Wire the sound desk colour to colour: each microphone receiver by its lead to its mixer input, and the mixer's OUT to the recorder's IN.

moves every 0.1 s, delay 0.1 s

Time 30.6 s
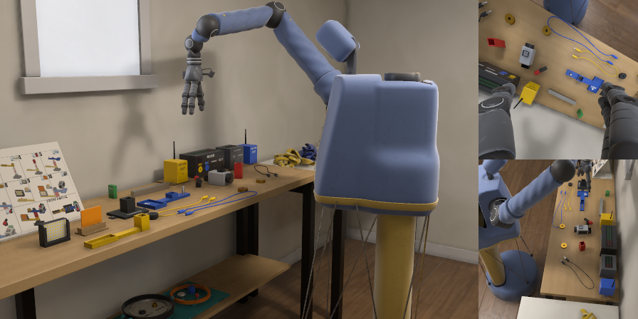C510 R453544786499600500476500403152t500408677i515590678m485590678e541443855

R501499499
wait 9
B501504494
B504513480
B507524462
B510534449
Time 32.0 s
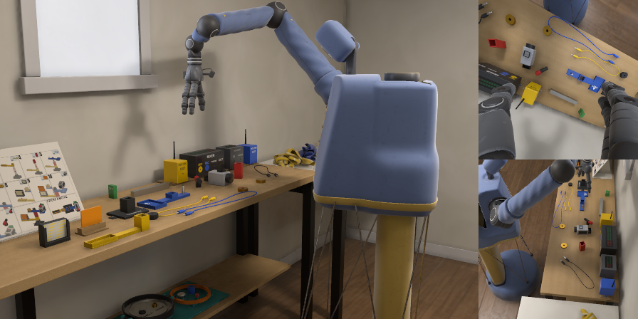C510 R453544789499600500473500404152t500408677i515590678m485590678e543443854

B511539442
B511538441
B510532449
B507523464
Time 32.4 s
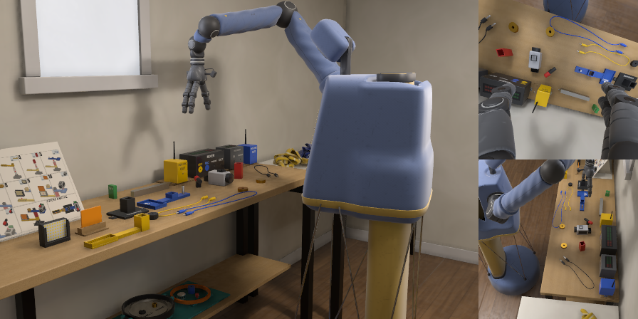C510 R456544800500600501458500409152t500408677i515590678m485590678e556443851

B503512482
hold
hold
hold
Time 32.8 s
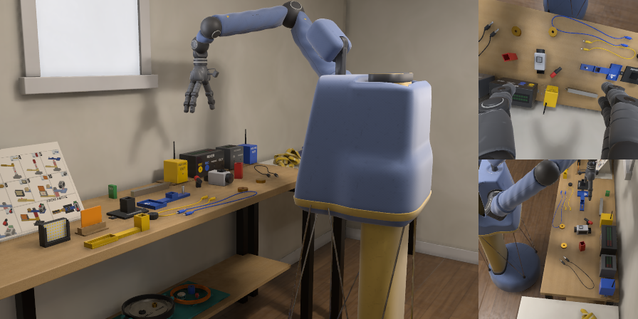C510 R458544807499600500452500412152t500408677i515590678m485590678e562443850

hold
hold
hold
hold
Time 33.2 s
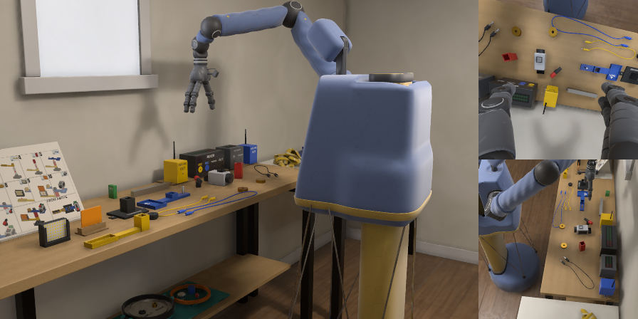C510 R458544806499600500452500412152t500408677i515590678m485590678e561443850

R508503504500499500500t500502500i500498500m500498500
R516509510500496500500t500511500i500489500m500489500
R526516518500488500500t500512500i500488500m500488500
R533521523500481500500t500511499i500489499m500489499e528508526
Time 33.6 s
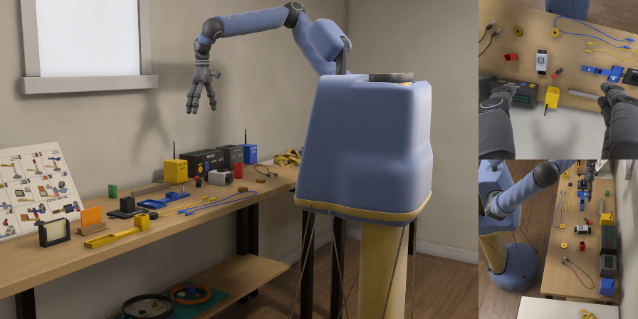C510 R461546809500600500454500411152t500412677i515587679m485587679e564444853

R536523526500476500500t500508499i500490499m500490499e532508526
R538523527500473500500t500506500i500489500m500489500e533510526
R538524527500472500500t500506500i500488500m500488500e533512526
R538524527500472500500t500506500i500488500m500488500e533512525
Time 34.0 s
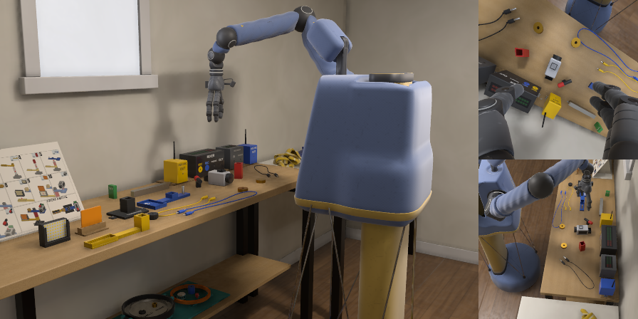C510 R476556821499600500487500401124t500425677i515571678m485571678e578447864

R537524527500472500500t500507500i500488500m500488500e533516526
R538524527500472500500t500508500i500488500m500488500e531529534
R538525528500472500500t500508500i500488500m500488500e532532534
R538525529501472499500t500509500i500488498m500488498e534525526
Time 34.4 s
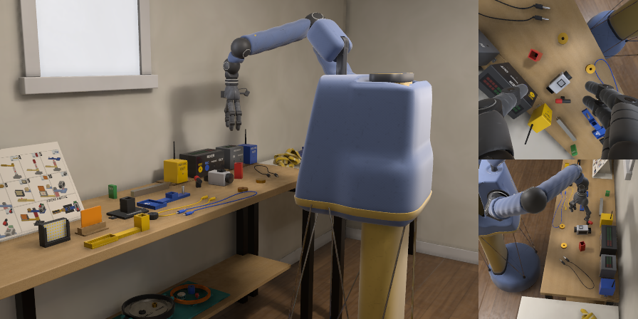C510 R493568833499600500530500405102t500433677i515557678m485557678e593455877

R537524527501472500500t500509500i500488493m500488493e535521520
R537523526501472500500t500510500i500488487m500488487e537522520
R538523527501472499500t500510500i500487484m500487484e538524520
R538524528500472499500t500510499i500489489m500489489e538526518
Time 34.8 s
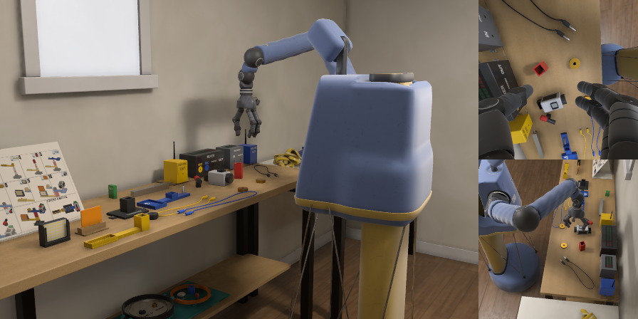C510 R509579846499600500567500426075t500443677i515541671m485541671e609465887

R537525528500472500500t500512491i500490494m500490494e540527516
R537524528501472500500t500512486i500497498m500497498
R538524527501472500500t500512484i500496500m500496500
R537525526501472500500t500511489i500498500m500498500e540535513
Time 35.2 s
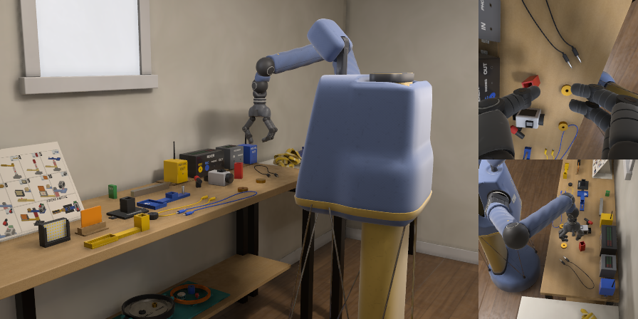C510 R526590860499600499592500460048t500458669i515529660m485529660e627477894

R534530525501472500500t500508495e536535511
R529535522501473500500t500503501i500498499m500498499e530541512
R522540516501478500500t500502502i500493497m500493497e520543512
R514541509501484500500t500499500i500501500m500501500e509539511
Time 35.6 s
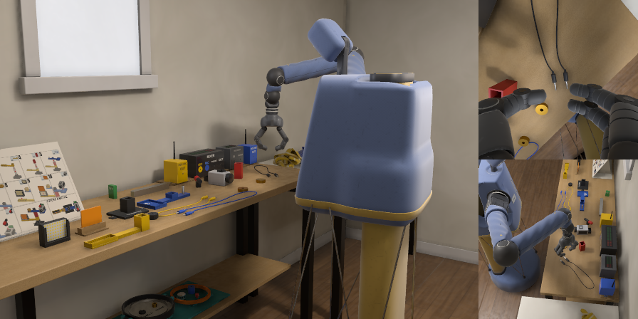C510 R541604871499600499600501501036t500469659i515527660m485527660e643494899

R506533504502492500500t500502499i500502501m500502501e503532510
R502521500t500502498e501527508
R501510499501500500500t500502499e501520505
R501503499e502515503
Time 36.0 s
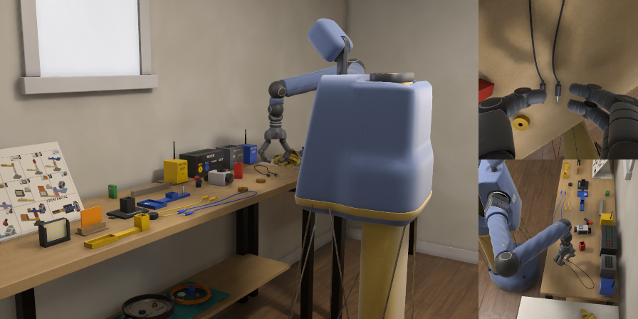C510 R544619874500600500599500516035t500470659i515527660m485527660e645507904

Re503512502
hold
Re504510502
R500499499
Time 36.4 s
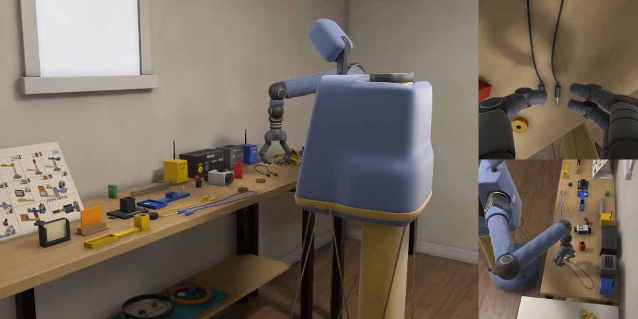C510 R545620874500600500599500516034t500471659i515527660m485528660e645511905

hold
hold
hold
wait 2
R501497497
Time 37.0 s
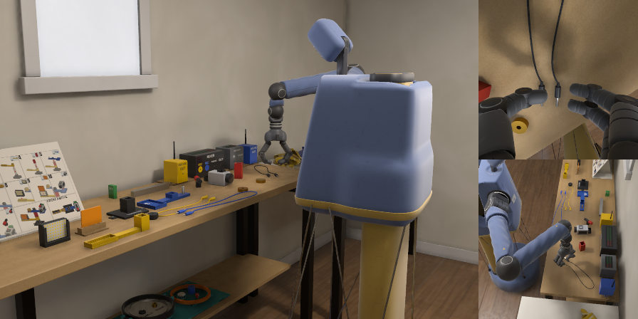C510 R544620874500600500599500516034t500471659i515527660m485528660e645512905

hold
hold
hold
R500506500499499500500t500505500i500495500m500495500
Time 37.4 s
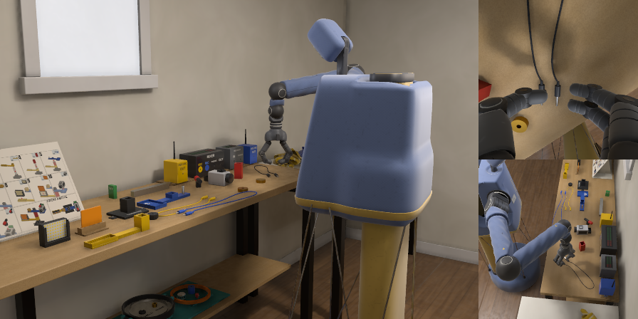C510 R545620874500600500599500516034t500471659i515527660m485528660e645512905

R500514501498498500500
R500522503497497499500i500495500m500495500
R500525503496497499500t500501499i500499499m500499499
R500522501t500506496i500494497m500494497
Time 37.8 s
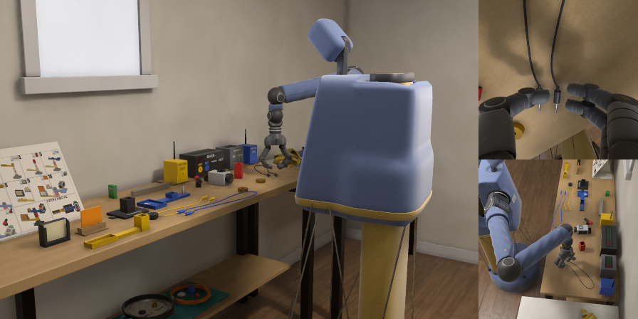C510 R544628875501600496598500520025t500476658i515523660m485523660e644515906

R501515499t500499499i500498499m500498499e504516503
R501508495t500504498i500494498m500494498e503514502
R502505492t500497503i500502502m500502502
R502503490t500499503
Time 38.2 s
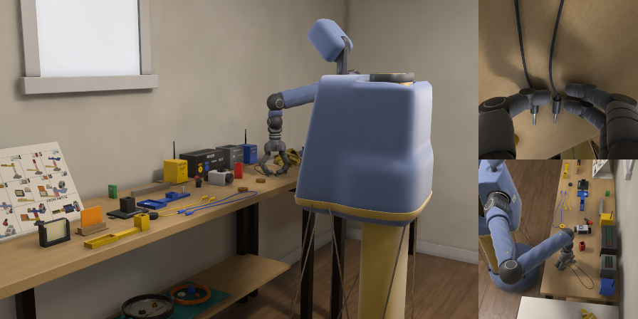C510 R545634875501600495598500520018t500478656i515519658m485519658e644520907

R502502490
Rt500499502
Rt500499502
Rt500505501i500497502m500495500
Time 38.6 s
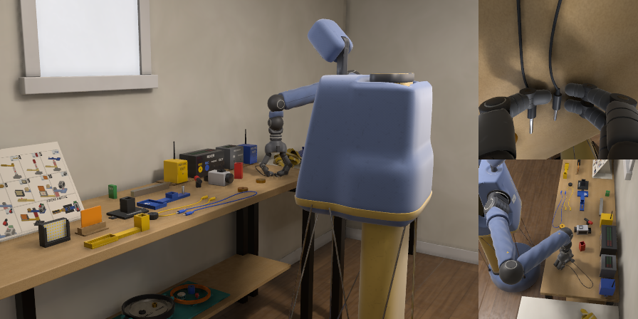C510 R545635872501600495598500520021t500477658i515520659m485522660e643520907

R501501498t500505500i500497501
Ri500496501m500495500
Rt500503500i500496501m500495500
Rt500503500i500496501m500495500
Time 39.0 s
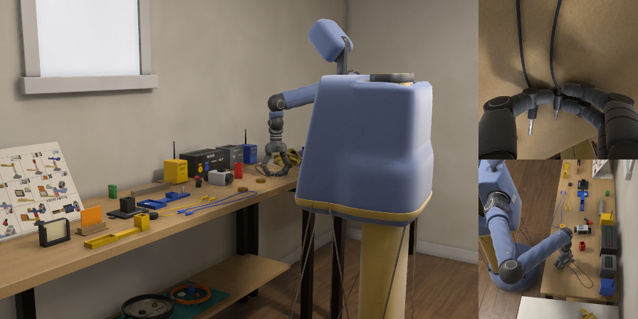C510 R545635872501600495598500520012t500482658i515517659m485517660e644520907

Rt500499500m500499500
Rt500498500i500496501
Ri500500501
Rt500507497i500496499m500493497
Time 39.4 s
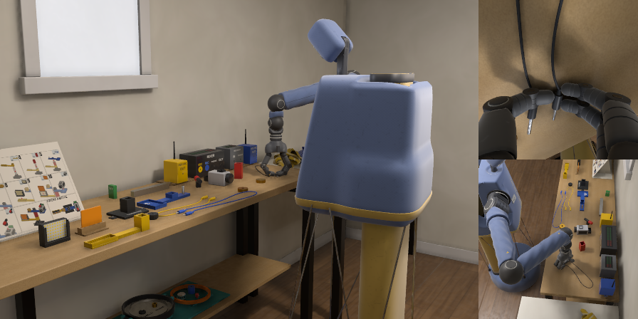C510 R545635872501600495598500520010t500482658i515513659m485515660e643520907

Rt500515492i500491495m500487493
Rt500521488i500486492m500482490
Ri500486493
Ri500486493
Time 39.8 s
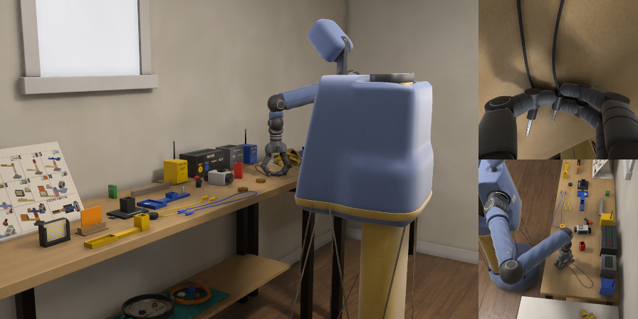C510 R545635872501600495598500520005t500485657i515512658m485513659e643520907

Rm500483491
Rt500518489
Ri500485493
hold
hold
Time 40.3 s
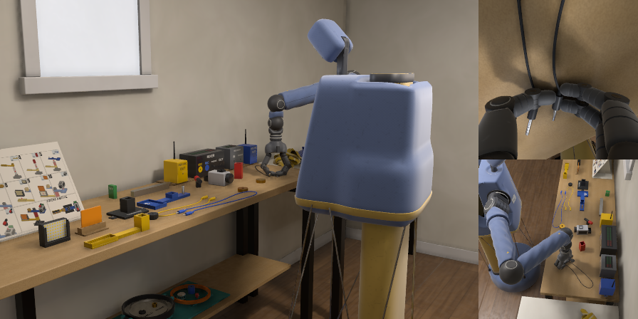C510 R545635872501600495598500520005t500485657i515512658m485513659e643520907

R500495499
R500489499
R499478500500501500500t500519488i500485492m500482490
R498469501500504500500
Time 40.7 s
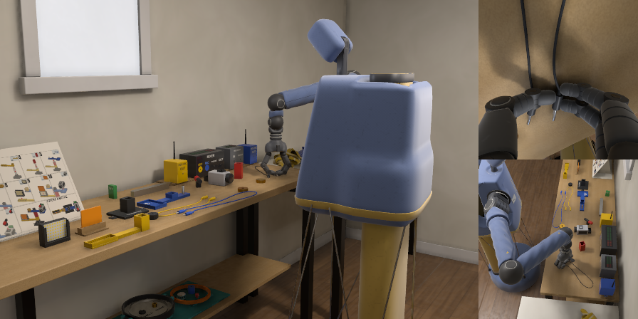C510 R545633872501600495598500520005t500485657i515512659m485513660e644520907

R498467503500514500500e509494497
R497468505500524499500e507492497
R496470505500529499500e506493497
R496471505500531499500
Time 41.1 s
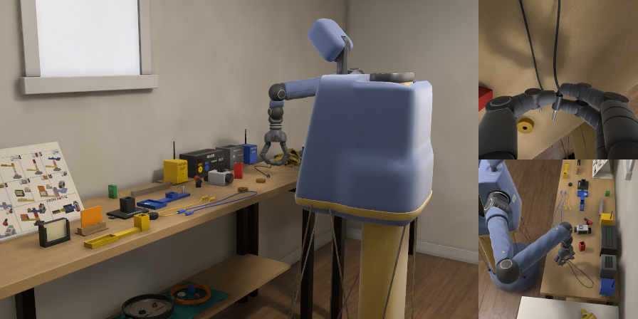C510 R544620874500600494600500500004t500485657i515512659m485513660e647517906

R495471505500531500500
R494472507501530500500e504494498
R492476510500530499500e500490498
R489481514500530499500e497489498
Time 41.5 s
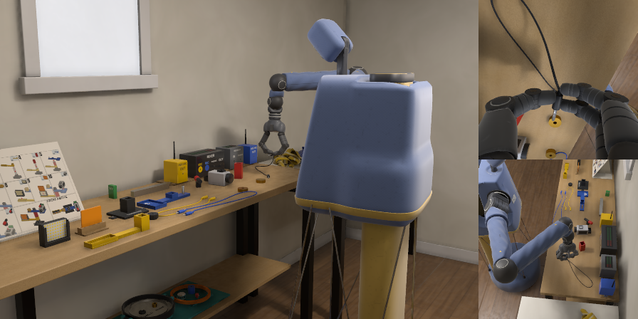C510 R542608877497600495589501455004t500485657i515512659m485513660e649514904

R484490516500530499500e492492500
R480495516500531500500e487491500
R477499514501531500500e482491501
R475499511501531500500
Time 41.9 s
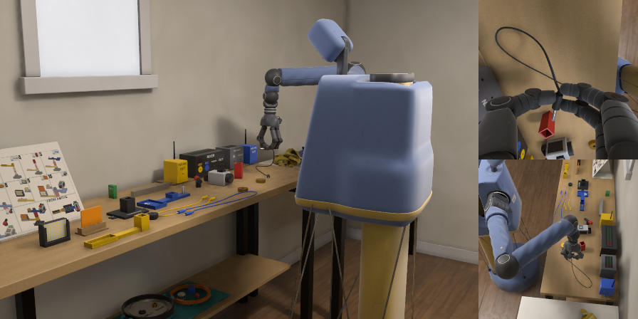C510 R535603884496600496559499420004t500485657i515512659m485513660e645508904

R474500509501531500500
R474502509501530500500
R476508509500530500500e479496502
R479513508500531501500e482500502
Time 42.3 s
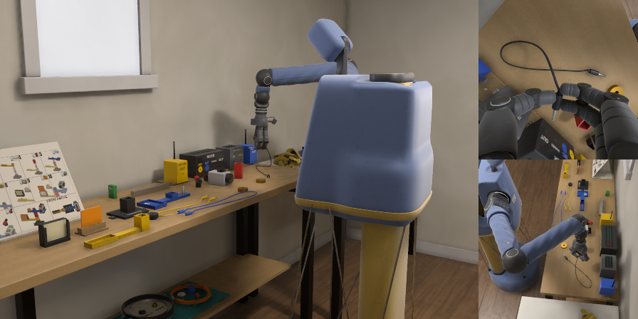C510 R524604889495600499517500401004t500485657i515512659m485513660e634504905

R482517507501531501500e483504503
R485521507501530500500e481506503
R486526507501525500500e483509504
R488529506501519501500e485512504
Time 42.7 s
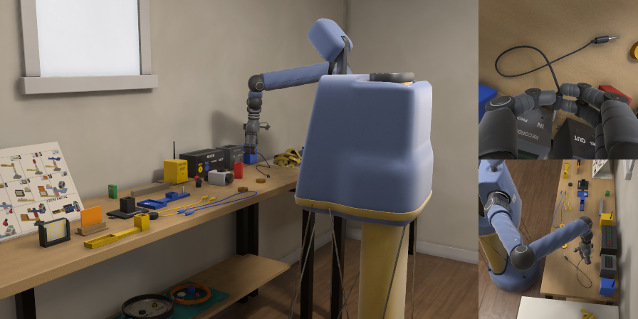C510 R515612893496600502471500404004t500485657i515512659m485513660e624504905

R491524505500511501500e490510503
R494517503
R497509501
R499502500
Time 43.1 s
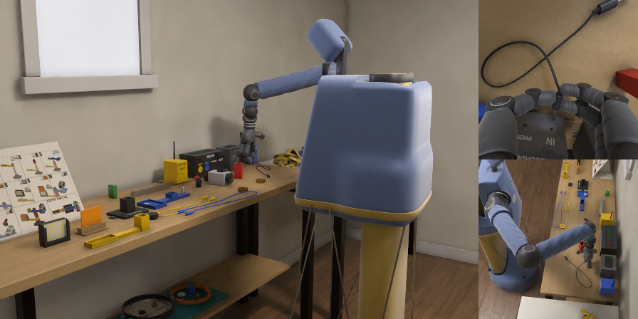C510 R510623896496600502454500411004t500485657i515512659m485513660e618507906

R500499499
hold
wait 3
R499498499
R498498500
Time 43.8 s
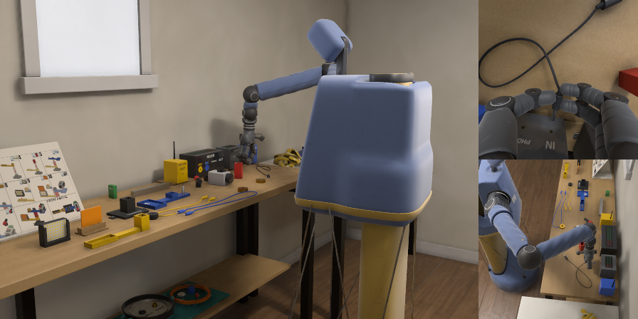C510 R510625896495600503454500411004t500485657i515512659m485513660e618508907

R496498501
R496498501
R496498501
R496497502500500499500
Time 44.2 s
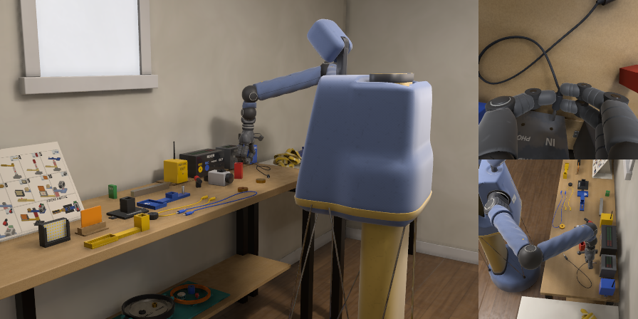C510 R508624897495600502454500411004t500485657i515512659m485513660e616507907

R496497502
R496498501
R497498501
R496497501
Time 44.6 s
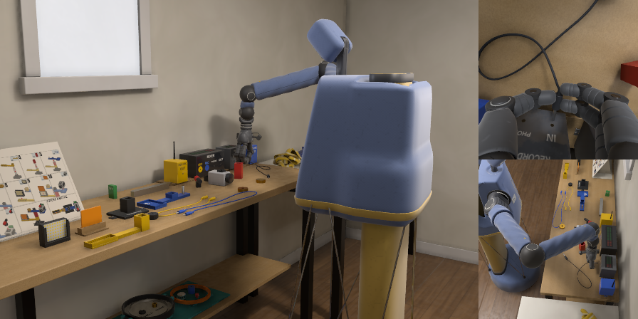C510 R507624898496600502454500411004t500485657i515512659m485513660e614507906

R496497501
R496498501
R496498501
R497498501
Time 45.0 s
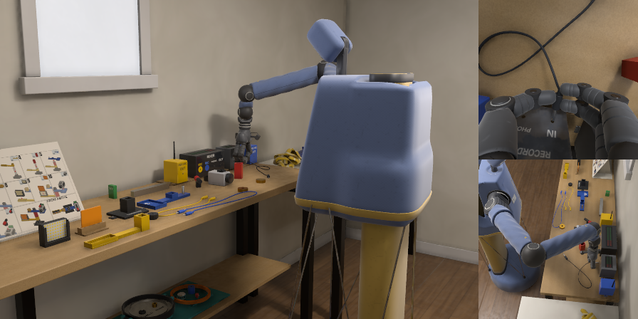C510 R505624899496600502454500411004t500485657i515512659m485513660e612506906

R498498501500500499500
R498499500
R498500499
R499500500
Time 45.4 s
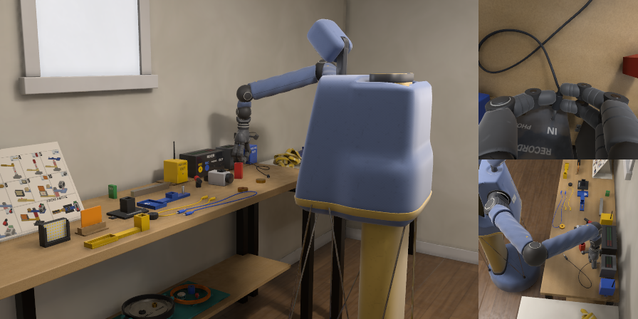C510 R503624900497600502454501411004t500485657i515512659m485513660e610506906

R498499500
R497498501
R497498502
R497498501
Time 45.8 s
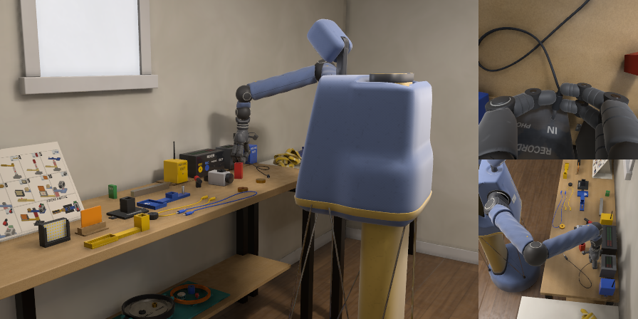C510 R502624901497600502454501411004t500485657i515512659m485513660e609506906

R496498501
R495498502e494497499
R495498502e494497499
R495498502
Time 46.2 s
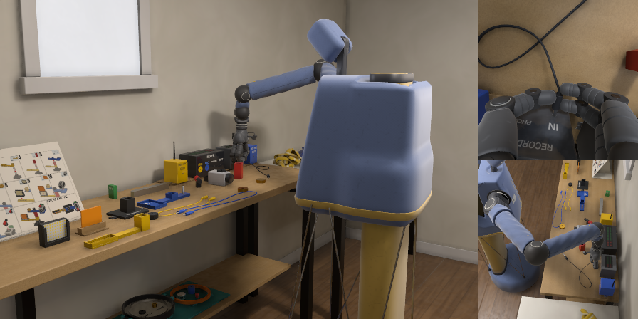C510 R501624902497600502454501411004t500485657i515512659m485513660e607505906

R496499502
R495498503
R494498503
R493498504
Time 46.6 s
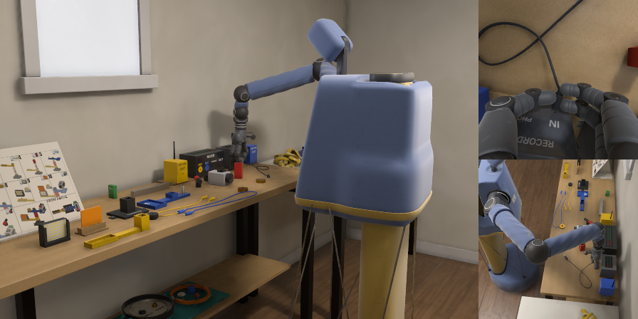C510 R500624903497600502454501411004t500485657i515512659m485513660e606505905

R492498505
R492498504
R493498503
R494498503
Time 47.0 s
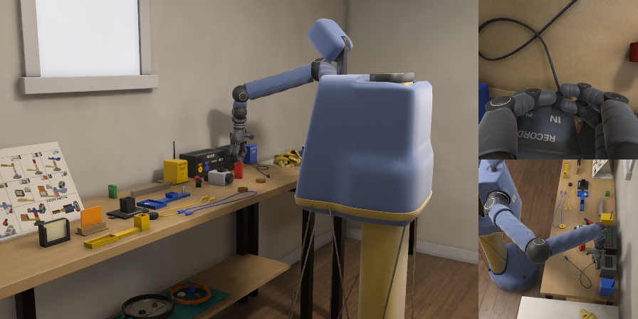C510 R498624904497600502454501411004t500486657i515512659m485513660e604505905

R494498503
R494498503
hold
hold
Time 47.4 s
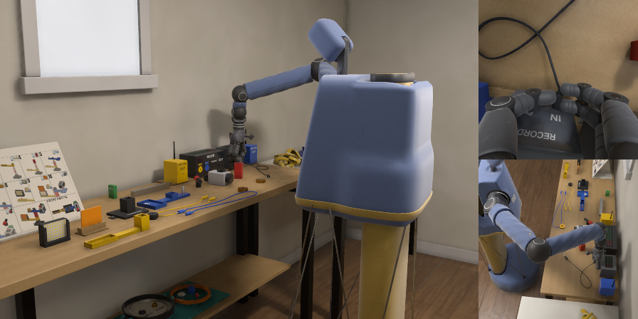C510 R498624905497600502454501411005t500486657i515512659m485513660e604505905

R493498504
R493497504
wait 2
R497497500
R501497497
R502497497500500500500
hold
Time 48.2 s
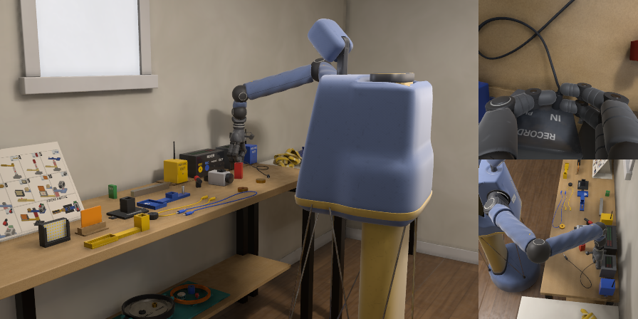C510 R498624904497600502454501411004t500485658i515512659m485513660e604505905

hold
R501497497
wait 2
R501498498t500517489i500486493m500484491
Rt500507495i500496497m500495495
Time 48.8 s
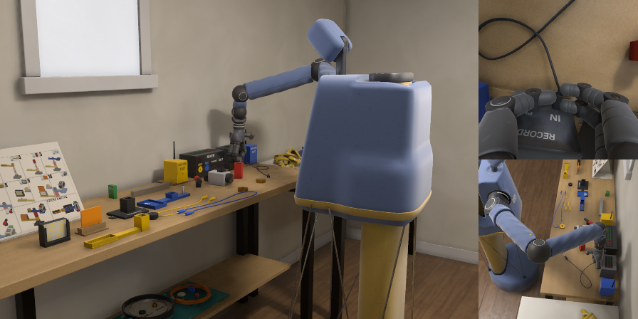C510 R498624904497600502454501411004t500485658i515512659m485513660e605505905

R501498498t500494501i500508500m500507499
Rt500489502i500512501m500511500
Rt500488502i500513501m500512500
Rt500492500i500507501m500507500
Rt500498499m500502500
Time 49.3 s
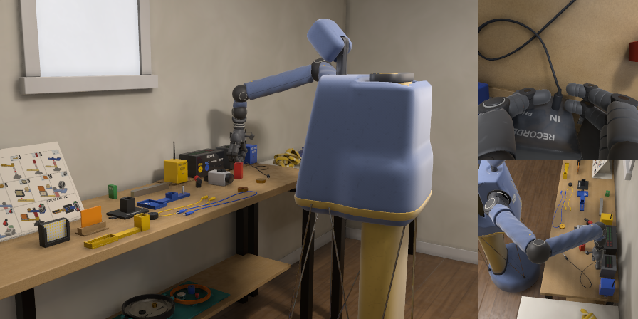C510 R498624904497600502454501411026t500475659i515523660m485523660e605505905

hold
R500498499
hold
Rt500503500i500497500m500498500
R501494498t500504499i500498499
R502488498t500502500i500498500
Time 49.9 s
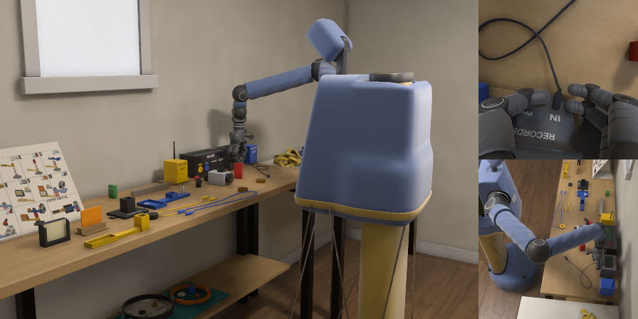C510 R498624904497600502454501411026t500475658i515524660m485524660e605505905

R503481497t500503499i500498499m500498499
R504474496t500498500i500501500m500500501e506489497
R506467493501498500500t500502499i500498499m500497499
R509464490501493500500t500499501i500500501m500500501
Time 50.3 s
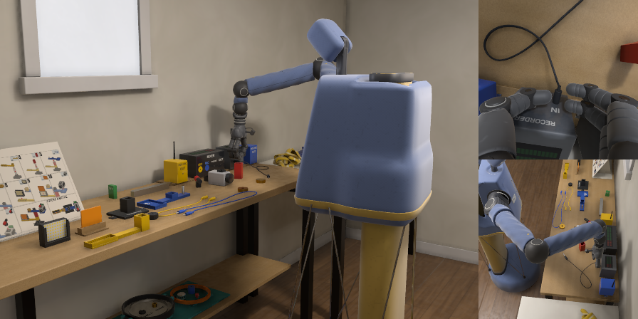C510 R499617904497600502454501411021t500478658i515522659m485522659e607502905

R513472486500483500500
R517482483499474499500
R518490481500470499500e514496499
R519493479500470499500e514497499
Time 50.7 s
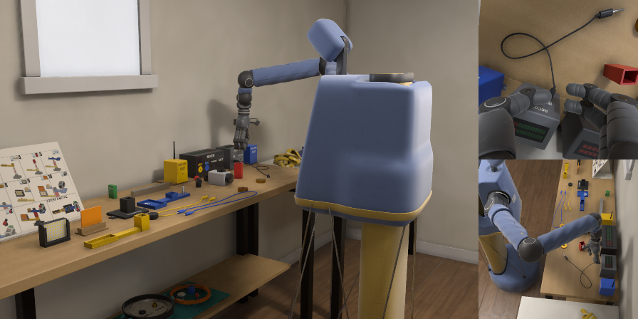C510 R504605898496600502476501403022t500477658i515522660m485521660e615498904

R519495478500470499500e514498499
R520497478500469499500
R519498478500469499500
R519499478499470499500
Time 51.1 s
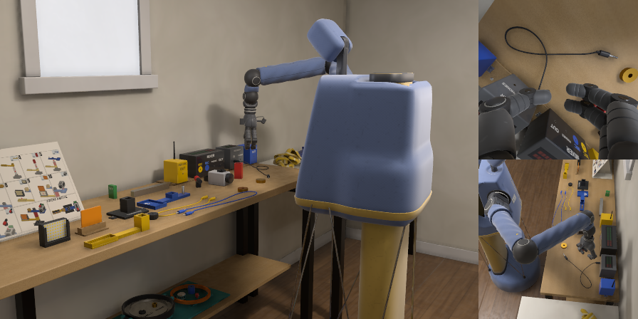C510 R513603889497600501522502403022t500477658i515522660m485521660e621497903

R519499478499470499500e512502500
R519498478500469499500e512500499
R519499478501469499500e512502500
R519501479500470499500e512504501
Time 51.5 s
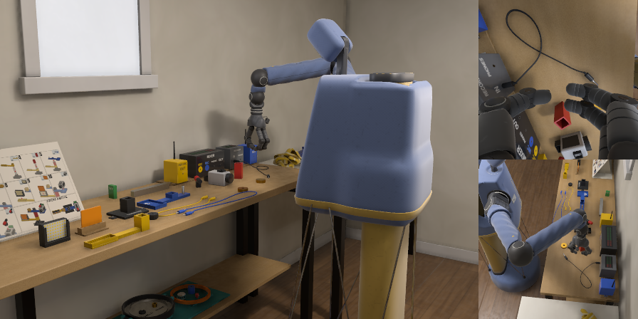C510 R521603880498600500564501423022t500477658i515522660m485521660e627497903

R519503479500470499500e511505501
R519506479500470499500e510506501
R517511481500470499500e508508502
R514516484500470500500e507511503
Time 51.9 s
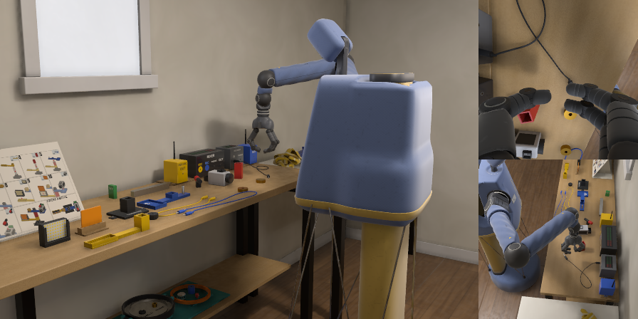C510 R529605872499600500592501460022t500477658i515522660m485521660e631498903

R510522487500471500500e503512504
R507525491500475500500e499512504
R504523495500485500500
R502518497500495500500
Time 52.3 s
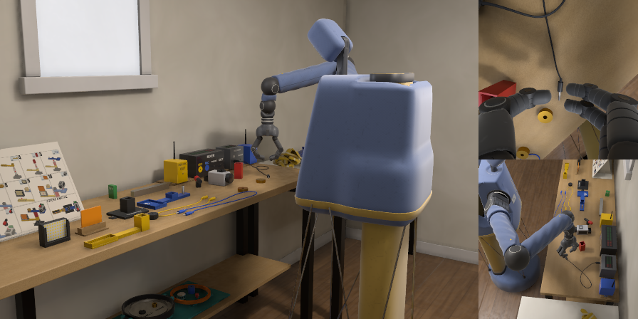C510 R534615866500600500600500502022t500477658i515522660m485521660e631502904

R501510498
R500503499
hold
hold
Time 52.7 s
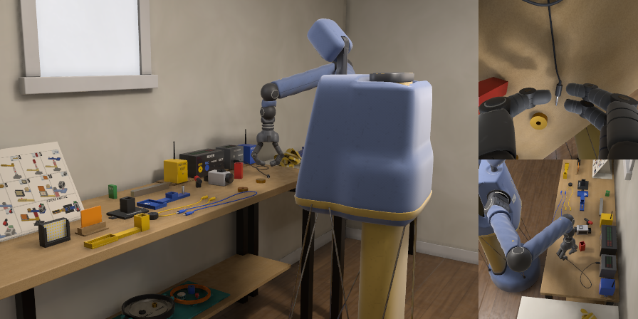C510 R534621866500600500600500506022t500477658i515522660m485521660e630504905

R500499499
hold
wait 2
R502509498499502500500
R503520497497504500500e505522505
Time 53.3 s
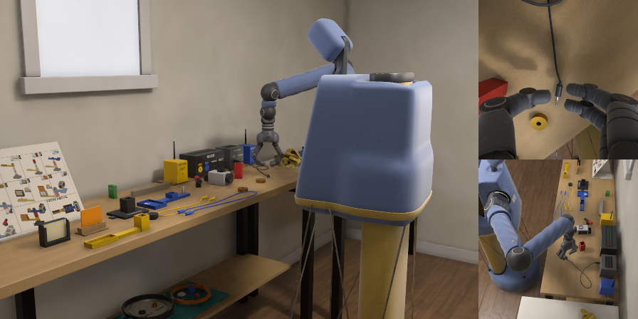C510 R534621866500600500600500506022t500477658i515522660m485521660e630504905

R503527498497505500500e508530508
R503527499497505500500
R502520498
R501511498e503514503
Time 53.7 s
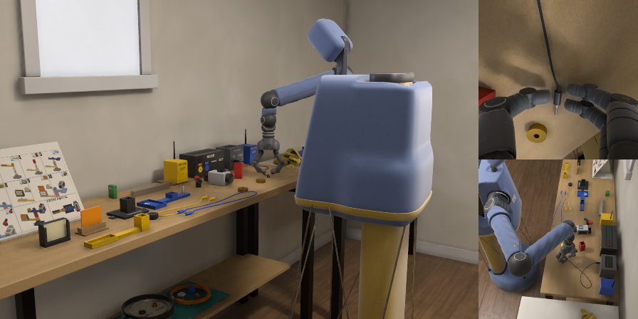C510 R535632866500600496600500499022t500477658i515522660m485521660e631513907

R500504498e506512503
hold
Rt500505500i500496501m500495500
hold
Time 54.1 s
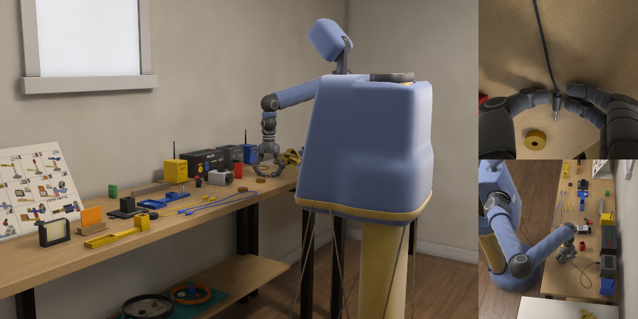C510 R536635866500600496600500499022t500477658i515521659m485521660e631516908

Rm500495500
Rt500503500i500497501m500495500
Ri500497502m500495500
Rt500498501i500497502m500499500
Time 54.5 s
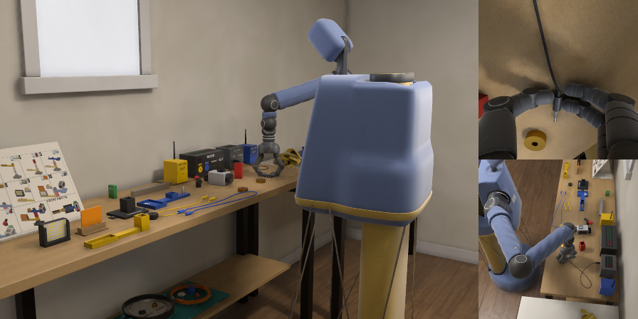C510 R535635866500600496600500499012t500482658i515518659m485516660e631516908

Ri500497502m500501500
Ri500496501
Ri500496501
Ri500496501
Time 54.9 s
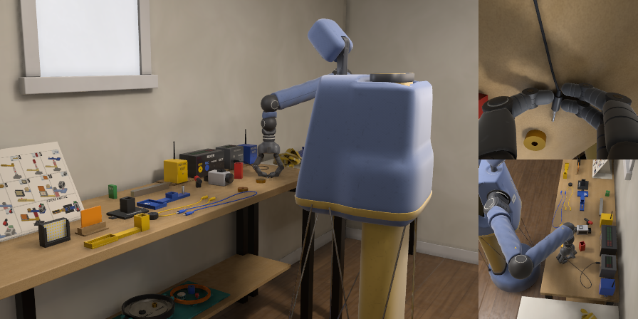C510 R536635866500600496600500499011t500481658i515514659m485516660e631516908

Ri500496501
Ri500500501
Rt500507497i500497498m500494497
Rt500515492i500491495m500488494
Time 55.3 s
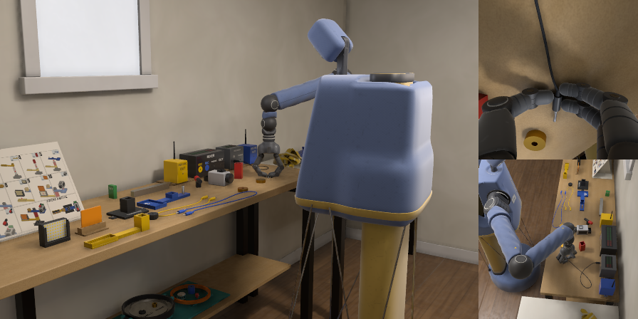C510 R536635866500600496600500499010t500481658i515511659m485516660e631517908

Rt500520488i500486492m500483491
Rt500519489i500486493m500484491
Ri500485493
hold
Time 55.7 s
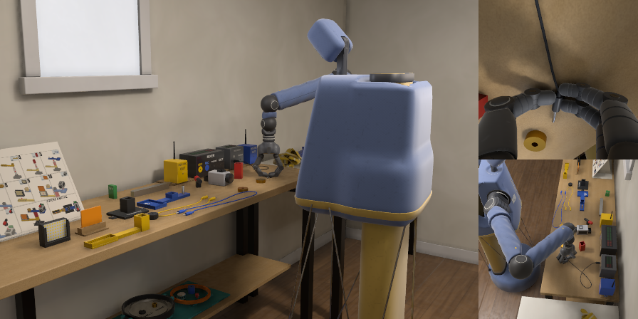C510 R535635866500600495600500499004t500485657i515510658m485513659e631517908

Rt500518489m500484492
hold
hold
hold
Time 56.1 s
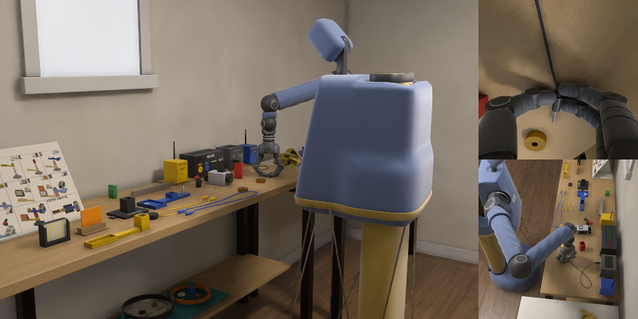C510 R535635866500600495600500499004t500485657i515510658m485513659e631517908

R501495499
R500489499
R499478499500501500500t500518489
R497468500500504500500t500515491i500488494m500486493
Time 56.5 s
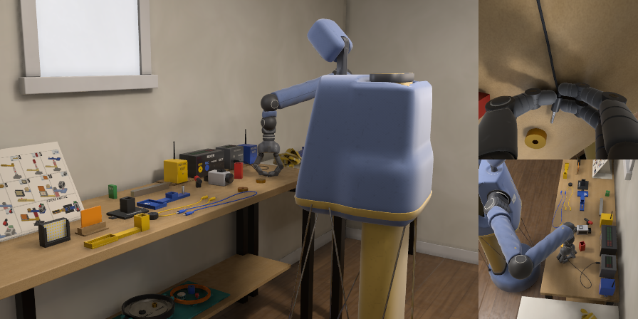C510 R535633866500600495600500499003t500486657i515509659m485513659e631516908

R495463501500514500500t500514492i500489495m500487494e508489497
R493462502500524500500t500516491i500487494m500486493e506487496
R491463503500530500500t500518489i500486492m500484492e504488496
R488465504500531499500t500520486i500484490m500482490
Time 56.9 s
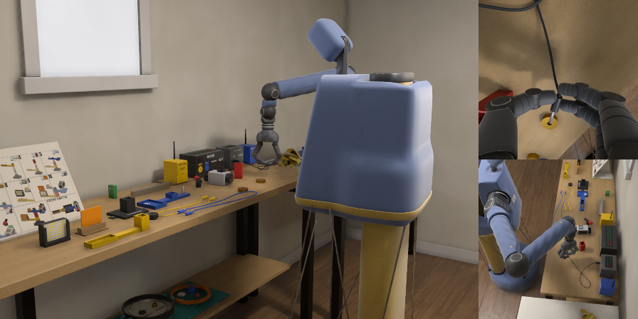C510 R533619867498600495598501479002t500486658i515508659m485512660e634511907

R483469506500531499500t500520486
R478474508501531499500
R473482511501531500500e481488498
R470491512500531500500e478489498
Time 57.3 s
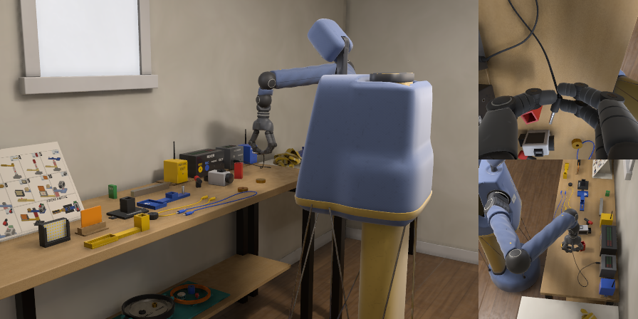C510 R526605870497600497577500436001t500486658i515507659m485512660e631505905

R467496511500531500500
R466498509501531500500
R465498505501532500500
R465499501500532500500e467494497
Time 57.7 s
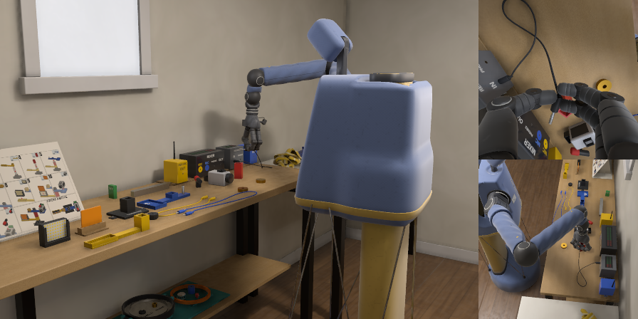C510 R512603875496600499539500408001t500486658i515507659m485512660e618500904

R465500498500531500500e466494496
R466503496501531500500e465497496
R472513495501531500500e470505499
R480524496501530501500e476512501
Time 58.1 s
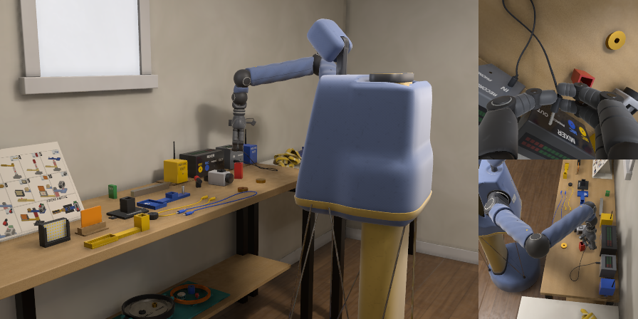C510 R496604875497600500492500400001t500486658i515506659m485512660e602497902

R490533498501526501500e484518504
R497536498500519501500e490521505
R500530499500510501500e496518505
R501520499500504501500
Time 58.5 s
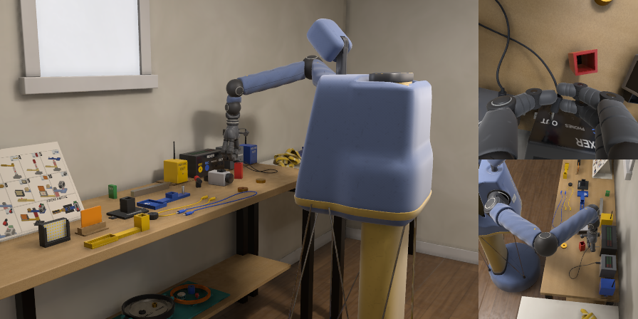C510 R490618875497600502455501411001t500486658i515506659m485513660e593503903

R501510498
R500503498t500518488i500488493m500483491
Rt500515491i500490495m500486493
R501499499
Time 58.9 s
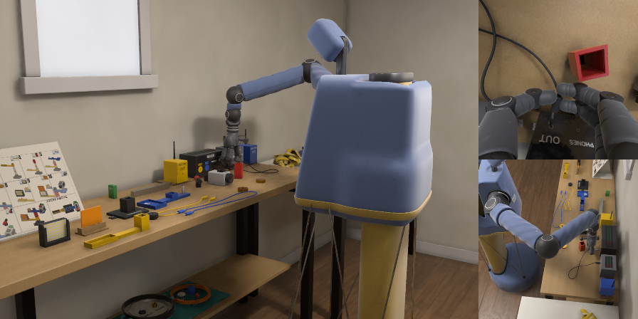C510 R490624875496600502452500412001t500486659i515506659m485513660e592506904

hold
hold
hold
R499498499500499499500
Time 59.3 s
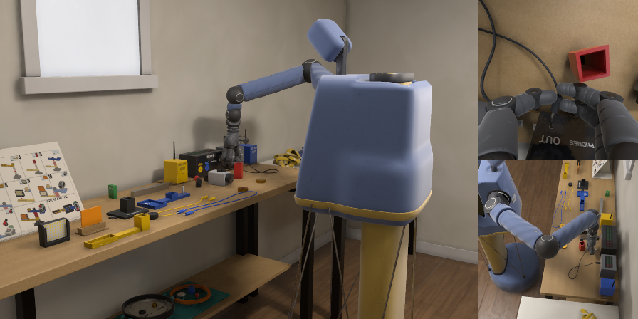C510 R490625875496600502452500412001t500486659i515506659m485513661e592506904

R499498500499498497500
R498498501498497496500
R498497501497497496500
R498497502498497496500
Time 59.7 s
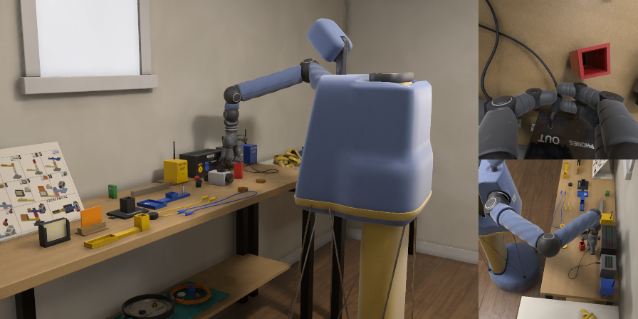C510 R489624875501600500455500411001t500486659i515506659m485513661e590506903

R499497501498496496500
R498498501498496496500
R498498501498497496500
R498498501498498497500
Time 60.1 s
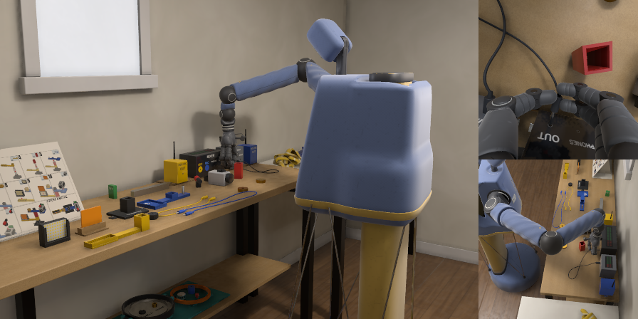C510 R489624876507600496460499408001t500486659i515506659m485513661e585505902

R498498501
R498498501
R498499501
R499501500
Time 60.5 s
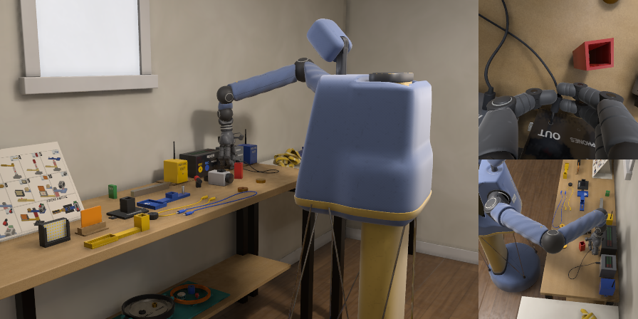C510 R488624877509600495461499408001t500486659i515506660m485513661e583505901

R499501499
R498500500i500489493m500485492
R497499501t500516489i500488492m500484492
R497498502t500518488i500486491m500482491
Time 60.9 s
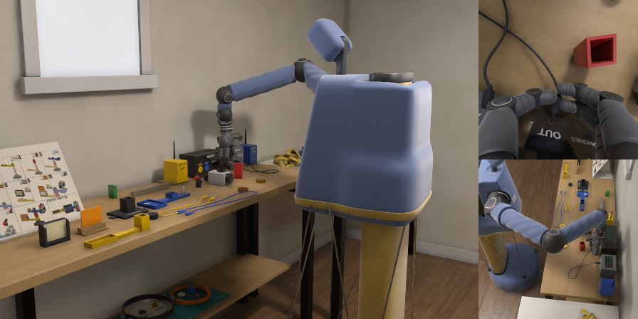C510 R487624878508600495461499408001t500486659i515507660m485513661e582505901

R496498502t500520486i500485490m500481489
R495499502t500521485i500484489m500480489
R494499503
R492499504e493498497
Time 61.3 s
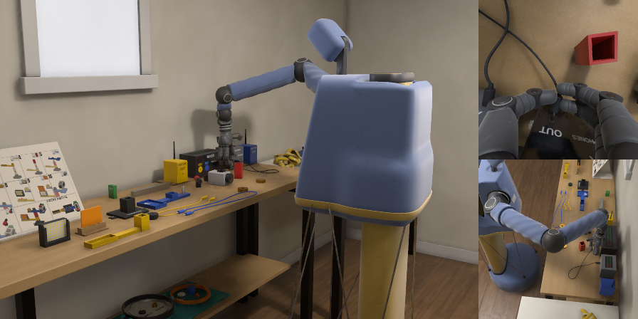C510 R486624878509600495461499408000t500487659i515506660m485513661e581505901

R491499505
R489499506
R488499507
R499499499
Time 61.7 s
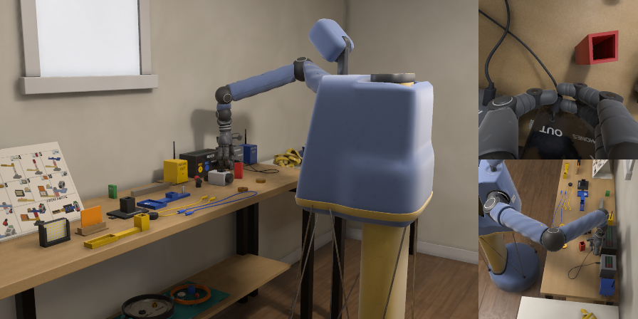C510 R486624878509599495462499408000t500487659i515506659m485513661e580504900

hold
R499500500
hold
hold
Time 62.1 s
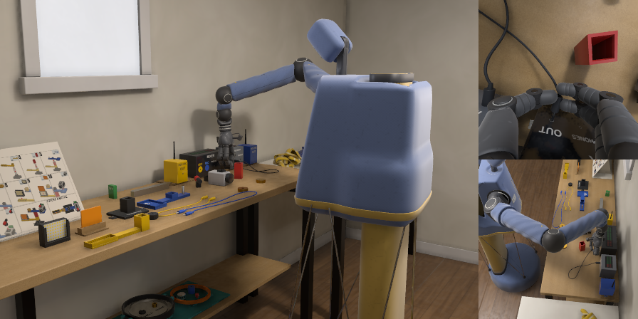C510 R486624878508600495461499408000t500487659i515506659m485513661e581505901

hold
R497499500
R497498500
R496497501
R495497503
R493497504
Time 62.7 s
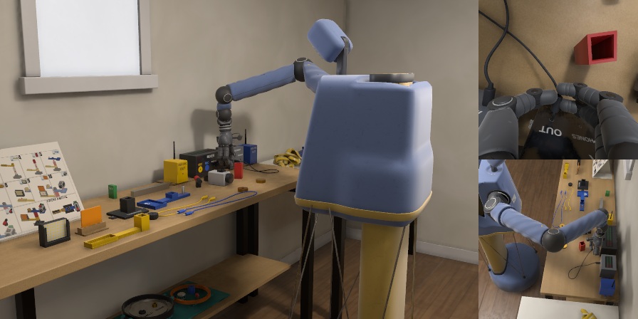C510 R486624878509600495461499408000t500487659i515506659m485513661e581505901

R492497504
R493499503
R493499504
R493499504
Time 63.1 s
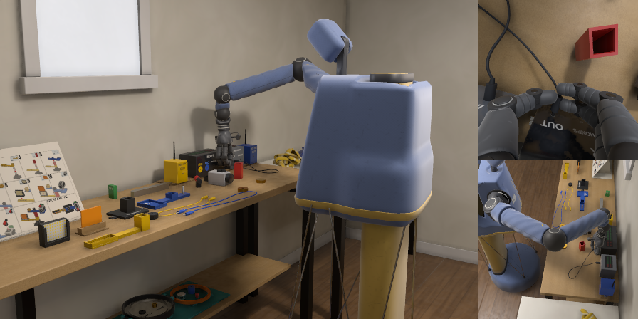C510 R484624879509599495461499408000t500487659i515506659m485513661e580504900

R491499505
R489500507
R501500498
hold
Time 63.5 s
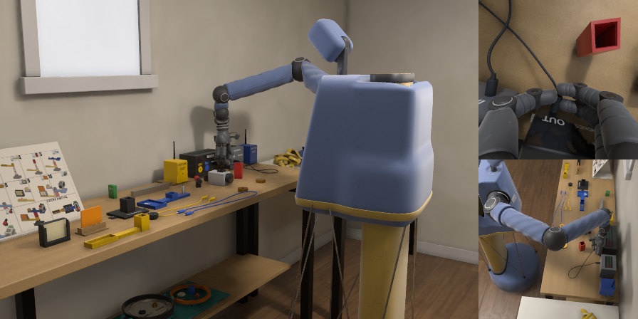C510 R483623881509600495461499408000t500487659i515506658m485513661e578505900

hold
hold
hold
hold
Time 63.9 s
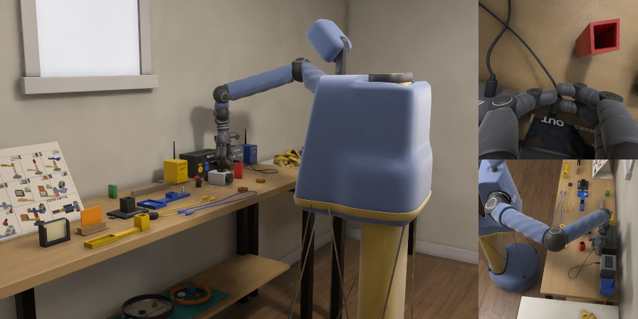C510 R483623880508600495461499408000t500487659i515506659m485512661e579505900

hold
hold
hold
hold
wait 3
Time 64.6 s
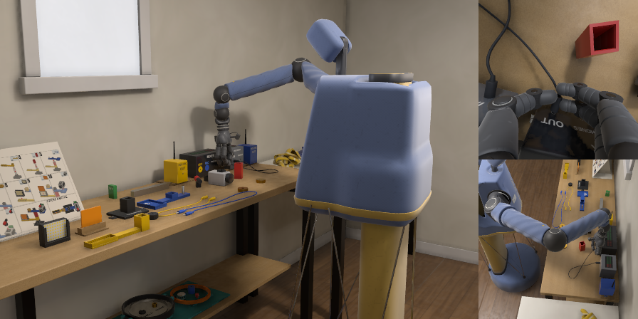C510 R484623880509600495461499408000t500487659i515506659m485512661e580505900

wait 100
R500499500t500520486i500486492m500481489
Rt500511492i500496496m500490493
R499499500t500497499i500509500m500503498
Rt500490501i500516501m500509499
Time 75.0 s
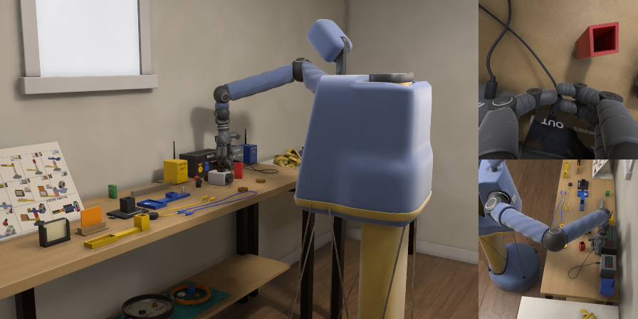C510 R484623880509599495461499408000t500487659i515506659m485513661e580505900

Rt500489501i500515501m500509499
Rt500490500i500510501m500508500
Rt500497499i500504500m500503500
hold
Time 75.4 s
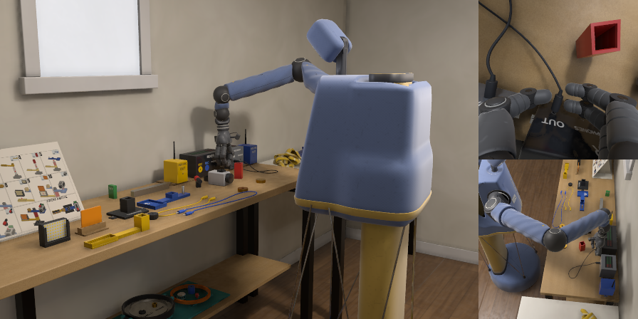C510 R483624880509600495461499408023t500476660i515522660m485521660e579505900

R501499498501503501500i500499500
R501500498502506503500t500501500
R501500498503506504500
R501500497503506504500
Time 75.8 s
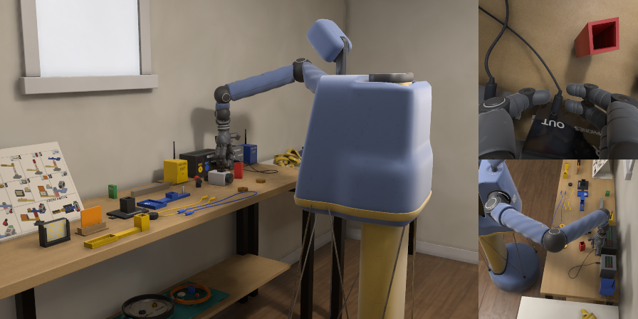C510 R484624880506600496457499410023t500476659i515522660m485522660e581505901

R501500497503507504500
R501501498502507503500
R501500498501504502500
hold
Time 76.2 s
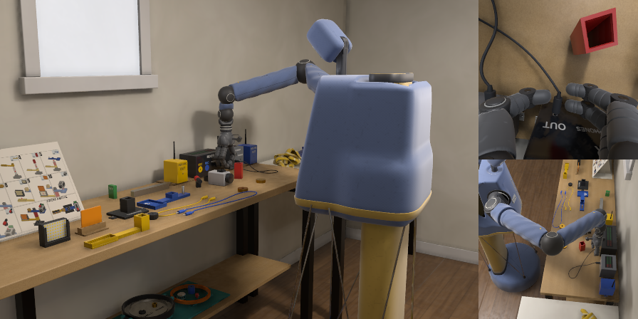C510 R484625879501600500449500414023t500477659i515521660m485522660e585507903

hold
Rt500504500i500496500m500496500
Rt500505500i500495500m500495500
hold
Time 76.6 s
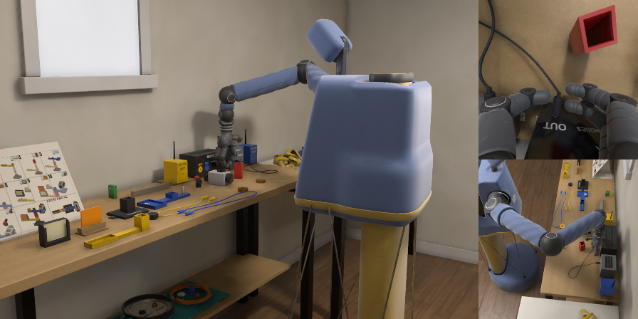C510 R484625879500600500448500415019t500478659i515520660m485521660e585507903

Rt500503500i500495500m500495500
Rt500503500i500495500m500495500
Rt500503500i500495500
Rt500499500i500495500m500501500
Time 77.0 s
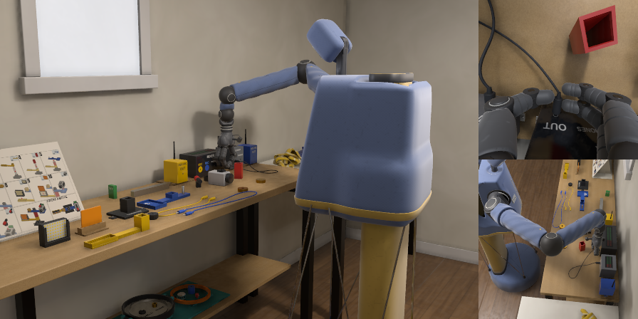C510 R484625879500600500448500415010t500482659i515514660m485516660e586507903

Ri500495500m500501500
Ri500495500
Rt500504498i500498499m500497499
Rt500511495i500494496m500491496
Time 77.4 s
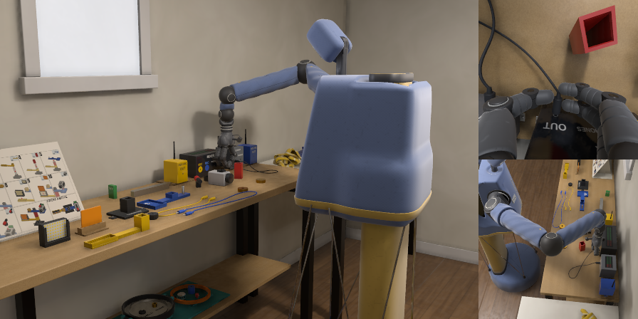C510 R484625879500600500448500415009t500481659i515509660m485517660e586507903

Rt500512494i500493495m500490495
Rt500512494i500492495m500490495
Rt500513493i500491495m500488494
Rt500514492i500490495m500487494
hold
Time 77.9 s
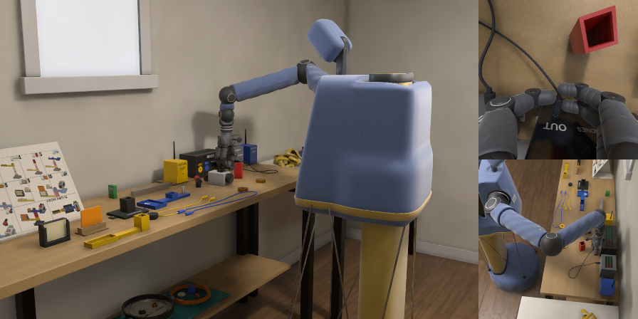C510 R484625879500600500448500415003t500485658i515508659m485515660e586507903

hold
Rm500486494
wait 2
R499499499t500515491i500489494m500485493
R498499500t500517490i500487493m500484492
R497499501t500519488i500486491m500482490
R495499502t500520487i500485491m500481490
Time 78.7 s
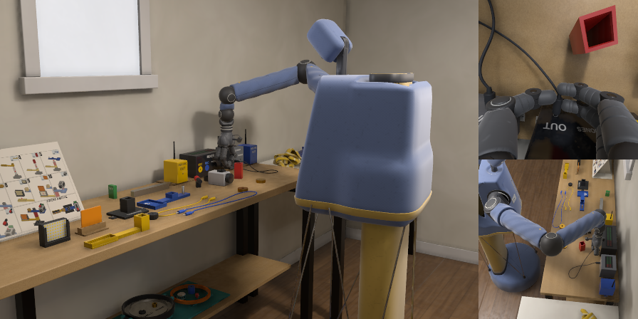C510 R484625879500600500448500415003t500486658i515507659m485515660e585507903

R494499503
R493498504
R493498504
R493499503
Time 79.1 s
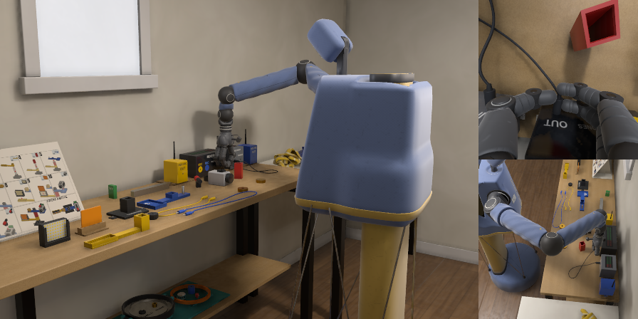C510 R482625881500600500448500415002t500486658i515506659m485515660e585507903

hold
hold
R493498504
R493497504e495497498
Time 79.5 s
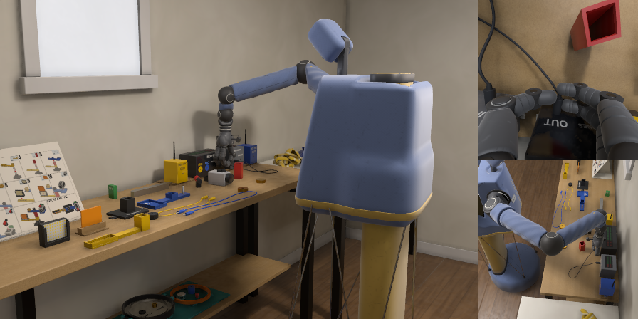C510 R482625881500600500448500415002t500486658i515507659m485515660e584508903

R493497504
R494497504
R498497501
R502497498
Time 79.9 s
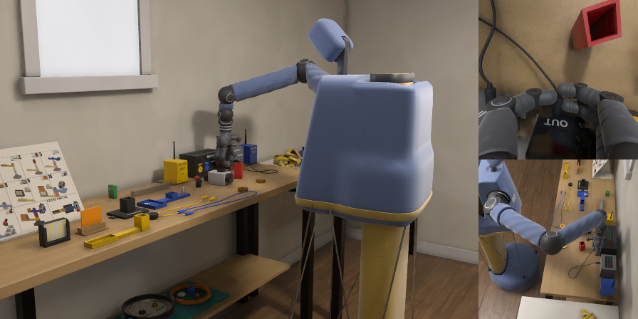C510 R483625881500600500448500414002t500486658i515507659m485515660e584507902

R502497497
hold
hold
hold
R502498498
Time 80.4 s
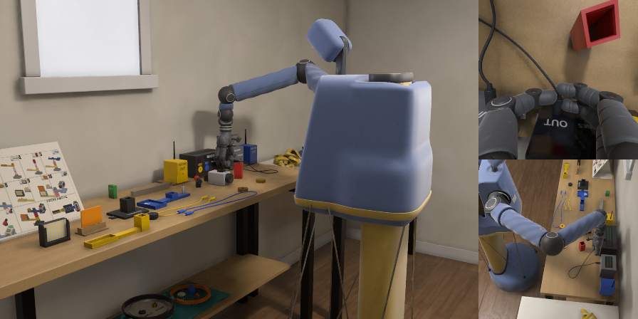C510 R483625880500600500448500415002t500486658i515506659m485515660e585507903

hold
hold
R499498500
R496498502
hold
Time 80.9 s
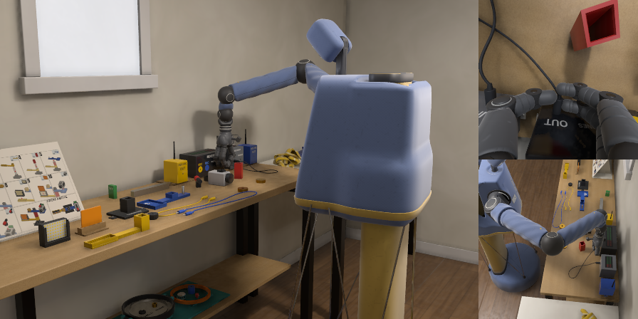C510 R483625881500600500448500415002t500486658i515506659m485515661e585507902

hold
R499498500
R501498499
hold
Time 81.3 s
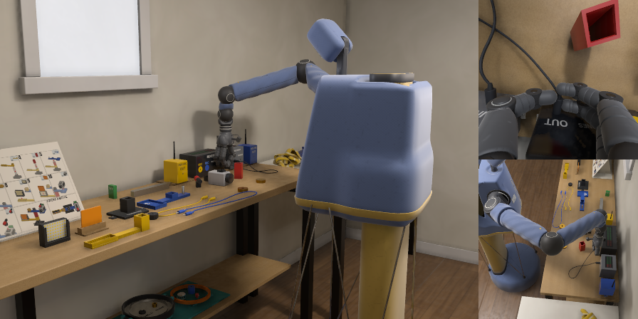C510 R483625881500600500448500415002t500486658i515506659m485515661e585507902

hold
R501498498t500517488i500488492m500482490
R502499499t500506495i500500497m500492495
Rt500493499i500513500m500504498
Rt500489501i500516500m500508499
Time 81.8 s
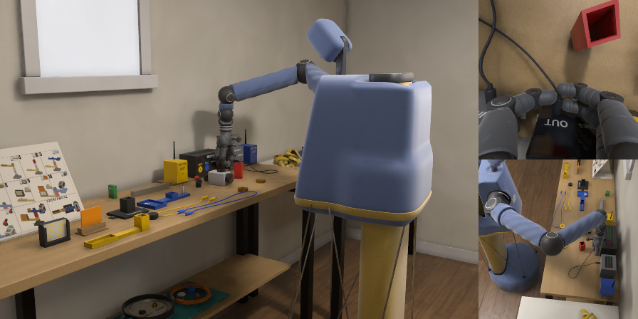C510 R483625881500600500448500415003t500486658i515508659m485516661e585507903

Rt500488502i500517502m500509500
Ri500510502
R500498498t500497501i500504501m500503501
Rm500500501
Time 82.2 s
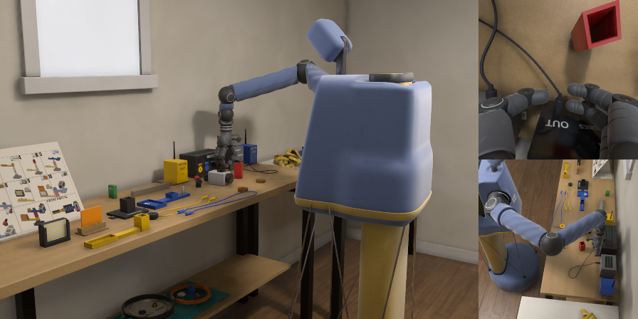C510 R483625881500600500448500415028t500474659i515524660m485524660e585507903

R500498499500499500500t500501500i500499500m500499500
hold
hold
R502489497t500497500i500504500m500503500
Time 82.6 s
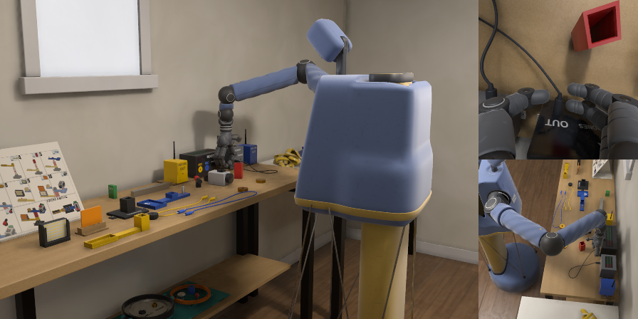C510 R483625881500600500449500414027t500474659i515524660m485524660e585507903

R503478496i500504500
R504465496m500503500e506484496
R505458494501501500500e507478494
R502460486500503500500e502471490
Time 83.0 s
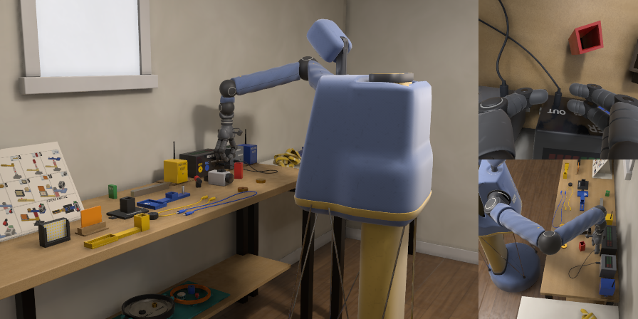C510 R484614880500600500448500414033t500472659i515527660m485527660e588503902

R496467478500506499500e493472488
R488476467500510499500e482481488
R482486457500512499500e474490489
R479494452500513500500e468495489
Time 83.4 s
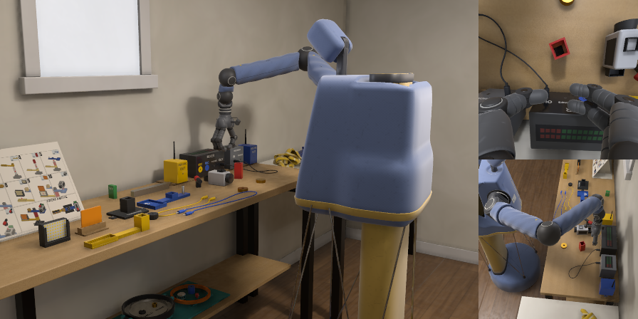C510 R481602868500600501439500421033t500471659i515528660m485527660e585491897

R479497451500513500500e466495487
R479498451500513500500e466485481
R479499451499513500500e465485479
R478498452499513500500e465494481
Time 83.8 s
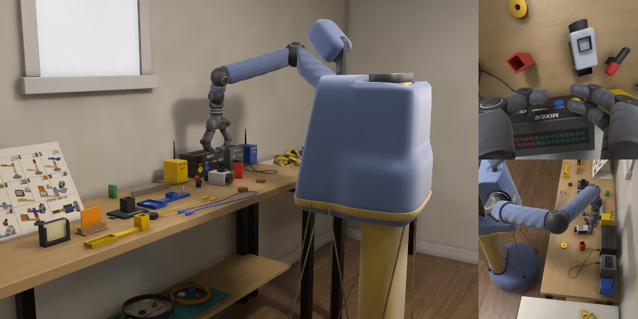C510 R472601848500600501424501435033t500471659i515528660m485527660e570486890

R478499452500512500500e465500483
R479499452500512500500e465503483
R479499452499513500500e465504482
R479503454499513501500e466506482
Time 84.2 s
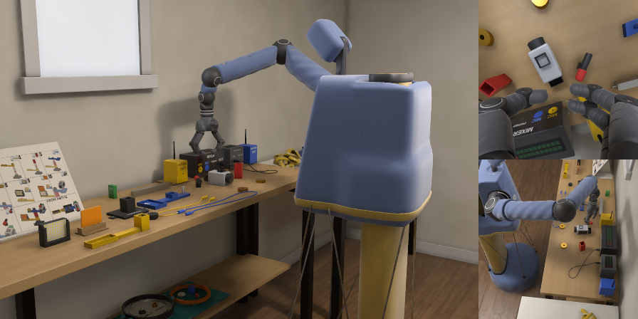C510 R462601827501600501413501450033t500471659i515528660m485527660e554483880

R481508457500512501500e467509483
R486520467500511500500e471515488
R491528479500509500500
R496527490500506501500
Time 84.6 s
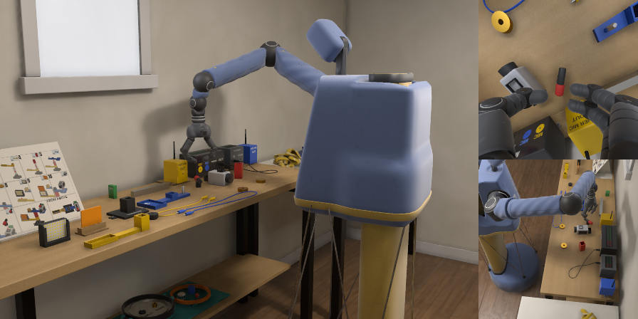C510 R454608811501600501406501467033t500471659i515528660m485527660e539486872

R500519497
R501509499
R501503499
hold
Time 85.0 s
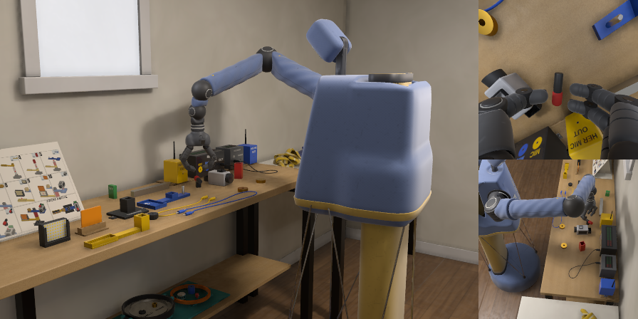C510 R454615809500600501405500470033t500471659i515528660m485527660e535492872

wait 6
R501499499
hold
hold
hold
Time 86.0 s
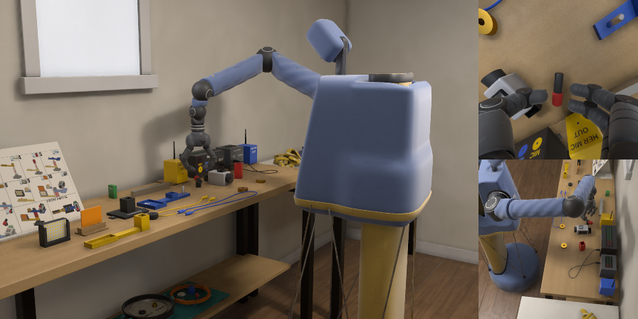C510 R454616809500600501405500470033t500471659i515528660m485527660e535493873

R501509498
R502519497
R501524498e493516502
R500523498e494514502
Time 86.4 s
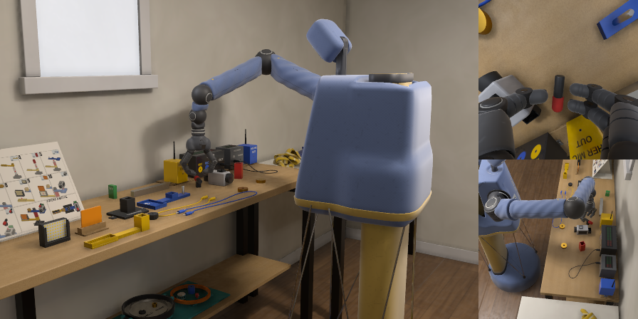C510 R454621809500600501405500470033t500471659i515528660m485527660e534496873

R501518498e495513502
R501512498e497510502
R501505499
R500501499
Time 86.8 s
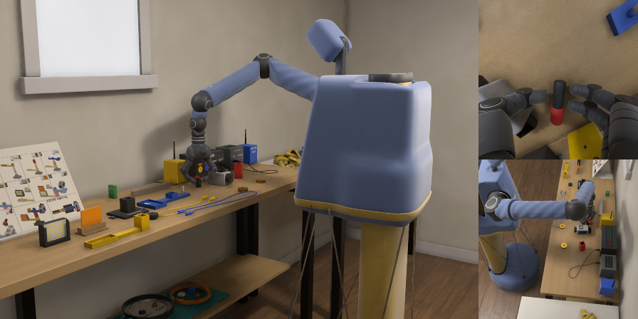C510 R454629809500600501405500470033t500471659i515528660m485527660e531500873

hold
Rt500506500i500496500m500495500
Rt500507500i500495500
Ri500495500m500495500
Ri500495500m500495500
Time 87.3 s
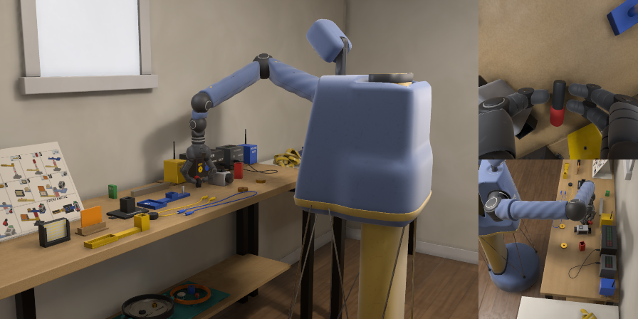C510 R454629809500600501405500470026t500476659i515525660m485524660e531500873

Rt500502500i500495500m500495500
Ri500495500m500495500
Rt500503500i500495500m500495500
Rt500499499i500499500m500499500
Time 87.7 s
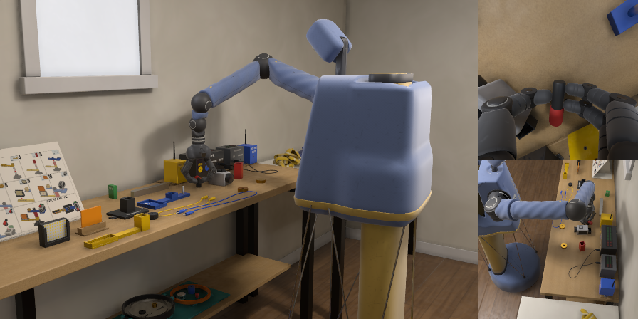C510 R454629809500600501405500470018t500479659i515520660m485519660e531500873

Rt500502498i500499499m500498499
Rt500504497i500497498m500497498
Rt500506496i500496497m500496497
Rt500505497i500496498
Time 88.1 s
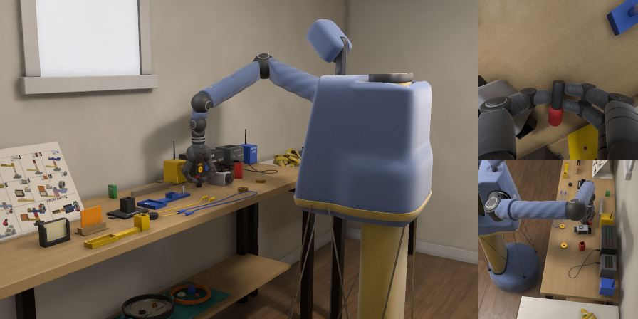C510 R454629809500600501405500470017t500479659i515519660m485518660e531500873

Rt500506498i500495498m500495498
hold
hold
hold
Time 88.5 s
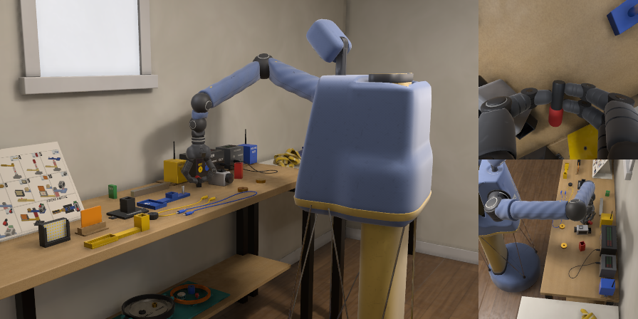C510 R454629809500600501405500470015t500480658i515518659m485517660e531500873

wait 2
R501495495500498500500
R501492491500496500500
R501494485500493500500
R501497480500491500500
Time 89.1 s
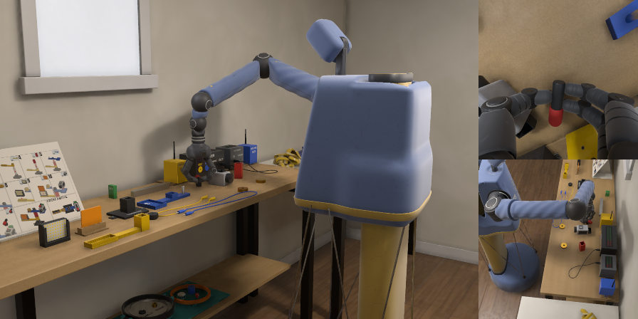C510 R454628807500600501405500467015t500480658i515518660m485517660e531499873

R501500481500492500500
R501501485500493500500
R501502491500495500500
R501503495
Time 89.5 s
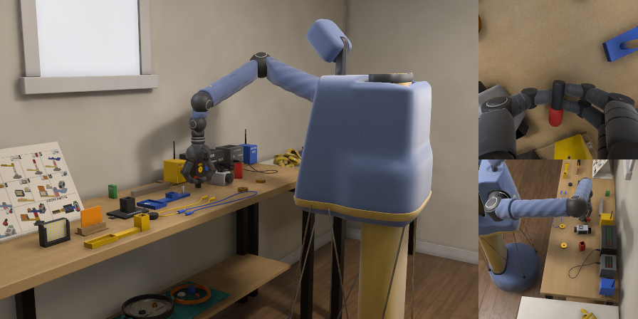C510 R454628800500600501410500456015t500480658i515518660m485517660e528499869

hold
hold
hold
Rt500503499i500498499m500497499
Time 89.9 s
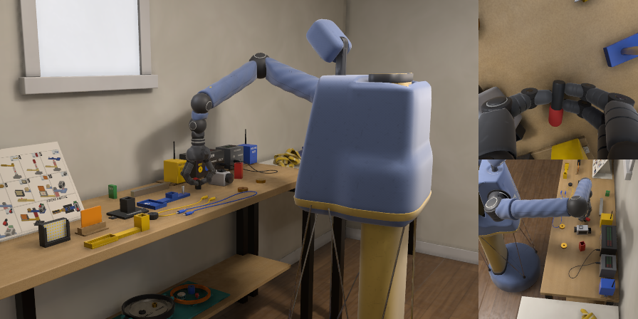C510 R455629799500600500411500454015t500480658i515518660m485517660e527500869

Rt500501500i500499500m500499500
Rt500498500i500502500m500502500
Rt500497500i500503500m500503500
Rt500496500i500504500m500504500
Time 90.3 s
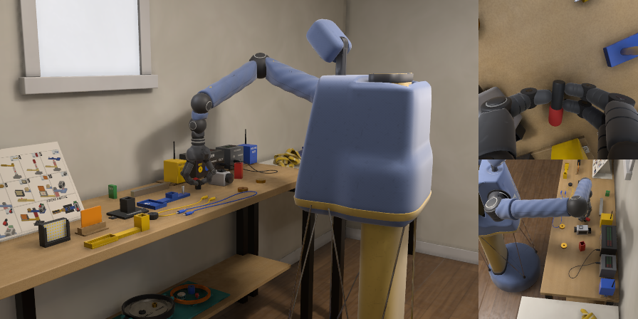C510 R455629799500600500411500455018t500478659i515519660m485518660e527500869

Rt500493500i500508500m500509500
hold
hold
Ri500502500m500502500
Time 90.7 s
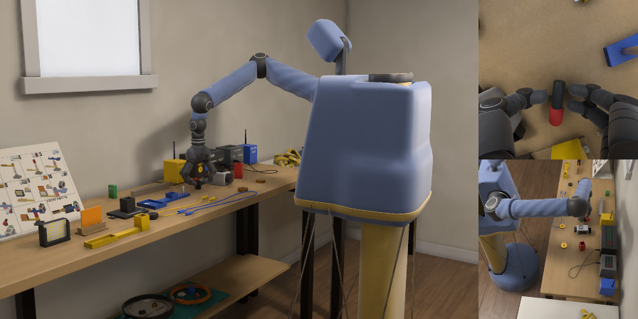C510 R455629799500600500411500455032t500472659i515527660m485526660e527500869

hold
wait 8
R500492499e502495500
R500484499e504490499
R501476499e506487499
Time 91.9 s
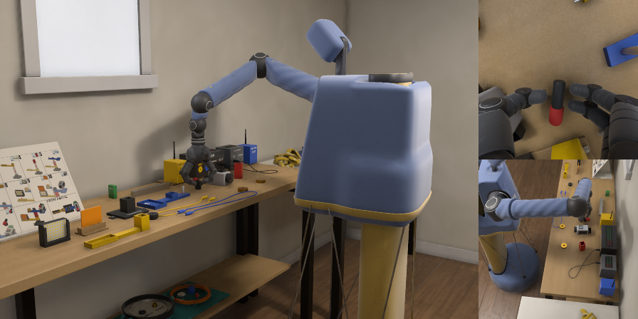C510 R455628799500600500411500455034t500470659i515527660m485527660e527499869

R501472499e508486500
R500475499e506488499
R500482499
R500490499
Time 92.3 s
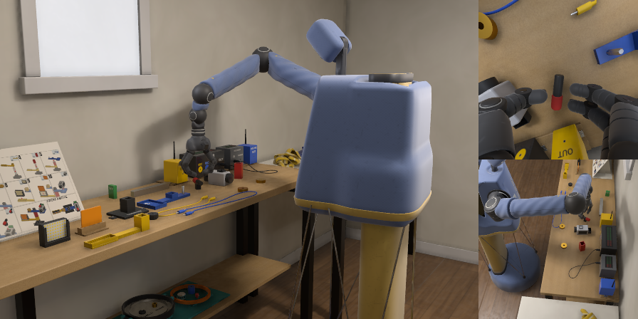C510 R455618799500600500411500455034t500470659i515527660m485527660e530492868

hold
hold
hold
R501498492500490500500t500507500i500495500m500495500
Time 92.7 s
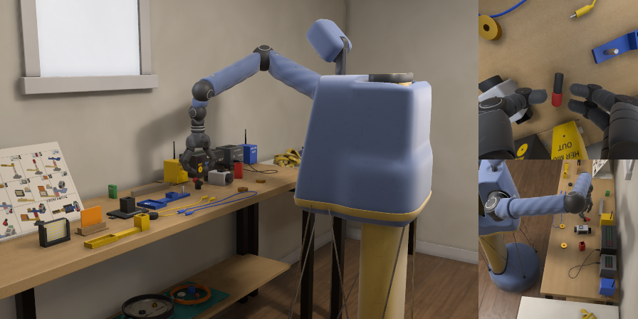C510 R455616800500600500411500455034t500470659i515527660m485527660e531491868

R502498487500479500500
R502498486500473500500i500495500m500495500e496493493
R502498489500470500500t500499500i500499500m500499500e497491492
R502497490500469500500t500503497i500496498m500496498e498492493
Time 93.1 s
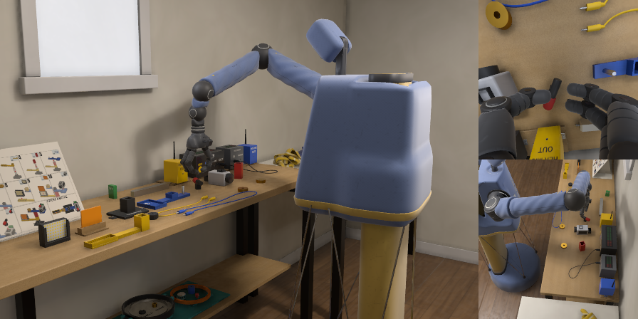C510 R455615795500600500430500429023t500477659i515523660m485523660e529489865

R503498490500469500500t500501500i500498500m500498500e498494494
R502498490499469500500t500504498i500496499m500495498e497494494
R501498490499469500500t500509496i500491497m500491497e497493493
R501498491500469501500t500501500i500499500m500499500e497493492
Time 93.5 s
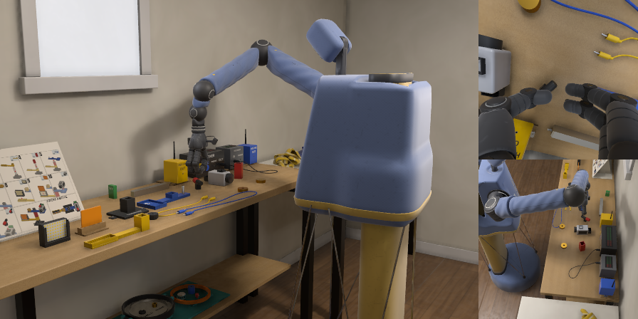C510 R456615791500600500470500405018t500479657i515520659m485519659e528485862

R502499490500469501500t500497502i500502502m500503502e497494492
R502498490500469500500t500495503e497493492
R502498490500469500500i500503501m500503501e497493492
R501498490500469500500e498493493
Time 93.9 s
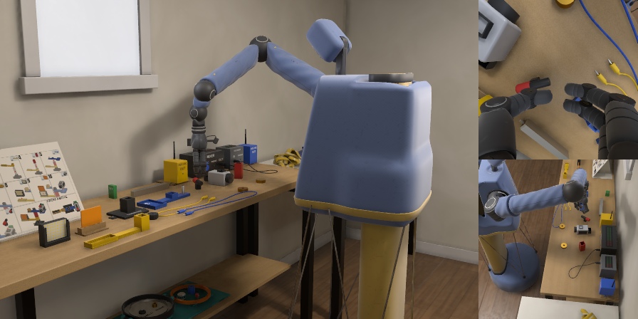C510 R456615788500600500517500402019t500479658i515520660m485520660e527481858

R502498490500469500500e497493492
R502498490500469500500e497493491
R502498490499469500500e498492491
R502498490499469500500
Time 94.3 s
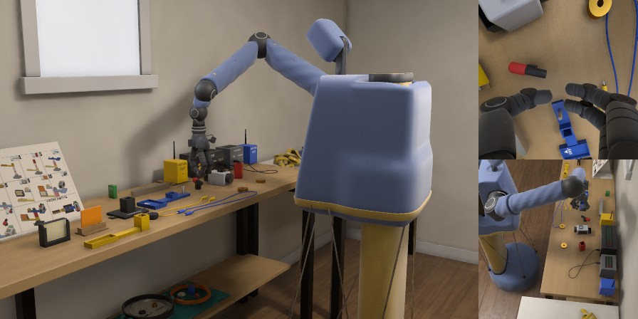C510 R457614784500600500561500420019t500478658i515520660m485520660e526477853

R501498490500468500500
R501499491500468500500
R501498490500469501500e498492490
R502498490500469501500e499490489
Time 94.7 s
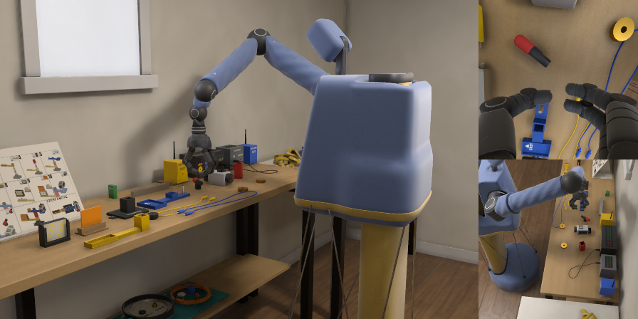C510 R457614780500600500591500458020t500478658i515521660m485520660e525473849

R502498490500469500500e498491489
R502498490499469500500e498493490
R502498490499469500500
R502498490500469500500
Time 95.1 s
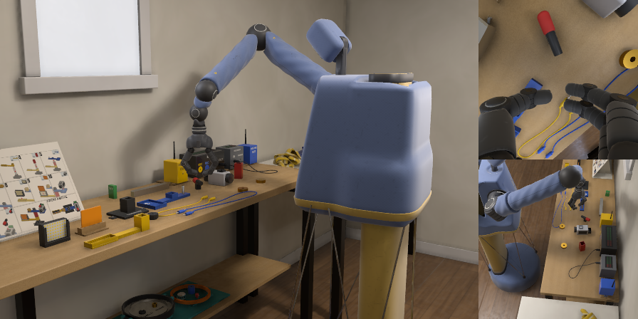C510 R458614776500600500600500504020t500478658i515521660m485520660e524468843

R502498491500469500500
R501498490500469500500e498492488
R502498490500469501500e498491487
R502498490500469501500e499491487
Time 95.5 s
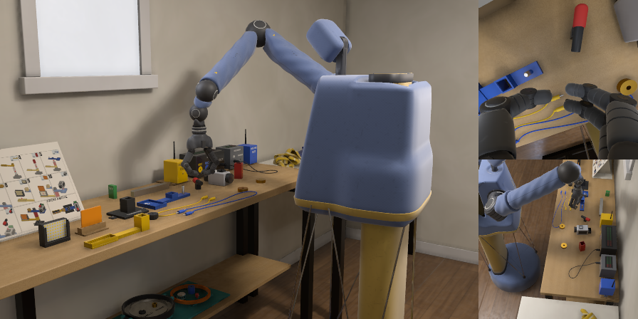C510 R458614772500600500587499549020t500478658i515521660m485520660e523465838

R502499490499469500500e498493488
R501499490499469500500e498494488
R501498490500469500500e498493487
R502499490500469500500e498494487
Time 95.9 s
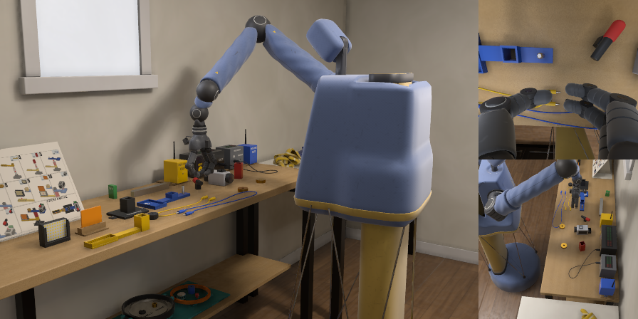C510 R459613769500600500555500584020t500478658i515521660m485520660e523460832

R502499490499469500500e498493488
R502499491499469500500
R501499491500469501500
R501500490500468501500
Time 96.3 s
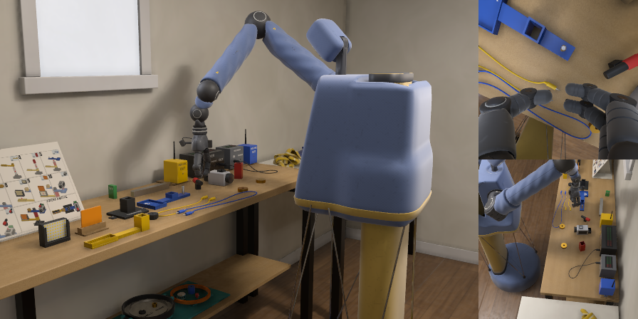C510 R460613765501600500510500599020t500478658i515521660m485520660e522456825

R502500490500468500500e498494485
R502500490500469500500e498496488
R502500490499469500500e495506501
R502501491499469500500e494508503
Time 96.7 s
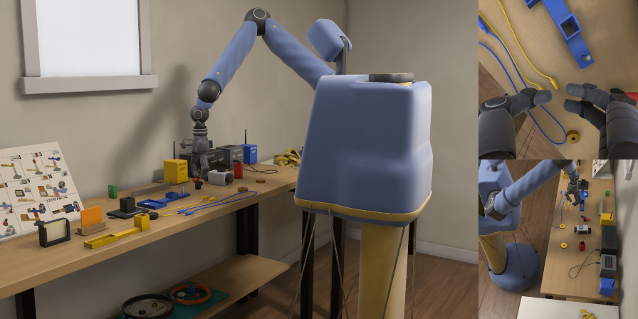C510 R460614761500600500463500593020t500478658i515521660m485520660e522453819

R501503492500469500500
R501504489500469500500
R502506488500472500500
R502511491500483501500
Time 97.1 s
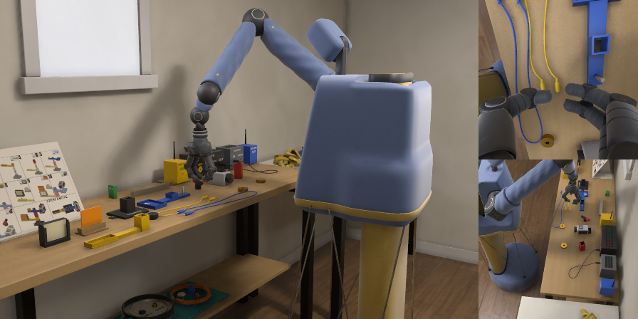C510 R460616757501600500425500566020t500478658i515521660m485520660e520454816

R501514495500494501500
R501510498499499500500
R501504498
hold
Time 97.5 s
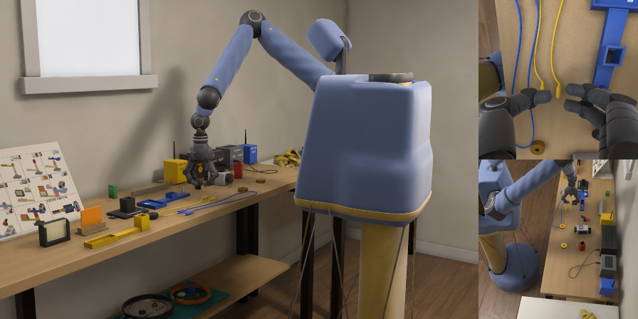C510 R461621756500600500418500558020t500478658i515521660m485520660e516456814

hold
hold
hold
R500500499
hold
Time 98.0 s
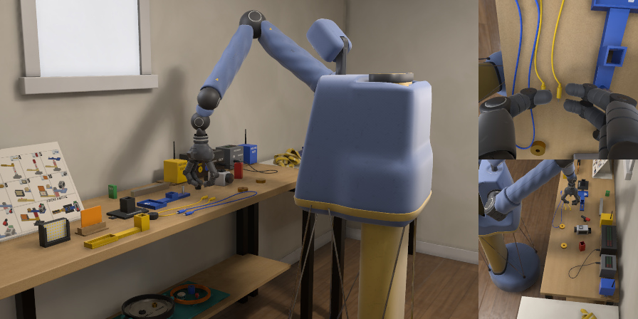C510 R461621755500600500418500558020t500478658i515521660m485520660e516457814

hold
hold
R499509498501499500500
R497520498e486514494
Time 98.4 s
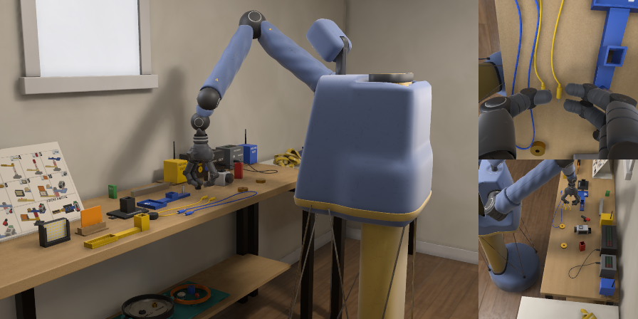C510 R461621755500600500418500558020t500478658i515521660m485520660e516457814

R496527498500499500500e483519494
R496527499500498500500e483520497
R500521501
R504512503
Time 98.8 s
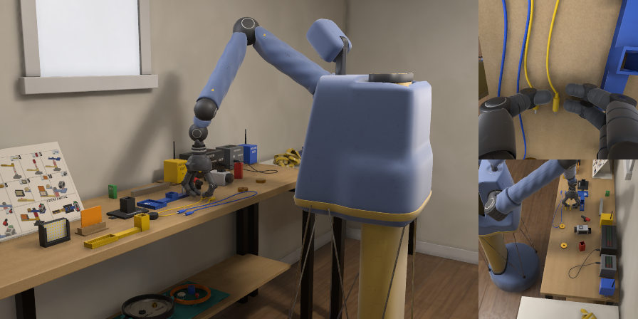C510 R459633755501600500417501556020t500478658i515521660m485520660e510464811

R506505506
R507503507
R505502505
Rt500499501
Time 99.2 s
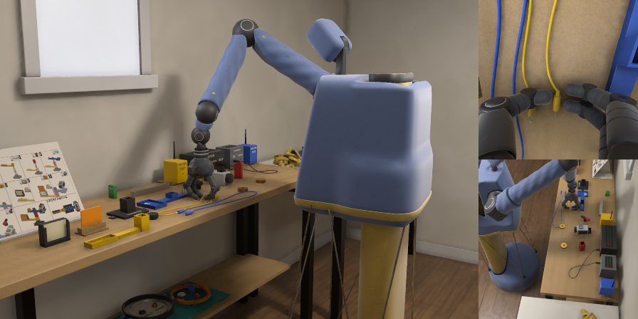C510 R461635758500600500417500555019t500479658i515520659m485520659e509466814

Rt500506501i500496501m500496501
hold
Rt500505500
Rt500504500i500496501m500496501
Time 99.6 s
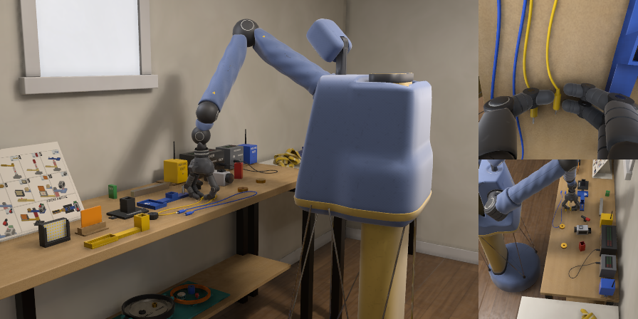C510 R462635758500600500417500555012t500483659i515517660m485517660e509466814

Ri500496500m500495500
Rt500503500i500496500
Rt500499500i500495500m500500501
hold
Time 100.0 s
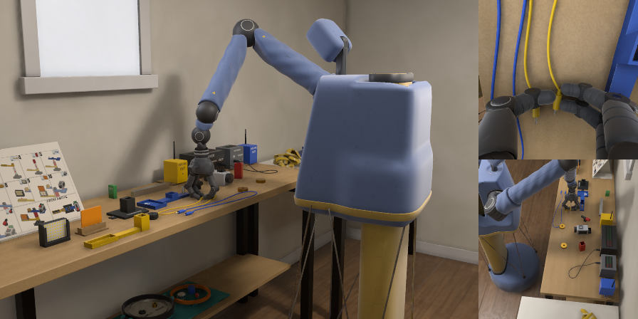C510 R461635758501600500417501556006t500484659i515513660m485513660e509466814

Rt500503498i500498499m500497499
Rt500512494i500493496m500491496
Rt500519488i500488492m500485492
Rt500520487i500485491m500484491
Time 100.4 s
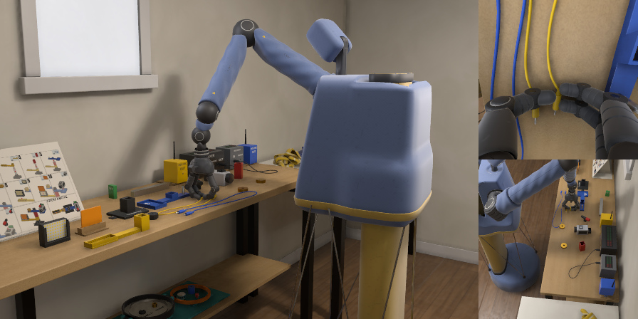C510 R461635758501600500417500556003t500485658i515511659m485512659e509466814

Rt500517490i500487493m500486493
Rt500515492i500489495m500488494
Rt500513493i500490496m500489495
Rt500511494i500492496m500491496
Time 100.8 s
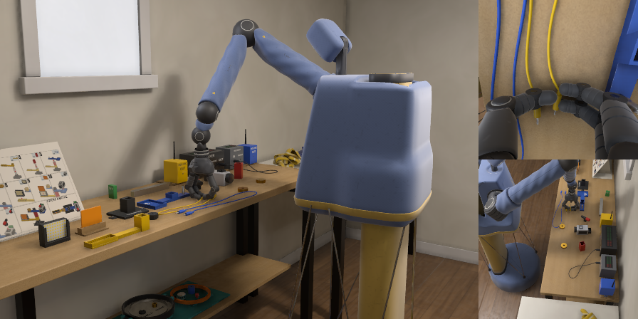C510 R462635758501600500417501555002t500487657i515511659m485511659e509466814

Rt500509496i500493497m500492497
Rt500506497i500495498m500494498
Rt500504498i500497499m500496499
Rt500502499i500499500m500498499
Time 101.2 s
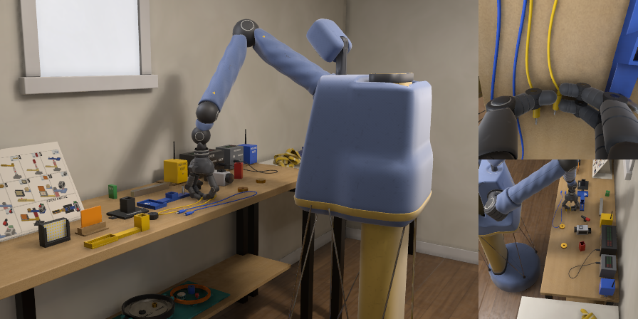C510 R462635758501600500417500555003t500486658i515511659m485512659e509466814

hold
hold
hold
R500496499
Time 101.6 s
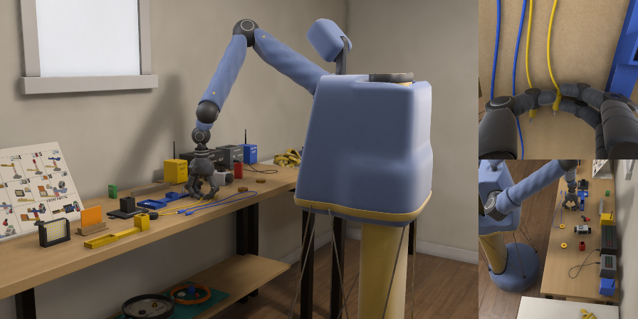C510 R461635758500600500417500555004t500485658i515511659m485512659e509466814

R500489499
R501478500500501500500
R502467501500503500500
R504459502501512500500e522477507
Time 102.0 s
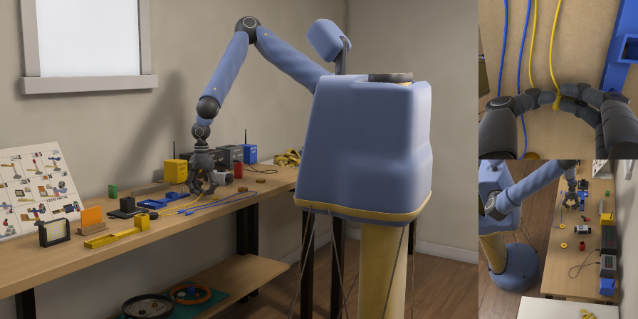C510 R462629758500600500418500557004t500485658i515512660m485512659e512463815

R504457503501522500500e524478510
R503460504500529500500e523483514
R503464503500531500500e520488515
R504466504501531499500e518490515
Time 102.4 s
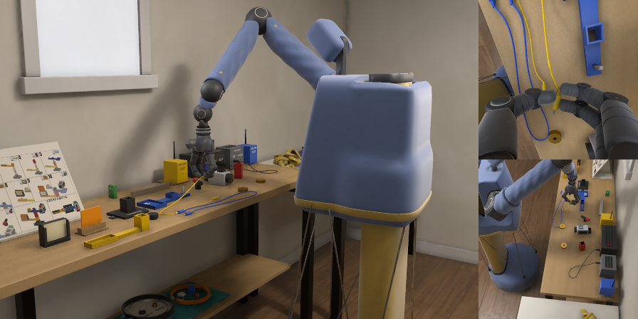C510 R463611760500600500442500581004t500485658i515511660m485512659e523453819

R505467505501531499500t500503499i500498499e518491515
R508468507500532499500t500504499i500497499m500497499e520491517
R511471511500532500500t500504498
R513474515501531500500t500504498m500496499
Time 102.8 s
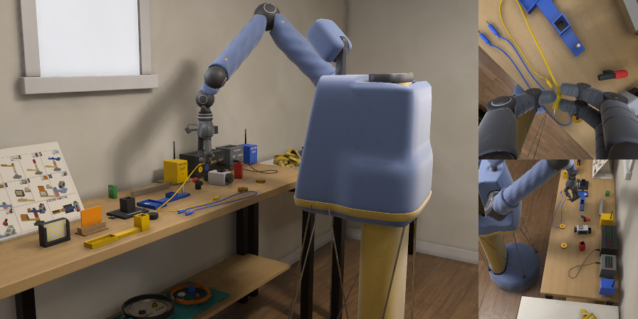C510 R466597764500600500486500599003t500486658i515511660m485512660e532448826

R516479519501531499500t500505497i500496498m500495498
R518485521500531499500t500506497
R519489523500531499500i500495498m500494498e523500526
R520493525501532499500
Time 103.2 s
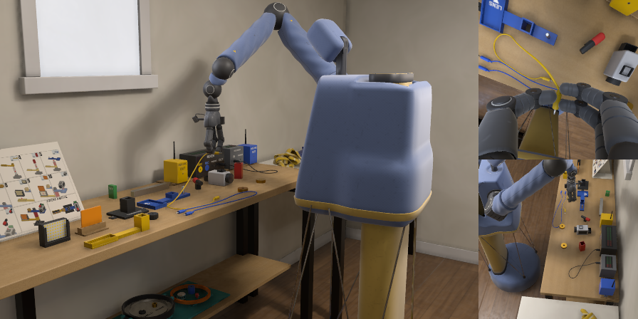C510 R473589773500600499533501594003t500486658i515511660m485512660e543446838

R521496524501532500500t500507496i500494497m500493497
R521499524501531500500
R521500525501531499500t500508495m500493496e522506525
R522499525501531499500e523505523
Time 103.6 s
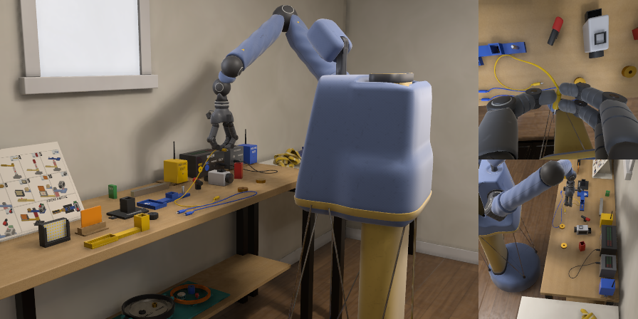C510 R482588784500600500573501568002t500486659i515511660m485511660e553447849

R521498525501531499500t500509494i500493496m500492496e524506524
R521499524500531499500e525507524
R521500525500532500500e526508523
R520500526501532500500t500511493m500491495
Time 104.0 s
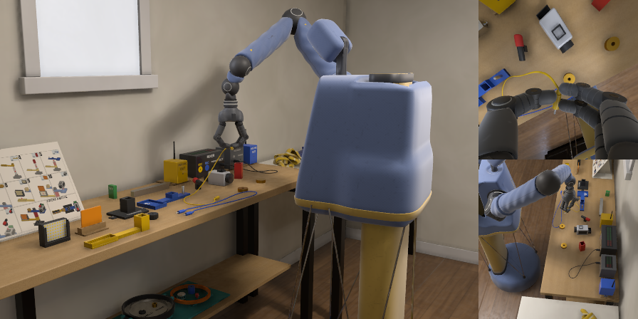C510 R491588796500600499596500527002t500486659i515510660m485511660e564449860

R517500526501531499500
R512503527501530499500i500492495m500490495e517526532
R504506527501530499500e511530531
R490509521501531499500t500512492i500491495m500490494e498521517
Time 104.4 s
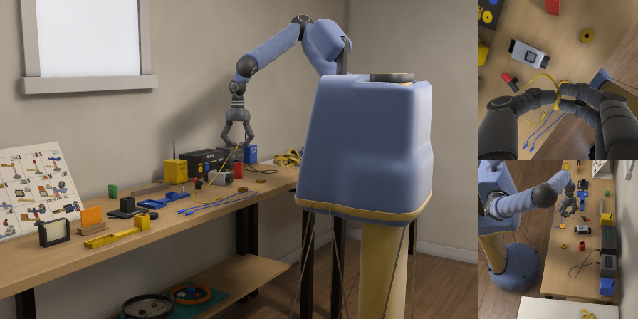C510 R498589809500600499598500480002t500486659i515510660m485511660e575456871

R477510511501531500500e484513504
R470510502501531500500t500513492m500489494e476511499
R469510498501531500500e473512497
R469510497501531500500t500514491i500490494m500488493e472513496
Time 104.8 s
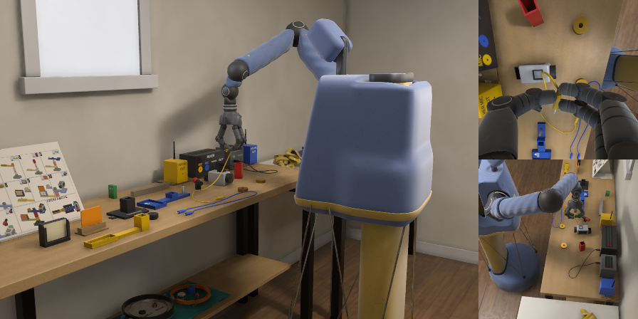C510 R488594814500600500578500437002t500486659i515510660m485511660e570463875

R469509497501531500500e473513496
R469508497501532501500e474513496
R469508498500532501500t500515490i500489494m500487493e475514496
R468507499500531501500
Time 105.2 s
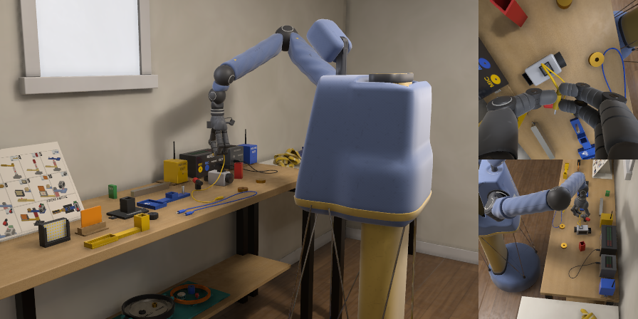C510 R474599813500600500539500408002t500486659i515510660m485511660e557468872

R468506501501531501500t500516489i500488493m500486492
R468506503501531500500
R468506505500531500500e479516496
R470511506500532501500t500517488i500488492m500485491e480518497
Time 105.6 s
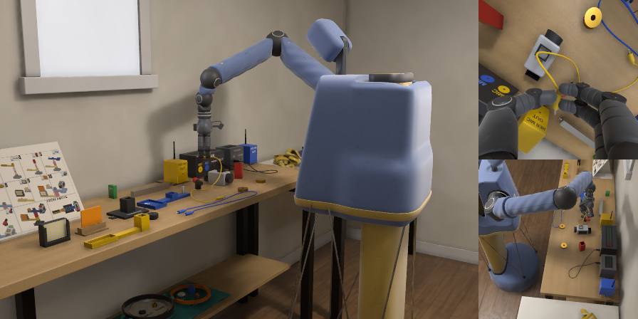C510 R459602814501600500493500400002t500486659i515510660m485511660e546474870

R473518507501530501500e480522499
R477528508501524501500e478528501
R480535508501517501500t500518487i500486492m500484491e479530502
R486531506500508501500e485524502
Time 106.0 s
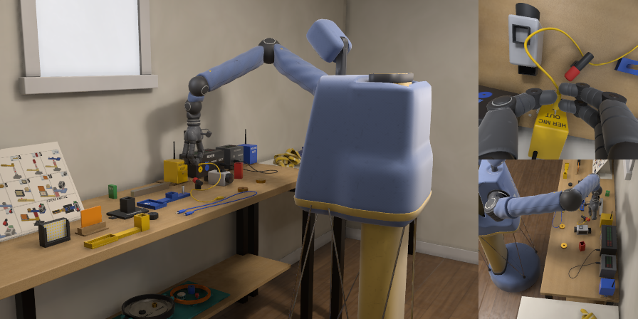C510 R448612818500600500454500411002t500486659i515510660m485511660e537483868

R494521503500502501500t500519486i500486491m500483490
R498510501
R500503500
R500500499
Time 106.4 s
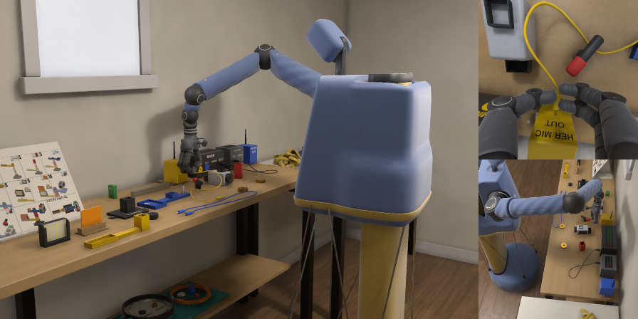C510 R444621820500600500450500413001t500487659i515510660m485511660e533489869

hold
hold
hold
hold
R501502498499502498500
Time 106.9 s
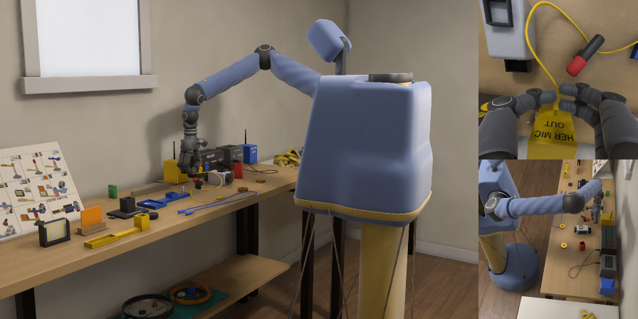C510 R444621820499600500450500413001t500487659i515510660m485511660e533490869

R500504497498503496500
R500504497
R500501497
hold
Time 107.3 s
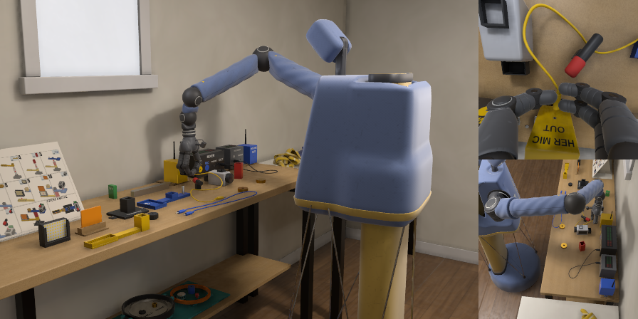C510 R444623819503600498448500415001t500487659i515510660m485511660e531492869

hold
R500499499
hold
hold
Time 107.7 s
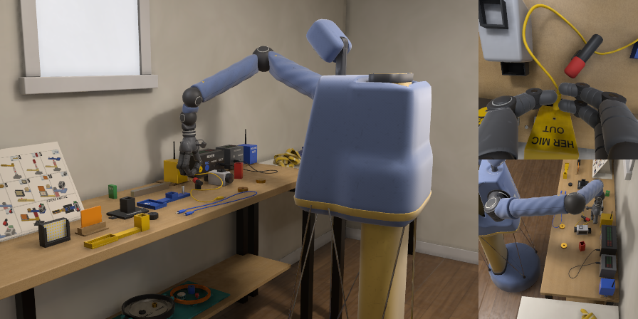C510 R444623819503600498448500415001t500487659i515510660m485511660e531492868

hold
R500499499
R498499501499501499500
R496499502
R496499502499500499500t500520485
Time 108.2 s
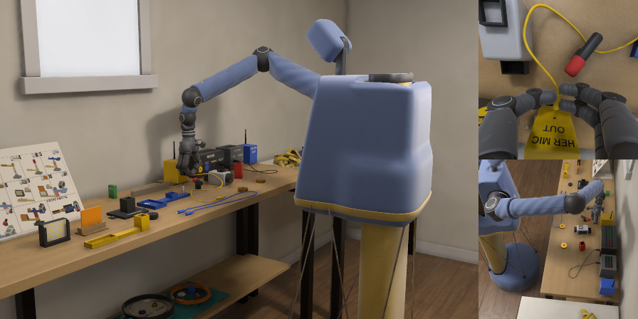C510 R444623820504600497447500415001t500487659i515510660m485511660e531492868

R496499502499499499500
R497499502
R498499501
R499500500
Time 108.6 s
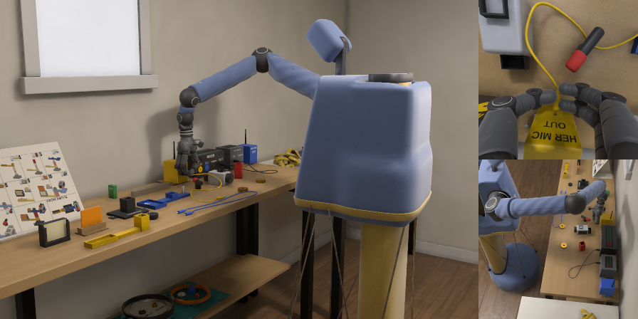C510 R442623821505600496448499415001t500487659i515510660m485511660e530493868

R499501500
R498501500
R497501501
R497500502
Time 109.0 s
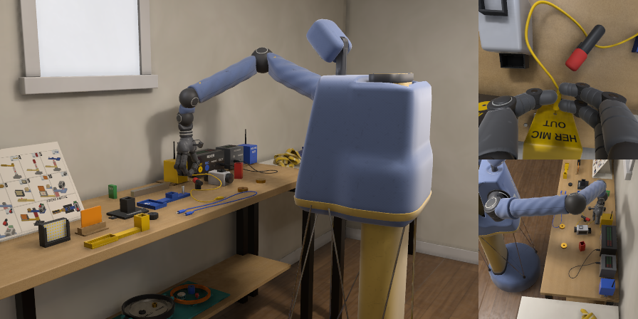C510 R441624821505600497448499415001t500487658i515510660m485511660e529493868

R496499503
R495499503
R495499502
R495499503
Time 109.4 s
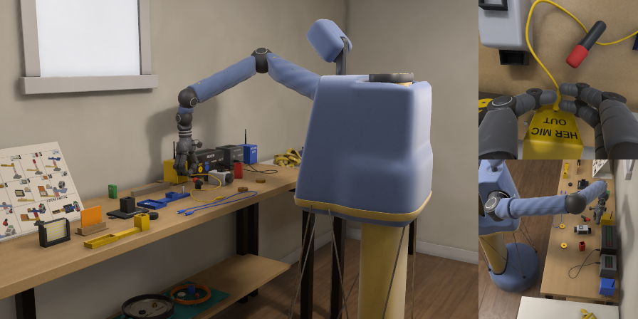C510 R440624822505600497448499414001t500487658i515510660m485511660e529494868

R494499504i500485490
R493499505
R492499506501501501500
R492500505
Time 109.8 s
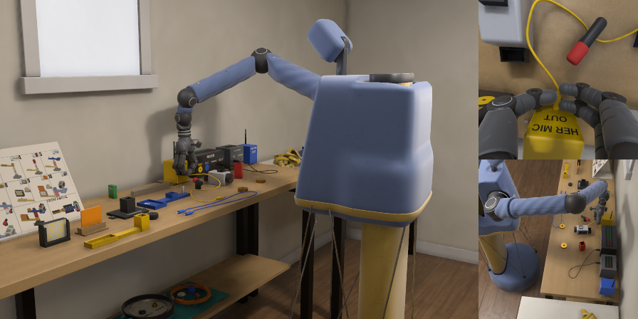C510 R439624823505600497448500415001t500487658i515510660m485511660e528494867

hold
R492500505
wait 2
R492499505
R492498506
hold
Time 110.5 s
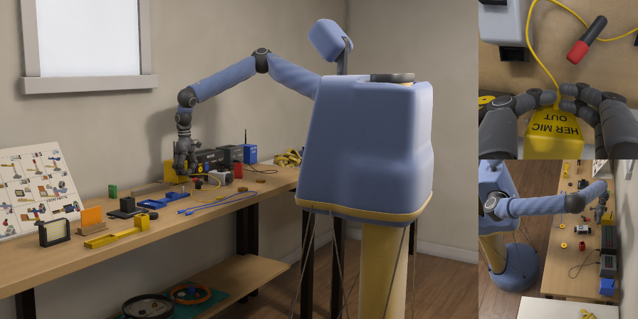C510 R439624823504600497448500415001t500487658i515510660m485511660e528494867

R492498505
R497498502e500497499
R502498498
R503498498
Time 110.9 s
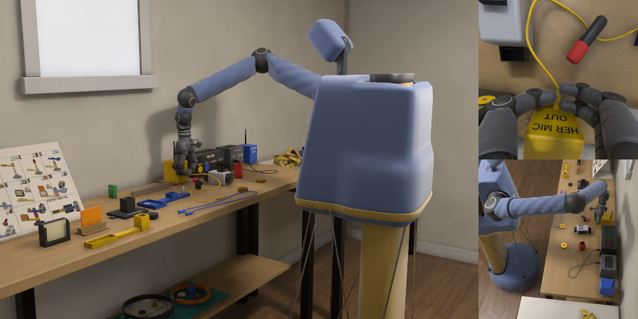C510 R439624823504600497448500415001t500487658i515510660m485511660e528494867

R503498498500500500500
hold
hold
R501499498t500510493i500492495m500491495
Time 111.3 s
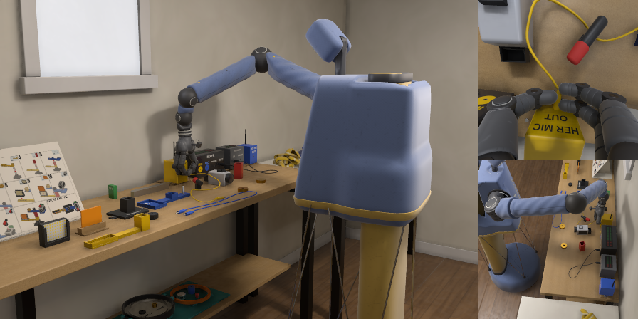C510 R439623823503600498448500415001t500487658i515510660m485512660e529493868

Rt500500499i500499500m500499500
Rt500498500i500501500m500501500
R501499499t500497500i500503500m500503500
Rt500496500i500505500m500504500
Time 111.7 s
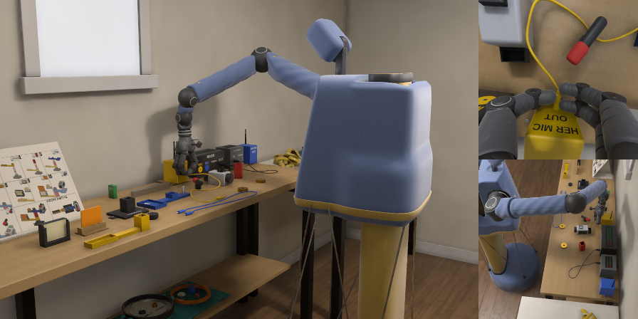C510 R440623823504600497448500415004t500485658i515510660m485513660e529493867

Rt500492500i500509500m500508500
Rt500492500i500510500m500511500
Rm500507500
Rm500503500
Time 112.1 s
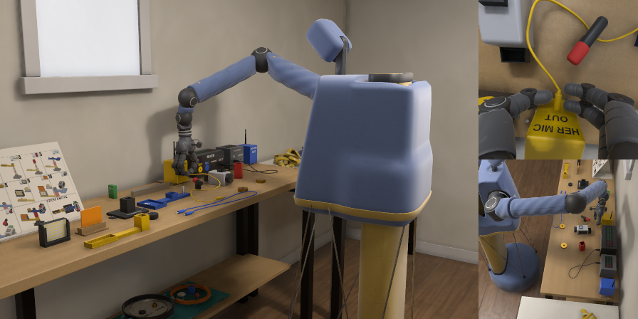C510 R440624823504600497448500415020t500477658i515519660m485521660e529493868

hold
R500498498t500502500i500499500m500498500
R501494498
R502489498m500498500
R503481497
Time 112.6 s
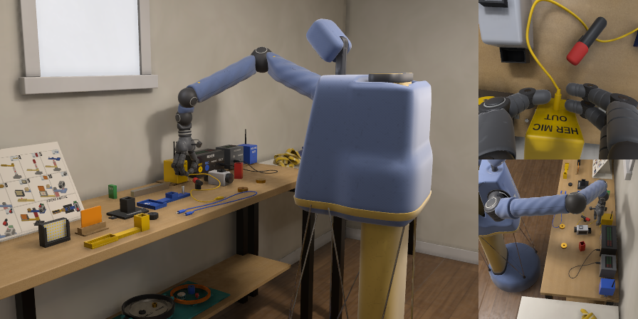C510 R440623823504600497448500415022t500477658i515521660m485522660e529493867

R504474496
R506468493500498500500e508482496
R508466490500493500500
R509473486500483500500
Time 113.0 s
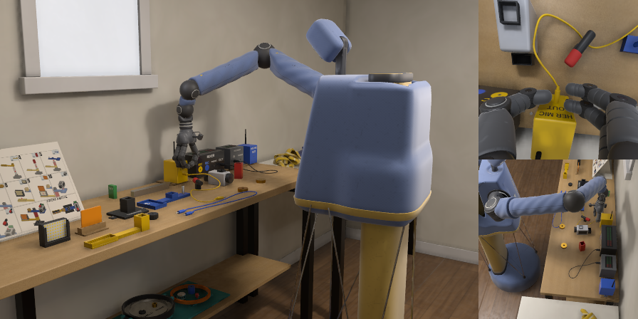C510 R441613821503600497449499414020t500478658i515521660m485521660e533486867

R510483483500474500500
R509491482500470500500e498485488
R509494482500470500500e498485487
R509495482500470500500e498487488
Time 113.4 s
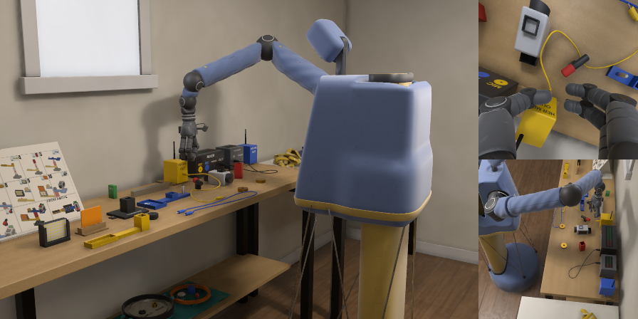C510 R445605815504600499481499402020t500478658i515521660m485521660e535478863

R510497481500469500500e498489490
R510497481500469501500e498489490
R510498482500470501500e499490491
R509498482500470500500e498491490
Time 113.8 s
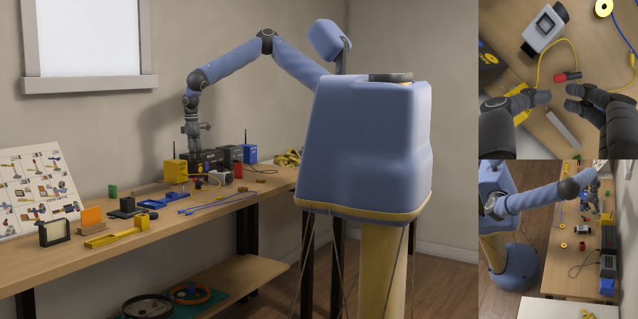C510 R449603808503600501527500404020t500478658i515521660m485521660e534471858

R509498482500469500500e498491490
R510499481499469500500e499491491
R510499481499470500500e500491491
R509498482499470500500e499492491
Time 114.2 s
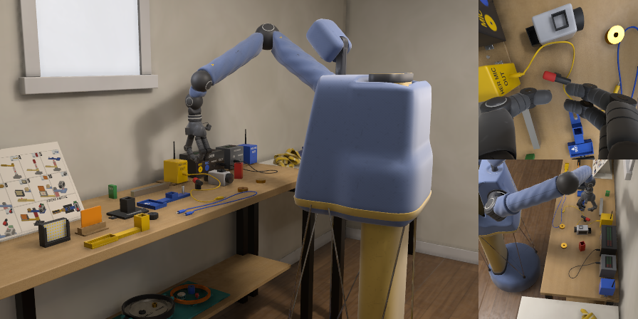C510 R453603800502600502568500426020t500478658i515521660m485521660e534466853

R509499482499469500500e499492491
R510499482499469501500e500492491
R510499482500470501500
R509498481500470500500
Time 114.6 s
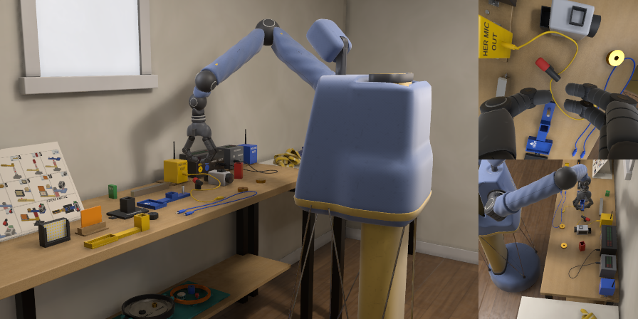C510 R457603793501600502594500465020t500478658i515521660m485521660e534462848

R509499481499469500500
R509499482499469500500e500492490
R510499482499470500500e500491488
R510498481499470500500e499492489
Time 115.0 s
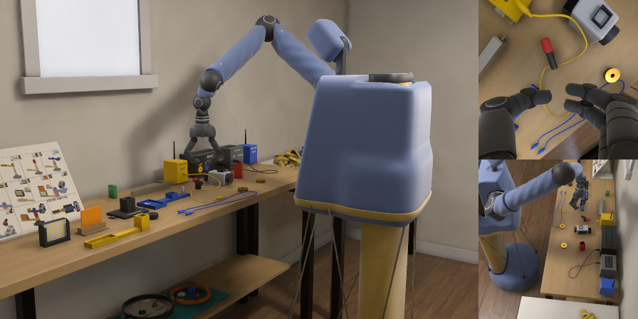C510 R461604785500600502599500511020t500478658i515521660m485521660e534457843

R510498482499469500500e499493490
R509498482499469500500
R509499482499470500500
R509499482499470500500
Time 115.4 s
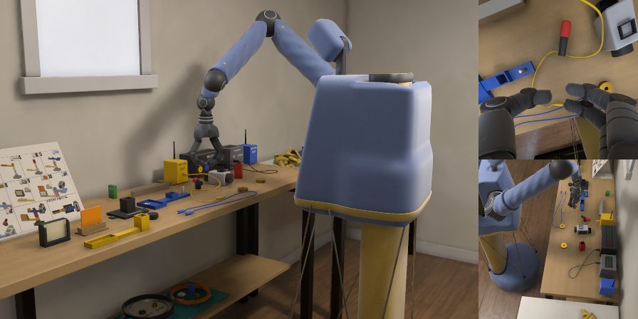C510 R465603777499600502583500555020t500478658i515521660m485521660e534453838

R509499482500470500500e498493486
R509500482500469500500e498492485
R509500481499469500500e497494487
R509502482499470500500e496496488
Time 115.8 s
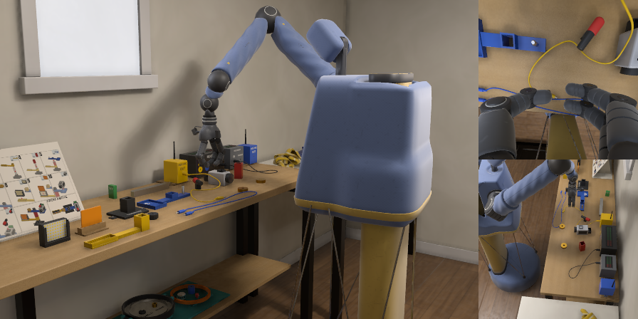C510 R469604770499600501550500587020t500478658i515521660m485521660e533450831

R509504483499470500500e495497488
R509506483500469499500e493499487
R508507484500469499500e493500487
R507510486499470500500e492501488
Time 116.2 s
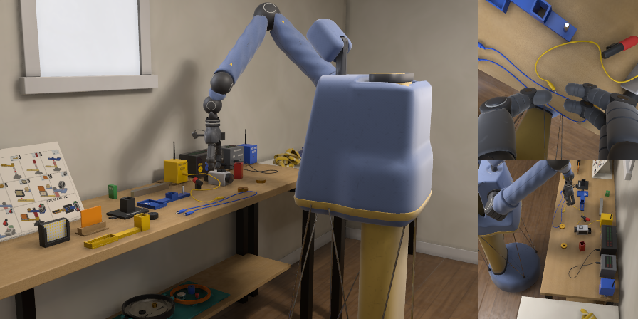C510 R473606763499600500505500600020t500478658i515521660m485521660e531447825

R506513487499470500500
R506519490500471500500
R504524492500475500500
R502522496500485500500
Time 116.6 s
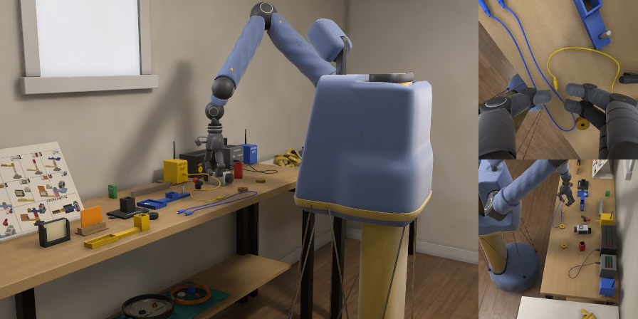C510 R475612757500600500460500592020t500478658i515521660m485521660e527448819

R501518498
R501511499
R501504499e497504499
R501500498500500500500e499501499
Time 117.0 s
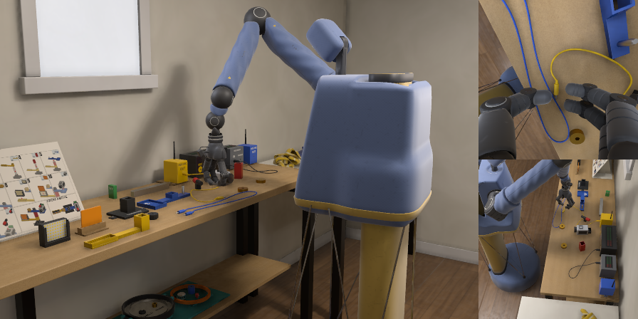C510 R476620757500600500448500586020t500478658i515521660m485521660e521453817

Re499501501
hold
hold
hold
hold
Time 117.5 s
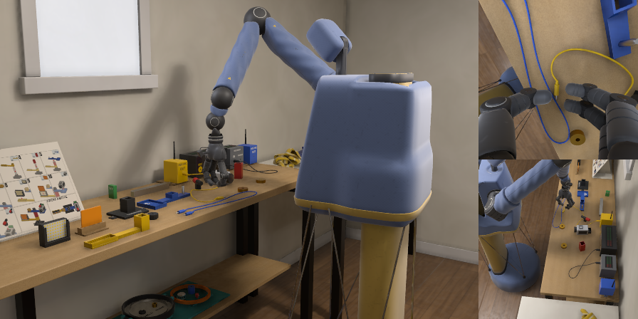C510 R476621757500600500448500586020t500478658i515521660m485521660e521453817

R497508496500499500500
R493517493500498500500
R491525492500497500500e478524498
R492527493500497501500e476534510
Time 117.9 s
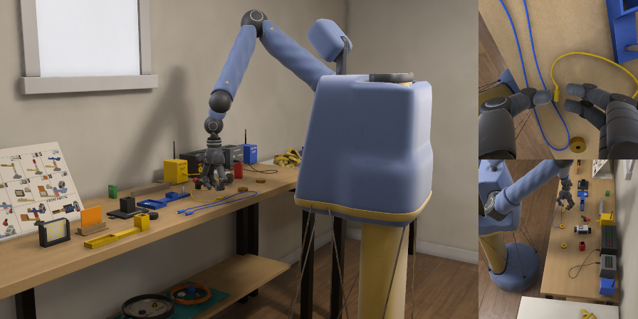C510 R474626755500600500447500585020t500478658i515521660m485521660e518456816

R497522496e482530513
R502514500e490518507
R506506502
R509503503
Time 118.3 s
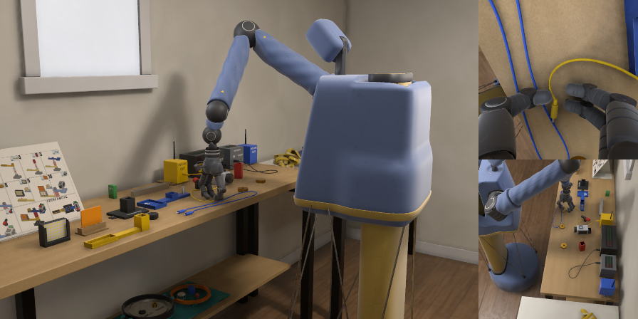C510 R473635754500600500445500583020t500478658i515521660m485521660e510466819

R510502505t500499501
R510502505
R507502503t500498502
Rt500498503
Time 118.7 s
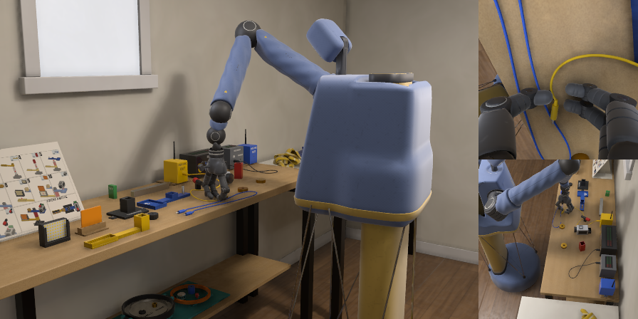C510 R476635756499600500445500583018t500479657i515520660m485520660e511467821

Rt500502502i500495500m500495500
Rt500503502
Ri500495500
Rt500497501i500495500m500495500
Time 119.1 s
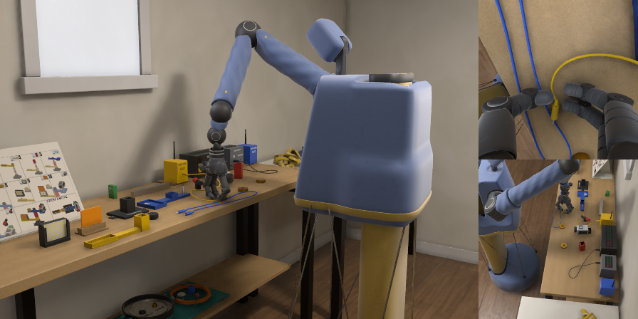C510 R477635756499600500445500583013t500481657i515517660m485517660e512466821

Ri500495500m500495500
Ri500495500m500495500
Ri500495500m500495500
Rt500498502i500495500m500496500
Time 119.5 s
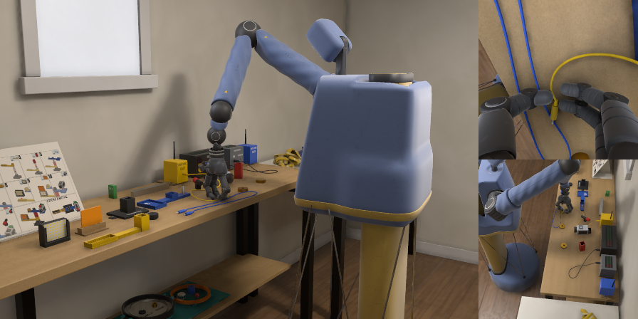C510 R476635757499600500445500583009t500480656i515511660m485511660e512467821

Ri500495500m500496500
Ri500496500m500496500
Ri500496500m500496500
Rt500501502i500501500m500500501
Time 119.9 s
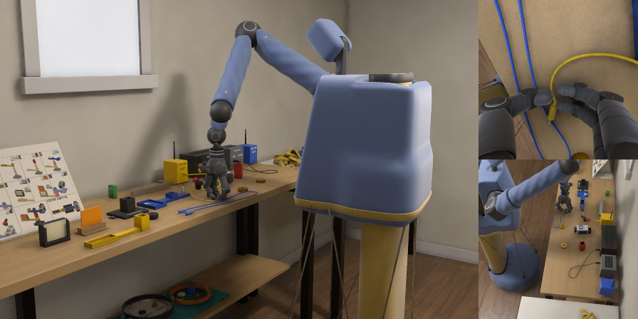C510 R476635757499600500445500583004t500480656i515506660m485507660e512467821

Rt500506500i500497498m500497498
Rt500513496i500492495m500491495
Rt500518491i500486492m500486491
Rt500514493i500489494m500489494
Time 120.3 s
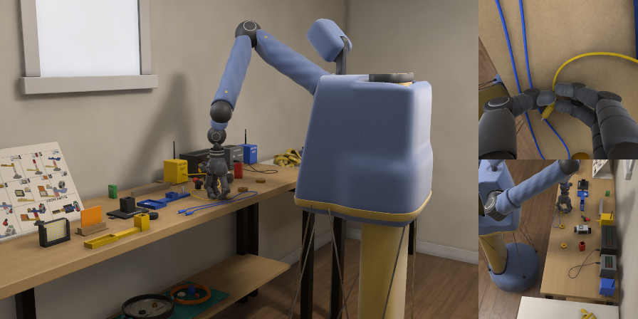C510 R477635756500600500445500583000t500486656i515501657m485504658e512467821

Rt500510496i500494498m500491496
Rt500508497i500497500m500492497
Rt500506498i500499501m500493498
Rt500503499i500500501m500495499
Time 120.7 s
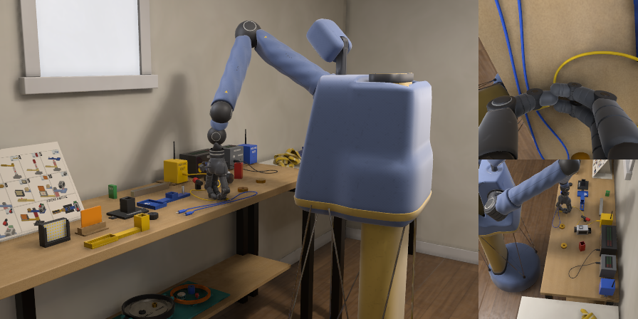C510 R477635756500600500445500583000t500488656i515497656m485503658e512467821

Rt500501500i500502502m500496500
Rt500500501i500503502m500498500
hold
Rm500498500
Rt500500501i500504502m500501500
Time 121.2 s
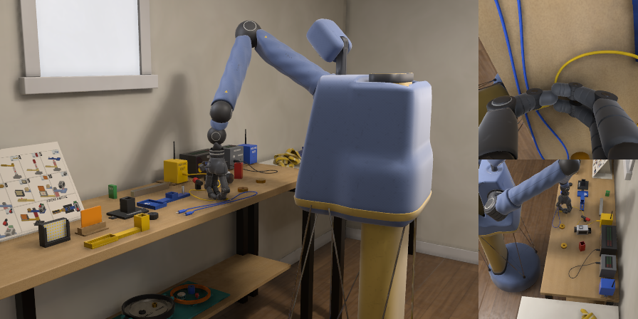C510 R477635757500600500445500583000t500488657i515499657m485503659e512467821

R500501499t500496501i500512503m500508501
R500500499t500492502i500516502m500515501
Rt500490503i500516502m500516501
Rt500493501i500519502
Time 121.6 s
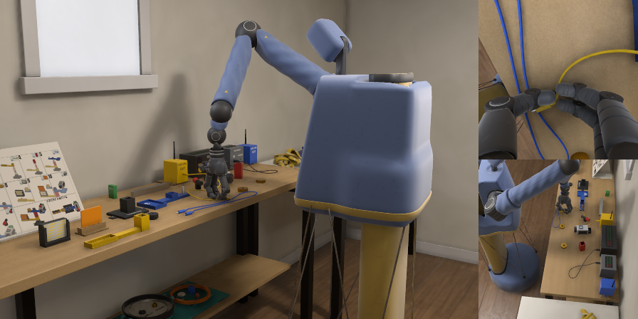C510 R477635757500600500445500583004t500483658i515507657m485512660e512467822

R500499499i500517503m500507500
Rt500498500i500516503m500503500
Ri500512503
Ri500509503
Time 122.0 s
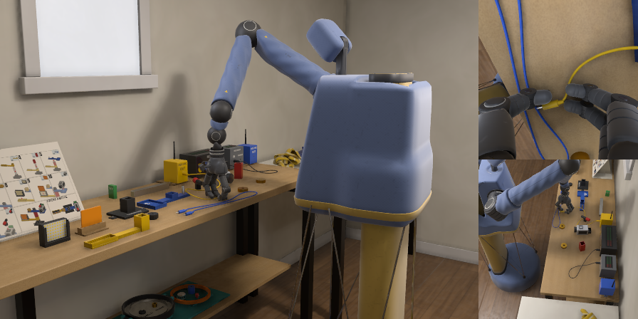C510 R477635757499600500445500583021t500478658i515522658m485521660e512466821

Ri500507504
R500500499t500501500
Ri500505505
R500494499i500504505
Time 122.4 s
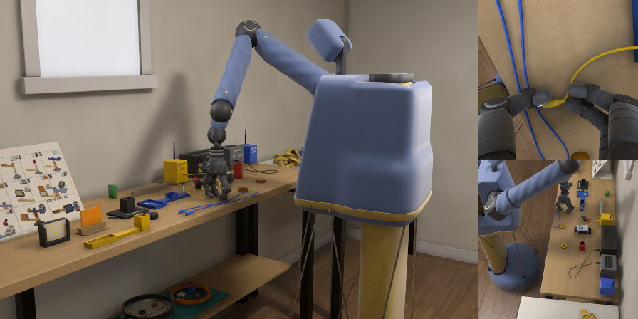C510 R477635756499600500445500583022t500478658i515524658m485521660e512466821

R500487499
R500484499500507499500i500500502
R501485499500517499500i500495498e507495505
R500488499500524500500i500494497
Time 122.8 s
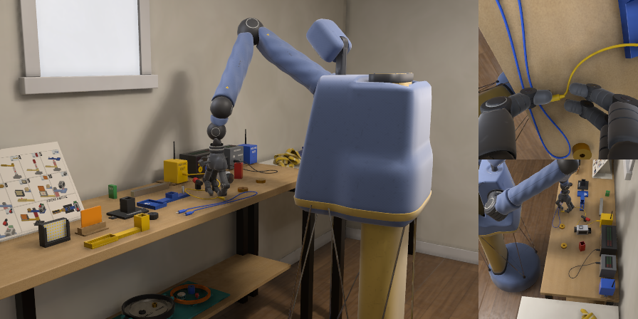C510 R477630757500600500452500587023t500478658i515527663m485521660e514464822

R500490498501527500500i500495497
R500491499501528499500
R501490499500528500500e504501509
R501490500500528500500i500499500e505500509
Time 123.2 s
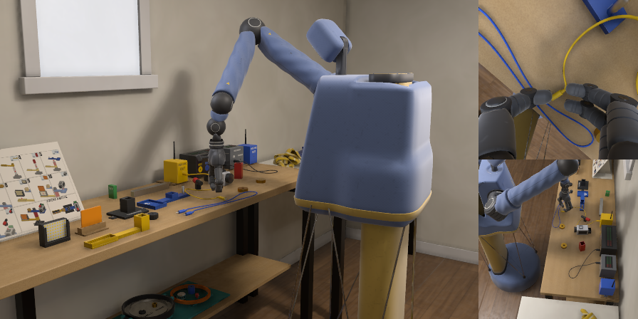C510 R477626757500600500490500600020t500478658i515521660m485521660e516463825

R502491501501529500500e504502509
R502492501501529500500e503503509
R503492502500528500500e505502512
R504494504500526500500
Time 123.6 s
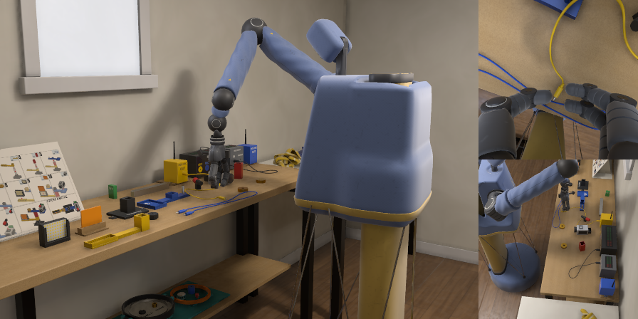C510 R477622758500600500534500594020t500478658i515521660m485521660e519463829

R505497504500524499500
R504498502500516499500
R502498501501506500500
R501498500501501500500
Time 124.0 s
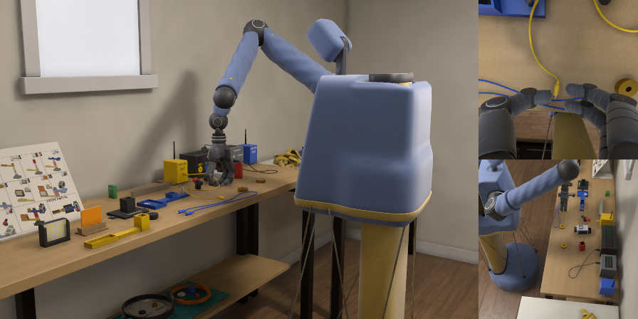C510 R479621760500600499560500580020t500478658i515521660m485521660e520464834

hold
hold
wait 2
R501506498
R501514497500501500500
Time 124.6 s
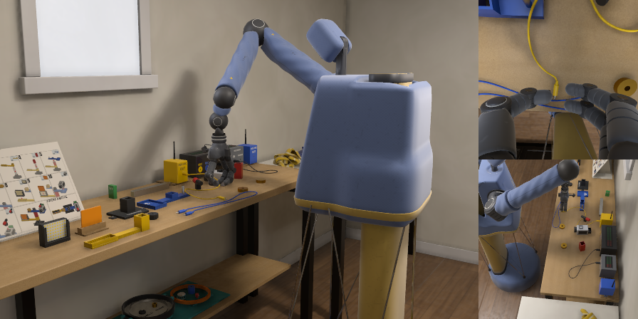C510 R479621760500600500560500580020t500478658i515521660m485521660e521464833

R501521496500502500500e486516498
R501525496500503501500e484518497
R501523497e486518499
R501517498e490515500
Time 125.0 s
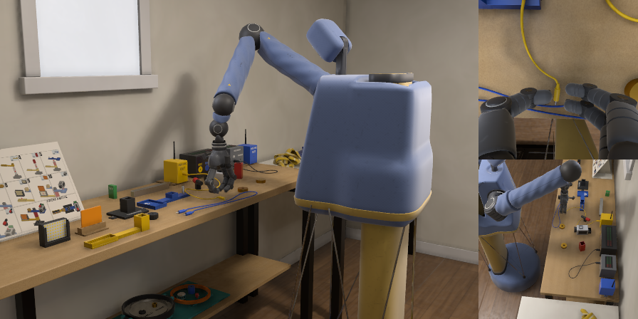C510 R479630759500600500562500579020t500478658i515521660m485521660e515470832

R501511499500500500500
R501506499
R500503499
Rt500503500i500496500m500496500
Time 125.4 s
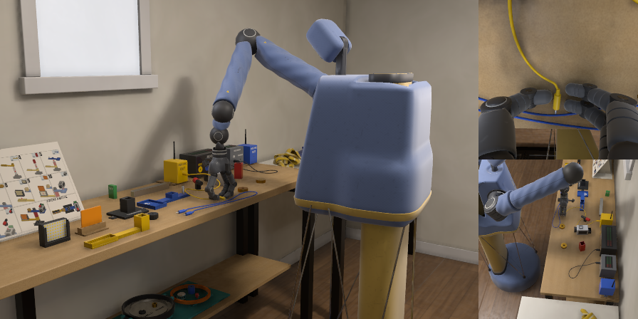C510 R479635759500600500562500578020t500479658i515521660m485521660e512474832

Rt500504501
Ri500496501m500496501
Rt500503501i500496501m500496501
Rt500503501i500496501m500496501
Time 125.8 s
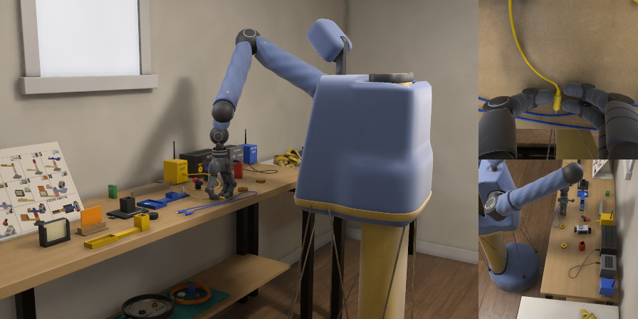C510 R479635759500600500562500578013t500482658i515517659m485518660e512474832

Rt500503500i500496500m500495500
Rt500503500i500495500m500495500
Rt500499500i500495500m500499500
Ri500501500
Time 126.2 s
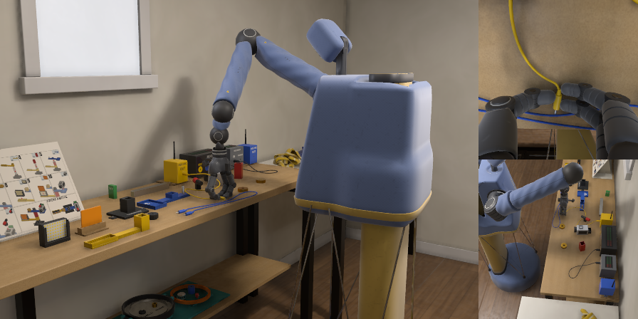C510 R479635759500600500562500578006t500484658i515513660m485514660e512474832

Rt500506496i500496497m500495497
Rt500514492i500491495m500489494
Rt500520488i500486492m500484491
Ri500485492
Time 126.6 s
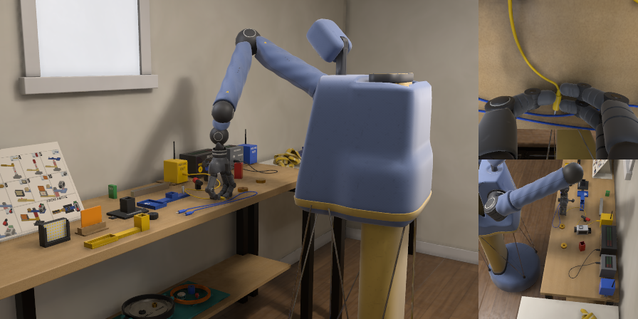C510 R479636759500600500562500578004t500486657i515511658m485512659e512474832

Rm500484492
Rt500517489
hold
Ri500485493
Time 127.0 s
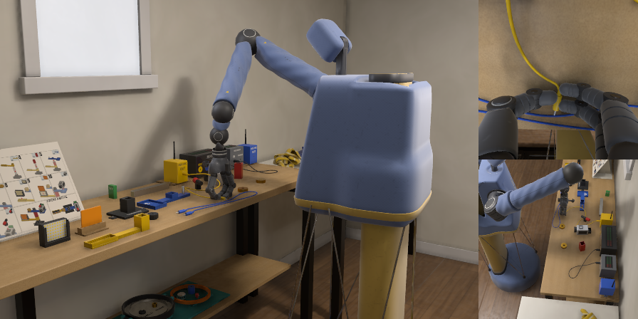C510 R479636759500600500562500578001t500487657i515511658m485512659e512474832

hold
hold
R500495498
R501489499
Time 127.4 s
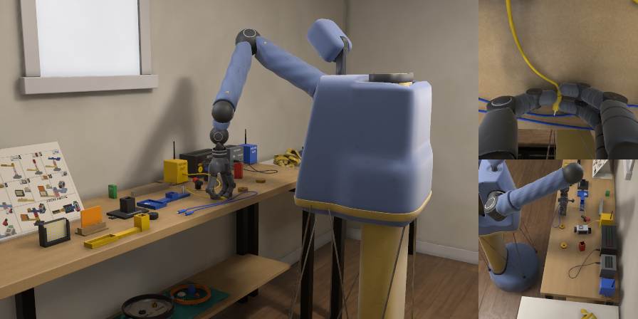C510 R479636759500600500562500578001t500487657i515511658m485511659e512474832

R502478502500501500500
R504468505500503500500t500515492i500488494m500487494e521478508
R507461512501512500500t500513492i500489494m500488494
R510461519501521499500
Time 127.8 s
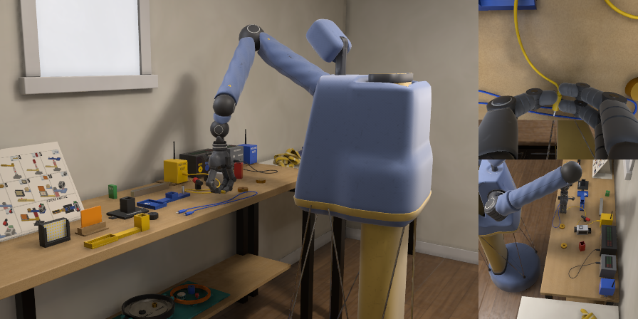C510 R480627760500600500564501577001t500487657i515510659m485511659e518468834

R513470527501527498500t500515491i500488494m500486493
R516482534501531497500t500517489i500486492m500485491e530494530
R517491538501532497500t500519488i500484491m500483490e529499531
R518496539501531497500t500520487i500483490m500482490e529504534
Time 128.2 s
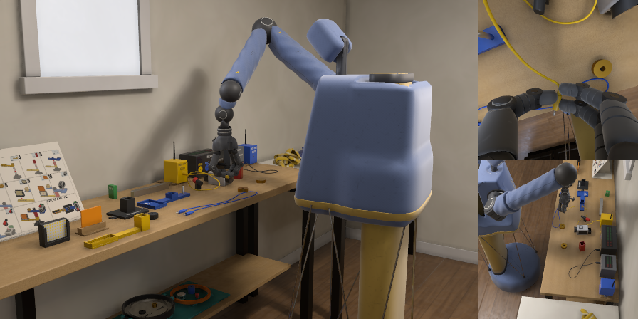C510 R486614772501600500588499547001t500487658i515510660m485511660e532461845

R520498539501531497500e530507535
R520496539501531498500e533507535
R520495538501531498500e536507534
R520494538501531497500e538507533
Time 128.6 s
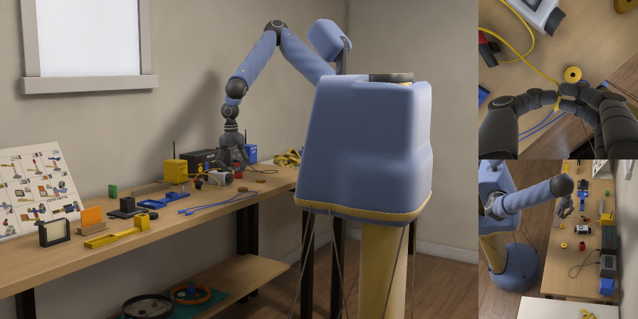C510 R494613790505600499600495501001t500488658i515510660m485511660e547463861

R519493538500532497500e542508532
R518492538500532498500e545509532
R516492540500531498500e546510530
R511491540500531498500e544514529
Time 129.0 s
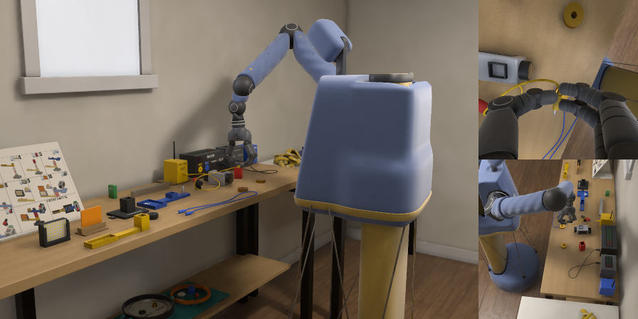C510 R502610807506600495589492454000t500488658i515510660m485511660e566466875

R499490539499531498500e536530533
R485489536499531498500e526542535
R473490529499531498500e509534522
R464491521500531498500e495517508
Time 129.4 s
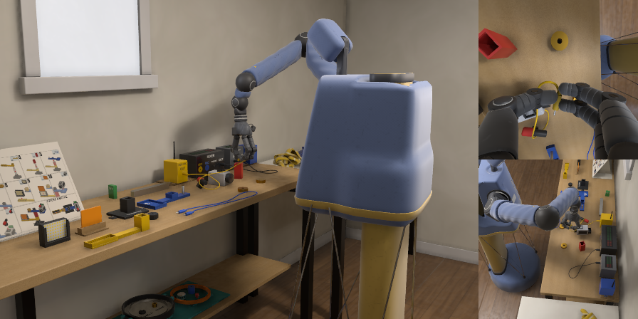C510 R502606825505599490557489419000t500488658i515510660m485511660e583477889

R458491515500531499500e488509501
R458493513499531500500e488509501
R460497515499531500500e488512503
R462503516499531500500e487515503
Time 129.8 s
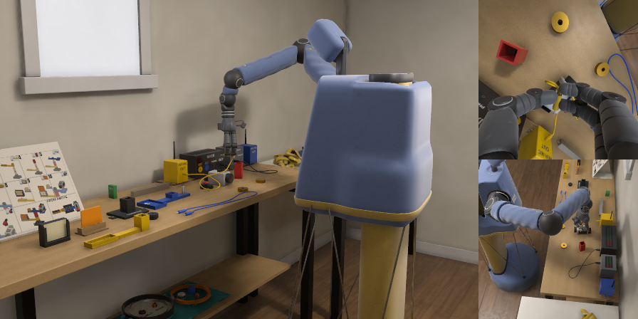C510 R485603834501599486513486402000t500488658i515510660m485511660e579482891

R467515515499531501500e488521506
R472526513499530502500e490527509
R478536511499523502500e489530509
R482540510500516501500e486530507
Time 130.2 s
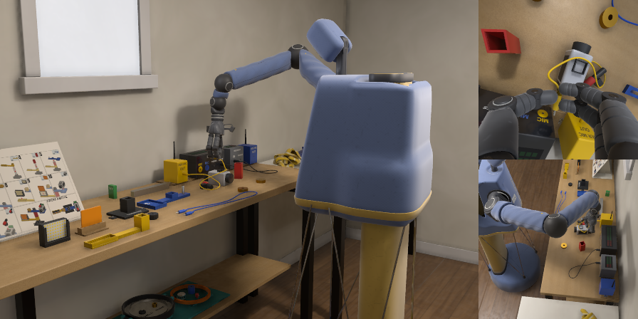C510 R470609841494599484468484407000t500488658i515510660m485511660e573490893

R487532507500508501500e489523505
R493521503
R497510500
R500504500t500517488i500485491m500484491
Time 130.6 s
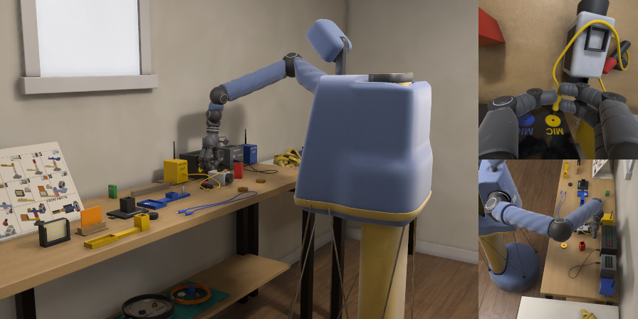C510 R464624845492598484454482413000t500488658i515510660m485511660e568499894

R500500499t500514491i500488493m500486493
hold
hold
hold
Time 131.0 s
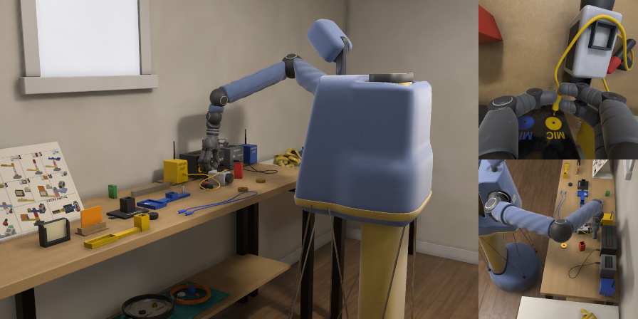C510 R464625845491598485455482413001t500487659i515510660m485511661e567500895

hold
R500498500
R498497501500500499500
R497496501499499498500
R496496500499499498500
R496496501499499498500
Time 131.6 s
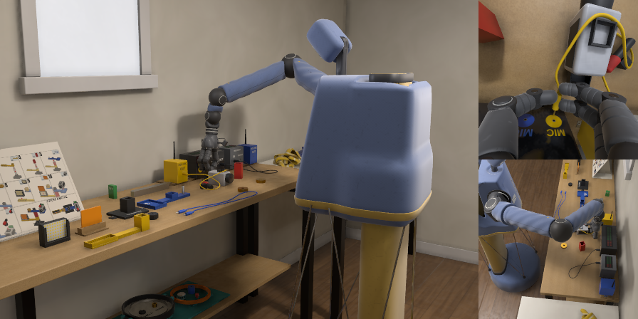C510 R463624845493598484455482412001t500487659i515510660m485511661e566500894

R497495501499499498500
R497496501499499498500
R497497501
R497499501
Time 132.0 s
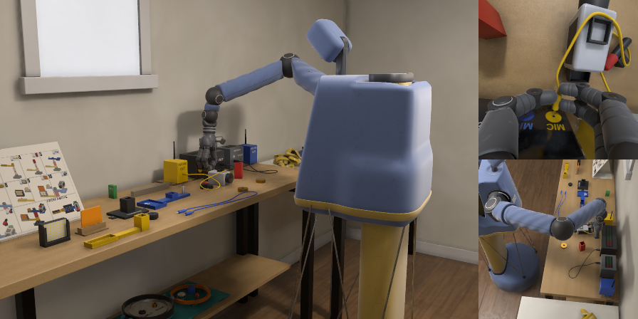C510 R461623846496598482456482412001t500487659i515510660m485511661e564499893

R498500500
R499501499
R499501499
R498500500
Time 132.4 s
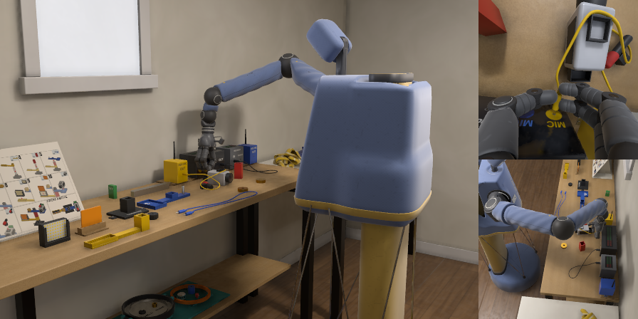C510 R460624847496598482456482412001t500487659i515510660m485511661e563500893

R497499501t500516490i500487492m500485492
R496498502t500518488i500485491m500484490
R495498503t500519487i500483490m500482489
R495499503t500520486m500481489
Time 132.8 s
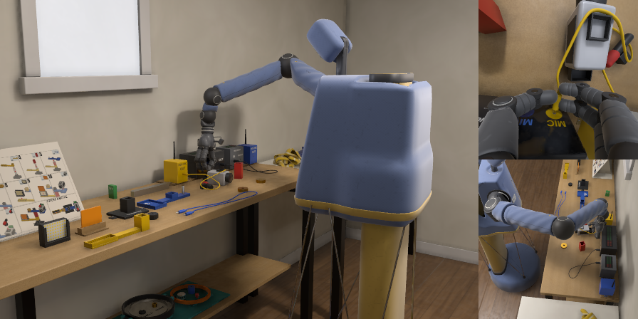C510 R460624847496598482456482412001t500487659i515510660m485511661e562500892

R495499502
R494498503i500482489
R493498504
R493499504
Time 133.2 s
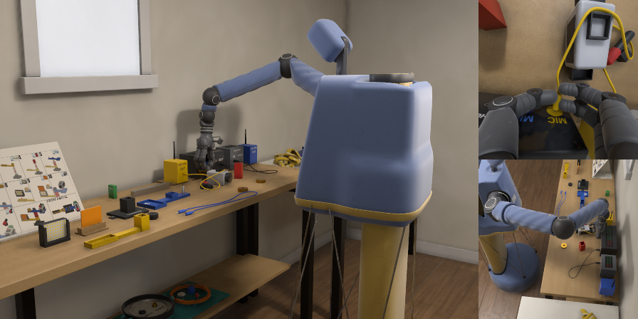C510 R459624848496598482456482412000t500488659i515510660m485511661e561500892

R493499504e495499497
R493499504
hold
hold
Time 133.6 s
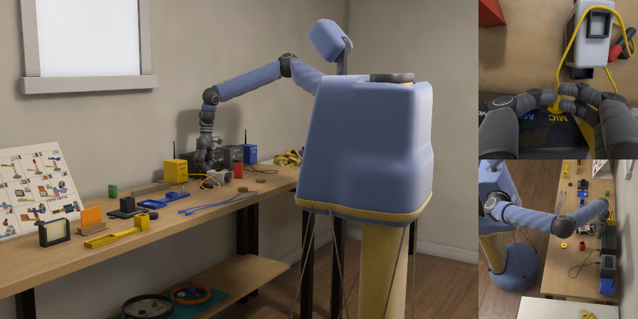C510 R458624849496598483455483412000t500488659i515510660m485511661e561500892

R493498505
R492497505
hold
R493497504
R497497501
R501497498
R502497498
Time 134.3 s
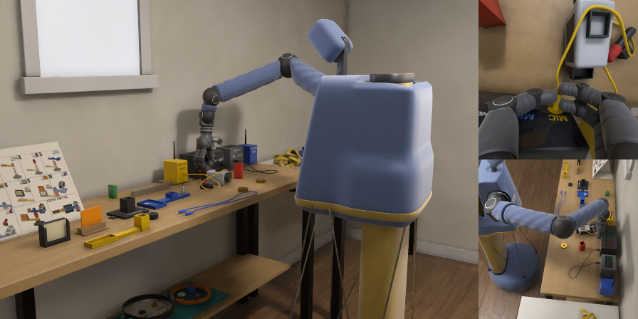C510 R458624848495598483455482412000t500488659i515510660m485511661e561500892

R502497498
hold
hold
hold
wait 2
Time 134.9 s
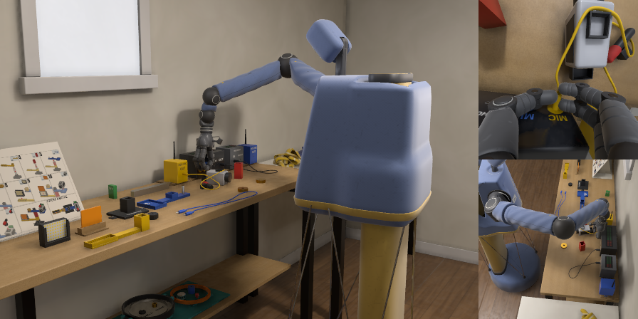C510 R458623848496598482455482412000t500487659i515510660m485511661e562500892

R501498498500500500500t500518487i500485490m500484490
R501499499t500507494i500496495m500495495
R501499499t500494499i500508499m500507499
Rt500488501i500513500m500511499
Rt500487502i500513501m500512500
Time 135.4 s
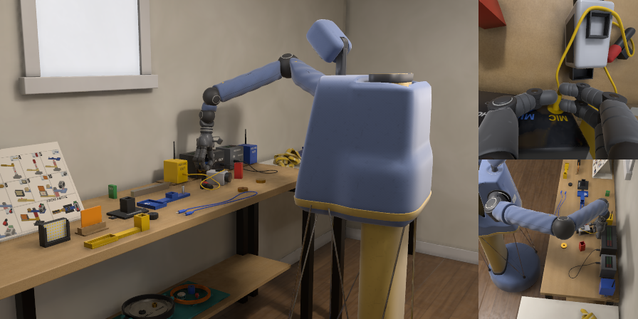C510 R458624848495598482455482413003t500487658i515511659m485513660e562500892

Rt500488502m500508500
Ri500503500m500503500
Rt500496500
Rt500498499i500499500m500499500
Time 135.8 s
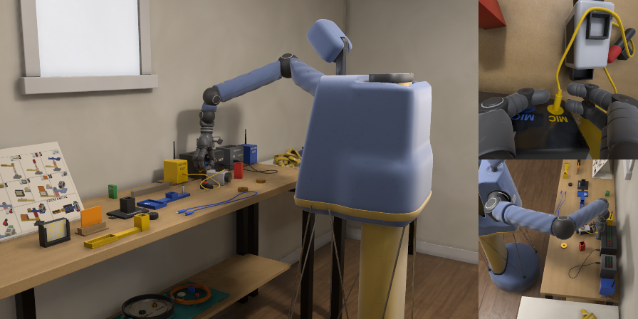C510 R458624848495598482455482413028t500473660i515523660m485523660e562500892

Rt500500499
R500497499t500504499i500497500m500497500
R500493499t500506498i500497499m500497499
R501488498t500512495i500492496m500493497
R503480497t500517492i500488494m500488494
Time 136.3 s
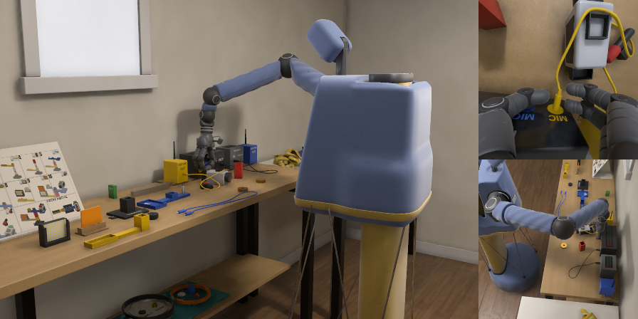C510 R458623848495598482455482413023t500475658i515521660m485521660e563499892

R504472495m500490495e505486497
R505466492t500494504i500505503m500504503e506483496
R505465486501498500500e505482495
R503472471501495500500e495484490
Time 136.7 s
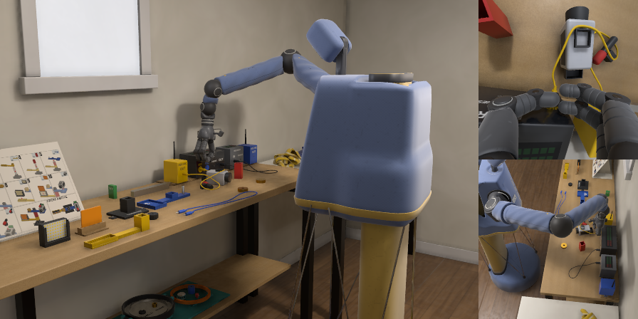C510 R460612847495598482455482412000t500489652i515512655m485512655e566493891

R499480457501491499500e482486485
R496490448502487499500e472489481
R495495445502485500500e468491479
R495498444502485500500m500501500e467491477
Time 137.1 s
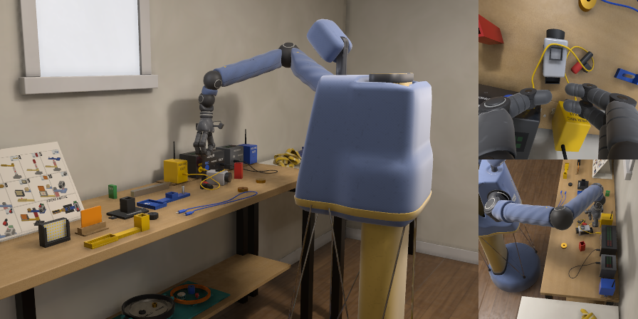C510 R460603830498599484467484407019t500478658i515520660m485520660e560486885

R496498445502485500500e466492475
R495498445502484500500e466493473
R495499444501484500500e466493471
R495499444501485500500e466493469
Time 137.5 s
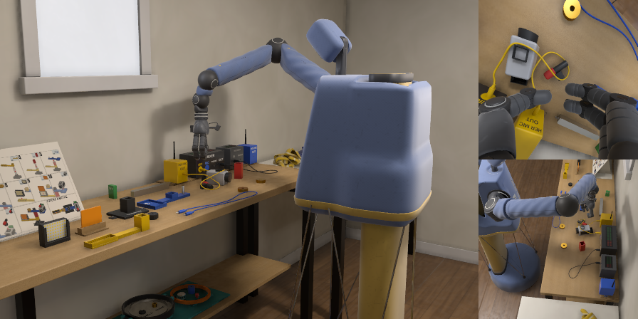C510 R457603806501599488489488401020t500478658i515520660m485521660e545481873

R495498444502485501500e467493468
R496499444502485501500e467495466
R496499444501485501500e468495463
R495499445501484501500
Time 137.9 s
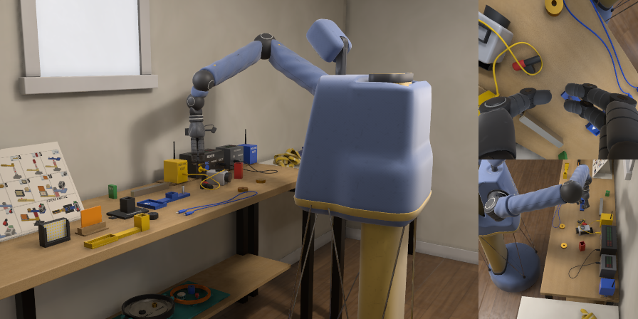C510 R455603782503600491513491401020t500478658i515520660m485521660e530477858

R495498445502484501500
R495499444502485501500
R495499444501485501500e474495457
R496499444501485502500e477494456
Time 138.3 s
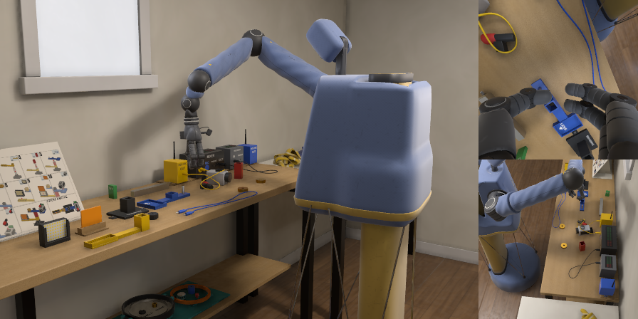C510 R453603758504600495536494407020t500478658i515520660m485521660e517474840

R496498445501485502500e479496455
R495499445501485502500e479498454
R495501445501485502500e480499453
R495506446501485502500e481503453
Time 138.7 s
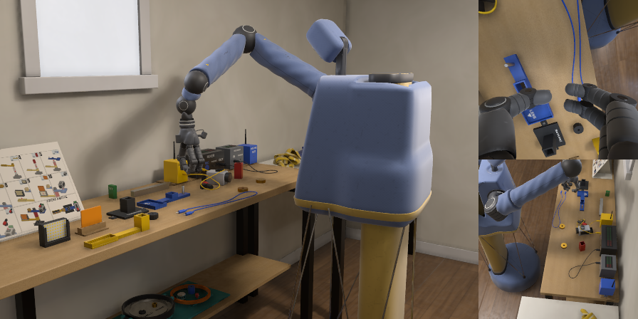C510 R451603734503600498556497417020t500478658i515520660m485521660e507471818

R496514450501485502500e482508456
R497525463500488502500e482515466
R499534476500492501500e482521478
R500531489e485521490
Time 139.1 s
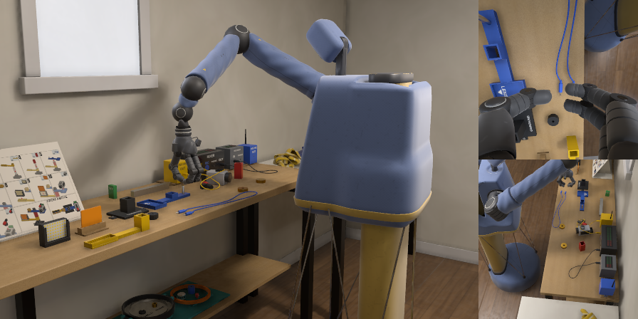C510 R448610713501600501573500431020t500478658i515520660m485521660e499474799

R501522497e491516499
R501511500499500501500
R501504500
hold
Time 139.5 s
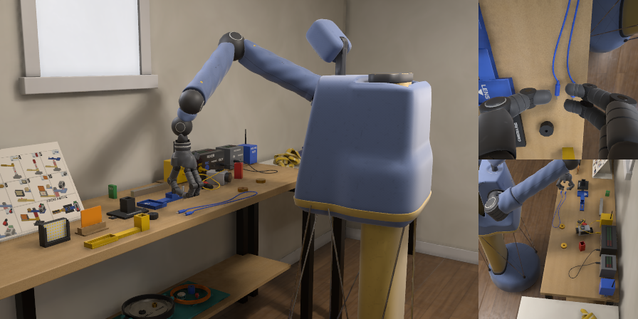C510 R448621711500600500575500434020t500478658i515520660m485521660e495481796

hold
R501499499
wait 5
R501500500
hold
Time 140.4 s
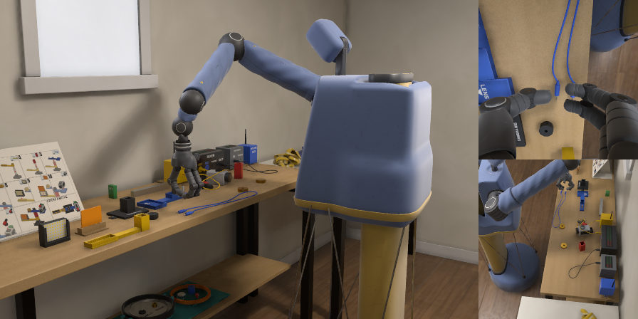C510 R448621711500600500575500434020t500478658i515520660m485521660e495481796

hold
hold
R503507503500497500500
R506516507500495500500
R508524508500493500500
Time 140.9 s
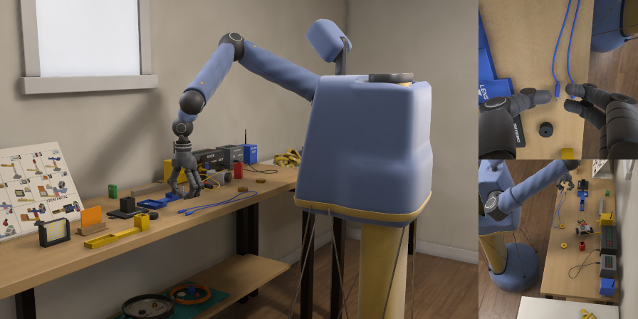C510 R449622711500600500576500435020t500478658i515520660m485521660e494481796

R508527507500493500500
R504522503e494512499
R500514499
R497507495
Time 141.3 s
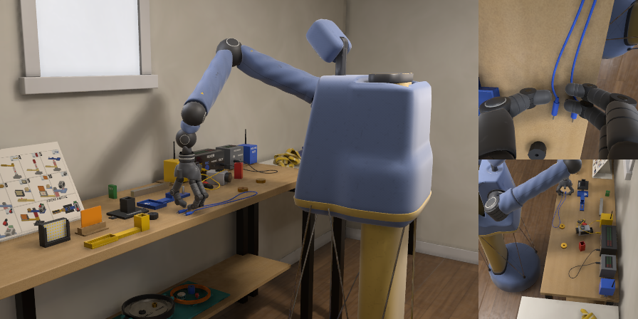C510 R451633714500600500581500442020t500478658i515520660m485521660e492487798

R495503492
R493502490
R492502491
R495503493t500505500i500496501m500496501
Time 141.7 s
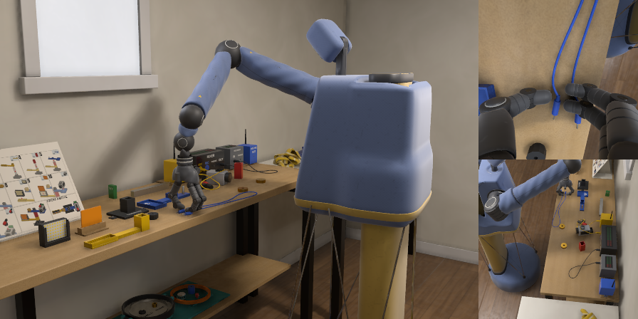C510 R449635712501600500581499442020t500478658i515520659m485520659e490489795

hold
R499502498501500501500m500497501
R499502499t500503500i500502501m500496501
Rt500503501m500496501
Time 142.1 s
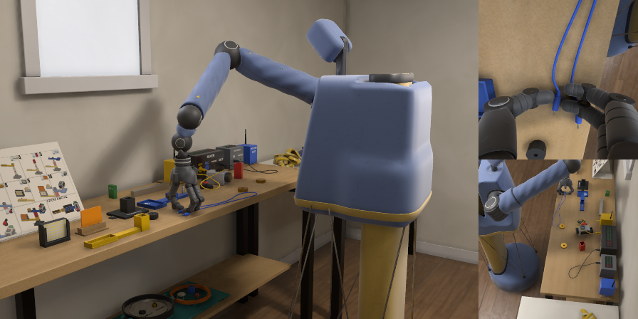C510 R448635710501600500581499442012t500482658i515518659m485516659e490489794

Rt500503500m500496501
Rt500504500m500495500
Rt500499500i500501501m500499500
Rt500507496i500494499m500494497
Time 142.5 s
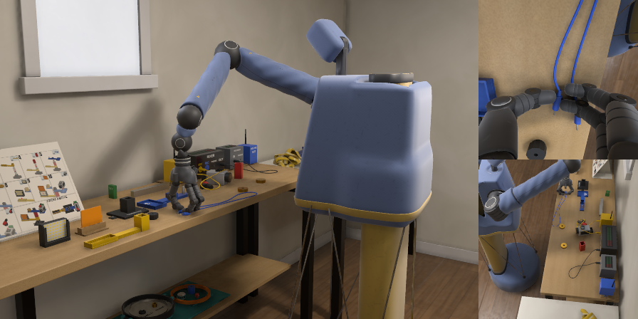C510 R448635711501600500582499442009t500485659i515519659m485513660e490489794

Rt500514491i500488495m500488493
Rt500519487i500484492m500484490
Ri500487494m500484492
Rt500517488i500489495m500483492
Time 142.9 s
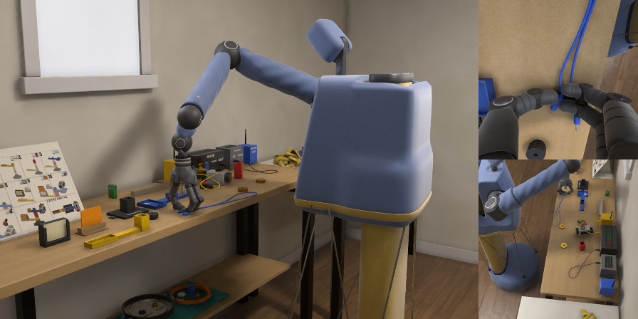C510 R448635710501600499582499442002t500488657i515513657m485512659e490489794

Ri500489495
Rt500518487i500488494m500482491
hold
hold
hold
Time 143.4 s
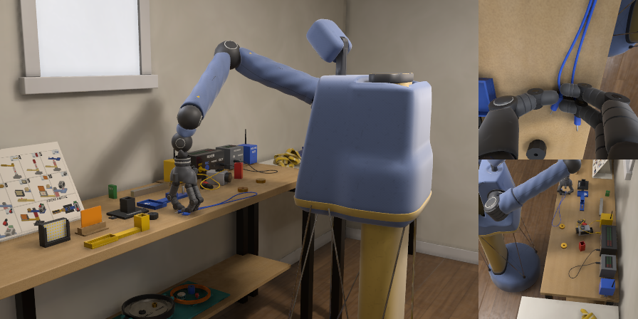C510 R448635710501600499582499442001t500489658i515512657m485512659e490489794

R500497499
R500490499
R501479501t500518488i500489494m500482491
R503467503t500515490i500491496m500485493e511478505
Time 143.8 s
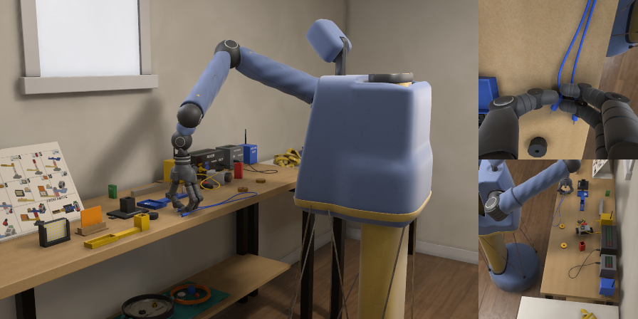C510 R447633710500600500581500442001t500489658i515512658m485512659e490488794

R505457506500501500500t500514491i500492496m500486493e516472510
R508451510500502500500e519470515
R511453519500505500500t500515490i500491495m500485492e522472524
R516460527500506500500t500517488i500489494m500483491e523476531
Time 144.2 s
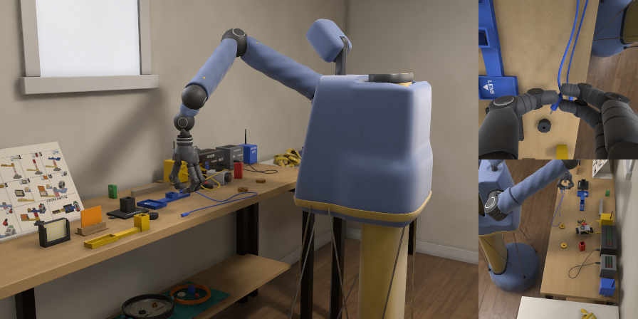C510 R450614714500600500580500440001t500489658i515512658m485511660e497476798

R521473536500507500500t500519487i500488493m500482490e523483539
R525483542500507500500t500520486i500487493m500481490e523488543
R527492545500508499500e523494545
R528497546500508499500m500480489e523497545
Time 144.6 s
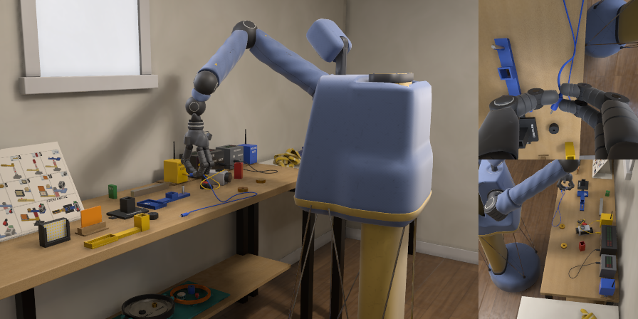C510 R459603731499600499573501432000t500489659i515512658m485512660e508467815

R528500546501507499500e523500544
R528501545501507500500t500519486m500481489e525500543
R528502544500508500500e528501542
R529501543500508499500t500520485i500486492m500480489e529502541
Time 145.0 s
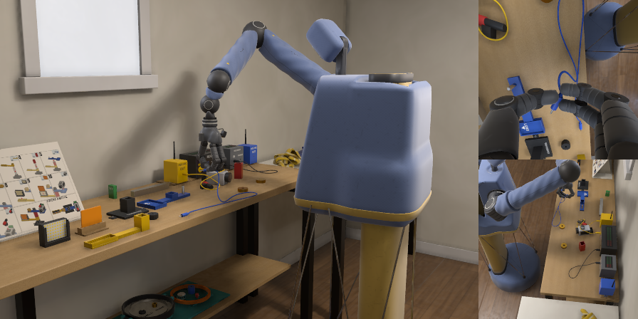C510 R471604752498600499565501424000t500489659i515512658m485511660e520466835

R529502543501507499500t500518487i500488493m500482490e530503540
R529503543501507500500t500520485i500487492m500480489e532504540
R530503543500508500500t500518487i500488493m500482490e535505540
R530503543500508499500t500516489i500490495m500484492e537505539
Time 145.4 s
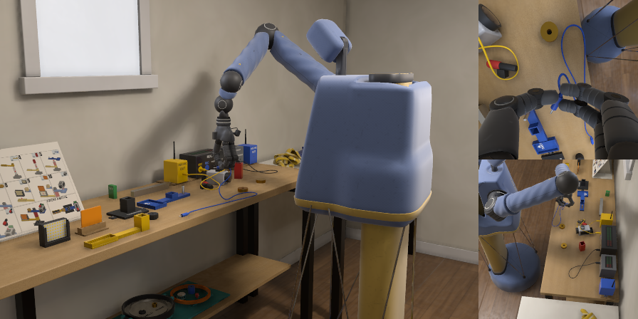C510 R484605772498600499555501417000t500489659i515512658m485511660e534467853

R530503543501507499500t500515490i500491495m500485492e538507537
R529503543501507500500t500516489i500490495m500484492e541508536
R529503543501508500500t500518487i500489493m500482490e544508535
R530503543501508500500t500516489i500490494m500484491e547510534
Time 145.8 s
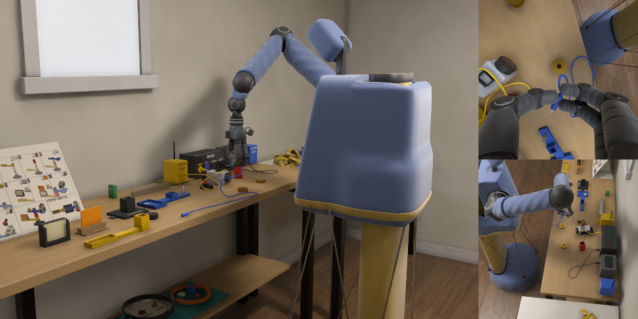C510 R497607791497600499545500411000t500489659i515512659m485511661e552469870

R530503543501507500500t500518487i500488493m500482490e549512533
R529501542500507500500t500520486i500487493m500481489e552512530
R528501543500507499500t500521485i500486492m500480489e553514529
R529501543501508499500e555517528
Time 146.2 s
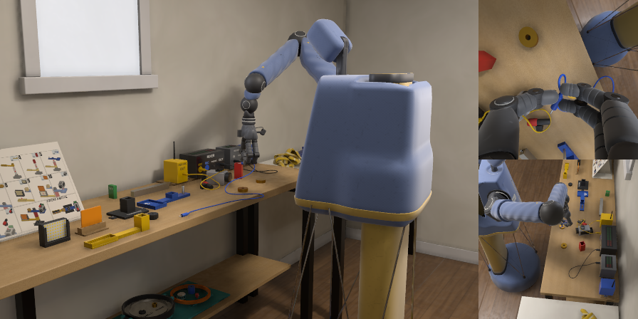C510 R510608811497600499535500406000t500489659i515512659m485511661e574474884

R529500543501508500500m500480488e557518524
R529500543501507500500e559519521
R529499543501507500500e560522519
R528500543501508500500e560525516
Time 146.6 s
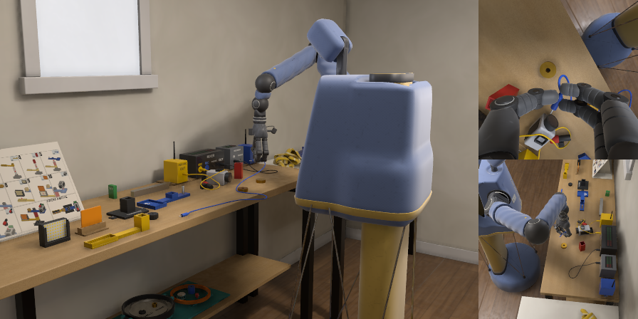C510 R523609831497600499524500403000t500489659i515512659m485511661e600481895

R528500544501508500500e560527513
R528499544502507499500
R525499546502507499500
R521499547501508500500e551532505
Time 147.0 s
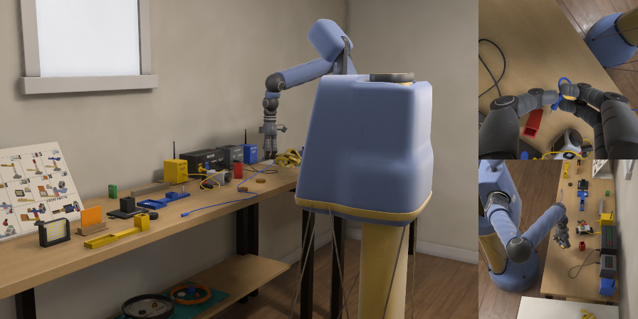C510 R535609851496600499513500401000t500489659i515512659m485511661e627493901

R518499549501508500500
R513498551502508500500
R508499553502508500500e526523500
R503498553502508499500
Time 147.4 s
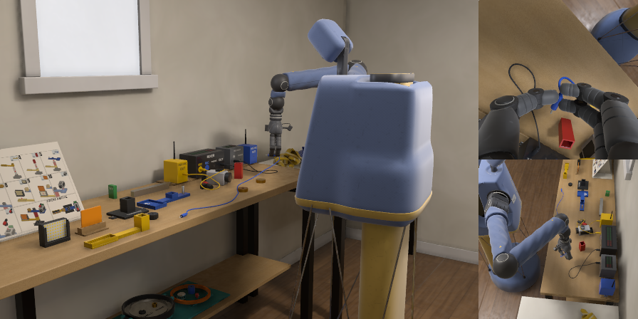C510 R542610873496600499501499400000t500489659i515512659m485511661e647507903

R499498553502507499500
R496498553502507500500
R495498554502508500500e502505501
R494497554502508500500e497500501
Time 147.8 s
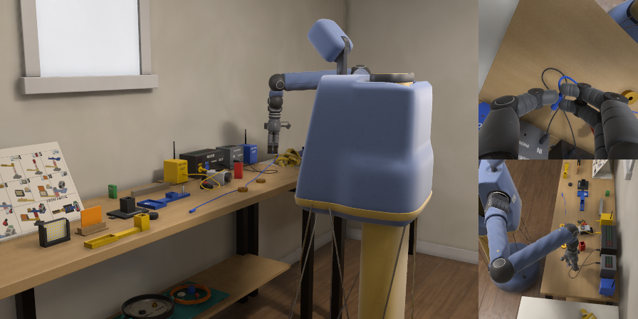C510 R542610897496600500490499401000t500489659i515512659m485511661e653513903

R493497554502508500500e494498501
R493499553502508500500e492496501
R491503552502507501500e487496502
R488510549502505501500e480497504
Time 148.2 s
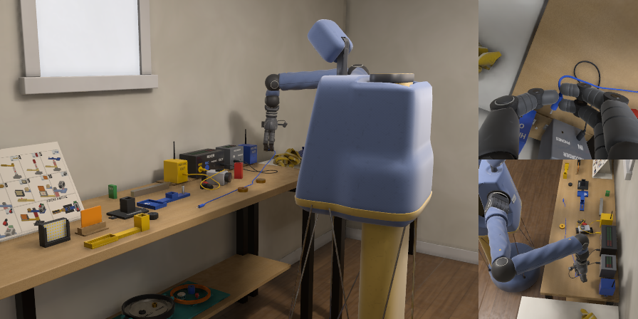C510 R540611920496600500478500402000t500489659i515512659m485511661e650512904

R485520541502503500500e475497505
R483527531502502500500e473499505
R486524519e481507505
R490515509e490514505
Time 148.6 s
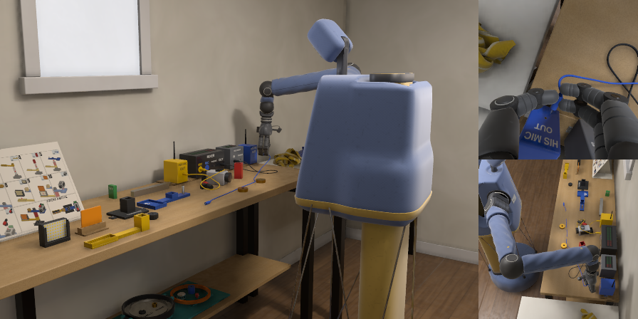C510 R534621936497600501474500403000t500489659i515512659m485511661e640511905

R494506503e496514504
R497502501t500520486m500480489e499512503
R498499500501500501500t500516488i500490494m500483491e500509502
Rt500515490i500491495m500484492e499509502
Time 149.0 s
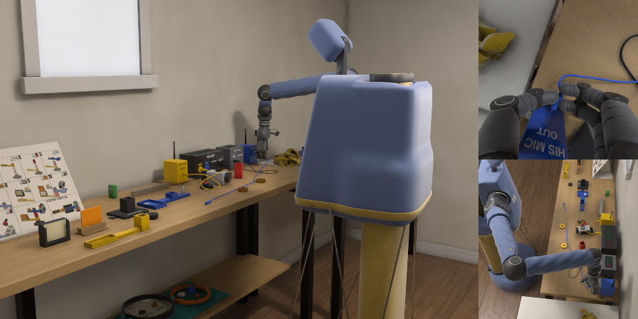C510 R532625938496600502474501403000t500489659i515512659m485511661e638515907

R500498498
Rt500515489
hold
hold
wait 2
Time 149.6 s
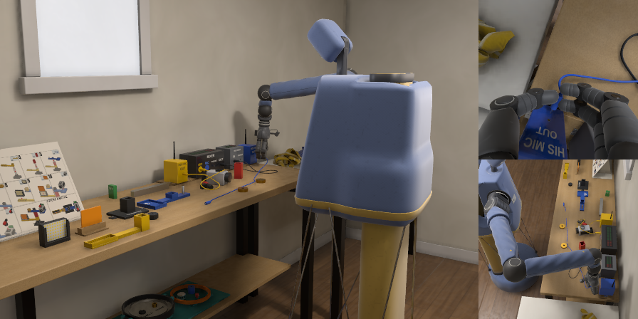C510 R532625938496600502474501403000t500489659i515512659m485511661e639518907

hold
R501497498
hold
R500498498
hold
R500498499
R500497500
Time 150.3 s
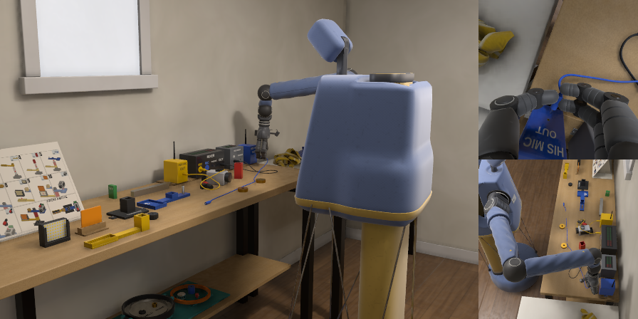C510 R532624938496600502474501403000t500489659i515512659m485511661e639517907

R499495500500499500500
R498495500500498500500
R498495500
R498495500500499501500
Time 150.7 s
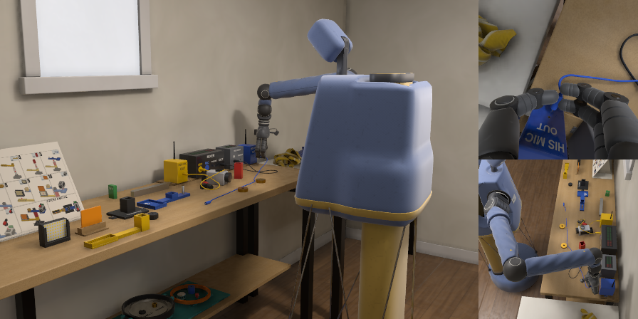C510 R531623939496600502476501403000t500489659i515512659m485511661e638517907

R498495500500498501500
R498496501
R497497501
R498499500
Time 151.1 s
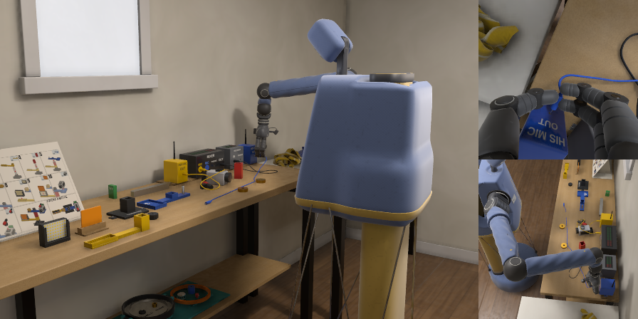C510 R530622939495600502477501403000t500489659i515512659m485511661e637517907

R499500499
R499500499
R498500499
R498499500
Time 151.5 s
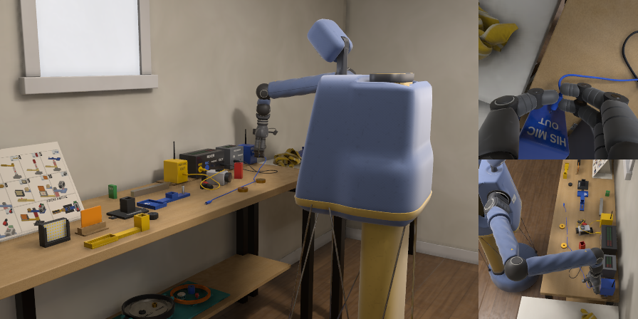C510 R529623940495600502477501403000t500489659i515512659m485511661e636516907

R497497502
R496496502
R496497502t500518487i500489493m500483490
R495497502t500519486i500487492m500481489
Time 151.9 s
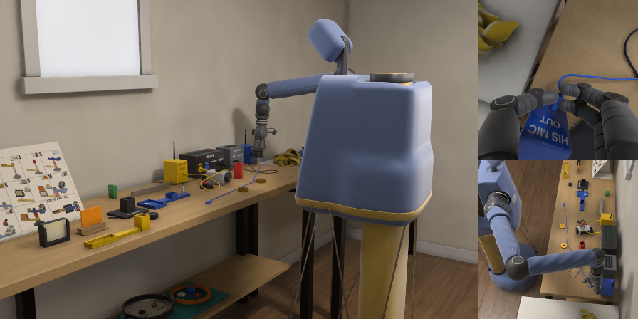C510 R528623941495600502478500403000t500489660i515512659m485511661e635516908

R495497502t500521484i500485491m500479487
R495497502501501501500
R494497503502502502500
R493497503502503503500
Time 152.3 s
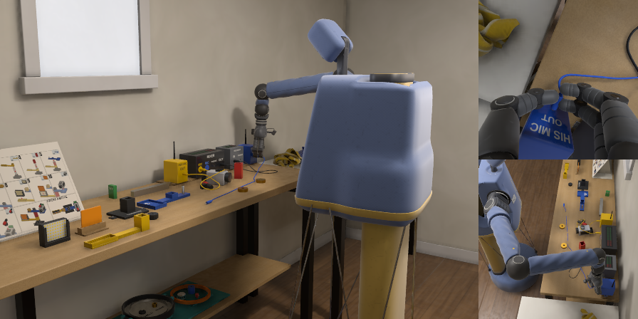C510 R527623941495600502477501403000t500489659i515512659m485511661e634516908

R494497503
R495497502501502502500
hold
hold
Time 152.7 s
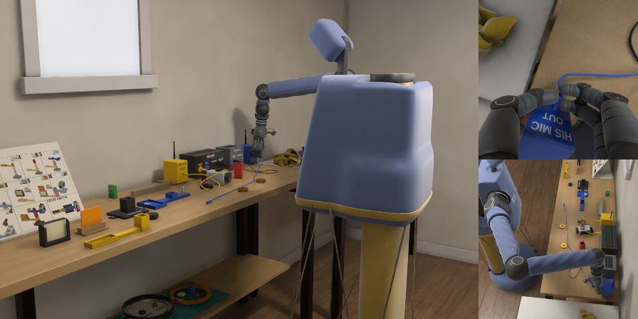C510 R526623942492600504474502404000t500490660i515512659m485511661e635517908

R494497503
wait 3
R498497500
R501497498e504498499
R502498498e503498499
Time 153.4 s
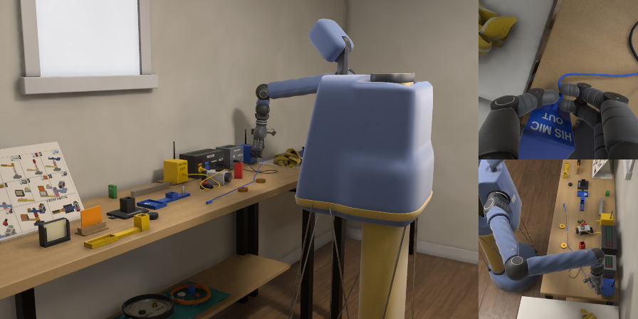C510 R526623942492600504474502404000t500489660i515512659m485511661e635517908

Re500501500
hold
R500497498
Rt500520485i500487492m500480488
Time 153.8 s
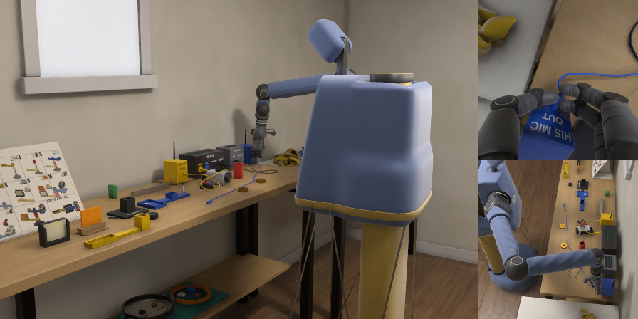C510 R526623942492600504473502404000t500489660i515511659m485511661e636516907

Rt500517488i500489494m500483490
R501498498t500519486i500488493m500481489
Rt500520484i500486492m500480488
R502498498t500521483m500479487
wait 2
R499498500t500521484
R496498501
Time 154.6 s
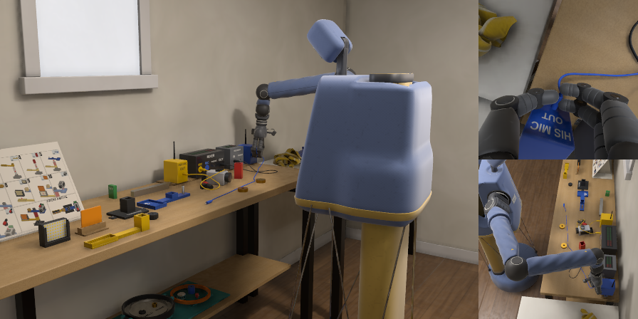C510 R526623942492600504473502404000t500489660i515511659m485511661e636516907

R496497502
hold
R499498500
R500498499
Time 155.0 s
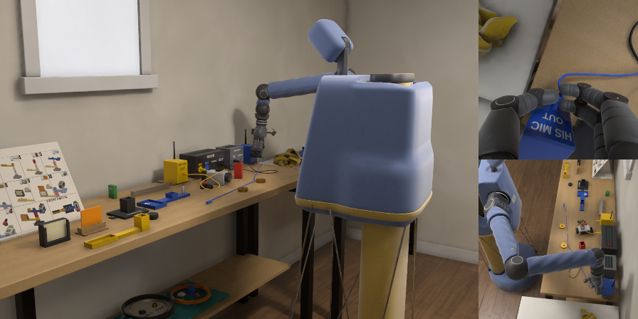C510 R526623942492600504474502404000t500490660i515512659m485511662e635516907

R501498498
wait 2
Rt500518486i500488493m500481489
Rt500506493i500497497m500493494
Rt500492497i500507500m500506497
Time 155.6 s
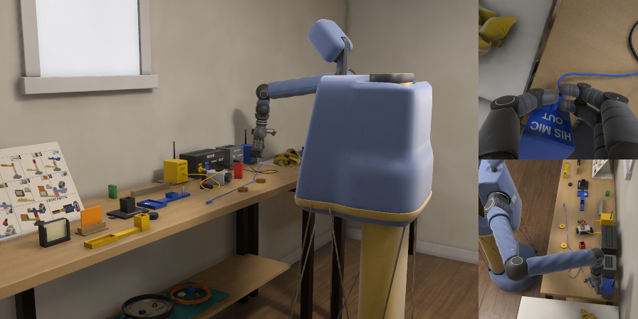C510 R526623942492600504473502404000t500489660i515512659m485511662e636517907

Rt500487499i500511501m500511498
Rt500486501i500512502m500513500
Rt500491501i500507501m500509501
Rt500497501m500503501
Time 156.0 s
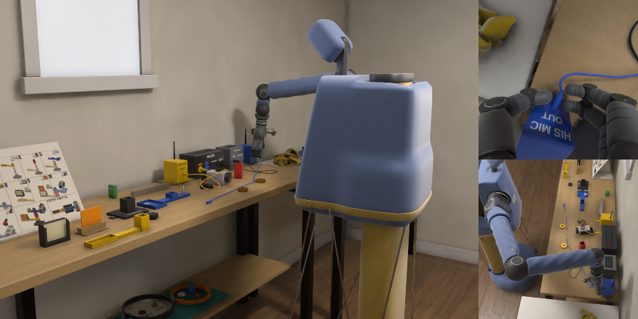C510 R526623941492600504473502404023t500476659i515522660m485522660e636517907

Rt500501500
Rt500501500i500499500
hold
Rt500502500i500497500m500498500
R501494498t500504499i500498500m500497499
R502488498t500502500m500498500
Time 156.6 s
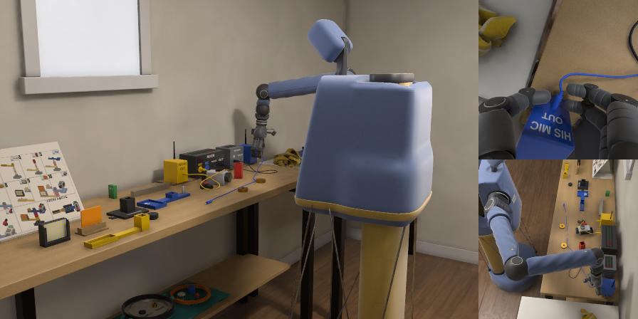C510 R526623941492600504473502404023t500477659i515522660m485522660e636517907

R503480497t500504498i500497499m500496499
R503474496t500499500i500500501m500500501
R504468493
R503466488t500498501m500501500e504489497
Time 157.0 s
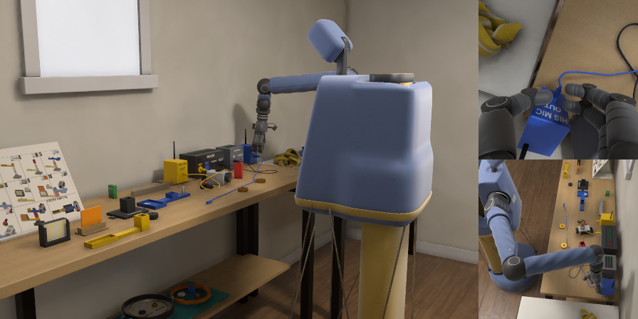C510 R527614941491600504473502404018t500479658i515520660m485520660e638516907

R498471474500498499500
R493479461500495499500
R489489453500493499500i500500499
R486495449499491499500e489493500
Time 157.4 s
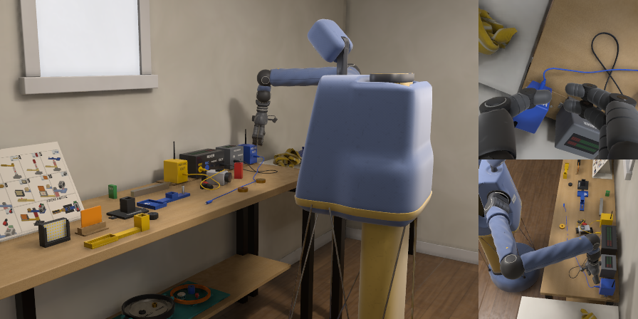C510 R526604928491600504478502402020t500478658i515521661m485520660e640511906

R485498447499489499500e485491500
R485498447499489499500e484491500
R485499447499489499500e482492500
R485499447499489499500e480490499
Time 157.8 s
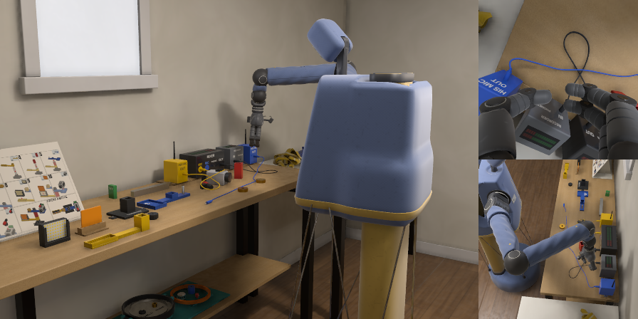C510 R519603906493600503493503400020t500478658i515520660m485520660e634507905

R485499447498489499500e479489499
R485498447498489500500e477489498
R485498447499489500500e476490498
R485499447499488499500e472489497
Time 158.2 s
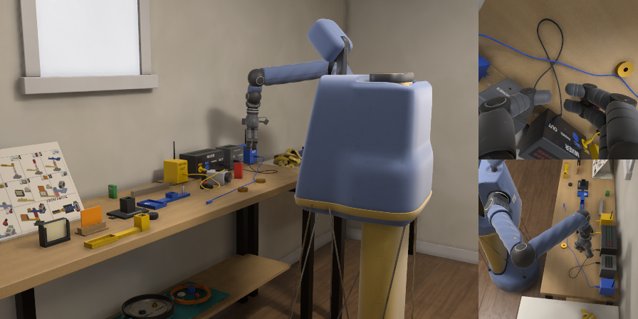C510 R512603883494600501510502400020t500478658i515520660m485520660e624501904

R485499447499488499500e469488496
R484499448499489500500e469488495
R484499447499489500500e466489494
R485499447499489499500e463489492
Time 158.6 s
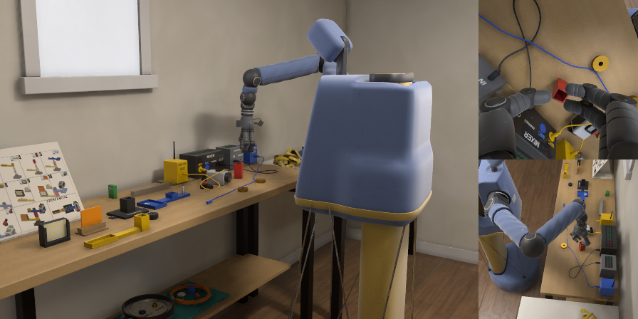C510 R506603861495600501526502404020t500478658i515520660m485520660e610494902

R485498447499489499500e462489490
R485498448499489500500e463489489
R485499448499489500500e460490487
R485499447499489499500e458491486
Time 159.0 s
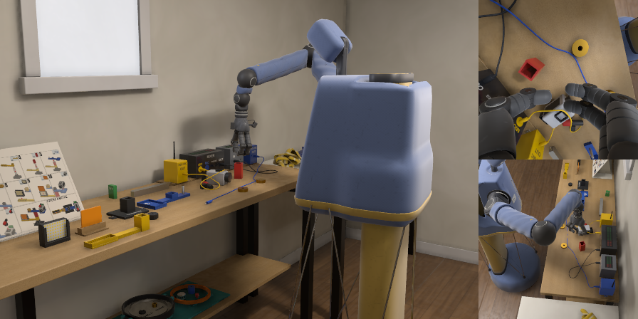C510 R499603838496600500542502409020t500478658i515520660m485520660e592487897

R484499447499489499500e457492483
R484498448499489500500e458491481
R485499448500489500500e457492479
R485498448500489500500e457493477
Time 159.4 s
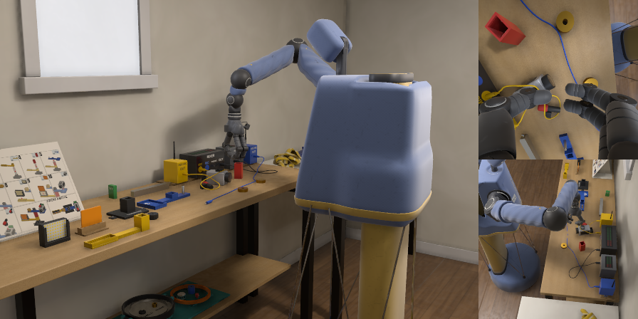C510 R492603815497600499557501418020t500478658i515520660m485520660e572482888

R485499448499489499500e458495475
R485498448499490499500e459495474
R485499448500490500500e459496472
R485498448500489500500e460496469
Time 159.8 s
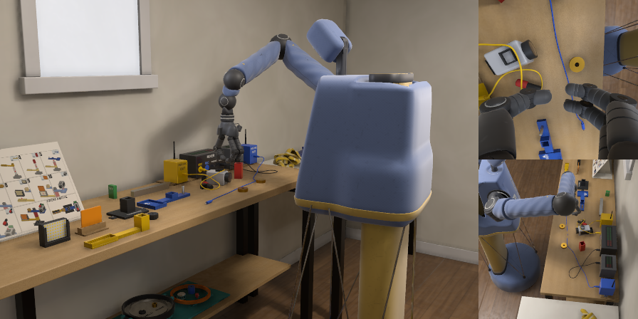C510 R485603793499600499569500428020t500478658i515520660m485520660e551477875

R485499448500489500500e461497467
R485499448500489500500e463497466
R485499448499489500500e465498465
R485500449499489500500e466500464
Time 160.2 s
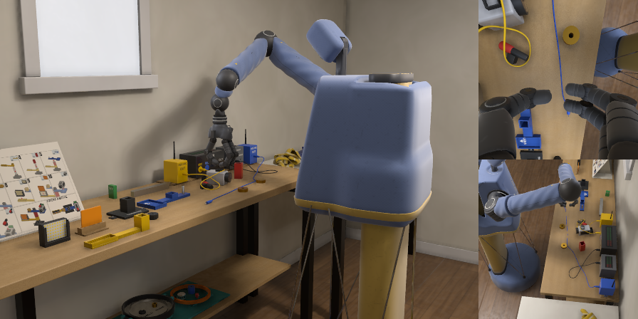C510 R478603770499600500580500440020t500478658i515520660m485520660e533475859

R486507451500490500500e465505463
R487515454500491500500e465511464
R490526466500493500500e469518474
R494533479500496500500e474523484
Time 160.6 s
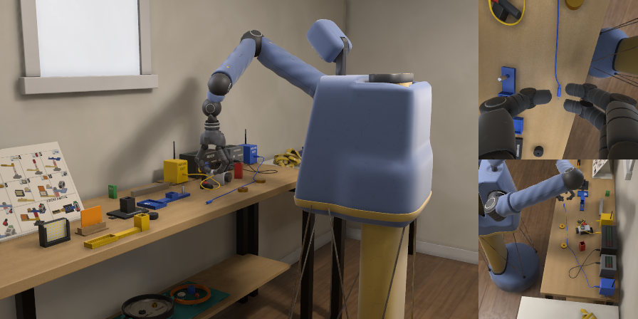C510 R472608750500600500588500453020t500478658i515520660m485520660e517476841

R498530490e482522494
R500520496e490516501
R501510499e496509503
R502504499
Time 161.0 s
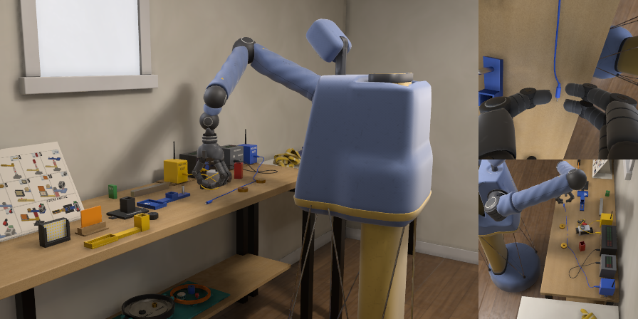C510 R471620746501600500589499455020t500478658i515520660m485520660e509483836

hold
R500500498
hold
hold
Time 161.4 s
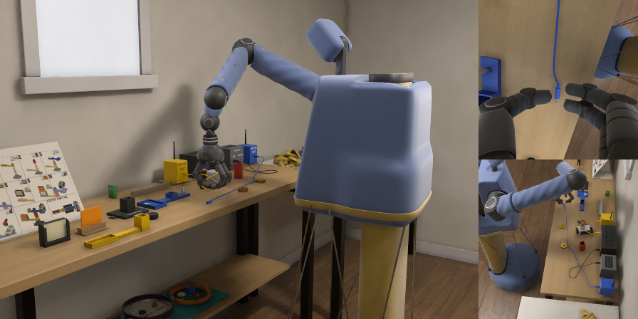C510 R471621746500600500589500455020t500478658i515520660m485520660e508484836

hold
hold
R500505497
R499513495500501500500
R498521493
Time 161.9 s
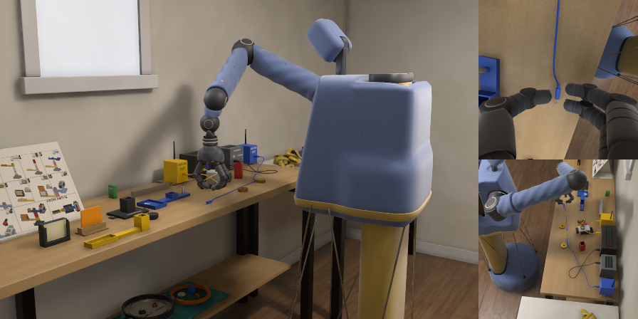C510 R471623746500600500589500455020t500478658i515520660m485520660e507485836

R497525492500502501500
R498523494
R500517497e493513498
R501511499e496507499
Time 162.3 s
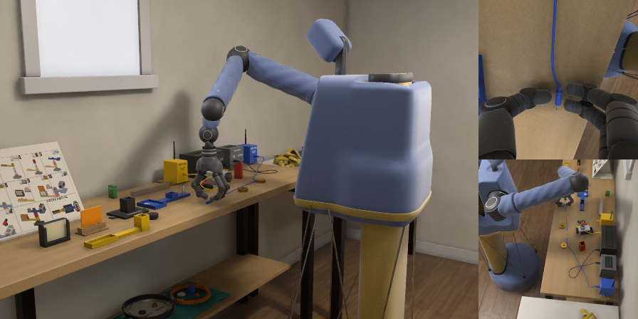C510 R470633743500600500588500453020t500478658i515520660m485520660e502493833

R501506499
R500503499
hold
Rt500504501i500496501m500496501
hold
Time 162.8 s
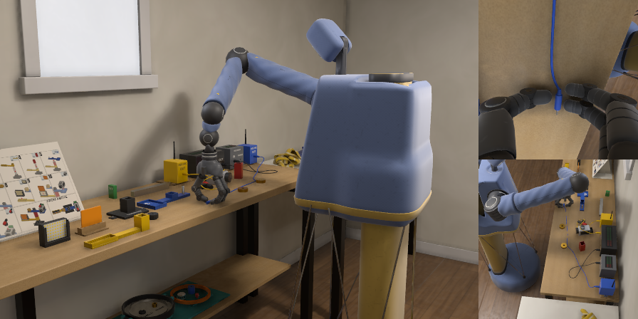C510 R470635743500600500588500453020t500478658i515520659m485520660e501495833

Rt500504501i500496501m500496501
Rt500504500i500495500m500495500
Ri500495500m500495500
Rt500503500i500495500m500495500
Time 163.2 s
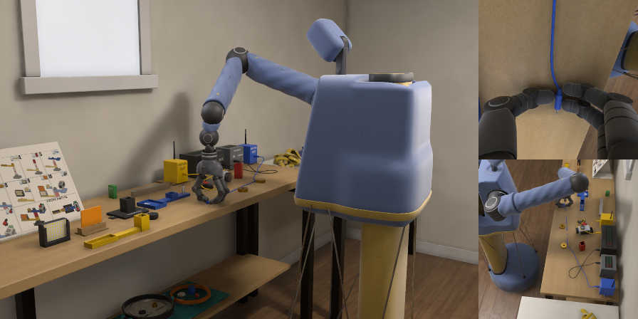C510 R470635743500600500588500453011t500482658i515516660m485516660e501495833

Rt500503500i500495500m500495500
Rt500498500i500495500m500501500
Rt500503498i500498498m500497498
Rt500510493i500493495m500491495
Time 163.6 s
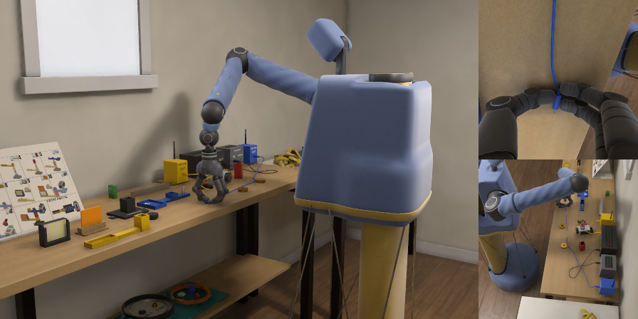C510 R470635743500600500588500453005t500484658i515511660m485512660e501495833

Rt500518489i500488492m500485492
Rt500519488i500485491m500484491
hold
Rt500518489i500485492
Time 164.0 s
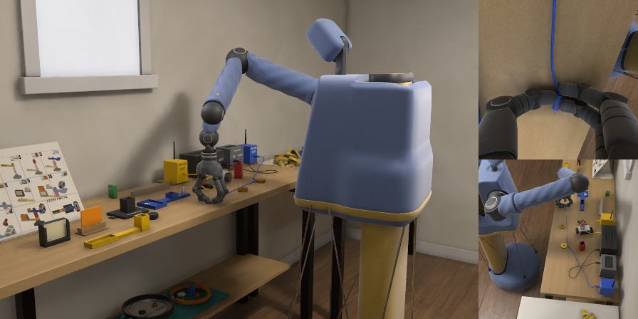C510 R470636743500600500588500453002t500486657i515510658m485511659e501495833

Ri500485492m500484491
hold
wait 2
R501495499
R501488499
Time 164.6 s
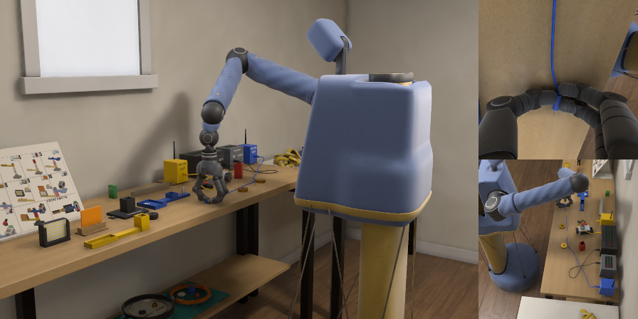C510 R470635743500600500588500453001t500487657i515510658m485511659e501495833

R501477501t500517489i500486492m500484492
R501466503500501500500t500514492i500488494m500487494
R502456506500506499500t500513492i500489494m500488494e520473511
R502449510499511498500t500515491i500488494m500487493e526471515
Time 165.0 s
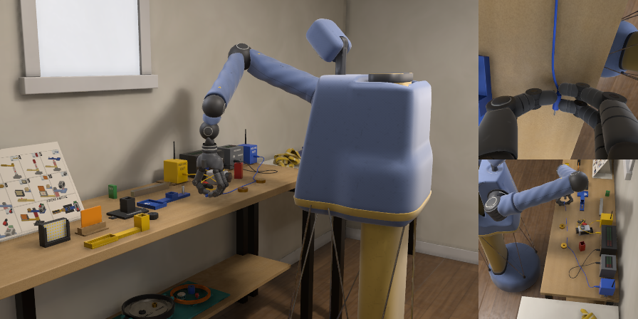C510 R470626744499600500588500452001t500486657i515510659m485511660e505489835

R503449516499514498500t500517490i500486493m500485492e530474522
R504454525499516498500t500519488i500485491m500483490e532480528
R506466537499517497500t500520487i500484490m500482490e534489536
R508478546498517497500i500483490e536498542
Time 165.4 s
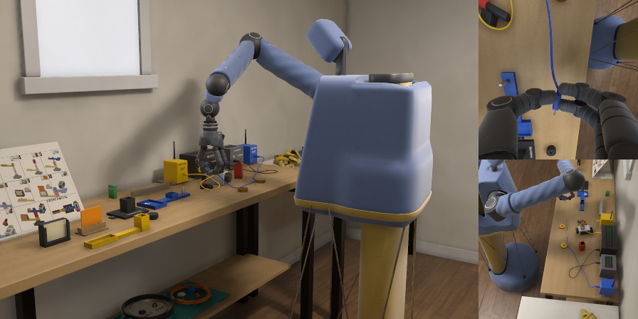C510 R472605752501600498577498436001t500487658i515510660m485511660e518477844

R511490551498518498500e538505545
R513497552499518498500t500519488i500484491e538509544
R516500551499517498500t500516490i500487492m500485492e540511543
R519499549499517498500t500515491i500488493m500487493e543511542
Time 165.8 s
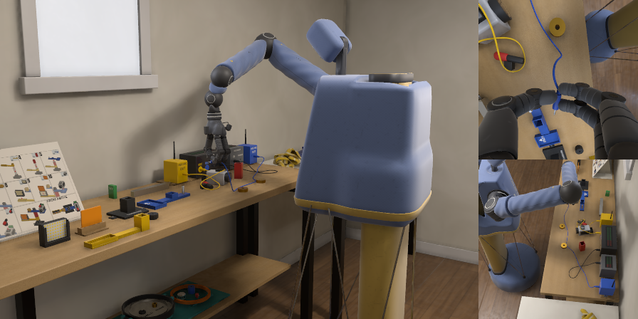C510 R476600774503600494557493418001t500487658i515509660m485511660e535478863

R522499548499517499500e547512541
R525500548499517499500e550513539
R526499548499517499500e553514537
R527499546498517499500t500516490i500487492m500486492e555515534
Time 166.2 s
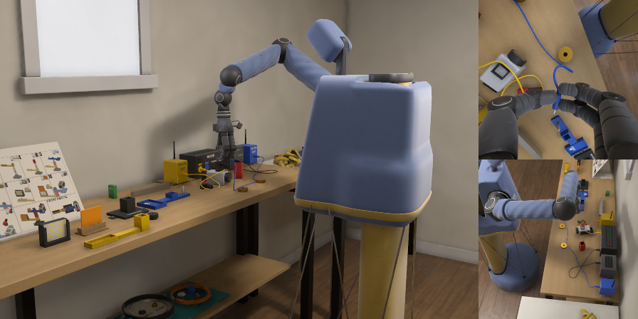C510 R485600797502599490533490406001t500487658i515509660m485511660e556483881

R527499546498517499500t500515491i500488493e557516531
R526499547498517499500e557519528
R520500548499517499500t500516490i500487492e554518524
R511501549499517499500t500515491i500488493e546518519
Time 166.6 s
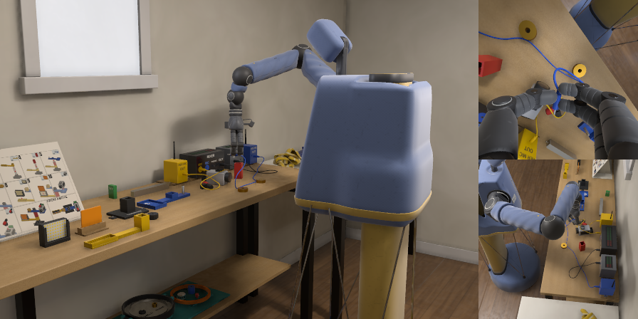C510 R497600818500599486508486401001t500487659i515509660m485511660e581490895

R496502546499517499500t500513492i500489494m500488494e530517513
R481504540499516500500e513514508
R465506532499516500500t500512493i500490495m500489494e494511503
R456510526499517500500e481510500
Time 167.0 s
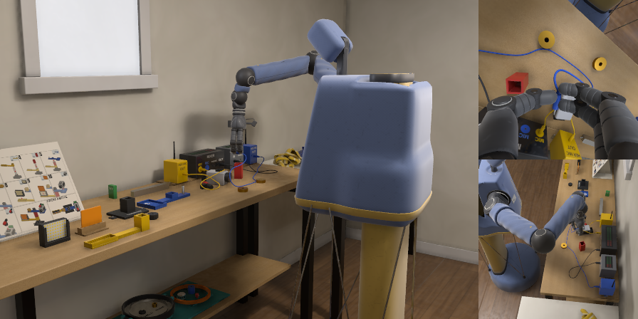C510 R496601839497598483483482403001t500486659i515509660m485511661e595497901

R456519521499517501500e478515501
R460528519499516502500t500513492i500489494m500488493e479519502
R469536516499512502500e480522502
R477539512500507501500t500514491i500489493m500487493
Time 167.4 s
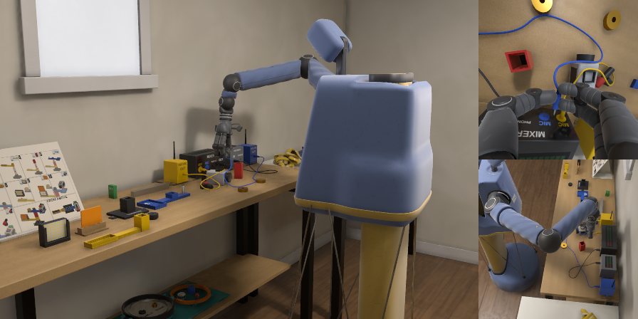C510 R478610850492598481459480411001t500486659i515509660m485511661e586502901

R484531507
R490521503501501502500
R495510500t500515490i500487492m500486492
R499503499t500516490
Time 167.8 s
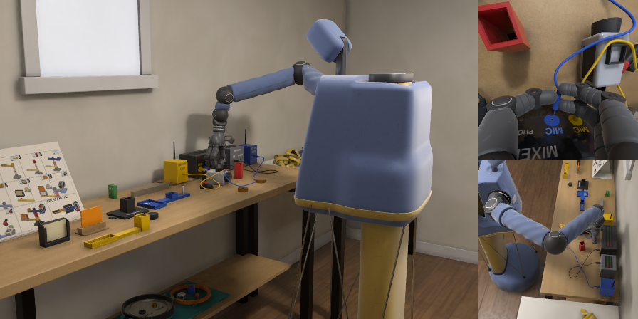C510 R470624854490598481453479414001t500486659i515509660m485511661e580509902

Rt500515490
R500499498
hold
R500499499
hold
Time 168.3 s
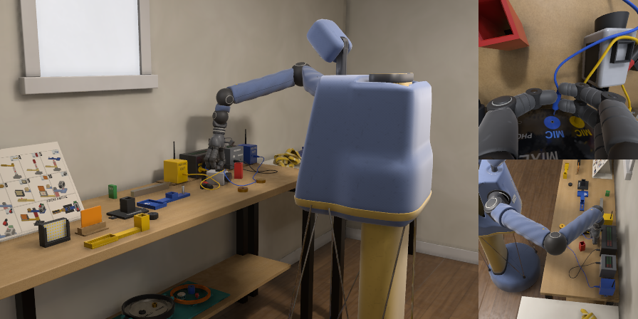C510 R470625854489598482453479414001t500486659i515509660m485511661e580510902

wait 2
R499498499500500499500
R499496500
R498495501499500499500
R498495502499500498500
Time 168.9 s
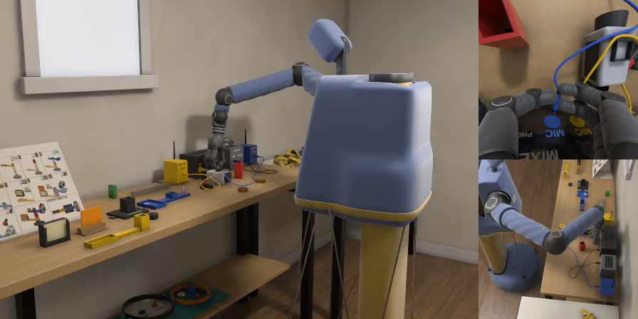C510 R470625855490598482453479414001t500486659i515509660m485511661e579510902

R498496502499499498500
R498495502499499498500
R498496501
R497497501
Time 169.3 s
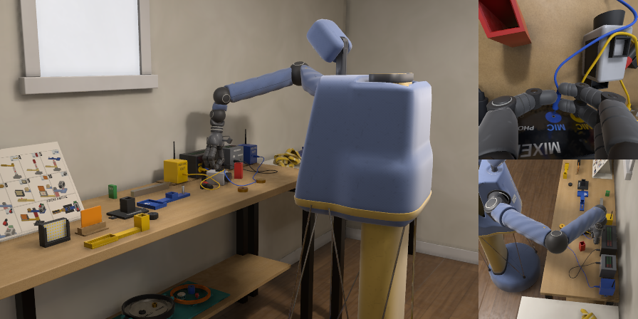C510 R469623856493598479453479414001t500486659i515509660m485511661e577509901

R498499501
R499500500
R498500499t500517489i500486492m500485491
R498500499t500515490i500488492m500486492
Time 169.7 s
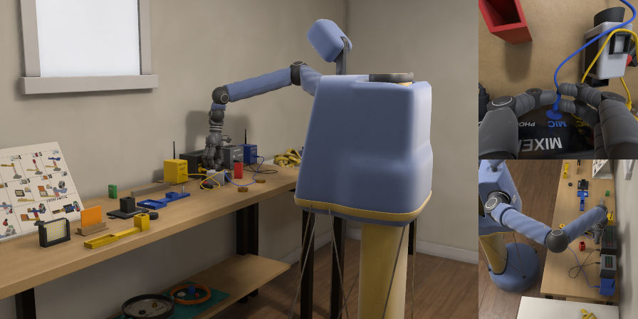C510 R468623857494598479453479414001t500486659i515509660m485511661e576509901

R498500500
R497499501t500516490i500487492m500485492
R496498502t500518488i500485491m500484491
R495498502t500520486i500484489m500482489
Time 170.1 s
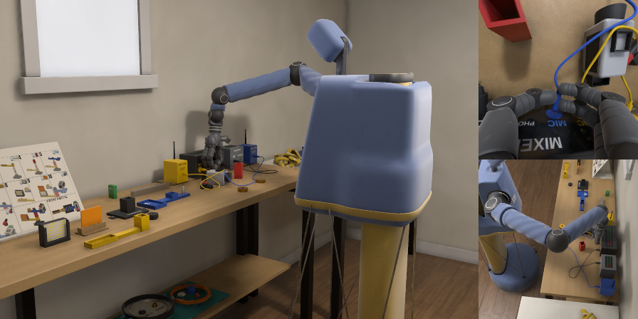C510 R467624857493598479453479414001t500486659i515509660m485511661e576510901

R496499502t500521486i500483489e495498498
R495498502
R494498503
R494498504
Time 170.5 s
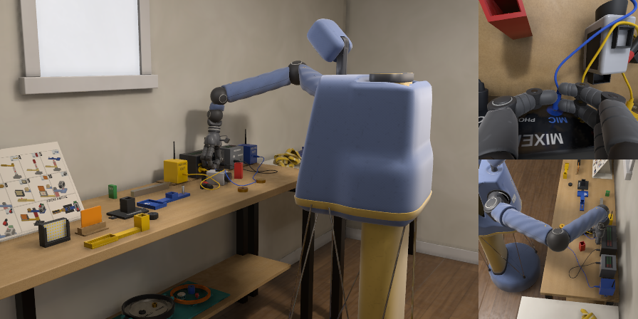C510 R466624858494598479453479414001t500487659i515510661m485510661e574508900

R494498503
R494498504
R493498504
hold
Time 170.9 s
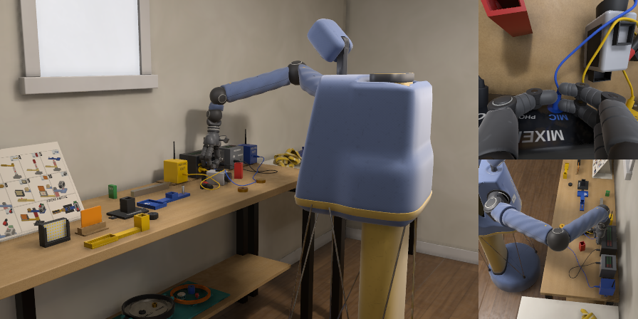C510 R465624859493598480453479414001t500487659i515510661m485511661e574509900

hold
R493498505
R492498505
hold
R493498505
R497498502
R501498499
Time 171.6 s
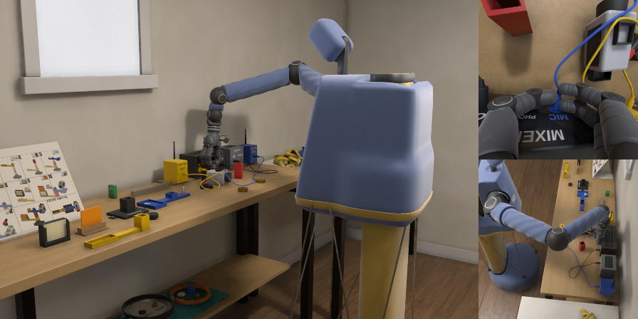C510 R465624859493598480453479414001t500487659i515510661m485511661e574509900

R502498498
hold
hold
R502498498
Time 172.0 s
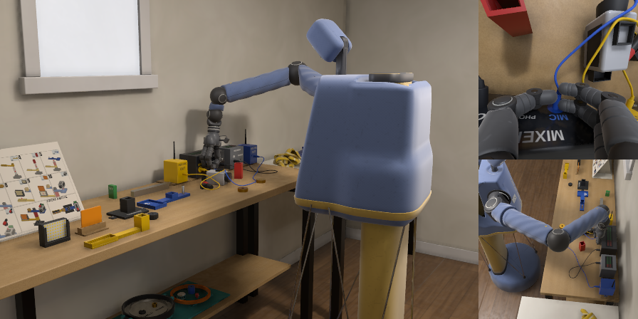C510 R465624859493598480453479414001t500487659i515510661m485510661e575509900

R502498497
hold
hold
Rt500521485i500482489m500481489
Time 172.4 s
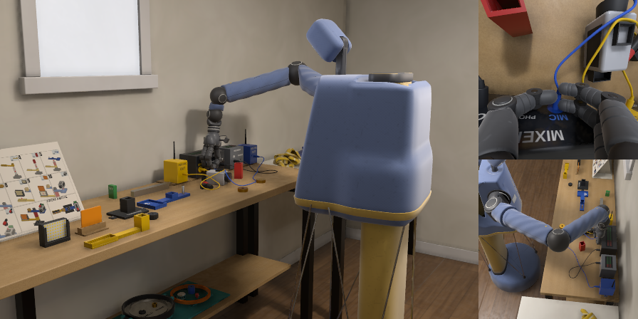C510 R465623859493598480453479414001t500487659i515509661m485510661e575509900

R501498498t500518487i500486490m500484490
R500499498t500506494i500497495m500496495
Rt500493500i500509499m500508499
Rt500489502i500513500m500512500
Rt500488502i500514501m500513500
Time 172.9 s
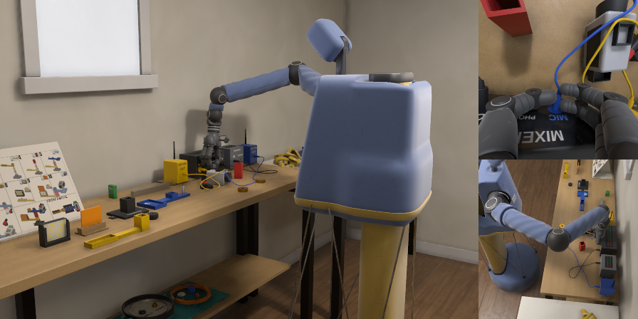C510 R465624858493598479453479414006t500484658i515513659m485514659e574509900

Rt500490501i500508501m500508500
Rt500493500i500502500m500502500
Rt500496499
Rt500498499
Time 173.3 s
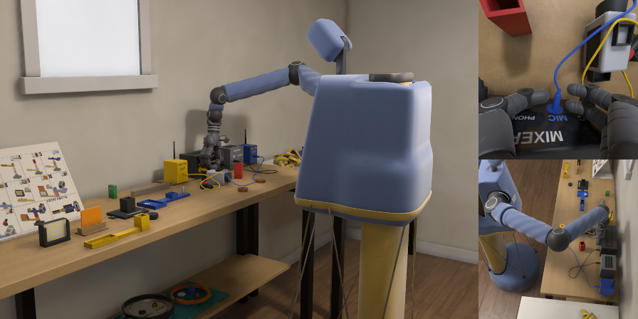C510 R465624858493598480453479414028t500473659i515523660m485523660e574509900

Rt500500499
Rt500497499i500504500m500504500
R501494499
R502488498
R503480497
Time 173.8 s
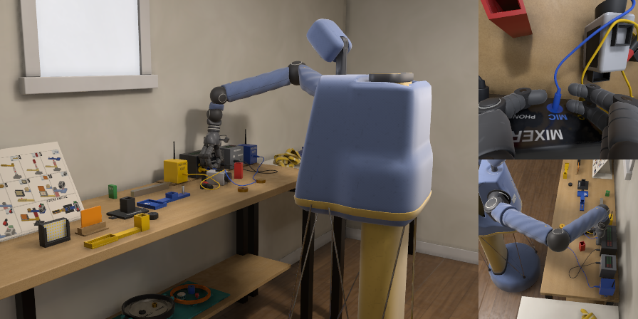C510 R465622858493598480453479414034t500470658i515526660m485526660e575509900

R503475495t500501500e505488498
R504471492t500502501
R504470486t500503501
R500476472503500499500
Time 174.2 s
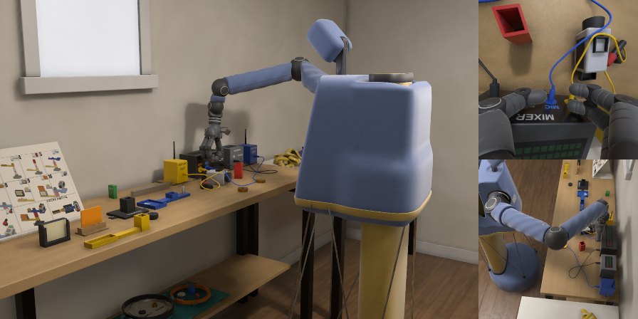C510 R467612856493598480453479414034t500470658i515527660m485527660e577504899

R494484459505500498500e475484486
R490492450506500497500e463483480
R488497447507500497500
R488499446507500498500
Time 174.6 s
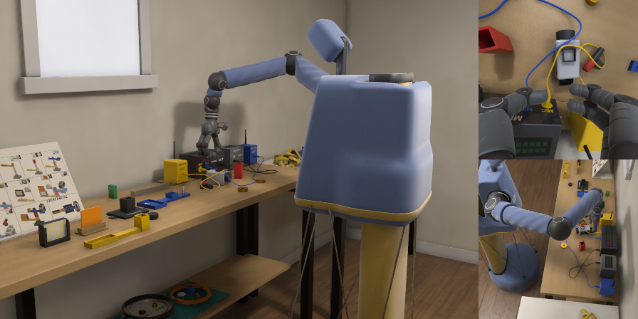C510 R464606838496599487453487413032t500472659i515527660m485527660e568496894

R489500447506500498500e455491473
R490502450506500498500e455491470
R491504454506500498500e457494470
R494505465504500498500e468499478
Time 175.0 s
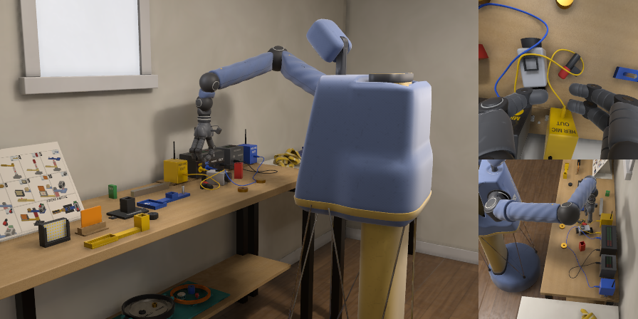C510 R459607816499600497452497412032t500472659i515527660m485527660e548491881

R496505477e481502487
R499503489e492503495
R500500496e498503500
R500499498e499503501
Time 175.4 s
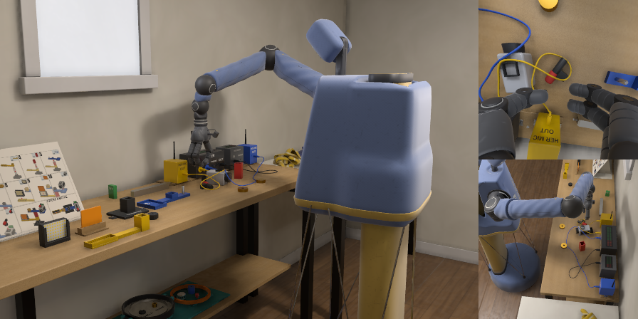C510 R457610808500600500452500412032t500472659i515527660m485527660e538490874

Re499503501
R500499498
hold
hold
R500499503503494500500t500495500i500504500m500505500
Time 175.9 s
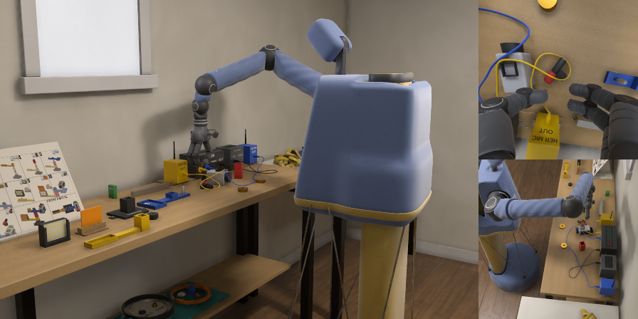C510 R457610808500600499452500412032t500472659i515527660m485527660e538490874

R499500507505488501500t500490504i500513508m500513508
R499501508506485501500t500486513i500519518m500518518
R500501508506484501500t500485517i500515516
R500501508506484502500t500489513
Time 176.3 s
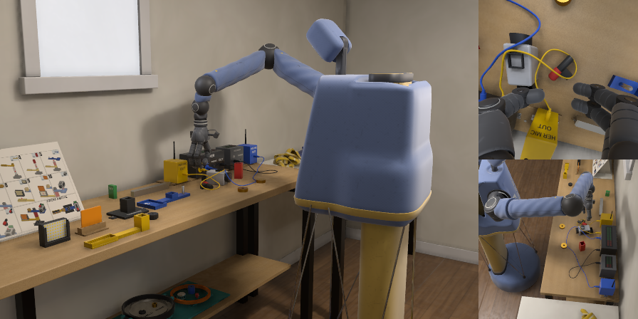C510 R457610811499600505466504406053t500463663i515538669m485538668e537488872

R500501508506483502500i500502503m500502503
R500501508507483502500e501493497
R500501508507484503500e502493497
R500501508506484503500e505495501
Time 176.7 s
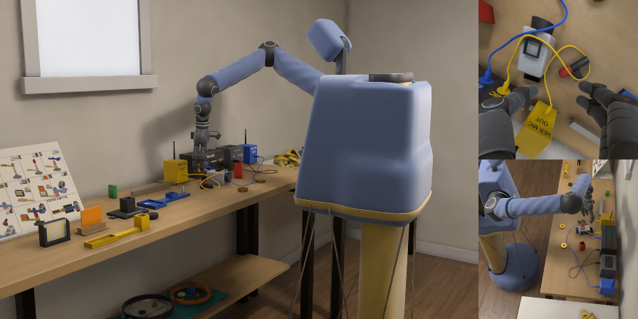C510 R456611815494599513490513401072t500452677i515547678m485546678e537485870

R500501508505483503500
R500500508505483504500
R501501508505483505500
R500501508505484505500
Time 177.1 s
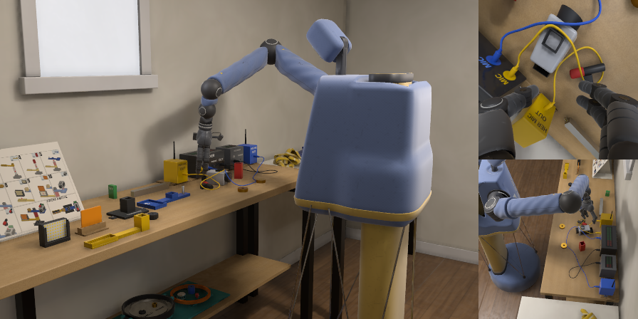C510 R456612819485597519515521403072t500452677i515547678m485547678e540483871

R500501508504484505500e514502511
R500501508503485505500
R501501507503487504500
R500500505502493502500
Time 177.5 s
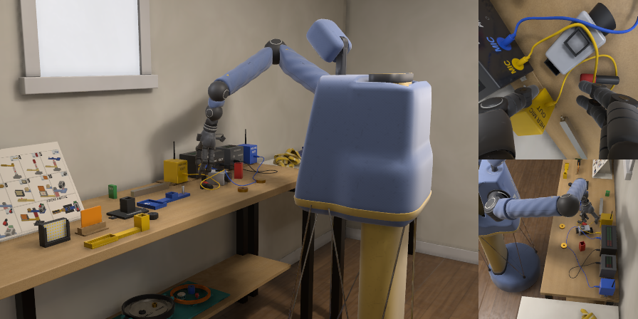C510 R455613824474594520535529411072t500452677i515547678m485547678e546483876

hold
R500499499
hold
hold
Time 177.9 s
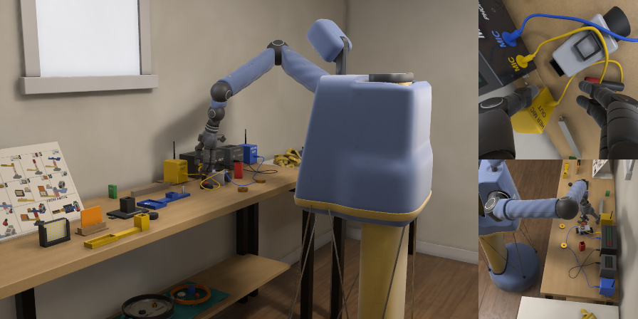C510 R455613825471594520540531414072t500452677i515547678m485547678e548484877

hold
hold
R500497495498511498500
R500496490497522496500
R500495488496527495500e477497482
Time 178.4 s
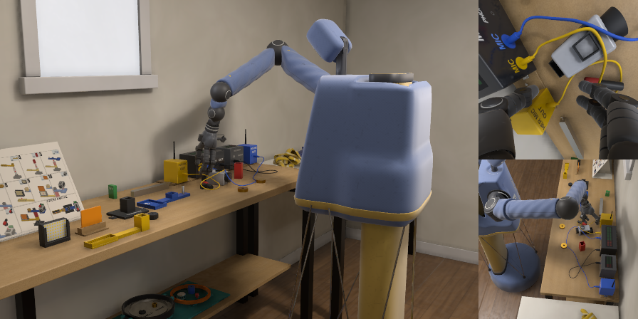C510 R455613825473594520535529411072t500452677i515547678m485546678e547484877

R500496489495529495500e480499485
R500495490494531496500e484504490
R500497490494531496500e486505492
R500497490494530497500e490495488
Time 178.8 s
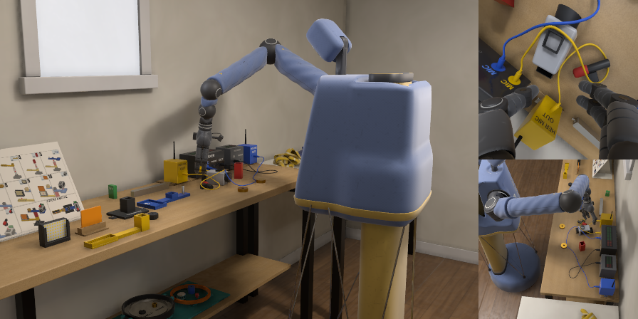C510 R456612820488597521495520402072t500452677i515547678m485546678e538483870

R500497490494530498500e493496492
R500497490493530499500e497506501
R500499490493530500500
R500500491493530501500
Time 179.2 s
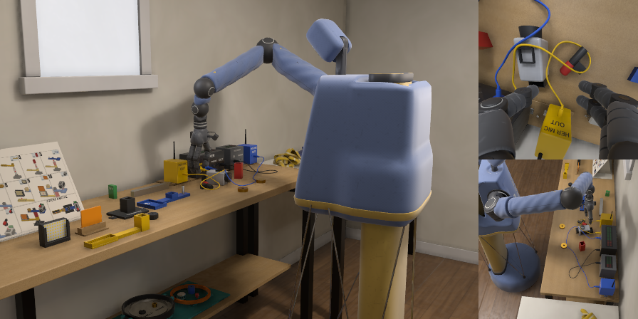C510 R456611816499599514452512413072t500452677i515547678m485546678e535483867

R500500491493530501500
R500500491494528502500e506517514
R500500491495523502500e507513513
R500500494497514501500e504510509
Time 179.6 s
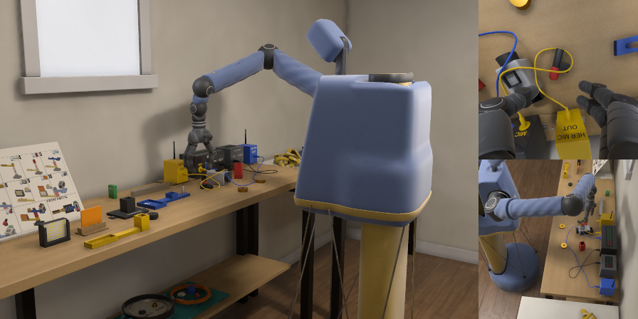C510 R456612813501600503419503442072t500452677i515547678m485546678e537490872

R500500496e501505504
hold
hold
hold
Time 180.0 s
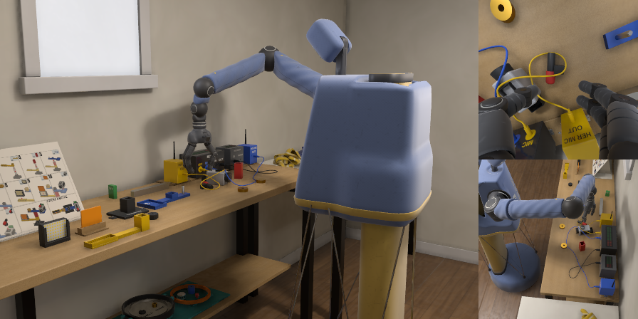C510 R455612811500600500412500452072t500452677i515547678m485546678e538491874

hold
hold
R500506498
R500514499
R500519500
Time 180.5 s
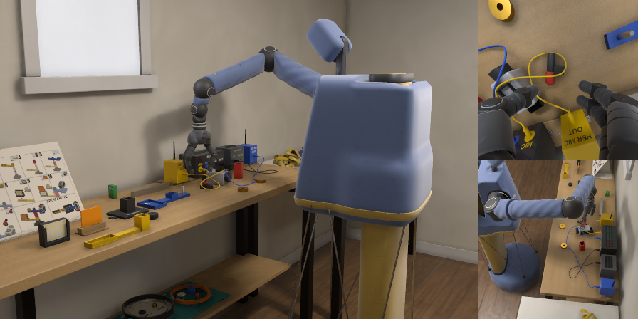C510 R455614811500600500412500452072t500452677i515547678m485546678e537492874

R500520500
R501519498500500501500e496513503
R503519496e496512502
R505515493
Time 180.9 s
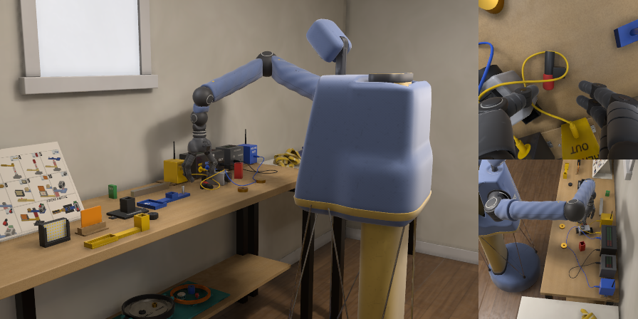C510 R455624811500600500412500452072t500452677i515547678m485546678e535498875

R506510490
R506506489
R506504489
R506503490
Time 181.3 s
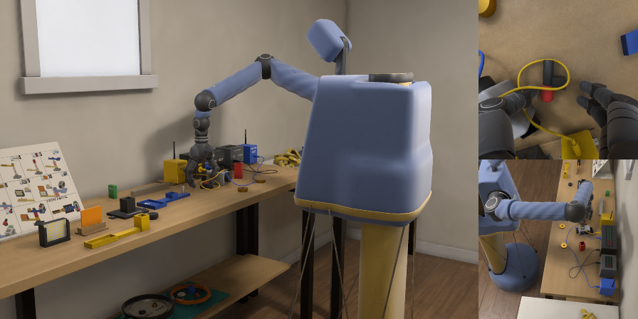C510 R458628807499600500412500452072t500452677i515547678m485546678e533501875

R506503490t500503495i500497495m500497495
R504503493t500503500i500497500m500497500
R502503497t500503496i500497496m500498496
R500503499t500503498i500499500m500500499
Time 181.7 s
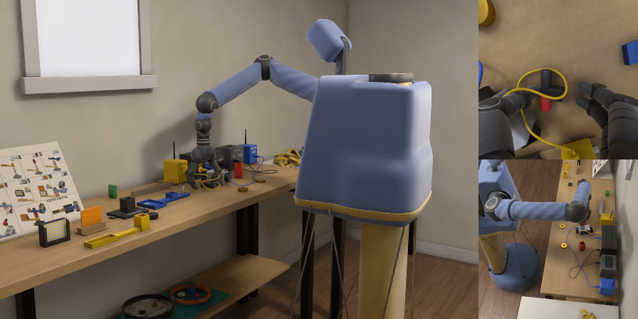C510 R460630804500600500412500452068t500454675i515544676m485544676e532502875

R500503499t500505499i500497499m500497499
R500504499t500508499i500495499m500495499
R501506499t500507499m500495499
R501508499t500509498i500493498m500493498
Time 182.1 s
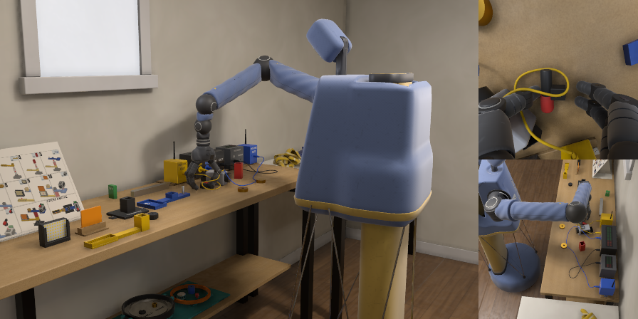C510 R459631805499600500412499452061t500458673i515541675m485541674e532503875

R501510499t500508498
R501511499m500495499
R500512499t500507498i500496499m500497499e498507501
R501512499m500497499
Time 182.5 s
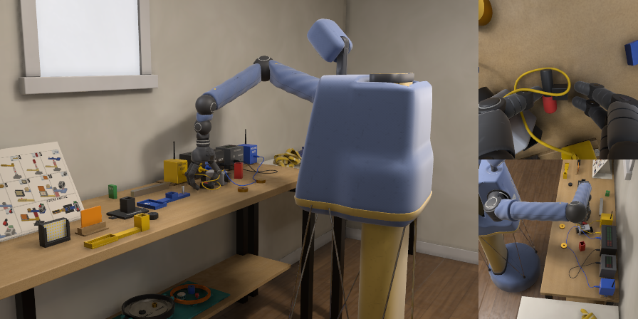C510 R459631805500600500412500452054t500461671i515537672m485537672e531503874

hold
Rt500506498i500497499m500498499
hold
hold
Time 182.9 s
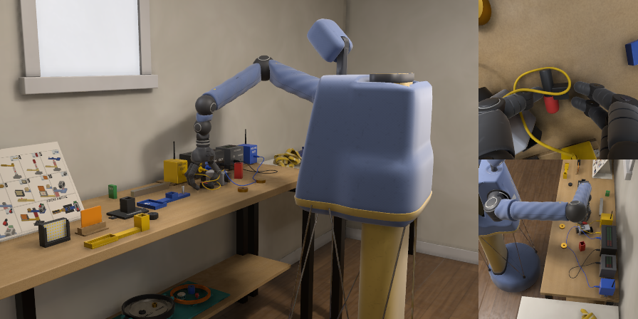C510 R459632805500600500412500452050t500464669i515536671m485535671e531503874

Rt500504499i500497499m500498499
hold
Rt500503498i500497498m500498498
hold
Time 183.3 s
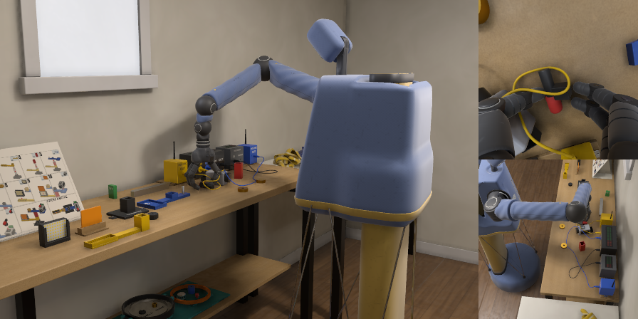C510 R459632805499600500412500452046t500466667i515535669m485535669e531503874

Rt500503498i500497498m500498498
hold
Rt500503498i500498498m500497498
Rt500502498i500498498m500498498
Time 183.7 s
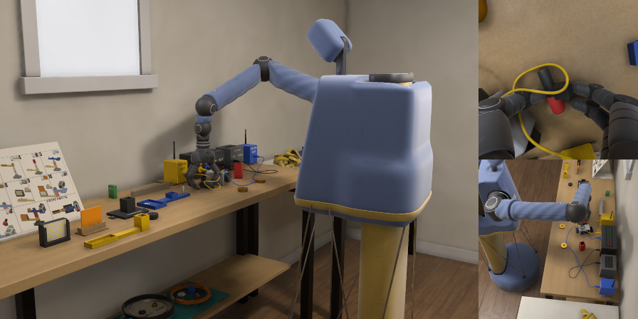C510 R459633805499600500412499452043t500468664i515533666m485533666e531504874

R502505499t500502498i500498498m500498498
Rt500502498i500498498m500498498
Rt500502497i500498498m500498498
Rt500508493i500492494m500493494
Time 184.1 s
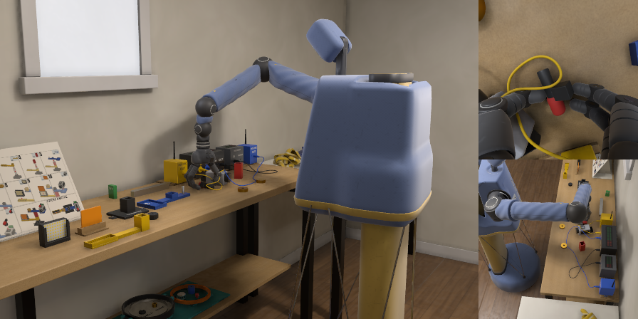C510 R459634805499600500412499452040t500469662i515532663m485531663e531504875

Ri500492495m500493495
Rt500506496
R500496498t500498501i500502500m500502500
R500493498t500491504i500508503m500508503
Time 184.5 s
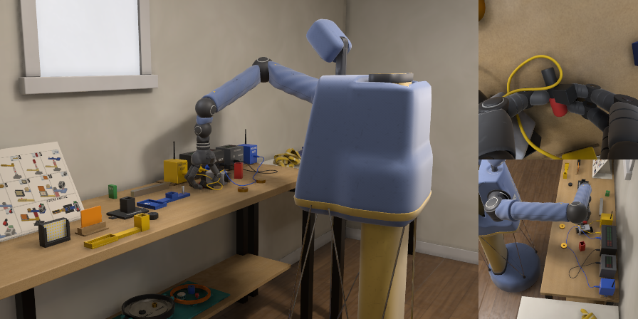C510 R460635805500600500412500452028t500475656i515525658m485525658e531505874

R500493498t500488504i500511504m500511504
R500495498500499500500t500490503
R501497497500497500500t500495502
R502499496500495500500
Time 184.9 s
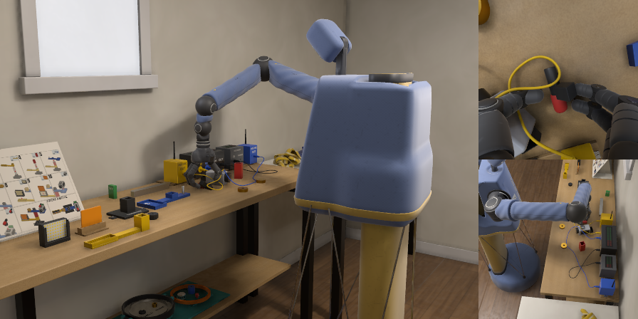C510 R460632804500600500413500451049t500463660i515535662m485535662e531503874

R502499495500495500500
R502499495500495500500
R503499495500494500500
R503499496500494500500
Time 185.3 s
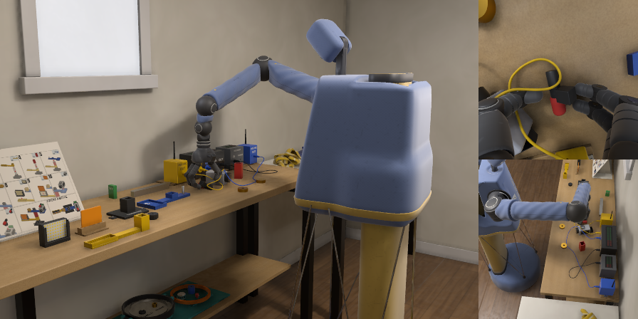C510 R460633803500600500417500444051t500463661i515536662m485536662e531503874

R502499496500495500500
R502499496500496500500
R502499497500497500500
hold
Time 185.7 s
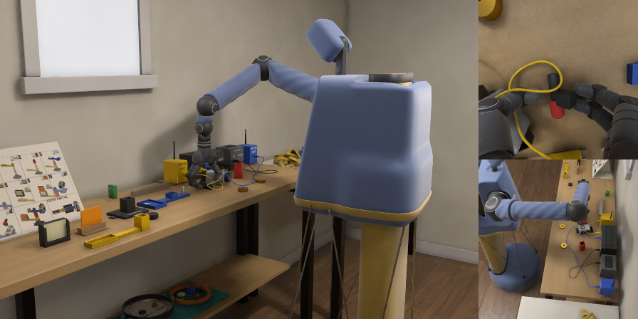C510 R461633802500600500421500438051t500463661i515536662m485536662e531503874

hold
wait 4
R498499497500498500500
R496499496500495500500e496498496
R496500496500493500500
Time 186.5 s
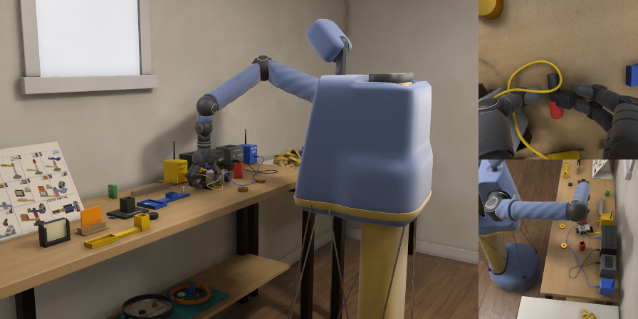C510 R461633801500600500423500436051t500463661i515536662m485536662e530503873

R496499496500493500500
R496499496500494500500
R496499497501495500500
R498500498501497500500
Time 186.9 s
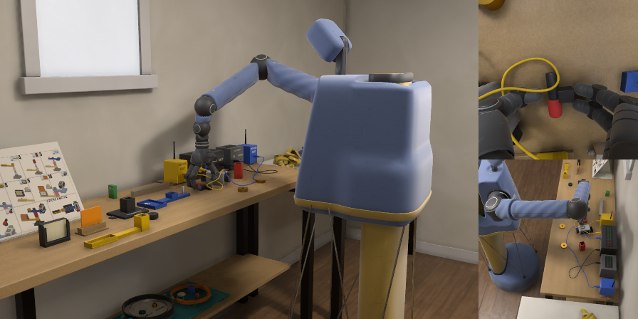C510 R459633800500600500430500429051t500463661i515536662m485536662e528502871

hold
hold
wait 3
R500499498
hold
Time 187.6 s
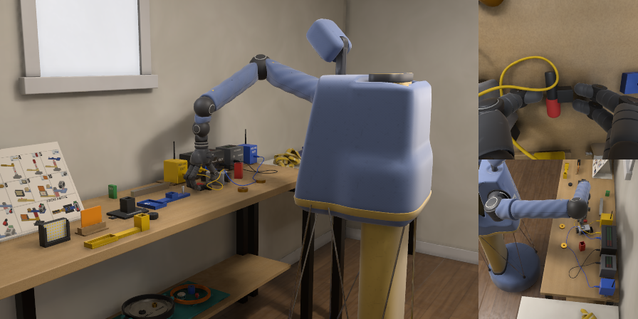C510 R458633800500600500431500427051t500463661i515536662m485536662e528501870

hold
R500498499
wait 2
R501500499t500506498i500495498m500495498
R501501498
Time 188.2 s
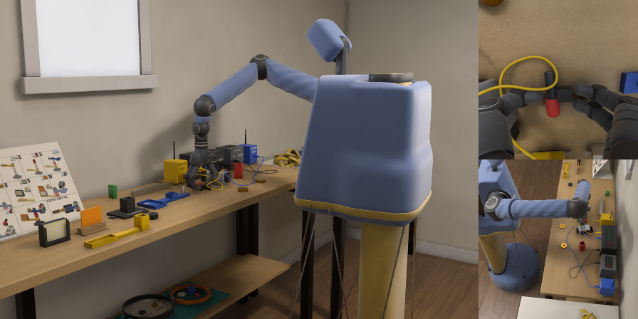C510 R458633800500600500431500428051t500463661i515536662m485536662e527501870

R501501498t500505498
R502500497t500501499i500497499m500496499
R502500498t500505499i500494499m500494499
Rt500507500
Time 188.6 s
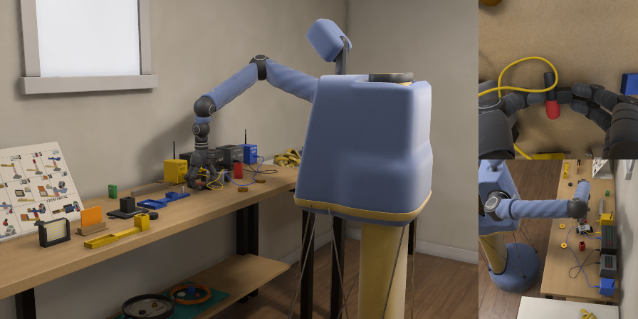C510 R458634799500600500431500427041t500468659i515531661m485531660e527502870

R500499499t500501500i500500499m500495500
Rt500501499i500498499m500500499
Rt500504497i500495498m500498499
Rt500507497i500493498m500497499
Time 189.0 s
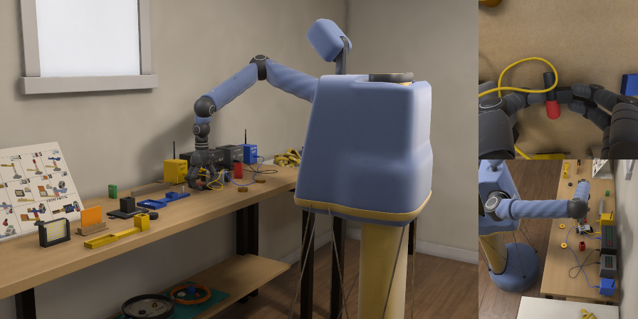C510 R459634799500600500431500428037t500469659i515530660m485527660e527502870

Rt500505498i500495498m500498499
Rt500505498i500494498m500497499
Rt500505498i500493498
hold
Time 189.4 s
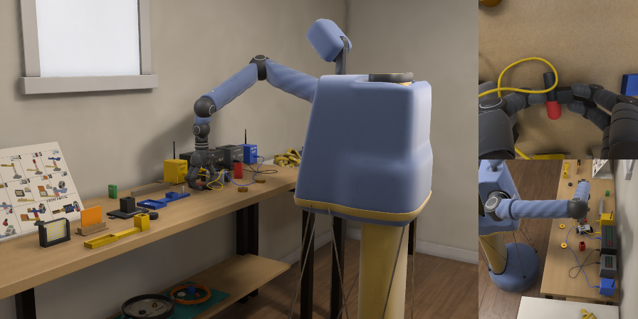C510 R459634799500600500431500428035t500470658i515530660m485525659e527502870

R499498499t500506498
R493497502i500492498
R486496505
R480497506e495501496
R476498505t500506497e492501493
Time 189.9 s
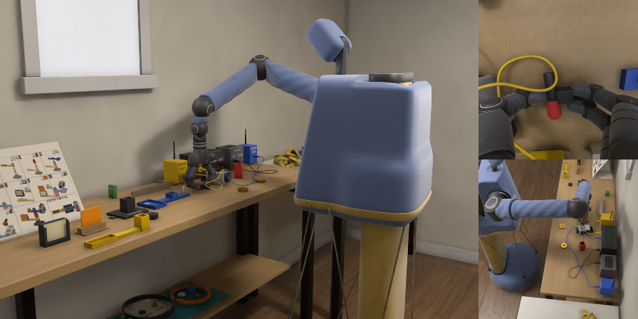C510 R455633801500600500431500427034t500471659i515530660m485525659e526502870

R476496503e491501492
R477492501500500501500t500507497e492500492
R482486496e493495491
R488480491i500491497m500498500
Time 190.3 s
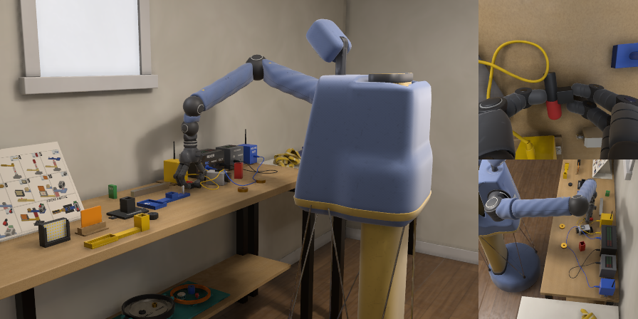C510 R445632803500600500431500427034t500471658i515530660m485525659e523502866

R492477488
R494478487
R494481488i500490496m500498499
R495485491
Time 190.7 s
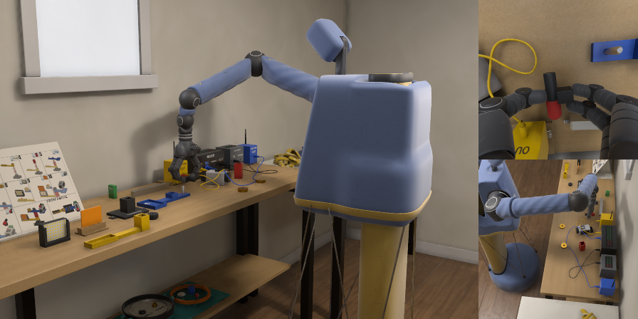C510 R441623798500600500431500427034t500471658i515530660m485525659e521497862

R498491495
R499495497
R500497498
hold
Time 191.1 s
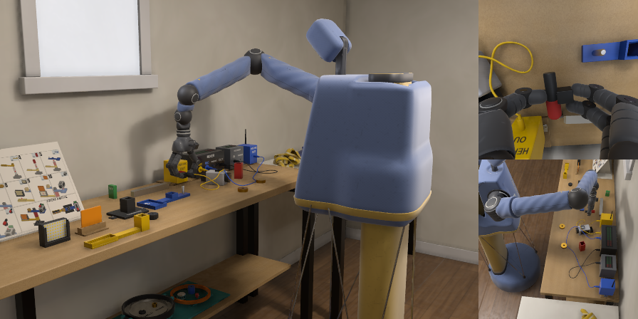C510 R439619796500600500431500427034t500471658i515530660m485524659e520495860

hold
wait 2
B496500500
B484500500
B469500500
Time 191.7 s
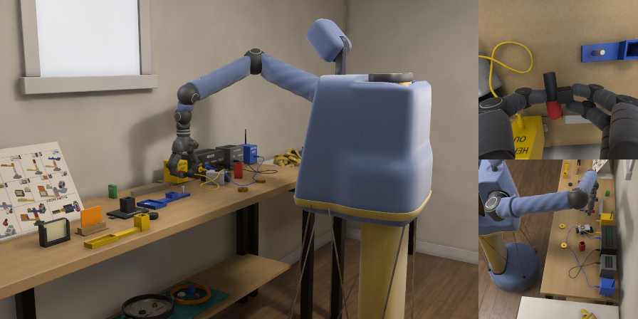C510 R439619796500600500431500427034t500471658i515530660m485524659e521495860

B457500500
B449500501
B447500501
B452500500
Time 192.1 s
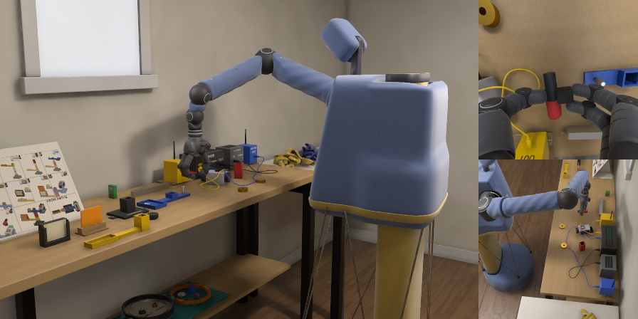C510 R455618787499600500431500427034t500471658i515530660m485524659e536494852

B462500500
B475500500
hold
hold
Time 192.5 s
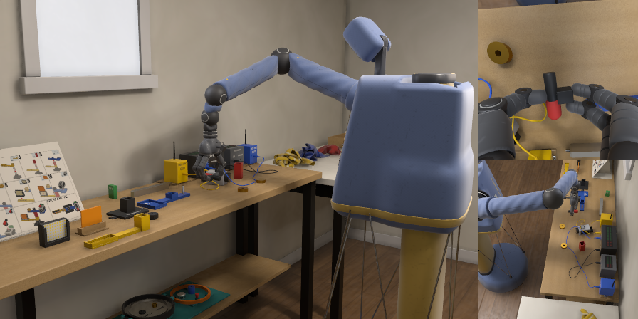C510 R470619779499600500431500427034t500471658i515530660m485524659e550495843

hold
hold
R503495497
Rm500499500
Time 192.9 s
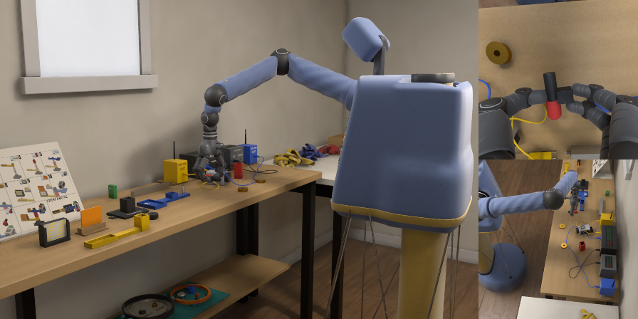C510 R469620779500600500431500427034t500471658i515530660m485524659e551495843

hold
hold
R497498490500495500500
R494497480500489500500
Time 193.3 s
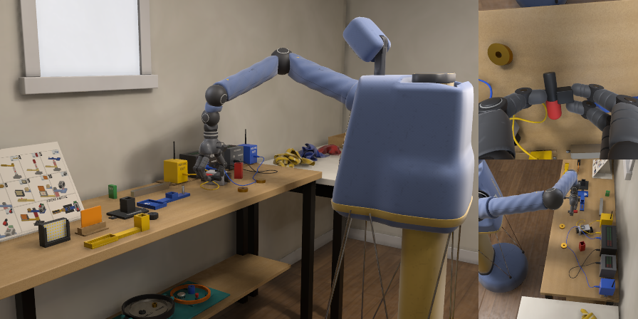C510 R470619779500600500431500427034t500471658i515530660m485524659e551495843

R492497475500481500500
R492498475500475500500e487493480
R493498475500473501500
R493497475500473501500
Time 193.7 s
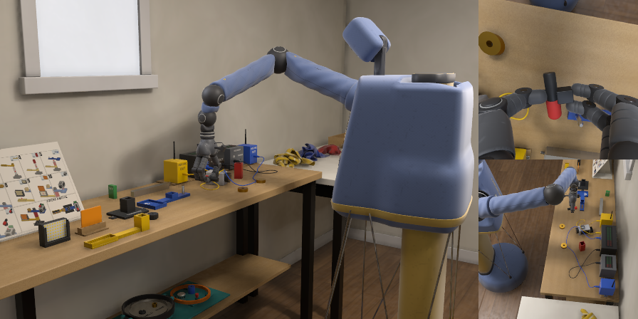C510 R466619770500600500453500412034t500471658i515530660m485524659e545493836

R492497475500472500500
R491497475500472500500e487493476
R492498475500473500500e488492476
R493498475500473501500e489493477
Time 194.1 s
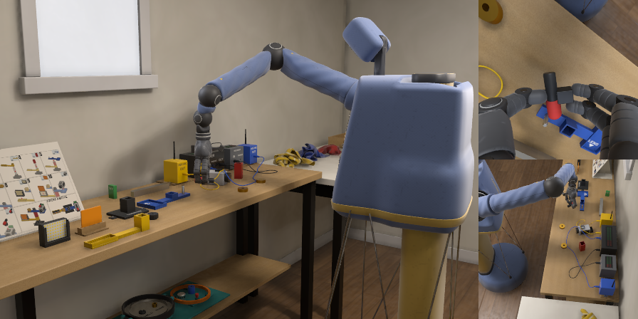C510 R462618759500600500493500400034t500471658i515530660m485524659e540489826

R492498475500473501500e489494476
R492497475500473500500e489494475
R492497474499472500500e490494475
R492498475499472501500e491494475
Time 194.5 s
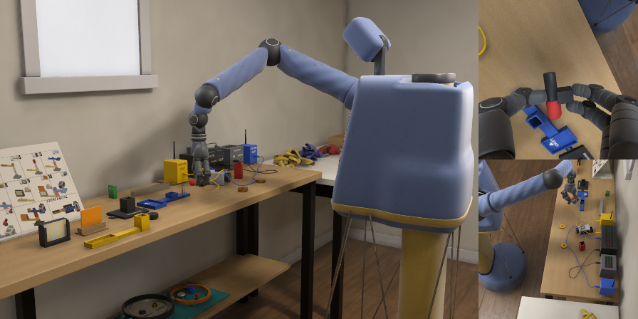C510 R459617749500600500534500406034t500471658i515530660m485524659e535485815

R492498475500473501500
R493497475500473501500
R492497474500473500500
R492498475500473500500
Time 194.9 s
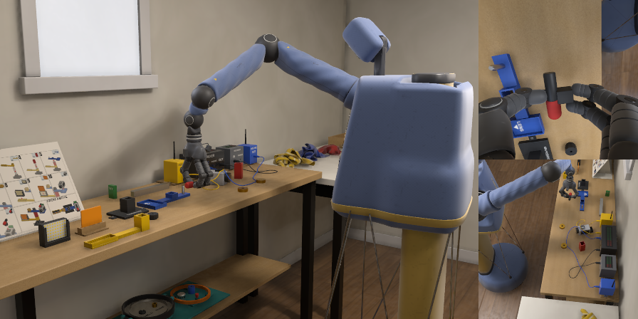C510 R455617738500600500570500429034t500471658i515530660m485524659e532481803

R492499475500472501500e492494471
R493501476500472501500e493494470
R493505477499473500500e492499471
R494511479499474500500e491504474
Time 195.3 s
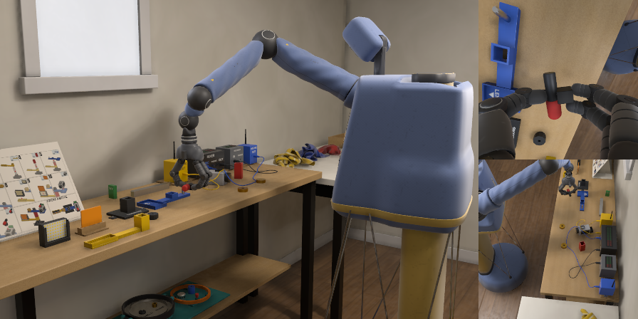C510 R452617728500600500593500464034t500471658i515530660m485524659e529478790

R494519483500477501500e488514483
R496527487500482501500e484528495
R499526493500490501500i500490496m500500501e486528502
R500519498
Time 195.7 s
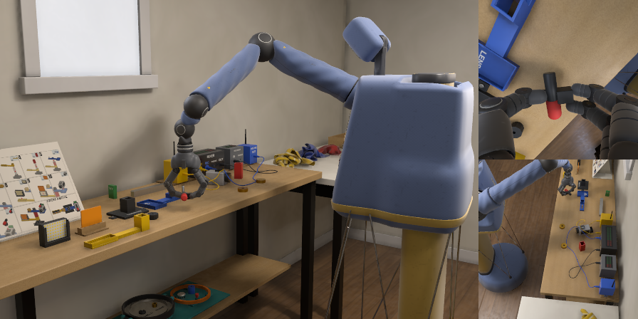C510 R449626720500600500600500498034t500471658i515530660m485524659e524483782

R501510499
R502504499e496513506
Re496514509
hold
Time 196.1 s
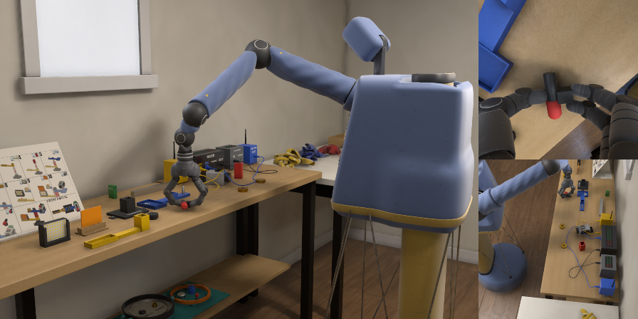C510 R449632719500600500600500501034t500471658i515530660m485525660e522489784

R500499500
Re498507502
hold
hold
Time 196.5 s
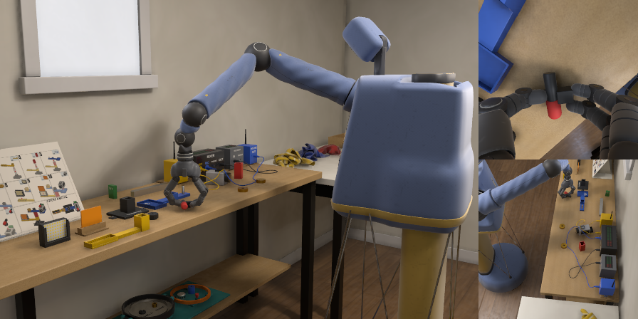C510 R449632720500600500600500500034t500471658i515530660m485525660e521491786

hold
R501500499
R501502499
R501503499
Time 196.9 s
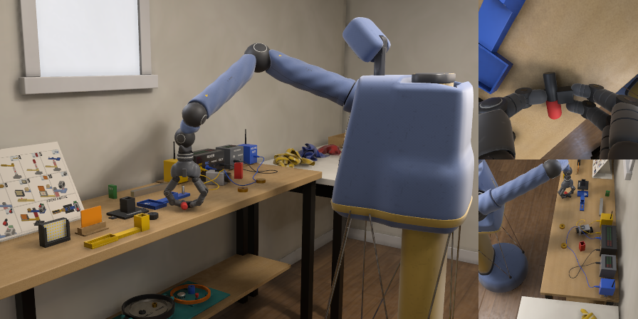C510 R449632720500600500600500500034t500471658i515530660m485525660e521492786

R500503499
R500502499
R501502499
R501503499
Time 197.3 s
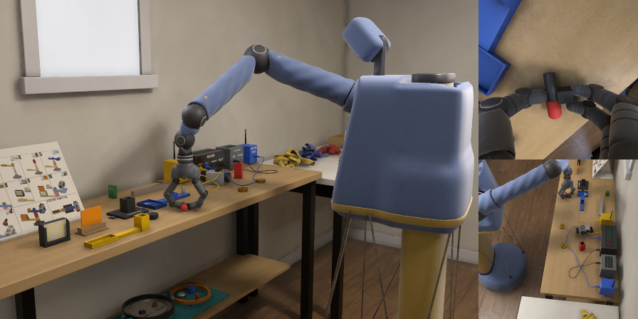C510 R449634720500600500600500500034t500471658i515530660m485525660e521493786

R501499499
hold
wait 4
Rt500506498m500499499
R501498500500500499500t500503499i500495498
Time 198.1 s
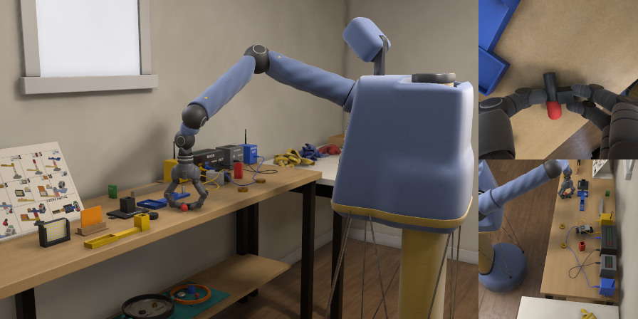C510 R449634719499600500600501500034t500471658i515530660m485525660e521493786

Rt500499500i500500501m500501500
Rt500498500i500502500m500502500
Rt500500499i500501500
R500494499t500499499i500501499m500502500
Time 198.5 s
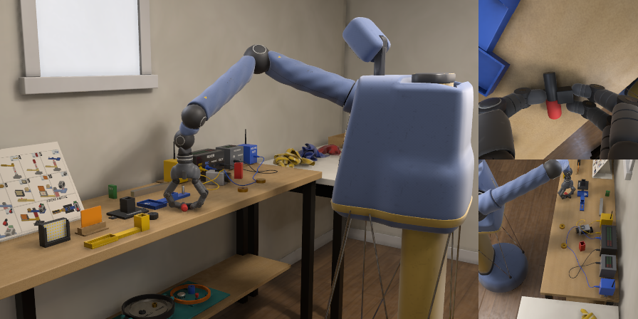C510 R449634720500600500600500500037t500469659i515532660m485525660e521493786

R500489499
R501484499t500493504i500509510m500513506
R501481500500499500500t500489512i500512516m500520518
R501482500500497500500t500478518i500522516m500522516
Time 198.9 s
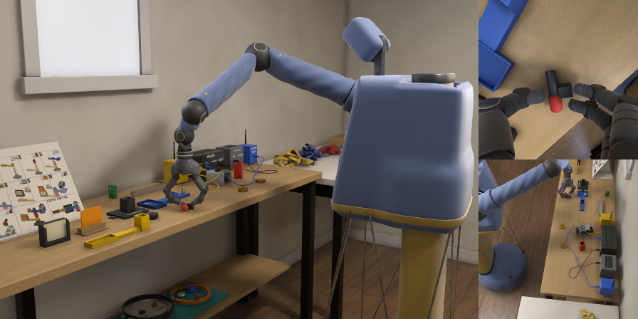C510 R449629719500600500600500501046t500466660i515537665m485532663e522491786

R501486500499493500500t500475514i500525509m500525511
R500491499498488500500t500480507i500518504m500518503
R500495500498483500500
R501498499498481499500
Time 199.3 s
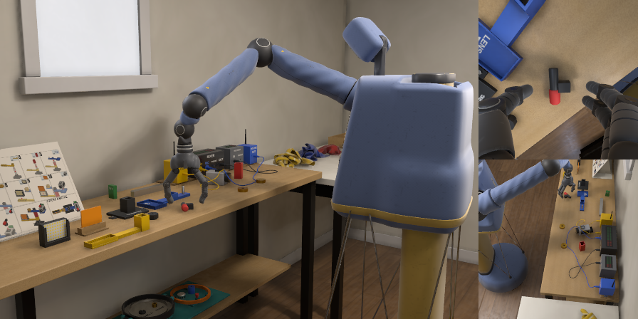C510 R449624720500600498599500515099t500439677i515562678m485560678e524487787

R501497499498481499500t500497500
R500496499498482500500t500498500e502494495
R500496500498482500500e502493494
R500497499498481499500
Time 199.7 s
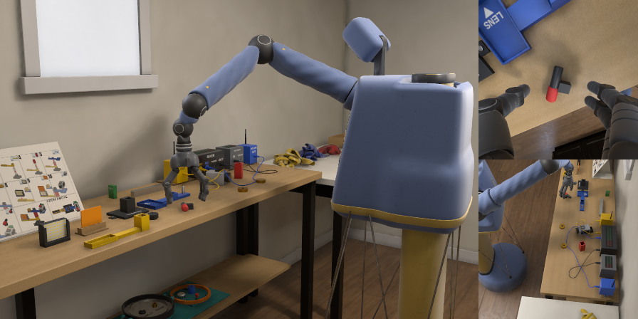C510 R449623720502600496591500542105t500436677i515563678m485563678e525484785

R500497499498481499500
R499497500498482499500e497506502
R499496499498482499500
R499497500498482499500e497504496
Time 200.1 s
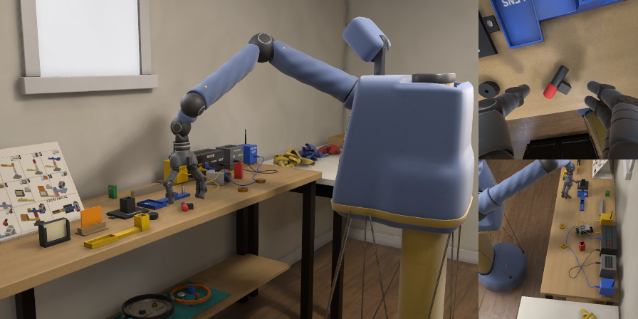C510 R448622720505600494575500566105t500436677i515563678m485563678e525482784

R500497499498482499500e497506497
R500497499499481498500e495509498
R500497499499481498500
R499497499499482498500e495507494
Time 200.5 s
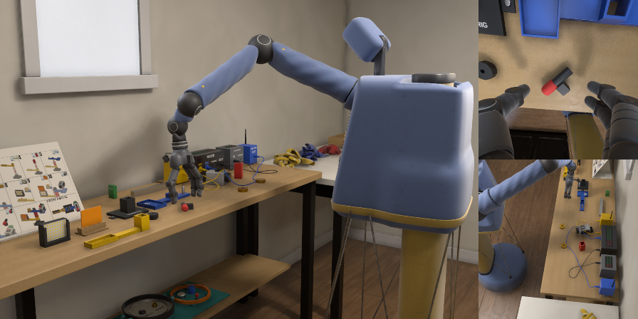C510 R448621720510599494553500585105t500436677i515563678m485563678e524483783

R499498499499482498500
R499498499499481498500e496506490
R499497499499481499500e495507491
R499497499499482498500e494509490
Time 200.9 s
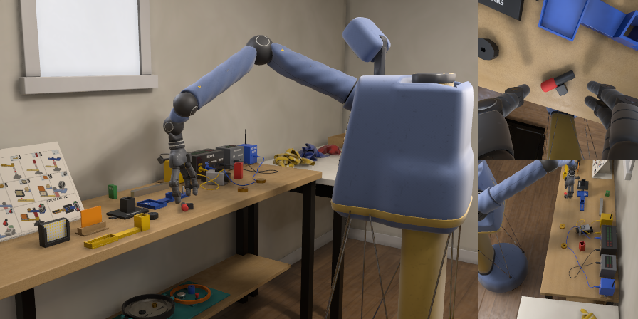C510 R448621720514599496527500596105t500436677i515563678m485563678e523484779

R498497499500482498500e493510489
R499498498500482498500e493511489
R499497499500484499500e494509489
R499498499500490499500
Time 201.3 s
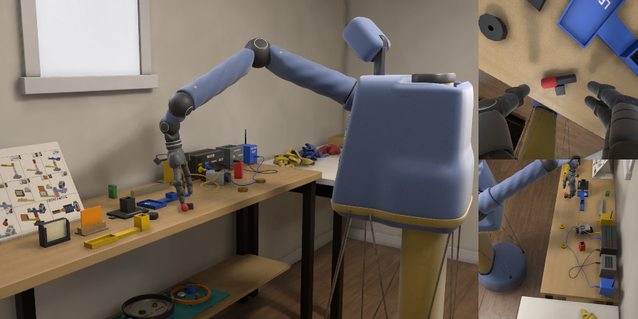C510 R447620719517598499500501600105t500436677i515563678m485563678e521487776

hold
hold
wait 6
R501499500
R501499501
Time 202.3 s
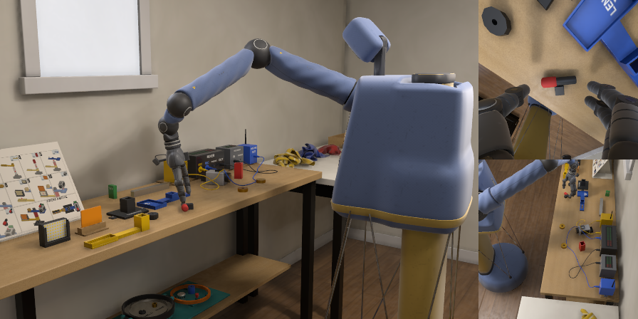C510 R446620719518598500494501600105t500436677i515563678m485563678e520488774

hold
hold
R501499499
R501500499500499501500t500505500i500497500m500495500
R502506499500494504500i500496500
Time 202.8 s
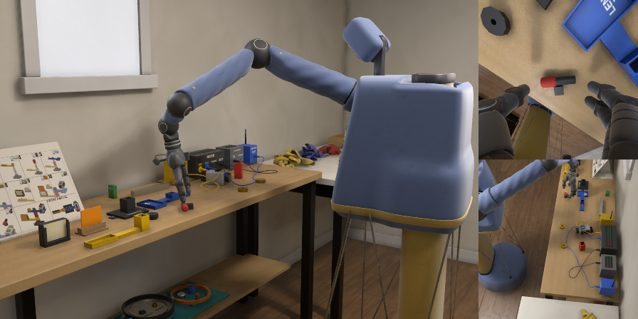C510 R446620720518598500494501600105t500436677i515563678m485563678e520488774

R503513499500489506500e500503508
R503516499500489506500t500499500i500500499m500499500e497512513
R502517499499491505500t500504500i500497500m500496500e495518517
R502514500499495503500t500499500i500499500m500498500e496515512
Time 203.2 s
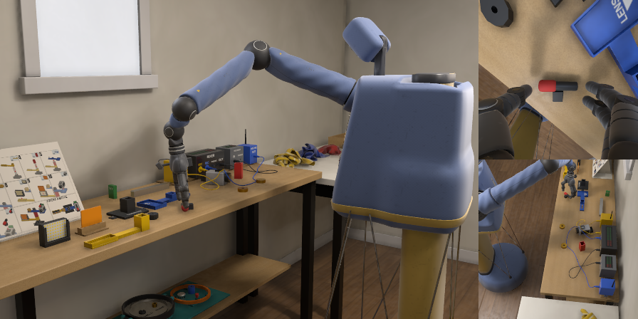C510 R447626719510599502480500598097t500439677i515560678m485558678e520490777

R501509500t500505500i500494500m500494500e497510504
R501504499t500499500i500499500m500501500e497507500
hold
Rt500499500
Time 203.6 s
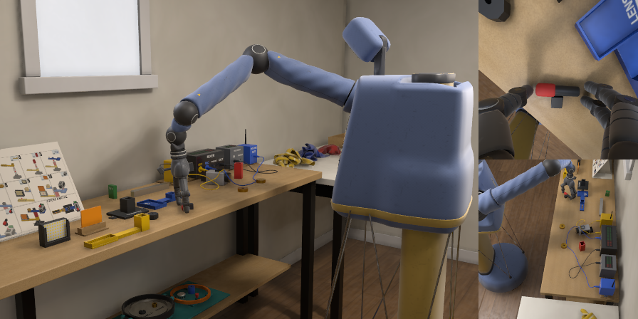C510 R447629720508600502477500597092t500442677i515557678m485555678e519493780

Rt500503500i500495500m500495500
Rt500505500m500495500
Rm500495500
Rt500505500i500495500m500495500
Rt500505500i500495500m500495500
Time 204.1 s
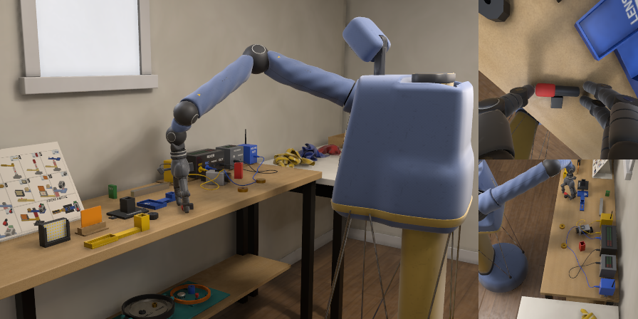C510 R447630720508600502478500597086t500445677i515555678m485552678e519493780

Ri500495500m500495500
Rt500505500i500495500m500495497
Rt500505498i500495500m500495495
Rt500505496i500495499m500494492
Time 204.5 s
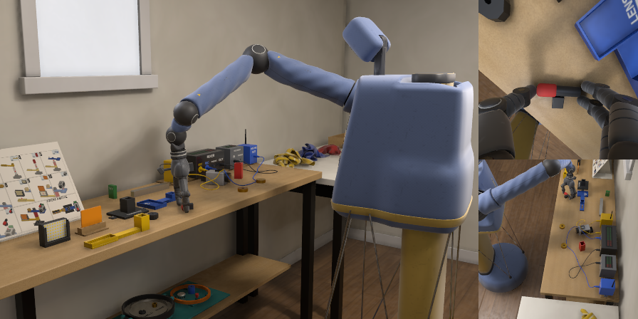C510 R447630720508600502478500597077t500450677i515551678m485547677e519493780

Rt500499500i500500501m500495492
Rm500495493
Rm500496492
Rm500496492
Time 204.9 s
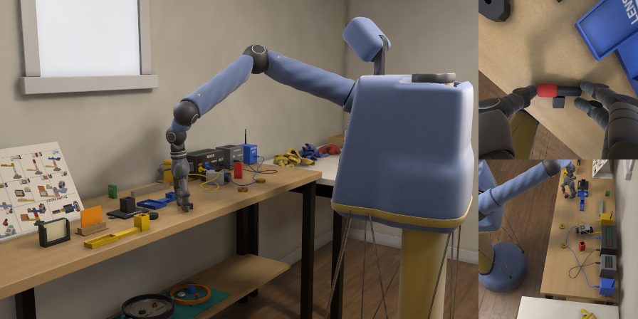C510 R447629720508600502478500597072t500450676i515550678m485539668e519493780

Rm500496494
Rm500495497
Rm500495499
Rm500495500
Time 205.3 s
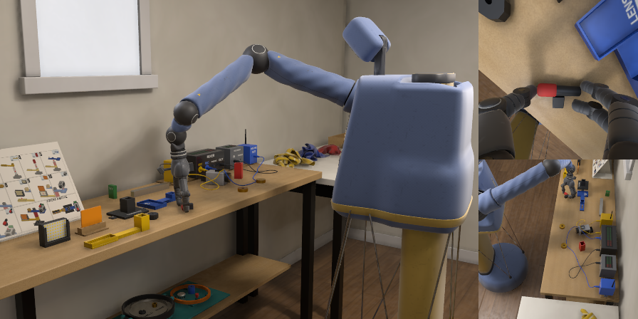C510 R447629720508600502478500597070t500450676i515550678m485534660e519493780

Rm500495500
Rm500495500
Rm500495500
R501500499500500500500t500499500m500495500
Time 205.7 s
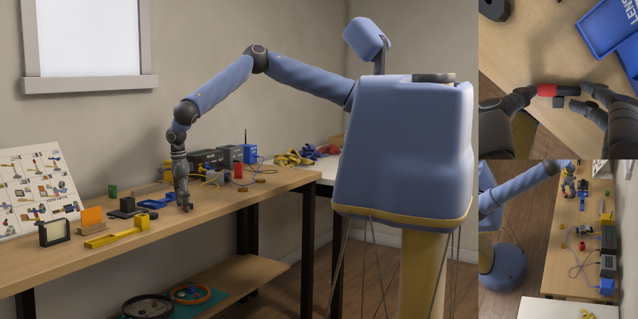C510 R447629720508600502478500597067t500450676i515550678m485528660e519493780

Rm500495500
Rm500495500
Rt500499500m500495500
Rt500498500m500495500
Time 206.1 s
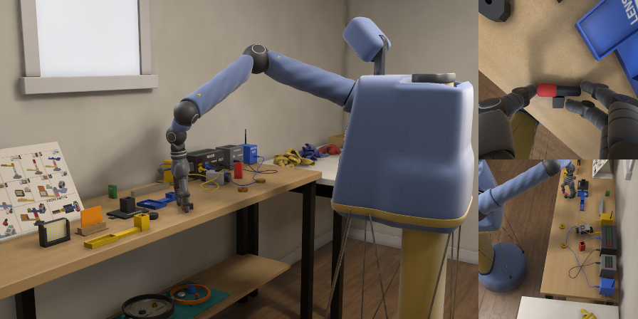C510 R447629720508600503478499597065t500449676i515550678m485522660e519493780

Rm500495500
Rt500490500m500495500
Rm500495500
Rt500492500m500495500
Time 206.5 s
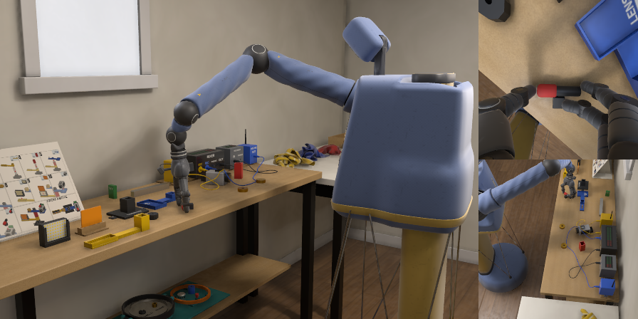C510 R447629720508600503478499597065t500446676i515550678m485517660e519493780

Rt500496500m500495500
Rt500497500m500495500
Rm500495500
Rt500501500i500498499m500499499
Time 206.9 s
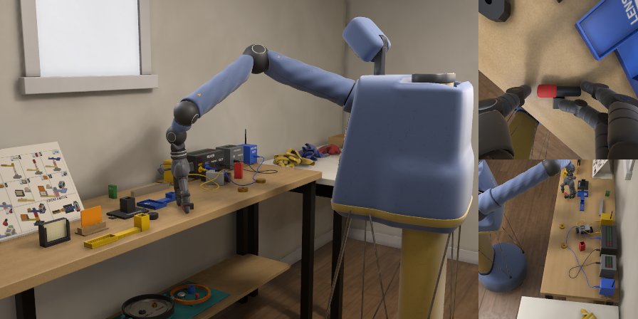C510 R447629720508600503478499597070t500438676i515550678m485511660e519493780

Rt500508500i500494499m500498498
Rt500514500i500489499m500496497
Rt500514500i500489499m500495497
Rt500510500i500490499m500495498
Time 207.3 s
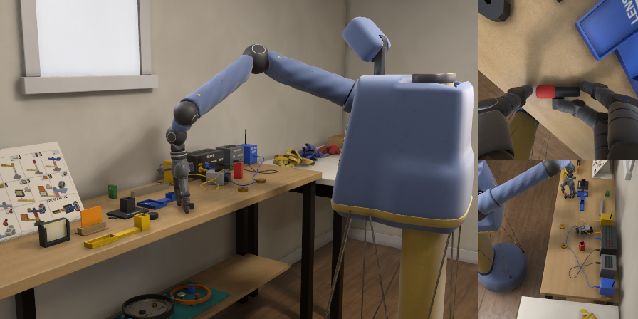C510 R447630720508600502478499597061t500444676i515546677m485508658e519493780

Rt500507500
hold
Ri500491499m500499500
Rt500510499i500488495m500495500
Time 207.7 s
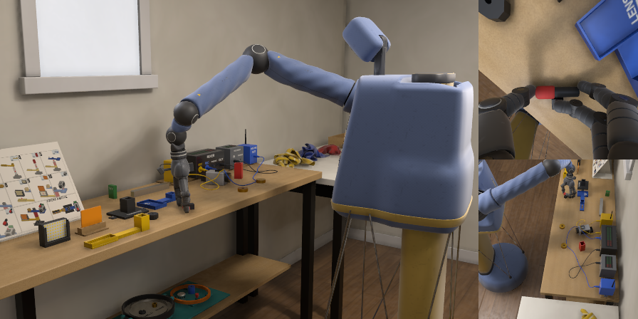C510 R447630720508600502478500597053t500448677i515545677m485503656e519493780

Rt500511499i500487493
Ri500487493m500495500
Rt500512499i500486493m500496500
Rt500513498i500486493
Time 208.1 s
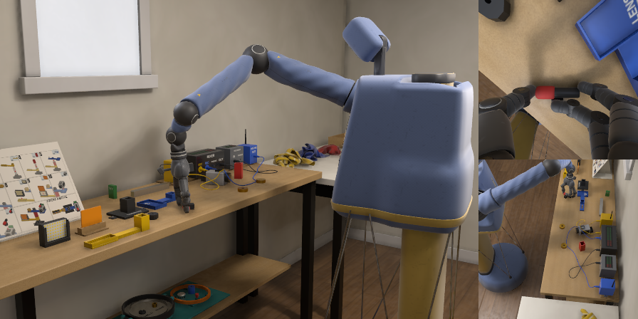C510 R447630720508600502478500597050t500449677i515544673m485498657e519494780

hold
Rt500507499i500495494m500503500
Rt500495496i500506496m500510503
Rt500495494i500504494
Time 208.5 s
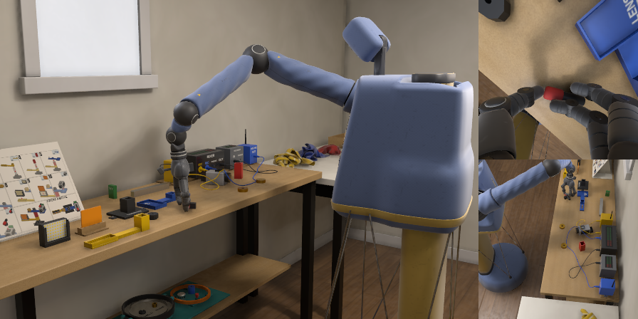C510 R447630720508600502478500597028t500463675i515529665m485497657e519493780

Rt500500489i500503496
Rt500508487i500498497m500504502
Ri500497499
Ri500495500
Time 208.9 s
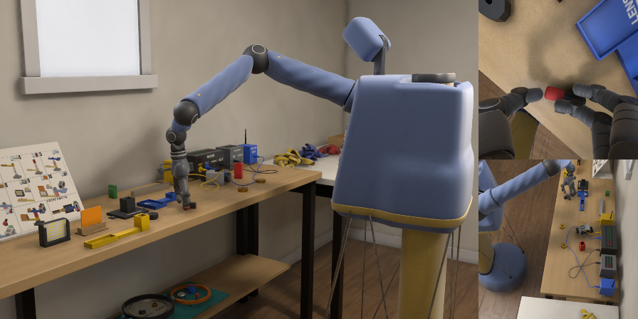C510 R447629720508600502478500597031t500464662i515533660m485504658e519493780

Rt500502498i500495500
R501497500t500499500i500502500m500531502
R501491499t500494505i500512510m500547511
R501486499500501501500t500487515i500520517m500558516
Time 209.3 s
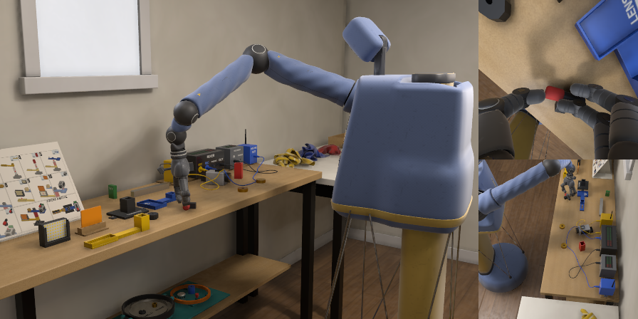C510 R447629720509600502478500597034t500467659i515530661m485517661e519493780

R501484500499506504500t500474517i500520514m500532513
R501486502499510507500t500479512i500520509m500517508
R501488504499511508500i500513503m500502503
R502491502499509507500m500500502
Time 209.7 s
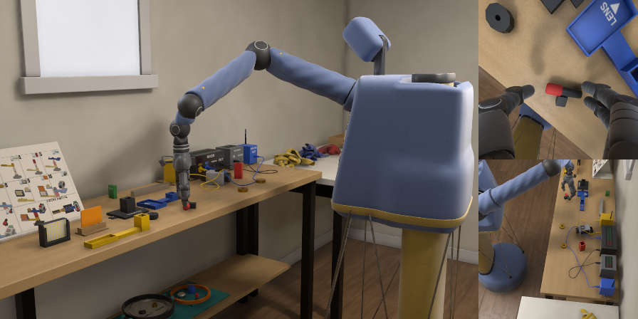C510 R447623720501600501488499599093t500442677i515555678m485561677e522490785

R501494502499505504500t500499499
Rt500498499
hold
hold
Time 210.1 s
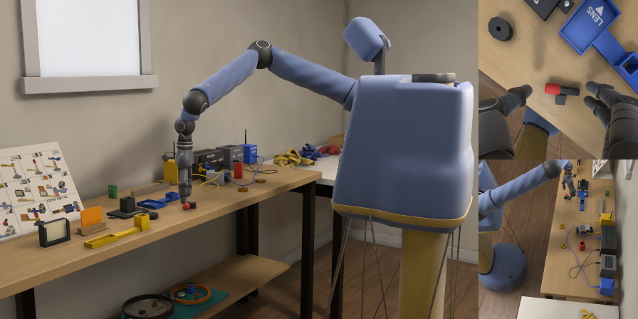C510 R447621721496600500494500600098t500440676i515560678m485561678e524489791

hold
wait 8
R502505503500498499500t500502500i500499500m500498500
R503512506501495499500t500506500i500496500m500495500
R502515506501495499500t500503500i500498500m500497500
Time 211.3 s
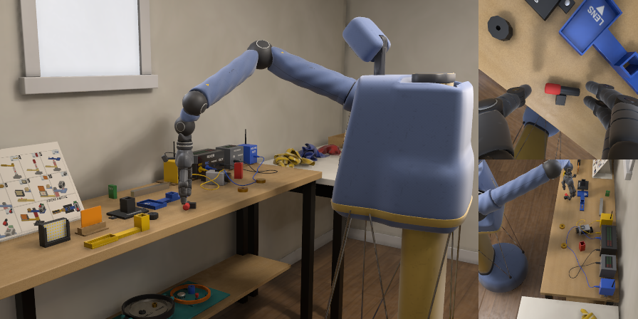C510 R447622722497600500493500600099t500439676i515560678m485560678e524489791

R502515503500497499500t500507500i500494500m500494500
R501511501t500498500i500501500m500501500
R501507500t500497500
R501503499
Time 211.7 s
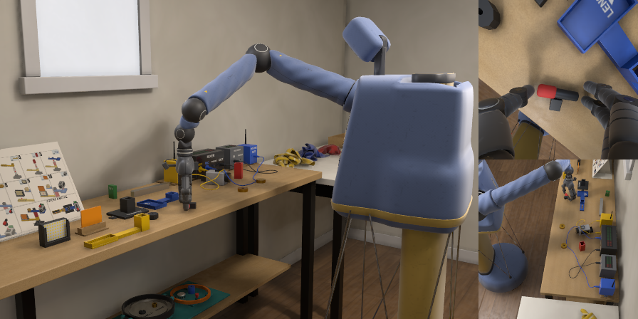C510 R447629724499600500488500599089t500444676i515556678m485556678e522492791

R501501499
hold
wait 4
Rt500509500i500492500m500491500
Rt500502500i500499500m500498500
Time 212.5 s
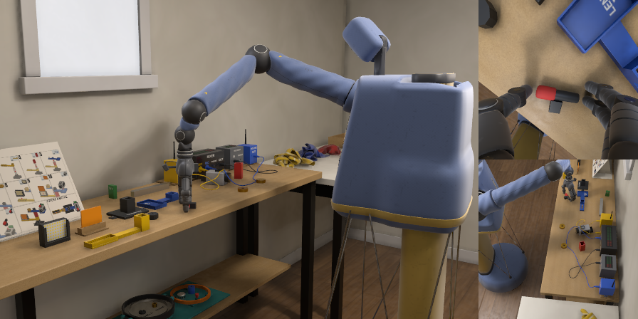C510 R448630724498600500488500599095t500440676i515558678m485558678e522493792

Rt500507500i500496500m500495500
Rt500504500i500495500m500495500
Ri500495500
Rt500504500i500495500m500495500
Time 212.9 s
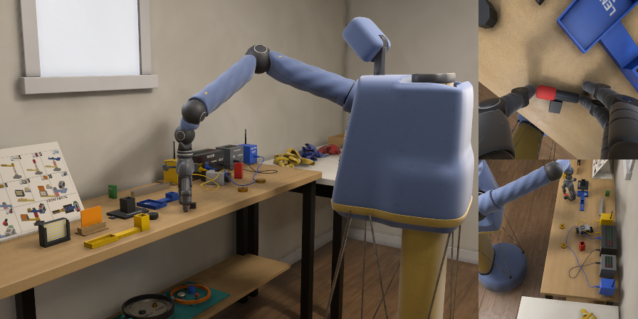C510 R448630724498600500488500599082t500448676i515552678m485551678e522493792

Rt500501500i500499500m500499500
Rt500506500i500496500m500496500
Rt500511499i500492499m500491499
Rt500515498i500489499m500488499
Rt500512498
hold
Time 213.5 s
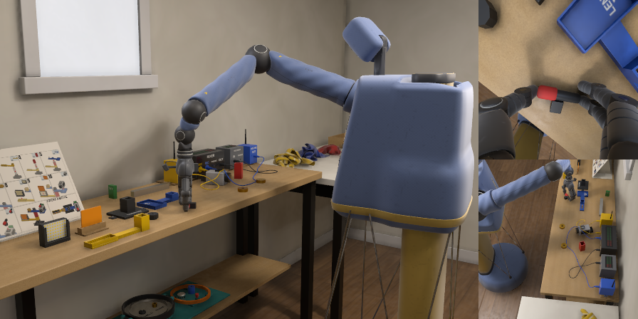C510 R448630724498600500488500599071t500453676i515544677m485549678e522493792

Rt500507499i500500501m500490499
Rt500505500i500503501m500491500
Rt500503500m500492500
Ri500503500
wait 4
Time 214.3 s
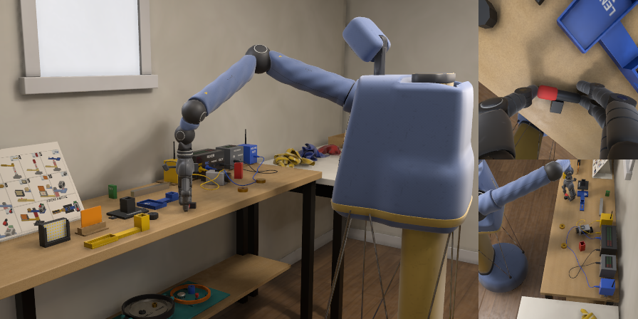C510 R448630724498600500488500599072t500452676i515543678m485550678e522493791

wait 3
Rt500507499i500498499m500489499
Rt500512498i500494499m500485498
Rt500514498i500493499m500484498
R501496499
R501493499
R500491499m500483498
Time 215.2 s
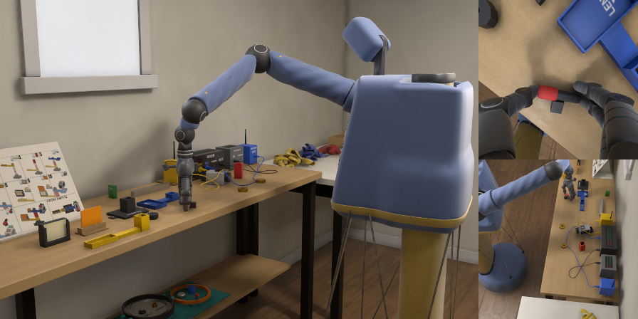C510 R448629724498600500488500599067t500454676i515537677m485550678e522493792

R501491499500499503500
R502492500500499507500
R503493500500499511500
R503494499500499514500
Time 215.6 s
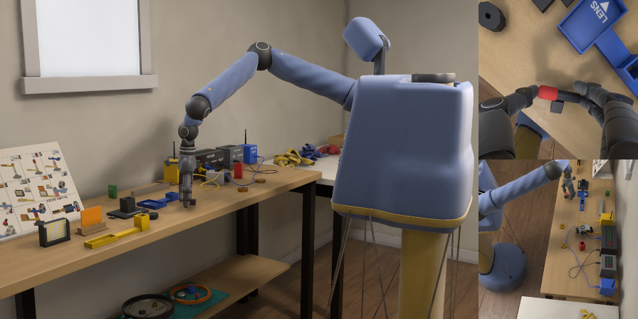C510 R448626724491600500487499599067t500454676i515536677m485550678e524490794

R503494499500500515500
R504494498500500516500
R504494499500499516500
R504494499500499517500
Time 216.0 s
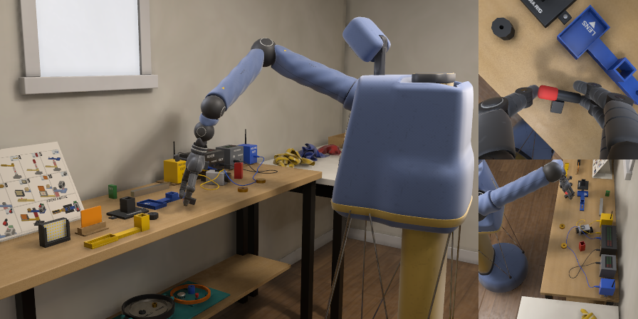C510 R448624724469595500487496599067t500454676i515536677m485550678e528486801

R504494499500499518500
R504495498500499518500e504497507
R504498499500500519500e502499504
R504500499500500519500
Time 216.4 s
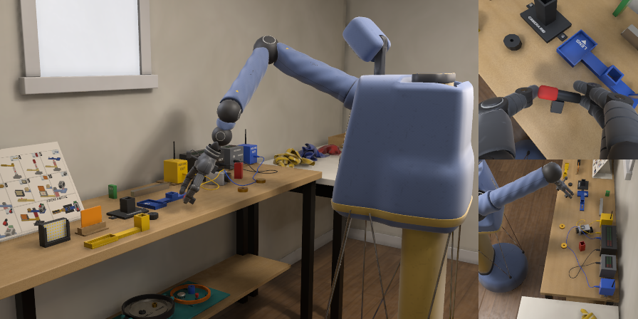C510 R449621724445583499487492599067t500454676i515536677m485550678e531484805

R504501499500499519500
R503501499500500519500
R504501499499500519500
R504501498500500519500
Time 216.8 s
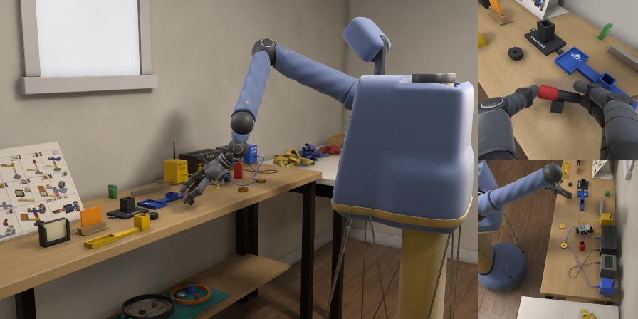C510 R450621724424564499489489599067t500454676i515536677m485550678e530486804

R503501499500500519500
R502502499500500519500
R502502499500500518500e486523489
R502503499500501517500
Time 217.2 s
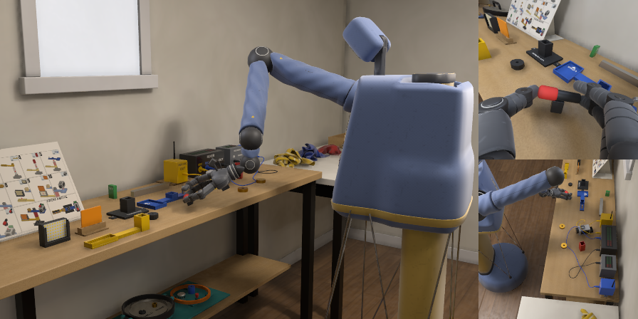C510 R451622724409541498492487599067t500454676i515536677m485550678e525495802

R502502499500501517500
R502502499500500516500
R501501499500500515500
R501501498500500513500
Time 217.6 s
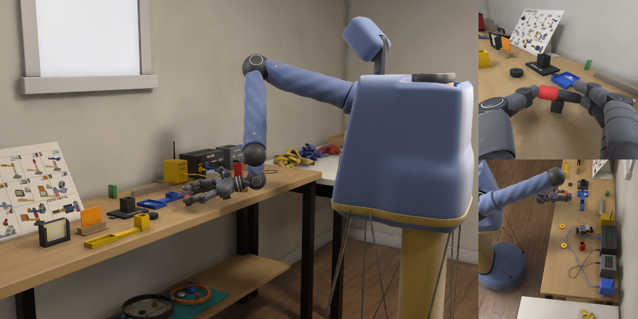C510 R451622724402518498495486599067t500454676i515536677m485550678e520503795

R502502499500500510500
R501500499
hold
hold
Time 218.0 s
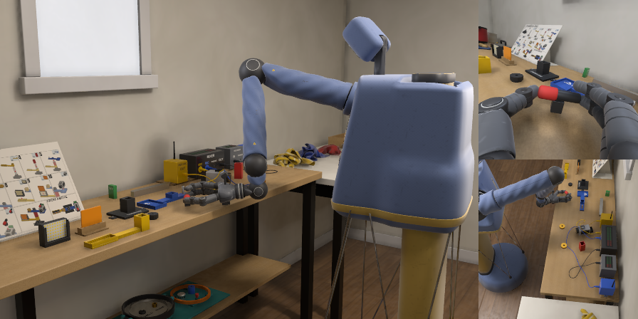C510 R452622724400507497497486599067t500454676i515536677m485550678e516507787

hold
hold
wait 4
R500499498
hold
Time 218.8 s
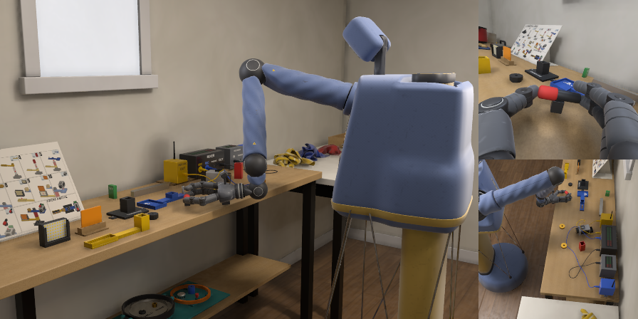C510 R452622724400507498497486599067t500454676i515536677m485550678e516507788

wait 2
R501500499
R501501499
R501503499
R500503499
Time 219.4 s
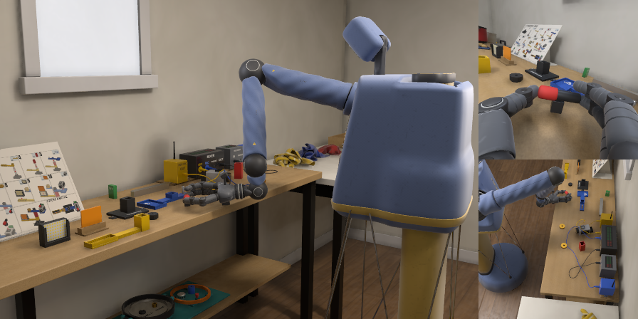C510 R452623724400507498497486599067t500454676i515536677m485550678e516508788

R500503499
R501503499
R501503499
R501503499
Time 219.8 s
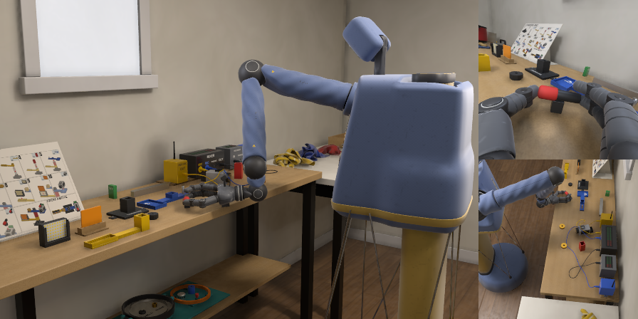C510 R451625724400507498497486599067t500454676i515536677m485550678e515509786

R501499499
hold
hold
hold
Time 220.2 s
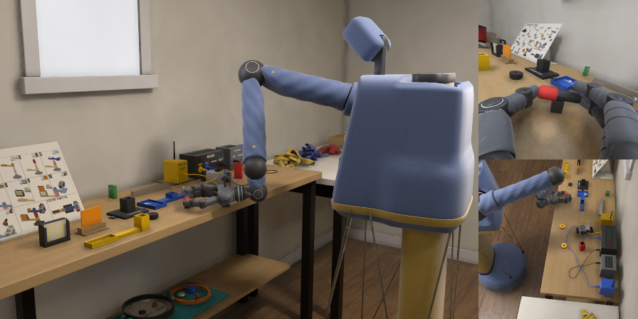C510 R451625724400507498497486599067t500454676i515536677m485550678e515509786

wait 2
Rt500511499m500485498
Rt500505500m500493500
Rt500500501m500501500
Rt500498500i500502501m500502500
Rt500497500i500504501m500503500
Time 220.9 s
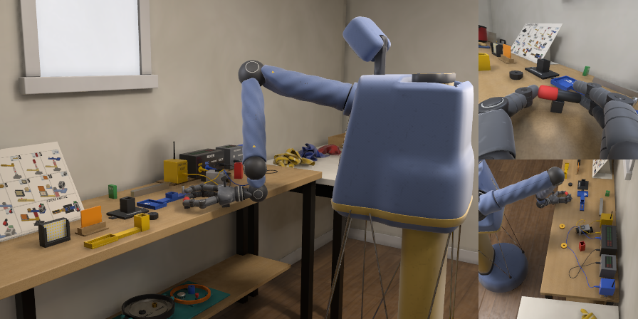C510 R452625724400507498497486599069t500453677i515536677m485551678e515509786

Rt500496500i500505501m500503500
Rt500489500i500514501m500509500
Rt500487500i500518501m500509500
Ri500517500m500506500
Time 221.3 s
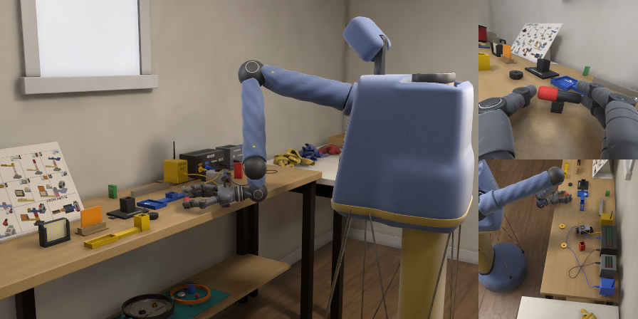C510 R451625724400507498497486599083t500445677i515545679m485557678e515509786

hold
Ri500506499
hold
hold
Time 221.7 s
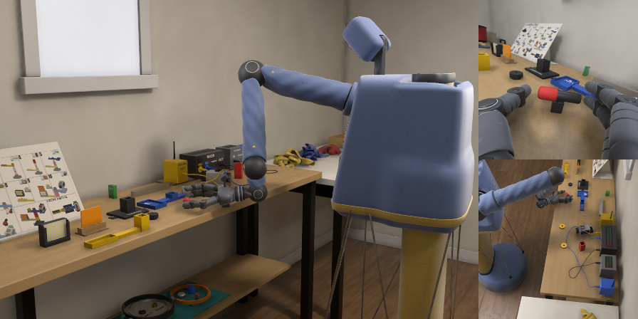C510 R451625724400507498497486599100t500438677i515559678m485561678e515509786

hold
Ri500501500
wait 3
R501497499
R501496498
R500494498
R500491499
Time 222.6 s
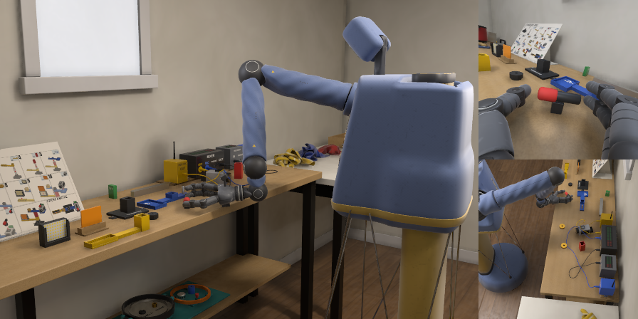C510 R452624724400507498497486599100t500438677i515561678m485561678e515509787

R501488499
R501486499500500499500
R500487499500501495500
R500488499500501489500
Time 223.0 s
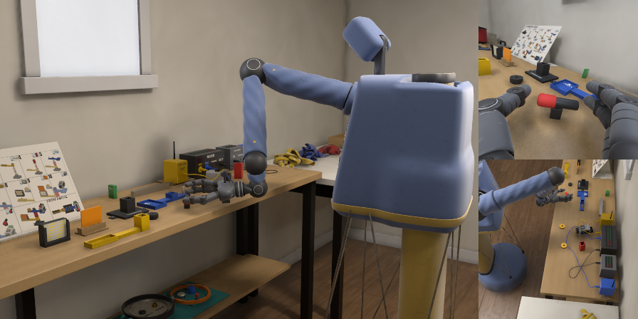C510 R452620724400508498497486599100t500438677i515561678m485561678e517506790

R500489499500500485500
R501489498499500484500t500504500i500496500m500496500
R501490496499502485500t500512500i500488500m500488500e512524541
R500491497499503486500i500488500e505520522
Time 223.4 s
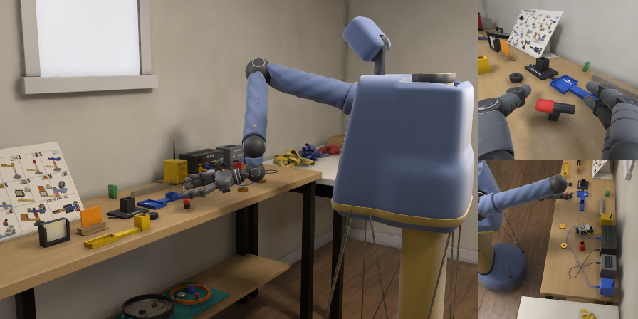C510 R451616724404527499496487599100t500438677i515560678m485560678e524508811

R499491497500505487500i500488498m500488498e500501500
R499492496499509484500t500504500i500488490m500488490e494478474
R499494497498515480500t500508493i500488486m500488486e493456454
R498494498497520478500t500511487i500488485m500488485e497442444
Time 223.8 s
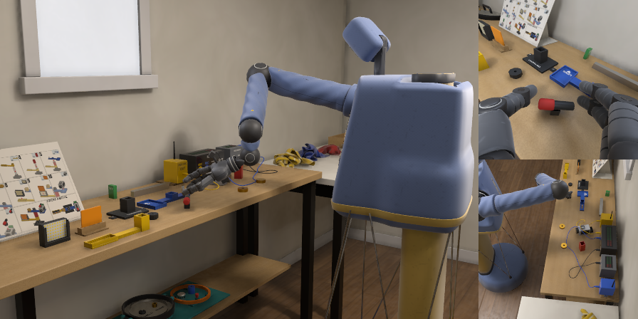C510 R451614724413548506501490599073t500449677i515545675m485545675e524510811

R498496498496522478500t500512484i500489490m500489490e503440445
R498496498493522478500t500511487i500496495m500496495e505458460
R497496498491523478500t500508493i500498498m500497498e504475473
R497497500489524479500t500505498i500497500m500497500e501488483
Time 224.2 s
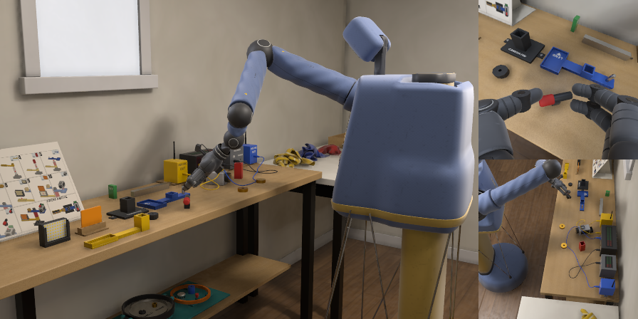C510 R451613724437574524528493596045t500464661i515531660m485531660e524487790

R497497499488525480500t500503500i500500501m500499500e500493488
R497497499487525482500t500495505i500497500m500497500e499499494
R497497499486525484500t500502500
R498498501485525486500
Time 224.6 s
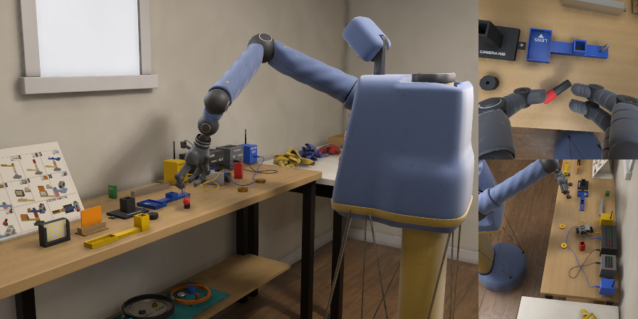C510 R450613724471592526560496580039t500468660i515530660m485530660e525483784

R498499502485525489500i500499500e498515518
R499500503486524491500e501508517
R500498501487523493500
R500498501490522496500
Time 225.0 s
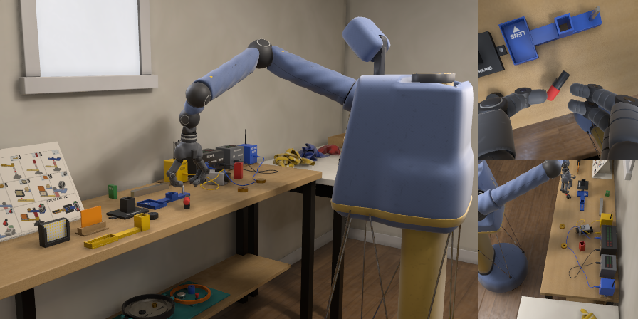C510 R450613724495599511585499553035t500470659i515528660m485528660e524488791

R500499501493522498500
R500499500497520499500
R500499500499518500500
R500499498500516500500e499505501
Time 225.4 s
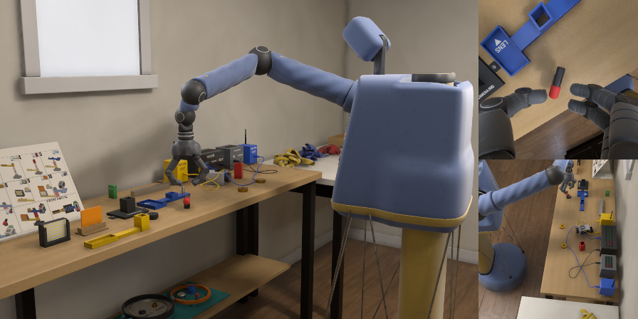C510 R450613725500600500597500522035t500470659i515528660m485528660e524495800

R500500499501514500500e500497496
R500499499501508500500e501492493
Re501492495
hold
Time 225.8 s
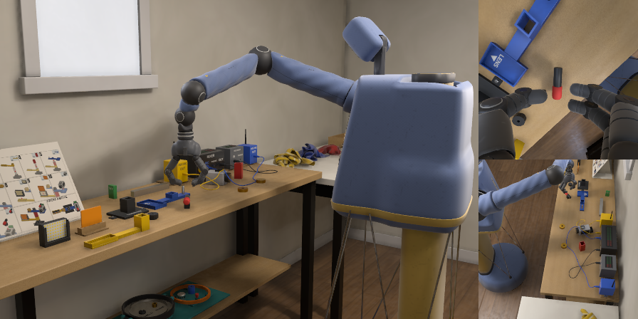C510 R449613725500600500600500503035t500470659i515528660m485528660e524494799

hold
hold
hold
hold
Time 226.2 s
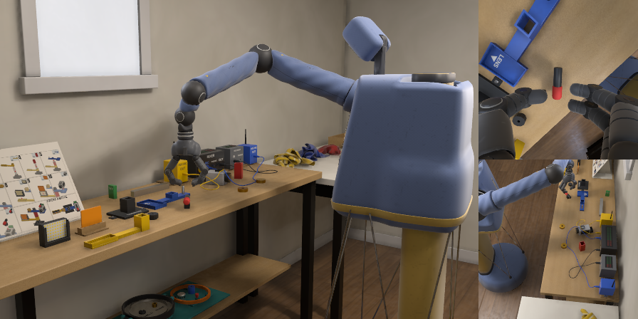C510 R449613725500600500600500503035t500470659i515528660m485528660e524493798

R500506500
R500514501500499500500
R499522501
R499526501500499501500
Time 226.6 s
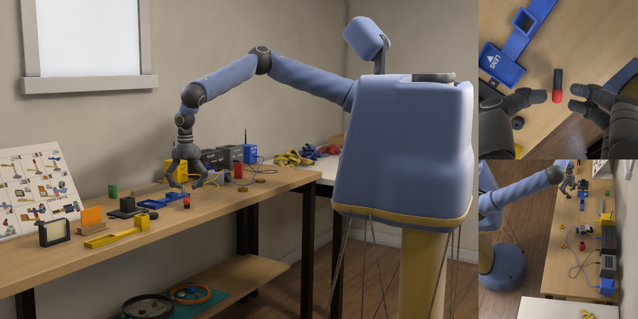C510 R449617726500600500600500503035t500470659i515528660m485528660e524495799

R500525500
R501519500e496511499
R501513499
R501509498
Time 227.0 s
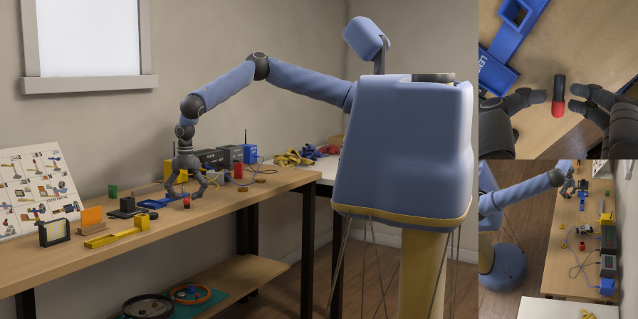C510 R449627726500600500600500504035t500470659i515528660m485528660e522501799

hold
hold
Rt500503500i500496500m500496500
R501499499t500504500i500495500m500495500
Ri500495500m500495500
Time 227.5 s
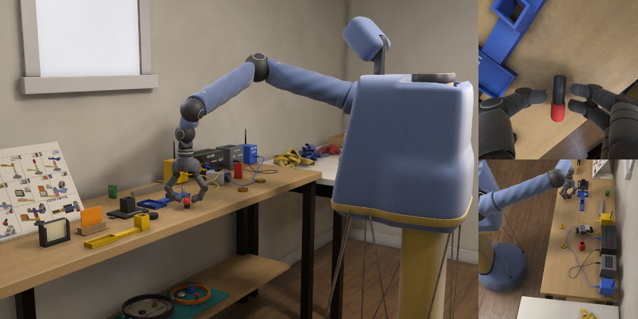C510 R449629726500600500600500504034t500471659i515527660m485527660e521502799

Rt500503500i500495500m500495500
Rt500503500i500495500m500495500
Rt500503500i500495500m500495500
Rt500504500i500495500m500495500
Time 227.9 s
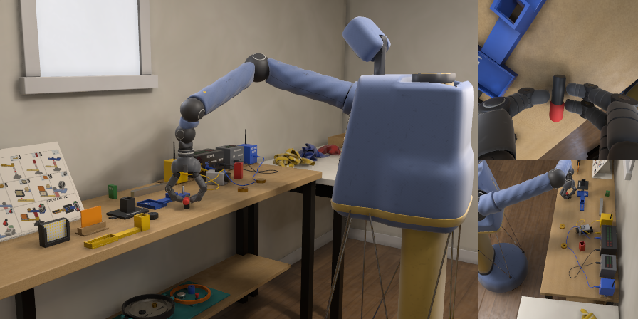C510 R449629726500600500600500504024t500475659i515521660m485521660e521502799

Rt500504500i500495500m500495500
Rt500499499i500499500m500501500
Rt500501498i500499499m500499499
Rt500504497i500497498m500497498
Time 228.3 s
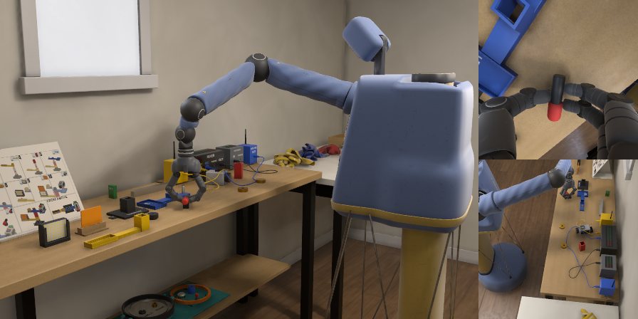C510 R449629726500600500600500504018t500477660i515518661m485518661e521502799

Rt500507497i500496498m500495498
Rt500506498m500495498
Rt500506498i500495498m500494498
hold
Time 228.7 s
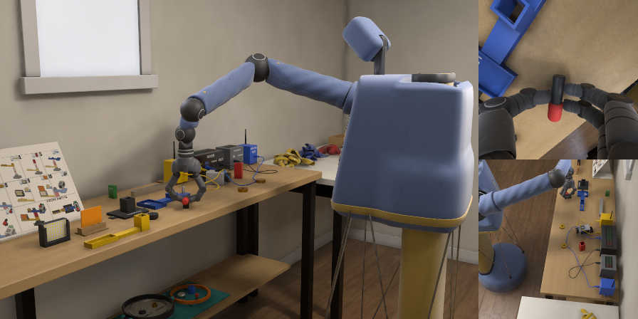C510 R449629726500600500600500504017t500478658i515517660m485518660e521502799

hold
hold
hold
R500494499
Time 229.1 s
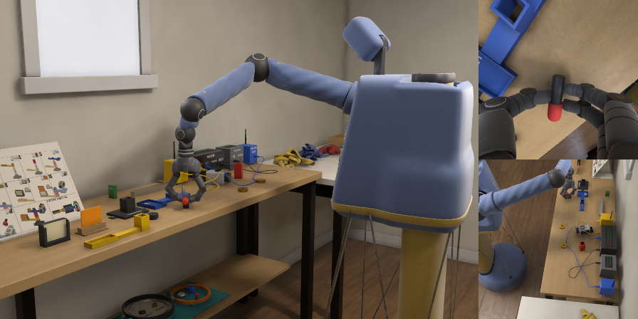C510 R449629726500600500600500504017t500478659i515517660m485517660e521502799

R500488499
R501478500
R501470501500503500500
R501468504500511499500
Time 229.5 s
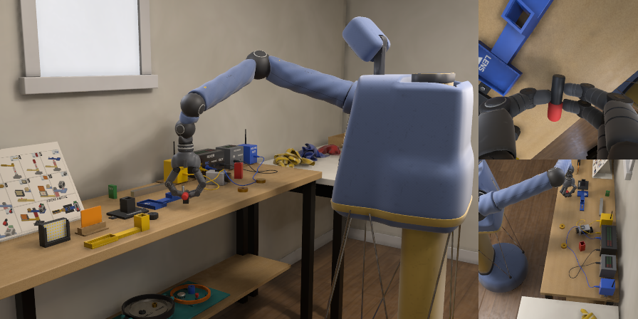C510 R449623726499600500600501504017t500478659i515517660m485517660e522499799

R500471510500520499500
R500478516500525500500
R500485521500527500500e508492512
R500492524500527499500e509489510
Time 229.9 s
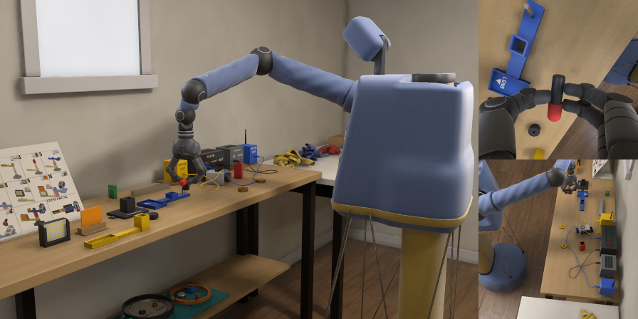C510 R449612732499600500596500473017t500478659i515517660m485517660e526495804

R500495524501527499500e507497513
R500498525501527500500e505508518
R499499526501526500500e505509519
R499500526500526500500e507499513
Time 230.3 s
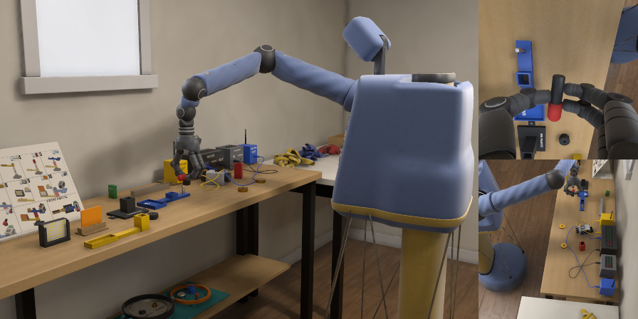C510 R448610743500600500577500436017t500478659i515517660m485517660e529493811

R500499525500527500500e508495511
R501498524501527500500e506503514
R500498526501527500500e505510517
R499500526500527499500e506506515
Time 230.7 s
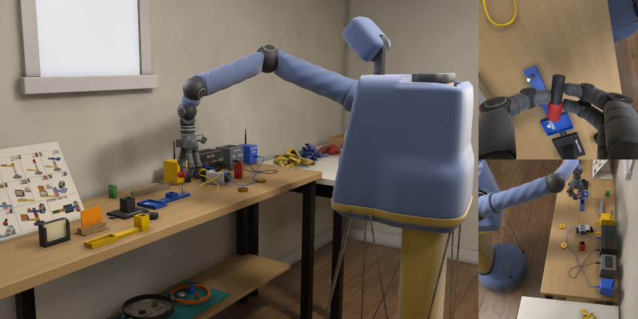C510 R448610755500600500545500411017t500478659i515517660m485517660e533493817

R499500526500526499500e507497510
R500498525501526500500e507497510
R500498524501527500500e507505514
R500499525500527500500e506511516
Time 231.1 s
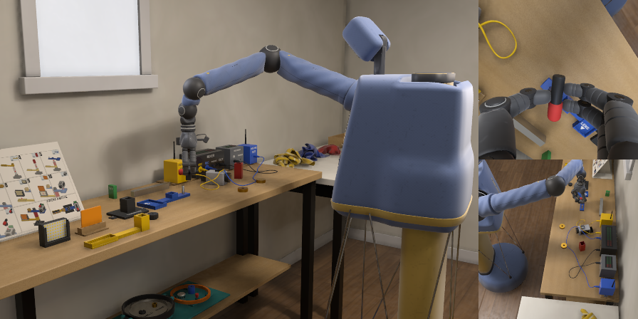C510 R448610767500600500506500400017t500478659i515517660m485517660e537492823

R499499526500527500500e506504512
R499498526501527500500e507496508
R500498524501526500500e506500509
R500499524501526500500e506508513
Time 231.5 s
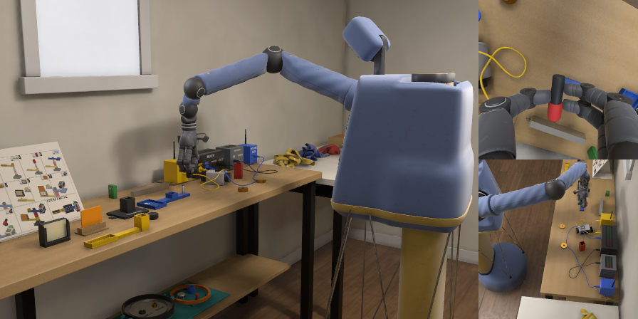C510 R447610779500600500465500406017t500478659i515517660m485517660e540493829

R500499526500527500500e505510513
R499499526500527500500e506500508
R499498526501527500500e505498506
R500498525501527500500e505504509
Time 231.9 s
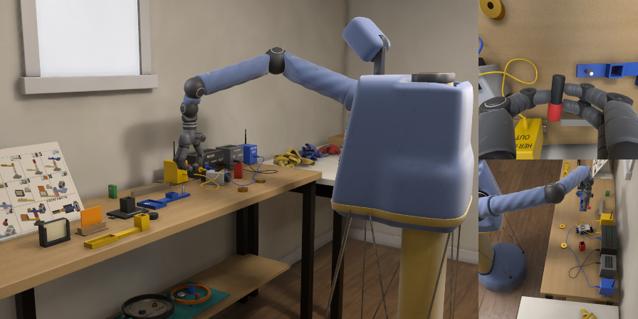C510 R447610791500600500431500428017t500478659i515517660m485517660e544494834

R500500525500525500500e505510512
R500504527500519500500
R499507527500513500500
R500512516
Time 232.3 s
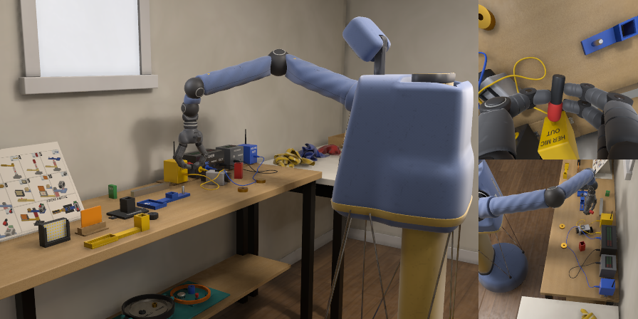C510 R447612803500600500411500455017t500478659i515517660m485517660e547496840

R500514505501501500500
R500509500501500500500
R501503499
hold
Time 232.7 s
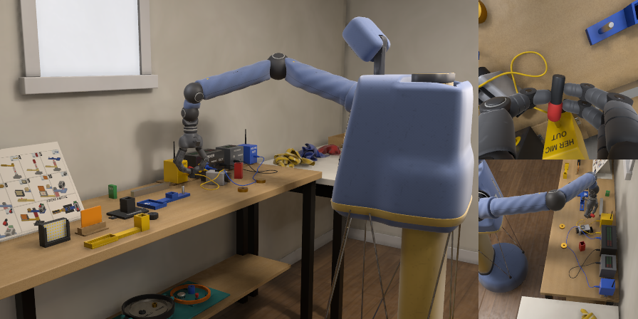C510 R446617806500600500410500457017t500478659i515517660m485517660e547500842

hold
R500499499
hold
hold
hold
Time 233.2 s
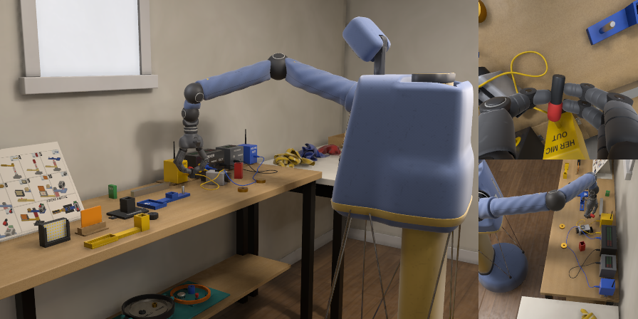C510 R446617806500600500410500457017t500478659i515517660m485517660e547501842

R500508499
R500518499
R499523498m500494497e493515499
R499519498e494512498
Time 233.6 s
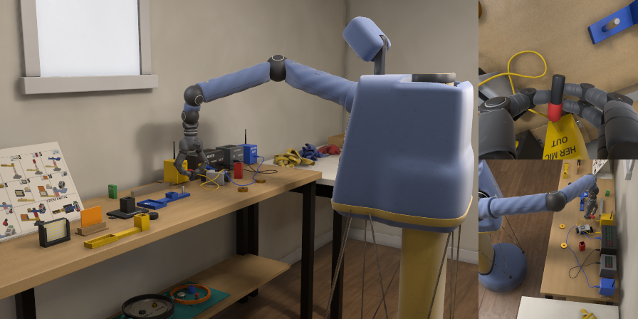C510 R446621806500600500410500457017t500478659i515517660m485517660e546504842

R500510498
R501502498
hold
hold
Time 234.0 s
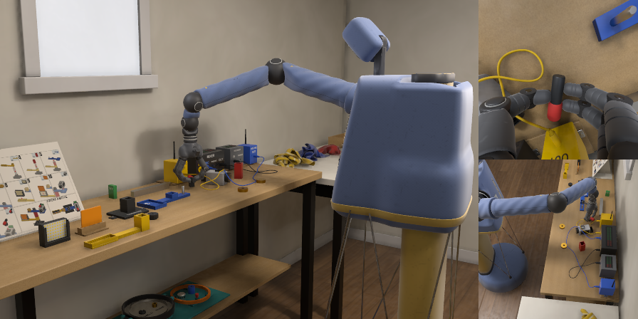C510 R446627806500600500410500457017t500478659i515517660m485517660e545506842

hold
R500501499
R500502499
R501502498
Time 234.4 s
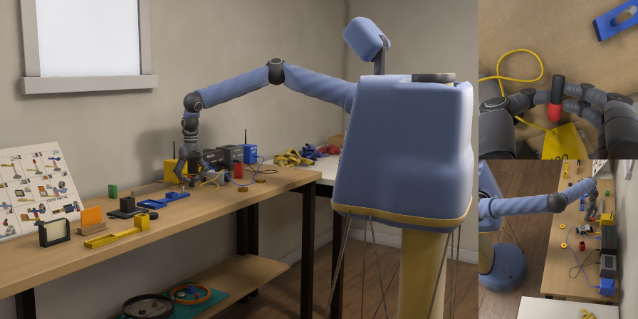C510 R446628806500600500410500457017t500478659i515517660m485517660e544506842

R501502498
R500502499
R500502499
R501499499
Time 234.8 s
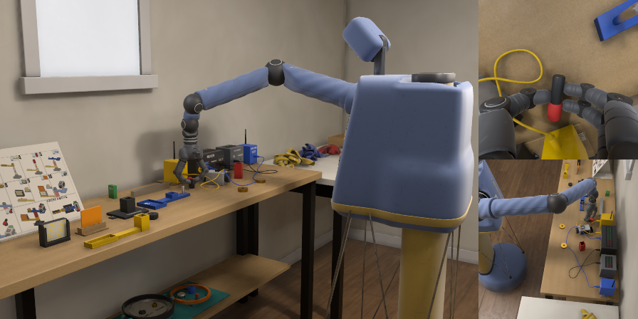C510 R446629806500600500410500457017t500478659i515517660m485517660e544507842

R501498499
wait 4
Rt500505498i500496499m500495498
Rt500502499i500498499m500498499
Rt500499500i500501500m500501500
Rt500498500i500502500m500502500
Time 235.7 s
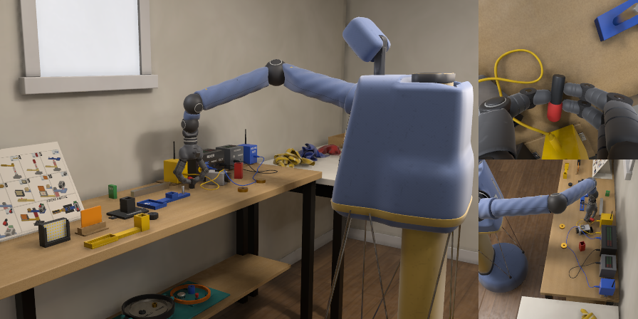C510 R446629806500600500410500457017t500477659i515517660m485517660e544507842

R500499499t500497500i500503500m500503500
Rt500496500i500504500m500504500
Rt500491500i500511500m500511500
Rt500494500
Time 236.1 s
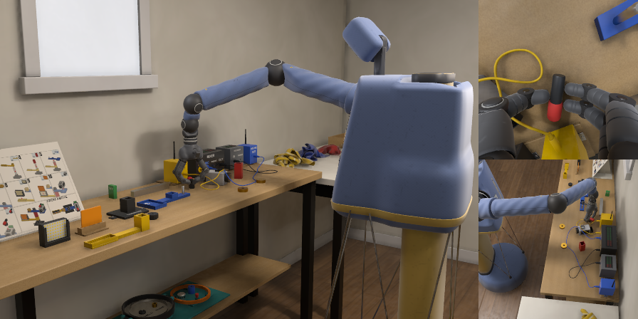C510 R446629806500600500410500457025t500474659i515520660m485521660e544508842

Rm500507500
hold
hold
hold
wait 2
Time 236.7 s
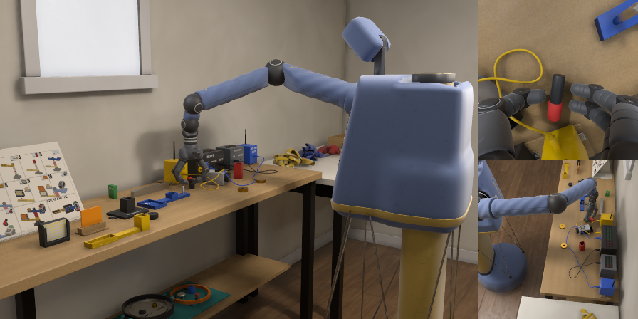C510 R446629806500600500410500457039t500468659i515529660m485529660e544508842

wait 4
R501493498
R501487498
R500483499
R500481499t500497500i500504500m500504500
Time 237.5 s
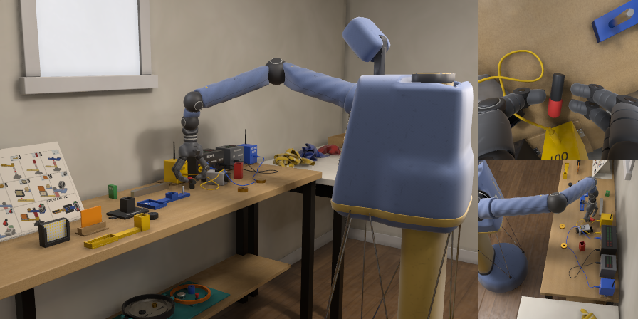C510 R446626806500600500410500457039t500468659i515529660m485529660e545506842

R500474499t500493505i500512510m500512510
R501465499t500489511i500509510m500509510e504482496
R504456497500497500500t500491511i500507509m500507509e507473494
R509452493500494500500i500504505m500504505e510461489
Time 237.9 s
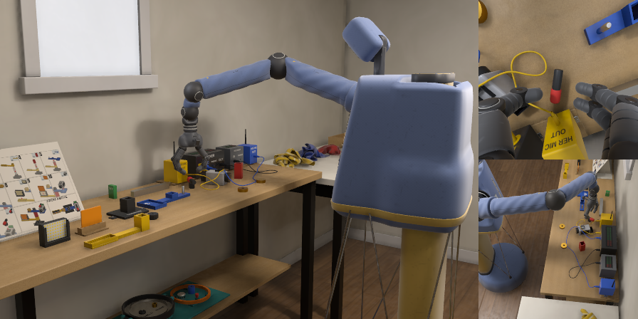C510 R446613806500600500410500457057t500460666i515540669m485540669e547500842

R517455487500492500500t500498502i500503502e513460490
R525460481500491499500t500496502m500502501e516469497
R531470477500490499500t500499500e517478503
R535478474500490499500t500501499e518483506
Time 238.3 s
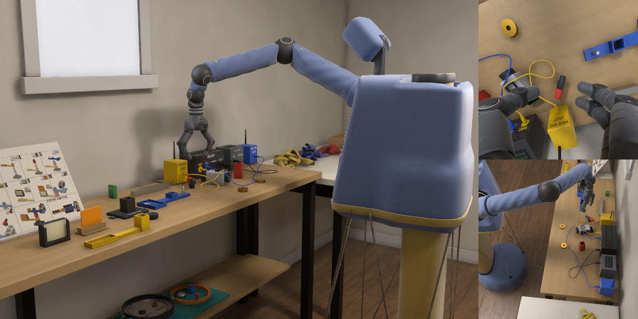C510 R454595800499600500416500446065t500455672i515543672m485543672e554483839

R536483473500491499500e517487507
R534486475500492499500t500501499e515489506
R525489480499495499500e510493505
R516493487499497499500
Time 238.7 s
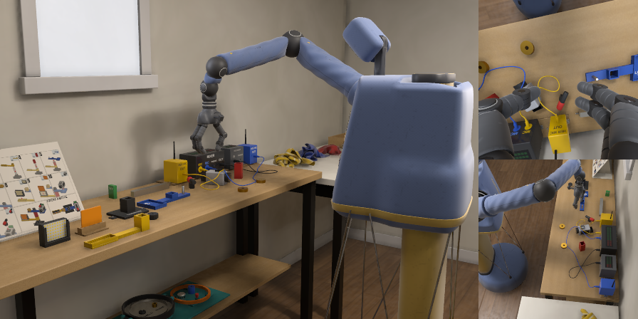C510 R469588790499600501424500435064t500457670i515543672m485543672e562475842

R508497493
R504499496
hold
hold
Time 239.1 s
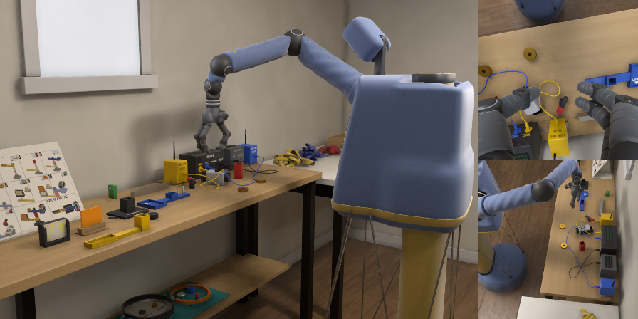C510 R472587787500600500425500434064t500457670i515543672m485543672e564474843

R501498498
hold
hold
hold
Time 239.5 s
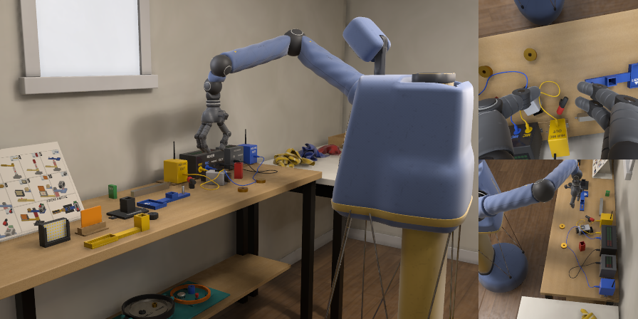C510 R472587787500600500425500434064t500457670i515543672m485543672e564474843

hold
hold
hold
hold
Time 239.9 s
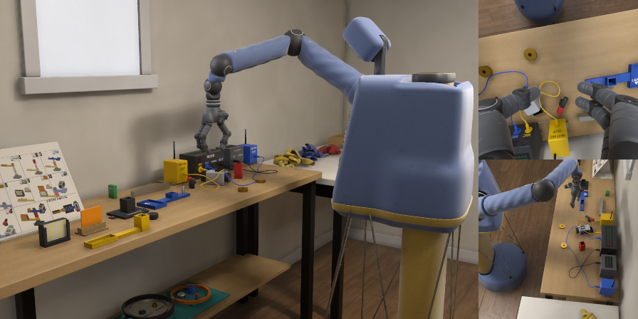C510 R472587787500600500425500434064t500457670i515543672m485543672e564474843

done
